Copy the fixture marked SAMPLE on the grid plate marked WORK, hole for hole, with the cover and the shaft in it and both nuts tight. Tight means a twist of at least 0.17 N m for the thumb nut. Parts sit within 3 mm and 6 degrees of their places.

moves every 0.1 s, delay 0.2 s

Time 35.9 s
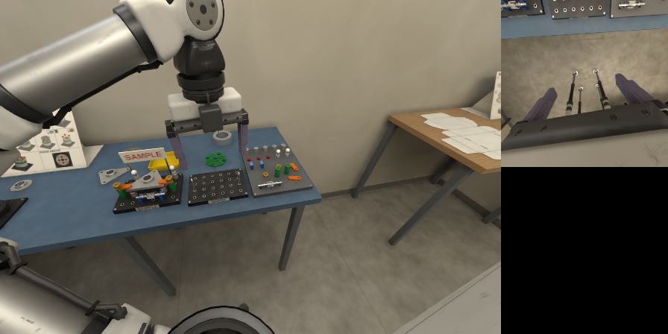C541 R483557319500600500592500538110e421532262

hold
B504501498
B515503492
B529507484
B543510478
B552511473
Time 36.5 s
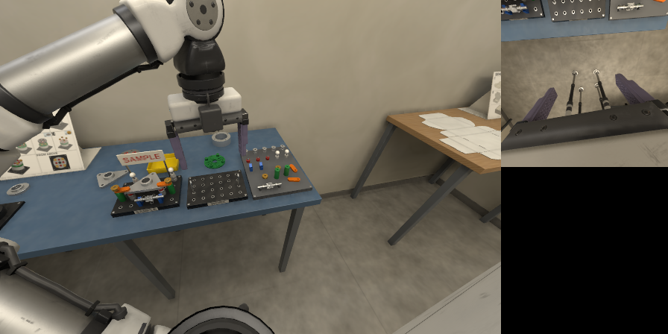C541 R483556320499600501592500538110e422532260

B558512470
B559512469
B555511471
B547510475
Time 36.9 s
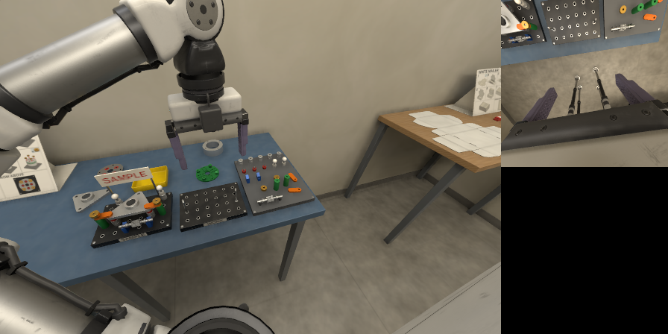C541 R483557319500600500592500538110e422531259

B536508480
B523505488
B509502495
hold
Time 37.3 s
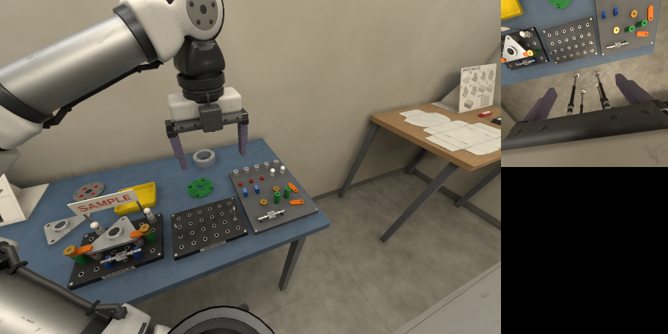C541 R483557319500600500592500538110e422531261

hold
hold
hold
hold
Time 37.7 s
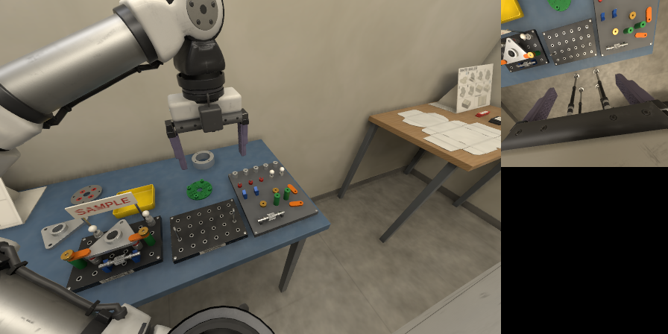C541 R483557319500600500592500538110e421531262

hold
R503509508500500500460
R506520517500500500460
R509530525500501500460
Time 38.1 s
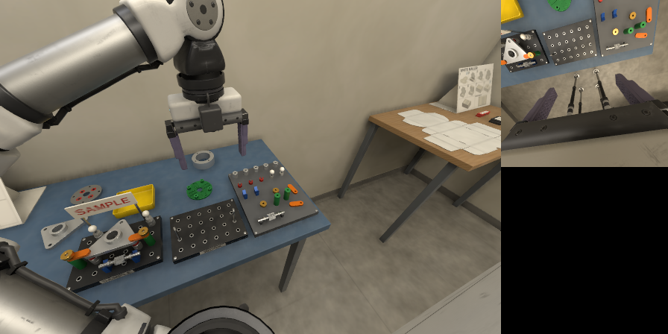C541 R483558321500600500592500538110e421532264

R512536530
R513540533500501500460
R513542534500502499460
R512542535500502499460e507514528
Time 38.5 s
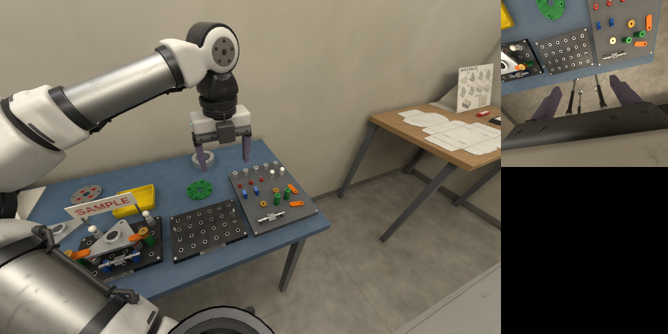C541 R488573333499600500593501537076e423536274

R512542535501501500463
R513542535501501500500
R513542534
R511541532501501500500
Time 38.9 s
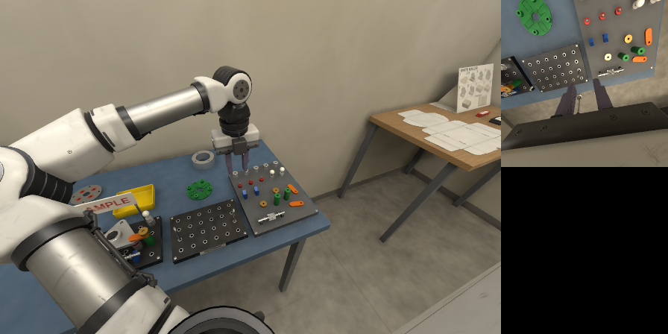C541 R493591348500600499594500534024e427543287

R510538528501501500500
R509532523
R507526519501501500500
R504519512
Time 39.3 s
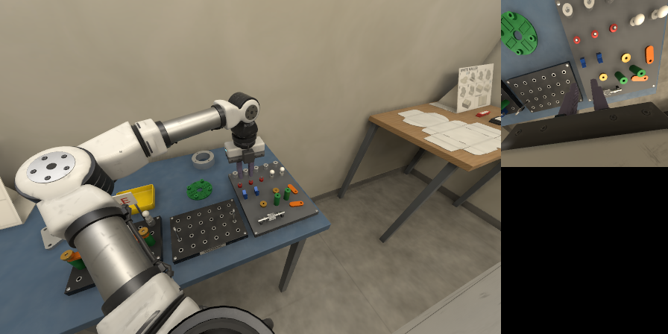C541 R497607359500600499594501533024e432551298

R502514505
R500507502
hold
R500500500
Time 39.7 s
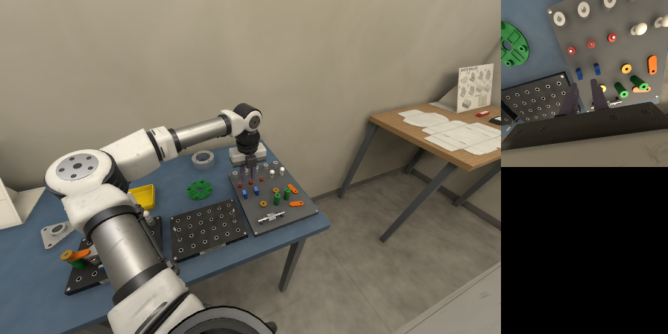C541 R498614363500600500595500532024e433554301

R500500500
R500502500
R498514500500499499500
R497527500500498499500
R496534500500497500500
R496532500
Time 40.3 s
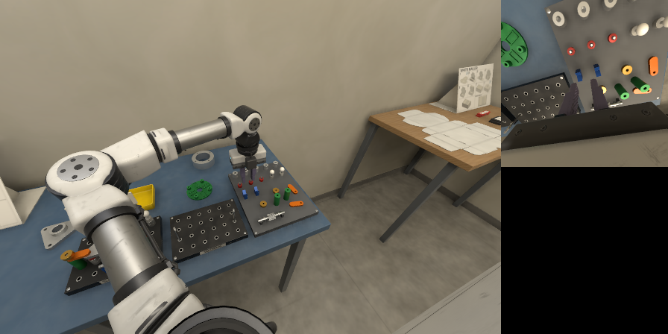C541 R498618363500600500594500533024e432557301

R497525499501499500500
R499517500
R500517499
R500522500
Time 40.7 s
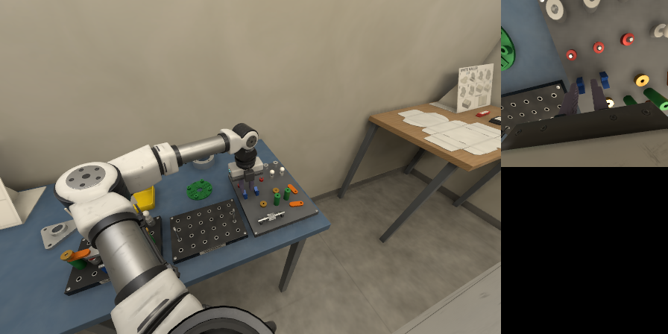C541 R497629363500600502594499535024e431562301

R500524499
R501525498498500499476
R501525498497500498500
hold
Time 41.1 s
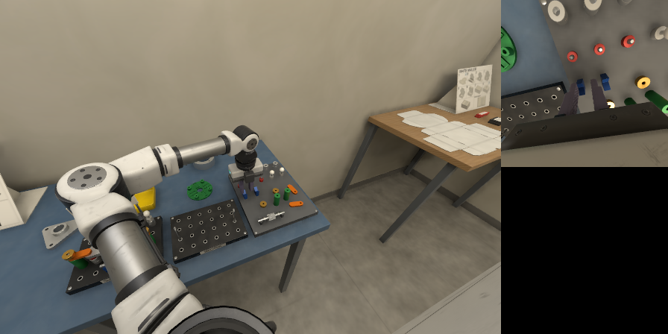C540 R496629364498600504593500535024e431562302

hold
hold
hold
hold
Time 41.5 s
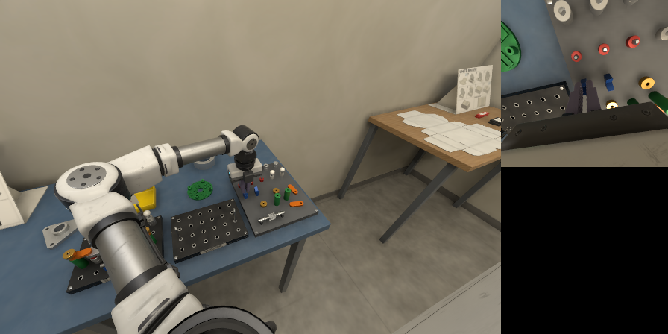C540 R495629364497600503593501536007e431562302

hold
hold
hold
hold
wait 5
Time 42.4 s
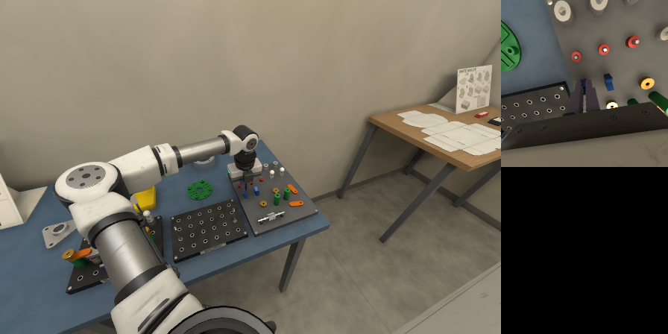C540 R495629364497600503593502536006e431561302

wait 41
R500503503499500500500
hold
hold
R501504498500500499500
hold
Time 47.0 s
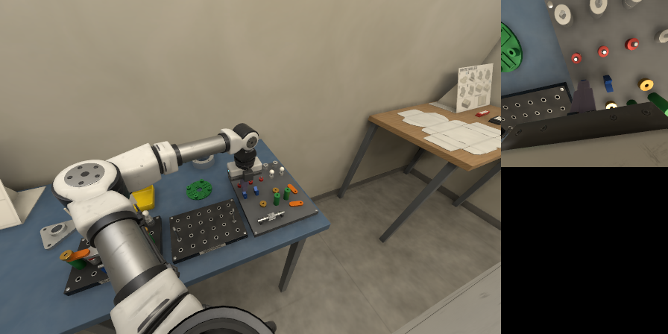C541 R494628364496600503593503536000e431560300

hold
R500501500500500500500
hold
hold
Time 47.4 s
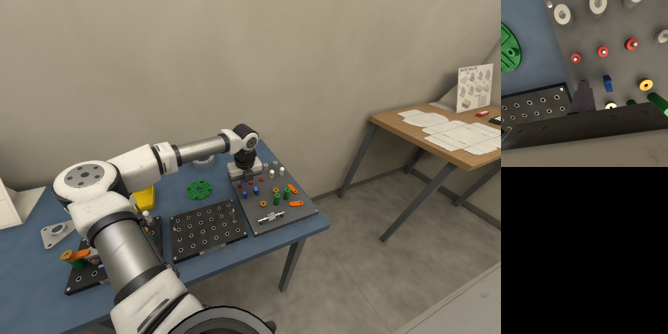C541 R495628364497600503593502537000e431560301

hold
R500500500
hold
hold
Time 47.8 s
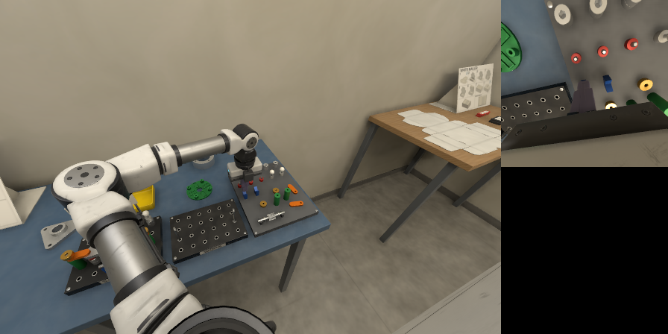C541 R495628364497600503593502537000e431560301

hold
hold
R500500500500500500524
hold
hold
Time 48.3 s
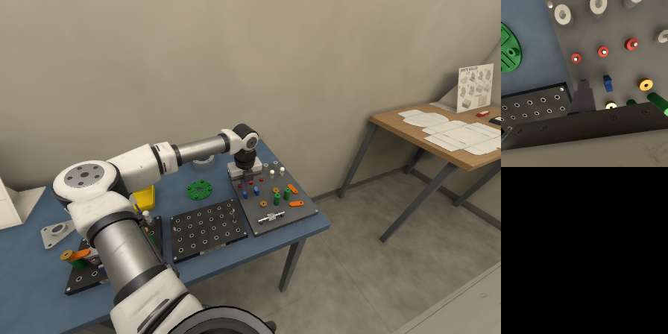C541 R495628364497600503593502537000e431560300

R500501500
hold
hold
hold
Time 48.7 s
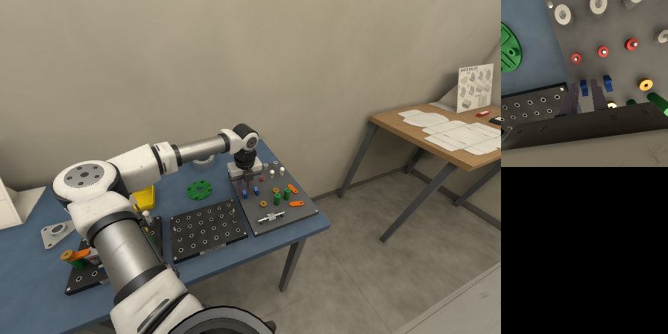C541 R495628364497600503593502537024e431560300

hold
R504507497498501497500
R506511495497501496500
R504501497
R502487499
R501482500
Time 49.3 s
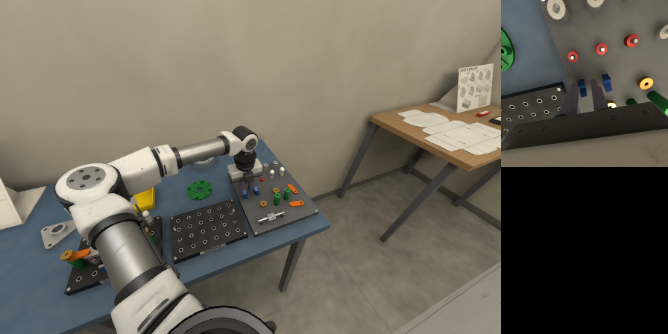C541 R496631362500600500593499536024e431562301

R500485500
R499491500
hold
hold
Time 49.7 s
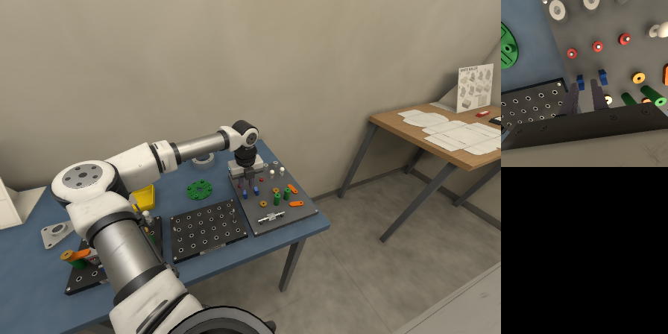C541 R497624362500600501593499536024e431559300

hold
R500509500500503500500
R500518500500505500500
R500523501
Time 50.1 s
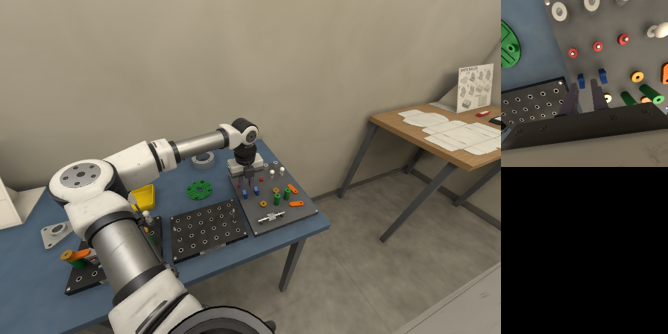C541 R497624362500600501594499535024e431560300

R500523500
R500522499
R500524499499500499476
R500525499
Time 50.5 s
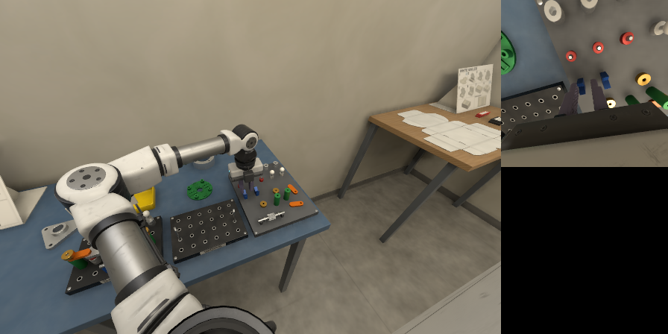C540 R496629364499600502595500532024e431562302

hold
hold
hold
R506526499
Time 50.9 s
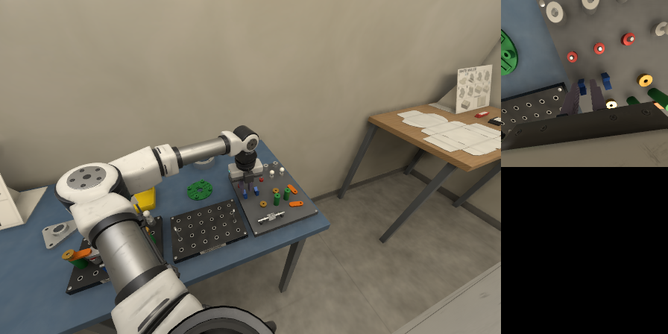C540 R495629364497600503595501532009e431562302

R508526499
R500503503499500500505 B500500500
hold
hold
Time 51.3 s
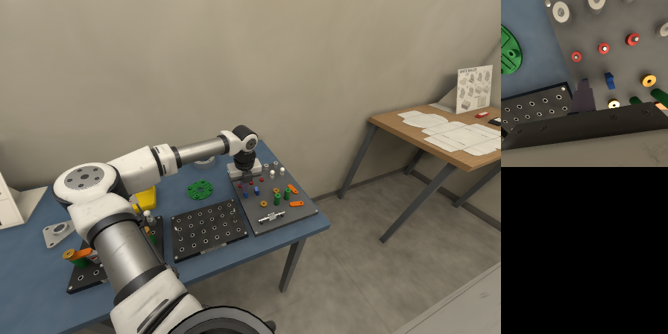C540 R495629364497600503595502532000e431561301

hold
R501504499
R501503500
R500502500
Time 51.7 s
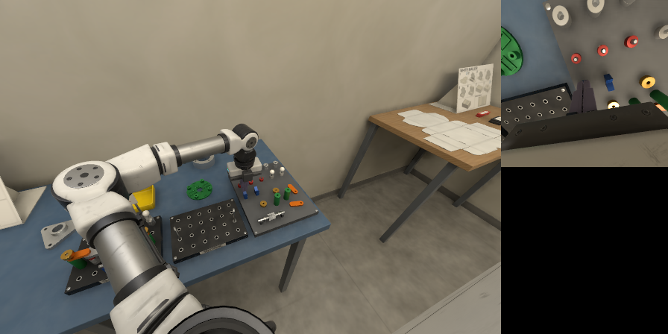C541 R495628364497600503595502532000e431560300

R500501500
R500500499
R500496498
R500491497499500499524
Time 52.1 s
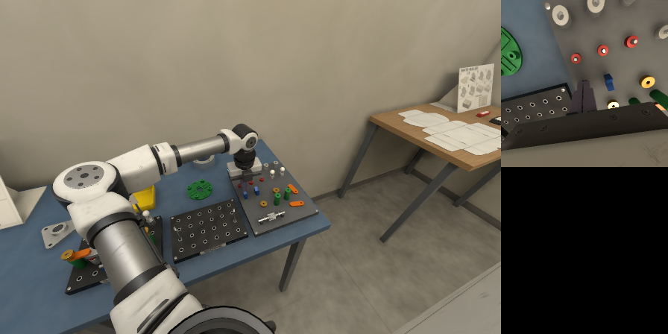C541 R495628363497600503595502532000e431560300

R501490494
R501493492499500499500
R501498494498500499500
R501502498
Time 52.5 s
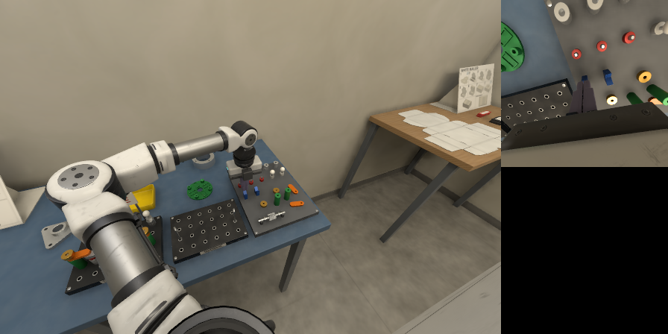C541 R495625361499600502595501532011e430559299

hold
hold
hold
R500507500500503500500
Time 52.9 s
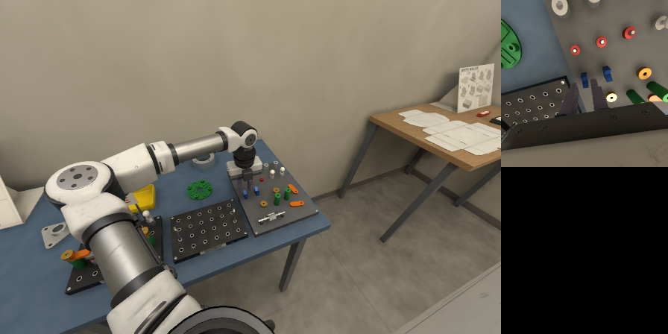C541 R495625361499600500595501532024e430559299

R500515499500505500500
R500519499
R500518500
R501513500
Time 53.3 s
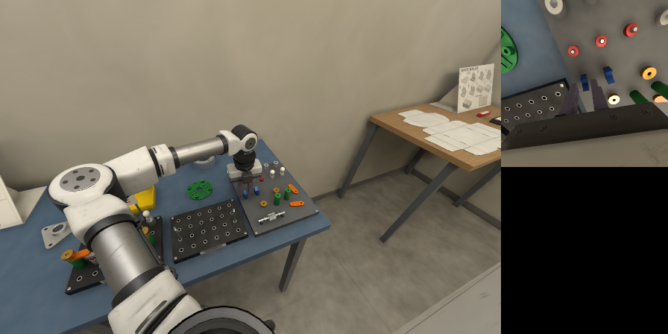C541 R495630360499600500596501528024e430562299

R500507500
R500503500
hold
hold
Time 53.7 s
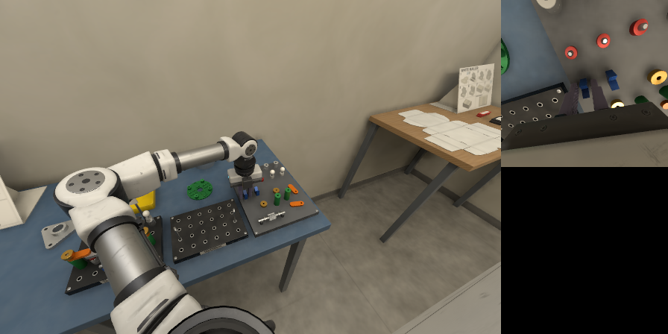C541 R495634360499600500596501528024e430564300

R500500500500500500476
hold
hold
hold
hold
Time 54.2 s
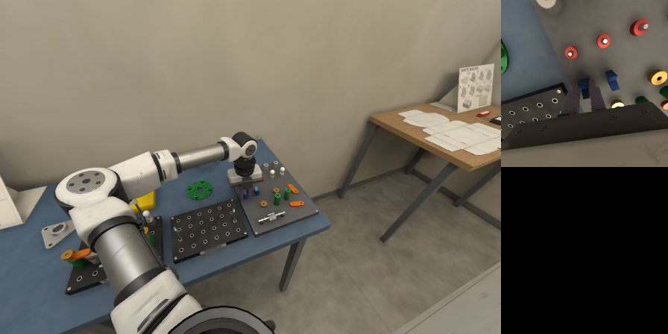C541 R495634360499600500596501528011e430564300

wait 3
R500491500
R500480498
R497470491
R493465482500499500500
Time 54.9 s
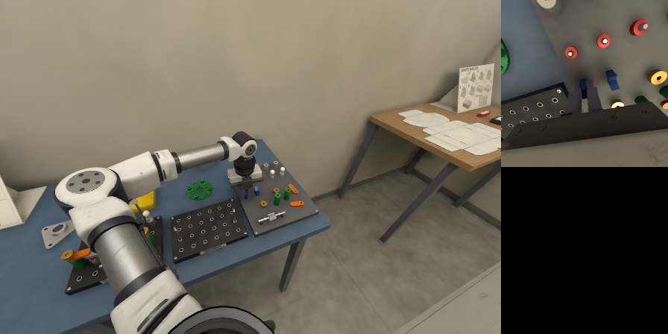C541 R495631360499600500596501528011e430562299

R489465471499497500500
R487468462499497500500
R484474456499497500500
R483482453499497500500
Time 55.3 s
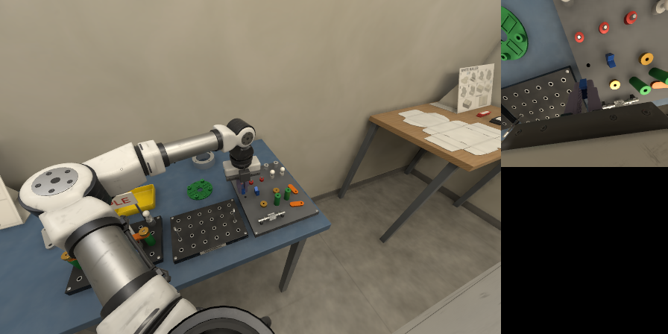C541 R492617351499600500595501531011e424554289

R483495453
R484508456500498500500
R488522465500497500500
R492532476499497500500
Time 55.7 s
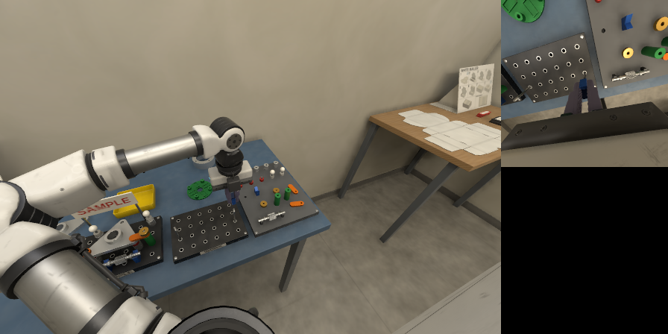C541 R486612331499600500594500534011e415552272

R496534487499498500500
R498530494
R499521497500499500500
R500514499
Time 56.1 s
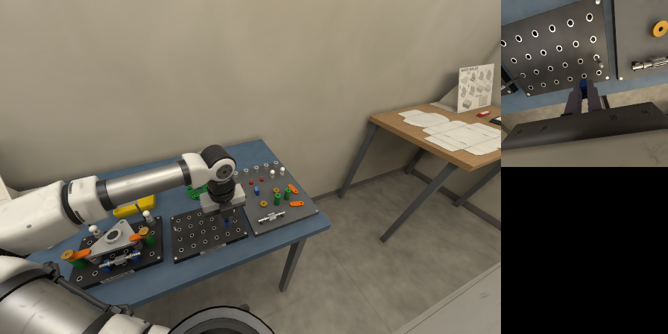C541 R483624322499600500593501537011e412557267

R500507500
hold
hold
R500500500
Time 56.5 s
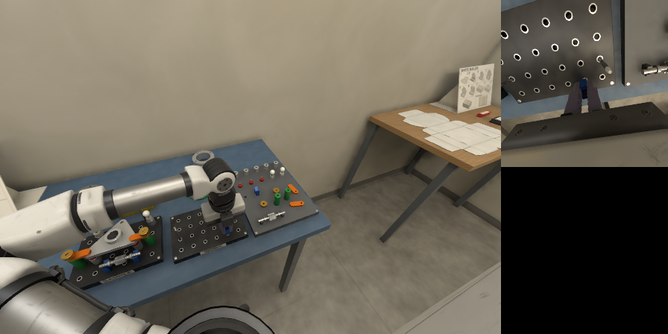C541 R483629322500600500593500538011e412559267

R500502500
R501503500
R501504500
R500504500
R500505500
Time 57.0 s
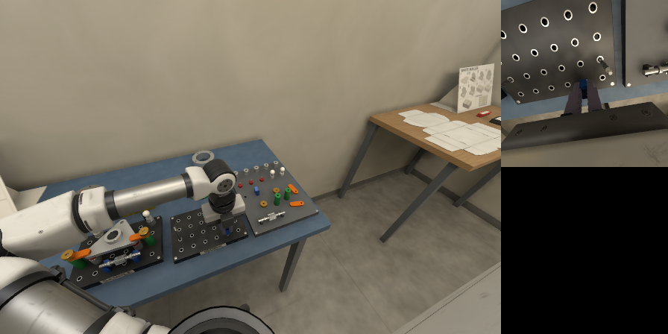C541 R483631322499600500593501538011e412560268

R500505500
R500506500
R500505500
R500503500
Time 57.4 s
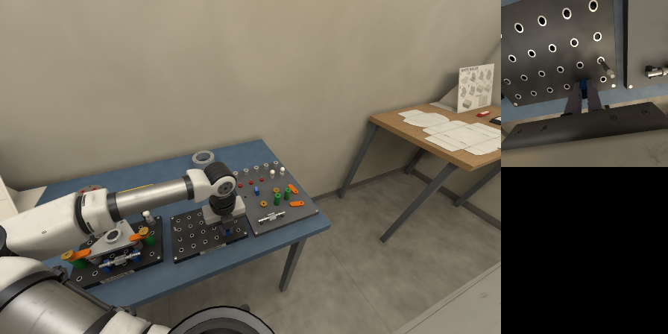C541 R483633322499600500593501538011e412561268

hold
hold
R500501500500500500510
R500501500500500500507
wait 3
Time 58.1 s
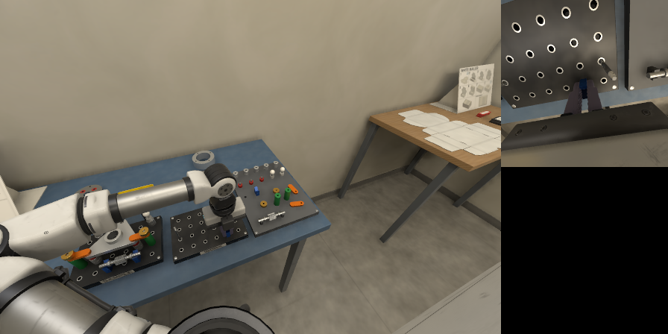C541 R483634322500600500593500538017e412561268

hold
R500494500
R500485500
R501474502
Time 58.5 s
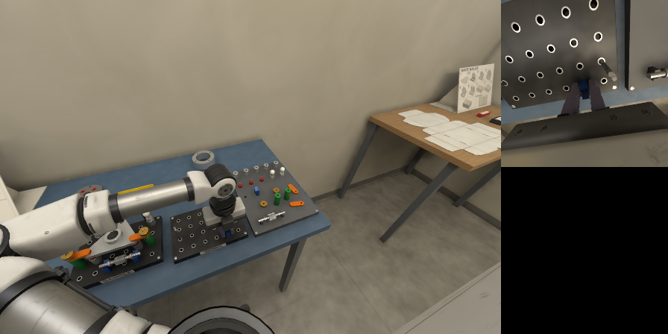C541 R483633322500600500593500538018e412561268

R503465505500501500500
R508463513500502500506
R515467526500502500500
R522478537500502500500
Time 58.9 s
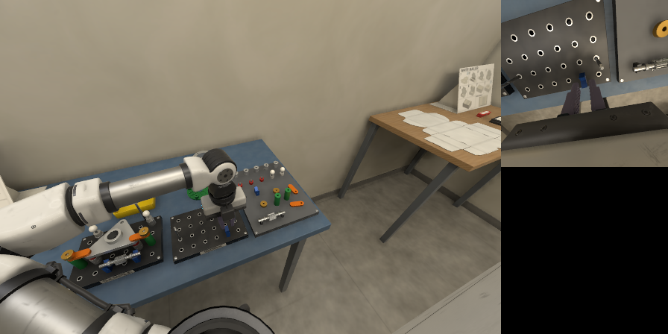C541 R484619325500600500593500537018e413555269

R526490543500502500500
R527501545500502500500
R526507546500502500500
R525513544
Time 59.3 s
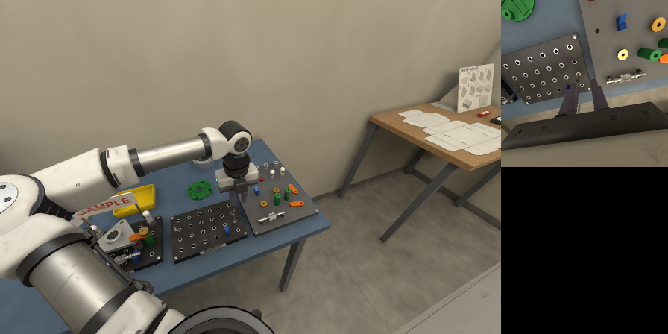C541 R494614342499600500594501534024e423552287

R523516540501502499500
R519517534
R515516527501501500500
R511515519
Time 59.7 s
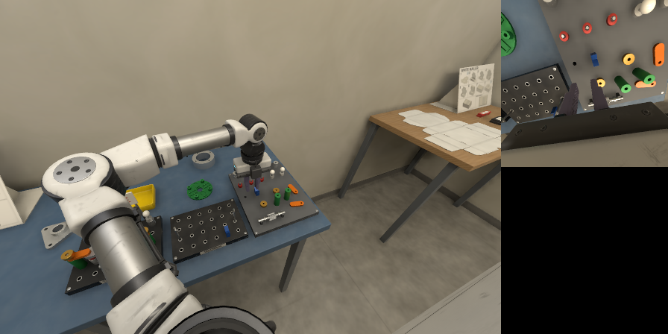C541 R505621361500600500595500531024e434556302

R506513511
R502509505
R500504501
hold
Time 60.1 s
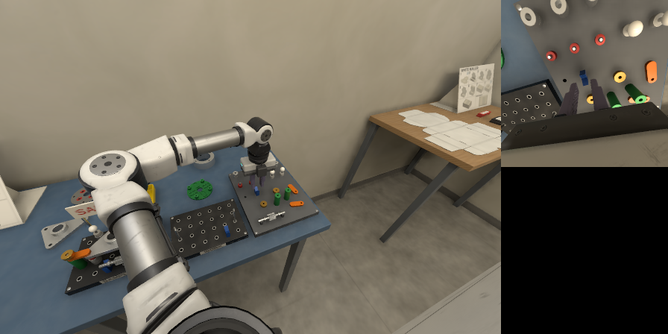C541 R507625365499600500595501531024e438559307

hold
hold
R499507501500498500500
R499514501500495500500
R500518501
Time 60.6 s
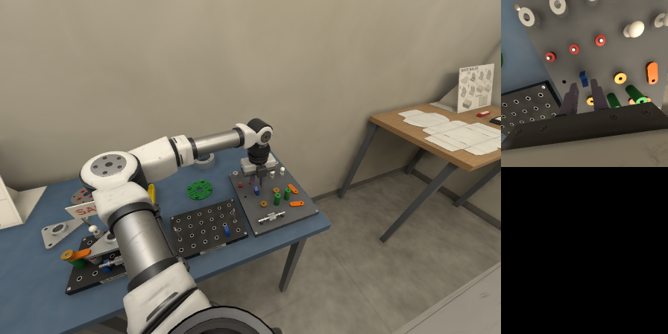C541 R507625365499600500595500531024e438560307

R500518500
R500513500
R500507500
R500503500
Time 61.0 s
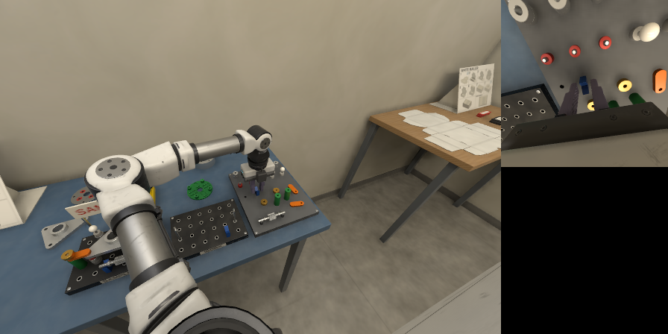C541 R507633365499600500594501535024e438563308

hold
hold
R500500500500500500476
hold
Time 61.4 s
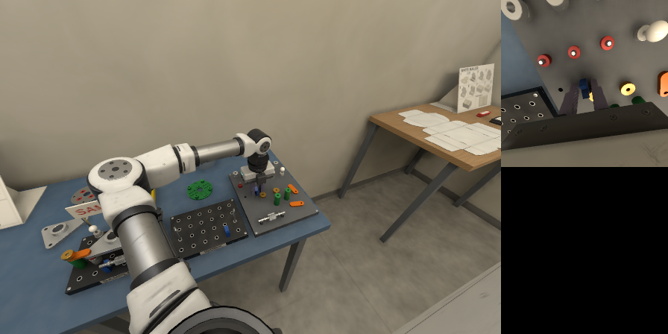C541 R507634365499600500594500535024e438564308

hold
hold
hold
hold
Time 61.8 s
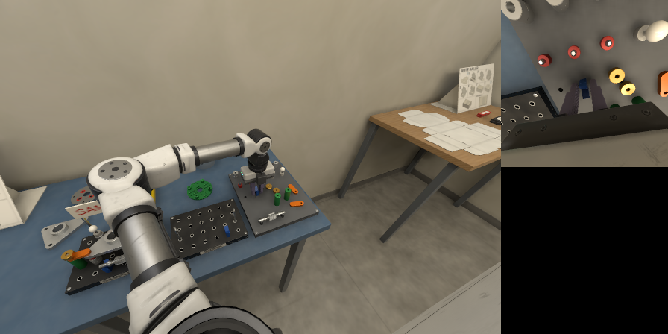C541 R507634365499600500594500535011e438564308

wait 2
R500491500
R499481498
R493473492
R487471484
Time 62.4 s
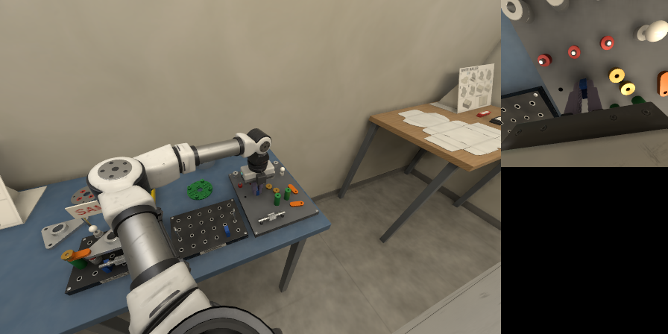C541 R507632365499600500594500535011e438562307

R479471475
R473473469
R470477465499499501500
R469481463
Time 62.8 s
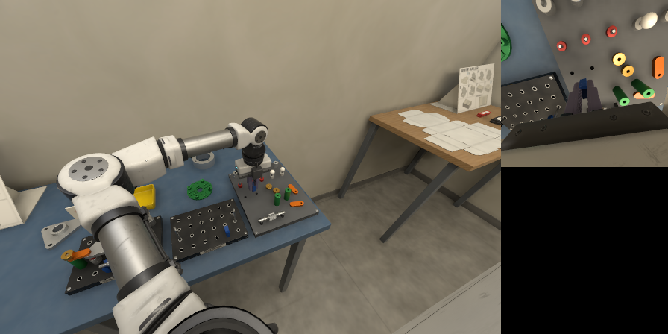C541 R500619357500600501594500535011e429555297

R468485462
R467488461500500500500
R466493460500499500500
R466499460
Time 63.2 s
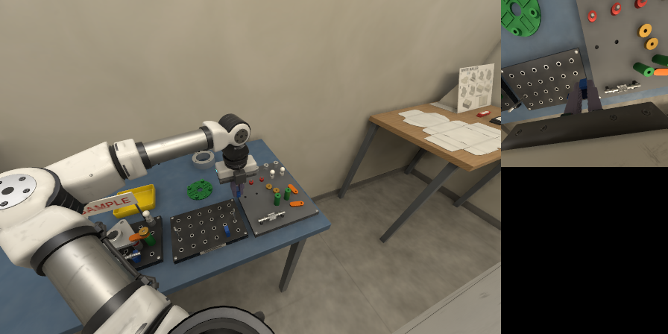C541 R487611341499600501593501536011e418551278

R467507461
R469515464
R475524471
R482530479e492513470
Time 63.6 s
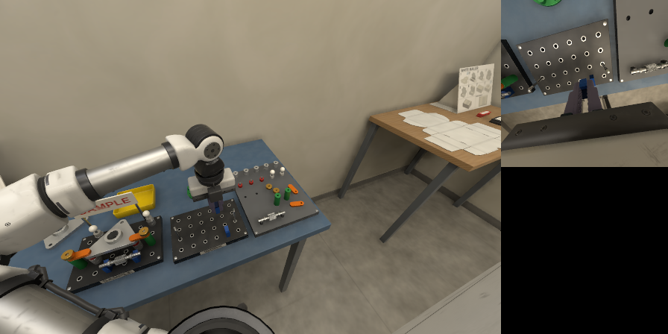C541 R471613322499600501593500537011e410555256

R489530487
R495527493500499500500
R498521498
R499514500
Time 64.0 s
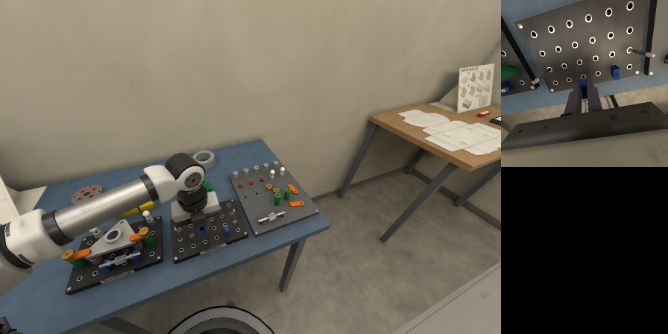C541 R466624316499600500593501537011e407561247

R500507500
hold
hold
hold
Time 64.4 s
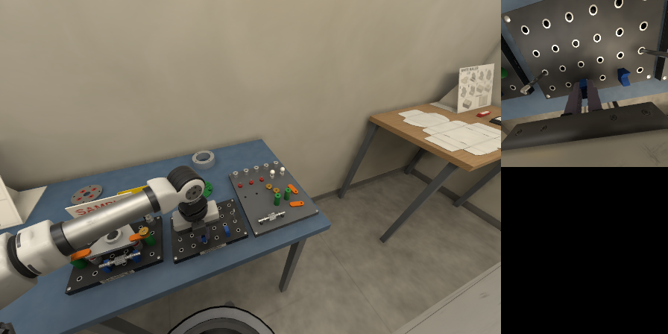C541 R466630315499600500593500538011e407562247

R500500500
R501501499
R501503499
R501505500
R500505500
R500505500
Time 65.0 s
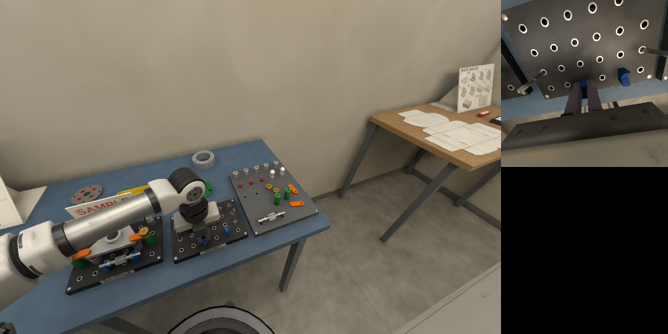C541 R466631315499600500593500538011e407563247

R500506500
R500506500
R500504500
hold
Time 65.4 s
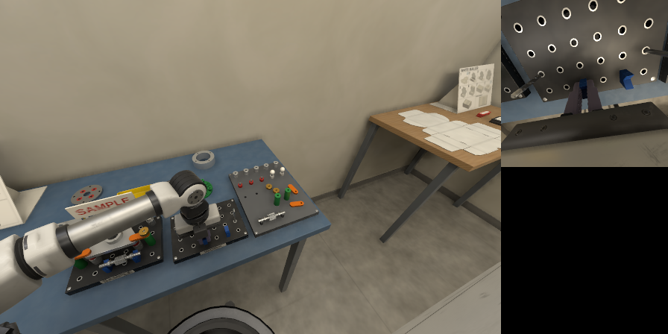C541 R466633315499600500593500538011e407564248

hold
R500501500500500500510
R500501500500500500507
hold
hold
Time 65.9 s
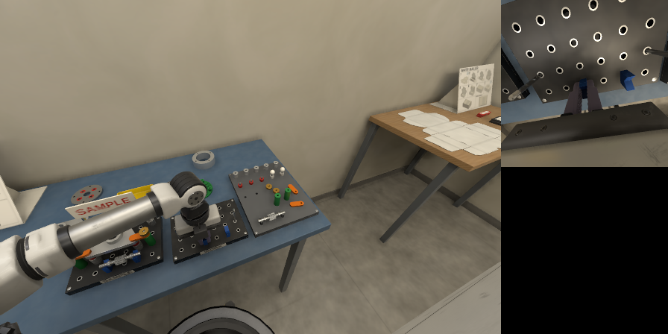C541 R466634315499600500593500538020e407564248

R500495500
R500486500
R501482502
R502484506
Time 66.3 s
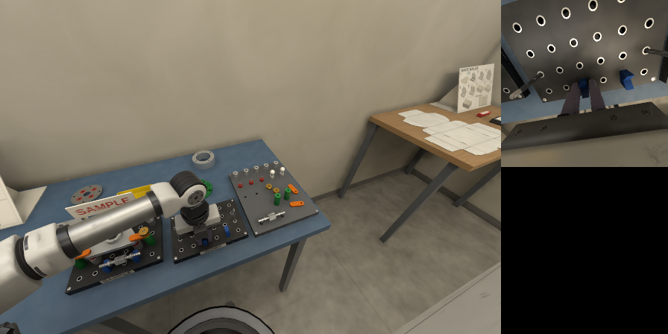C541 R466631315499600501593500538018e407563247

R504488516500500500515
R507491529
R511493541
R514494549
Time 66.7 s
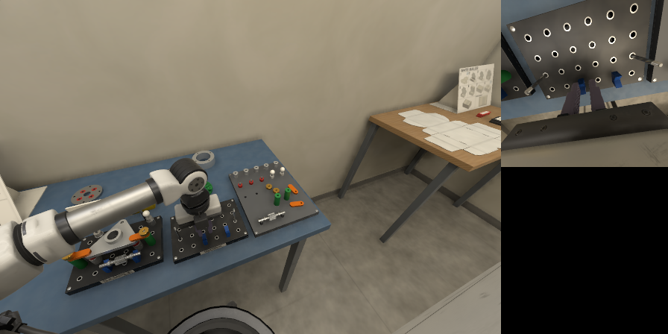C541 R468625322499600501593500538021e408560254

R515495552
R515496553500500500500
R514498554
R514498555
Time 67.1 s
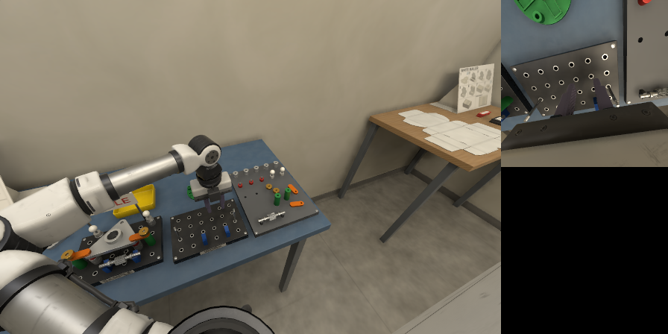C541 R474623344499600500593501538033e415560276

R514499554
R515500554
R514501552501500499500
R512502547
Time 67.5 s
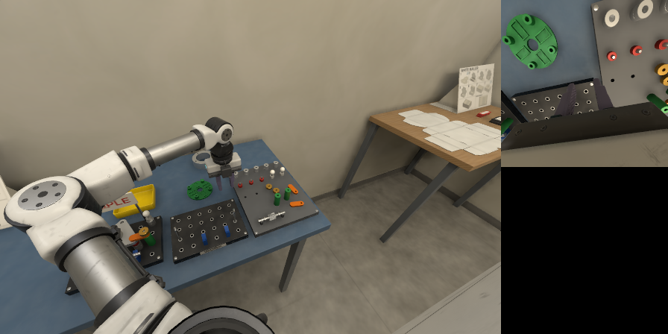C541 R480623367499600500593501538033e426561295

R510503539
R508504532
R505505523
R503508513
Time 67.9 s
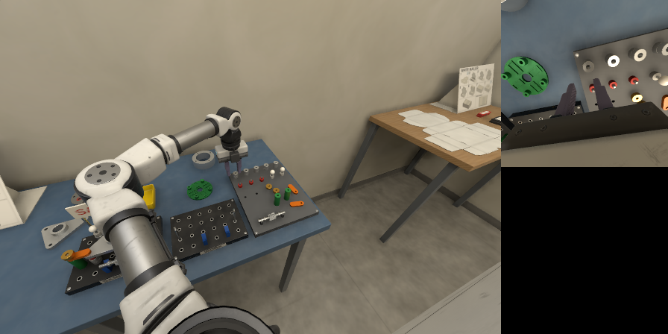C541 R484624384500600500593500538033e437564307

R501507506
hold
hold
hold
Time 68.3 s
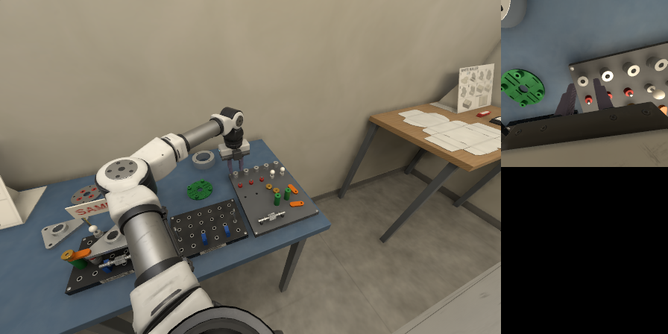C541 R485626388500600500593500538033e440565310

R498506501
R497513501
R498517501
R500516500
R500512500
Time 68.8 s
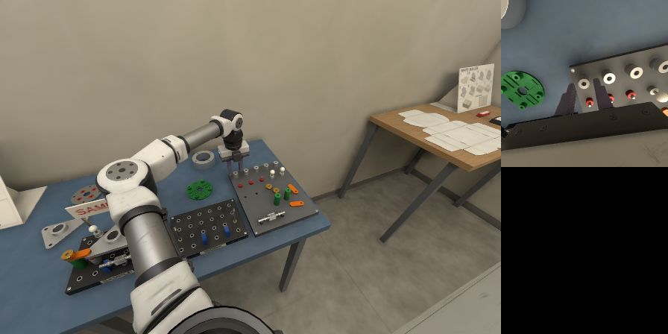C541 R484630388500600500593500538033e439567310

R500507500
hold
hold
R500500500500500500467
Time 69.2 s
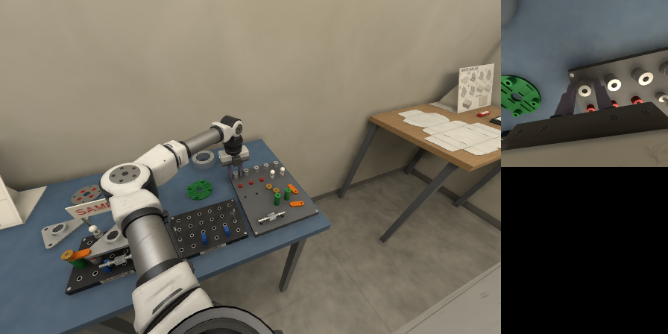C541 R484634388500600500593500538033e439569310

hold
hold
hold
hold
hold
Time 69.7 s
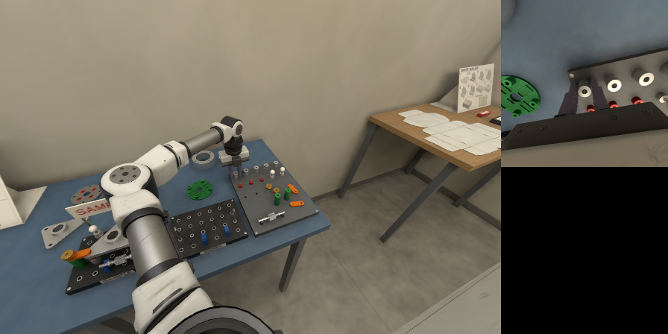C541 R484634388500600500593500538021e439569310

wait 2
R500490500
R500480498
R499474489
R498474477
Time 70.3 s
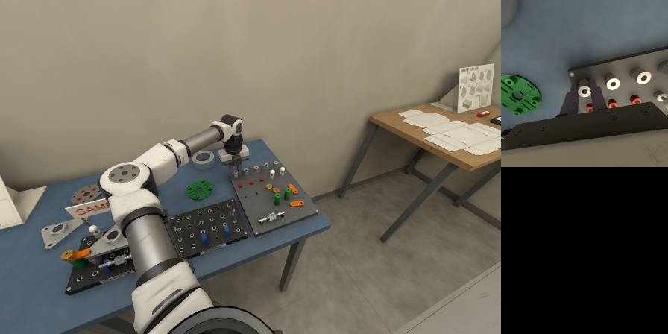C541 R484630388500600501593500538021e439567309

R496473465
R495473456
R495475451
R495479448
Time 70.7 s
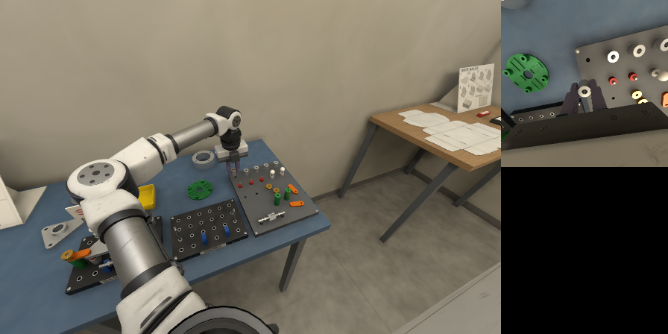C541 R483618374500600501593500538021e431560300

R495485446
R495490445
R495498445499500501500
R496507447
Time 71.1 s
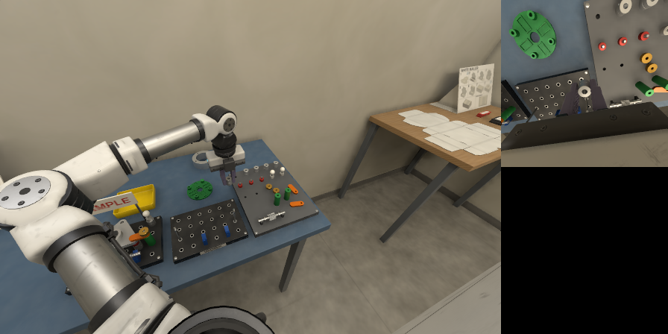C541 R481611352500600501593500538021e420554284

R496519456
R497529466
R498532479
R499530489
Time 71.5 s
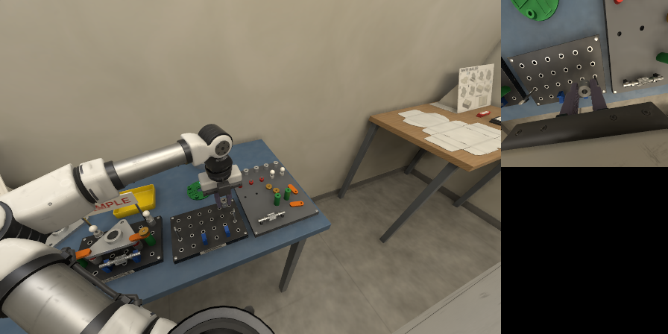C541 R480618333499600501593500538021e414557271

R500523496
R500516499
R500508500
hold
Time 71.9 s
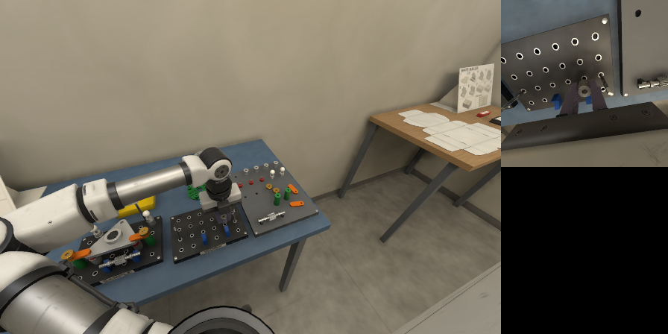C541 R480629330499600500593500538021e412561270

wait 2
R500501500
R500502501
R500504501
R499505501
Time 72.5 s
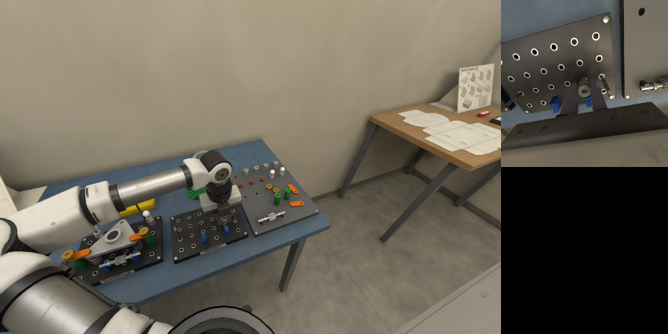C541 R480630330499600500593500538021e412562271

R500506500
R500506500
R500505500
R500505500
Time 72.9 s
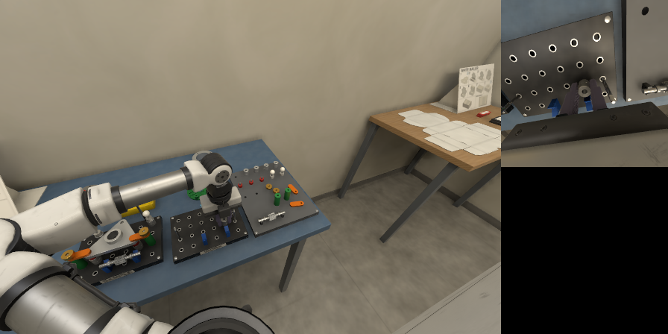C541 R479633330499600500593501538021e412563271

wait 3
R500501500500500500510
R500501500500500500507
hold
hold
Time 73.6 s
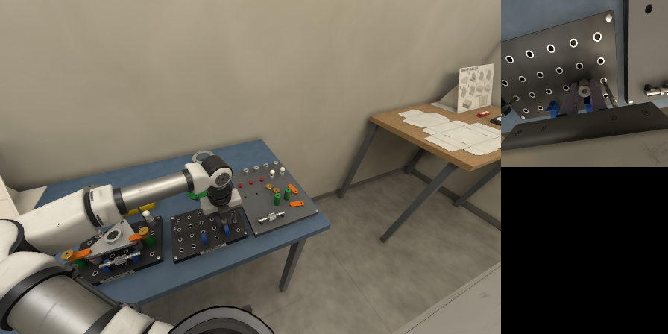C541 R479634330499600500593500538021e412564271

hold
hold
R500494500
R500485500
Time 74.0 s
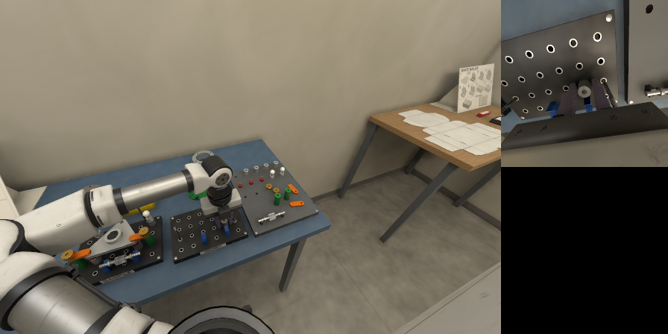C541 R479634330499600500593500538028e412564271

R500474501
R501465503
R503459509500500500505
R505457519
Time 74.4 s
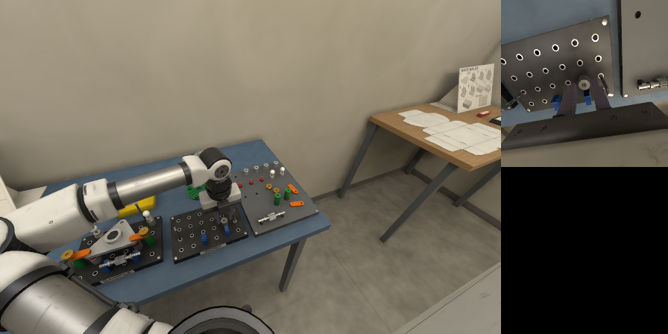C541 R480623331499600500593500538028e413559270

R508463530
R512474540
R514487547
R514498550
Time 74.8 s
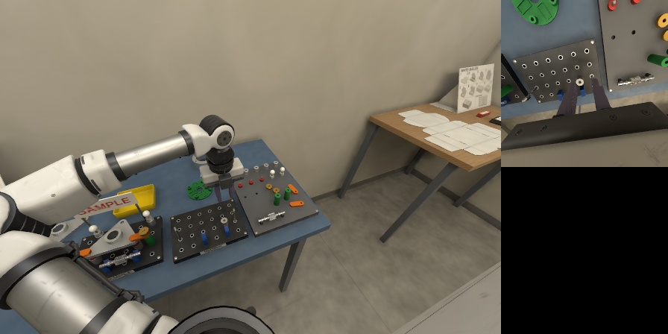C541 R483608343500600500593500538028e419552279

R514506551
R514512550
R513517549
R513520548
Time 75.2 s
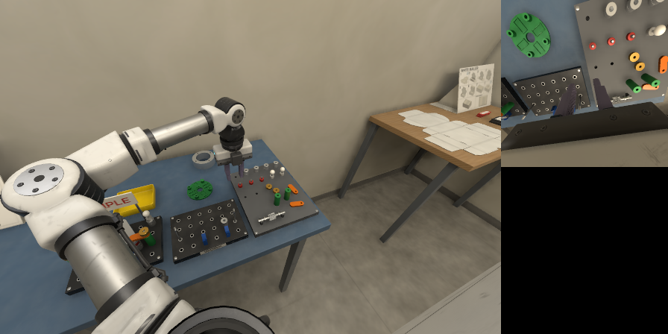C541 R489609364499600500593501538033e429554296

R512522545500500499500
R511523541
R509522535501500500500
R507520528
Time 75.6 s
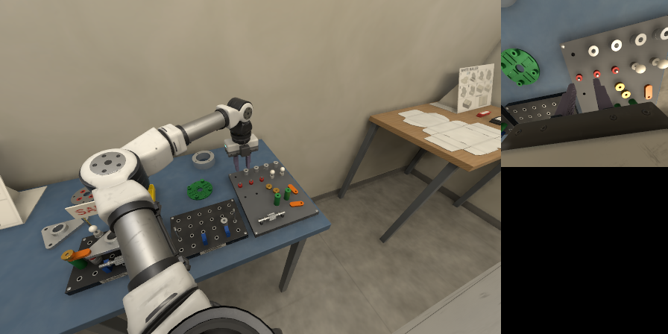C541 R493618383500600499593500538033e441560310

R505518519
R502515510
R501510504
hold
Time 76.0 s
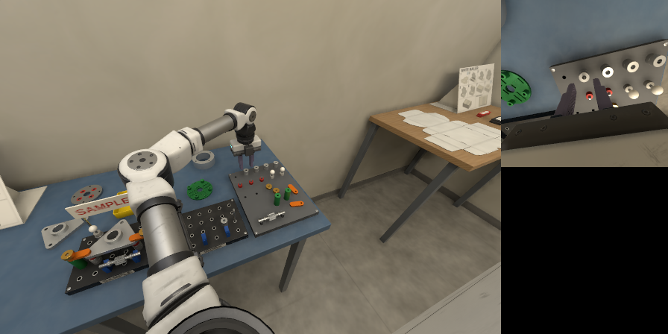C541 R496625392499600500593501538033e448565316

R500501501
hold
R500500500
R499503500
R498509501
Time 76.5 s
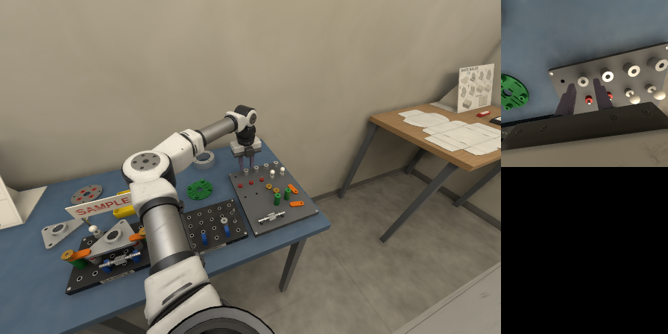C541 R496626393499600500593500538033e448565316

R498515502
R499517501
R500514500
R500509500
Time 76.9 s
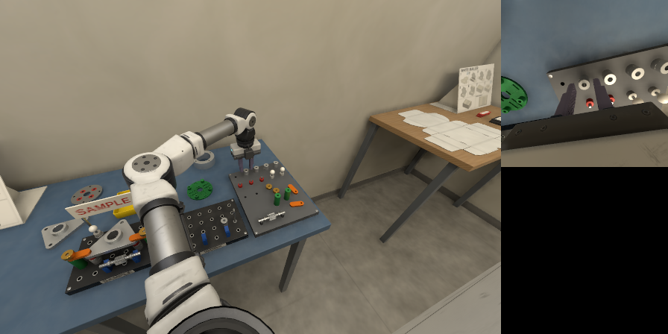C541 R495630393499600500593501538033e448568316

R500504500
hold
R500501500500500500467
hold
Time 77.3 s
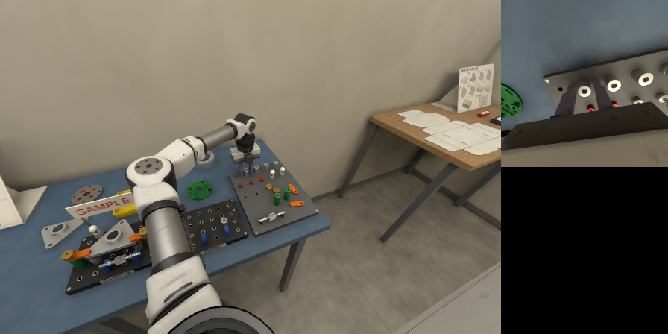C541 R495634393499600500593500538033e448569316

hold
hold
hold
hold
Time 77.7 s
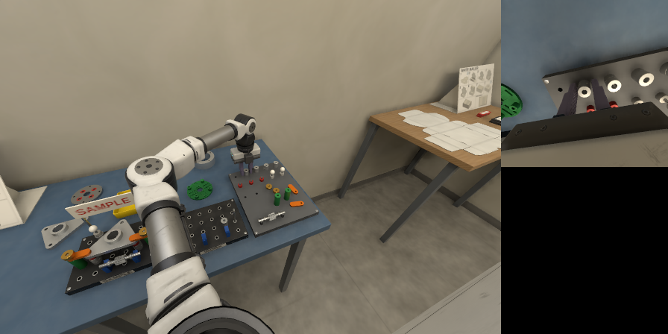C541 R495634393499600500593500538021e448569316

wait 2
R500490500
R499480498
R494477488
R487480477
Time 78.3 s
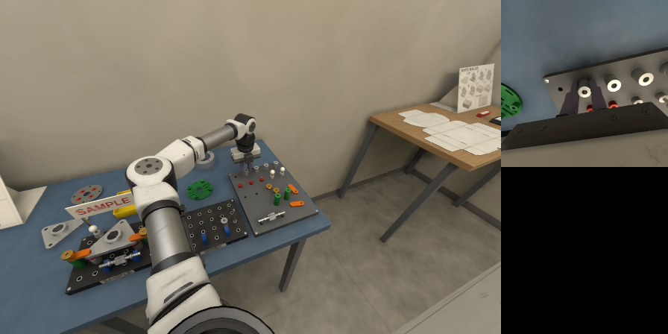C541 R495630393499600500593501538021e448567316

R479485465
R475490456
R472494452
R471497451
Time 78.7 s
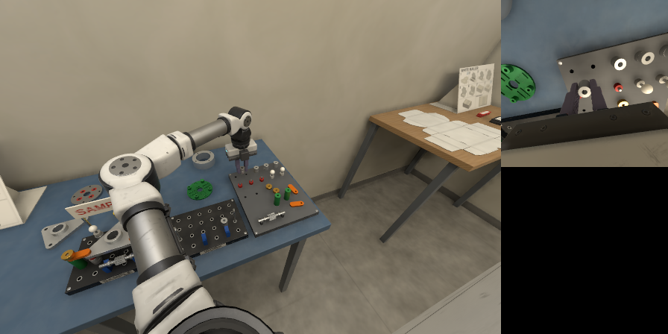C541 R489624381499600501593500538021e435562305

R472499451
R472501451
R472502451
R471503451
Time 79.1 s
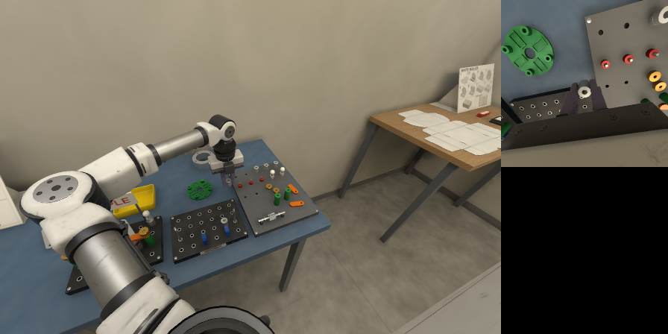C541 R477623360500600501593500538021e420560286

R471504451
R472505452
R474506456500500501500
R477506460
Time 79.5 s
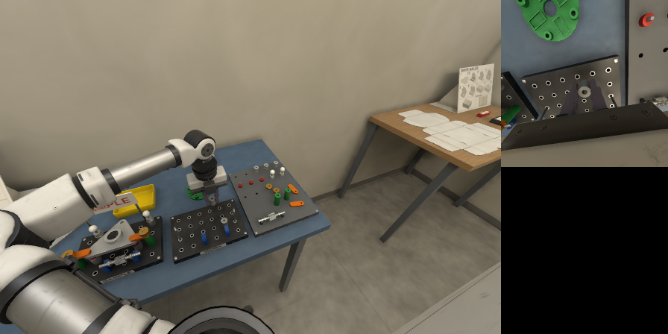C541 R465624339500600500593500538021e410560264

R482507467
R486507475
R491508485
R495508492
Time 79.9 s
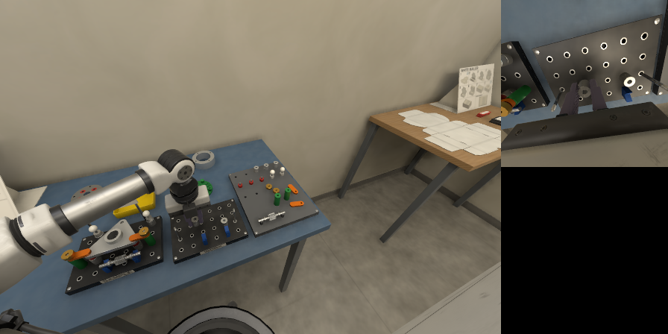C541 R456627323499600501593500538021e407561246

R498506497
hold
hold
hold
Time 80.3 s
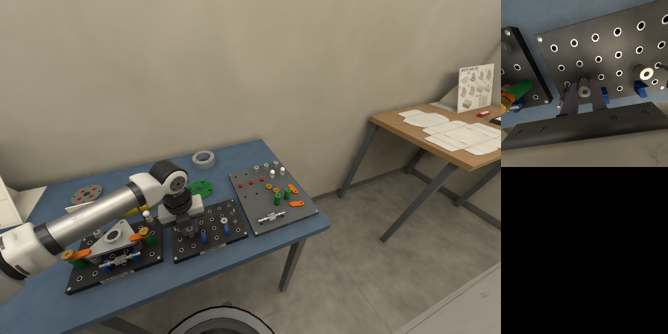C541 R454629320499600500593500538021e407563244

R499500500
R499501499
R499503499
R500505500
R500506500
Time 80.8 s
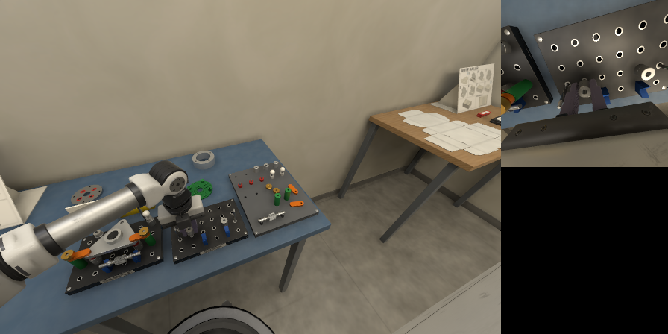C541 R454630320499600500593500538021e407563243

R500506500
R500506500
R500506500
R500504500
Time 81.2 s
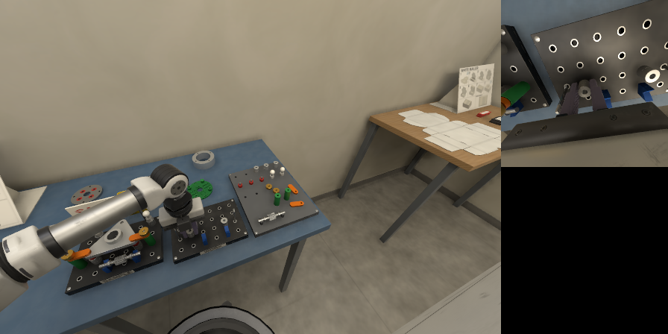C541 R454633320499600501593500538021e406564244

hold
hold
R500501500500500500510
R500501500500500500507
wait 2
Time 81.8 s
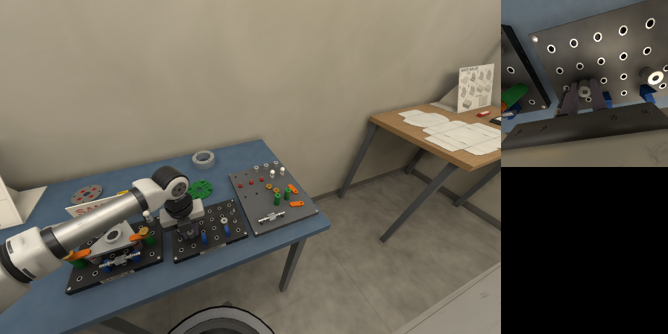C541 R454634320499600500593500538025e406565244

R500495500
R500487500
R502483502
R504486505
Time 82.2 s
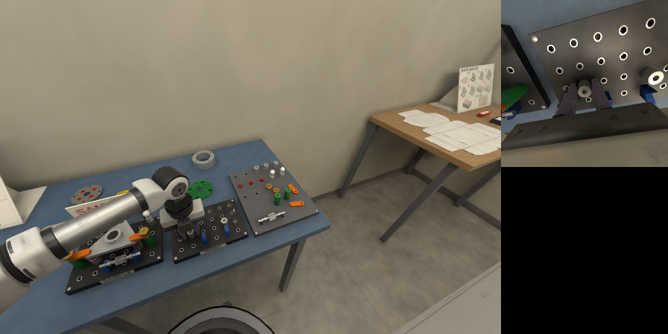C541 R454632320499600500593500538028e407563244

R509490513499500500505
R517493523
R523494533
R528494539
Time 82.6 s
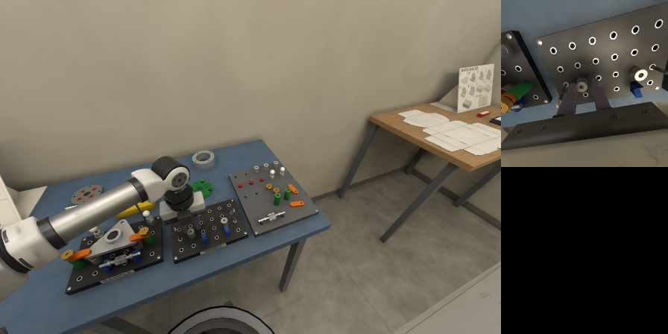C541 R457627324499600500593501538028e408561252

R530495542
R530496543
R530497543
R530497543
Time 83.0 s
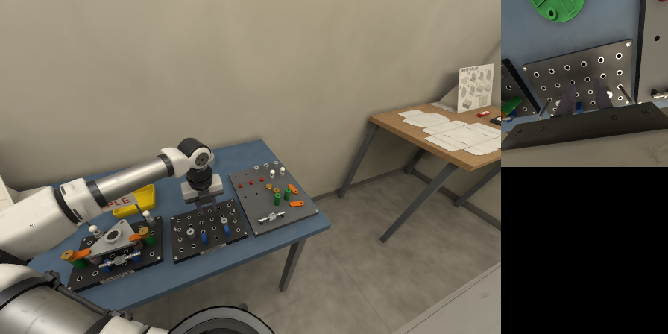C541 R469624341499600499593501538033e414560274

R530498543
R530498543
R530498543501500499500
R530499543
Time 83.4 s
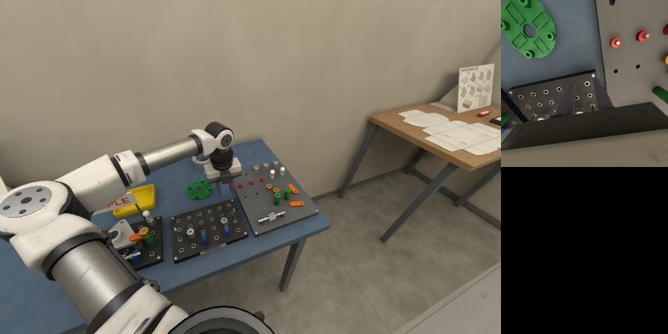C541 R482623360499600499593501538033e425560294

R530500543
R530501543
R528501540
R524502536
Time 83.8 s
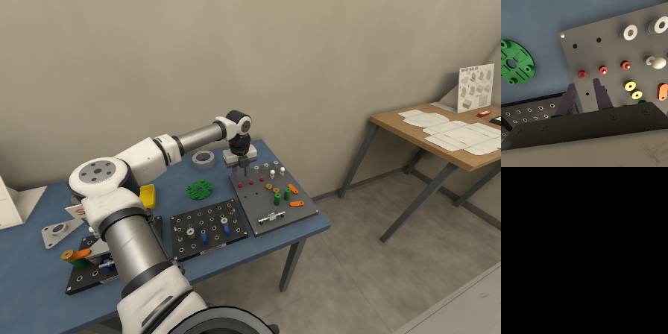C541 R494623378500600500593501538033e441562310

R520503530
R516504524
R511505517
R506507510
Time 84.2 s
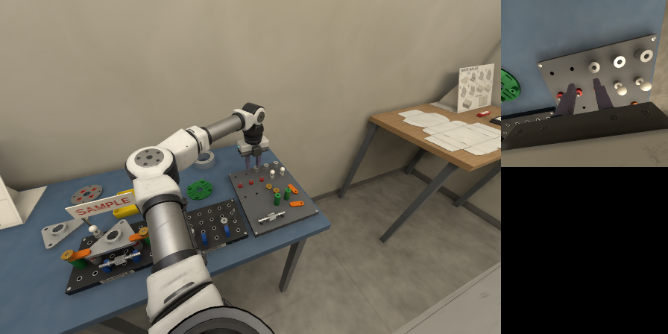C541 R505624393499600500593501538033e455564319

R502506505
hold
hold
hold
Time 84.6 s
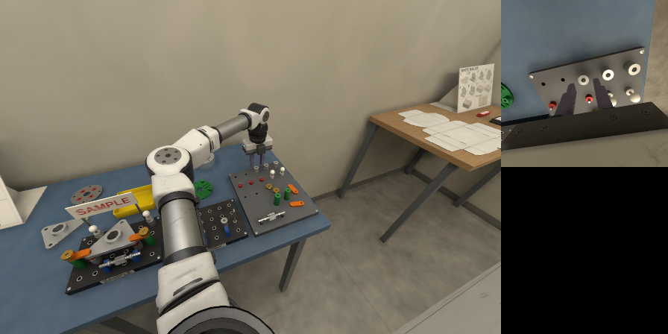C541 R507626397499600500593501538033e458566321

R499504501
R498508503
R499511502
R500511501
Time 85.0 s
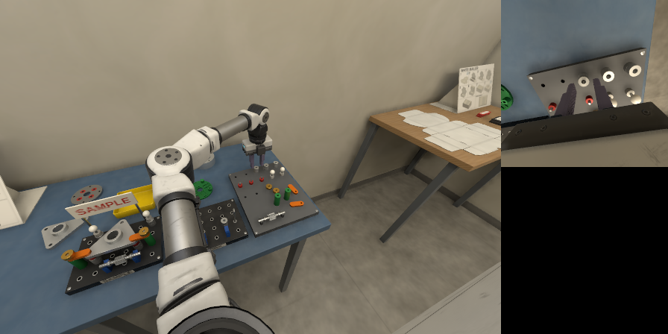C541 R506628397499600500593500538033e458566321

R500512500
R500512500
R500509500
R499505500
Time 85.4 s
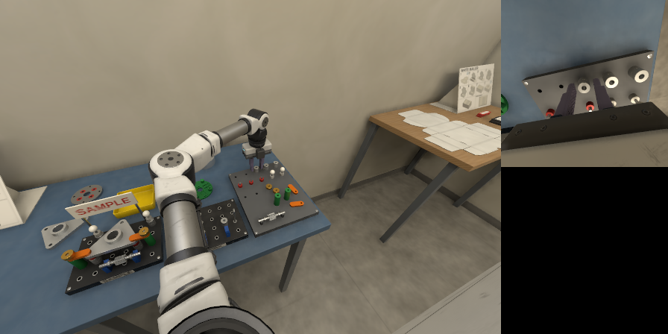C541 R506633397499600500593500538033e458569321

hold
R500501500
R500500500500500500467
R500500500
R500500500
hold
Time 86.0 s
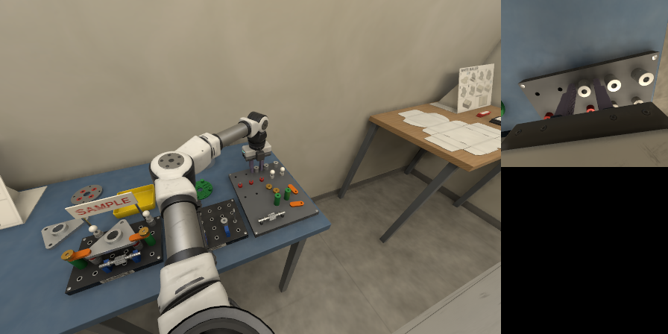C541 R506634397499600500593500538033e458570321

hold
hold
hold
hold
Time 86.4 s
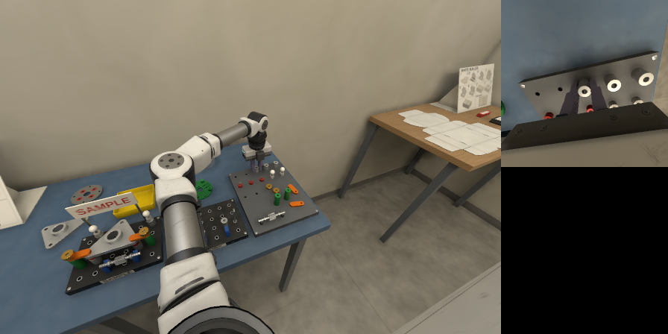C541 R506634397499600500593500538021e458570321

R500491500
R499482498
R493480491
R486483483
R477486472
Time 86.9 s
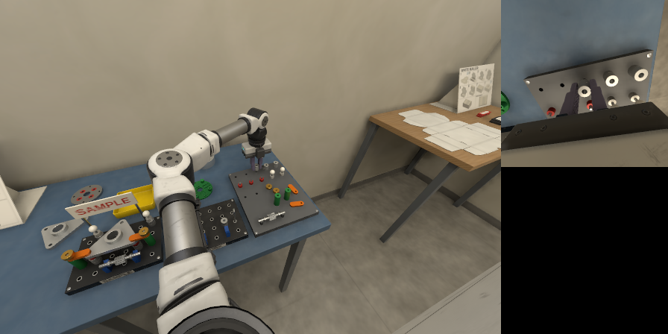C541 R505628396499600501593501538021e456567320

R471489464
R467492459
R466494457
R466497456
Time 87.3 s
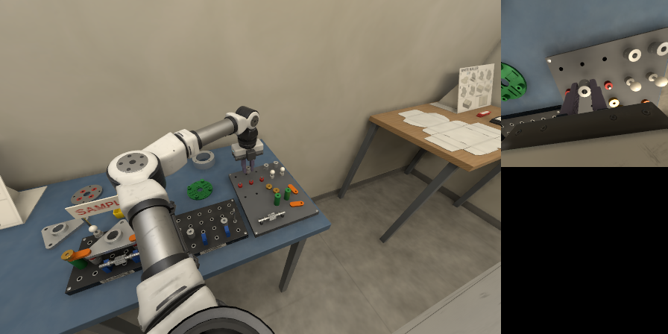C541 R492623379499600501593500538021e440562309

R466499456
R466501457
R466502458
R468504460
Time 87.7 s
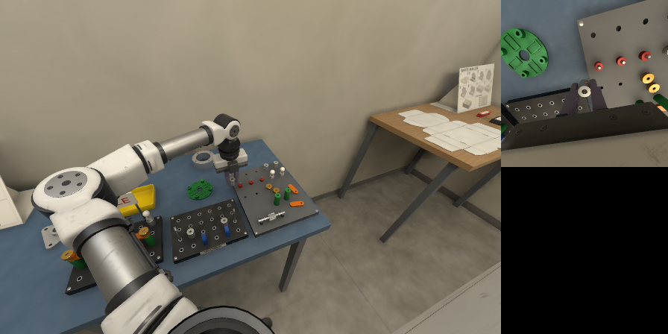C541 R478623360500600501593500538021e424560291

R471506464
R476508470
R481510477
R489511486
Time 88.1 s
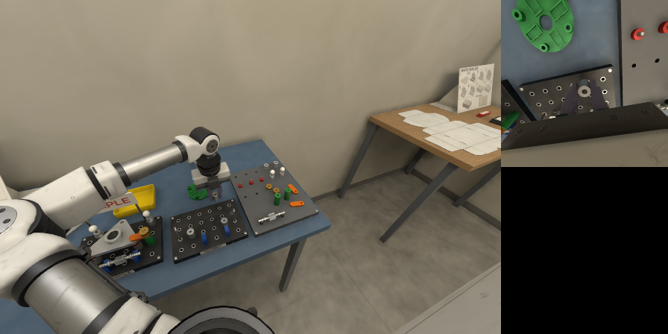C541 R467625347500600501593500538021e414561274

R495510494
R498507498
hold
hold
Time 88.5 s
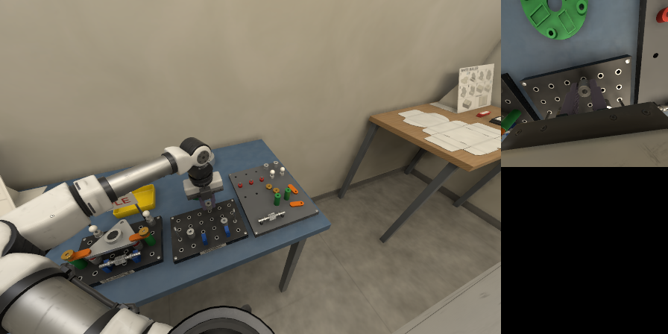C541 R464629343500600500593500538021e412563270

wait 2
R499501501
R499503501500500501500
R500504500
R500504500
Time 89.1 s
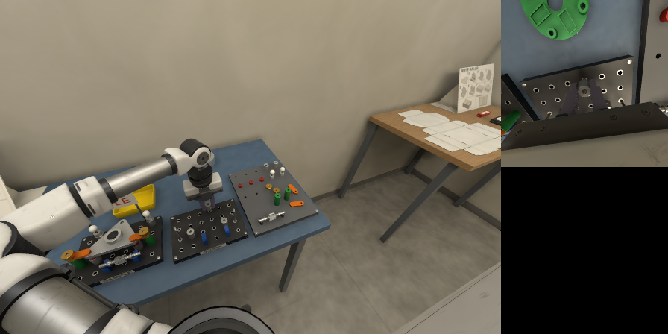C541 R464630343499600500593501538021e412563270

R500504500
R500505500
R500505500
R500505500
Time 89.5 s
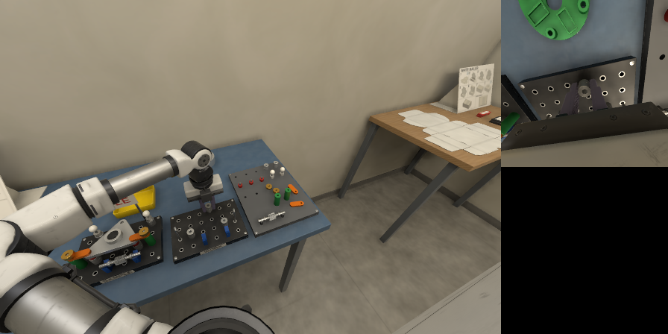C541 R464632343499600500593501538021e412563270

R500504500
R500503500
hold
hold
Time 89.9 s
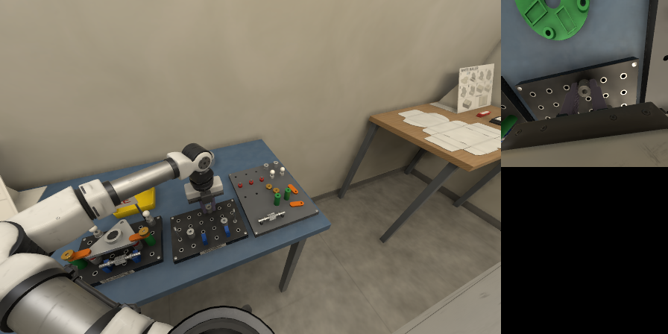C541 R464634343499600500593501538021e412564271

R500500500500500500510
R500500500500500500507
hold
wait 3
R500499500
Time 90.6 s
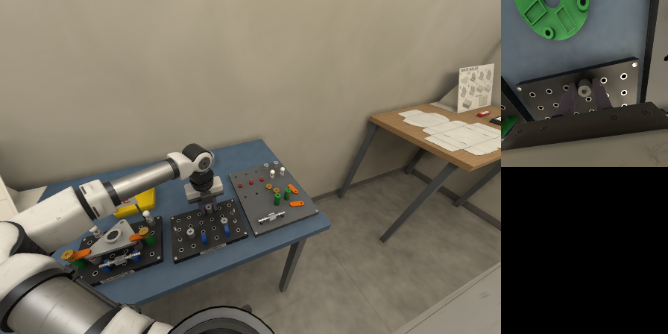C541 R464634343499600500593501538029e412564271

R500491500
R501484500
R504484504
R510487510500500500505
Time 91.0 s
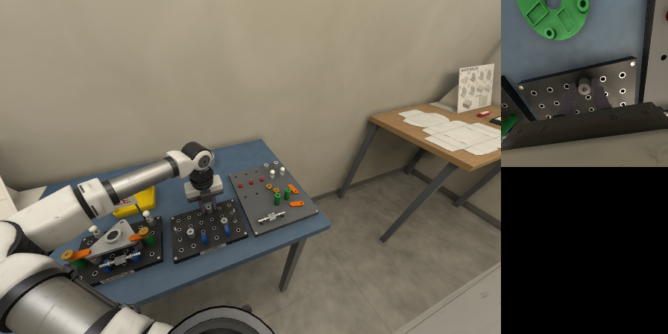C541 R464630343499600500593501538028e412563270

R520491521
R529493530
R535494536
R538495540
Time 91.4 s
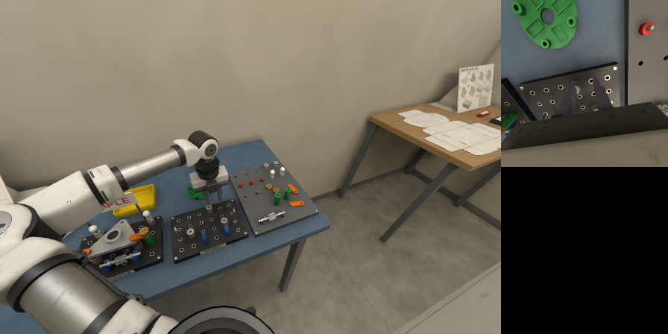C541 R472626352499600500593501538033e417561281

R539496541
R539496541
R539497541
R539498541
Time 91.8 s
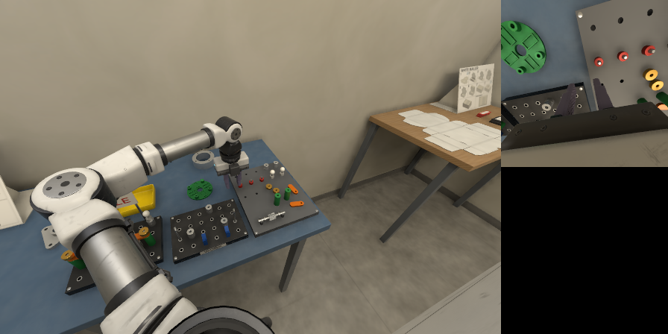C541 R488624369499600500593501538033e431561300

R539499541
R538500541
R535501538
R532502534501500499500
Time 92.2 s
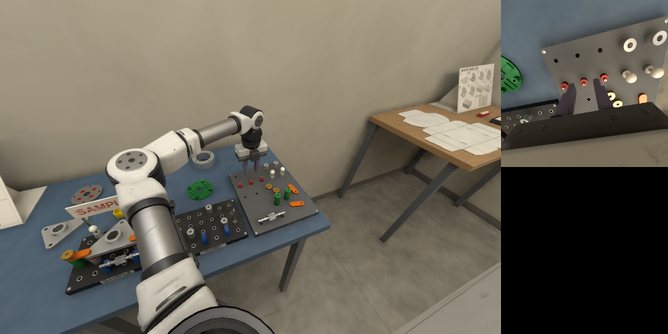C541 R505623387499600500593501538033e450562316

R526503528
R519505522
R512507514
R506507507
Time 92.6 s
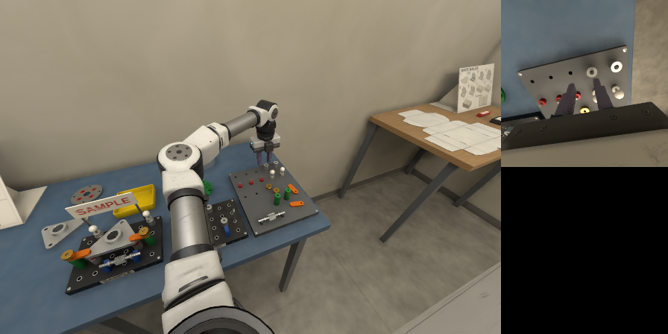C541 R516624399499600500593501538033e466565324

R502505503
R500502501500500500500
hold
hold
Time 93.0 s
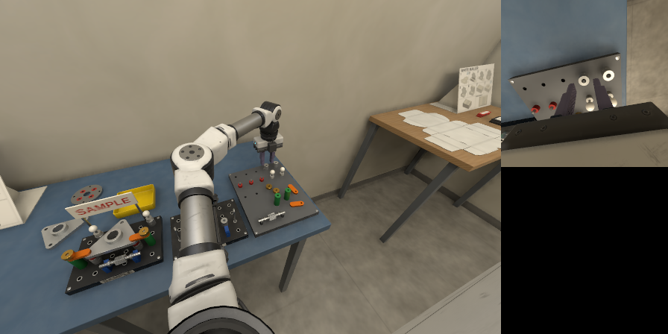C541 R518626401499600500593501538033e469567325

R499506502
R499512503
R499516502
R500516501
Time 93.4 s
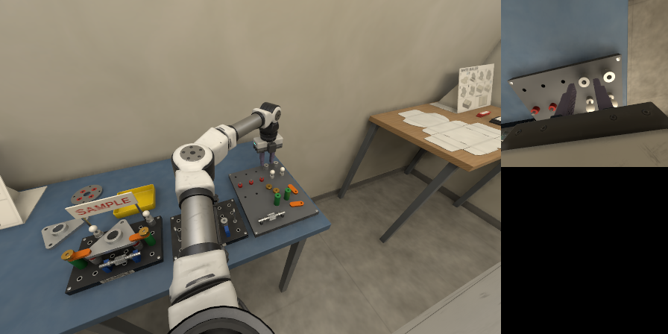C541 R517629402499600500593501538033e469568326

R500512500
R500507500
R500503500
hold
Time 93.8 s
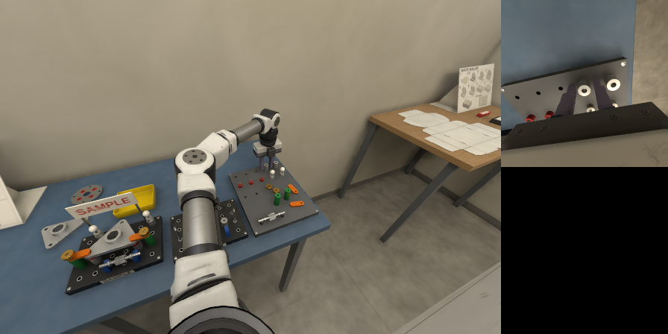C541 R517634402499600500593501538033e469570326

R500500499500500500467
hold
R500500500
hold
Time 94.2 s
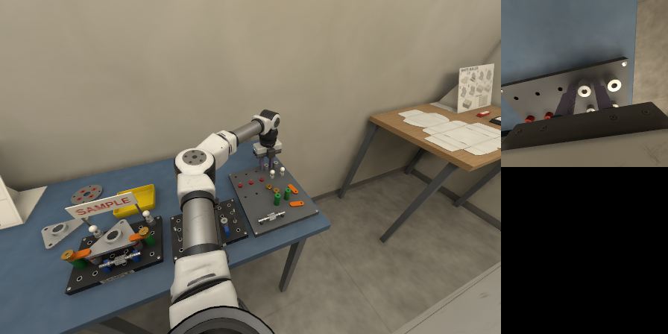C541 R517634402499600500593501537033e469571326

hold
hold
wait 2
R500491500
R499483499
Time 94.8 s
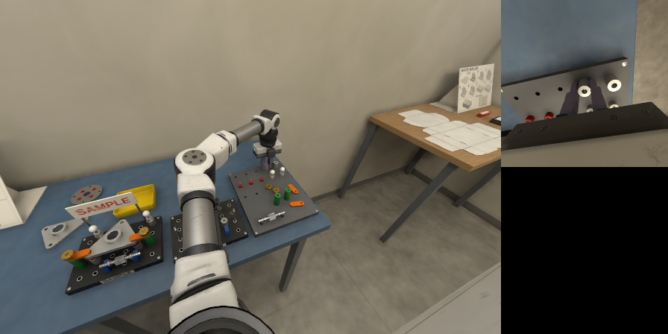C541 R517634402499600500593501538021e469571326

R495480493
R488483484
R480486474
R474489465
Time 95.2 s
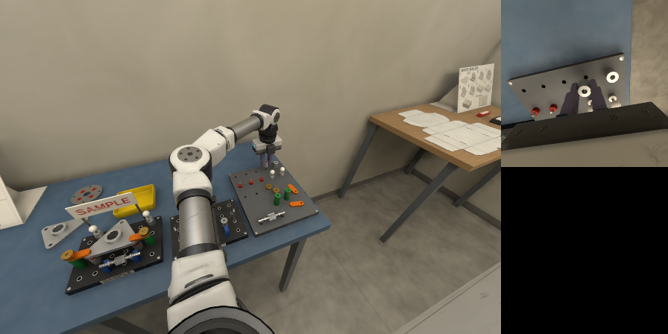C541 R514626397499600500593501538021e464566324

R471491460
R470494458
R469497457
R469499457
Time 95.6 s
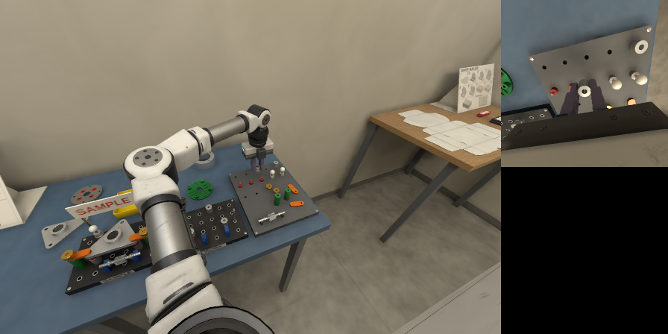C541 R504623382500600501593500538021e445562313

R469500457
R470502458500500501500
R472504461
R475506466
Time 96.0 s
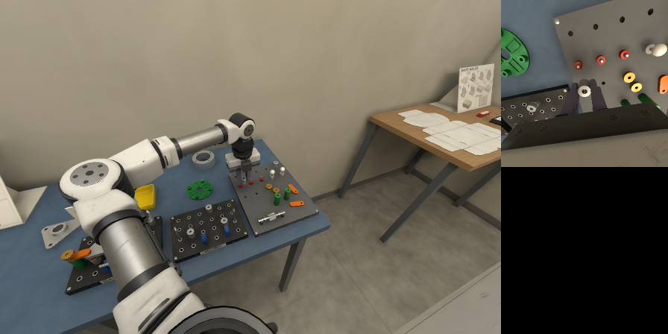C541 R491623364499600501593500538021e429560298

R479508472
R484510478
R491511487
R496511495
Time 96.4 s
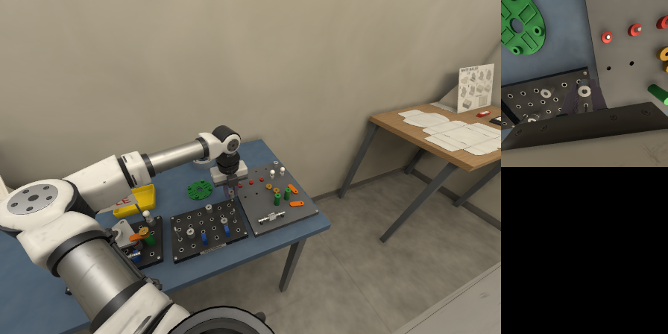C541 R481627351499600501593501538021e420560286

R498507498
hold
hold
hold
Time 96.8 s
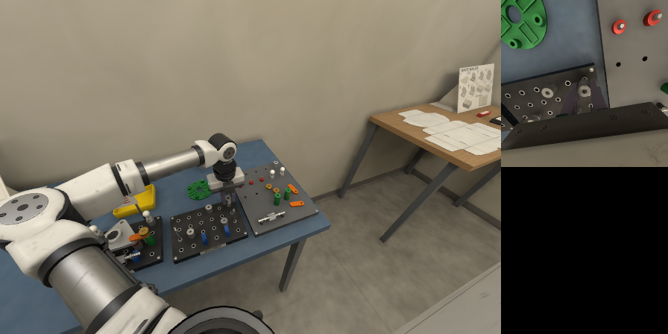C541 R481629350499600500593501538021e419562285

hold
R500501501
R500502501
R500504501
R500504500
R500504500
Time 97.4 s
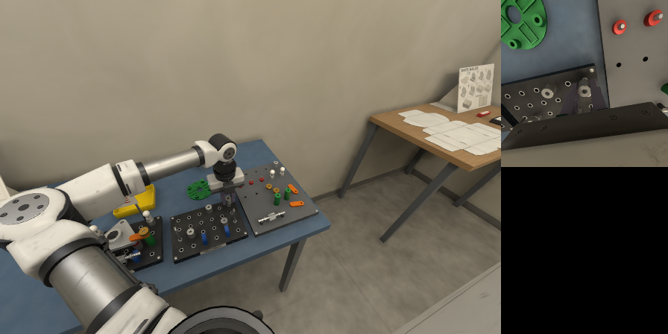C541 R481630350499600500593501538021e419562285

R500504500
R500505500
R500505500
R500504500
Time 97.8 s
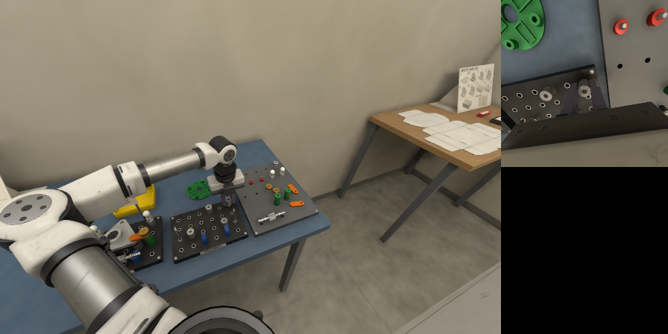C541 R481632350499600500593501538021e419563285

R500503500
R500502500
hold
hold
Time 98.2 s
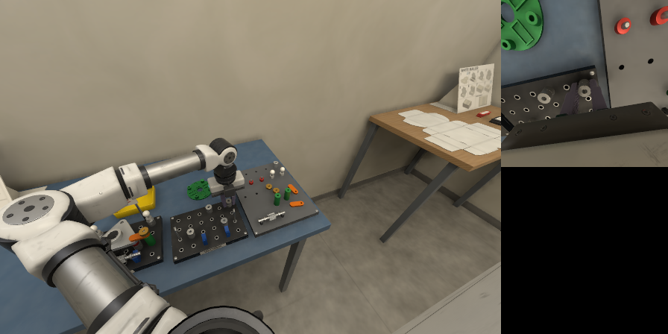C541 R481633350499600500593501538021e419564285

R500500500500500500510
R500500500500500500507
hold
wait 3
R500499500
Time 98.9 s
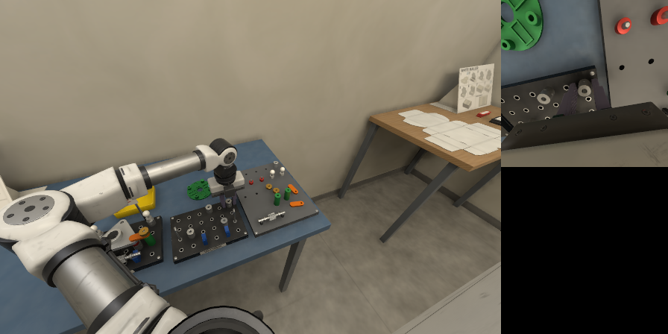C541 R481633350499600500593501538028e419564285

R500492500
R501484501
R504483504
R508487509499500500505
R516491518
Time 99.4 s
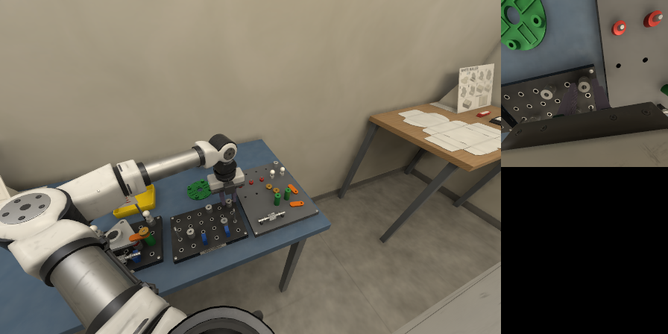C541 R481628351499600501593501538028e420561286

R525493528
R531494535
R534495539
R536496540
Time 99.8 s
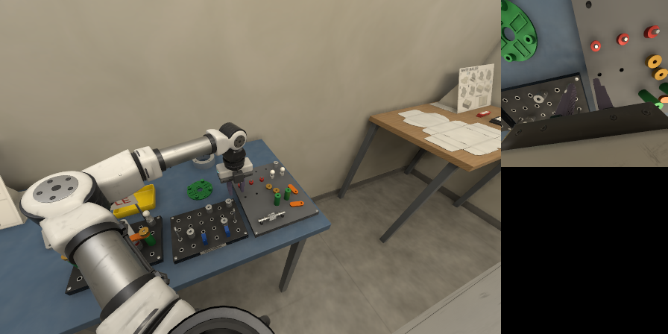C541 R491625362499600499593501538033e428560298

R537496540
R536497541501500499500
R536498541
R536500541
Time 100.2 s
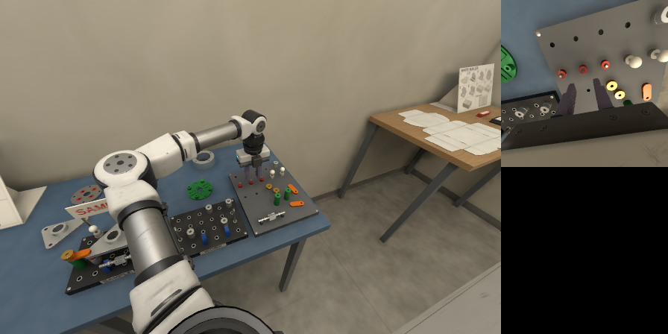C541 R506623379499600499593501538033e445562313

R535500540
R532501537
R528502532
R523504526
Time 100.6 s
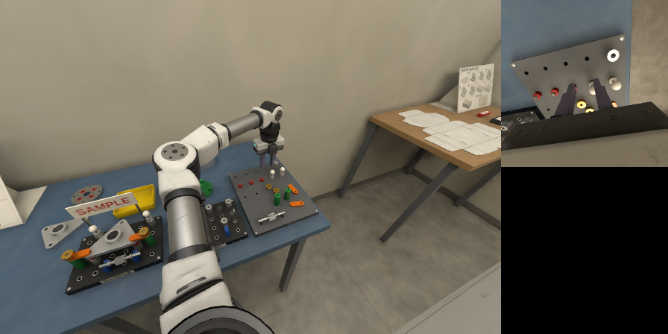C541 R521623396499600499593501538033e467564324

R517505521
R510506514
R505507507
R502505503
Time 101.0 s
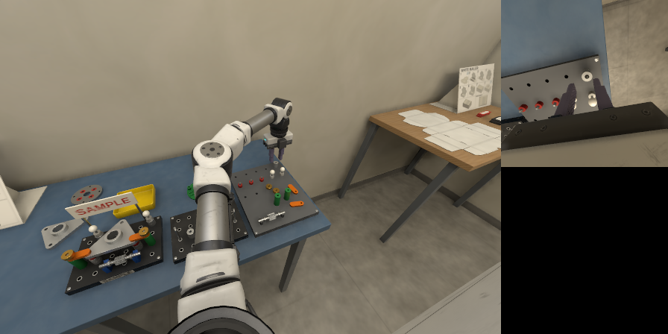C541 R528625405499600500593501538033e481567328

hold
hold
hold
R499507501
R499513502
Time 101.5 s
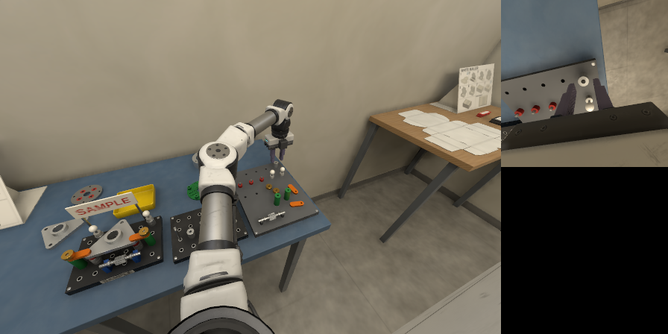C541 R529626406499600500593501538033e482568329

R499517502
R499516501
R500512500
R500507500
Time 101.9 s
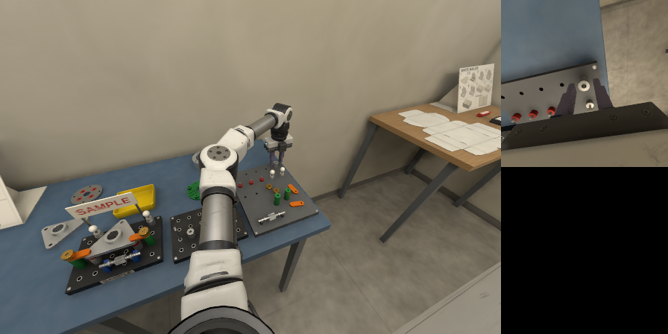C541 R529631407499600500593501538033e482571329

hold
hold
R500499500500500500467
R500500500
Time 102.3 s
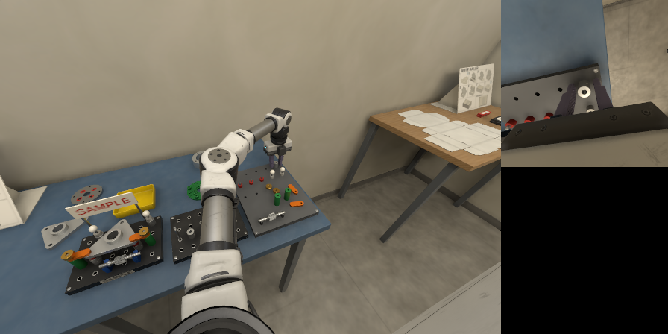C541 R529634407499600500593501538033e482572329

hold
hold
hold
hold
hold
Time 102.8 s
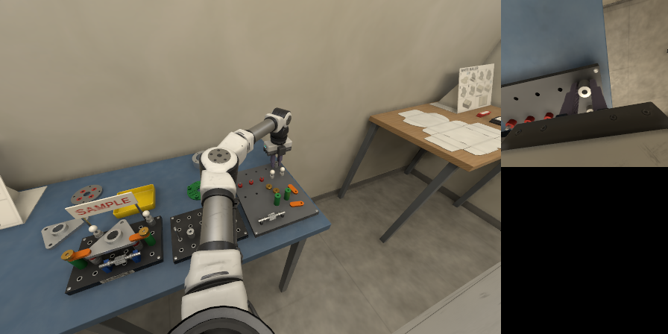C541 R529634407499600500593501538021e482572329

hold
R500492500
R499484499
R495483495
R488488490
R478490482
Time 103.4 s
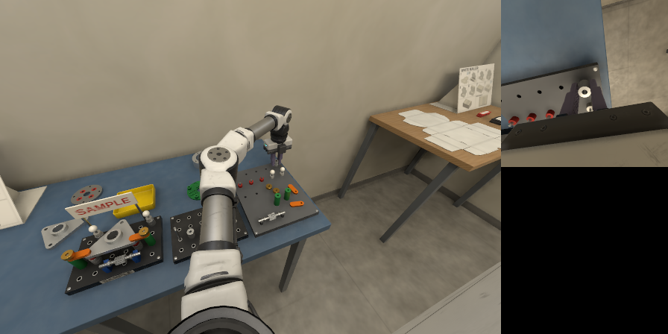C541 R528630406499600501593501538021e481569329

R470490475
R464490470
R461491467
R459492466
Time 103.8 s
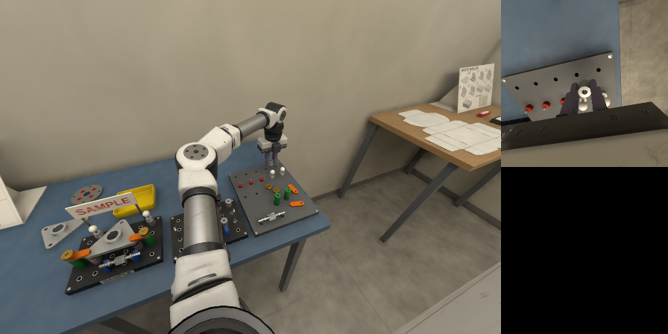C541 R518626398499600501593500538021e462565323

R459493466
R459494466
R459495465
R459495465
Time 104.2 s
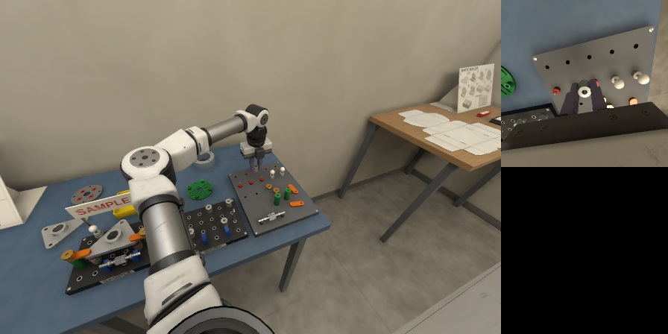C541 R501622383499600501593500538021e442561311

R459496466
R459497466
R459498465
R459499465
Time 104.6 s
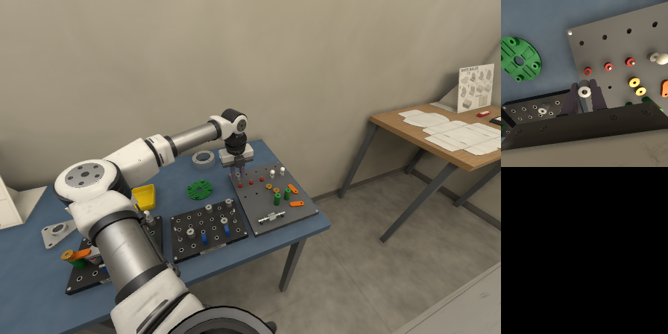C541 R484620368500600501593500538021e426560295

R458500466500500501500
R459502466
R460503467
R463506469
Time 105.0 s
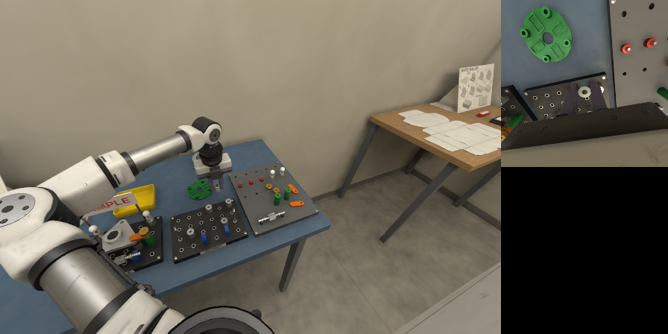C541 R466620353499600501593501538021e415559275

R467509473e488503463
R474513479e491502469
R481515485e494506479
R490515491e496507488
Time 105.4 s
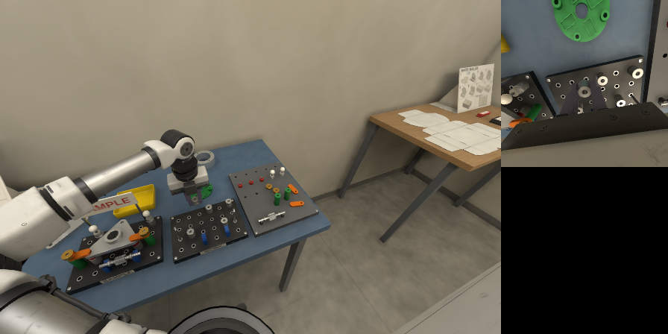C541 R451623340499600500593501538021e409561259

R496512496
R499507500
hold
R500500500
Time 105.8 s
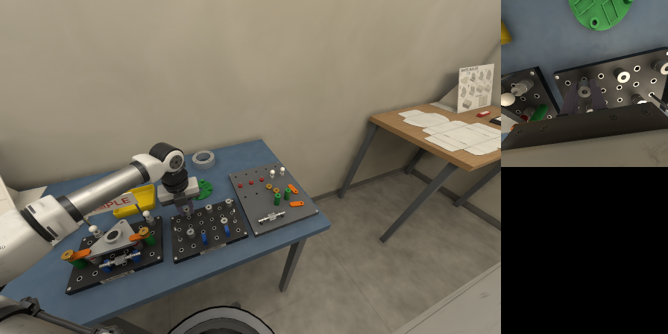C541 R447629337499600500593501538021e408563256

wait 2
R500501500
R500503500
R500504500
R500504500
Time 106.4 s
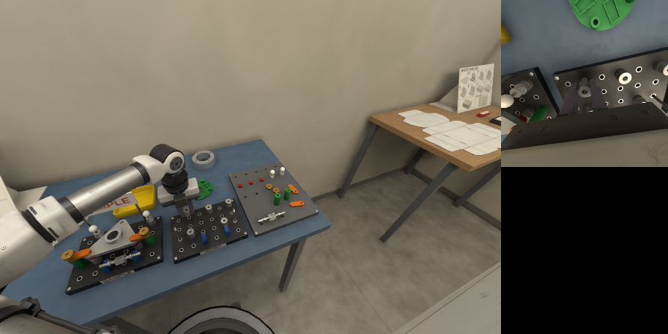C541 R447630337499600500593501538021e408563256

R500504500
R500504500
R500504500
R500504500
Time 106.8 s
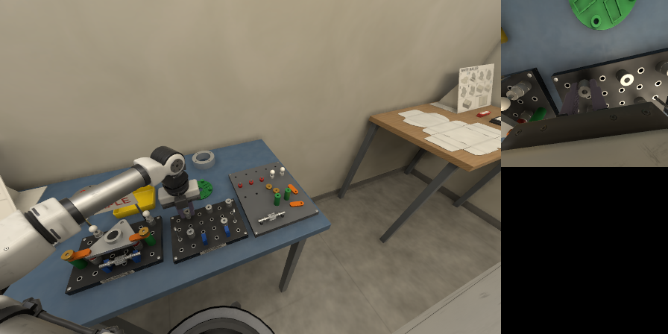C541 R447631337499600500593501538021e408564256

R500504500
R500504500
R500503500
hold
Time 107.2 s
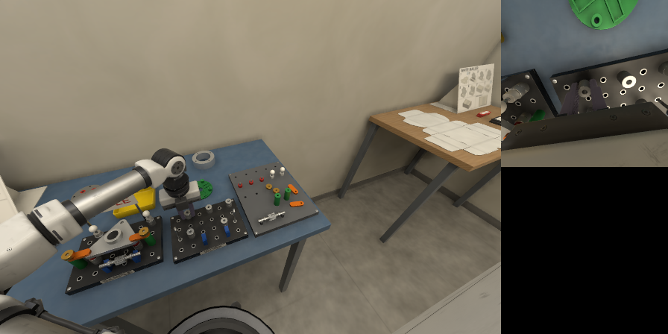C541 R447633337499600500593501538021e408565256

hold
hold
R500500500500500500510
R500500500500500500507
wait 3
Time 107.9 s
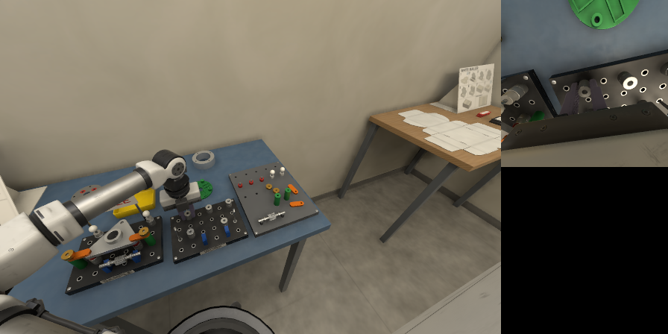C541 R447634337499600500593501538029e408565256

hold
R500495500
R500487500
R502484501
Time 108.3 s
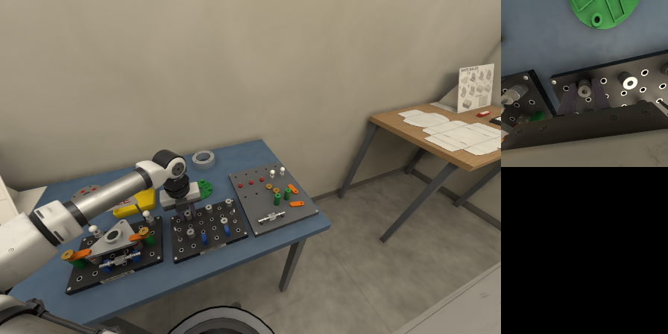C541 R447633337499600500593501538028e408565256

R505486504
R512489510
R521491517
R529493525
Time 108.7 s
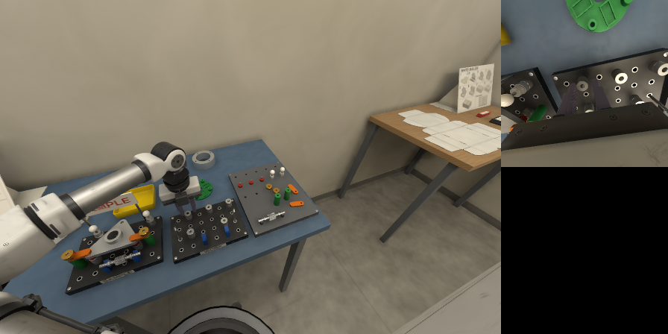C541 R450627339499600500593501538028e409562259

R535494530
R538496532
R539497533
R538498533
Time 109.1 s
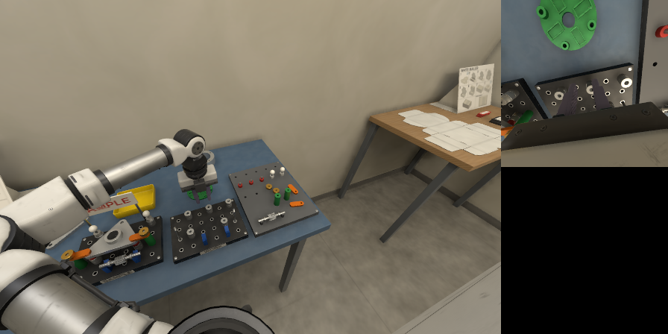C541 R464624351499600500593501538028e415560276

R538499532
R536500530
R532501527
R527503523
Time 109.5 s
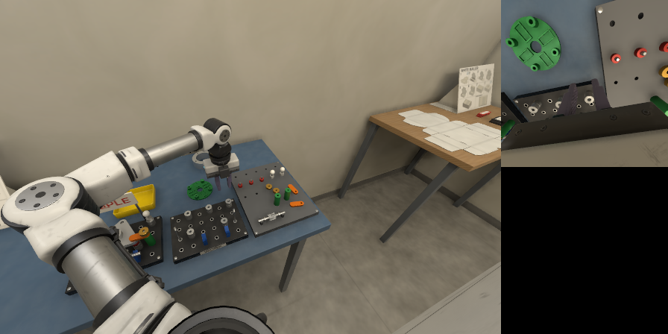C541 R480624365499600500593501538028e425560294

R521504519
R515505513
R508507507500500499500
R503507503
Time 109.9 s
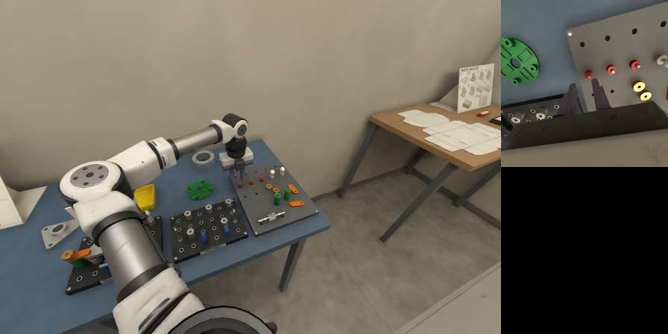C541 R489625373499600500593501538028e433562303

hold
hold
hold
R500505500
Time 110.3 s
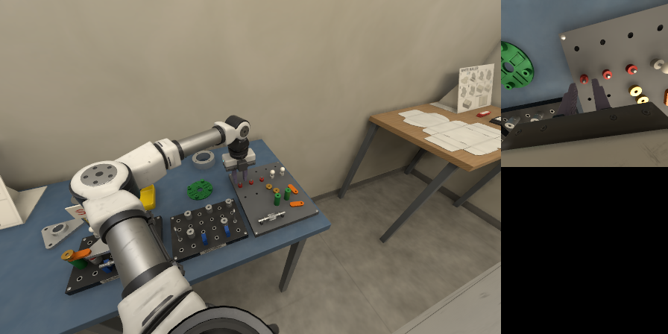C541 R490627374499600500593501538028e434563304

R500512501
R500516501
R500516501
R500512500
R500506500
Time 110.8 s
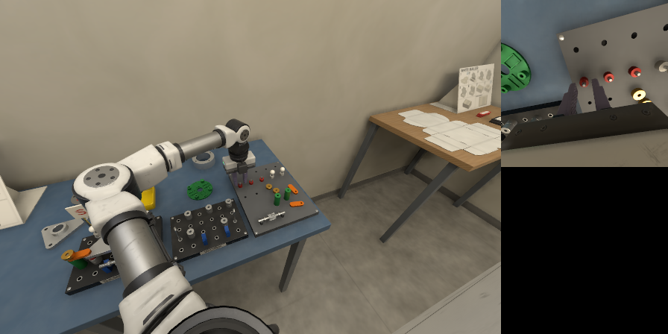C541 R490632374499600500593501538028e434566304

R500502500
hold
R500500500500500500472
hold
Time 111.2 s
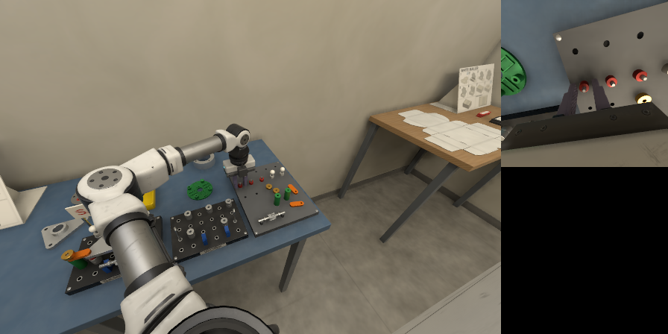C541 R490635374499600500593501538028e434567305

hold
hold
hold
hold
hold
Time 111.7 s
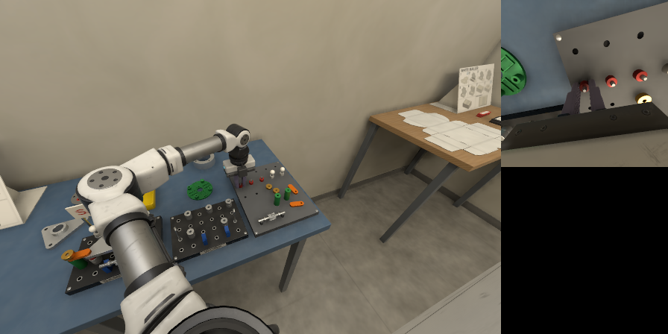C541 R490635374499600500593501538016e434567305

hold
R500492500
R500484498
R498480492
R496480485
R493478474
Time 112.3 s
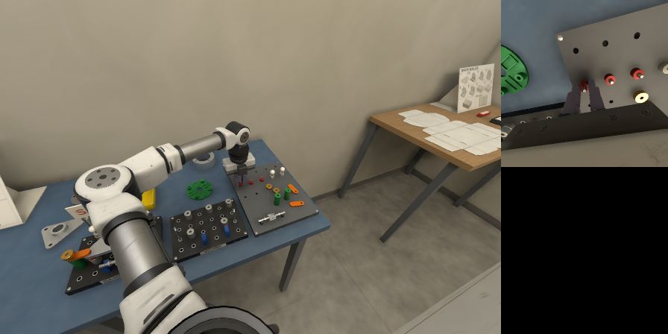C541 R490629373499600500593500538016e433564303

R491476464
R489477457
R488479453
R487483451
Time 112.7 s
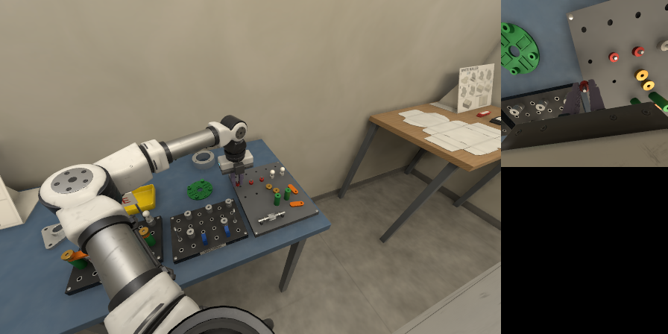C541 R486619359499600501593500538016e425558292

R487488451499500501500
R488497454
R490506460
R493516471
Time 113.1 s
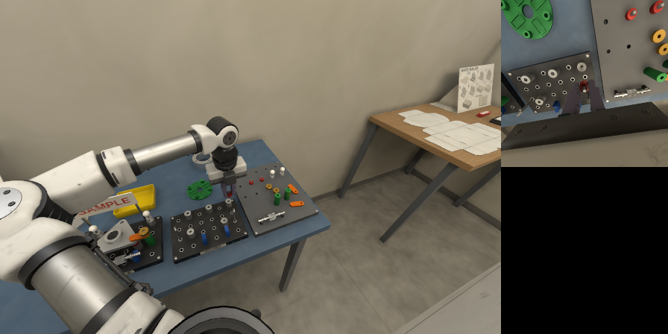C541 R482614341499600501593501538016e416554276

R496521483
R498519493
R499514498
R500508499
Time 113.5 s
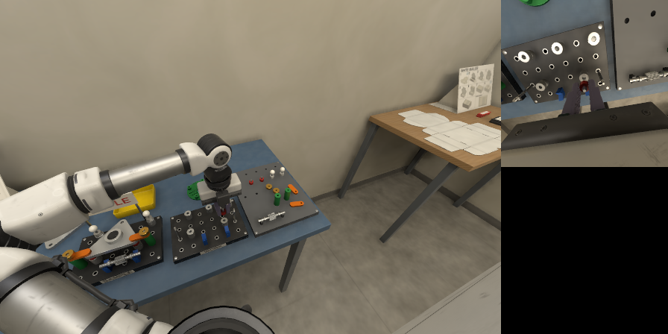C541 R479621330499600500593501538016e413557270

hold
hold
hold
hold
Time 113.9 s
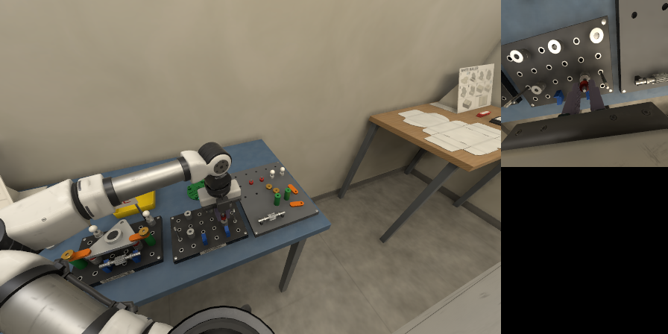C541 R479624330499600500593501538016e413558270

R500502501
R500503501
R501505501
R500506500
R500506500
R500505500
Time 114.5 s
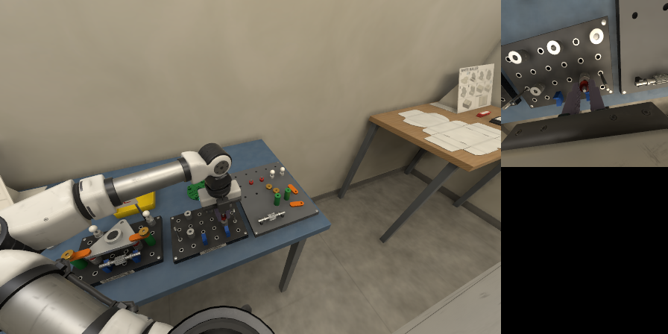C541 R480625330499600500593501538016e413559270

R500505500
R500504500
hold
hold
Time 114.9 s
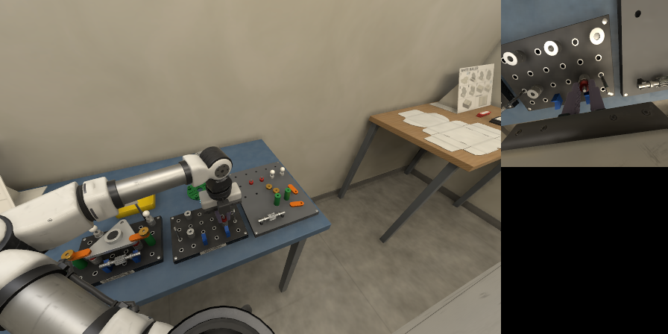C541 R479628330499600500593501538016e413560271

R500501500500500499510
R500501500500500499508
R500501500500500500500
hold
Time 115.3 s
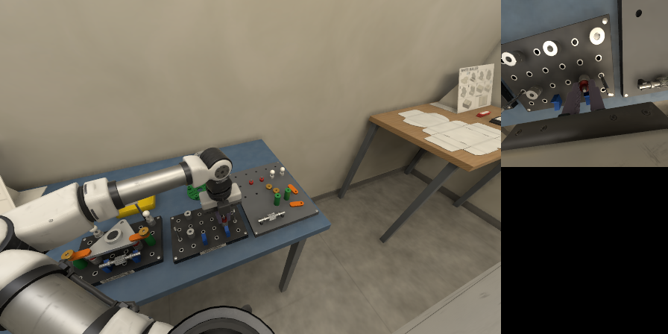C541 R479628330500600500593500538016e412560270

hold
hold
hold
hold
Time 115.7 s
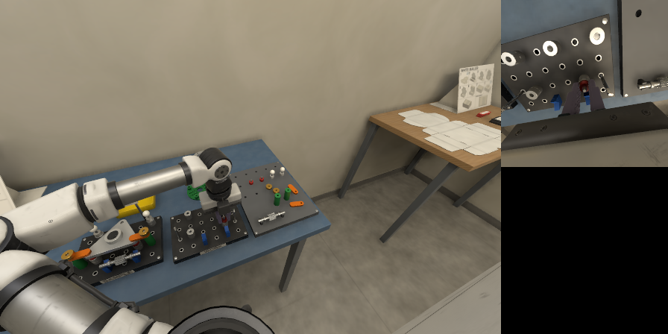C541 R479628330499600500593500538016e413560270

R500498500
R500490500
R500480500
R500469501
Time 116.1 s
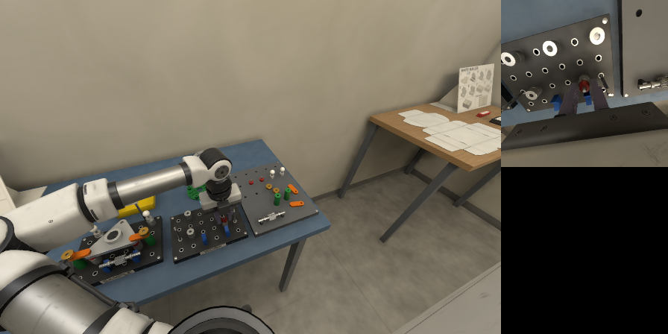C541 R480627330500600500593500538024e413559270

R501461502500500500505
R504455508
R507455515
R512463524
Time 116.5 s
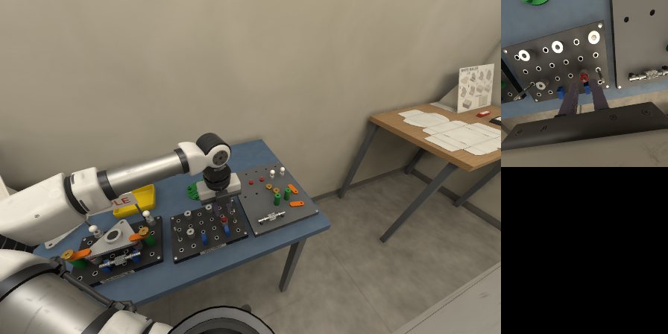C541 R480613331499600500593500538024e414552270

R516475533
R519492540
R521507544
R521518544
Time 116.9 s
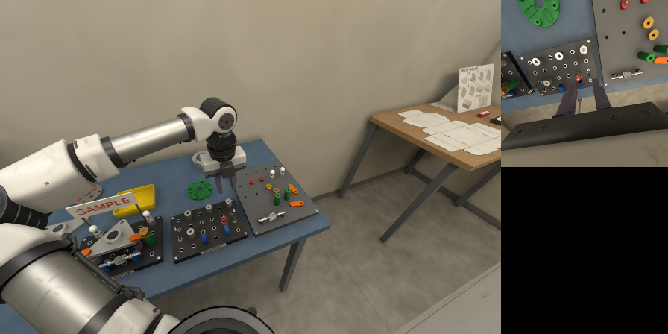C541 R485599343499600500593501538029e422547282

R519525543
R518530540
R517532537
R516532533
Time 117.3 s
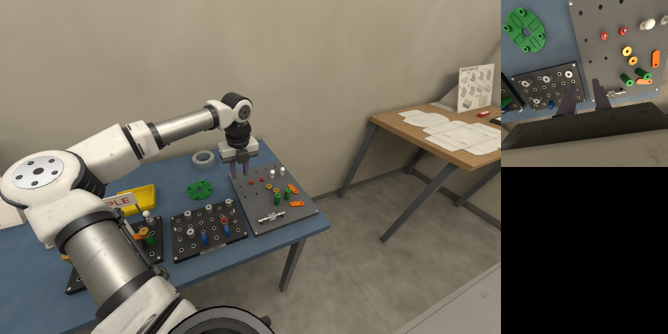C541 R493607361499600499593501538029e432552299

R513531529
R510527523
R508523517
R505518511
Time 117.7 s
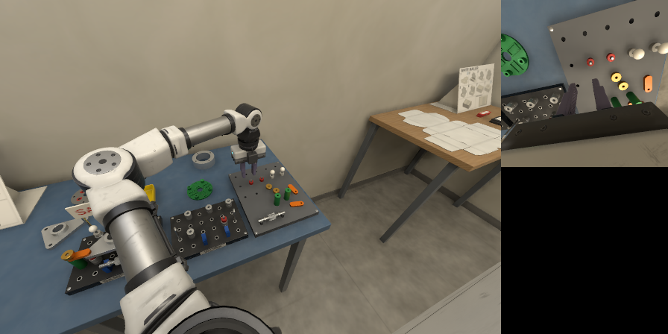C541 R500620375499600499593501538029e440559309

R503514505
R500507502
hold
R500500500
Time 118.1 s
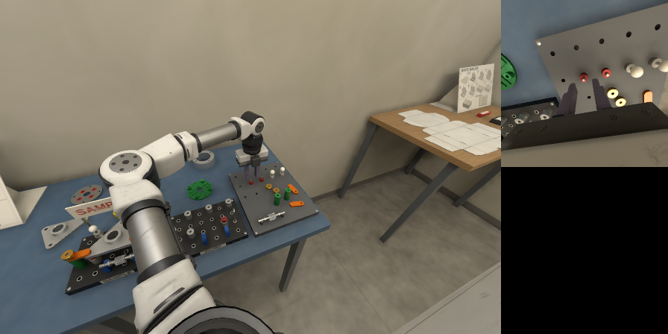C541 R501627379499600500593501538029e442562311

R500500500500500499500
hold
R500501500
R499506500
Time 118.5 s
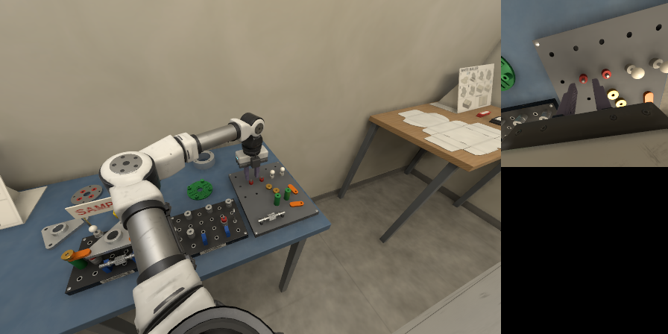C541 R501627379500600500593500538029e442563311

R499512501
R499516501
R500516501
R500511500
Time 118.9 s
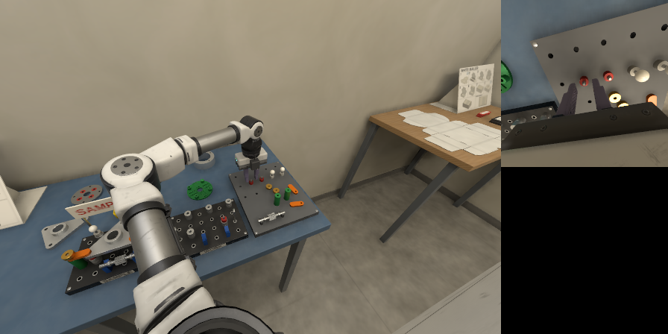C541 R501631379500600500593500538029e442565311

R500506500
R500503500
hold
hold
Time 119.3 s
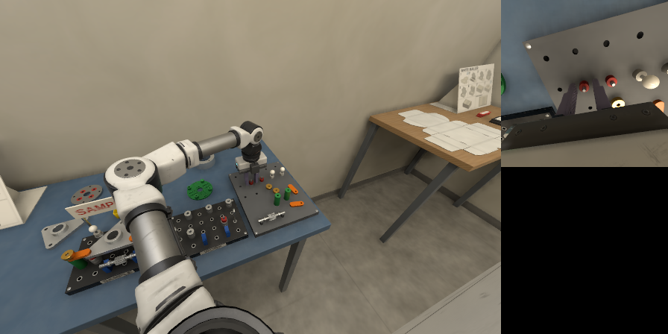C541 R501635379500600500593500537029e442566311

R500500500500500500471
hold
hold
hold
hold
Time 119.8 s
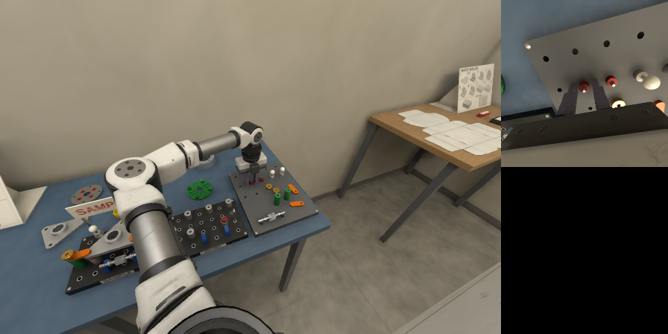C541 R501635379500600500593500537017e442567312

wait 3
R500491500
R499482498
R494480492
R487483485
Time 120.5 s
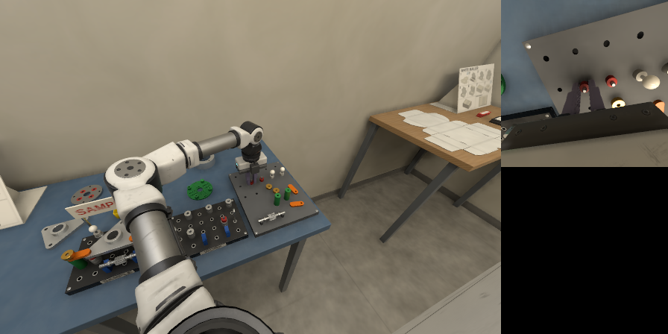C541 R501632379500600500593500538016e441565311

R479486475
R472488466
R468490461
R467493459
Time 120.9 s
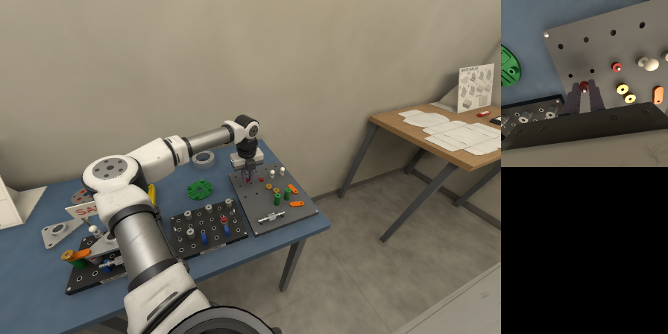C541 R493625369500600501593500538016e432560302

R467494459
R467495459
R467496459
R466497459500500501500
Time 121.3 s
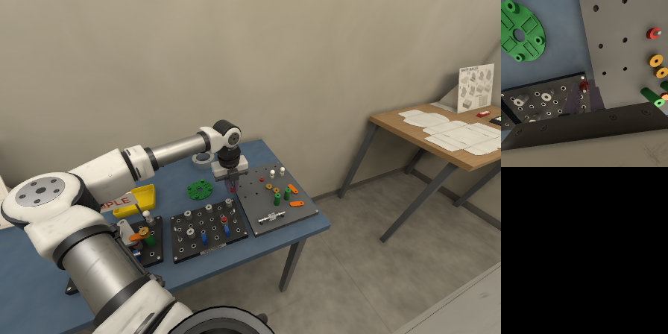C541 R481622353500600501593500538016e419558283

R466498459
R467499460
R471501464
R475502468
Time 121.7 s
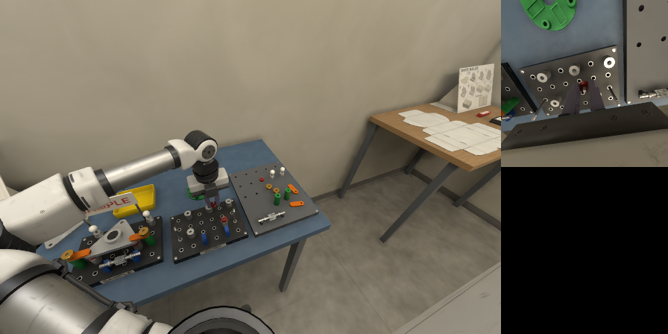C541 R466621335499600501593500538016e410557261

R479503474
R483504480e498499473
R490505488
R495507494
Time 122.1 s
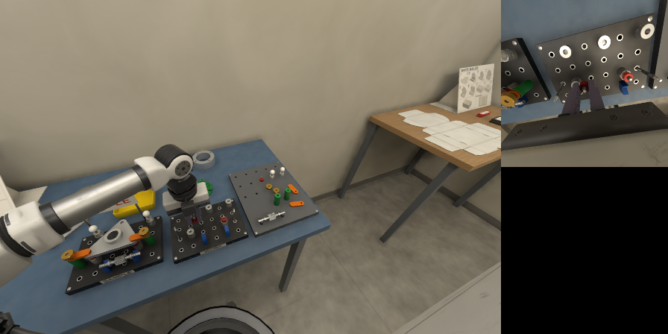C541 R456622322500600501593500538016e408558245

hold
hold
hold
R500500500
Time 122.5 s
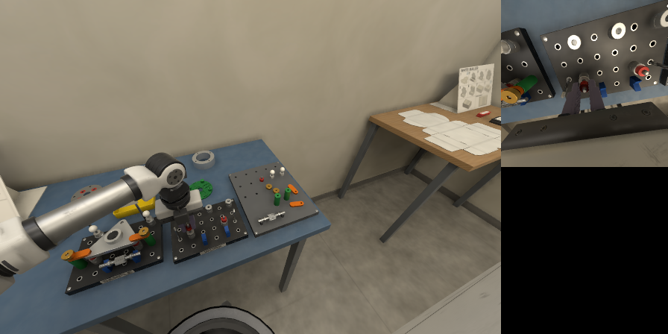C541 R454624320499600500593500538016e408558243

R500501500
R499503500
R499504500
R500505500
R500506500
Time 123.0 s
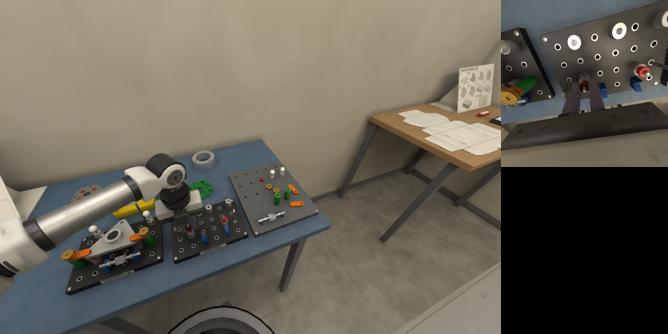C541 R454625320500600500593500538016e407559243

R500506500
R500506500
R500505500
R500503500
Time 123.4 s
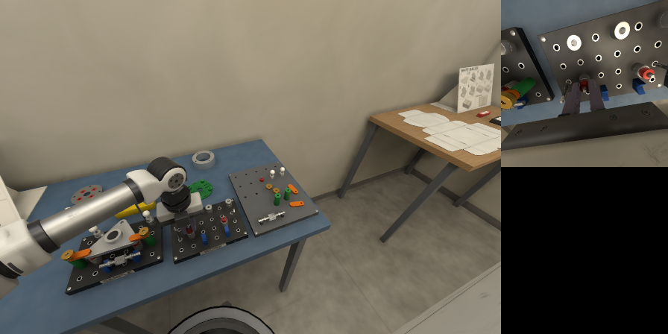C541 R454627320499600500593500538016e407560243

hold
hold
R500501500500500500510
R500501500500500500508
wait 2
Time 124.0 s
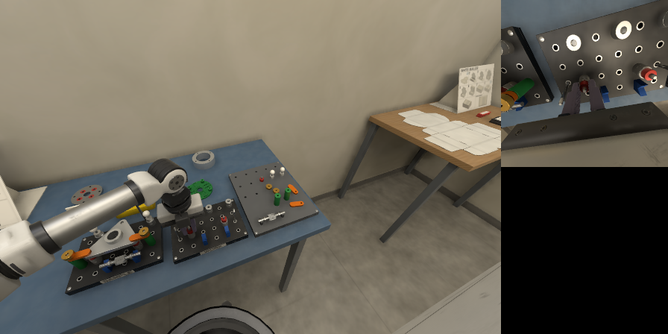C541 R454628320499600500593500538016e407560243

R500495500
R500485500
R503477503500500500505
R509472508
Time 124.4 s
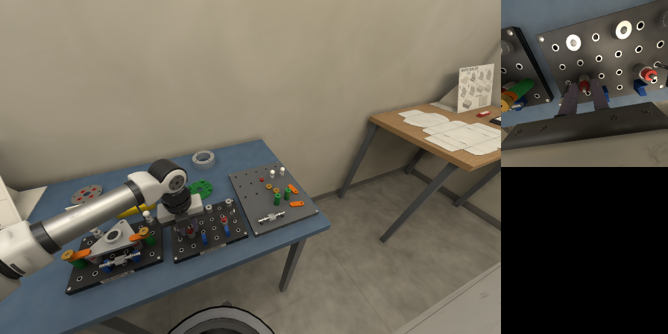C541 R454625320499600500593500538024e407559243

R518473518
R527480528
R533488535
R536494538
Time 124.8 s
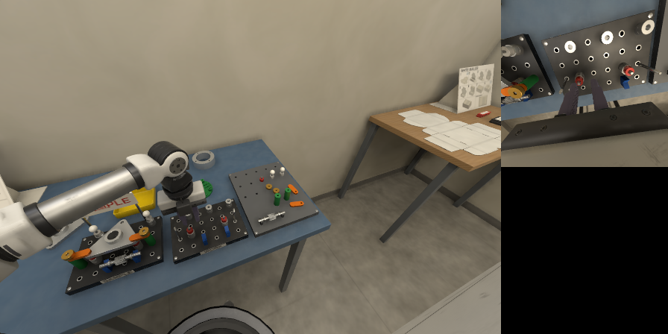C541 R461615327499600500593500538029e410553253

R536499539
R536502538
R536504538
R536506538
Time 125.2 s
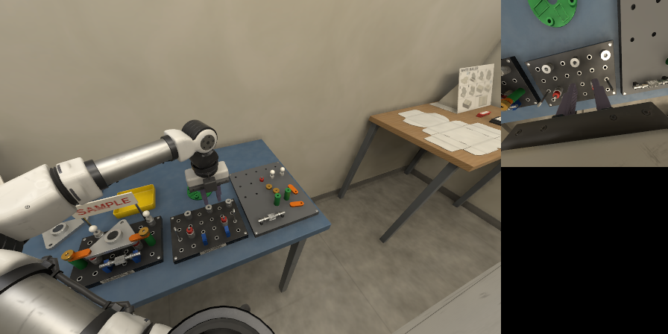C541 R474614342499600500593501538029e417552276

R536508538500500499500
R536509538
R535510538
R535511537
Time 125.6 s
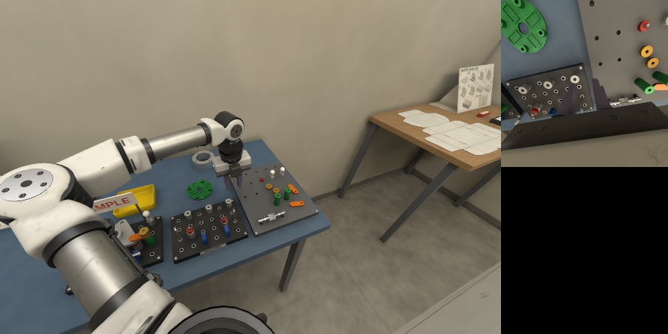C541 R492617361500600499593500538029e429554296

R533512535
R530512532
R524512527
R519511521
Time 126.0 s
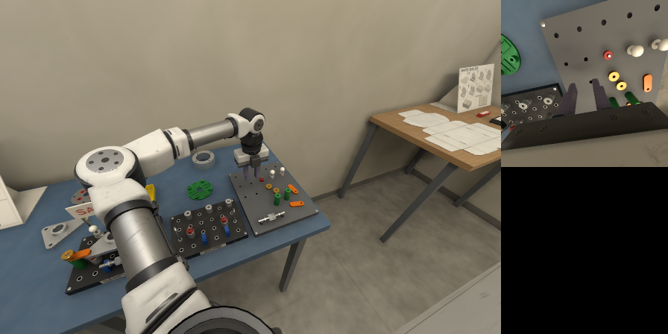C541 R504621374500600499593500538029e444558311

R513511515
R508510509
R503507504
hold
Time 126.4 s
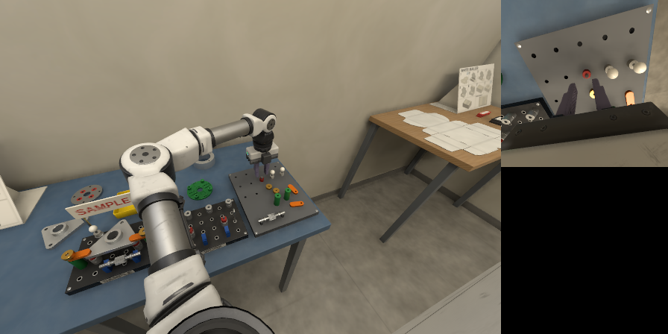C541 R512626382499600500593501538029e451561317

R500501500
hold
hold
R499506501
R499512502
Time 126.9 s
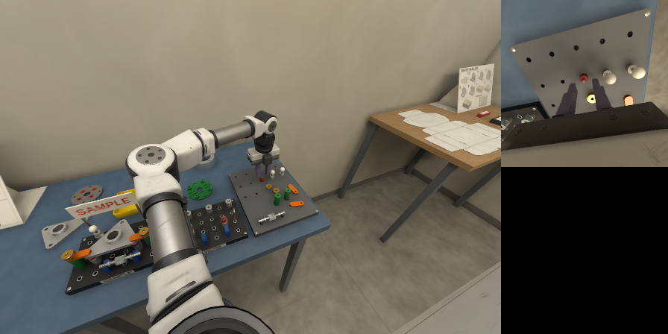C541 R512627383500600500593500538029e451562317

R499515502
R500515501
R500511500
R500507499
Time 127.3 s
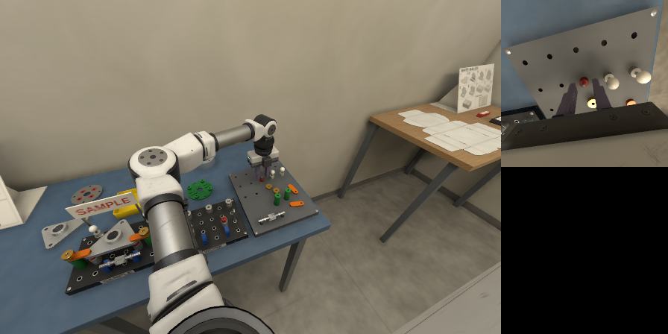C541 R512632384500600500593500538029e451565317

hold
R500501500
R500500501500500500471
R500500500
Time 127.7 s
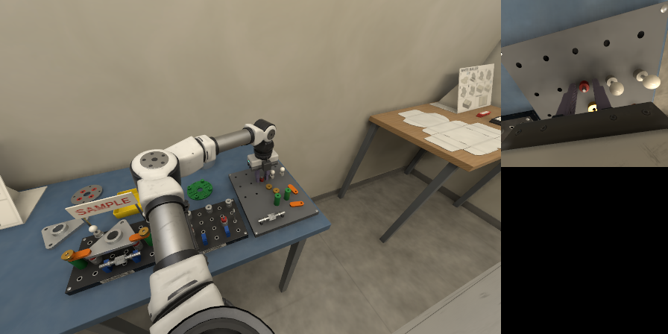C541 R512635383500600500593500537029e451566318

hold
hold
hold
hold
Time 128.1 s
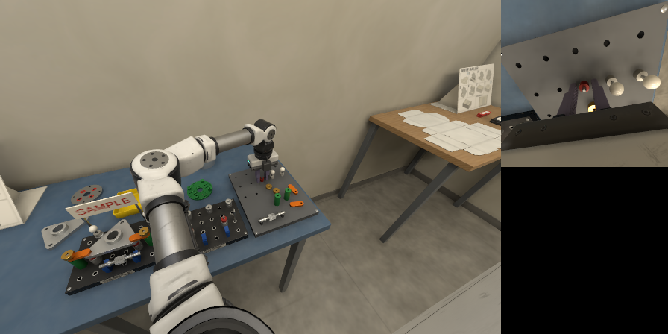C541 R512635383500600500593500537017e451566318

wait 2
R500492500
R499484499
R495483496
R488487490
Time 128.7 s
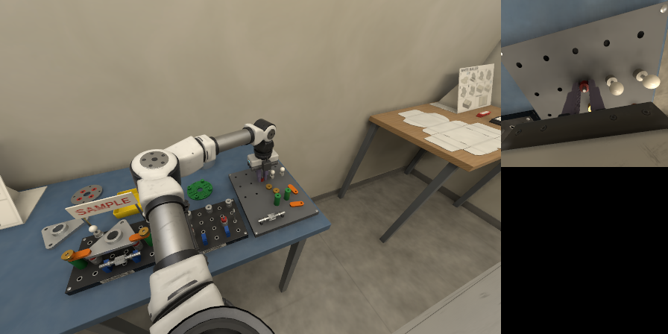C541 R512633383500600500593500537016e451564317

R477489482
R469489475
R463490470
R460491467
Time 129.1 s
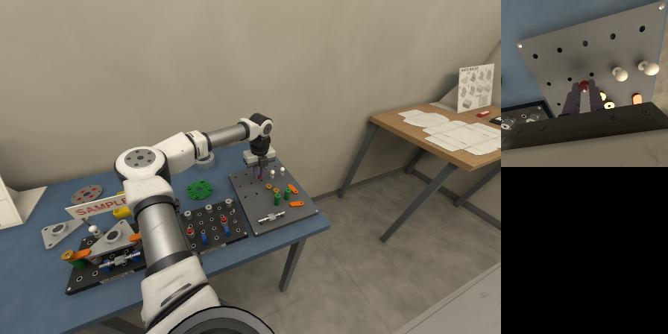C541 R505627378500600501593500538016e441560310

R459493466
R459493466
R459495466
R460496467
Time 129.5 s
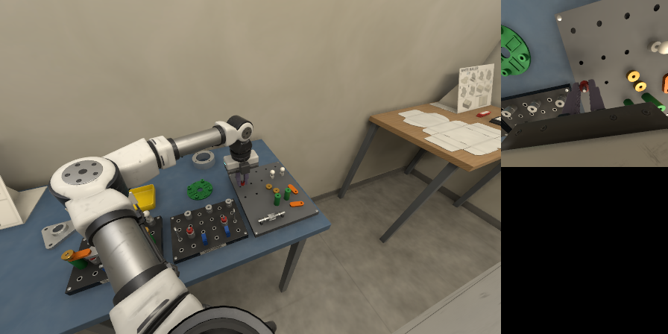C541 R488623363500600501593500537016e426557294

R464497470
R468498473
R474500479e487496470
R480503484
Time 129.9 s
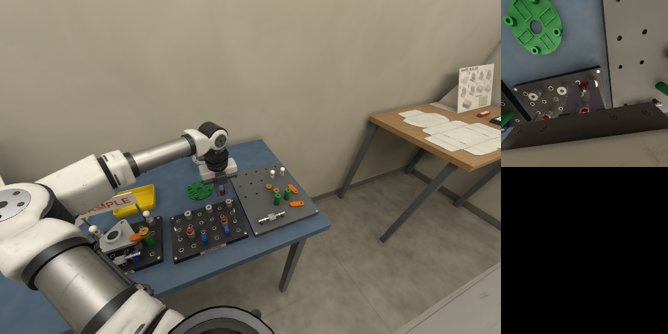C541 R471621348500600500593500538016e416556276

R487506490
R493507495500500501500
hold
R500501499
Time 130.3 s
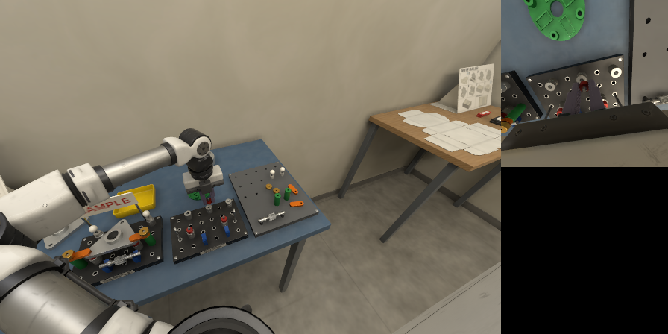C541 R465623343500600500593500538016e413556270

R500500500
hold
hold
hold
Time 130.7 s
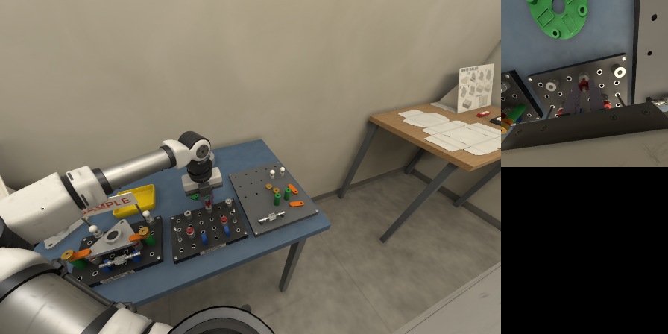C541 R464624343499600500593501537016e413556269

R500501500
R499502500
R499503501
R500504501
R500504500
R500504499
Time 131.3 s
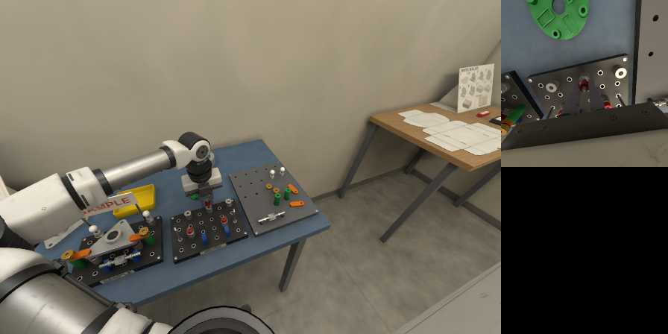C541 R464625343499600500593501537016e413557270

R500504500
R500505500
R500505500
R500504500
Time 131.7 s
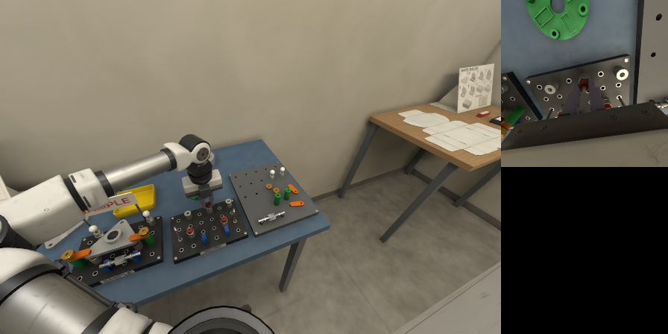C541 R464627343499600500593501537016e413557270

R500503500
hold
hold
R500501500500500500510
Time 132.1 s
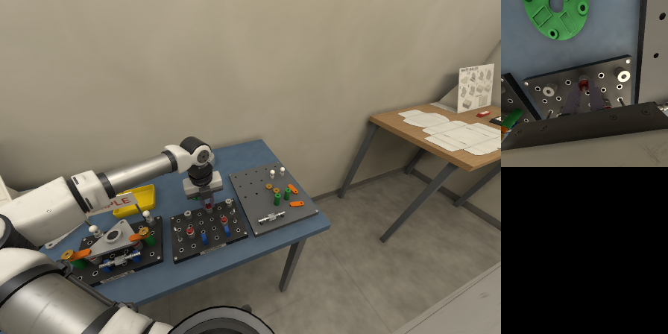C541 R464628343499600500593501537016e413558270

R500501500500500500508
hold
hold
R500498500
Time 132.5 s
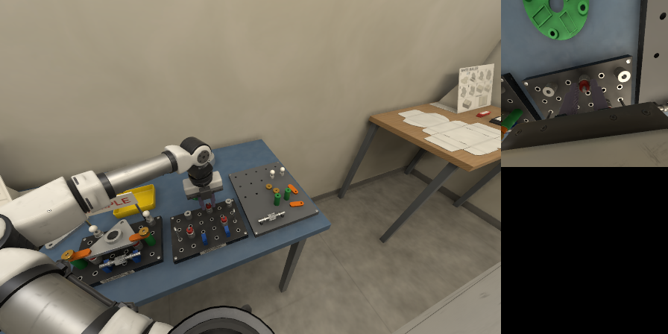C541 R464628343499600500593501537026e413558270

R500490500
R501482501
R507478505
R515480511500500500507
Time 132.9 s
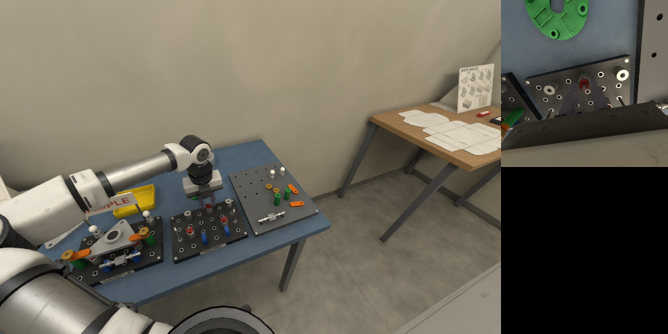C541 R464624343499600500593501537024e413556270

R526484519
R535488526
R541492530
R542496530
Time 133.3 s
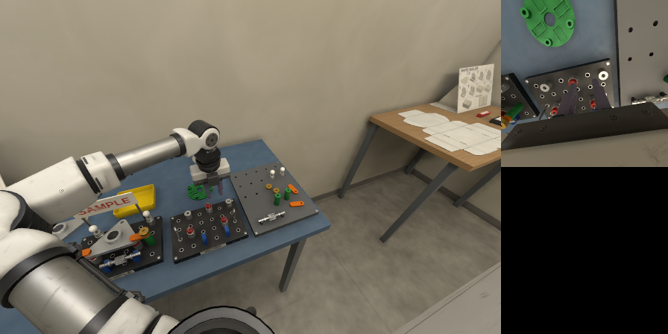C541 R477617353499600500593501538031e419553280

R542498530
R542499531
R543501531
R542502531
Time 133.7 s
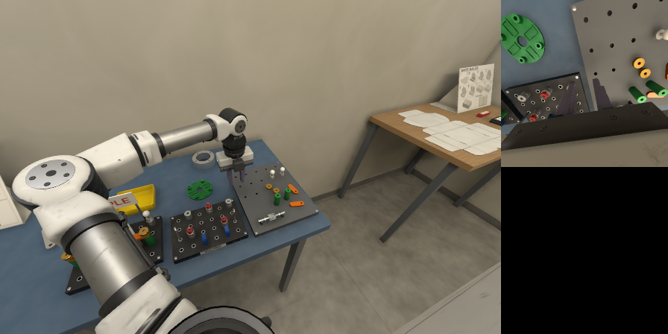C541 R492616365499600500593501538031e432553299

R542503531
R541504530500500499500
R537506527
R532506524
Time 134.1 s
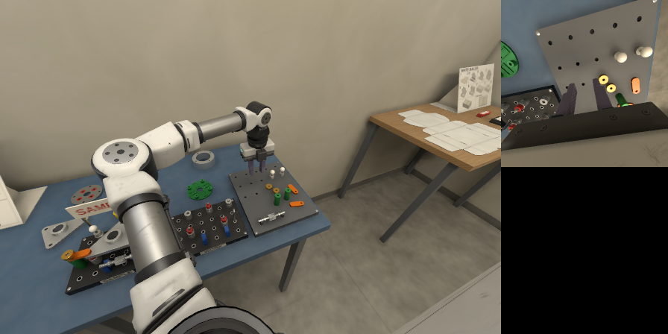C541 R510617378499600500593501538031e448555313

R526506519
R520507515
R512508509
R506508505
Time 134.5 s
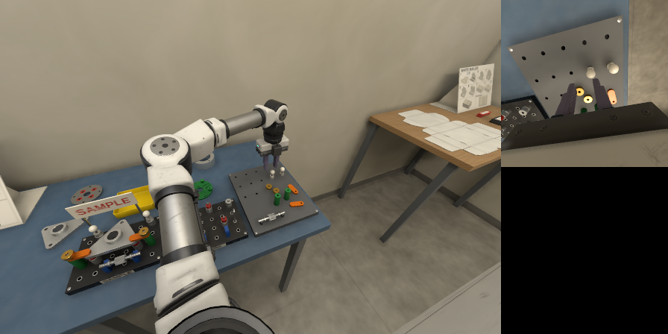C541 R522620387499600500593501538031e461559321

hold
hold
R500500500
hold
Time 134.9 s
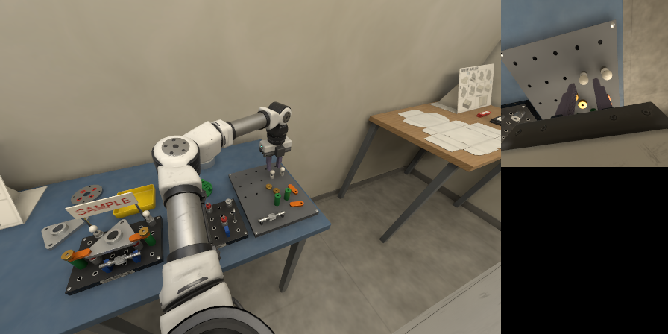C541 R523622388499600500593501538031e462560322

R500501500
R499507500
R499514501
R499519501
R500519500
R500514500
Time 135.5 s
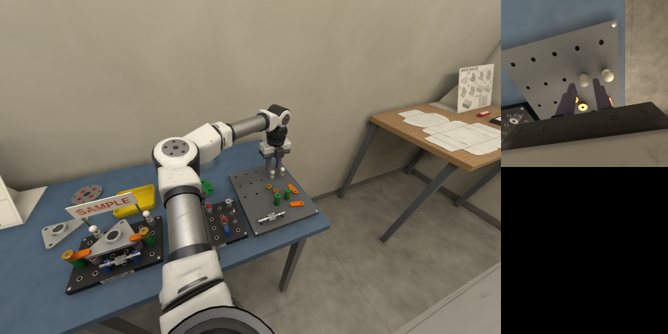C541 R523626388499600500593501538031e462562322

R500507500
R500503500
hold
hold
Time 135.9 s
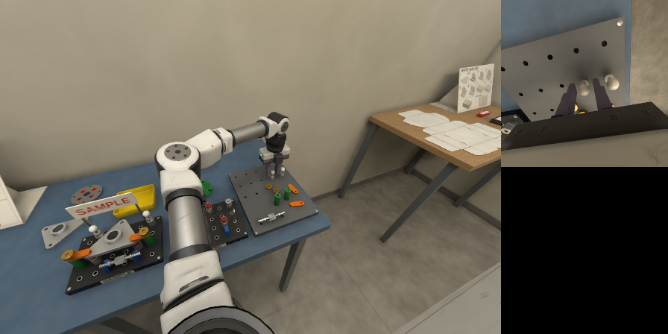C541 R523631388499600500593501537031e462564323

R500500500500500500469
hold
hold
hold
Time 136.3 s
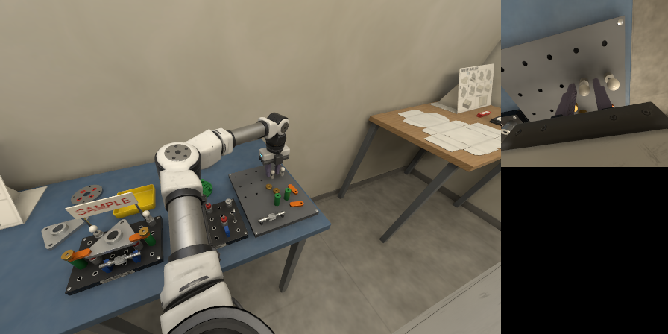C541 R523631388499600500593501537023e462564323

hold
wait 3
R500492500
R499484499
R493482494
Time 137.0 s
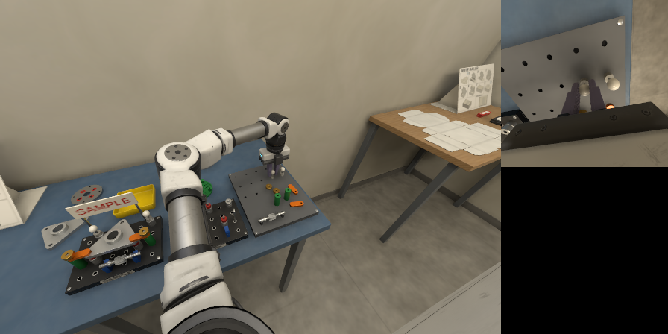C541 R523631388499600500593501537018e462564323

R486485487
R474487478
R465488470
R460489465
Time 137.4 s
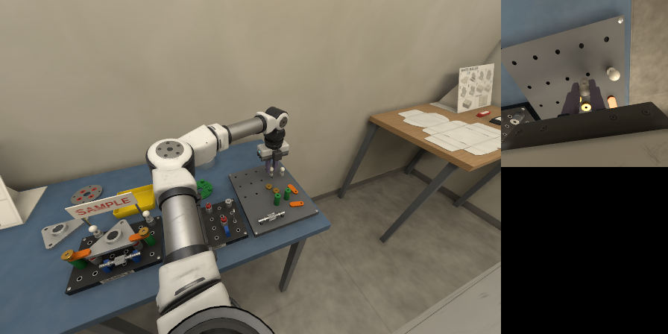C541 R519624384499600500593500537018e454559318

R458491463
R457492463e460487463
R458493463
R461495465500500501500
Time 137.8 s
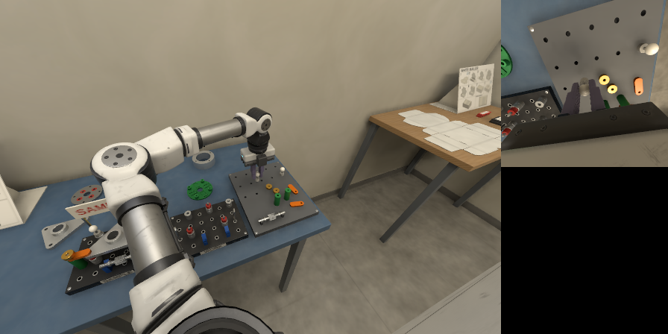C541 R502619369500600501593500537018e436554303

R464497469
R470500475
R477502480
R486505487
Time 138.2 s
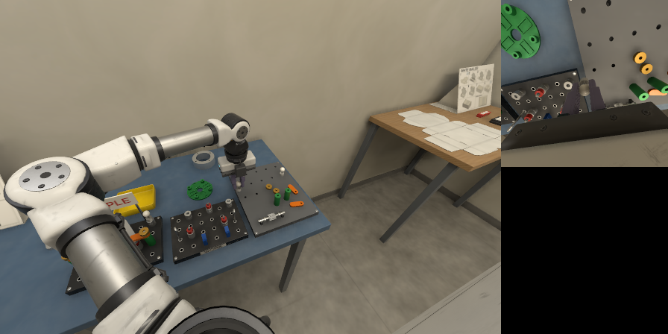C541 R485618354499600501593501538018e424552288

R493507494
R497506498
hold
hold
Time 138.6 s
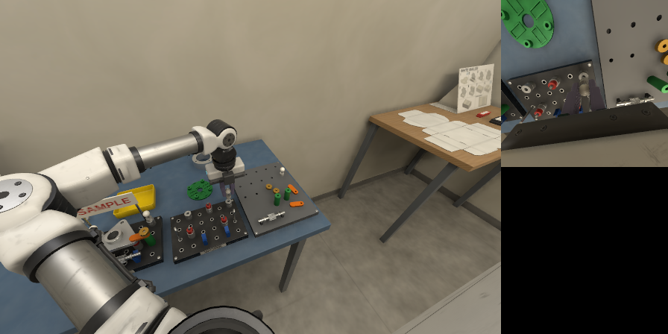C541 R481620350499600500593501537018e421553284

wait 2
R500501501
R500503501
R500504500
R500504500
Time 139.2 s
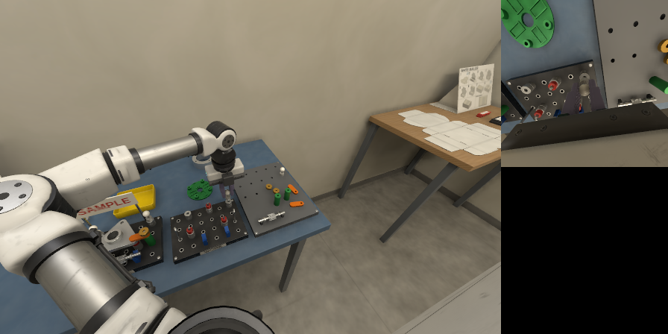C541 R481621350499600500593501537018e421553284

R500505500
R500505500
R500505500
R500504500
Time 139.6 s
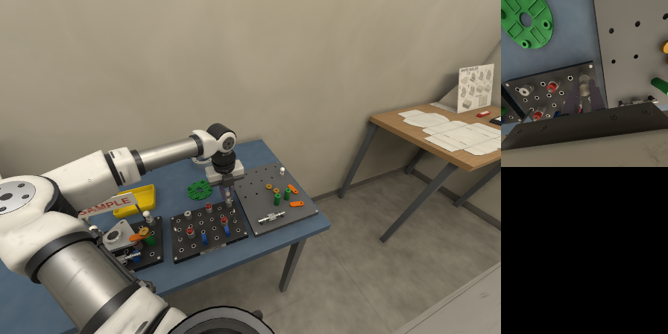C541 R481623350499600500593501537018e420554284

R500504500
R500503500
hold
R500501500
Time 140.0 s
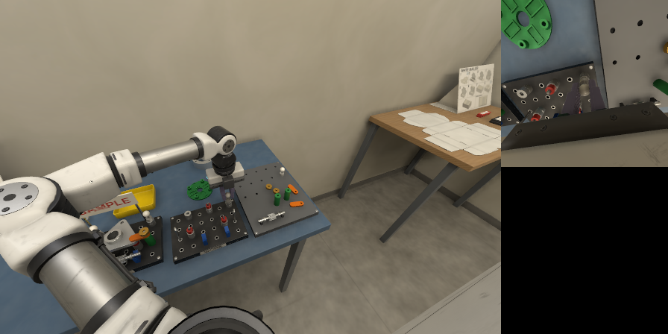C541 R481624350499600500593501537018e420555284

hold
hold
R500501500500500500510
R500501500500500500508
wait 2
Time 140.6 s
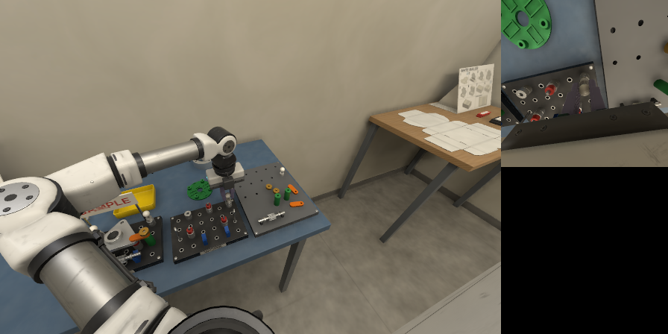C541 R481625350499600500593501537027e420555284

R500495500
R500486500
R501482500
R503484501
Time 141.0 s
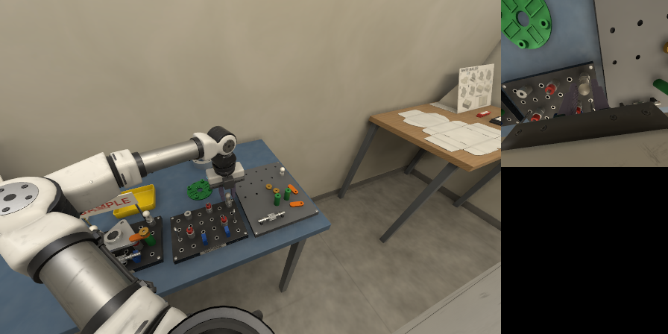C541 R481621350499600500593501537026e420554284

R509488507500500500505
R518492514
R528496522
R536498528
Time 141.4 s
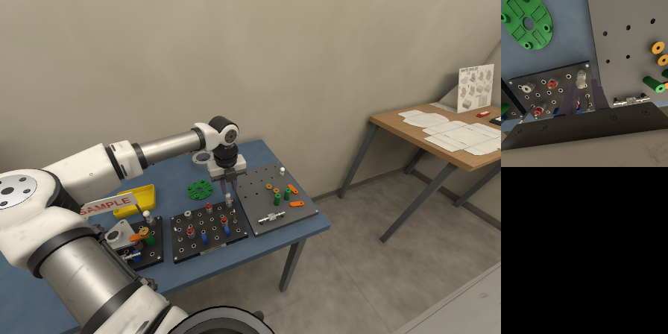C541 R485616353499600500593501538031e424552288

R541499531
R543500532500500500500
R542501532
R542502532
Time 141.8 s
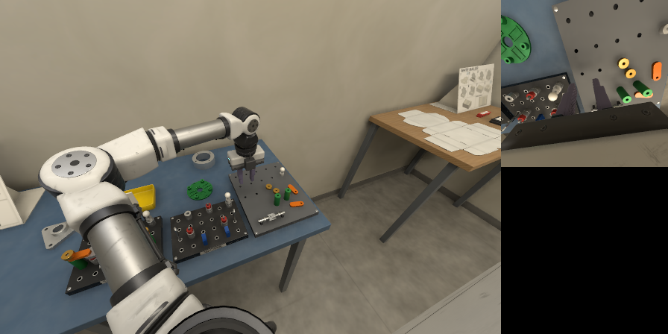C541 R501616366499600500593501538031e437552304

R542503532
R542504532
R540505530
R536505527500500499500
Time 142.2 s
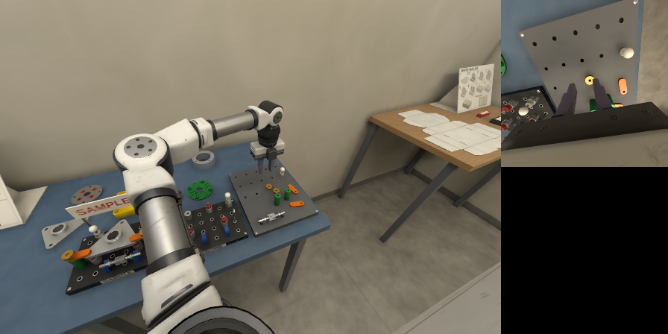C541 R519617380499600500593501538031e455555318

R529506523
R523506519
R516507513
R509509507
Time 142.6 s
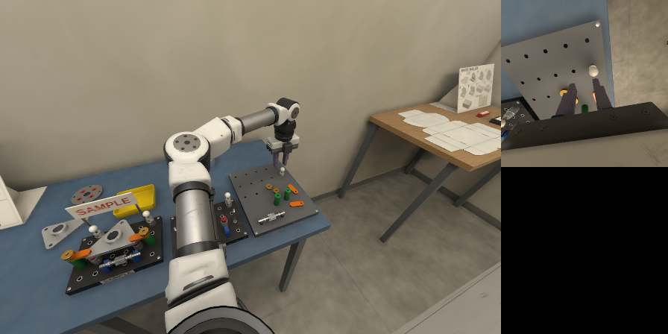C541 R533620391499600499593501538031e471559325

R504507504
R501503502
hold
hold
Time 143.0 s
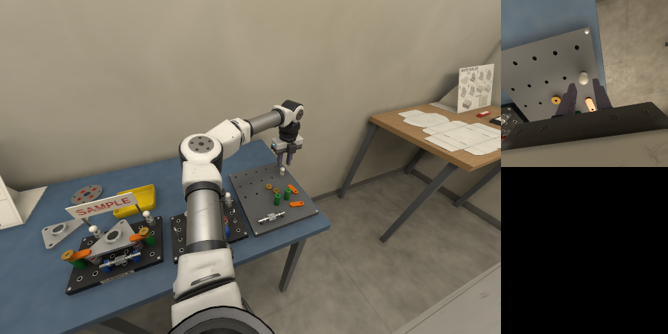C541 R535622393499600500593501538031e474561326

R499507500
R498514500
R499519500
R500519501
R500514501
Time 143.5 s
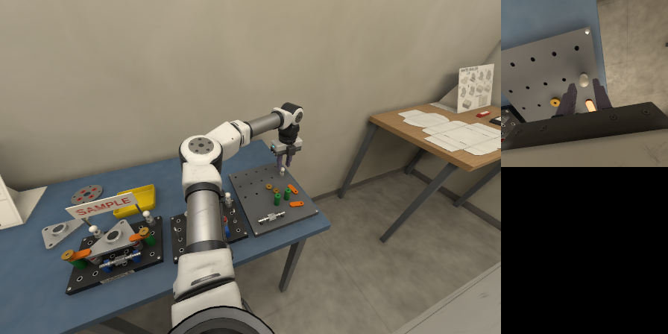C541 R534626393499600500593501537031e473564326

R499508500
hold
R500501500
R501500500500500500469
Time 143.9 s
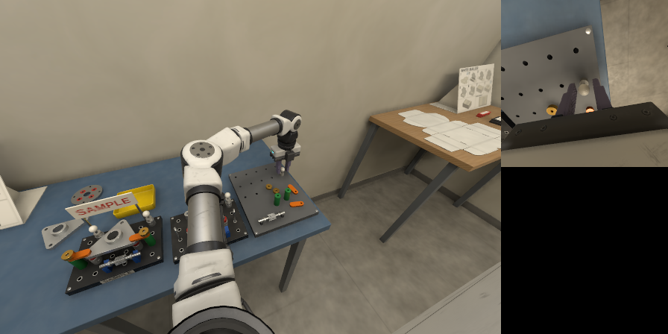C541 R534631393499600500593501537031e473566327

hold
R500500500
hold
hold
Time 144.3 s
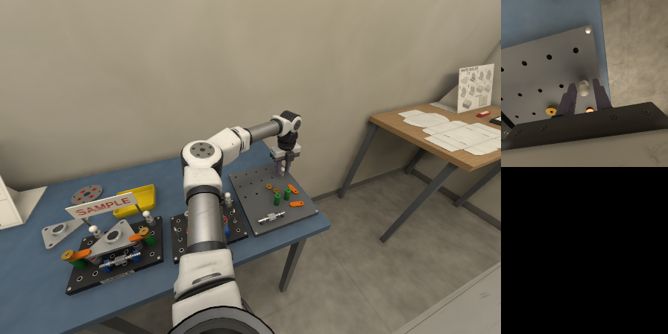C541 R534631393499600500593501537031e474566327

hold
hold
hold
R500490500
R498480499
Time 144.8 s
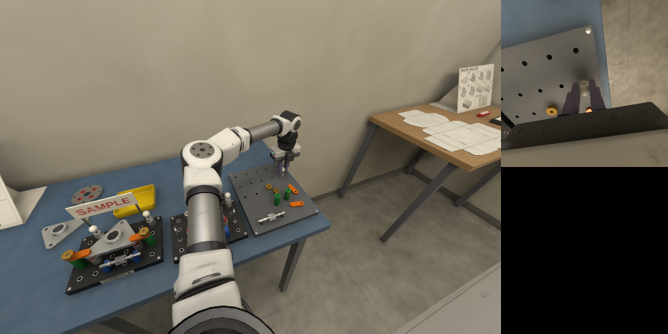C541 R534631393499600500593501537018e474566327

R489475493
R479477486
R468478480
R459480475500500500500
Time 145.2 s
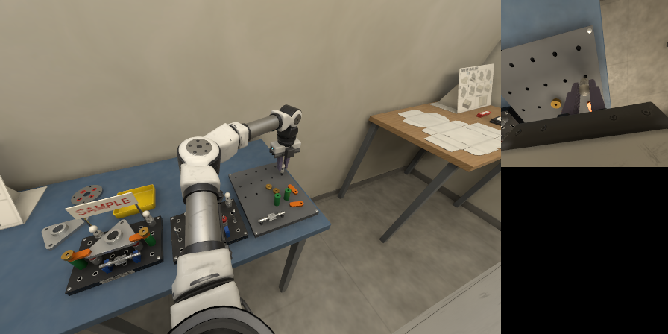C541 R530622390499600500593501538018e468560324

R455483472
R454486471e456484471
R454488471
R453489470
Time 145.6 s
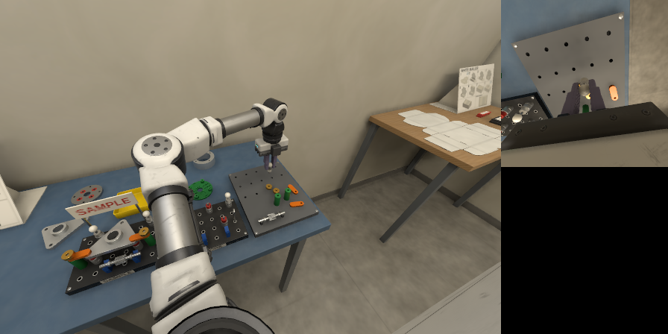C541 R514615380499600501593500538018e449554313

R453491470
R453492470
R453493471
R452495471
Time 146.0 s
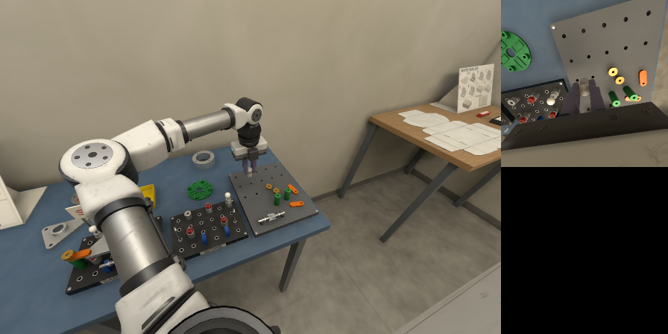C541 R494611367500600501593500538018e432550298

R452497470500500501500
R452499470
R453501471
R454504471e480502454
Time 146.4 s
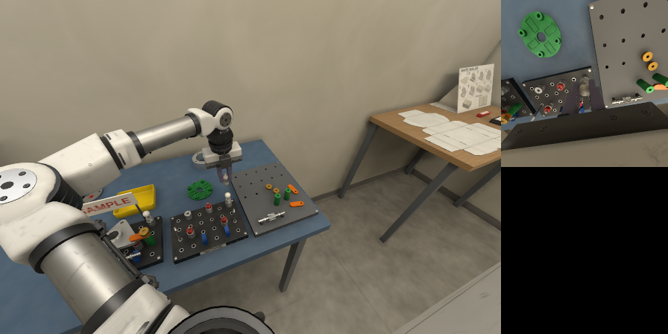C541 R474609354499600501593501538018e419550278

R457508473
R461512476
R470517482
R480520488
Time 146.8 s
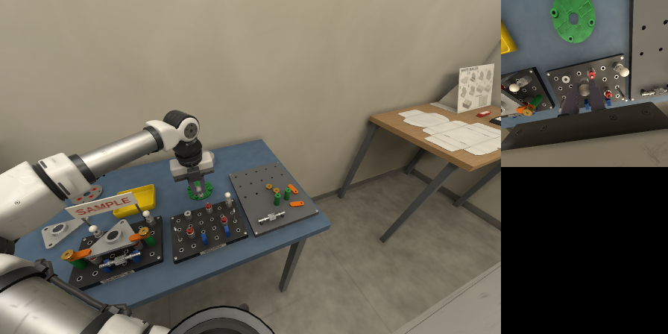C541 R455611342499600501593501538018e411552260

R490518494
R496514497
R499508499
hold
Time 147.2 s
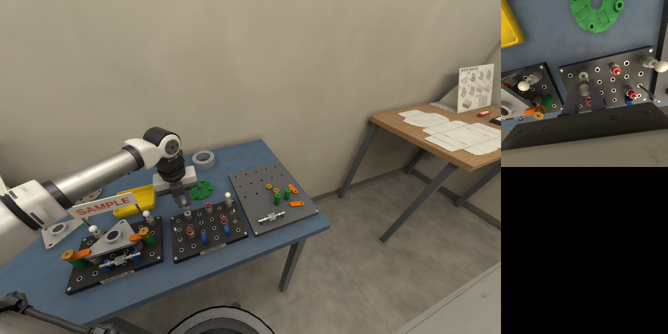C541 R447619337499600500593501538018e409556255

hold
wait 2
R500501500
R500503500
R500504500
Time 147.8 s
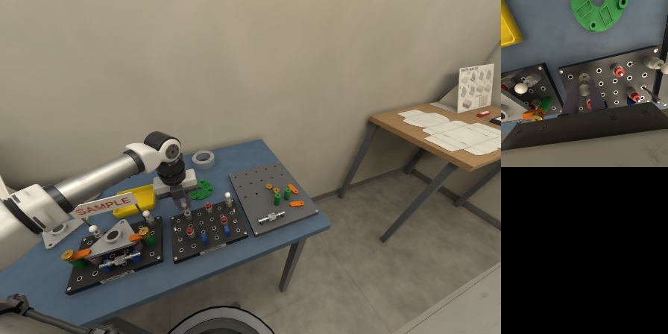C541 R447620337499600500593501538018e409556255

R500504500
R500505500
R500505500
R500505500
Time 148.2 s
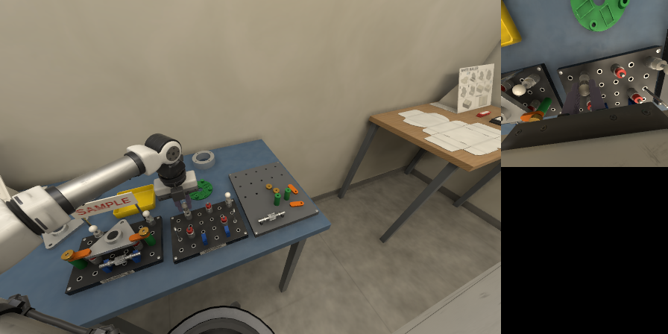C541 R447622337499600500593501537018e409557255

R500504500
R501504500
R500503500
R500502500
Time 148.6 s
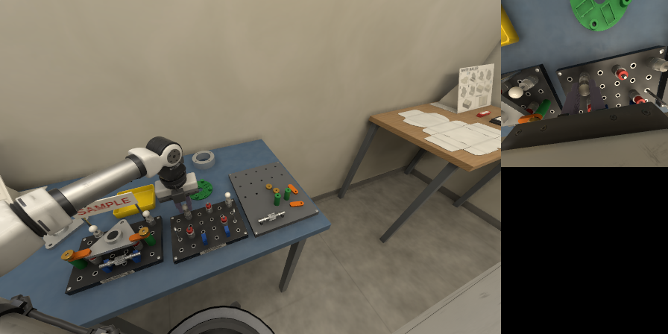C541 R447624336499600500593501537018e409558255

hold
hold
R500501500500500500510
R500501500500500500508
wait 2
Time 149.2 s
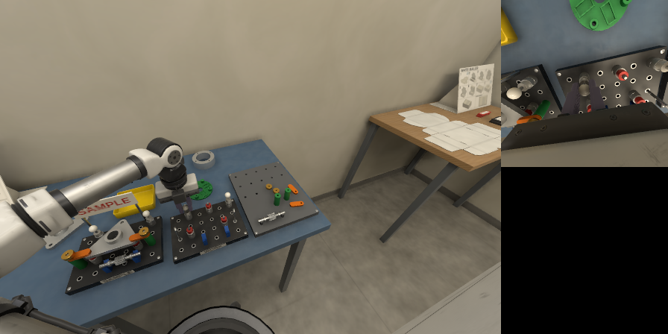C541 R447624337499600500593501537019e409558255

hold
hold
R500494500
R500486500
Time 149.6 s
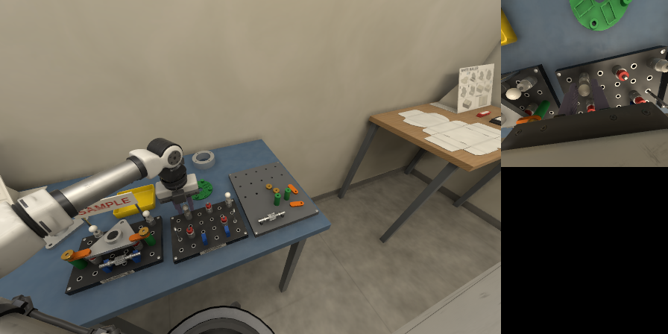C541 R447625336499600500593501537026e409559255

R501482500
R504484500500499500500
R513488500500494500508
R526492499500485500500
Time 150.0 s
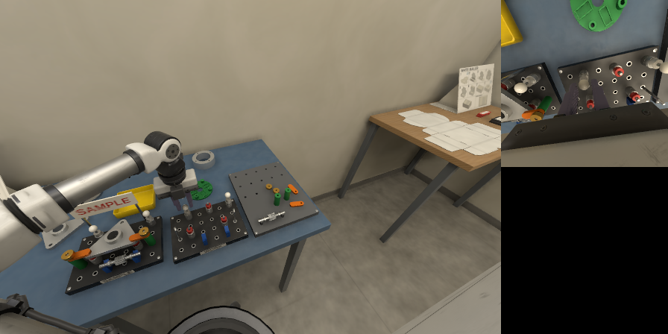C541 R448618337499600500592501538026e409555255

R538494499500476500500
R547496499500469500500
R553498498500466500500e511491529
R554500498500465500500e512498534
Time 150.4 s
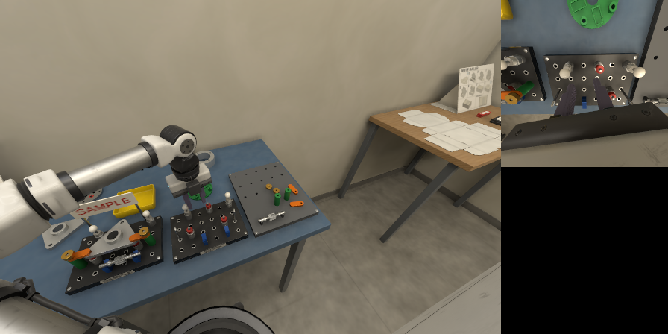C541 R463615337499600500575501566034e413550262

R554502498500464499500e515498536
R554503499500464499500e516504539
R554504498500464500500e519503540
R554506499500464500500e525497540
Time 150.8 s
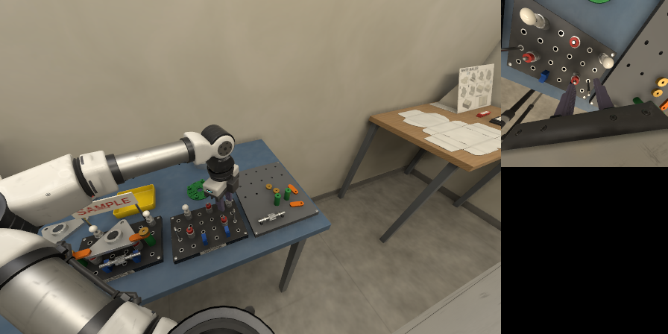C541 R490616336499600500526500597034e419549278

R552508499500466499500e525505540
R548509499500468499500e525508537
R540512499500473500500e524504531
R531514499501479500500
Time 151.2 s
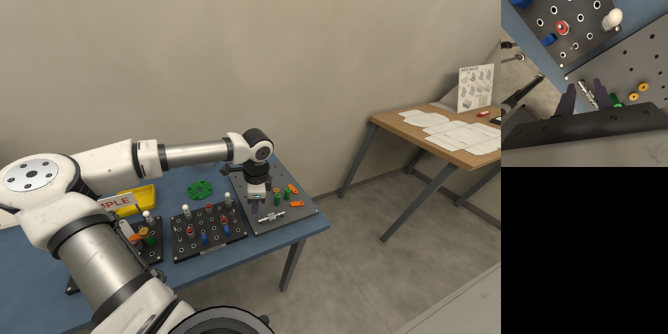C541 R511620336499600500478500597034e430550295

R521514499501487500500
R510514500500494499500
R503510501
hold
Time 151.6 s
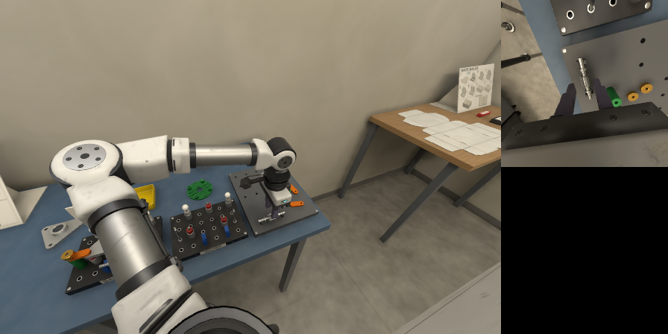C541 R519625336499600500462499592034e436551303

hold
R500500499
hold
R500502501
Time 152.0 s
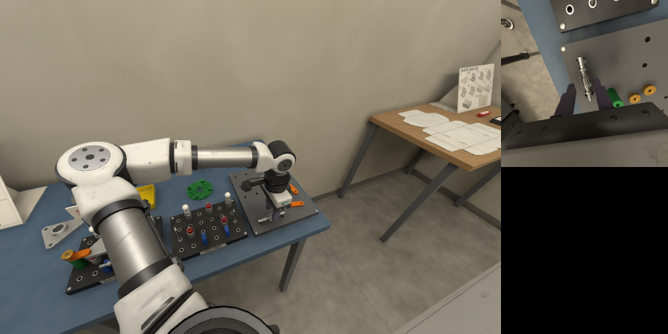C541 R519626335499600500462500592034e436552303

R500506503
R501509503
R501510502
R500511501
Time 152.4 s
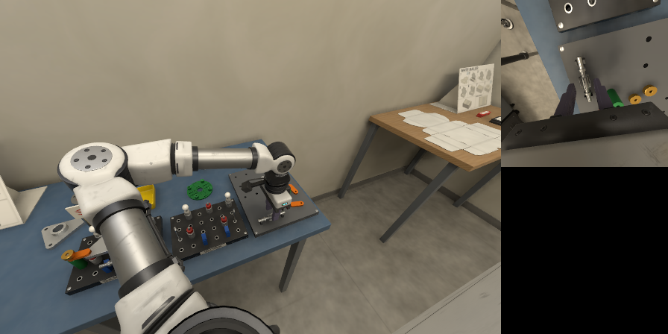C541 R519628336499600500462500592034e437553304

R500512500
R500511500
R500507500
R500503500
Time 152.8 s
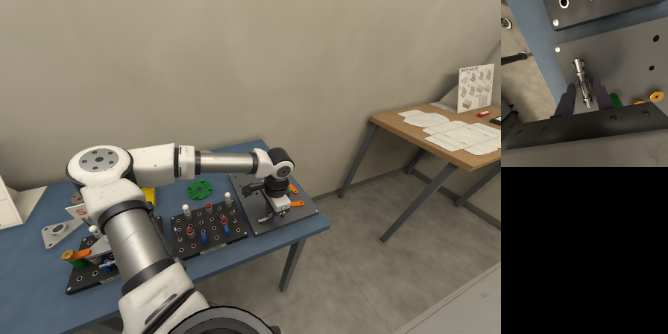C541 R519633337499600500462500593034e437555305

hold
hold
R500500500500500500466
hold
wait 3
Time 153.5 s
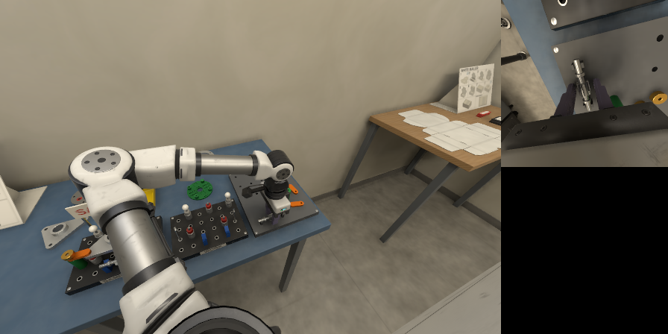C541 R519634337499600500462500593034e437556305

hold
hold
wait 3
R500492500
R499485500
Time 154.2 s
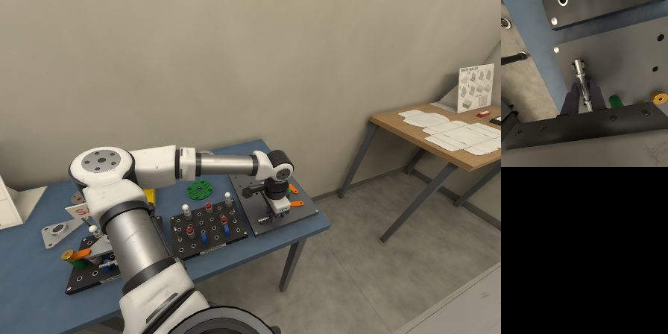C541 R519634336499600500462500593019e437556305

R494483498
R487486495
R475488490
R465489486
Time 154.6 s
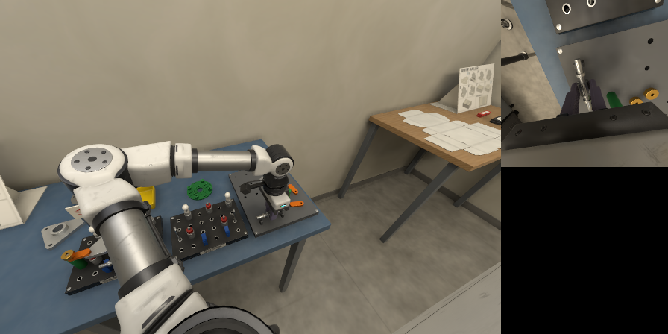C541 R515627335499600500462500593019e434552301

R458490483
R455491482
R453493481
R454496481
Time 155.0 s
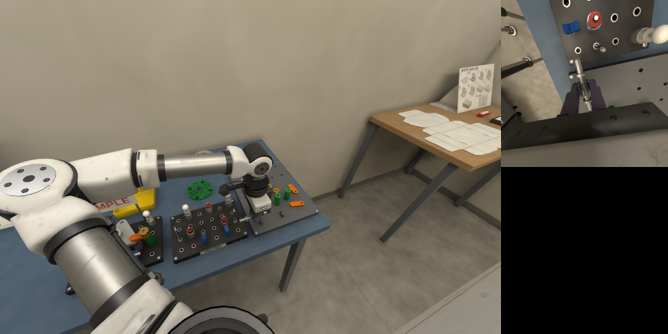C541 R497623327500600500462500593019e422551284

R458499483500500501500
R462501485
R469505488
R476508491
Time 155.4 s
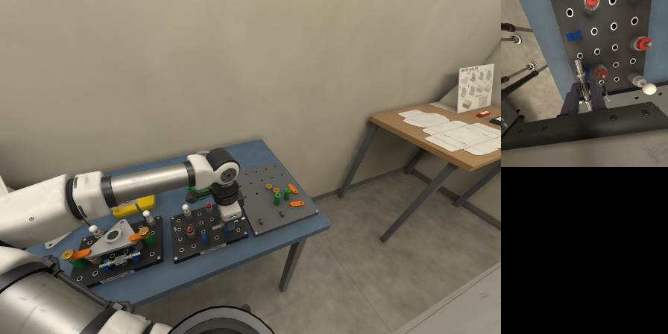C541 R481623321499600500462499593019e413552264

R486510495
R494509498
R499506499
R500502500
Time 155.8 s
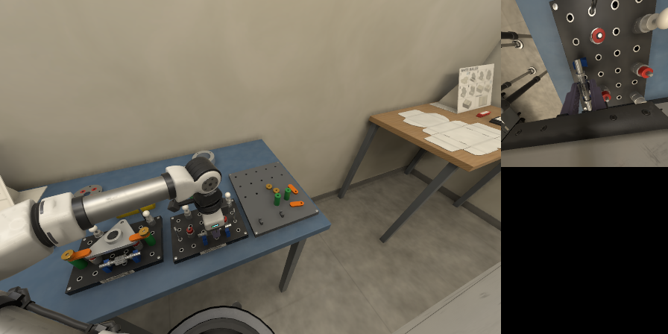C541 R474627318499600500462500593019e410554257

hold
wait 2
R500500501
R501502502
R501504501
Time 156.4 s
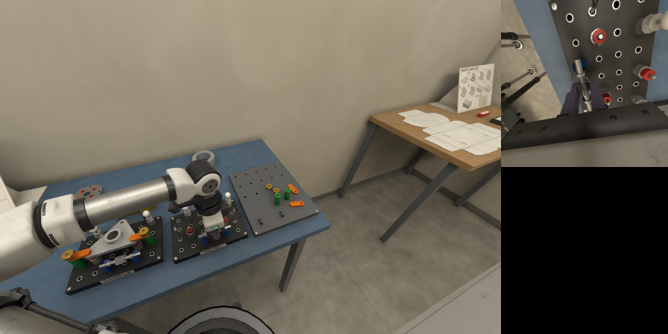C541 R474627318499600500462500593019e410554257

R500504500
R500504500
R500505500
R501505500
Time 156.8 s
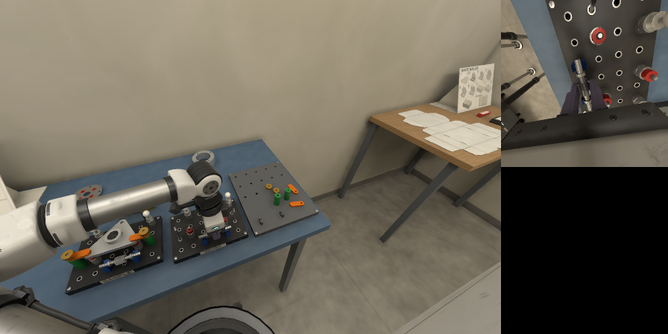C541 R474629319499600500462500593019e410555258

R501504500
R500502500
hold
hold
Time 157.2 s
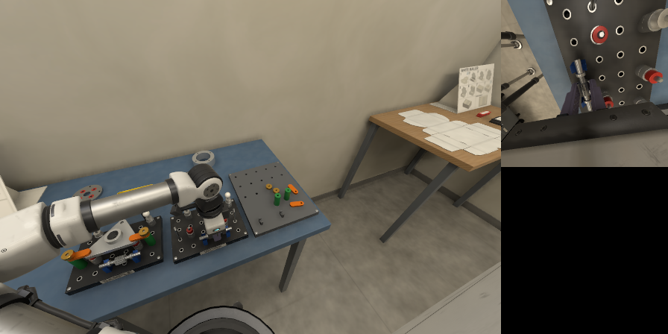C541 R474631319499600500462500593019e410556258

hold
R500500500500500499510
R500500500500500499507
hold
hold
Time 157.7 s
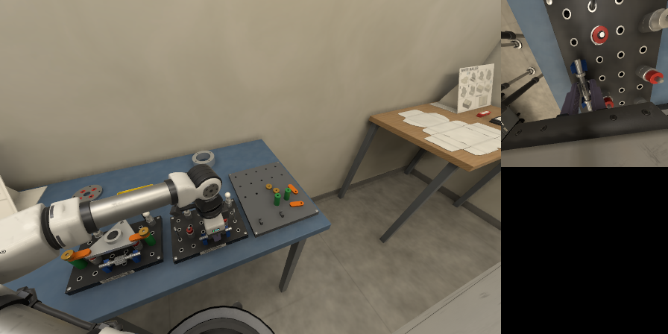C541 R474631319500600500462500593029e410556258

R500495500
R500486500
R503478502
R510472506
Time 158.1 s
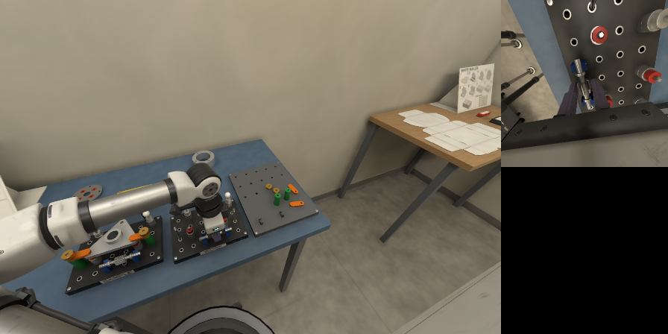C541 R474628319500600500462500593026e410555257

R520472513500501500506
R531476520
R538482525
R541488527e523494550
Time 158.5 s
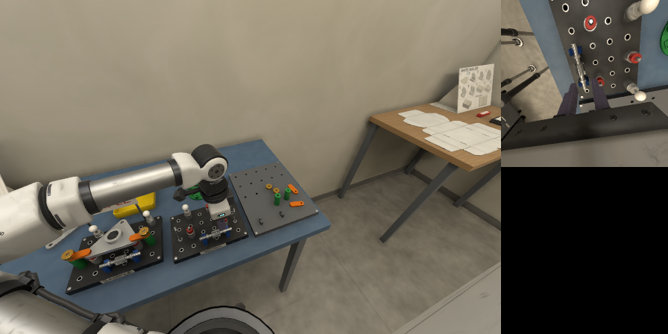C541 R485616325500600500463500593032e414549266

R542493528e523510553
R542496528e526512551
R543499528e530505546
R543501528e534500542
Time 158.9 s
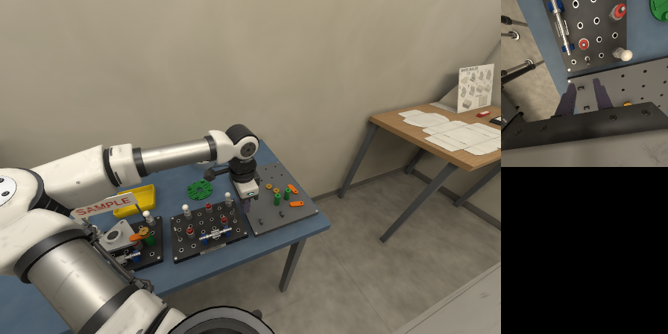C541 R500613336500600500463500593032e424550288

R540503526e535501538
R536506524e532503532
R531508520e527505526
R525510516
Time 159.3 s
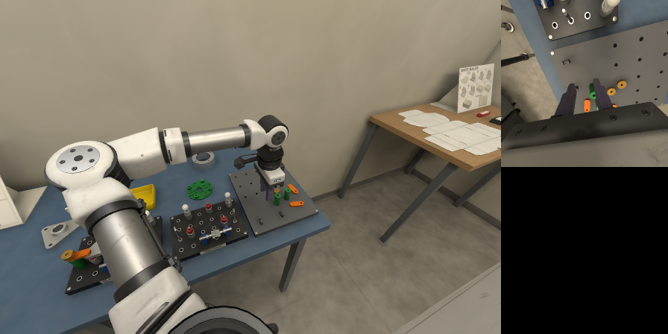C541 R519615349499600500463500593032e439551305

R516511511
R508512506
R503508502
R501504500
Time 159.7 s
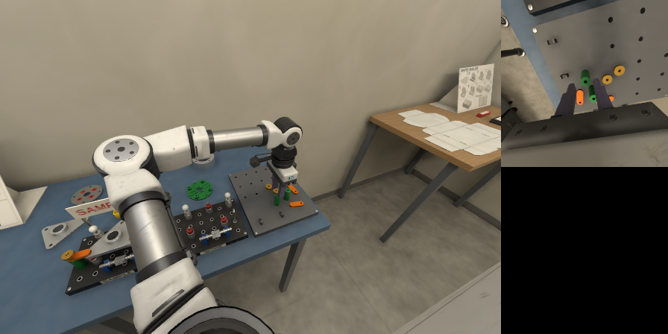C541 R525620353499600500463500593032e445554311

R500501500
hold
hold
R499506500
R499513501
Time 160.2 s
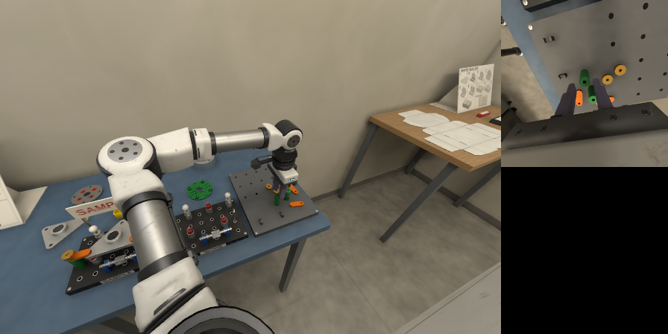C541 R525621353500600501463499593032e446554311

R500517501
R501516500
R500512500
R500507500
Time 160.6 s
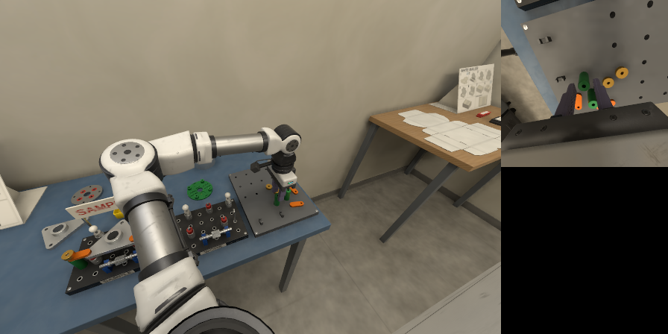C541 R525627353500600501463499593032e445557312

hold
hold
R500500500500500500467
hold
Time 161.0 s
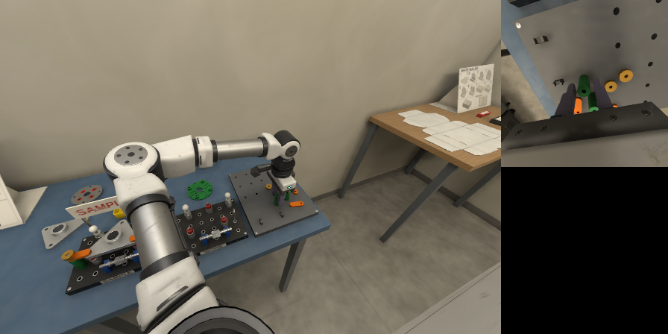C541 R525629353500600501463499593032e445558312

hold
hold
hold
hold
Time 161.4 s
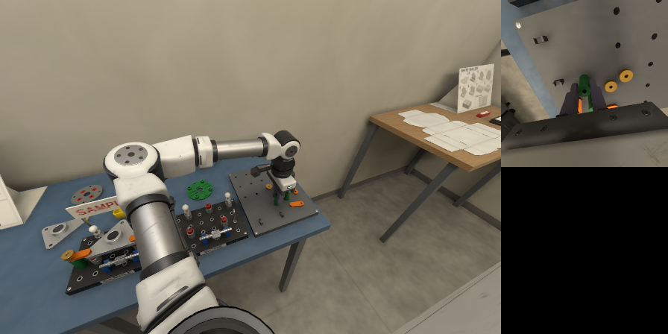C541 R525629353500600501463499593020e445558312

R498493499
R494486497
R484481492
R474479487
R465478482
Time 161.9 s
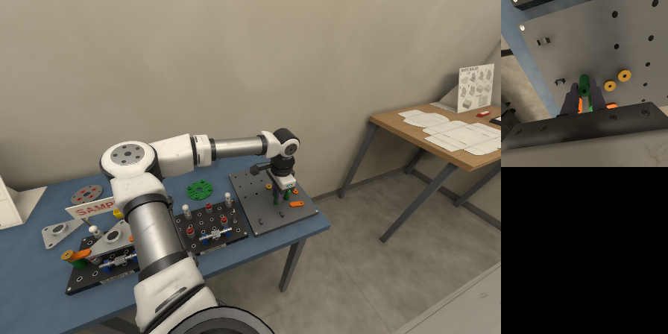C541 R523625352500600501463499593020e442555309

R460478479
R458479479
R459480479
R462483481
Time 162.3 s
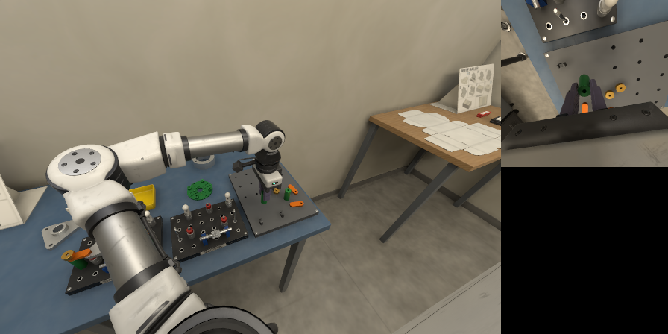C541 R508615344500600501463499593020e429551295

R467487483
R473492486
R479496489
R487501493
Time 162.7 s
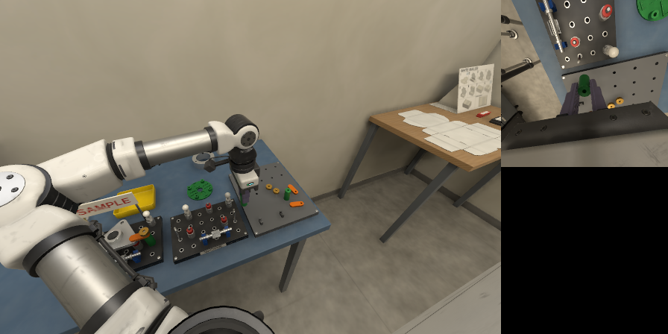C541 R493609336500600501463499593020e420549280

R493505497
hold
R499502500
hold
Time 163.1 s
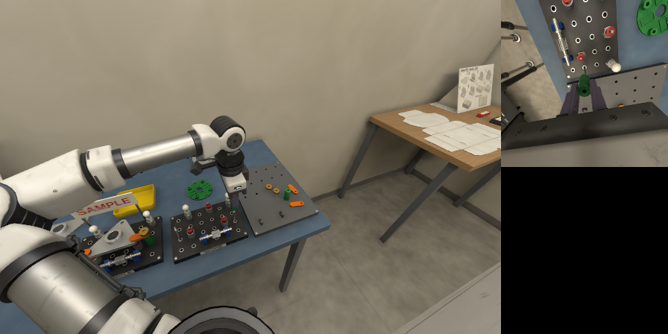C541 R488610334500600500463500593020e418550276

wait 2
R500501500
R500502501
R500504501
R500505500
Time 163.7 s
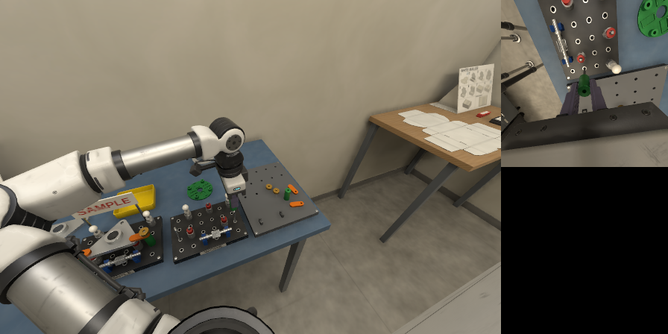C541 R488610334500600500463500593020e418550277

R501506500
R500506500
R500506500
R500505500
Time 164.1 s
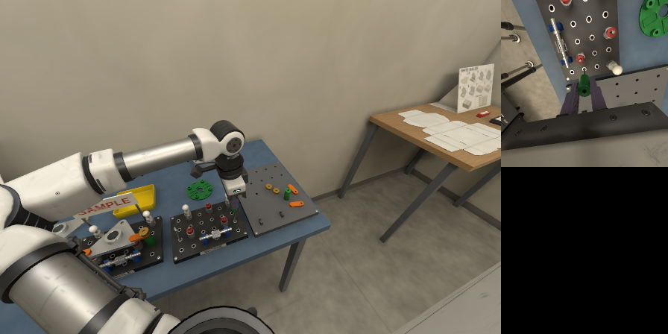C541 R488612334500600500463500593020e418551277

R500505500
R500505500
R500504500
R500500500
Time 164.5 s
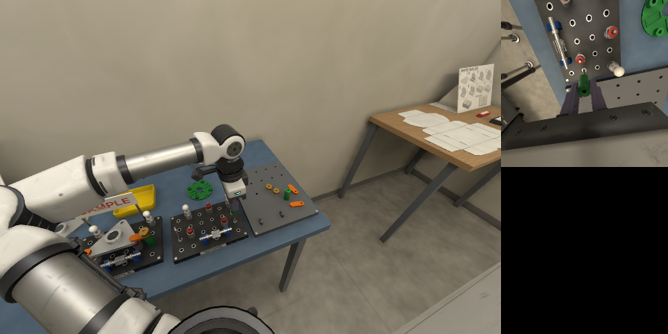C541 R488614334500600500463500593020e417552277

hold
hold
hold
hold
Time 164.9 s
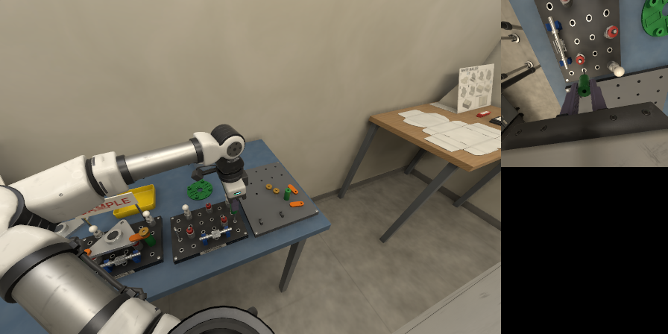C541 R488614334500600500463500593020e417552277

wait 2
R501501499
R501501498
R500501500
R499500503
hold
R501500501
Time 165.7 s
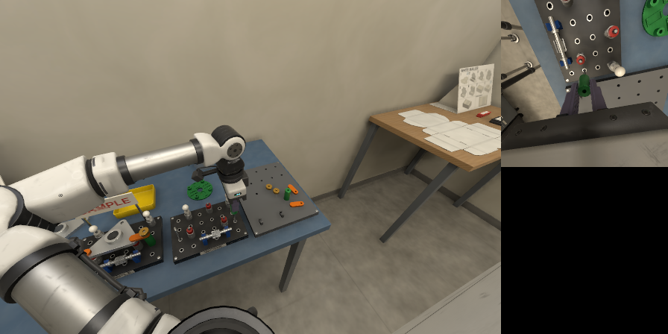C541 R488614334500600500463500593020e418552277

R500500500
R498500499
R498501499
R500502500
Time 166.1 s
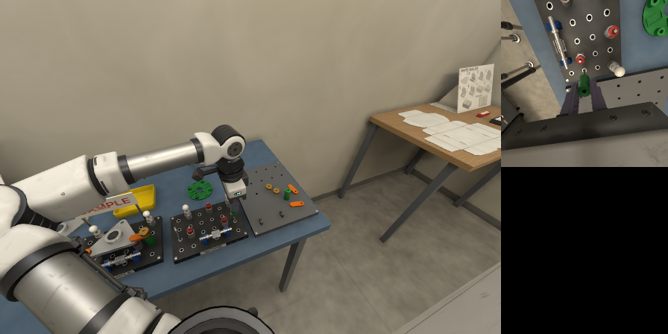C541 R488615334500600500463500593020e417552277

hold
R500501501
hold
R500501500
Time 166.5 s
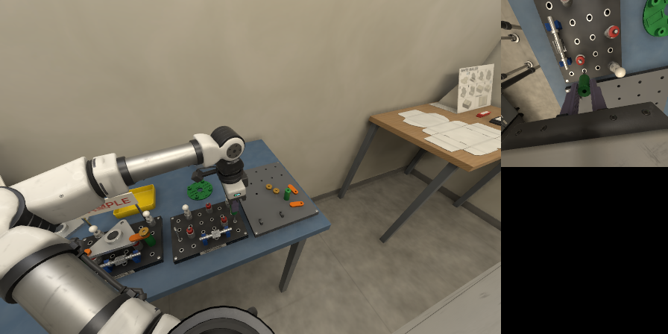C541 R488615334500600500463500593020e417553277

hold
R500500500
R500500500
R500509500
R500519500
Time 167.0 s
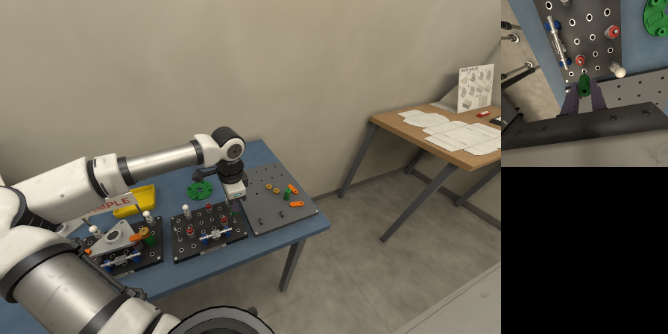C541 R488615334500600500463500593020e417553277

R500524500
R500524501
R500520500
R500514500
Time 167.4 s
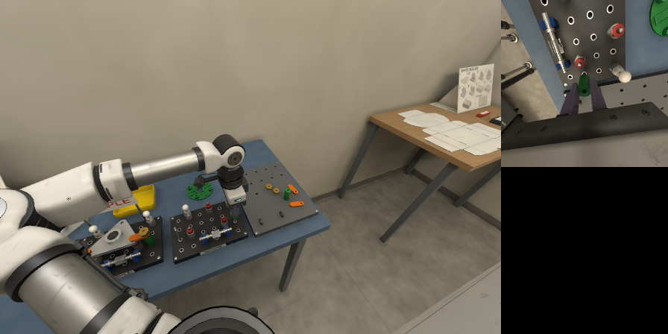C541 R488625334500600500463500593020e417557279

R500507500
R500502500
hold
R500501500500499500500
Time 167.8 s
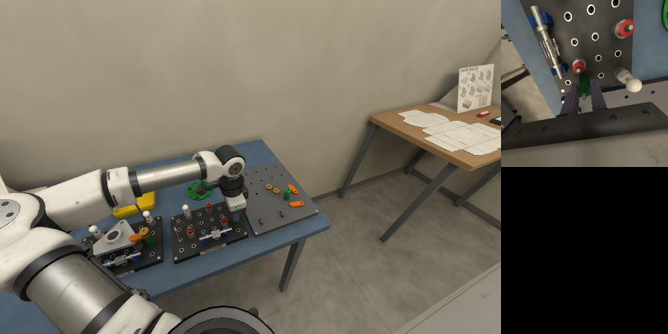C541 R488628334500600500463500593020e417558279

hold
hold
R500501500500500500510
R500501500500500500508
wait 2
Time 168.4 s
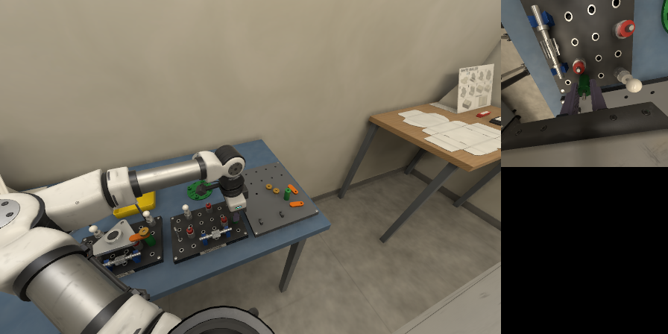C541 R488628334500600500462500593020e417558279

hold
R500492500
R501483501
R505482503
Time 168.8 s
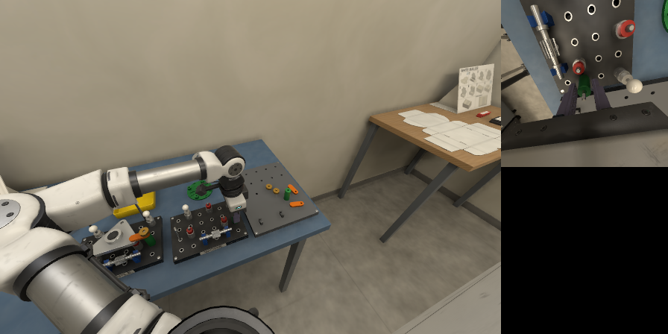C541 R488628334500600500462500593028e417558279

R511486505500500500505
R523489512
R534491518
R543492523
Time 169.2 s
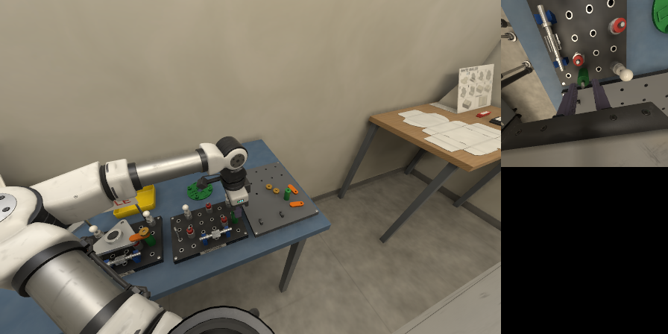C541 R493621337500600501462499592028e420554284

R548494525
R550496526
R549497525
R546498524
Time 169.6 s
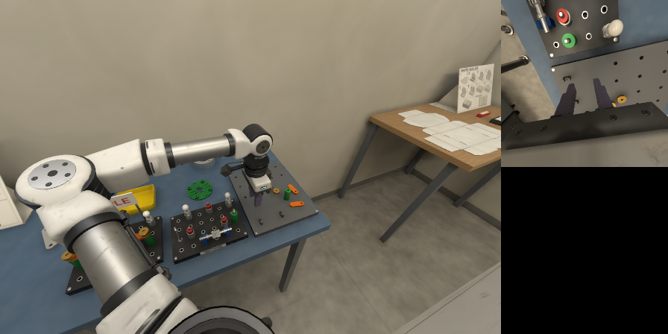C541 R513618347499600500462500592033e435552302

R542500522
R535502518
R527504514
R517507509
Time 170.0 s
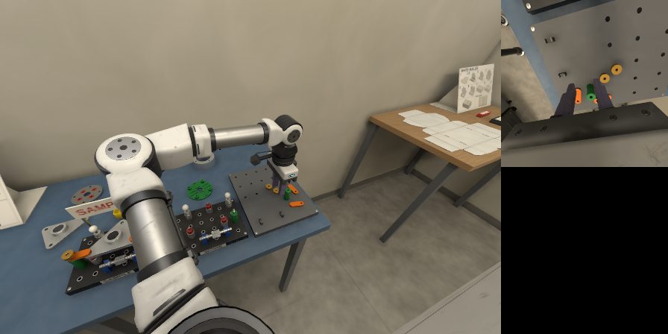C541 R529618356499600500462499592033e451553315

R509508505
R503505502
hold
hold
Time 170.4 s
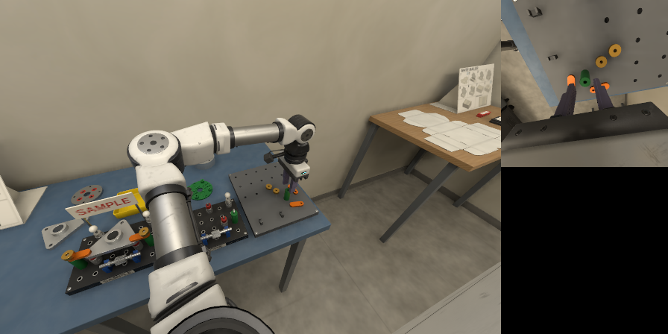C541 R535620359499600501462499592033e456555318

R500507501
R500513502
R500517501
R500517500
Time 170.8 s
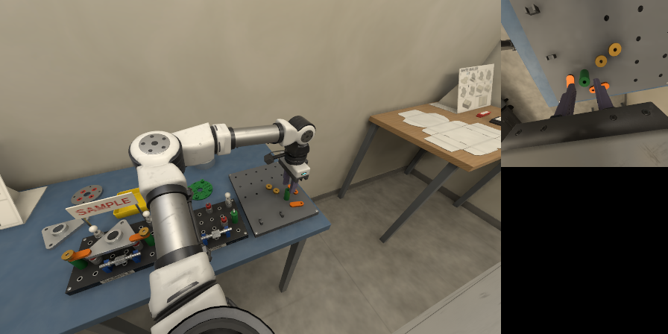C541 R535623360499600501462499593033e456556318

R500512500
R500507500
hold
hold
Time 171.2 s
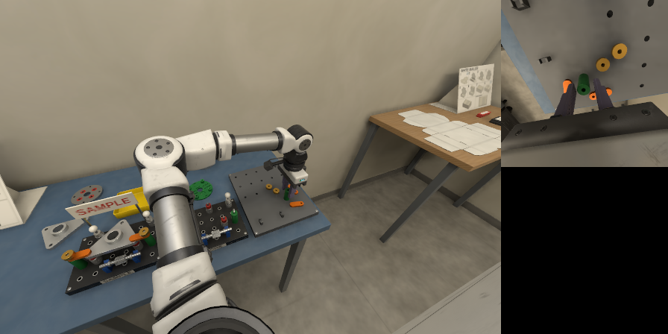C541 R535628360499600501462499593033e456559319

R500500500500500500467
hold
hold
hold
hold
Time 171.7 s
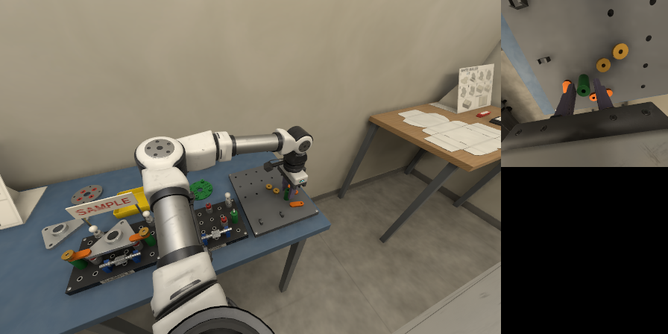C541 R535629360499600501462499593031e456559319

hold
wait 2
R496490498
R490481495
R478476489
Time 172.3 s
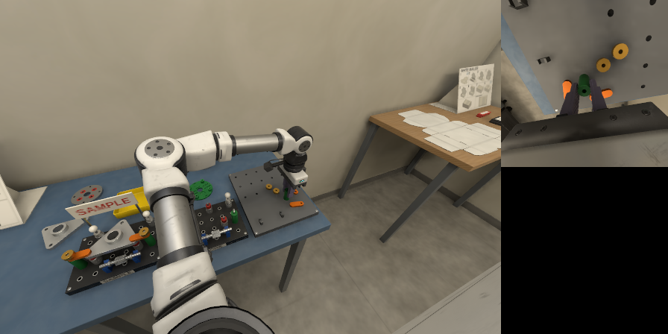C541 R535629360499600501462499593021e455558318

R466477484
R457479480
R453482479
R451484478
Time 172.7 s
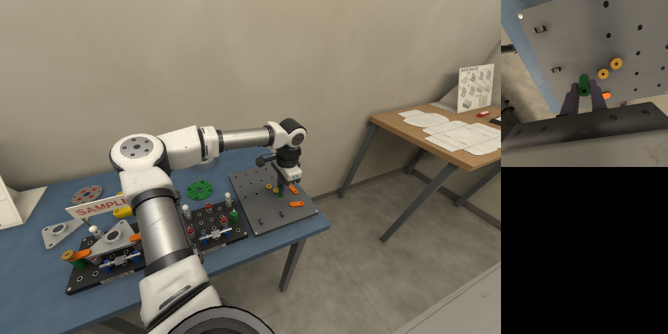C541 R524619354500600501462499593021e443552309

R451486477e462499461
R451487477e464500458
R450489477
R450489477
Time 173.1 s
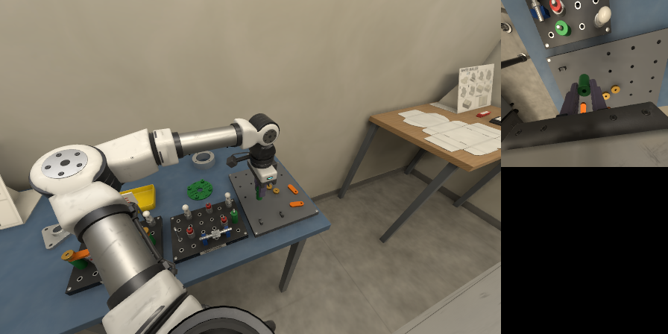C541 R504612344500600501462499593021e427551291

R450490477
R450492477
R450493477
R450494477
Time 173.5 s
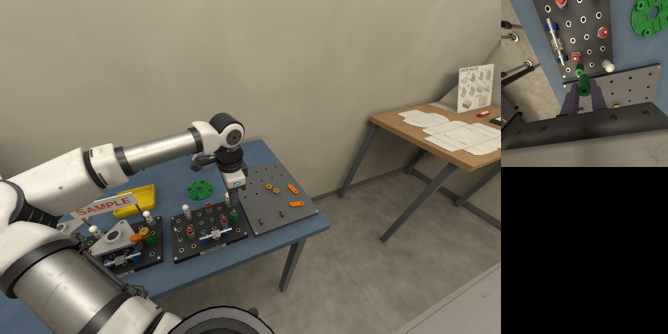C541 R482607334500600501462499592021e415551270

R451495477
R453498478
R457501480
R464505484
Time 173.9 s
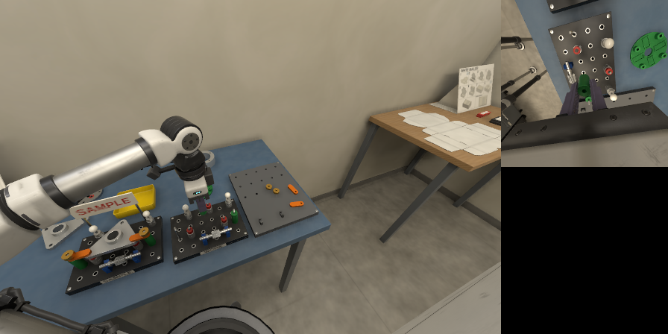C541 R461605324500600501462499592021e409555248

R472508488
R483510492
R493511496
R498507499
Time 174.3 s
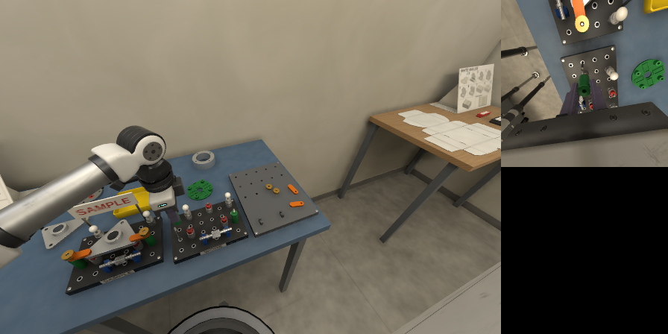C541 R447608317500600500462500592021e407559236

hold
hold
hold
R501500500
R502502500
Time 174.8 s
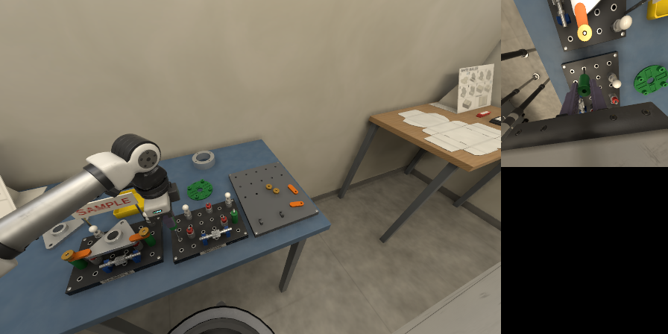C541 R446610317500600500462500592021e407560236

R502503500
R501504500
R500505500
R500506500
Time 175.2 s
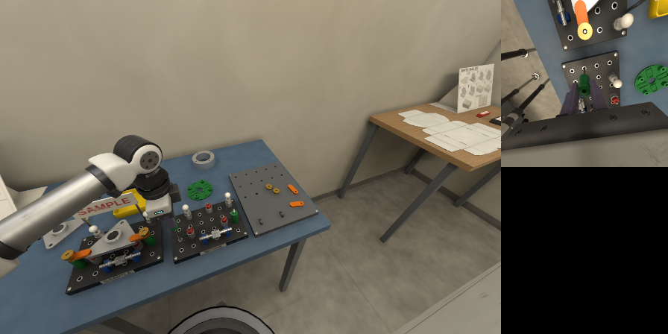C541 R446611317500600500462500592021e407561236

R500506500
R500505500
R500505500
R500505500
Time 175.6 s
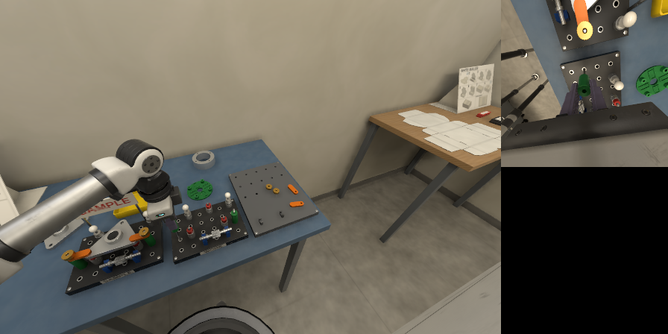C541 R446614317500600500462500592021e407562236

R500504500
R500502500
hold
hold
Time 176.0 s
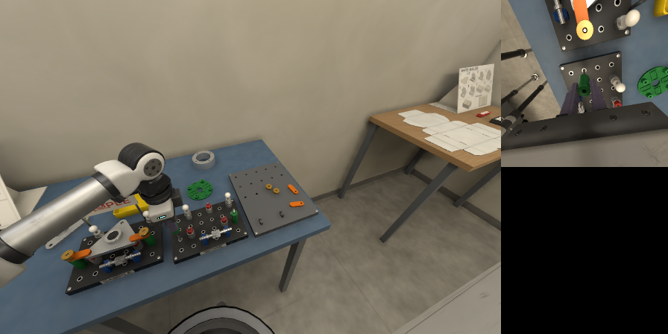C541 R446615317500600500462500592021e407563236

R500510500
R500520500
R500525500
R500524500
R500519500
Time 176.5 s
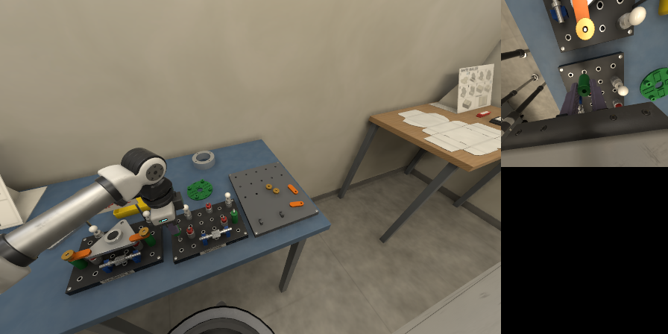C541 R446621317500600500462500592021e406566236

R500513500
R500507500
hold
hold
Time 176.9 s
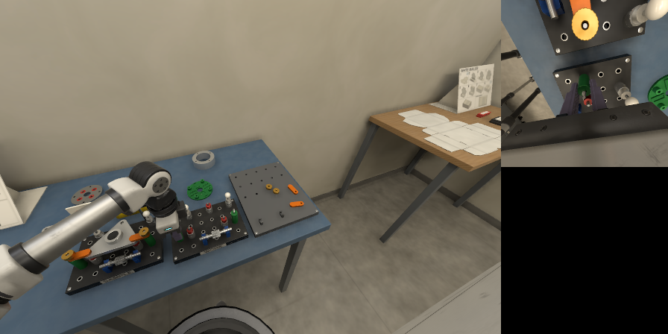C541 R446628317499600500462500593021e406569236

R500500500
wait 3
R500500500500500500510
R500500500500500500507
hold
hold
R500496500
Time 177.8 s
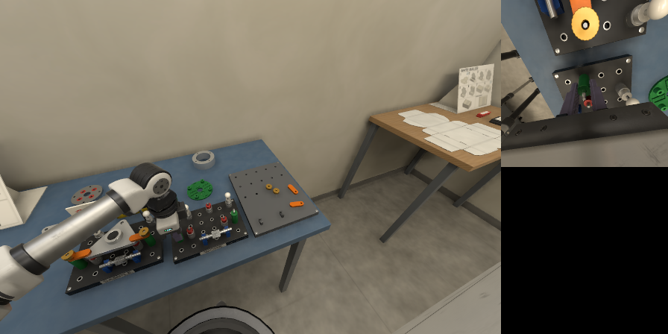C541 R446628317500600500462500593029e406569236

R500487500
R499475501
R496463500500501500500
R492455500500502500530
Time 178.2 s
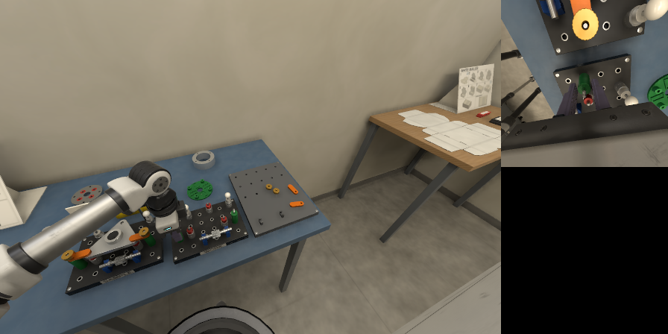C541 R446625317500600500462500593028e406566236

R484451501500503500500
R476452502500503500500
R467456503500503500500
R461461504500503500500e507476492
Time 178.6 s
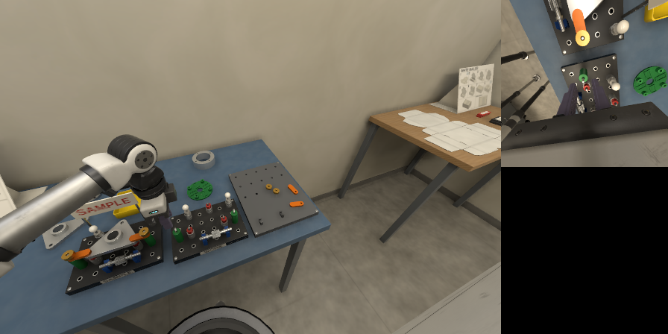C541 R441605317499600501465499594028e408557233

R456467504500503500500e508474493
R452473504500503500500
R448480505500503500500
R446485506500503501500
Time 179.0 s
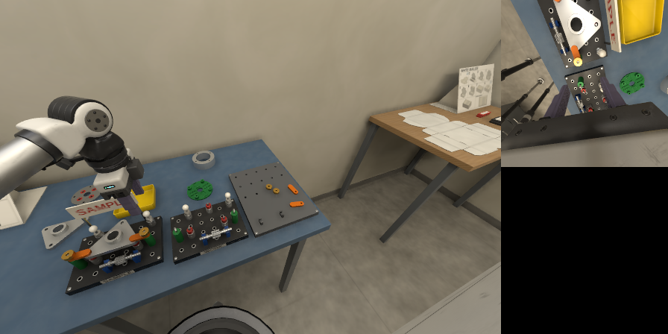C541 R424589319500600501469499595058e410550231

R445490506500503501500
R444495505500503501500
R444502505500503501500
R444507506500503501500
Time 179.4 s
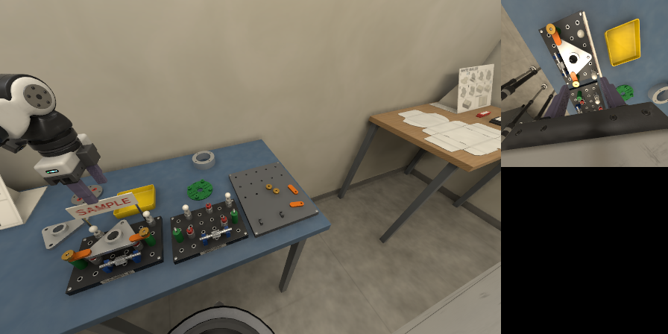C541 R400583320500600500474500596058e410550235

R445512506500503501500
R446517506501503501500
R447523506501503501500
R450528506500503501500
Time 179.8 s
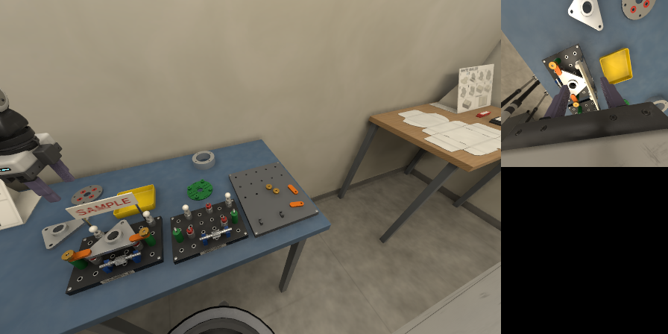C541 R377586322500600500478500598058e409553243

R454534505500503501500
R459540505
R464545504500502501500
R471548504500503501500
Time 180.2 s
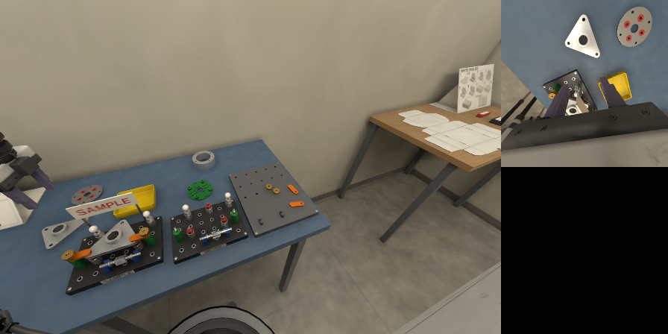C541 R356598324500600500483500598058e408560254

R479549503500503501500
R486547503500502501500
R492540502
R496531501500501501500
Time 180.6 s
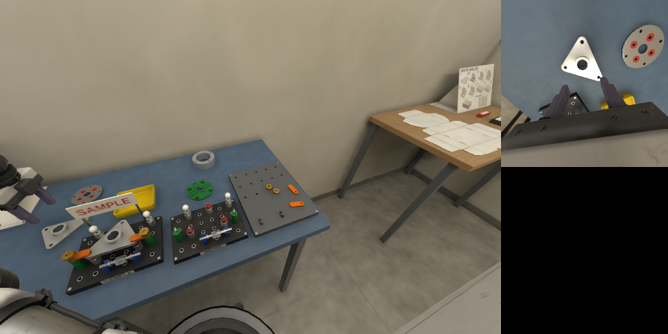C541 R345618324500600500486500599058e408570261

R499522500
R500514500
R500507501
hold
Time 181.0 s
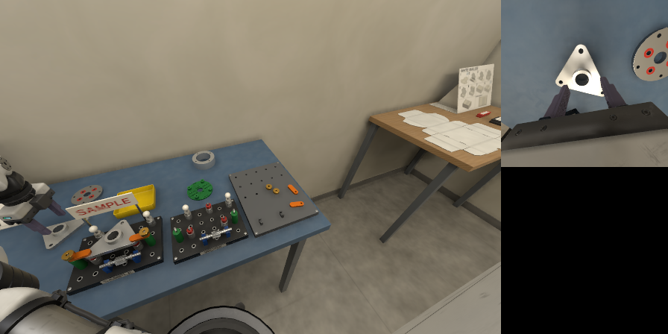C541 R344630325500600500488500599058e408575261

hold
hold
R499503497
R498507495
R498508496
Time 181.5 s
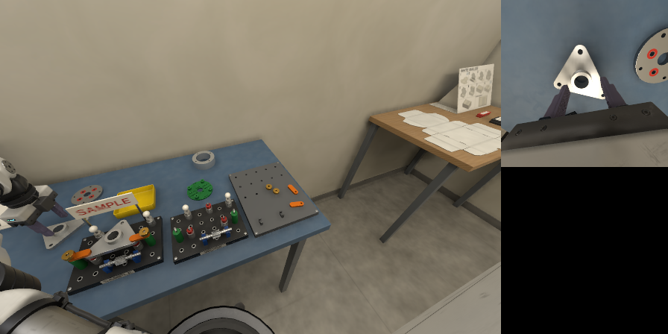C541 R343631325500600500488500599058e408575261

R499508499
R500508500
R500508500
R500506500
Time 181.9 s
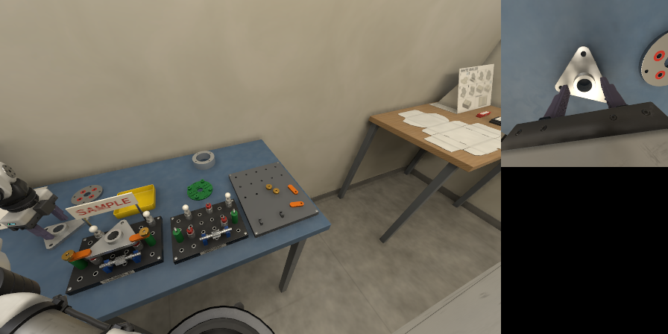C541 R343635324500600500488500599058e408577260

R500504500
hold
hold
R500500500500500500460
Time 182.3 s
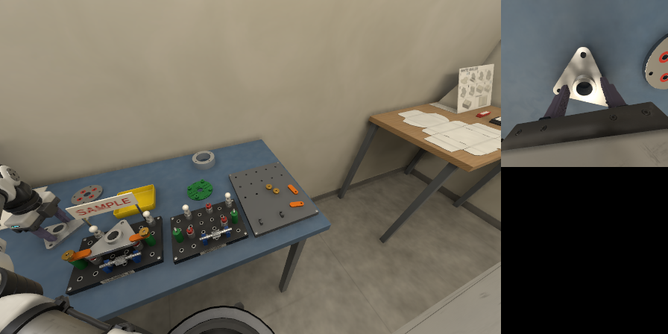C541 R343637324500600500488500599058e408578260

R500500500500500500460
R500500500500500500460
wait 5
R500500500500500500460
R500500500500500500490
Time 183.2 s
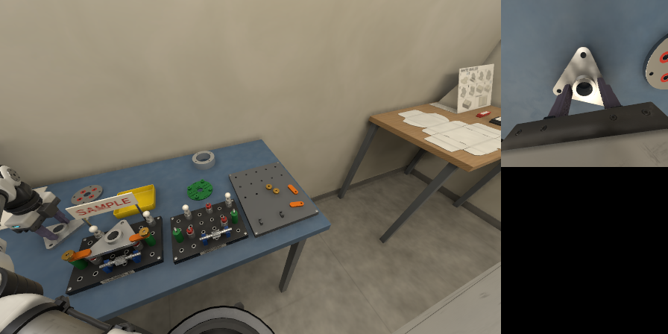C541 R343637324500600500488500599040e408578260

R500500500500500500490
R500500500500500500490
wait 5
R500490500
R500477500
R501462500500498500500
R503453499500494500500
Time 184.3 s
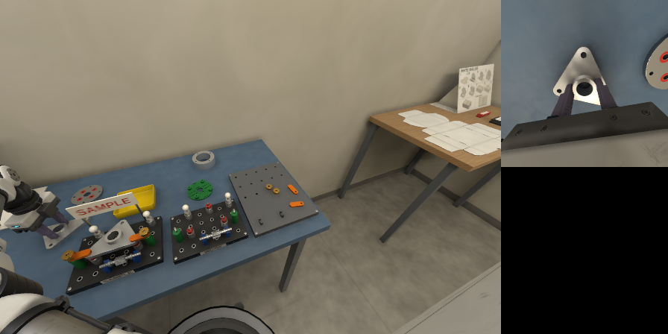C541 R343634324500600500488500599040e408576260

R507447498500484500500
R512445496500475500500
R519446494500472499500
R525448493500471499500
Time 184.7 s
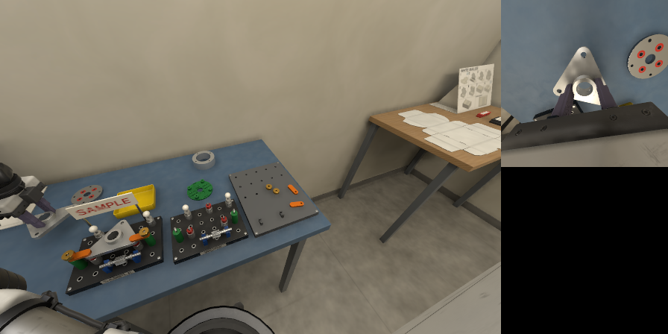C541 R345614323499600500471500596040e408565258

R530452492500470499500
R535455492499471499500
R540460492499471499500
R544463493500470499500
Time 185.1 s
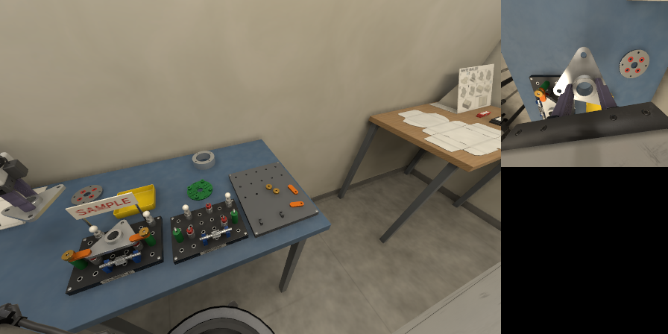C541 R356593320499600501433499574040e409554248

R547467493500470499500
R550471493500471499500
R552475495500471499500
R554479496500470499500
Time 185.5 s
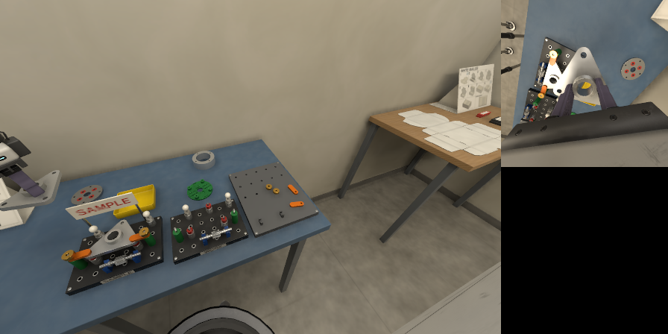C541 R375578318499600500408499538040e411546237

R555483498499470499500
R556487499499471499500e506488492
R557491501500471499500e503496496
R557496503500470499500e501499500
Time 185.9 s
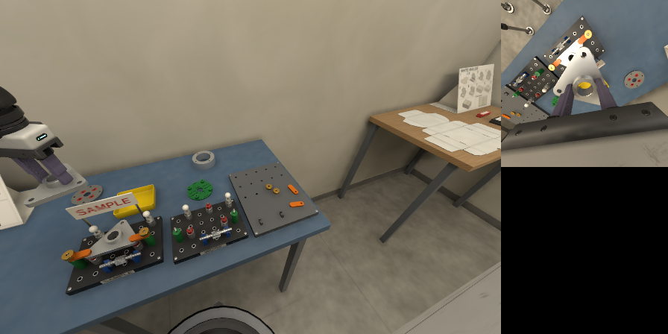C541 R398570317499600500400499495040e415538232

R557500505500470499500e500500505
R558504507500470499500e501496508
R556511508500471499500e499500514
R554515510500471499500e500497516
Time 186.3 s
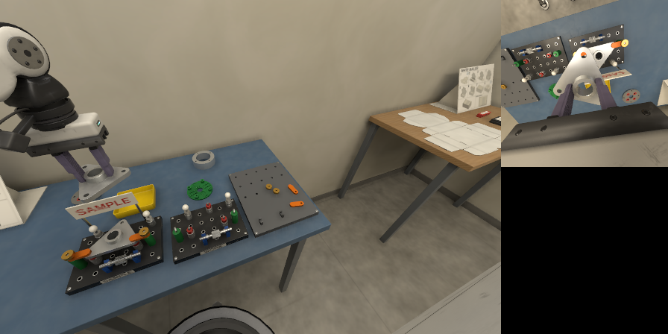C541 R422568318499600500412499452040e416537233

R552522512500470499500e499500520
R549527513500470499500e498505525
R544534513500470499500e494515529
R538539513500470500500e495514529
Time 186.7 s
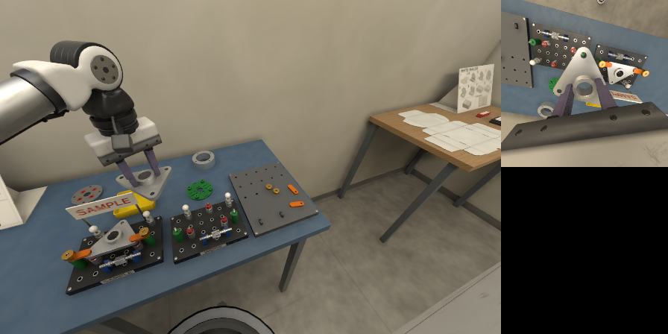C541 R445576323499600500441499419040e415537241

R532544513500470500500e494518528
R527547512501471499500e496517524
R520548509501472499500e499511518
R513545506500475500500e500507514
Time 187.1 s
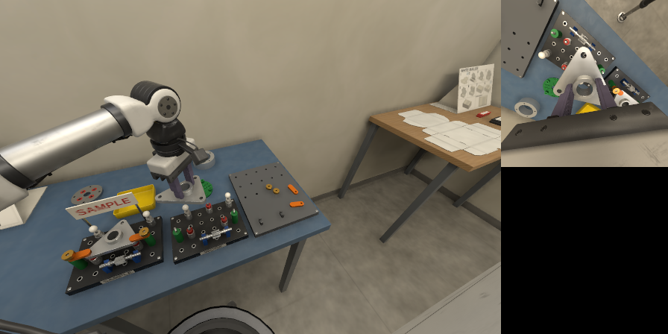C541 R461594328499600500481500402040e413544253

R508539504500484500500
R504532503500492500500
R501523501
R500516500
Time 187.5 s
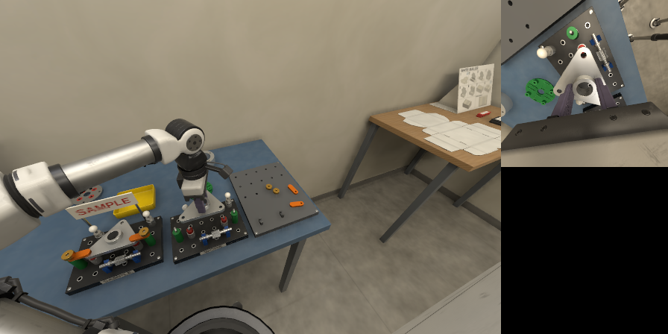C541 R466614331499600500512500401040e413547259

R500508500
hold
hold
hold
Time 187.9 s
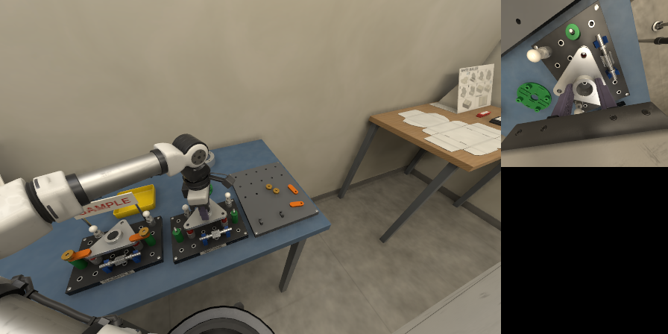C541 R466619331499600500512500401040e412549260

R500500500
R499502500500499500500
R500504500
R500504500
R500504500
R500504500
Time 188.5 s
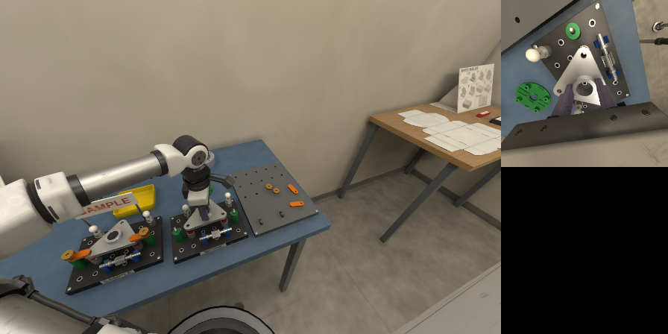C541 R466620331499600500513500401040e412550260

R500505500
R500504500
R500502500
R500501500
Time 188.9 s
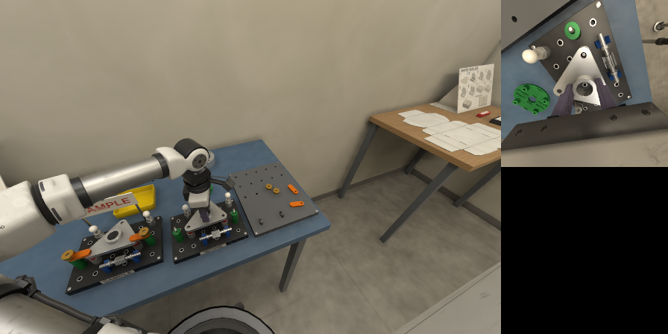C541 R466622331499600500513500401040e412551260

hold
R500501500501500499500
hold
R500499500500500500500
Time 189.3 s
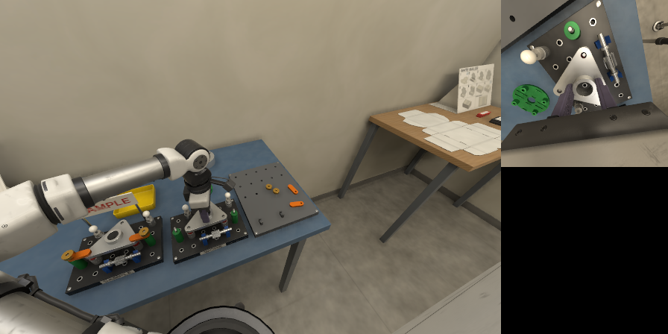C541 R466623331499600500513500401040e412551260

hold
hold
hold
R500500500500500500510
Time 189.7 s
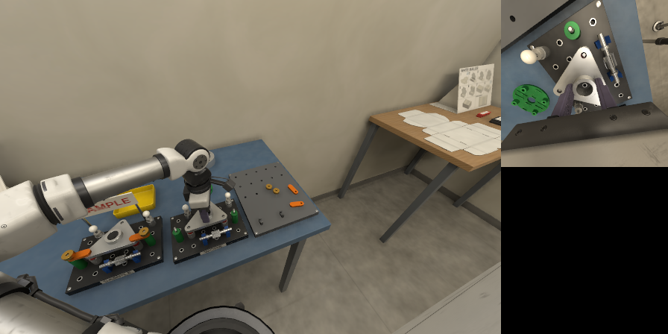C541 R466623331499600500513500401040e412550260

R500500500500500500508
hold
hold
hold
hold
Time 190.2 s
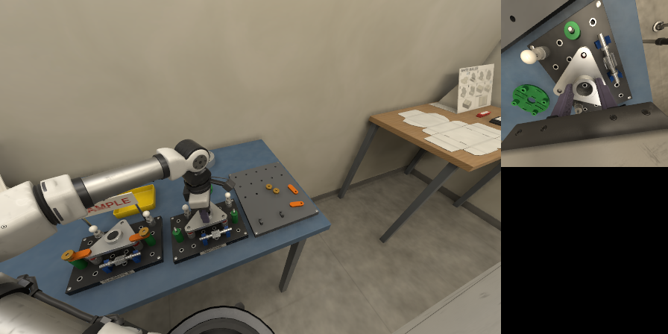C541 R466623331499600500513500401050e412551260

hold
R501494500
R502487500501501500500
R512485502501512499500
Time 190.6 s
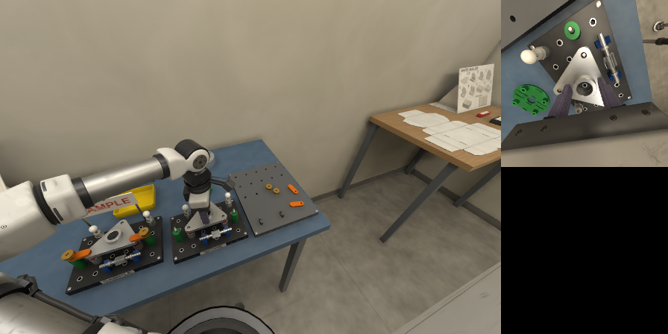C541 R466622331499600500513500401048e412550260

R524488506500526499500
R533492509500536500500
R538496509500541501483
R540498509500544500500
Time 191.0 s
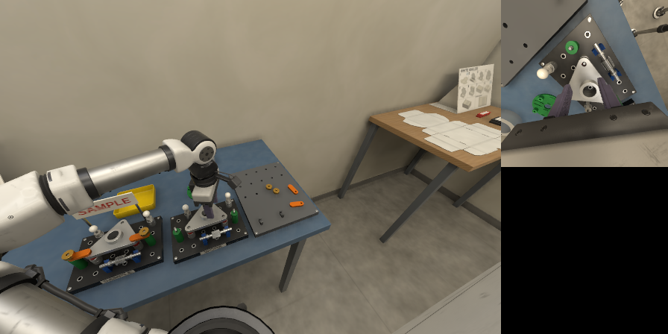C541 R475616334500600501480501402048e414550267

R539499510500545500500
R539501510500545500500e516513538
R540502510500544500500
R540502510500544500500
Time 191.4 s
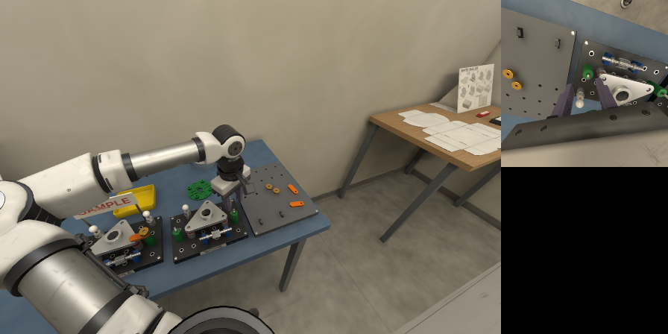C541 R492616338499600500424500435031e420553283

R539503510500544500500
R539504509500544499500
R539505510500545499500
R539505510500545500500
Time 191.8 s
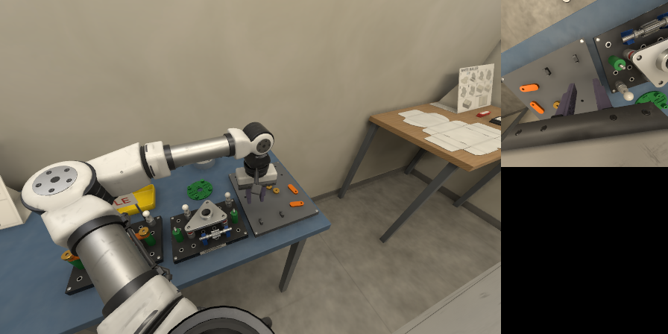C541 R511617343500600500400500504031e430557299

R539506509501544500500
R539507509501544499500
R539508510500545499500
R538510510500545500500
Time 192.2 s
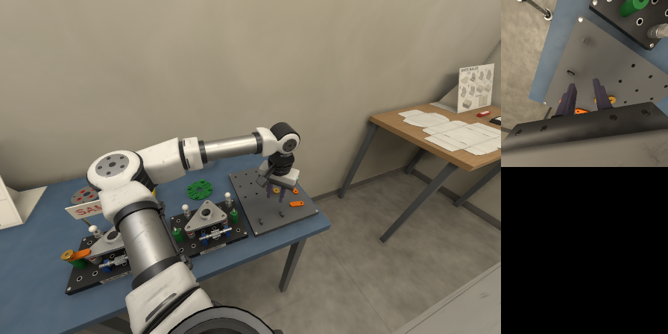C541 R526620347499600500419499558031e443562312

R538512509500544500500
R534514508500538499500
R528515507500530499500
R518515504501518499500
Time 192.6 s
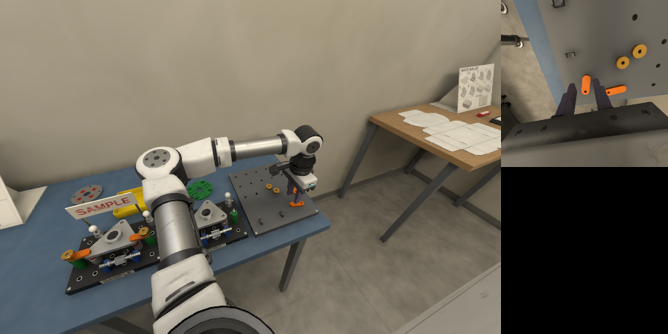C541 R542625351499600500469500595031e457566321

R508513502501507500500
R502509501
hold
hold
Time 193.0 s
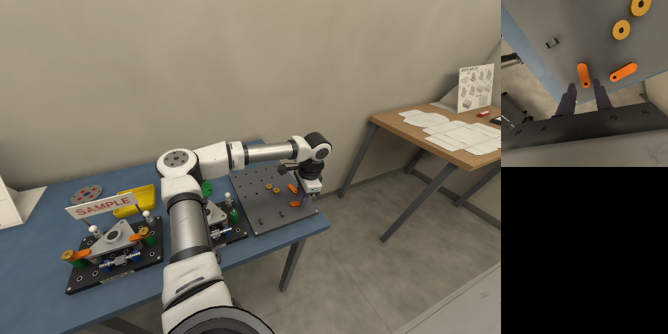C541 R547630352499600500485500599031e462569323

hold
R501503501500501500500
R502507501
R502510501500501500500
R501510500
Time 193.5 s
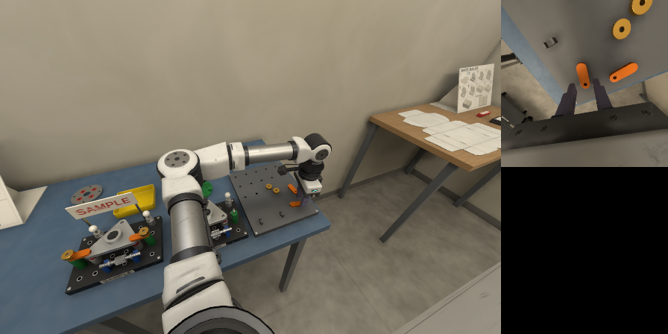C541 R547631352499600500486499599031e462570323

R500507500
R500504500
hold
hold
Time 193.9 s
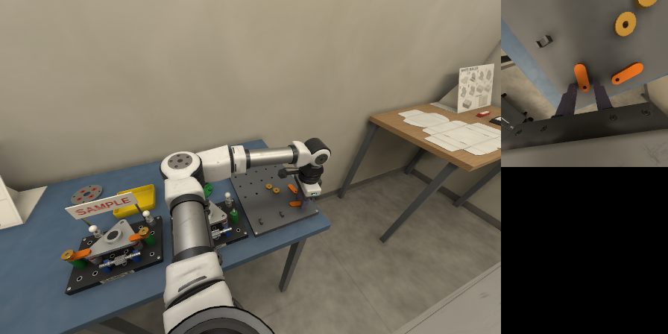C541 R547635352499600500486500599031e462572324

R500500500500500500469
hold
hold
hold
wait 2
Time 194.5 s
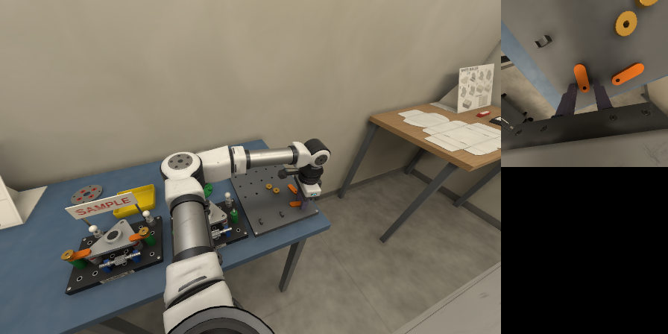C541 R547635352499600500486499599021e462572324

hold
hold
R496491499
R489482497500499500500
R476477493500497500500e476493489
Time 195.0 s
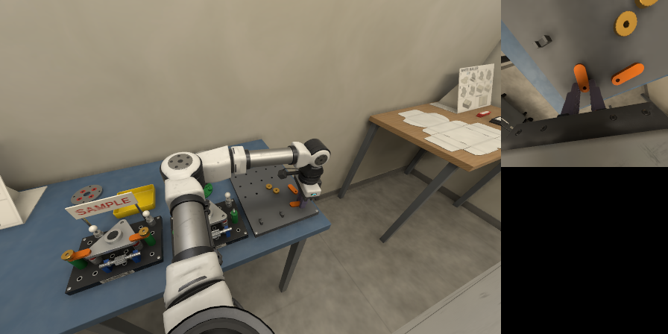C541 R547634352499600500486500599018e462571323

R463478488500495500500e464493482
R454480486500494500500
R450481485500494500500
R448483484499494500500
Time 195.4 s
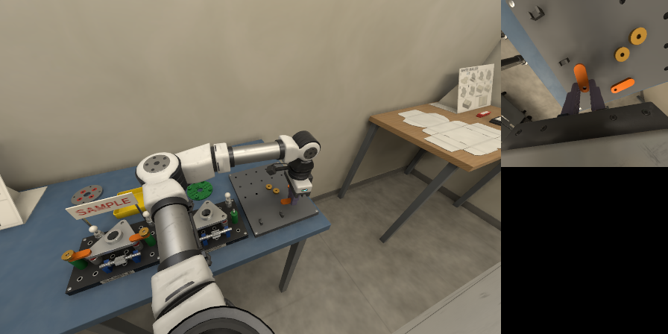C541 R533625348500600501480499598018e448568316

R447485484499493501500
R447487483499493501500
R448488484499494500500
R452490485500495500500
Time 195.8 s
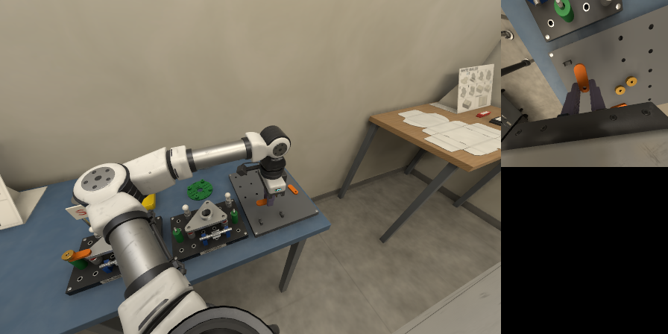C541 R508617340500600501469499595018e430565300

R457493487500495501500
R464496489499496501500
R472499492499497500500
R483503495
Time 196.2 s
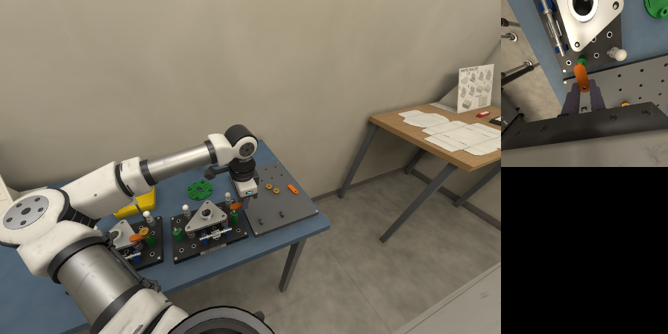C541 R492615335499600500464500593018e418564284

R492506497
R497505499
hold
hold
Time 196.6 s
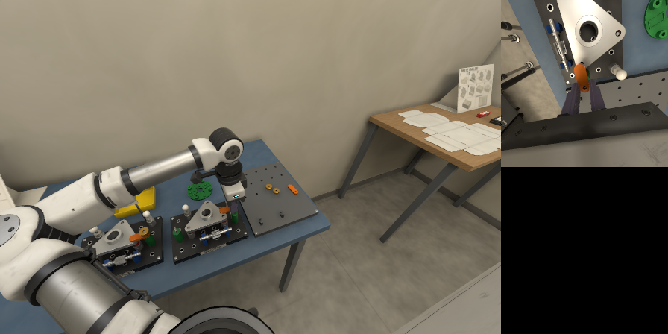C541 R487616333500600500462500593018e415566279

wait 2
R501502501
R502503501
R502505501
R501505500
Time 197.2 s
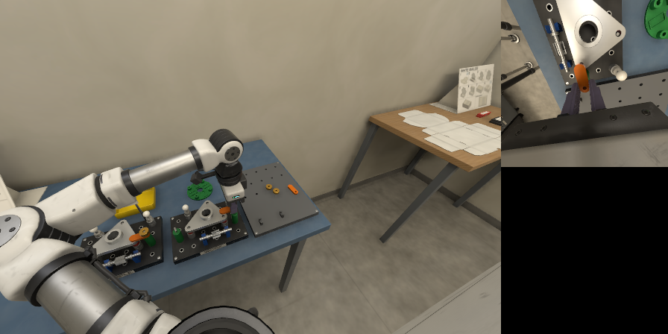C541 R487617333500600500462500593018e415566279

R500505500
R499505500
R500506500
R500506500
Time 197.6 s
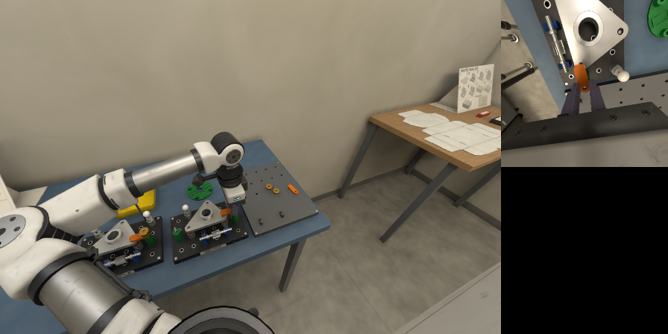C541 R487620333500600500462500593018e415567279

R500506500
R500505500
R500500500
hold
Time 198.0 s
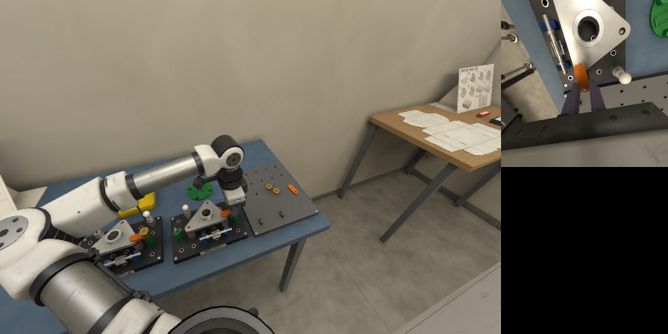C541 R487621334500600500462500593018e415568280

hold
hold
hold
hold
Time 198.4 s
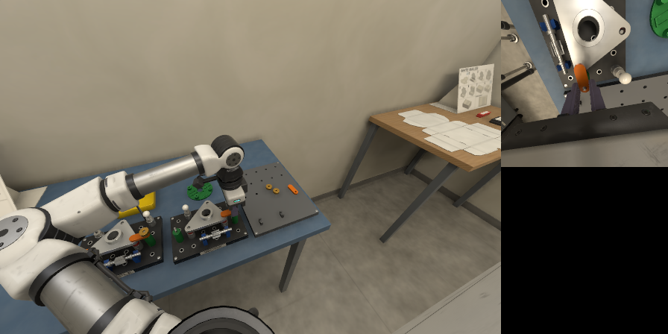C541 R487621333500600500462500593018e415568279

hold
R499500501
hold
R500501500
R500501498
R499501498
R498500500
R500500501
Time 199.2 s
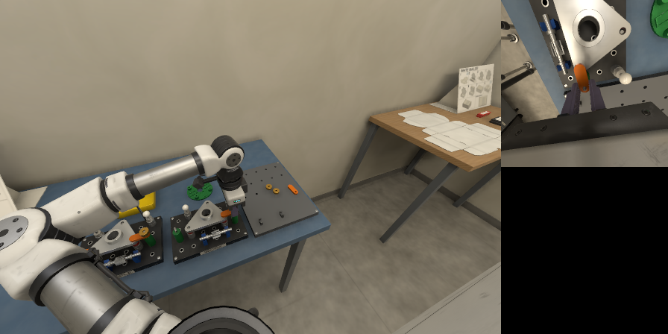C541 R487621333500600500462500593018e415568279

R502500501
R501501500
R499502500
R499503500
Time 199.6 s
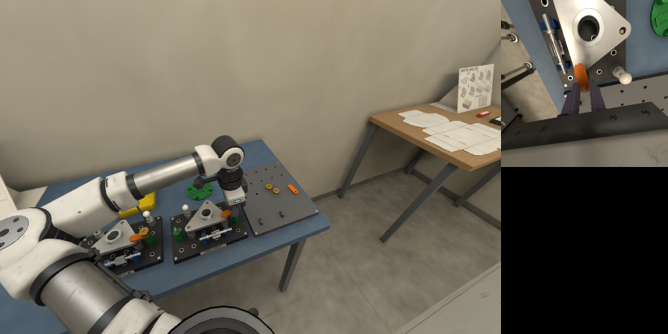C541 R488621333500600500462500593018e415568280

R500503500
R500503500
R500502500
R500501500
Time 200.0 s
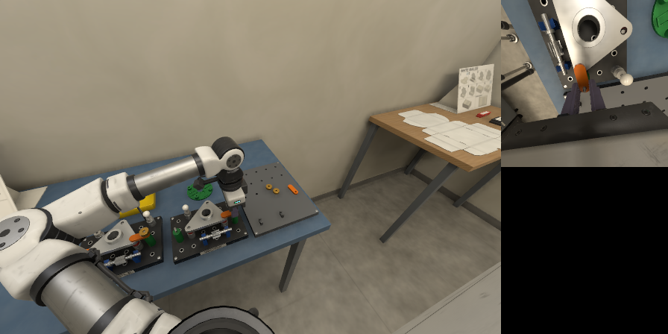C541 R487623333500600500462500593018e415568280

hold
hold
R500501500500500500510
R500501500500500500507
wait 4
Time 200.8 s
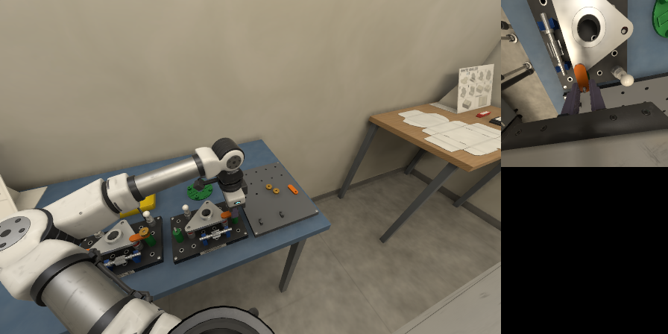C541 R487623333500600500462500593027e415568280

R501497500500499500500
R502490501500497500500
R508484505500493500506
R519485511500483500500
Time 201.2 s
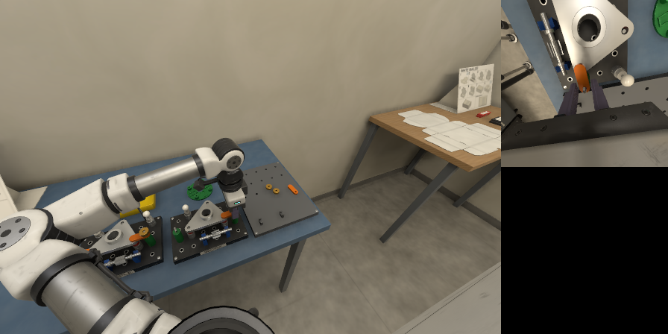C541 R488621334500600500461500592025e415567280

R530491517500474500500
R539497522500467500500
R543501525500464500500
R545505525500463500500e536493540
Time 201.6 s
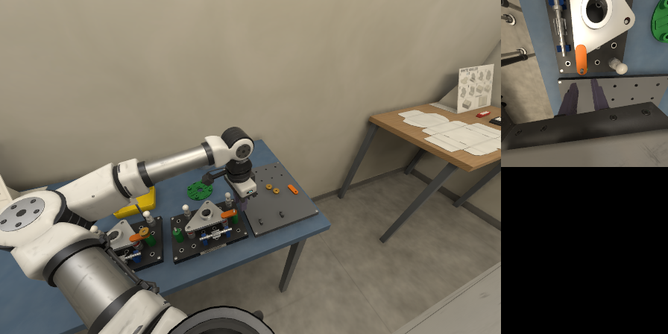C541 R497617339500600500437500577031e424561292

R545507525500462500500e536498537
R544509525501462500500
R544510525501462500500
R543511525500463500500
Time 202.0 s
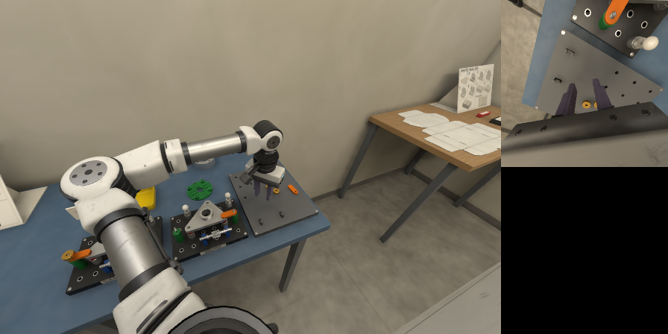C541 R516619350499600499405500532031e440559308

R542512524500464500500
R538512522501467500500
R532512519501472500500
R525512515500479499500
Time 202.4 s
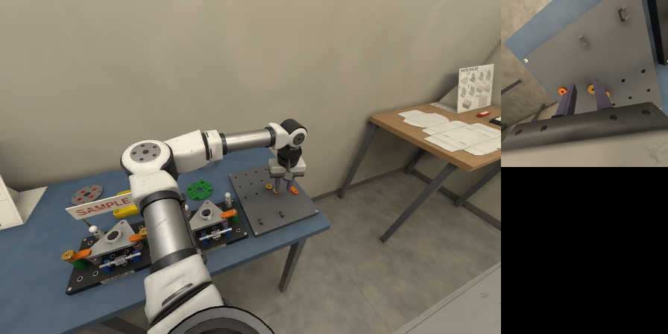C541 R534624361499600500402499478031e457559320

R519511511500486499500
R511510506501493500500
R506508503501498500500
R502505501
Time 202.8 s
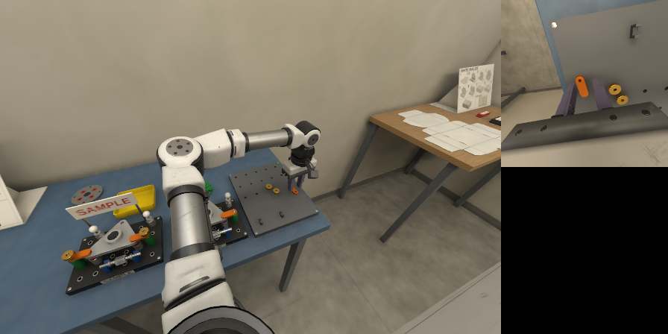C541 R544630367499600500412499452031e466562324

hold
hold
R499503501
R498507501500499500500
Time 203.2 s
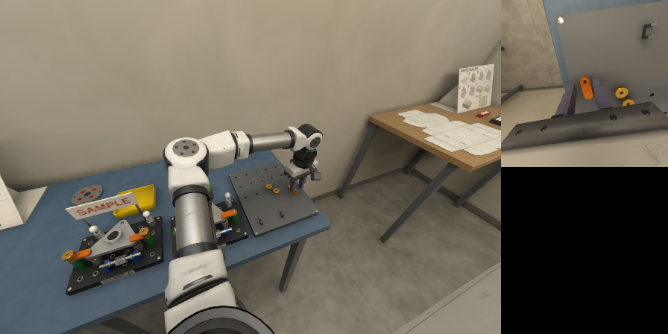C541 R545631367500600500412500452031e466562324

R498510501
R499509500
R500507500
R500504500
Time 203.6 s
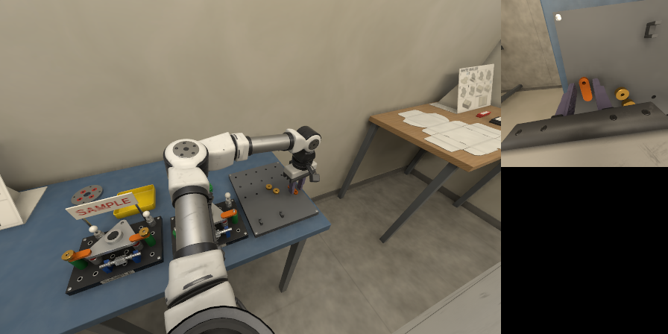C541 R544634367500600500413500451031e466564324

hold
hold
R500500500500500500469
hold
hold
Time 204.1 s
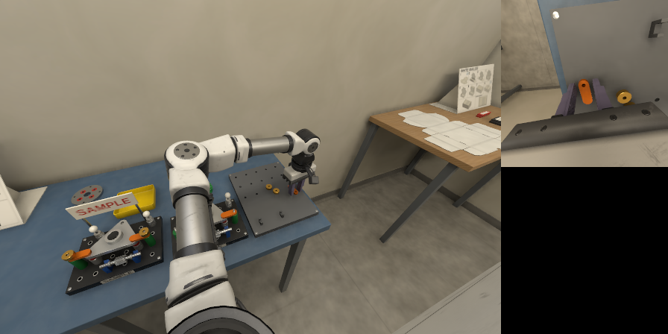C541 R544635367500600500413500451031e466564324

hold
hold
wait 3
R497491498500502500500
R491482495500504500500e489494495
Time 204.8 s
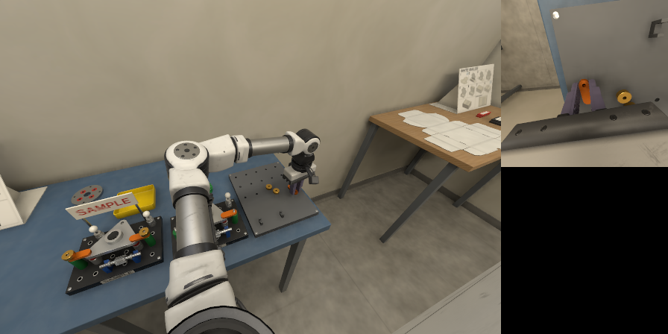C541 R544635367500600500413500451018e466564324

R478478489500511500500
R466480484500518500500
R458482480500522500500
R454484477500524500500
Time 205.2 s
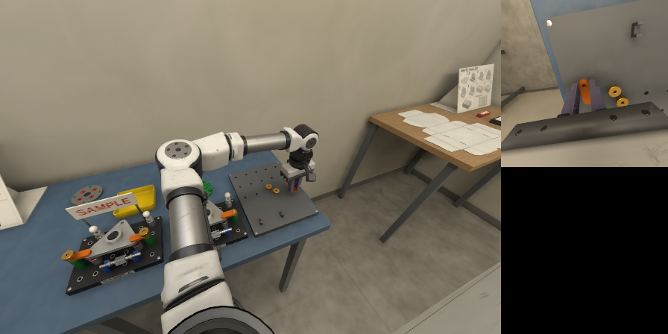C541 R536627363500600501406500465018e457561320

R453486476500525500500
R452488476499525501500
R452489476499525501500
R451490476499525500500
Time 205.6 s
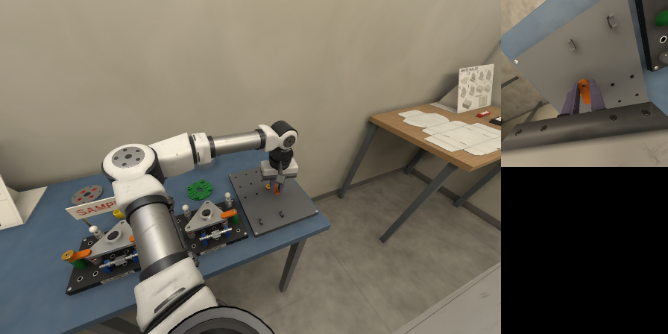C541 R519622354500600501400500496018e438558307

R451491475500525500500
R451492476500525500500
R452492476499525501500
R452493476499525501500
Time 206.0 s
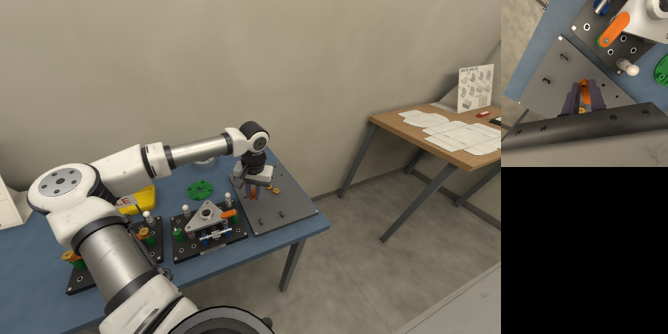C541 R498617343500600501406500533018e422559288

R451494475500525500500
R451495475500525500500
R451495476500525501500e482513450
R452496477499524501500e485515451
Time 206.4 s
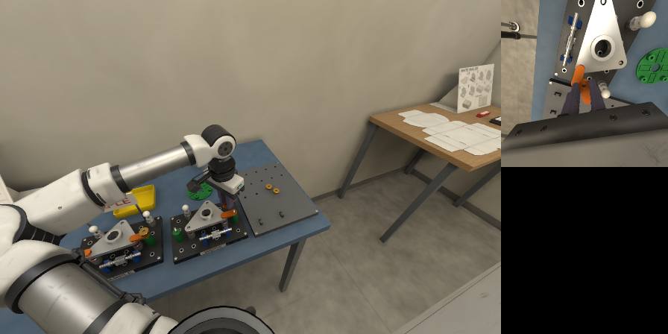C541 R477614333500600501424499565018e411562267

R455498478499523500500
R459500480500520500500
R466503483500515501500e497500463
R473504487500510501500e500489469
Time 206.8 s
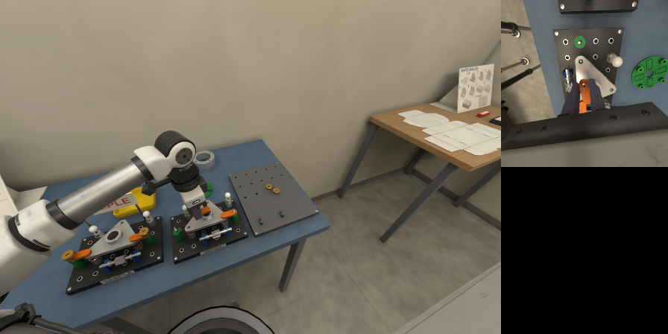C541 R457613322500600501451500587018e406569246

R483507492e501492481
R492509496
R497506499
hold
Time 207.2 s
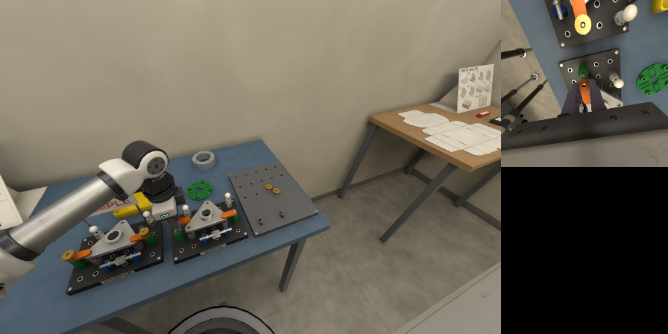C541 R447616318499600501462499593018e406567237

hold
hold
R500501500
R500502499
R500503499
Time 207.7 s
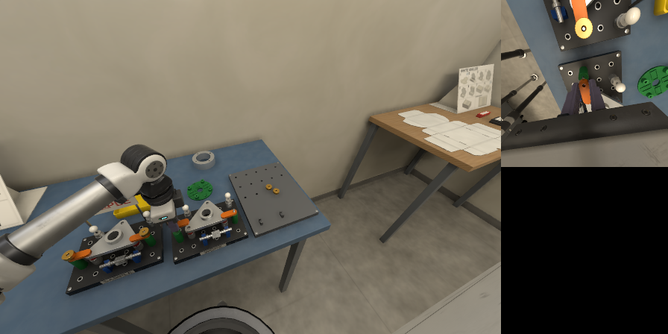C541 R447616317499600501462499593018e406567237

R500504499
R500505500
R500506500
R500506500
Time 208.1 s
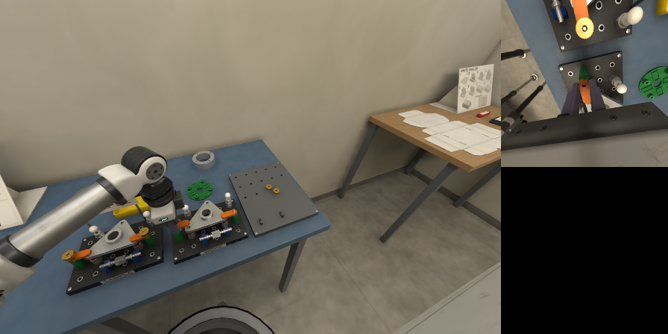C541 R447618317499600501462499593018e406568236

R500505500
R500505500
R500505500
R500505500
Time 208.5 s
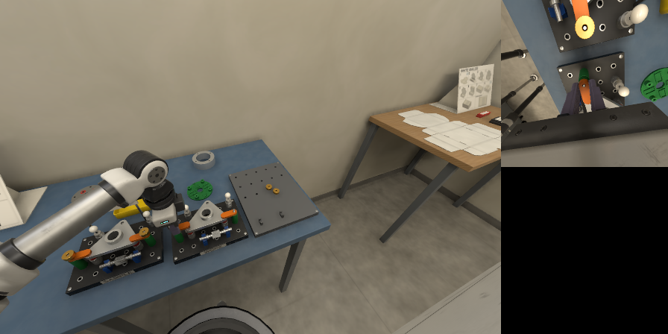C541 R447620317499600501462499593018e406569236

R500505500
R500505500
hold
hold
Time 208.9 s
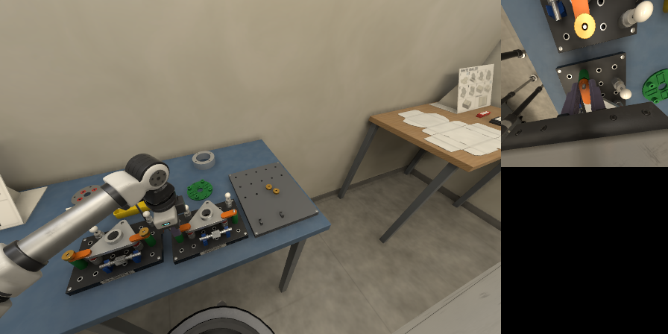C541 R447623317499600501462499593018e406570236

R500501500500500500510
R500501500500500500507
hold
hold
R500498500
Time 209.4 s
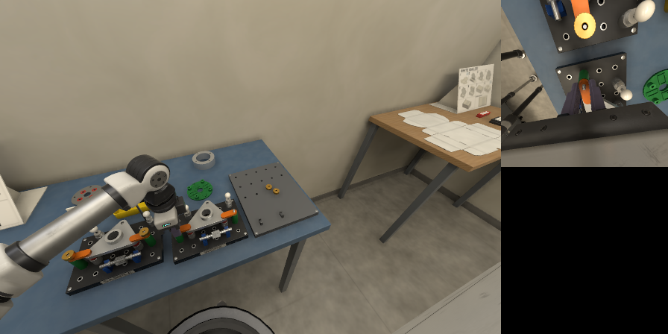C541 R447623317499600501462499593025e406570236

R501488501500501500500
R504478503500502500510
R513473510500504500500
R524473517500506500500
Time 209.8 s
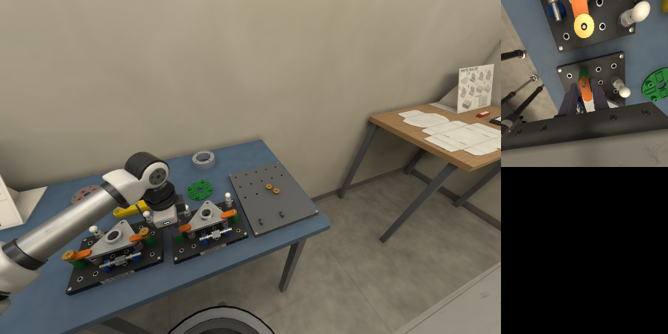C541 R448617318499600501464499593025e406568237

R534480525499508500500
R540489530499509500500
R543497532500509500500
R543502531501508500500
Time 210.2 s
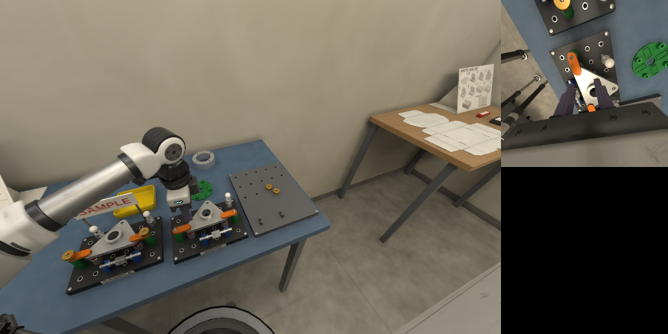C541 R463609329499600500476500597035e408561255

R543505531500508500500
R542508531500509499500
R542510532501509499500
R542511531501508500500
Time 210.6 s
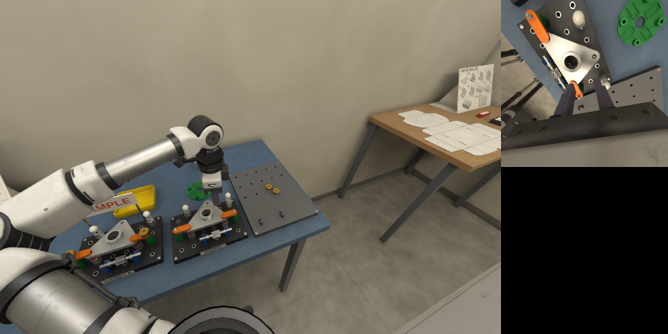C541 R481612343499600500488500599035e416560278

R542512531500508500500
R541514531500509500500e529512542
R541516530501509499500e531513539
R540517529501508499500
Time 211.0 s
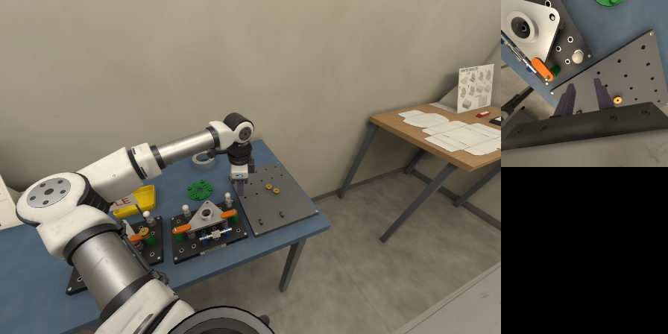C541 R497617355499600500499500600035e428562298

R537516527501508500500
R533515525501507500500
R527515520500505500500
R520513516500503499500
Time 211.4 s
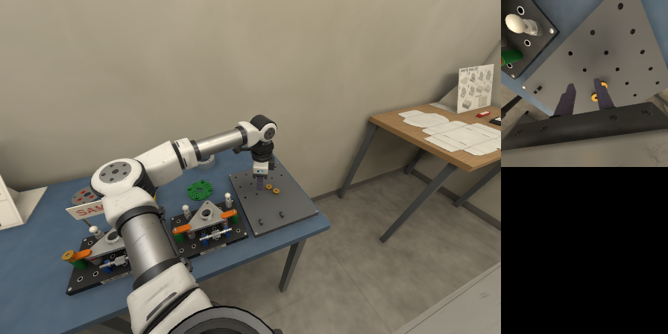C541 R514625368499600500512500599035e442566311

R512511510
R506509505
R503506502
hold
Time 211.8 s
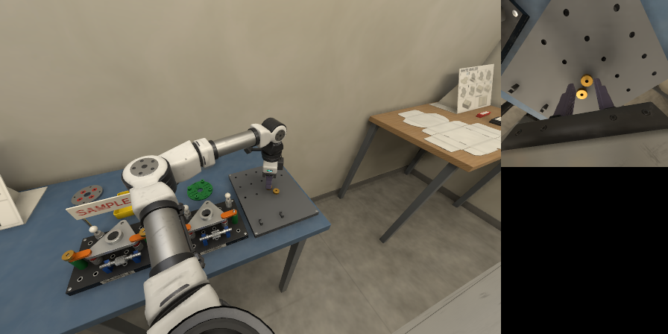C541 R519629372500600500514500599035e448569316

hold
hold
R500504501
R500509502
R500513502
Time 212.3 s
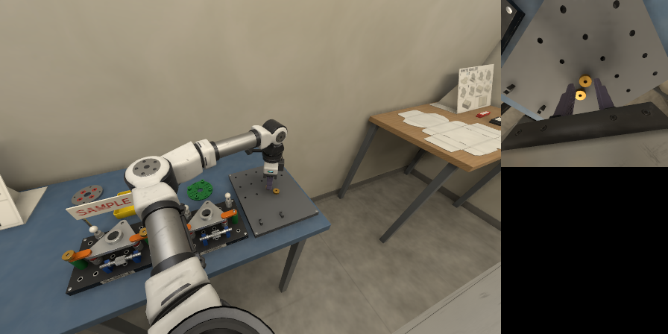C541 R519630372500600500513500599035e448570316

R500512501
R501508500
R501505500
hold
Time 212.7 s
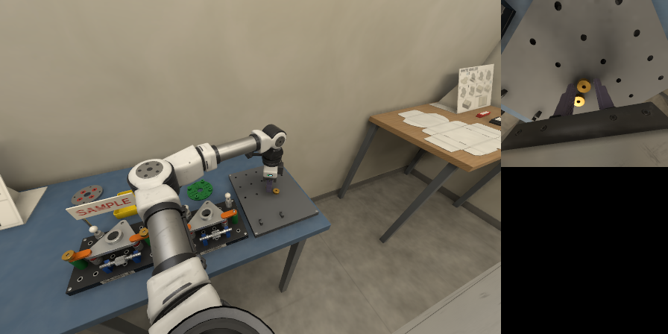C541 R519635372500600500513500599035e448572317

hold
R499500500500500500465
hold
R500500500
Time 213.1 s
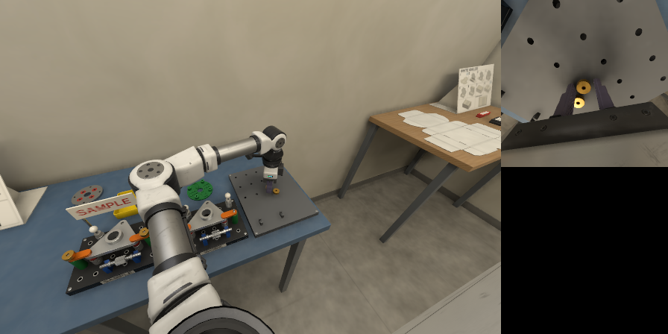C541 R519635372500600500514500599035e448572317

hold
hold
hold
hold
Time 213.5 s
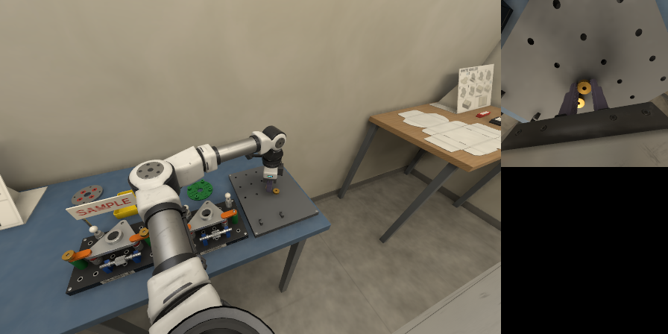C541 R519635372500600500514500599023e448572317

hold
R498494498500496500500
R496487495500490500500
R493485491500478500500
R490487488500465501500
R488489486500459501500
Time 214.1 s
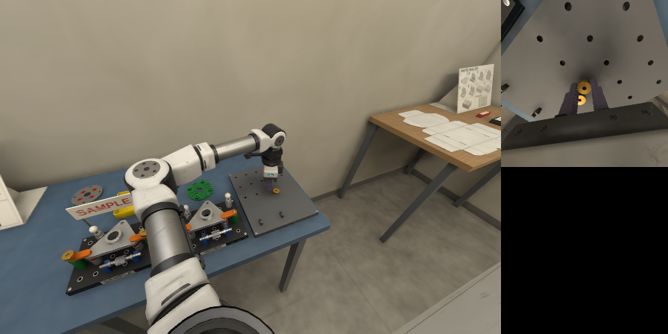C541 R518631370500600501496499600023e446570315

R487490485500458500500
R487491484499458500500e484494487
R487491484499458500500
R487491485500458500500
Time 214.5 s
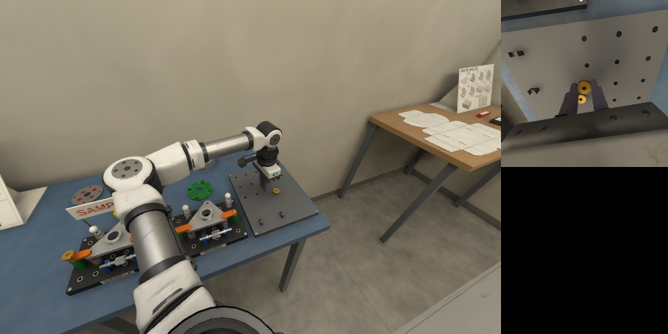C541 R512627364499600501439499579023e440566310

R488491485500458500500
R488492484499458500500
R487492484499458500500
R487493485500458500500
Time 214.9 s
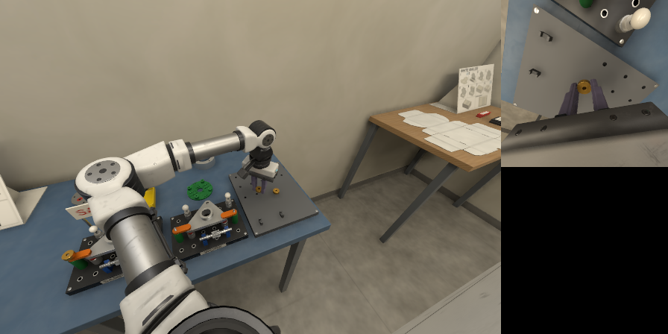C541 R506623356499600500402499521023e434561304

R487493485500458500500
R487493484500458500500e488490483
R487493484500458500500
R487493484499458500500
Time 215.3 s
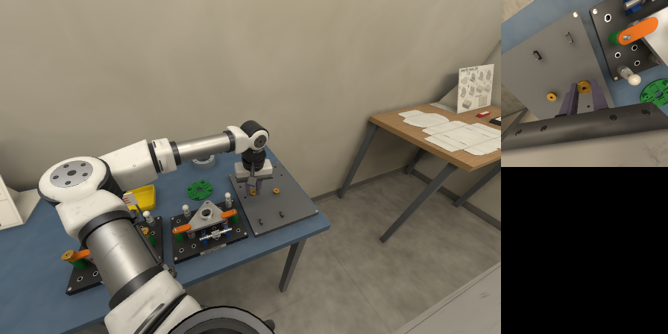C541 R501620349500600501409500460023e429555297

R487493484499457500500
R487493484500457500500
R487494484500458500500e491489480
R486494484499458500500e487505483
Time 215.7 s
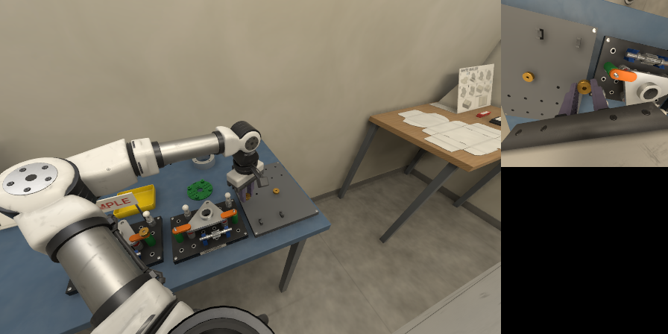C541 R496617343500600501444501417023e425549288

R486495484499459500500e488503482
R487497484500463500500e491494480
R488498485500468500500
R492502490500481500500
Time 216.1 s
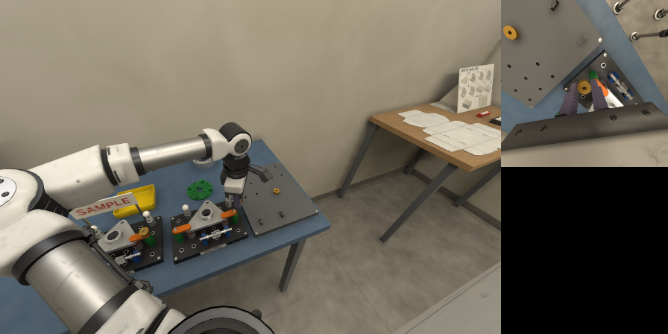C541 R490615336500600501500501400023e420548279

R495505495
R498505498
hold
R500500500500500500500
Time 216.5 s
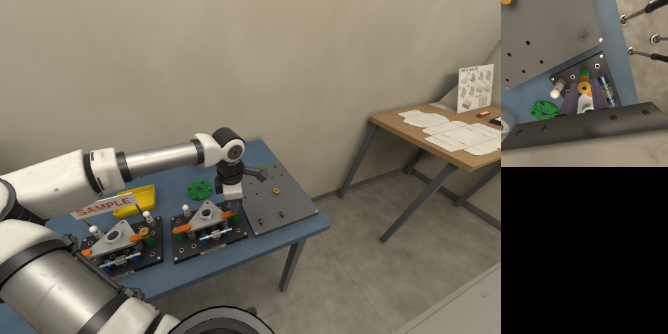C541 R488616333500600501517501401023e419547276

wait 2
R500501500
R500502500
R500503500
R500504500
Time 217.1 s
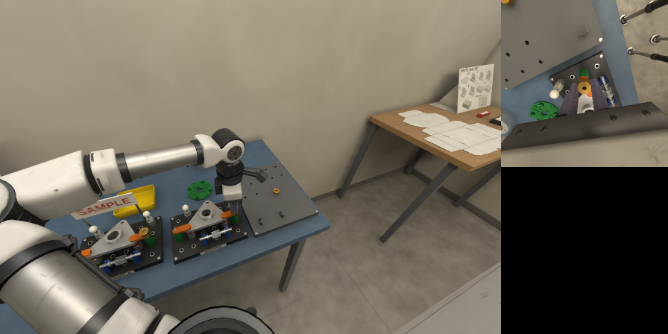C541 R488617333500600501517501401023e419547276

R500505500
R500505500
R500505500
R500504500
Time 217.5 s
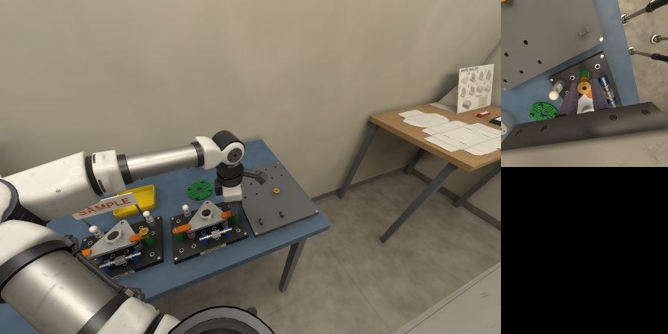C541 R488619333500600501517501401023e419548276

hold
hold
R501501500500514500504
R500501500500529500500
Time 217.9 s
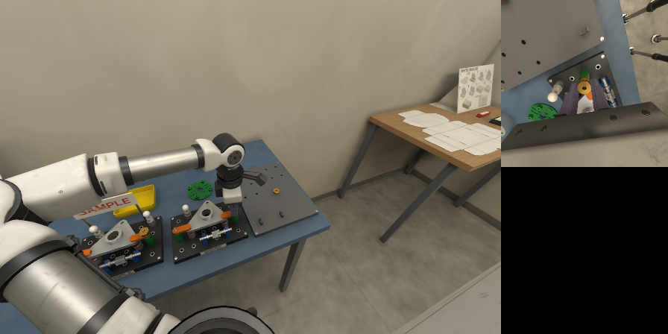C541 R487620334500600501517501401023e419548276

R500501500500541500500
R500501499500549500500
R500501499500552500500
R500501499500553500500e497517503
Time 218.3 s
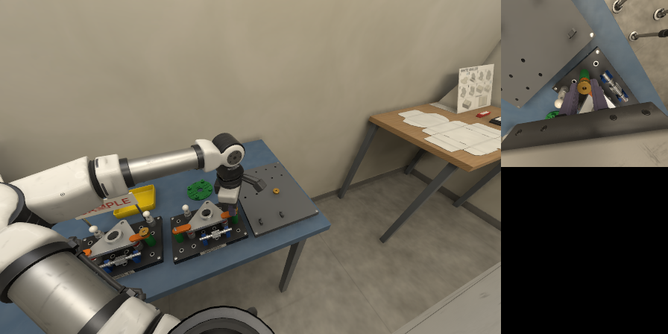C541 R487620334500600501462500407024e417552277

R500501499500553500500
R500501499500553500500
R500501499500554500500
R500501499500554500500
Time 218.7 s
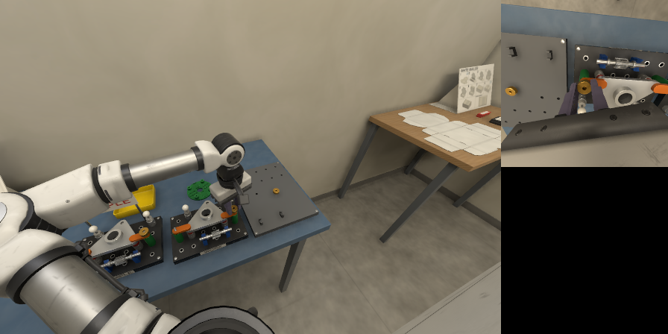C541 R488619334500600501412500452024e416559278

R499501499500553500500
R499501499500553501500
R499501499500553501500
R499501499500553501500e500513503
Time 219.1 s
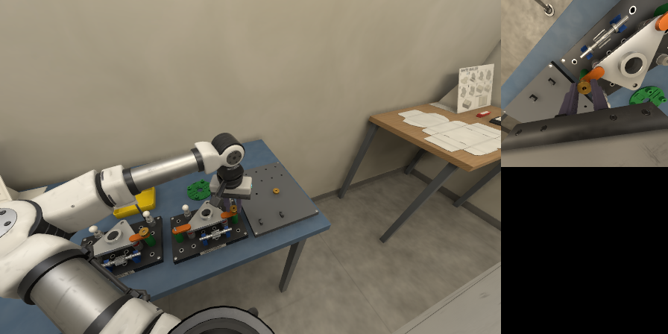C541 R488620334500600501404500528024e415563279

R499501499500554501500
R498501499500554501500
R498501499500553501500
R498501499500553501500
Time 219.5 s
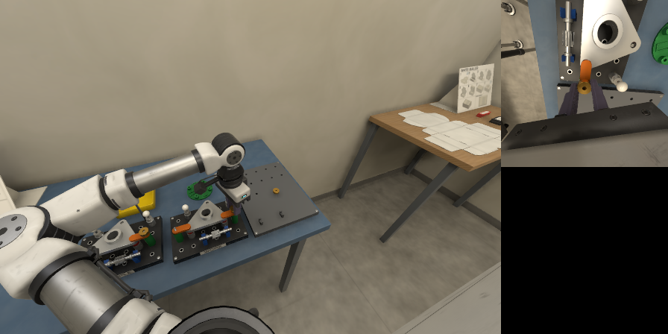C541 R488619334500600501452499588023e415568280

R498501499500553501500
R498501500500553501500
R498501500500553501500
R498501500500553501500
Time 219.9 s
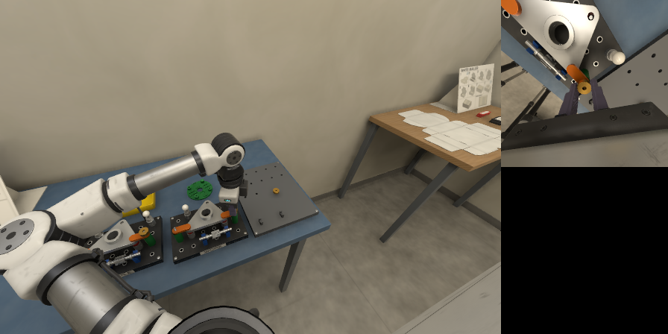C541 R488619333500600501537500593023e415572281

R498501500500553501500e499494498
R498501500500553500500e499492497
R498501500500553501500
R498501500500553501500
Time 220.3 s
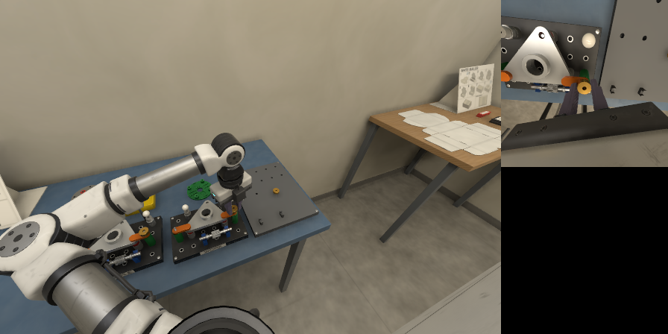C541 R488620333500600501587500549023e415572281

R498501500500554500500
R499501500500552500510
R499501500500545501508
R499501500500536501500
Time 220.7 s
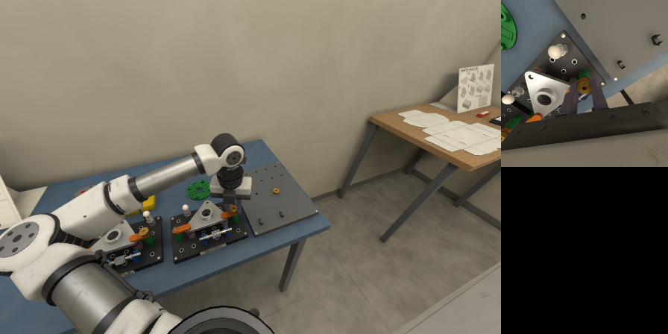C541 R488620333500600500593500464023e415575281

R499501500500520500500
R499500500500503500500
R499500500501486500500
R500500500500472500500
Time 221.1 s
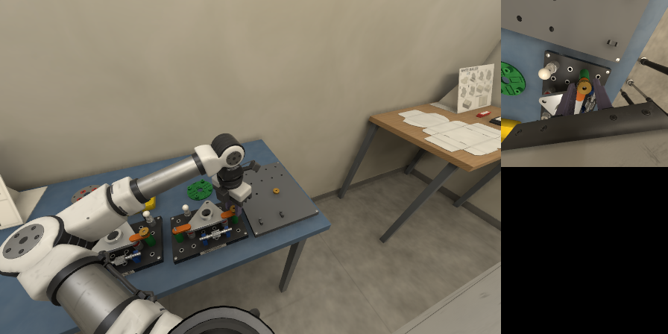C541 R488620333500600500577500436031e415576281

R500500500500459500500
R500500501500450500500
R500500500500447500500
R500500500500446500500
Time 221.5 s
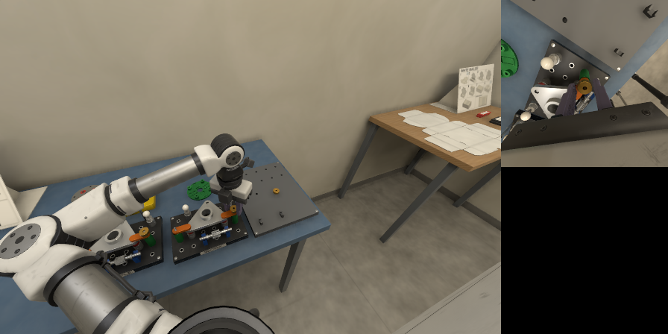C541 R488620333499600501598501479031e415573281

R500500500500446500500e500493499
R500500500500446499500
R500500500500446499500
R500500500500446500500
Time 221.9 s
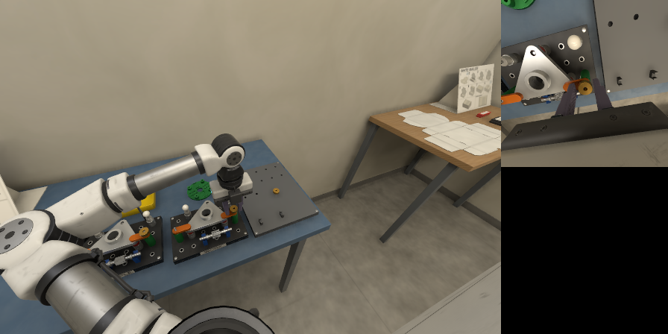C541 R487620333499600501577500563031e415569280

R501500500500446500500
R501500500500446500500e501493500
R500500500500446500500
R500500500500446500500
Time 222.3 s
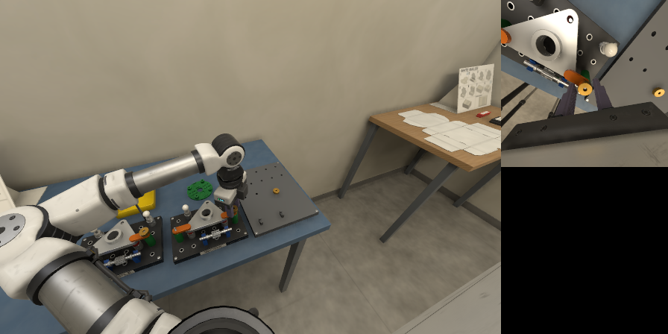C541 R488620333499600501518500598031e415565279

R500500500500446500500
R500500500500446499500
R500500500500446500500
R500500500500446500500
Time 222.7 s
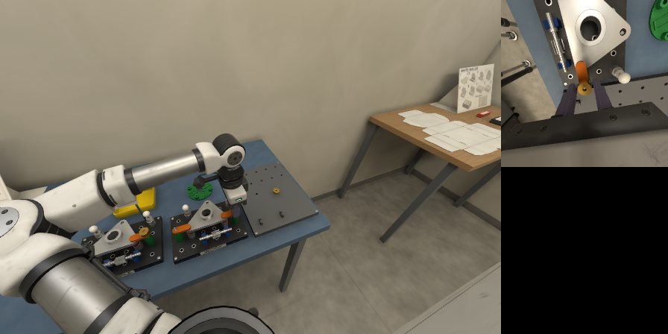C541 R488620333499600500442499581031e416560279

R500499500500446500500e501489497
R500500500500446500500
R500500500500446500500
R500500500500446500500
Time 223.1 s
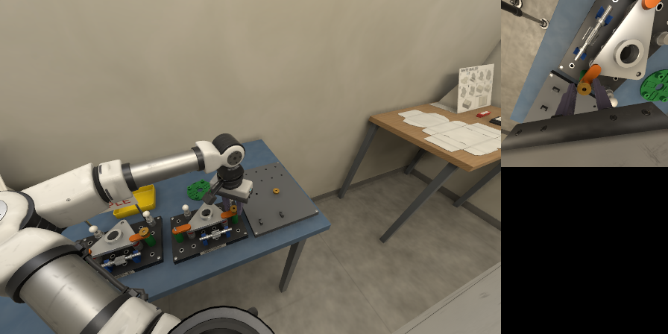C541 R488620333499600500400499504031e417554278

R500500500500446500500
R500500500500446500500e501497499
R500500500500446500500e498505500
R500500500500446500500
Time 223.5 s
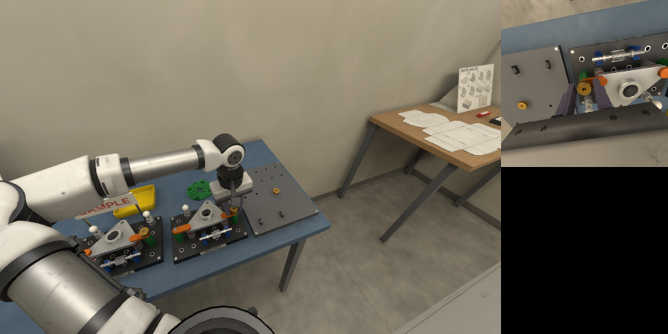C541 R487620334500600500421500439031e418549277

R500500500500446500500e504488498
R500500500500447500487e502494499
R500500500500454500500
R500500500500465500500e503494500
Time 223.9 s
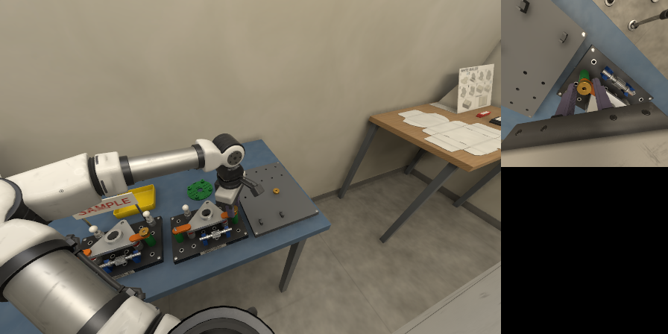C541 R487620334500600500489500401031e419547276

R501500499500480500500
R501500500500493500500
hold
R501500500500501500493
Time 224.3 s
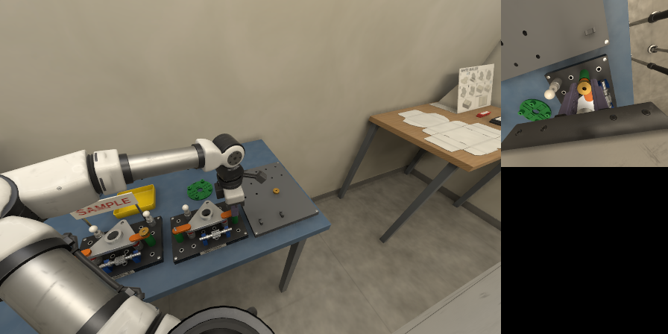C541 R487620333500600501532501405024e420545276

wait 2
R500500500500514500500
R500500500500529500500
R500500500500542500500
R500500500500550500500
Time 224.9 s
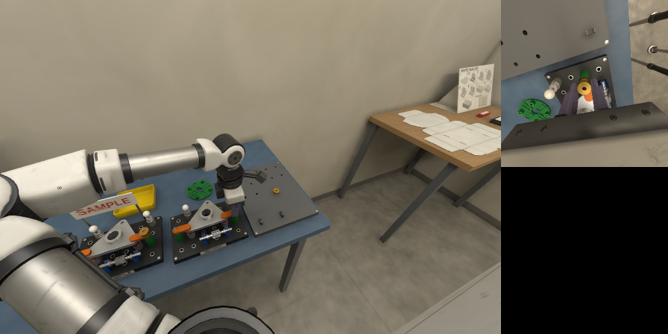C541 R487620333500600500513500401024e419547276

R500500500500554500500
R500500499500555500500
R500500499500554500500
R500499499500554500500e496516502
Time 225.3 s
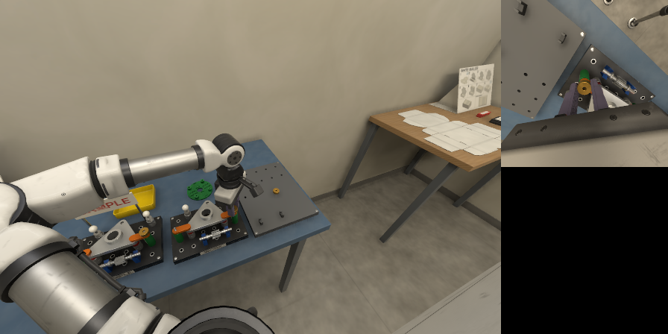C541 R487620334500600500448500415024e417553277

R500499499500554500500
R500499499500554500500
R499499499500554500500
R499499499500555500500
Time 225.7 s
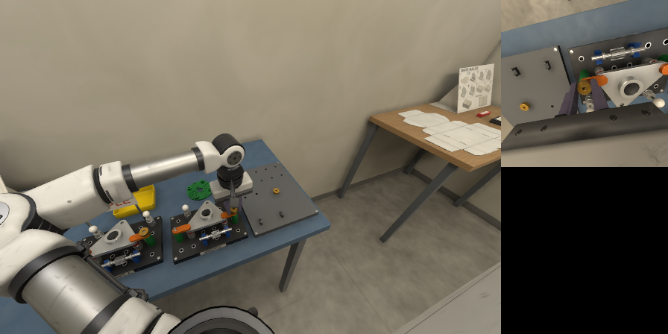C541 R488620334500600500402500478024e416559278

R499499499500555500500
R499499499500554500500
R499499499500554500500
R498499499500554501500
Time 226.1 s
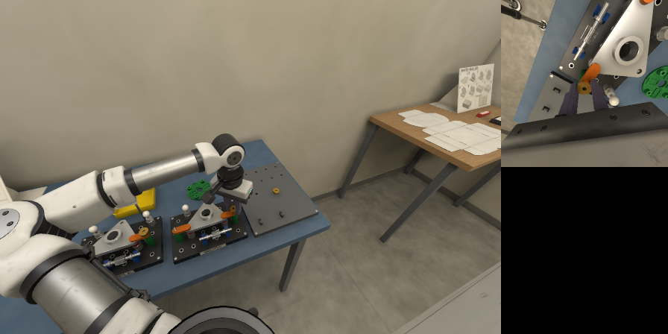C541 R488620334500600500417500556024e415564279

R498499499500554501500
R498499499500554500500
R498499499500554501500
R498499500500554501500
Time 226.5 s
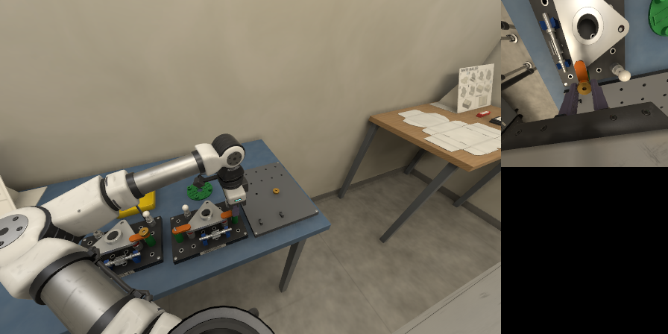C541 R488620333500600500482500598024e415569280

R498499500500554501500
R498499500500554500500
R498499500500554500500
R498499500501554501500
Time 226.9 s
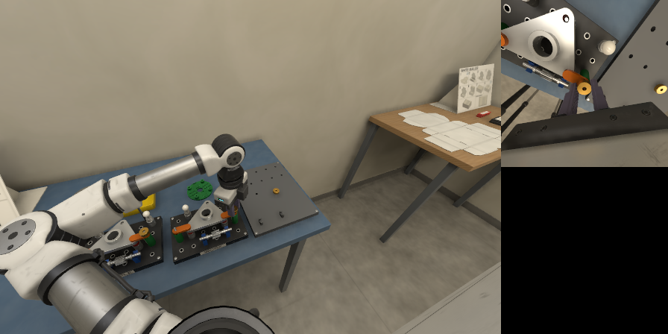C541 R488620333500600500559500581024e415573281

R498499500501554501500e500491498
R498499500500554500500
R498499500500554500500
R498499500500553501510
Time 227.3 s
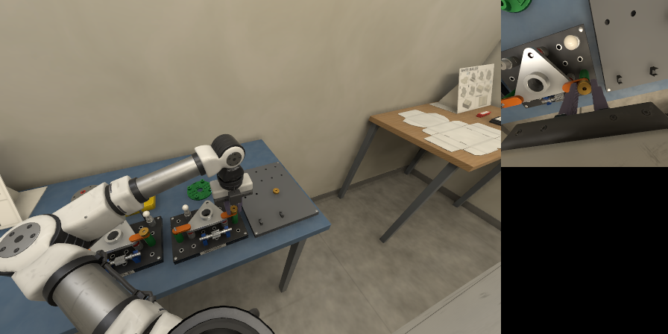C541 R488620333500600501599500514024e415572280

R499499500501546501508
R499499500500536500500
R499500500500519500500
R500501501500503500500
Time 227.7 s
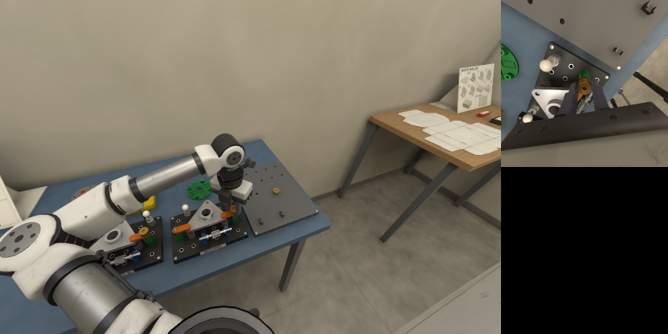C541 R488620333500600501583501445034e415575281

R500500500500486500500
R500500500500471500500
R500500500500458500500
R500500500500450500500
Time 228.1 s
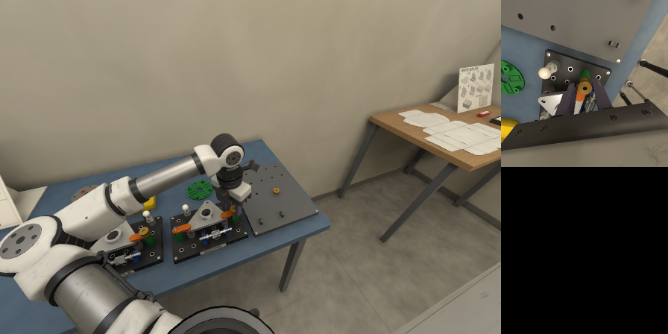C541 R487620333500600500589501454032e415574281

R500500500500447500500
R500500500500446500500
R500500500500446500500
R500500500500446500500
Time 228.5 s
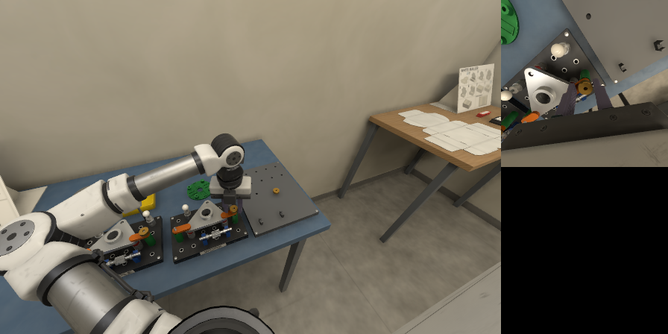C541 R487620334499600501598501519032e415569280

R500500500500446499500e500493498
R500500500500446499500
R500500500500446500500
R501500500500446500500
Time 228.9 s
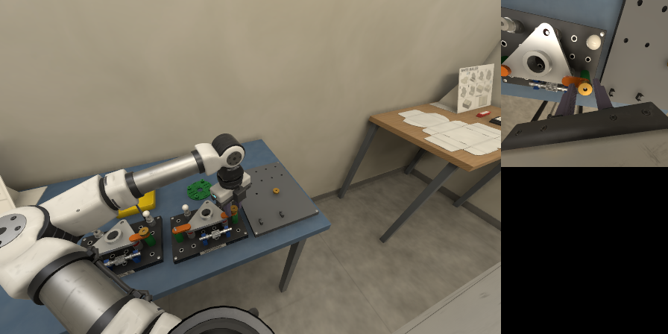C541 R487620334500600500546500589032e415566279

R501499500500446500500e501491499
R500499500500446500500
R500500500500446500500
R500500500500446500500
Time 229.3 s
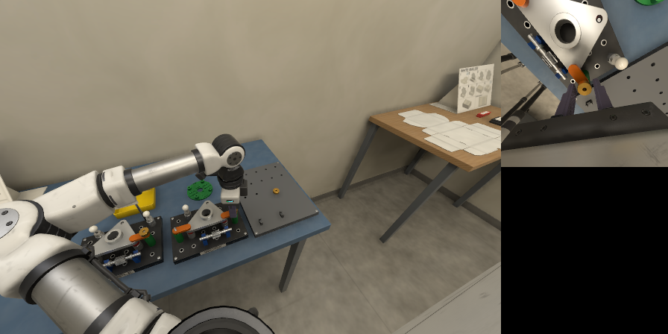C541 R488620334499600500468500595032e416561279

R500500500500446500500
R500500500500446500500
R500500500500446500500e501489497
R500500500501446500500
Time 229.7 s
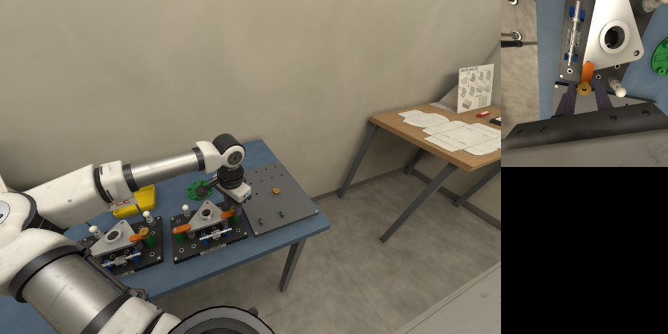C541 R488620334499600500414499551032e417554278

R500500500501446500500
R500500500500446500500
R500500500500446500500e501496499
R500500500500446500500e498505500
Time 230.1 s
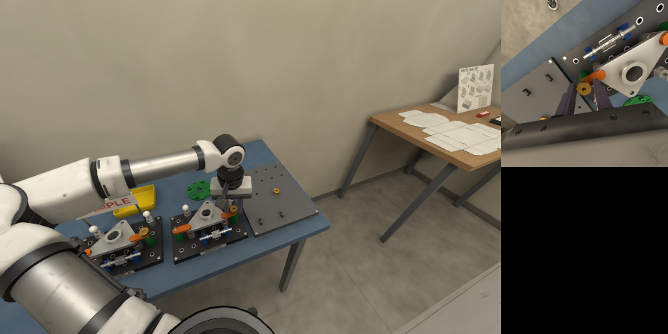C541 R487620334499600501404499474032e419548277

R500500500500446499500
R500500500500446500500e500499500
R500500500500446500500e499504501
R500500500500448500487
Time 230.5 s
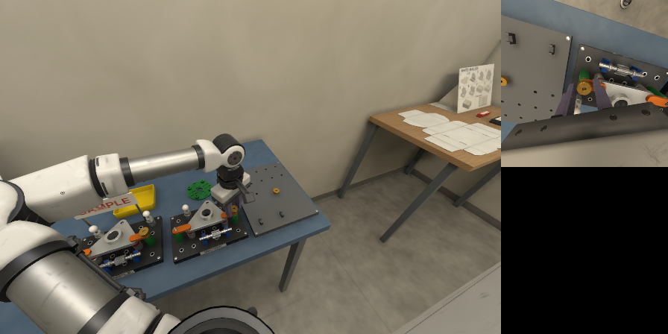C541 R487620334500600500461500408032e418549277

R500500500500455500500e502491498
R500500500500464500500
R501500500500479500500
hold
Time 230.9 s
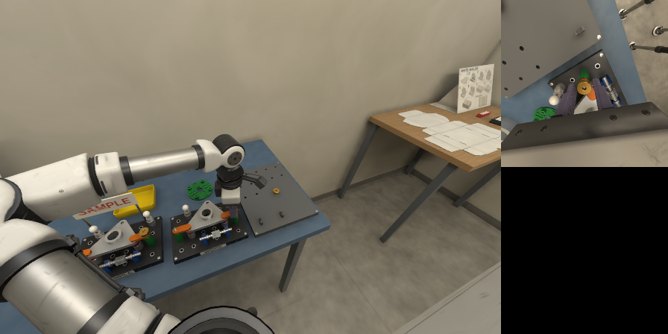C541 R487620334500600501521501402032e419546276

hold
hold
R500500500500500500493
R500500500500500500504
hold
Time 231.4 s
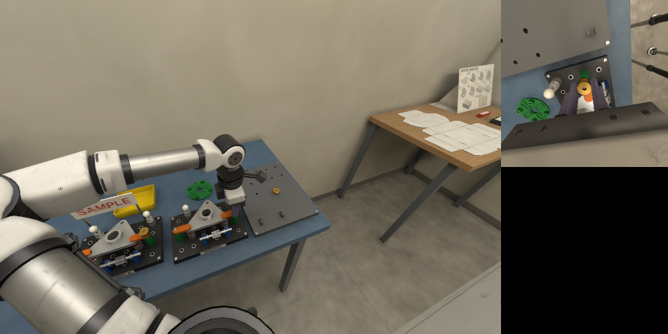C541 R487620334499600501533501406024e419546276

hold
R500500500500514500500
R500500500500529500500
R500500500500542500500
R500500500500550500500
R500500500500554500500
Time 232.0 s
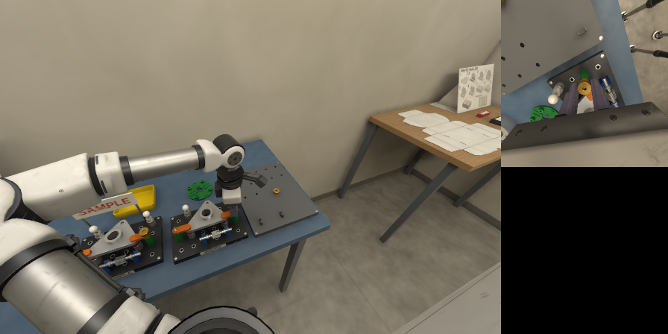C541 R487620333500600501496501400024e418549277

R500500499500554500500
R500500499500554500500e497517503
R500500499500554500500
R500500499500555500500
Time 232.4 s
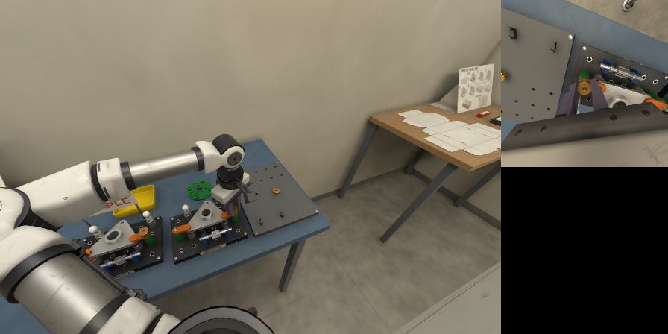C541 R488620334500600501425500433024e417555277

R499500499500555500500
R499500499500554500500
R499500499500554501500
R499500499500554501500
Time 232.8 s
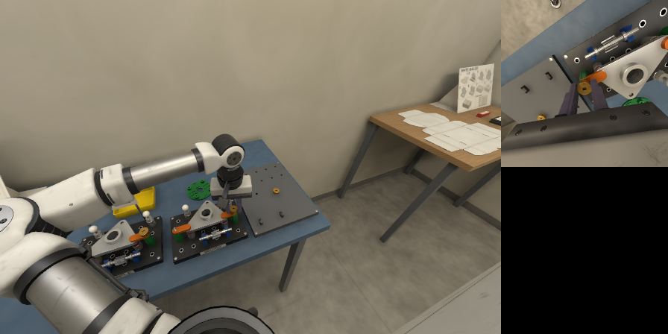C541 R488620334500600501400500508024e416561278

R499500499500554501500
R499500499500555501500
R498500499500555501500e499514502
R498500499500554500500
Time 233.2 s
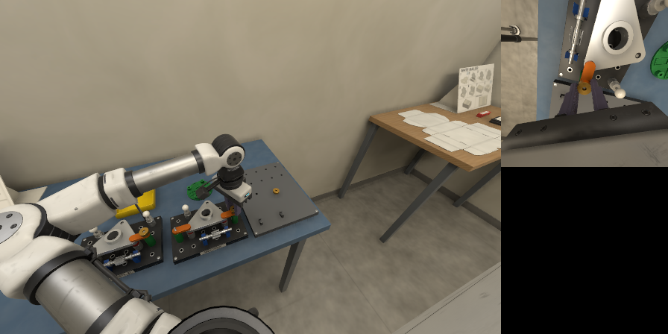C541 R488620334500600501437499578024e415566279

R498500499500554501500
R498500500500554501500
R498500500500554501500
R498500500500554501500
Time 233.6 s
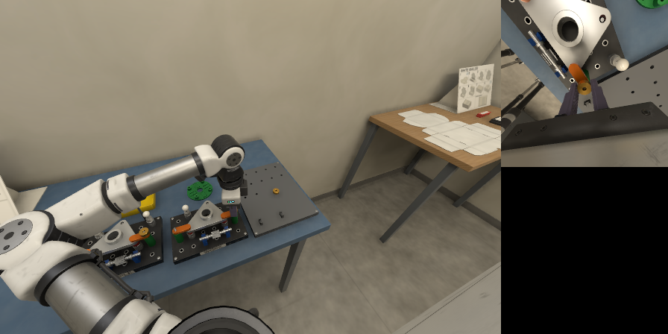C541 R488621333500600501513499599024e415571280

R498500500500555501500
R498500500500555501500
R498500500500554501500
R498500500500554501500e499491498
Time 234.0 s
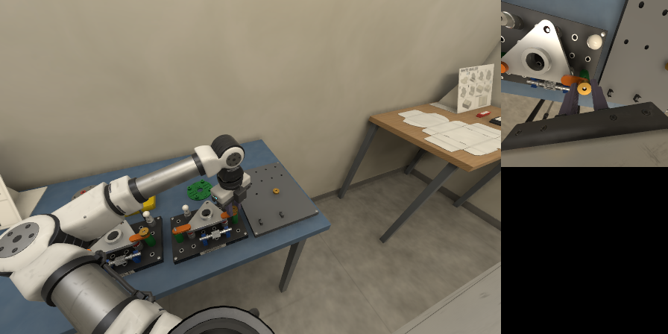C541 R488621333500600501581500559024e415574281

R498500500500554501500
R498500500500554501500
R498500500500553501510
R498500500500546501508
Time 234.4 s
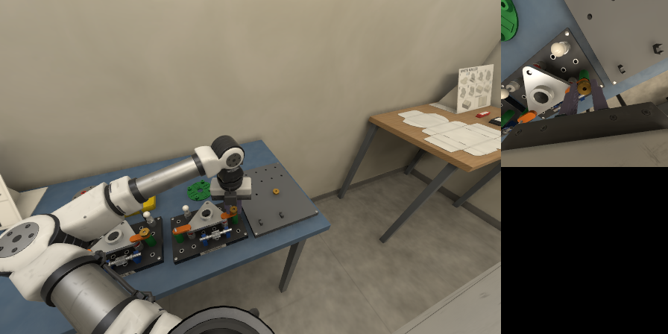C541 R488621333500600500599500483024e415574281

R498500500501535501500
R498500500501519501500
R499500500500503500500
R501500500500486500500
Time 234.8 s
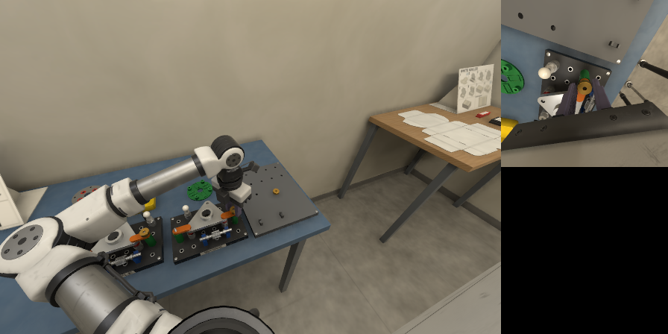C541 R487621333500600501577501436034e415576281

R501500500500471500500
R500500500500459500500
R499500500500450500500
R500500500500447500500
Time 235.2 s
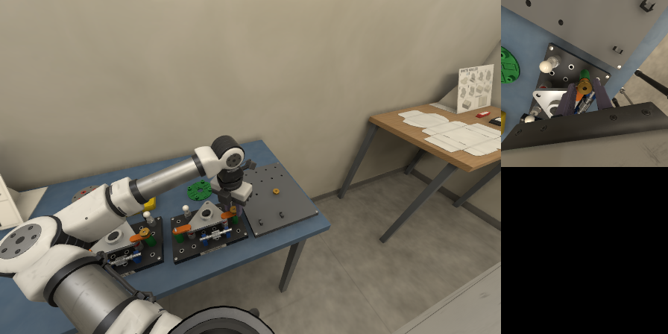C541 R487621333499600501598501478032e415574281

R500500500500446500500
R500499500500446500500
R500500500500446499500
R501500500500446499500
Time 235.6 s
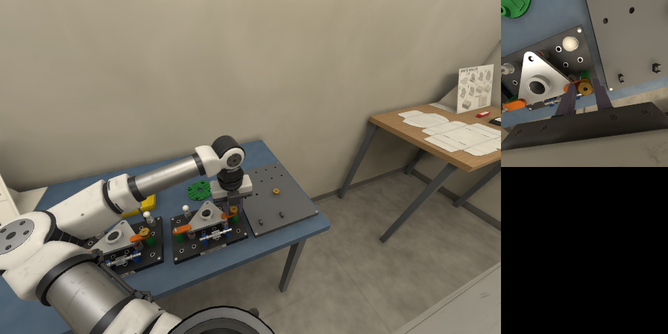C541 R487621333499600501588501547032e415569280

R500500500500446500500
R500500500500446500500e501492499
R500500500500446500500
R500500500500446499500
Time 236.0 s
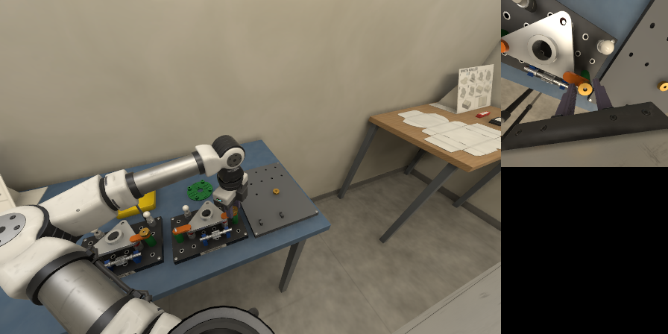C541 R487621333499600500518500598032e415565279

R500499500500446500500
R500500500500446500500
R501500500500446500500
R500500500500446500500e502489498
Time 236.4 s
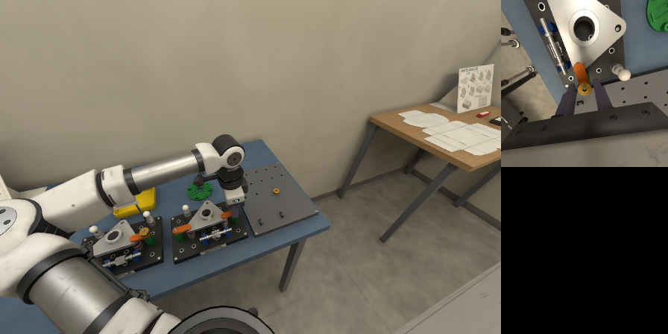C541 R487621334499600500450499587032e416560279

R500500500500446500500
R500500500500446500500
R500500500501446500500
R500500500501446500500e502488497
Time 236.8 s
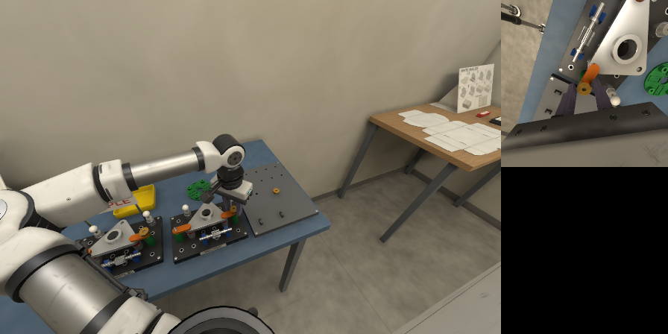C541 R488620333499600500403499524032e417554278

R500500500500446500500
R500500500500446500500e503491499
R500500500500446500500e499502499
R500500500500446499500
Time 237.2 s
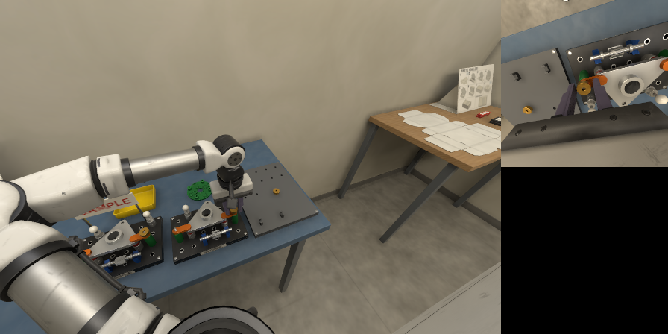C541 R487621334499600500415499447032e419549277

R500500500500446500500e501497500
R500500500500446500500e499504501
R501500500500448500487e499502500
R500500500500454500500
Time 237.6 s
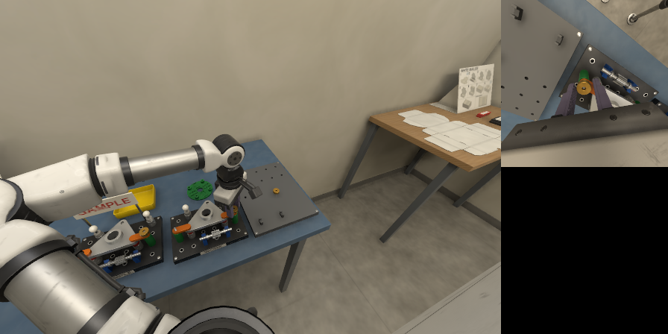C541 R487620334500600501479500402032e418549277

R500500500500464500500
R500500500500480500500
R500500500500493500500
hold
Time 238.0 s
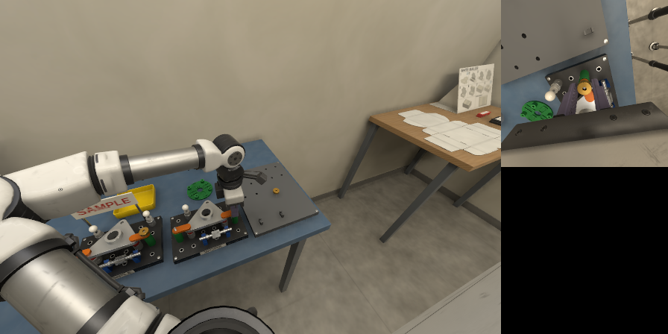C541 R487620334500600501532501405024e419546276

hold
R500500500500500500492
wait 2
R500500500500514500500
R500500500500530500500
R500500500500542500500
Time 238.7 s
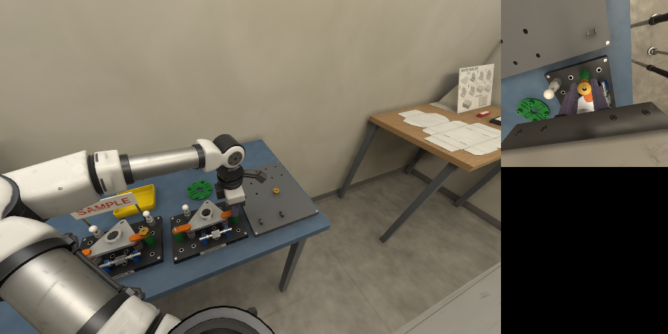C541 R487620334500600501525501403024e419546276

R500500500500549500500e495518503
R500500500500553500500
R499500500500554500500
R499500499500555500500
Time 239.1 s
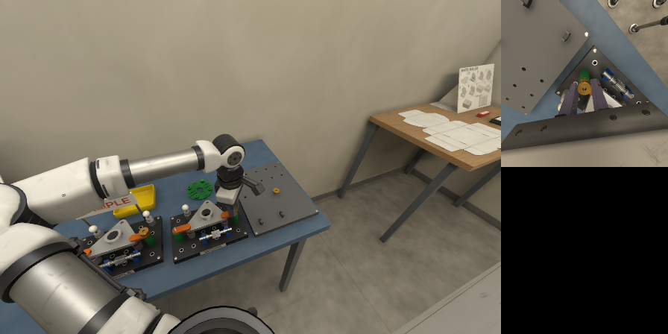C541 R488620334500600500448500414024e417553277

R499500499500555500500
R499500499500554500500
R499500499500554500500
R499500499500554501500
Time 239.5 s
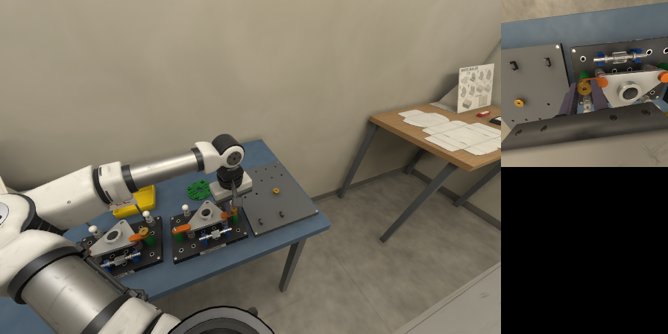C541 R488620333500600500405500469024e416559278

R499500499500554500500
R499500499500554500500
R499500499500554500500
R499500499500554501500
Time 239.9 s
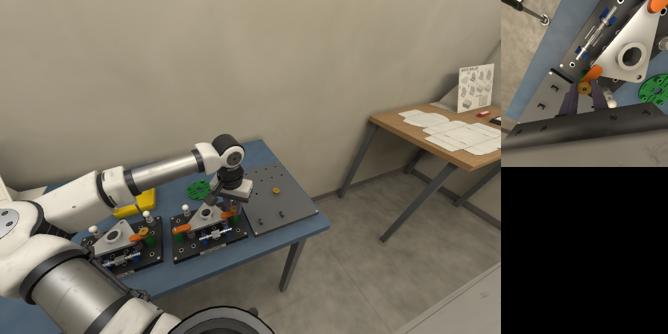C541 R488620333500600500417500555024e415564279

R499500500500555501500
R498500500500555500500
R498500500500554500500
R498500500500554501500
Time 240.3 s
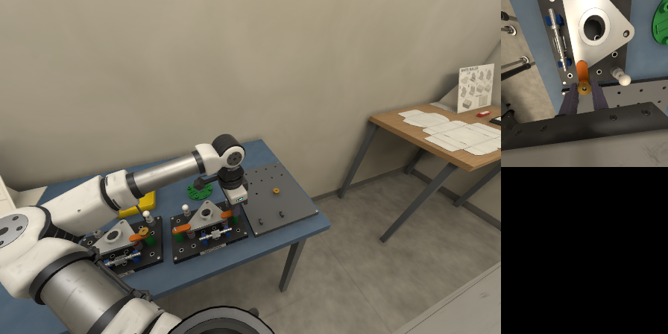C541 R488620334500600500473500596024e415568280

R498500500500554501500
R498500500500554501500
R498500500500554500500
R498500500500554500500
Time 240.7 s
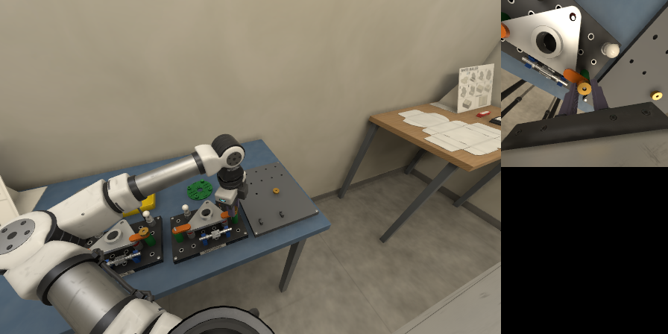C541 R488620333500600500551500586024e415572281

R498500500501554501500
R498500500501554501500e499495498
R498500500500554500500e499490497
R498500500500554500500
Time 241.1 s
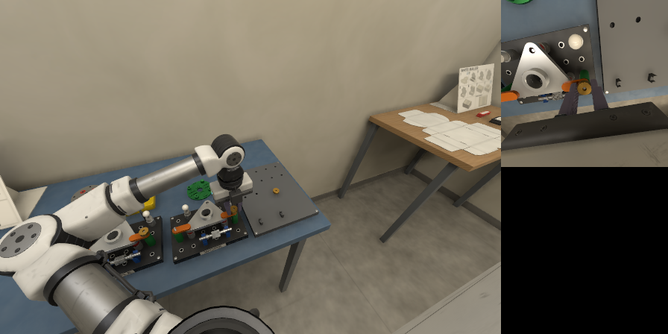C541 R488621333500600501599500513024e415574281

R498500500500553500510
R498500500500546501508
R498500500500536501500
R499500500500519500500
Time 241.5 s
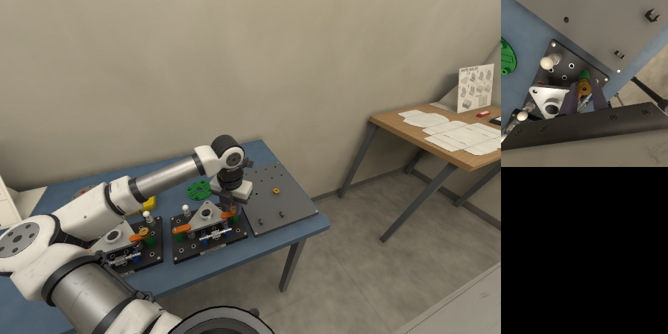C541 R487621333499600500583501445034e415574281

R500500500500503500500
R501500500500486500500
R501500500500471500500
R500500500500458500500
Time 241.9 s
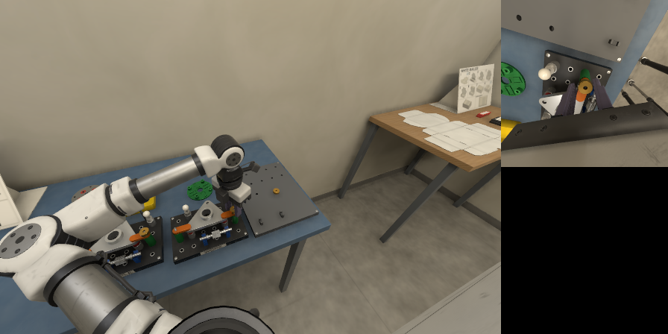C541 R487621333499600500582501443032e415574281

R500500500500450500500
R500500500500446500500e499493498
R500500500500445500500
R500500500500445500500
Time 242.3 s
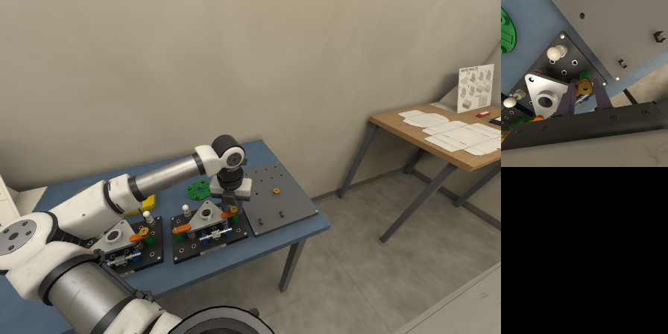C541 R487621334499600500600501509032e415571280

R500499500501445500500
R500500500501445500500e500492498
R500500499500445499500
R500500500500444499500
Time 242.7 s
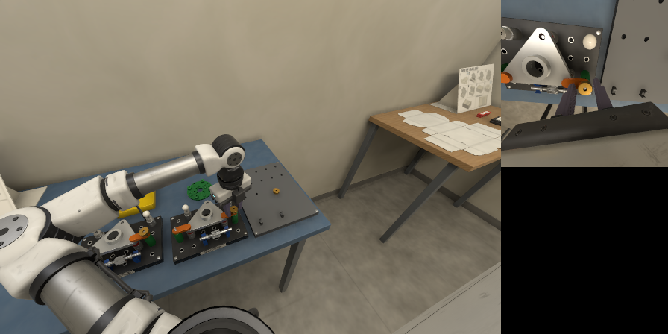C541 R487621334499600501561500579032e415566280

R500500500500444500500
R501500500500445500500
R501500500500445500500e501491499
R500500500500445500500
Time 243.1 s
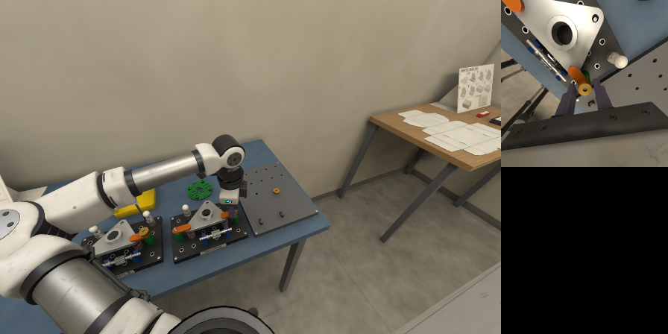C541 R487621333499600500484499599032e416561279

R500500500500445499500
R500500500500445499500
R500500500500445500500
R500500500500445500500e503487498
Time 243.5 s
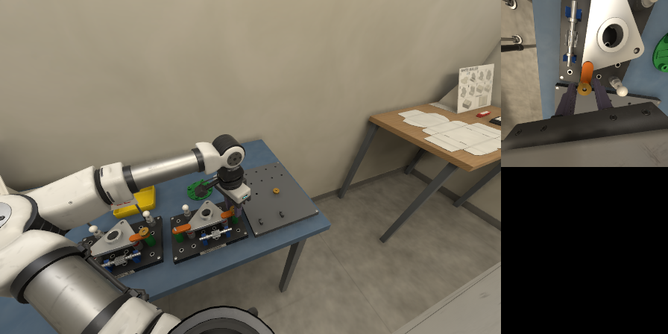C541 R488621333500600500417500555032e417557278

R500500500500445500500
R500500500500445500500
R500499500500445500500
R500500500500445500500e501496499
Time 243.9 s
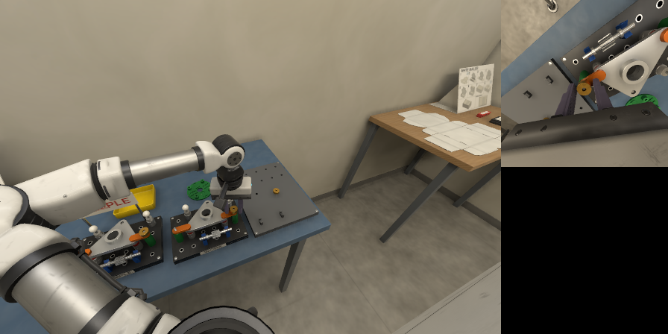C541 R487621333500600500403500477032e418550277

R500500500500445500500e498506501
R500500500500445500500
R500500500500446500488e502495500
R500500500500454500500e502497500
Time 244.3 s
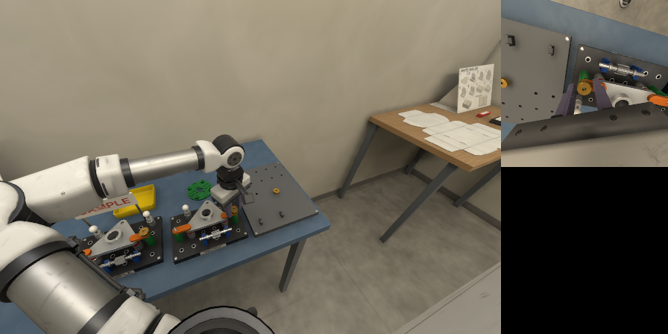C541 R488621333500600500450500413032e419549276

R500500500500464500500
R500500500500479500500
hold
R500500500500499500492
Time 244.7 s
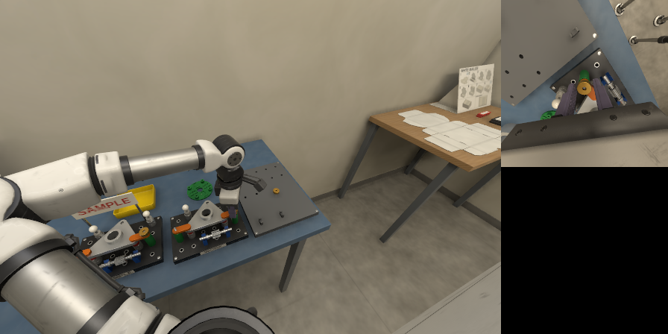C541 R487621334500600501502501400025e419546276

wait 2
R500500500500501500504
hold
R500500500500500500500
hold
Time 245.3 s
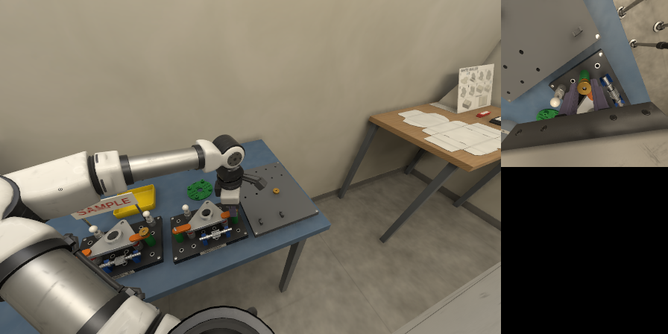C541 R487621334500600501502501400024e419546276

R500500500500502500500
R500500500500514500500
R500500500500528500500
R500500500500541500500
R500500499500550500500e495518503
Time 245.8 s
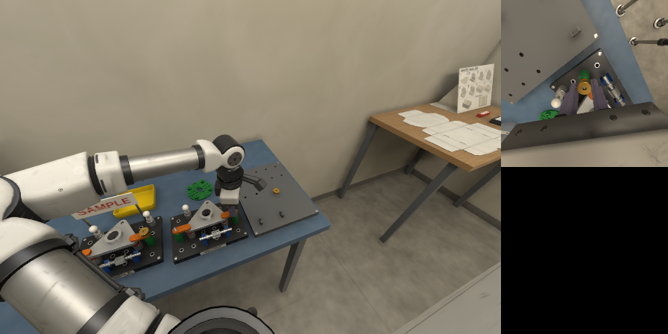C541 R487621334500600501482501402024e419548276

R500500499500555500500
R500500499500556500500
R500500499500555500500
R500500499500555500500
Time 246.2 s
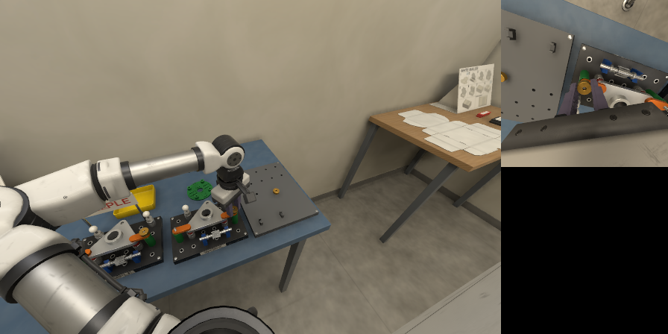C541 R488621334500600500424500435024e417555277

R499500499500555500500
R499500499500555500500
R499500499500556501500
R499500499500556501500
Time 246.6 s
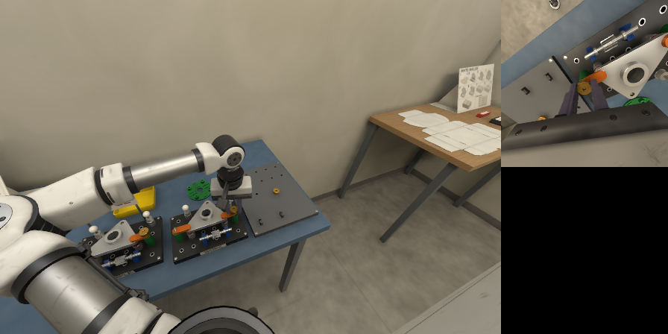C541 R488621334500600500401500511024e416561278

R499500499500555500500
R498500499500555500500
R498500499500555501500
R498500499500555501500
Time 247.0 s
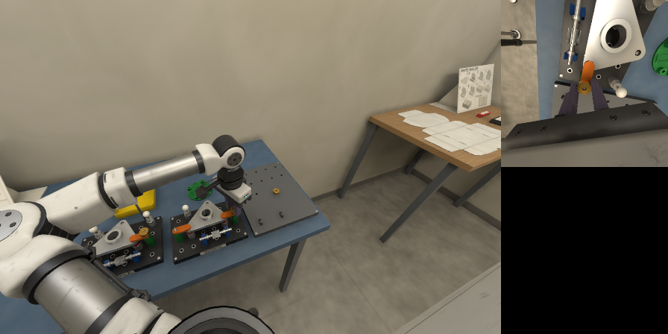C541 R488621334500600500441500580024e415565279

R498500499500556501500e500512502
R498500500500556501500
R498500500500555501500
R500500499500553500500
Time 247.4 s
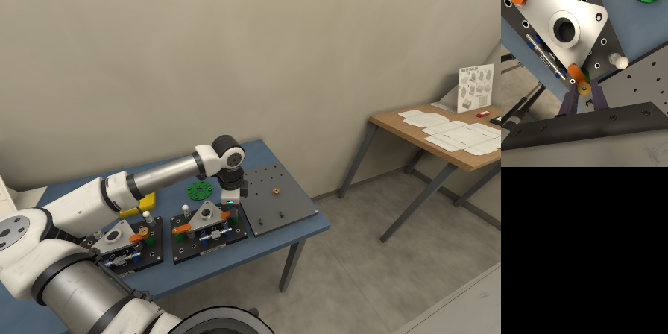C541 R488621333500600501519500598024e415570280

R500500499500541500500
R500500500500496500500
hold
hold
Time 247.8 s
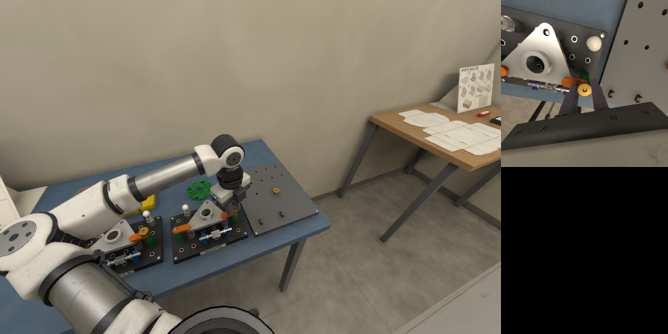C541 R487620334500600501572500569024e415572280

hold
hold
R500500500500517500500
R500500500500535500500
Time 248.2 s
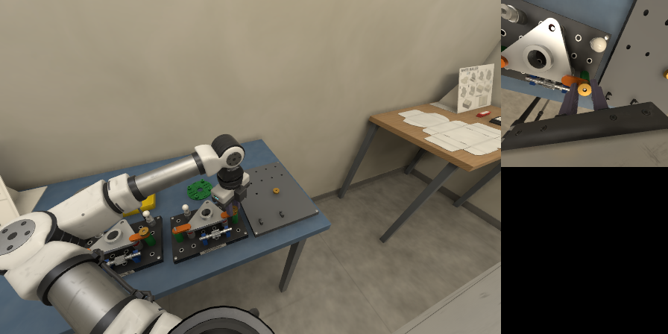C541 R487620334499600501562500578024e415571280

R500500500500541500500
R500500499500537501500
R499500499500522501500
R499500499500508500500
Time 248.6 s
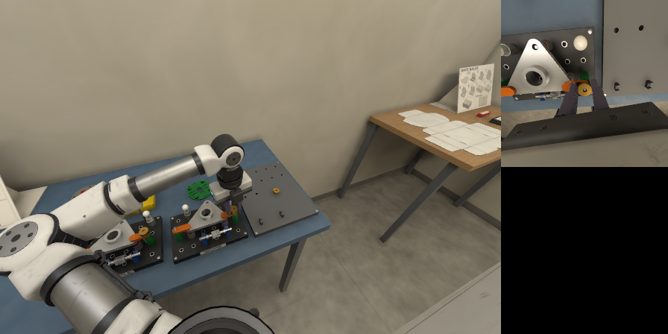C541 R488620334499600501594500535024e415573281

hold
hold
R499500500500517501500
R499500500500530501500
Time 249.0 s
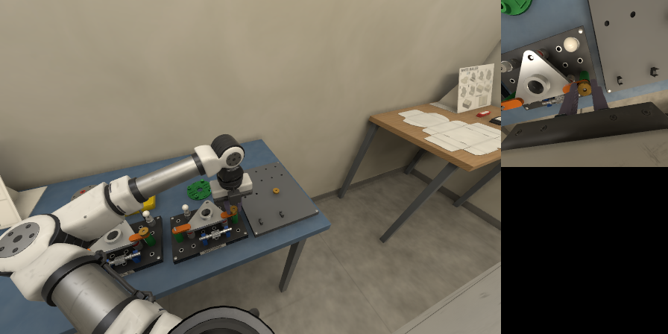C541 R488620334500600501595500530024e415573281

R499500499500523500500
R498500499500510500500
hold
hold
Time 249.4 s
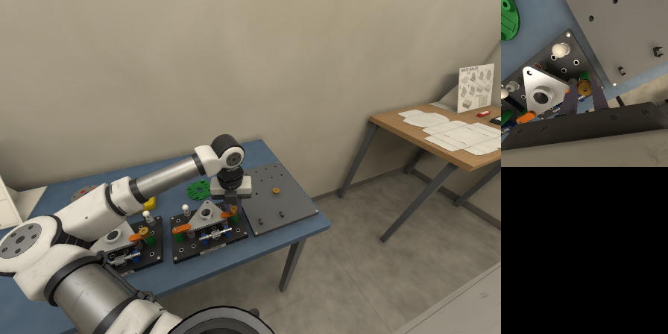C541 R488620334500600501600500503024e415575281

R500500500500500500500
hold
hold
hold
R499500500500500500510
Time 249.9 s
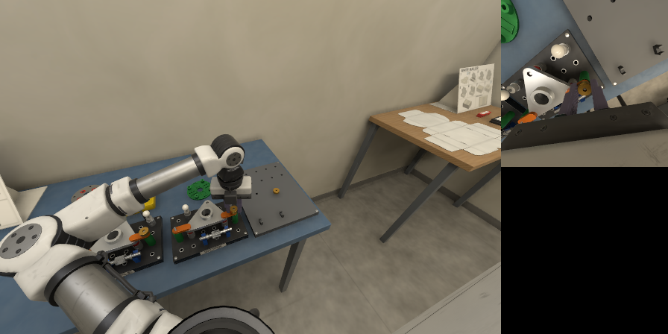C541 R488620334500600501600500502024e415575281

R499500500500500500507
hold
hold
R500500500
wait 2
R499494500
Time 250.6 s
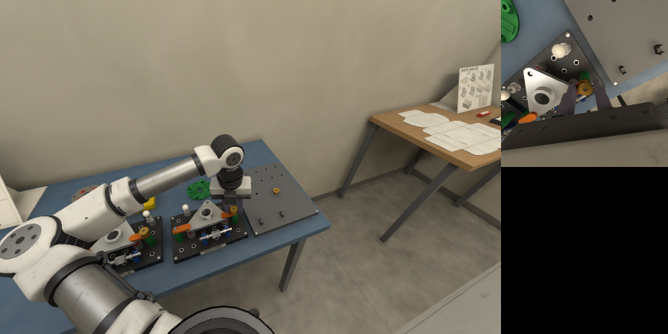C541 R488620334500600501600500502031e415575281

R499486500499499501500e501482500
R503486503499494501500e503471502
R509491507500488500504e507477508
R516497513500476500500e511484516
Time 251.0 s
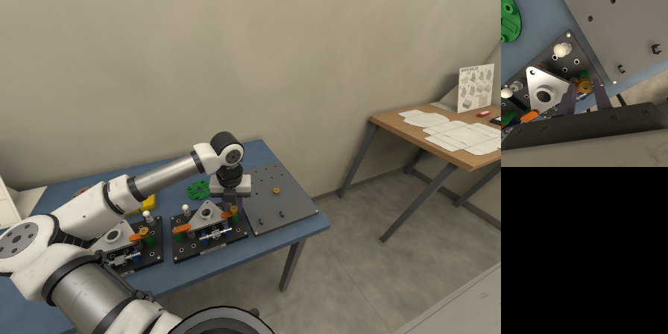C541 R488617334499600501600501504031e416568281

R522501518500466500500e516489524
R525503520500460499500
R525504520500459499500
R525506520500458500500
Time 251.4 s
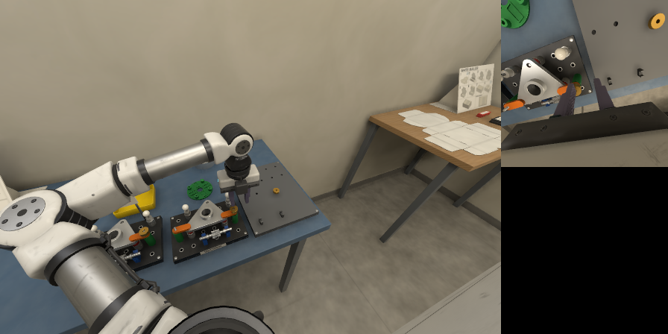C541 R495616340499600501591501542035e422563290

R525507521500458500500
R525507521500459500500
R525507520500459500500
R524508520501458500500
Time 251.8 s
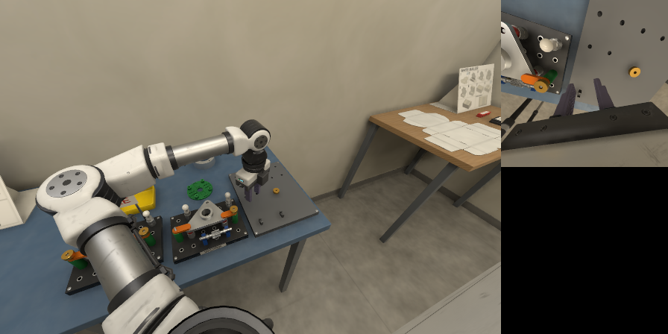C541 R506618349499600500549500587035e432559301

R524508520501458500500
R524509520501459499500
R524510519500459499500e523503518
R522511518500462500500e521505516
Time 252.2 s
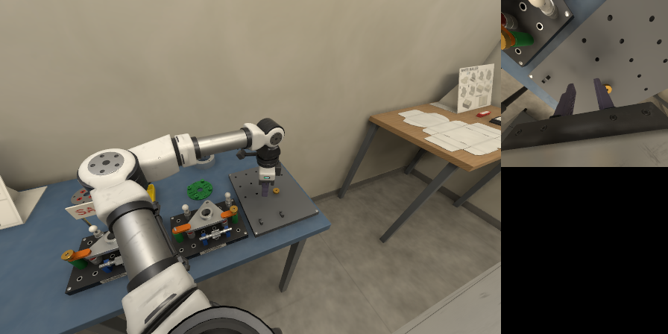C541 R516622358499600500489500599035e442558310

R520511516500468500500
R513511511501480500500
R507510505501492500500
R502506502
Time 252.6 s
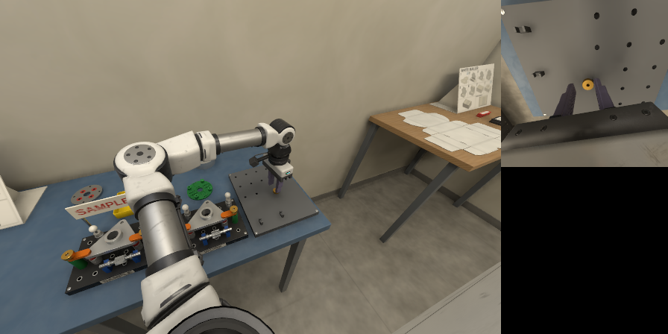C541 R525627365499600500442500581035e451560316

R501502501
hold
hold
R500505501
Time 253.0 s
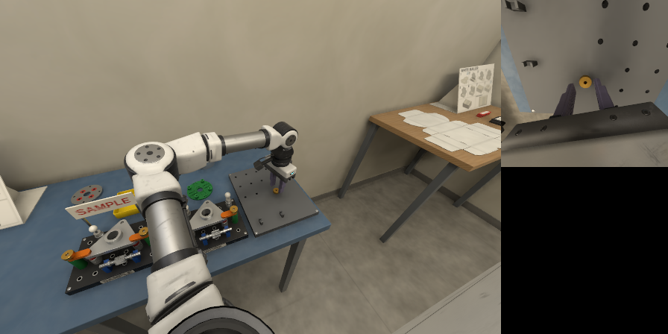C541 R526629366499600500439499579035e451560317

R500509502
R500512502
R500512501
R500509500
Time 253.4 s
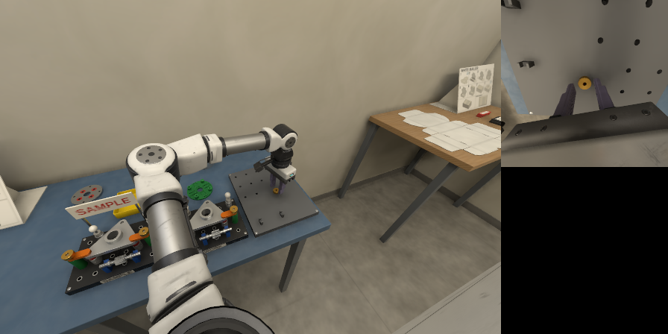C541 R526632367499600501439499579035e452562317

R500505500
R500502500
hold
R500500500500500500465
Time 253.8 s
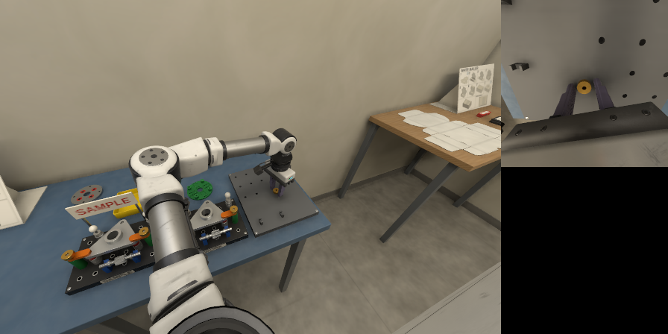C541 R526635367499600501439499579035e452563317

hold
hold
hold
hold
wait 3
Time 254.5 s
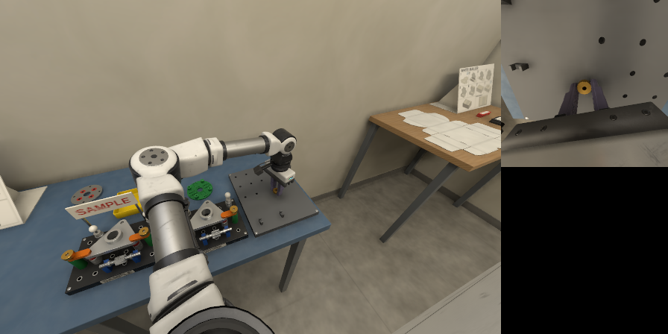C541 R526635367499600500439499579024e452563317

R497489498500495500500
R492478495500489500500
R482473489500476500500
R472475483499463500500
R466479479499457500500
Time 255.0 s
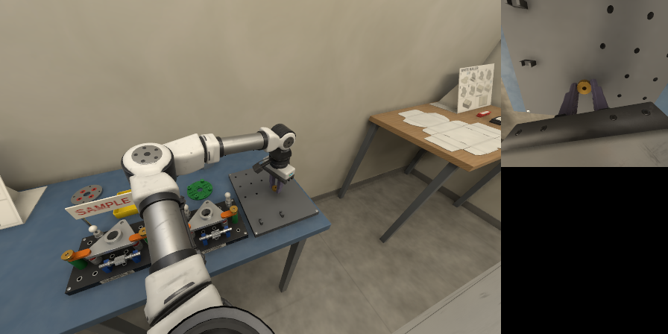C541 R522628365499600501425499567024e448559314

R463483477500457500500
R462486477500457500500
R462488477499456500500e472487466
R462490477499456500500e471500467
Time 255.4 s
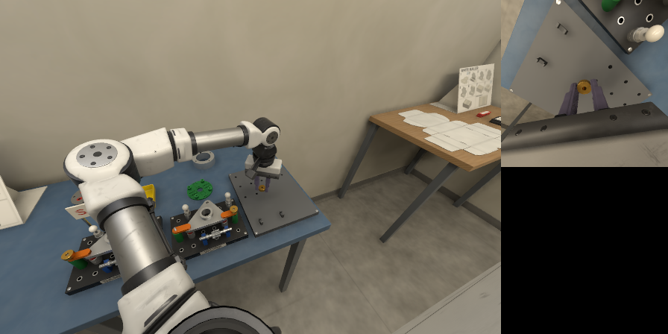C541 R507620355500600501400500509024e435549301

R462491477499457500500e472500465
R462492477499457500500e474499463
R462492476500456501500e475503462
R461493477500456501500e478500459
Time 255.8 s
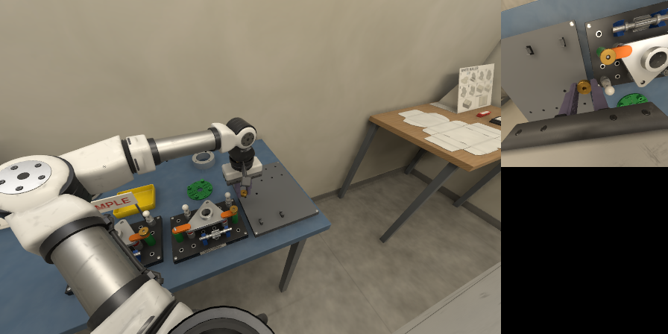C541 R491616345500600500415500447024e423549285

R461495477499457500500
R461495476499457500500e483501457
R462495476500457500500e484506457
R461497477500457500500e488500455
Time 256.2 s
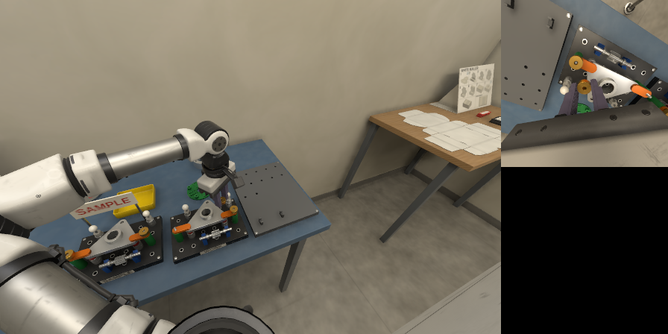C541 R474613334500600501465500406024e414548266

R461498477500457500500e494492454
R463500477499457500500e497490455
R464501478499459500500e500491458
R468503481500468500500
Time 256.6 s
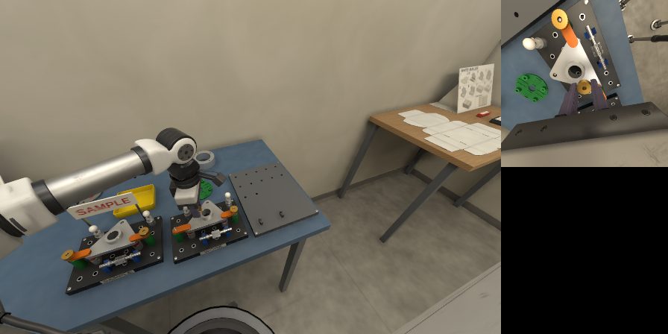C541 R458612324500600501529501404024e411547247

R474506484500478500500
R484508490500489500500
R492509495
R497506499
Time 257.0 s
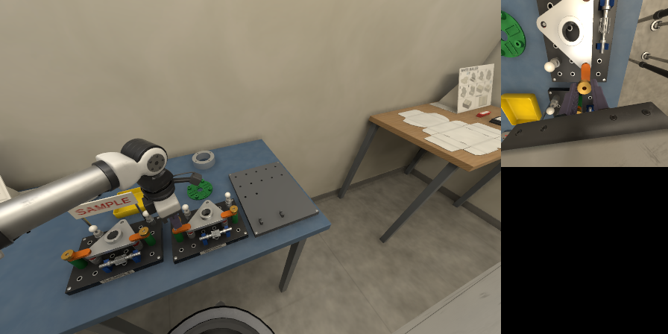C541 R446614317500600501560501420024e411546234

R499502500
hold
hold
R500501500
R500502499
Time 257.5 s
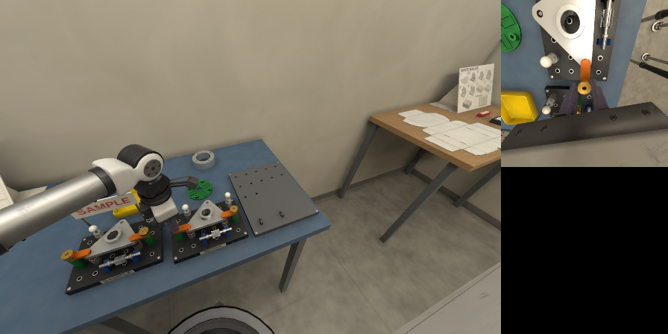C541 R446616317500600501560501420024e411546233

R499503499
R499504499
R500504500
R500504500
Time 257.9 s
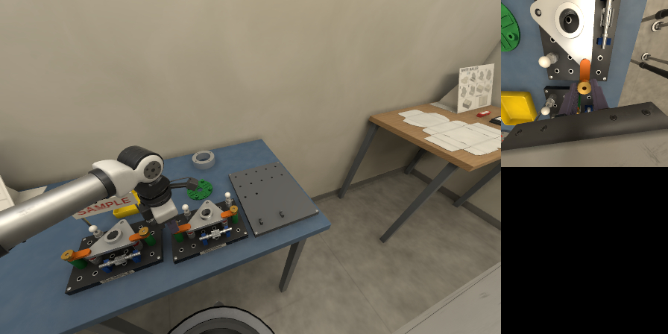C541 R445617316500600501560501420024e411547233

R500505500
R500505500
R500503500
hold
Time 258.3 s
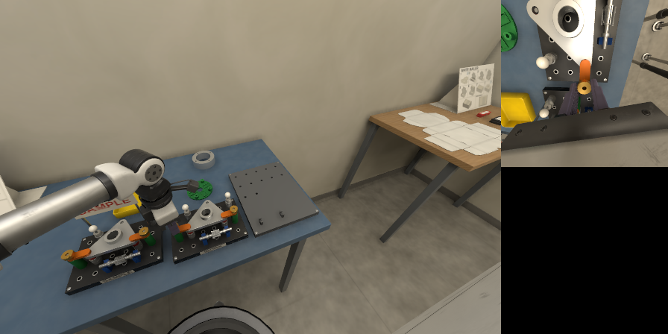C541 R446619316500600501560501420024e411548233

hold
R500501500500513500504
R500501500500528501500
R500501500500541501500
R500501500500549500500
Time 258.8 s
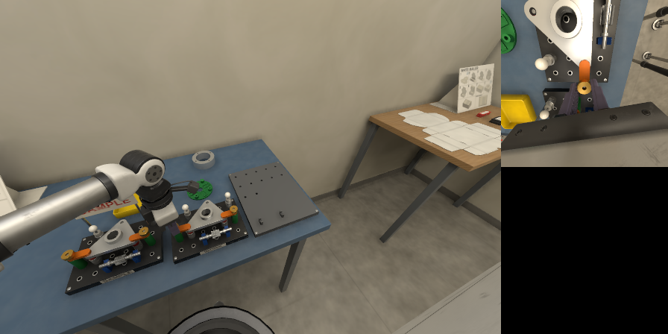C541 R445619316500600501549501413024e410549234

R500501500500553500500
R500501500500553500500
R500501499500553500500e495518500
R500501499500553500500
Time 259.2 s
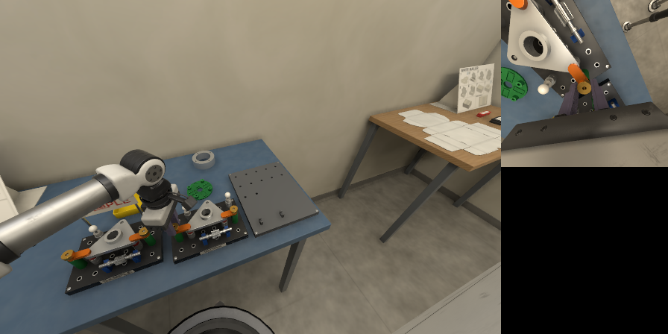C541 R446619316500600500480500402024e408555234

R499501499500553500500
R499501499500553500500
R499501499500553500500
R499501498500553500500
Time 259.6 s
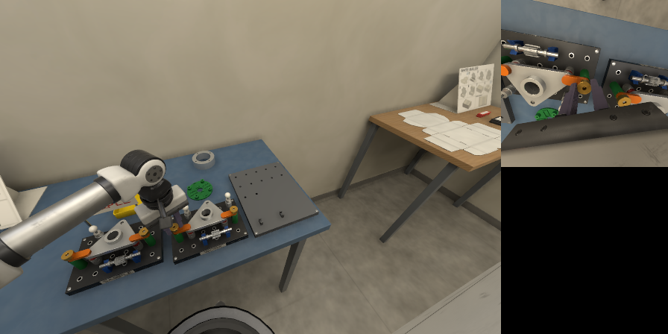C541 R446619317500600500417500444024e407562235

R499501498500553500500
R499501498500553501500
R498501498500553501500
R498501498500553501500
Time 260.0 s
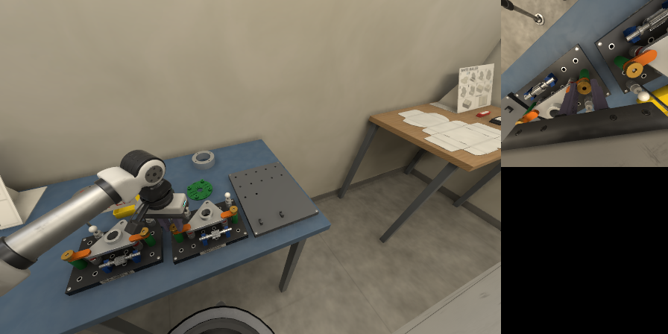C541 R446619317500600501404500529024e406567235

R498501498499553501500
R498501498499553501500
R497501499500553501500
R497501499500553501500
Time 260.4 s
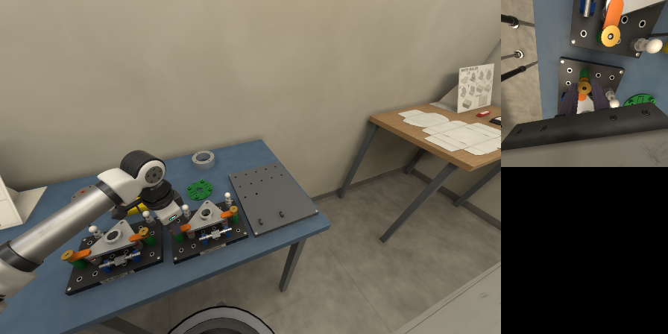C541 R446620317500600501444499583024e406571236

R497501499500553501500
R497501499500553501500e501494499
R497501499500553501500
R497501499500553501500
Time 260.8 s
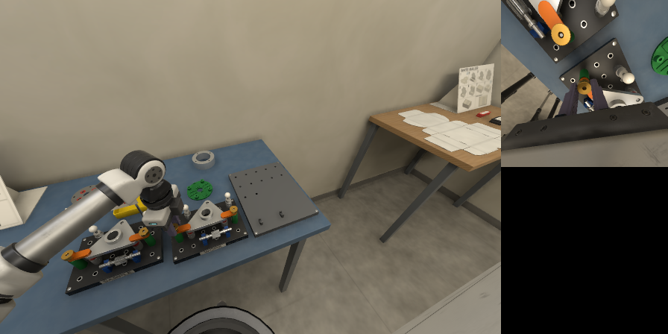C541 R446619316500600500528499596024e406572236

R497501500500553501500
R497501500500552501500
R497501500501552501500
R497501500501552501510
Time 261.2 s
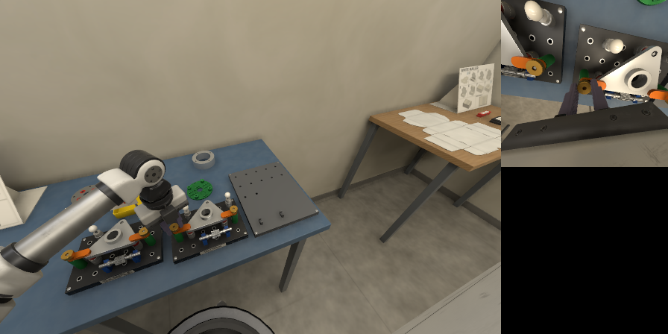C541 R446619316500600500583500556024e405574237

R497501500500545501508
R498501500500535501500
R498501500501520501500
R499500500500504501500
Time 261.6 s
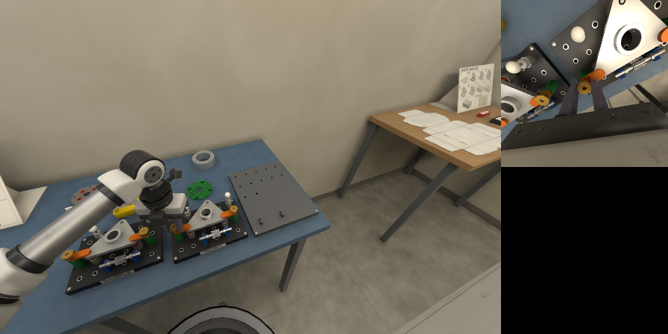C541 R446619316500600500600500490030e405577237

R500500500500486500500
R500500500500471500500
R500500500500458500500
R500500500500450500500
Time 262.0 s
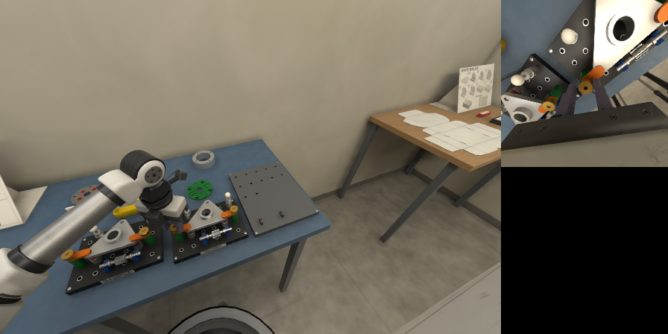C541 R445620316500600500600500494032e405576237

R500500500500447500500
R500500500500446500500
R501500500500446499500
R500500500500446499500
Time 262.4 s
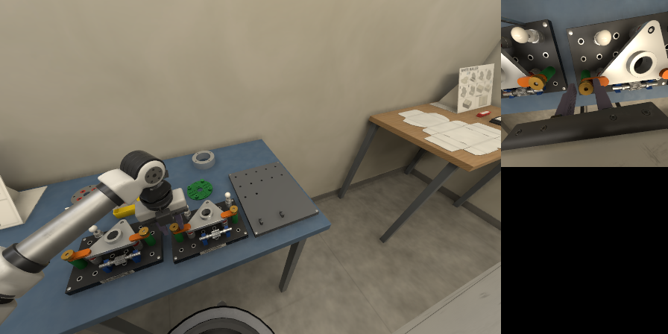C541 R445620316499600500578501562032e406572236

R500500500500446500500
R500500500500446500500
R500500500500446500500e501492499
R500500500500446500500
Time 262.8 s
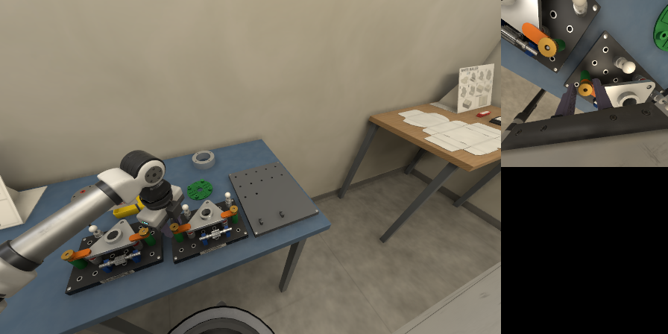C541 R445620316499600500509500600032e406567235

R500500500500446500500
R500500500501446500500
R500500500501446500500
R501500500500446499500
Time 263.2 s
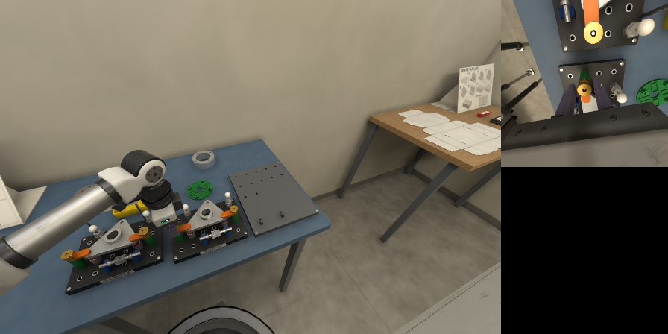C541 R445620316499600500435500576032e407563235

R500500500500446499500e502490499
R500500500500446500500
R500500500500446500500
R500500500500446500500
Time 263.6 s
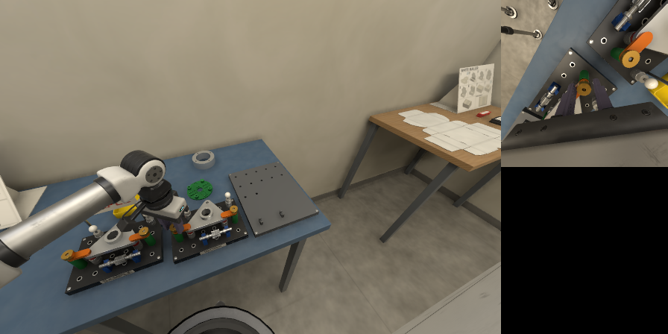C541 R445620316500600500400500506032e408558234

R500499500500446500500
R500500500500446500500e504487499
R501500500500446500500
R501500500500446500500e503490499
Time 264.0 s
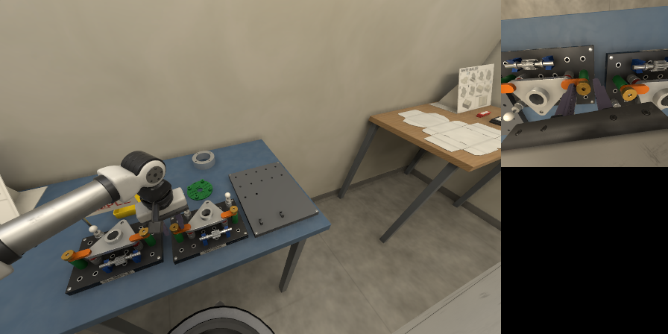C541 R445620316499600500427500432032e410551234

R500499500500446500500e499502499
R500500500500446500500
R500500501500446500500e503490500
R500500500500448500487
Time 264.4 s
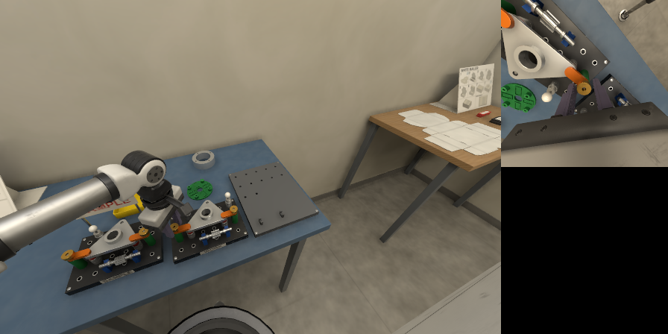C541 R446620316500600500498500400032e410549234

R500500500500455500500e503490499
R500500500500464500500e497506499
R500500500500480500500
R500500500500493500500
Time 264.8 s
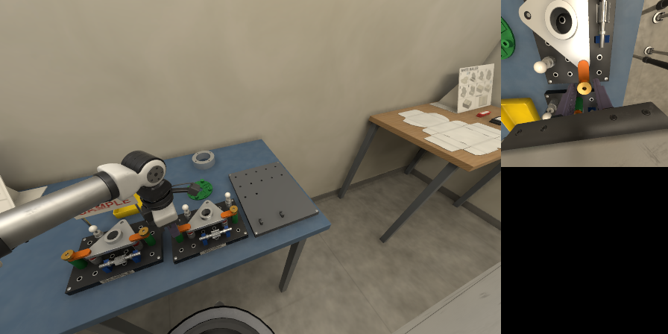C541 R445620316499600500568501427024e411546234

hold
R500500500500500499494
hold
hold
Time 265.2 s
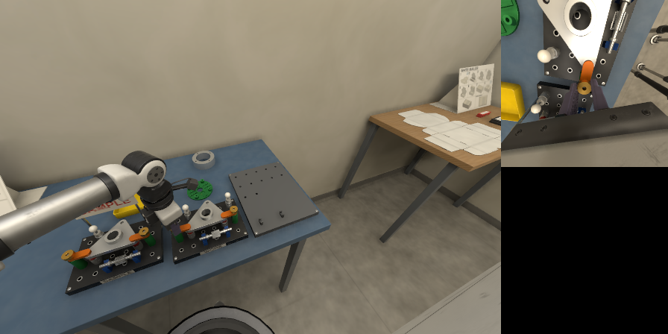C541 R446620316499600500573501431024e411547234

R500500500500514500500
R500500500500529500500e496513500
R500500500500542500500
R500500500500550500500
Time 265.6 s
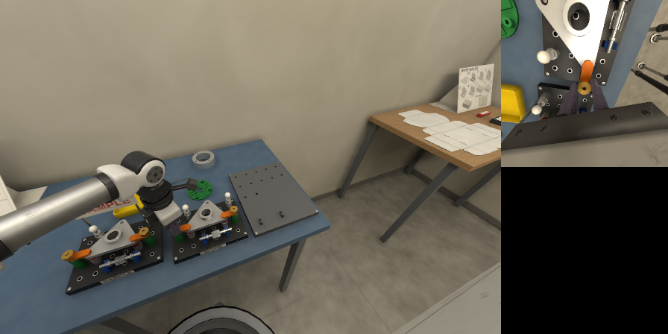C541 R445620316500600500562501422023e410549234

R500500500500554500500
R500500500500554500500
R500500499500554500500
R500500499500555500500
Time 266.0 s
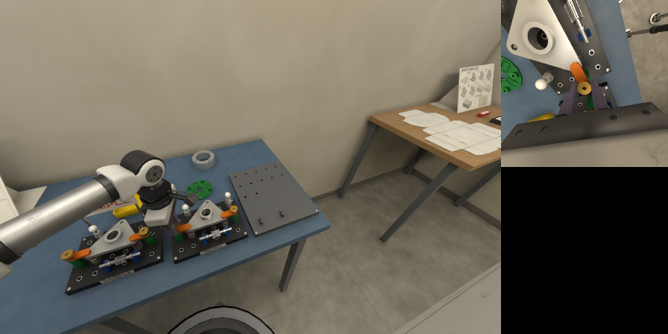C541 R446619316500600500494500400023e408556234

R500500499500555500500
R499500499500554500500
R499500499500554500500
R499500498501554500500
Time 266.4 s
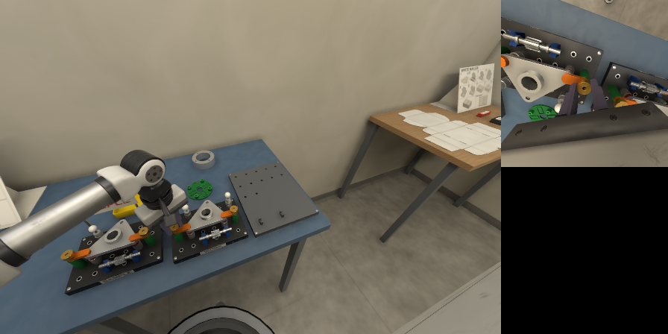C541 R446620317500600500423500436023e407561235

R499500498501554500500
R499500498500554501500
R498500498499555501500
R498500498499555501500
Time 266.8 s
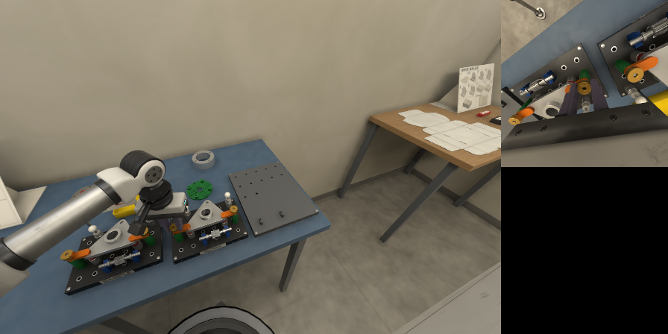C541 R446620317500600501401500511023e406567235

R498500498500554501500
R498500498500554501500
R497500498500554501500
R497500499500554501500
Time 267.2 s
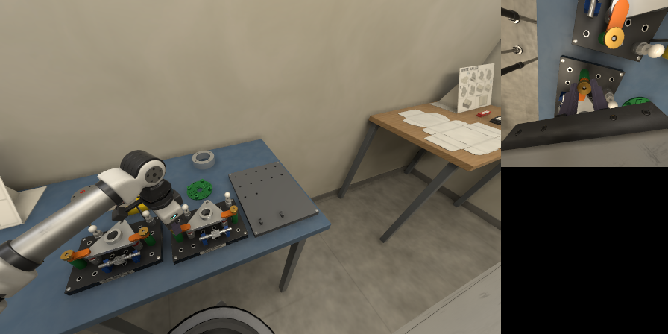C541 R446620317500600501439500579023e406571236

R497500499500554501500
R497500499500554501500e500495498
R497500499500554501500e500490496
R497500499501554501500
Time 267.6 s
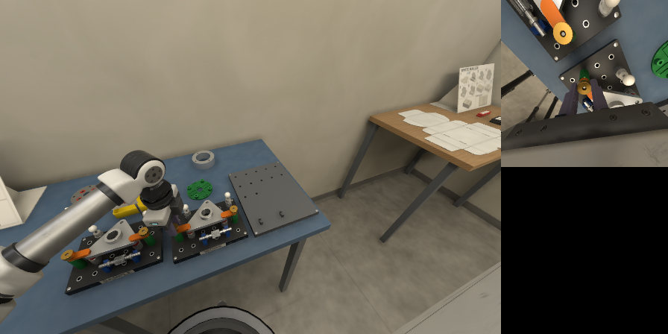C541 R446620316501600500515500599023e405573236

R497500500501554501500
R497500500501554501500
R497500500501554501500
R497500500500553501510
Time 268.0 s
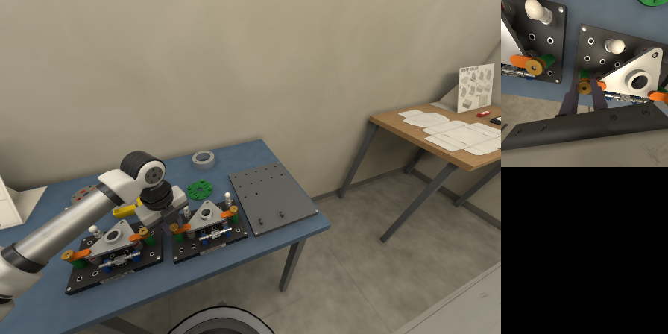C541 R446620316500600500587500549023e405574236

R497500500500546501508
R498500500501536501500
R499500500501519501500
R500500500500503501500
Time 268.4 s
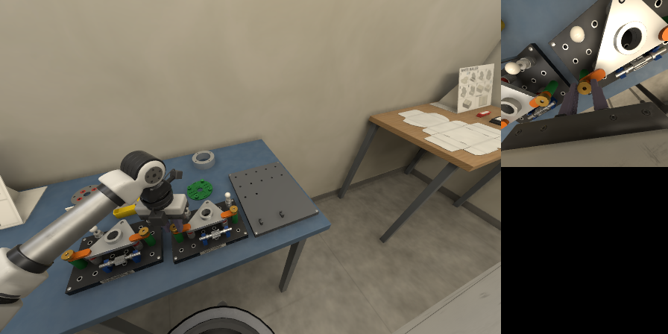C541 R446620316500600500599500483033e406577237

R500500500500486500500
R500500500500471500500
R500500500500458500500e501477496
R501500500500450500500e502470496
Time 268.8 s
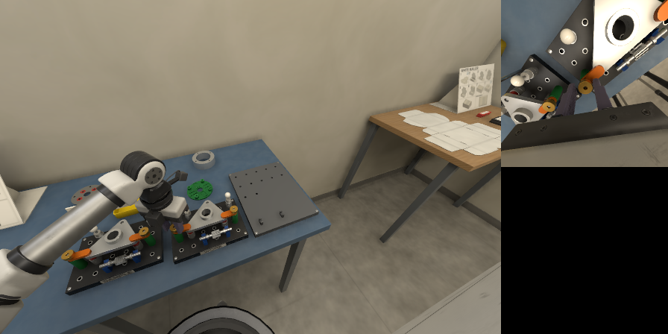C541 R445620316499600501600501493031e405576236

R500500500500447499500
R500500500500446499500
R500500500500446499500
R500500500500446500500
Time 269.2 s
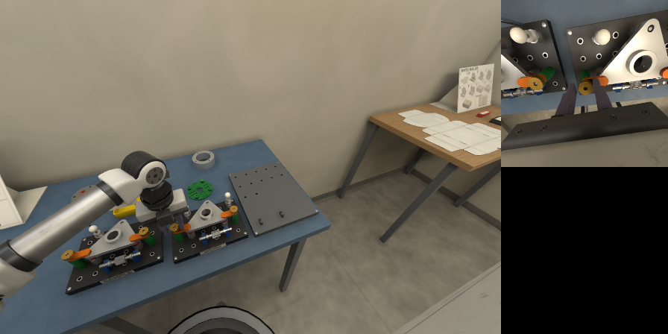C541 R445620316499600500579500561031e406567235

R500500500500446500500
R500500500500446500500
R500500500500446500500
R500500500500446500500
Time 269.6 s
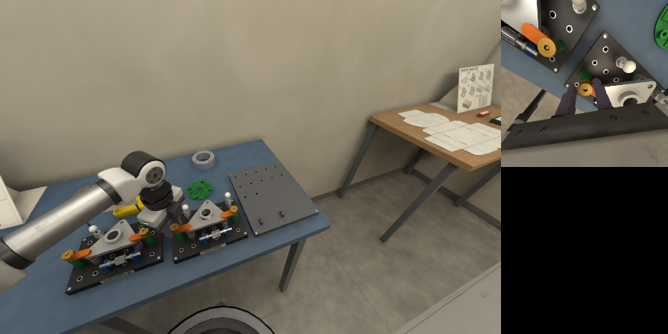C541 R445620316499600500511500599031e407561235

R500500500501446499500e502494498
R500500500501446499500e501500499
R501500500500446500500
R501500500500446500500
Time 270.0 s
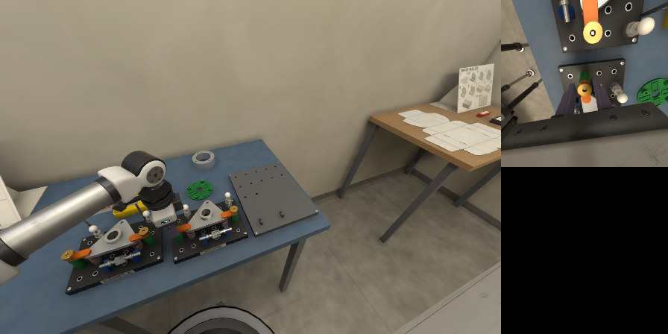C541 R445620316500600500436499577031e408558234

R500500500500446500500
R500500500500446500500e503488499
R500500500500446500500
R500500500500446499500
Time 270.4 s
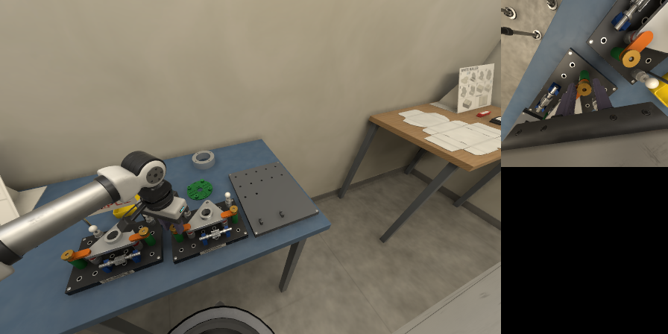C541 R445620316499600500400499507031e409552234

R500499500500446500500e503490499
R500500500500446500500e501498501
R500500500500446500500e497508500
R500500500500446500500
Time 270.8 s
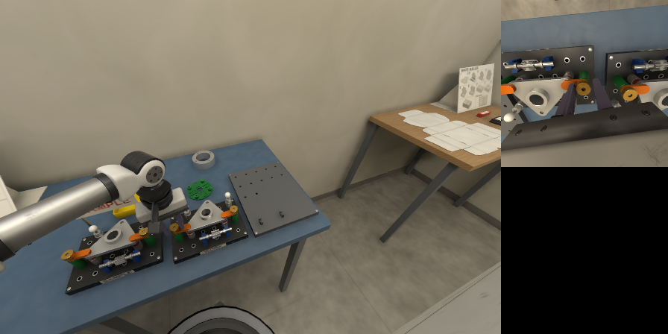C541 R445620316499600500426500433031e411548234

R500500500500446500500e501496500
R500500500500446500500e499504500
R500500500500446500500
R500500500500448500487e503491500
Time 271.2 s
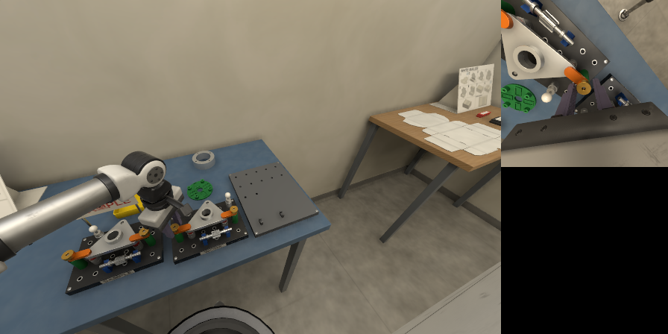C541 R445620316500600500497500400031e410549234

R500500500500455500500
R500500500500464500500
R500500500500479500500
hold
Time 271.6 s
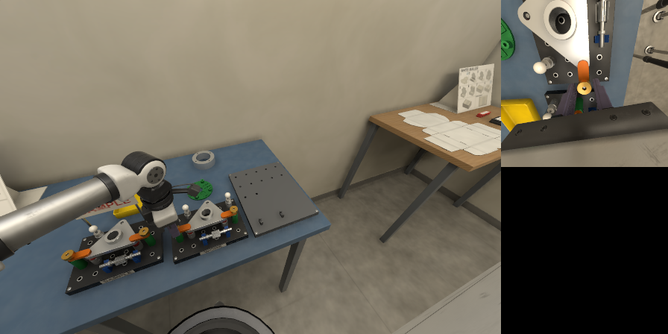C541 R445620316499600500567501426031e412545234

hold
hold
R500500501500500500492
hold
hold
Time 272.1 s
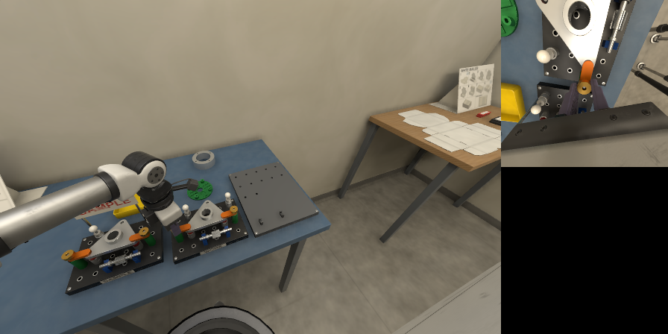C541 R445620316499600500572501431024e412544234

R500500501500514500500
R500500500500530500500
R500500500500542500500
R500500500500550500500
R500500500500554500500e493521499
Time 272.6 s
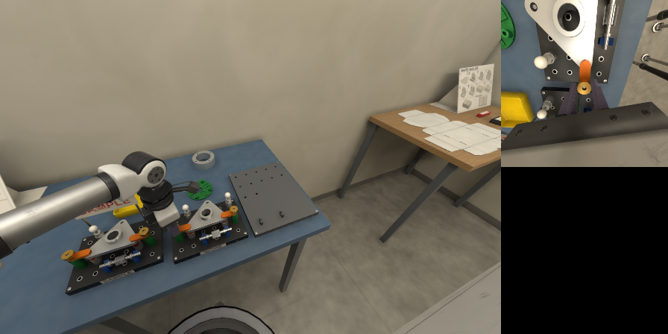C541 R445620316499600500550501413024e411547234

R500500500500554500500
R500500499500554500500
R500500499500554500500
R500500499500554500500
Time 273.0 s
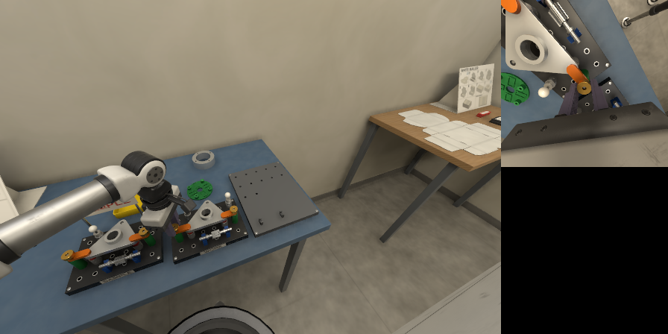C541 R445620316499600500473500404024e409555234

R500500498500554500500
R500500498500554500500
R499500498500554500500
R499500498500554500500
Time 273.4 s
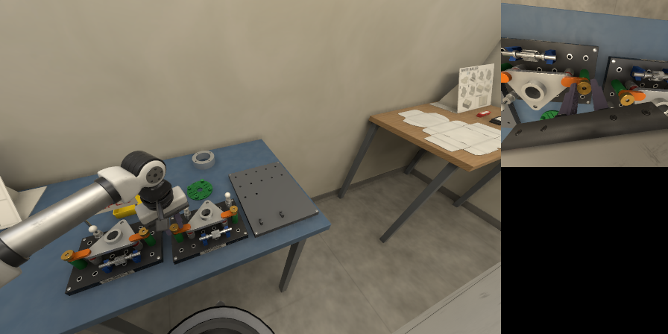C541 R446620317500600501412500452024e407561234

R499500497500554500500
R498500497499554501500
R498500497499554501500
R498500498499554501500
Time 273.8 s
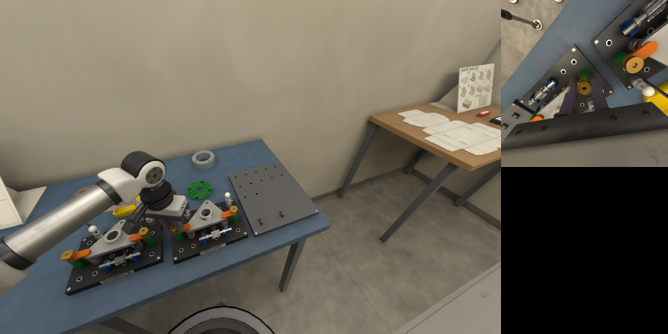C541 R446620317500600501405500531024e406566235

R497500498500554501500
R497500498500554501500
R497500498500554501500
R497500498500554501500
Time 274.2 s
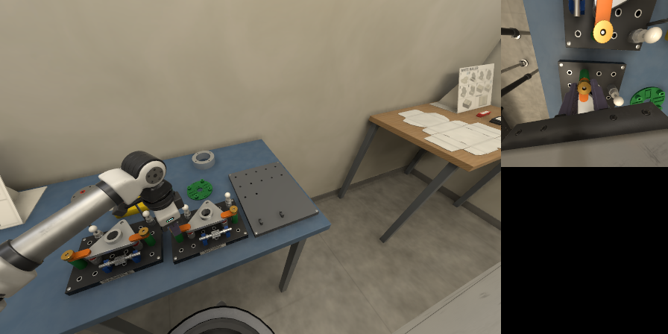C541 R446620317500600501456500590024e406570236

R497500499500554502500
R497500499500554502500
R497500499500554501500e500500499
R497500499500554501500e501491498
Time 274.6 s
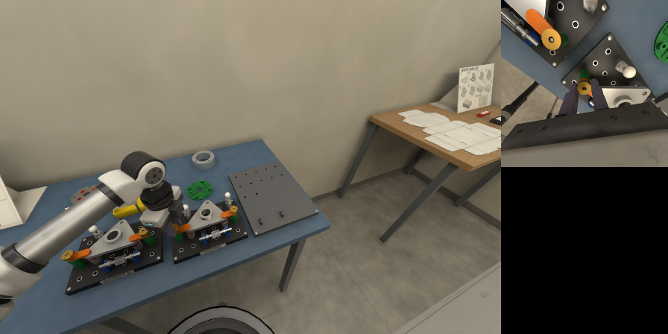C541 R446620316500600500535500594024e405574236

R497500499500554501500
R497500500500554501500
R497500500500552501510
R497500500500545501508
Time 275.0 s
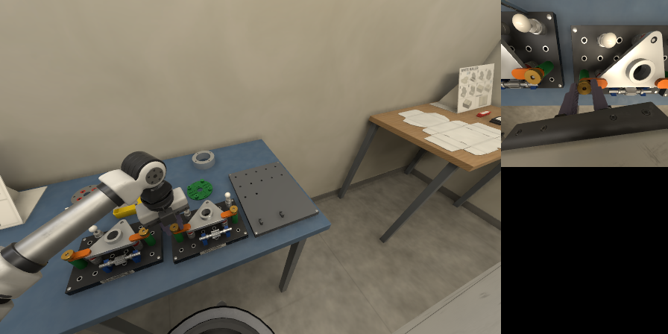C541 R446620316500600500595500530024e405573236

R498500500500536501500
R499500500501520500500
R500500500500503500500
R500500500500485500500
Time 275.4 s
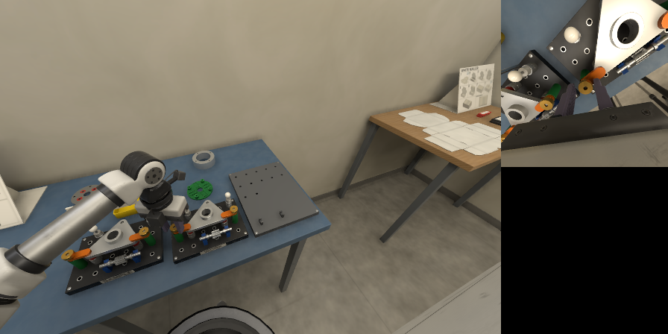C541 R446620316500600500598501480032e406576236

R500500500500471500500
R500500500500459500500
R500500500500450500500
R500500500500447500500
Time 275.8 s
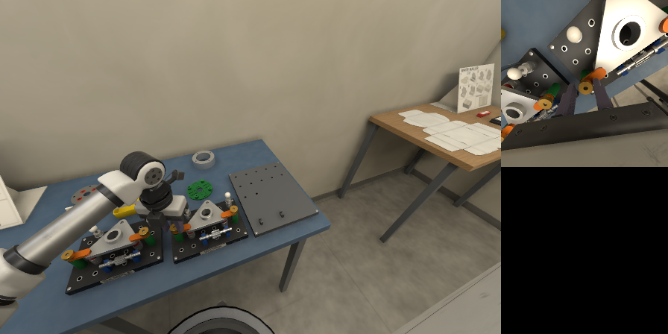C541 R445620316499600500600500508032e406574236

R500500500500446500500
R501500500500446499500
R500500500500446499500
R500500500500446500500
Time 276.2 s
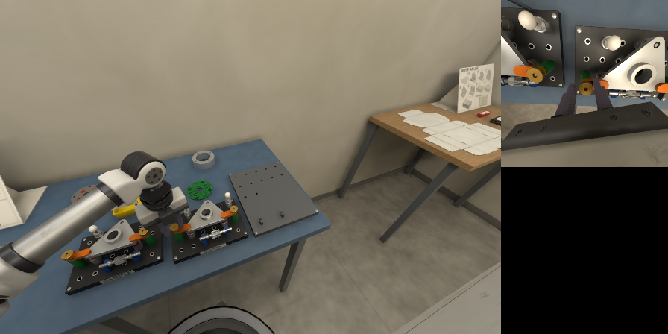C541 R446620316499600500557500582032e406569235

R500500500500446500500e501492499
R500500500500446500500
R500500500500446500500
R500500500500446500500
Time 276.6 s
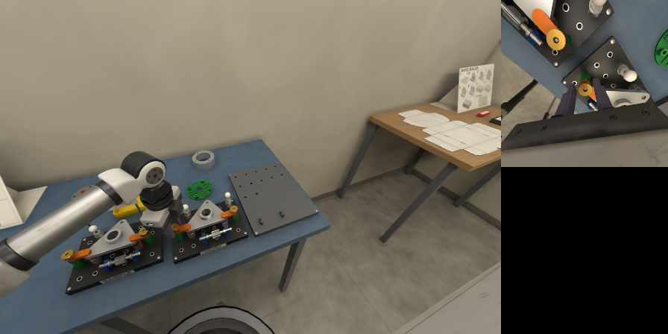C541 R445620316499600500490500599032e406565235

R500499500501446500500
R500499500501446499500
R500500500500446499500e502490498
R500501500500446500500
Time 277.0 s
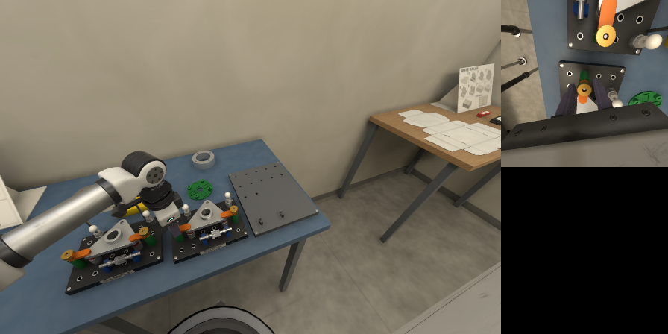C541 R445620316499600500421499562032e408559234

R501500500500446500500
R501499500500446500500
R500500500500446500500
R500500500500446500500e503489499
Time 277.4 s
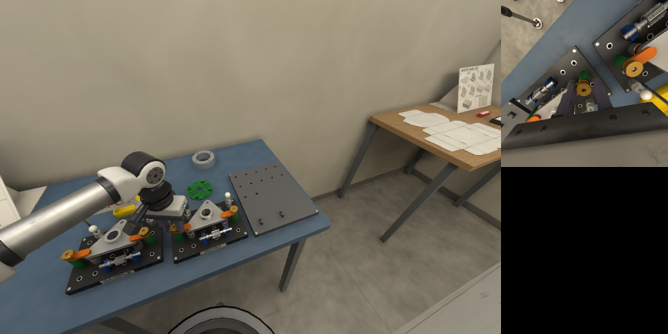C541 R446620316500600500401500486032e409553234

R500500500500446499500
R500500500500446499500e502495500
R500500500500446500500e500501500
R500500500500446500500
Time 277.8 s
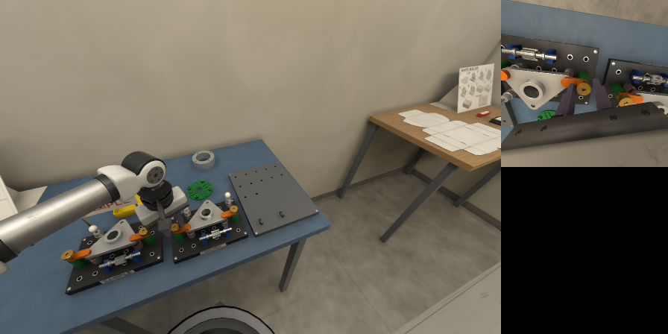C541 R445620316500600500441500419032e410549234

R500500500500446500500e499504501
R500500500500446500500e498505501
R500500500500448500487
R500500500500454500500
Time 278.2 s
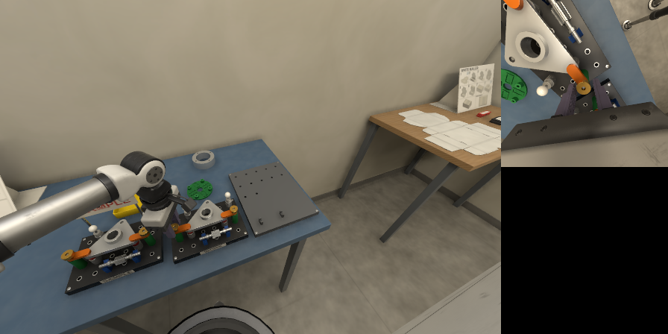C541 R445620316500600501518501402032e410550234

R500500500500464500500
R500500500500480500500e502496501
R500500500500493500500
hold
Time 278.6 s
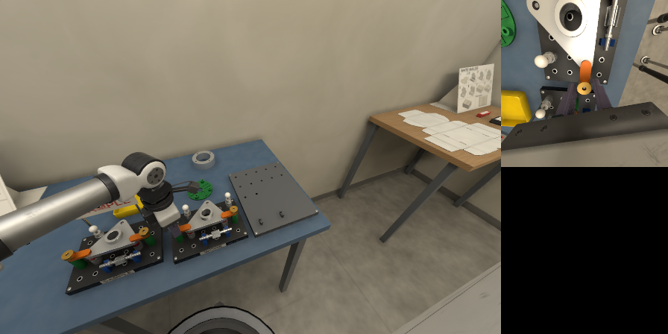C541 R445620316499600501571501429024e412545234

R500500500500500500493
R500500500500500500504
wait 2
R500500500500514500500
R500500500500529500500
R500500500500542500500
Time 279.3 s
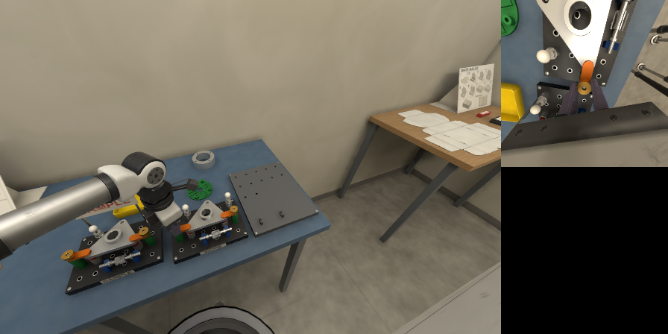C541 R445620316499600501571501430024e411546234

R500500500500550500500
R500500500500554500500
R500500499500554500500
R500500499500554500500
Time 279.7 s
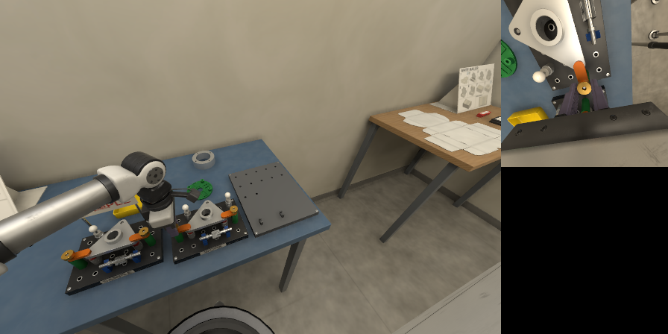C541 R445620316500600501514501401024e409552234

R500500499500554501500
R500500499500555501500e496517501
R500500498500555500500
R500500498499554500500
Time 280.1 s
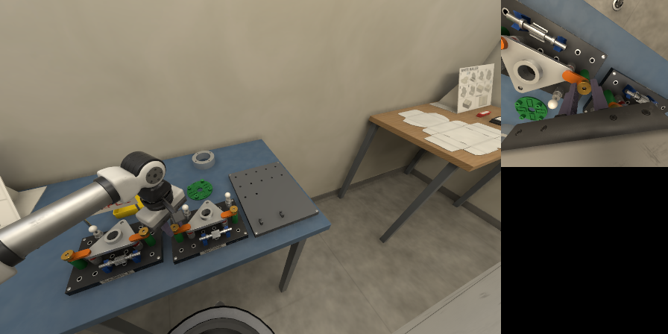C541 R446620317499600501438500421024e408559234

R499500498499554500500
R499500498500554500500
R499500498500554500500
R498500498500554501500
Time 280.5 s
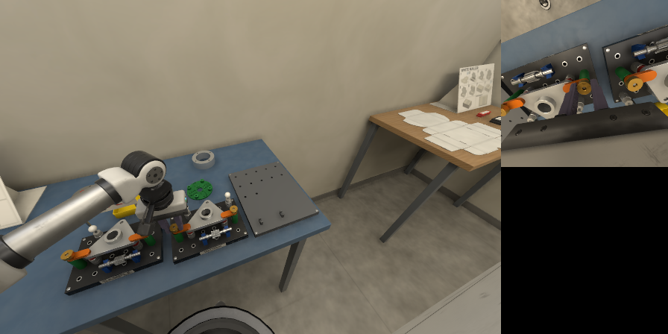C541 R446620317500600501400500491024e406564235

R498500498500554501500
R498500498499554501500
R498500498499554501500
R497500498500554501500
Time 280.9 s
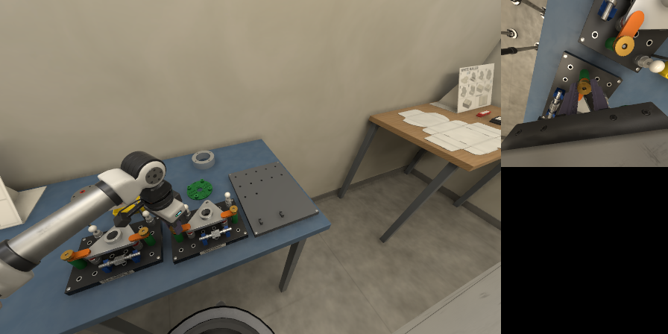C541 R446620317500600501424500565024e406569235

R497500498500555501500
R497500498500554501500
R497500499500554501500
R497500499500554501500
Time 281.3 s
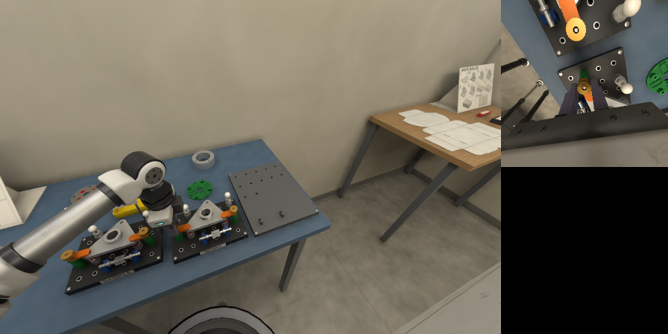C541 R446620316500600501505499600024e405573236

R497500499500554501500e500493497
R497500499500554501500e501487498
R497500499501554501500
R497500500501554501500
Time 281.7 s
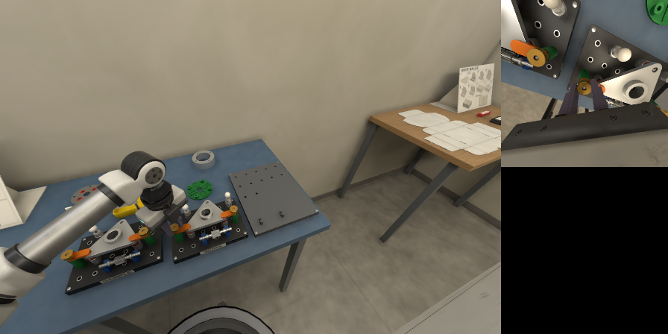C541 R446620316500600500576500565024e405572236

R497500500500553501510
R497500500500546501508
R498500500500535501500
R499500500500519501500
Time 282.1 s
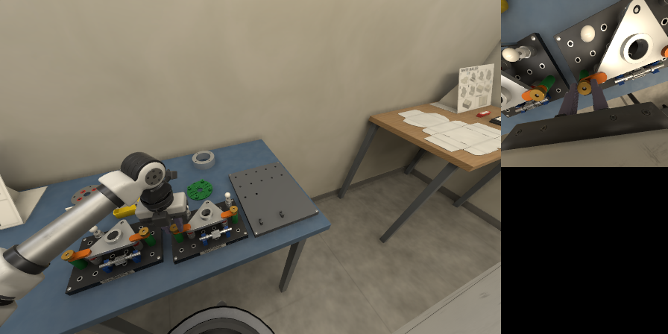C541 R446621316500600500600500495031e405575236

R500500500500503501500
R500500500500486500500
R500500500500471500500
R500500500500458500500
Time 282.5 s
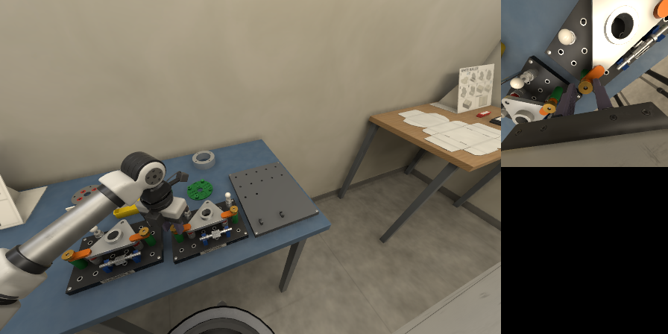C541 R445621316499600500599501487032e405575236

R500500500500450500500
R500500500500446500500
R500500500500445500500e500494498
R500500500501445500500
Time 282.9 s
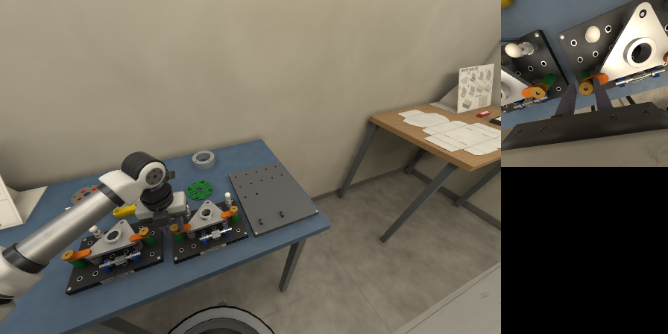C541 R445621316499600500589501545032e406571236

R500500500501444499500
R500500500500444499500
R500499500500445500500
R501500500500445500500
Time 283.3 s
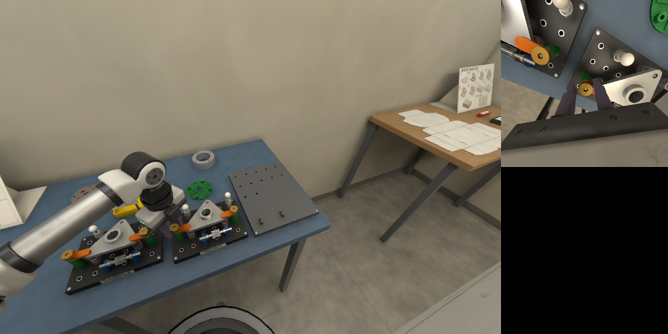C541 R445620316499600501527500596032e406568235

R501500500500445499500
R500500500500445499500e502491500
R500500500500445500500
R500500500500445500500
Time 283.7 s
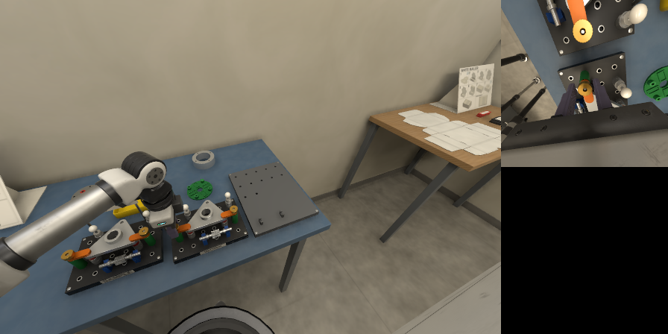C541 R446620316500600500448500586032e407562235

R500500500500445500500
R500500500500445500500
R500500500500445500500e502489498
R500500500500445500500
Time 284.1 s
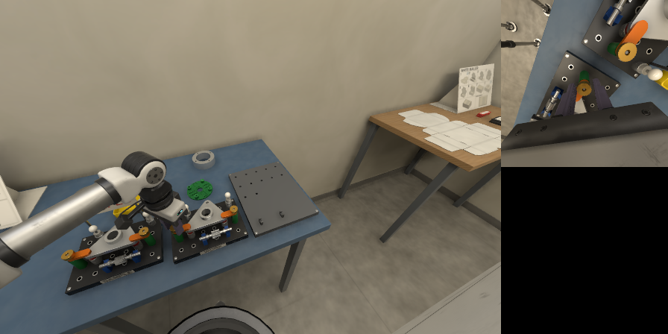C541 R445620316499600500401499511032e408556234

R500500500500445500500
R500500500500445500500
R500500500501445500500
R500500500501445500500e502496499
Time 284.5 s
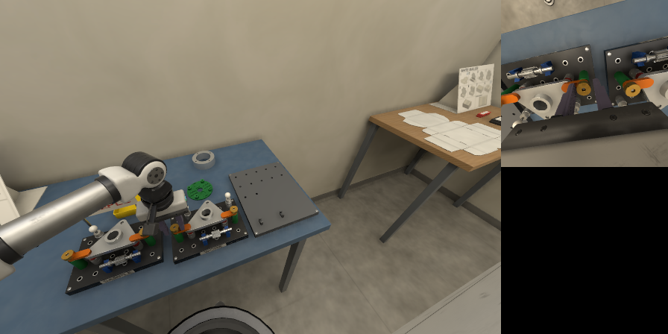C541 R445621316499600500424499435032e410551234

R500500500500445499500e499505500
R500500500500445499500
R500500500500446500487e501496500
R501500500500453500500
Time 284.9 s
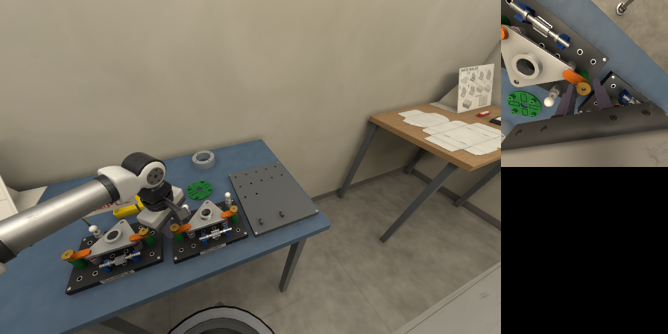C541 R445620316500600501486501401032e411548234

R500500500500464500500e502495501
R500500500500480500500
R500500500500493500500
hold
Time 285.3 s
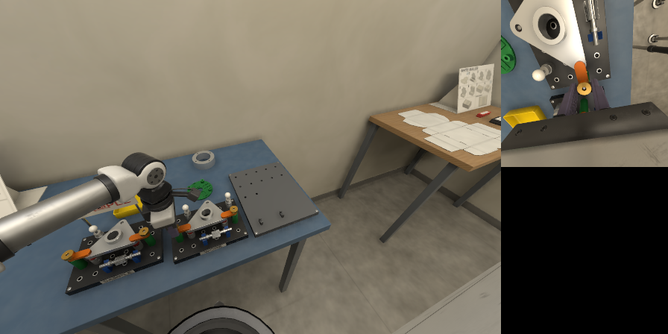C541 R445621316499600501546501411024e411547234

R500500500500500500493
R500500500500500500504
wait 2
R500500500500514500500
R500500500500529500500
R500500500500542500500
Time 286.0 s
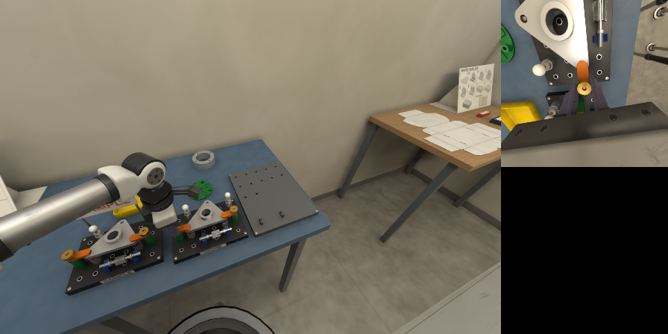C541 R445621316499600501546501411024e411547234

R500500499500551500500
R500500499500555501500
R500499499500555501500
R500499499500555500500
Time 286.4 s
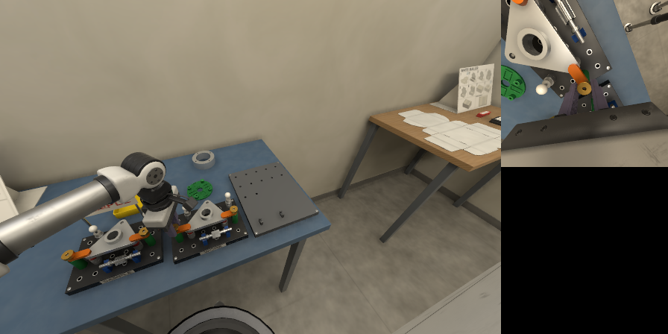C541 R445621316500600501482501402024e409553234

R500499499500556500500
R499499498500556500500
R499499498500555500500e497517501
R499499498500555501500
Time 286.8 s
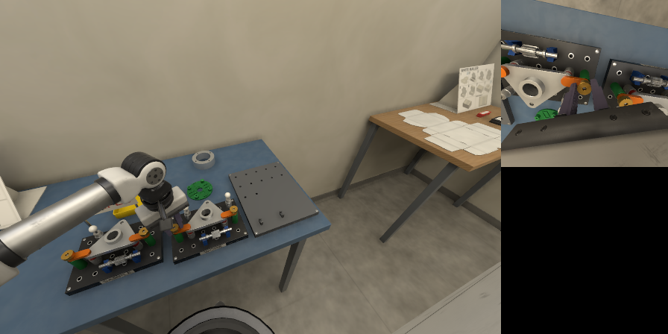C541 R446621316500600501416500446024e407559234

R499499498500556501500
R499499498500556501500
R498499498499555501500
R498499498499555501500
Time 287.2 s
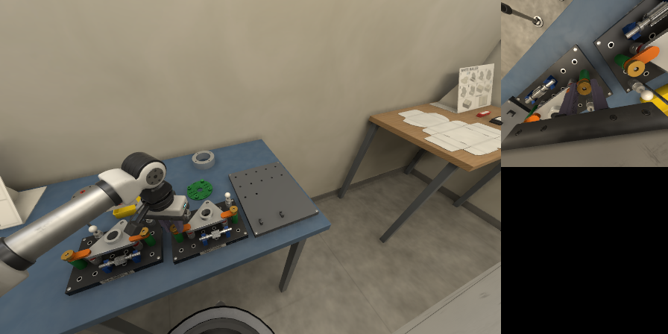C541 R446621317500600501403500526024e406565235

R498499498500555501500
R497499498500555501500
R497499498500555501500
R497499499500555501500
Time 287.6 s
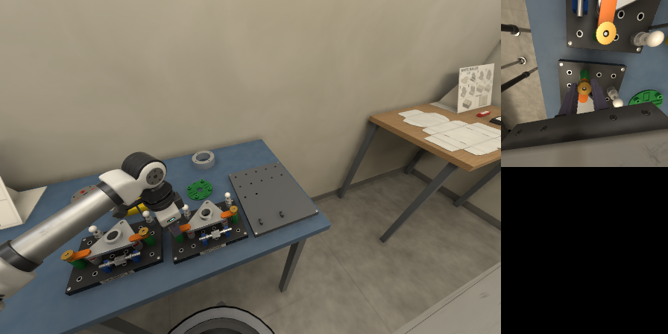C541 R446621316500600501462499593024e406570235

R498499499500556501500
R499499499500556501500
R499499498500553501500
R499499498500541501500
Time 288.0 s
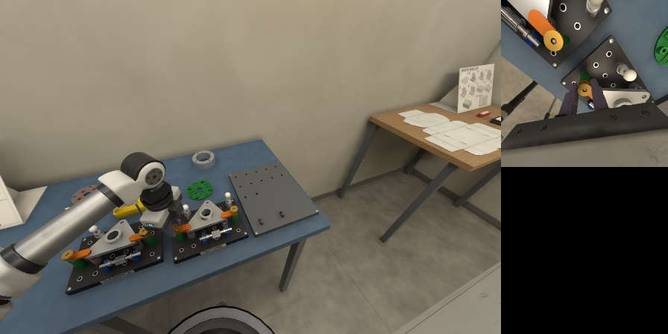C541 R446621316500600501532499595024e406574236

R500500499500485500500
hold
hold
hold
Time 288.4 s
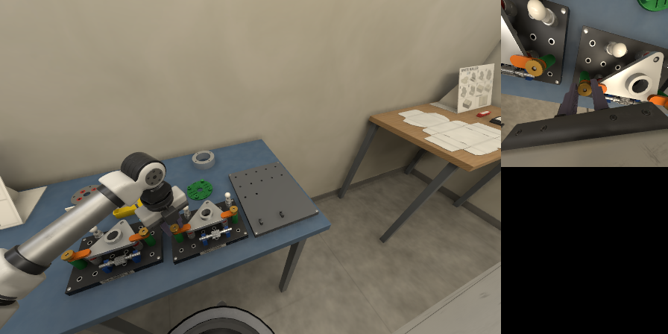C541 R446621317500600501548499588024e405574236

hold
R499500500500517500500
R499500500500535500500
R500500499500541500500
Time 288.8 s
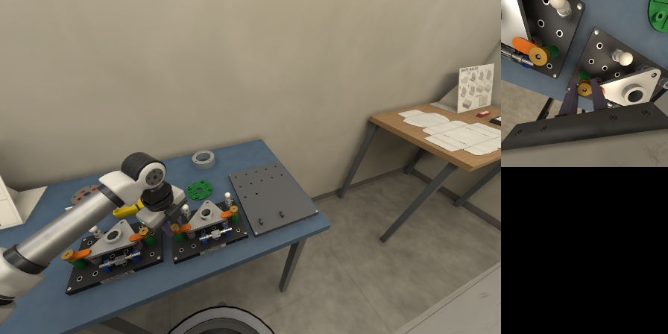C541 R446621317500600501555499583024e405574236

R500500499500537501500
R499500499500522501500
R499500499500508500500
hold
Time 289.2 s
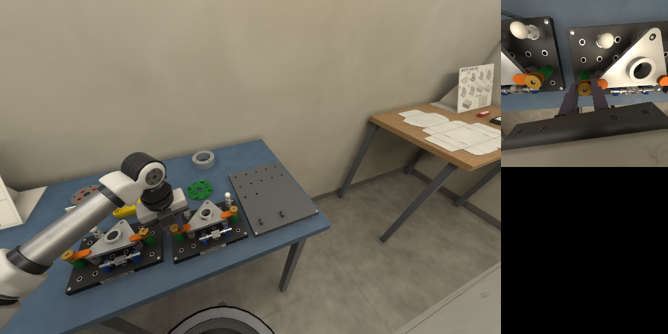C541 R446621317500600501588500547024e405576237

hold
R500500500
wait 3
R500500500500500500510
R500500500500500500507
hold
hold
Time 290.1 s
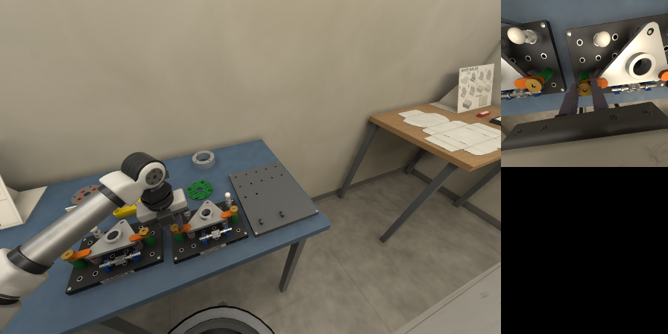C541 R446621317500600501589499546023e405576237

R500499500
R499492499e501488499
R499483498499500500520e502472498
R502475493e503470495
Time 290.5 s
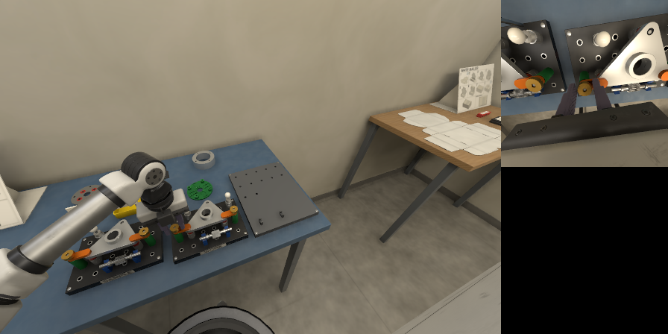C541 R446620317500600501589499546030e406574236

R505470487
R508465479e505475482
R510461473e510463476
R511461472e510468474
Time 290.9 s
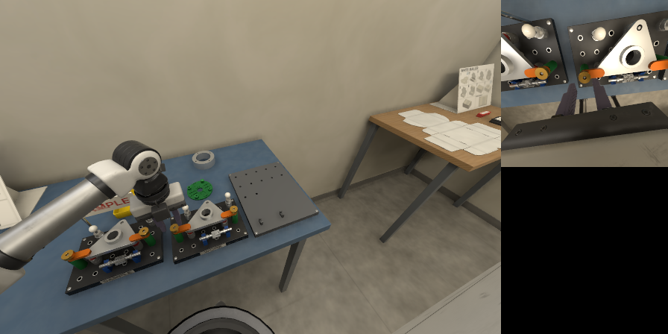C541 R447609313500600500589500546042e407562232

R511465473e509479479
R509473477499500500500
R507479481
R506487485
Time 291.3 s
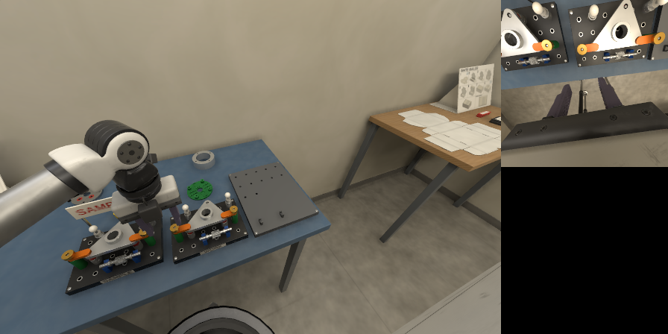C541 R452593302500600501589500546050e411552222

R504494489
hold
R501500498
hold
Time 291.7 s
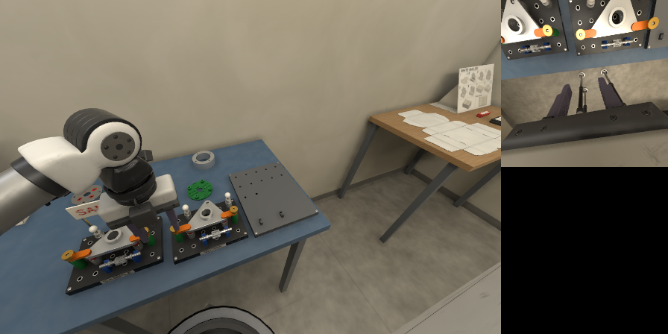C541 R454588296500600500589500546050e412551219

R500500500
hold
hold
hold
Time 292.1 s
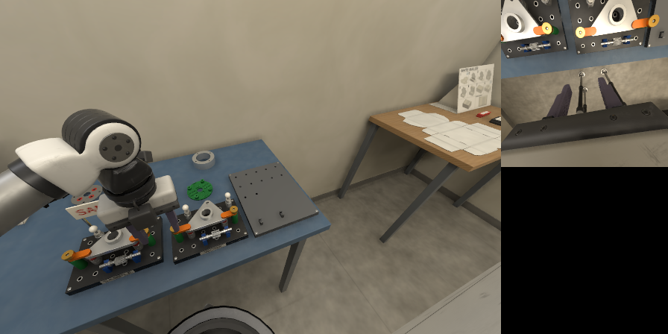C541 R454588296500600500589500546050e412551219

hold
hold
hold
hold
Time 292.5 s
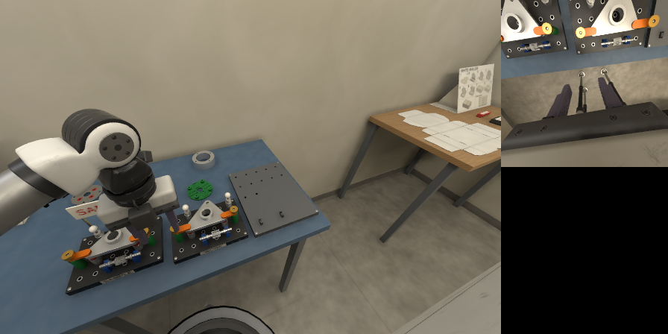C541 R454588296500600500589500546050e412551219

hold
hold
hold
hold
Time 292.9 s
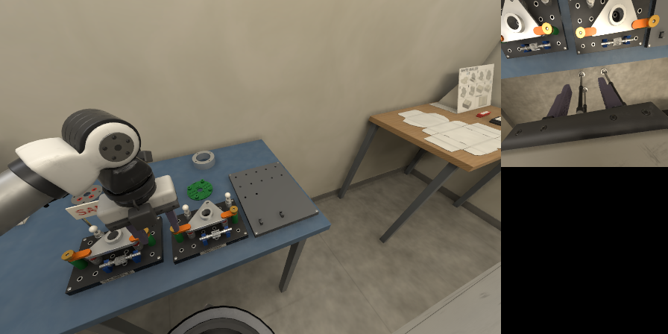C541 R454588296500600500589500546050e412551219

done
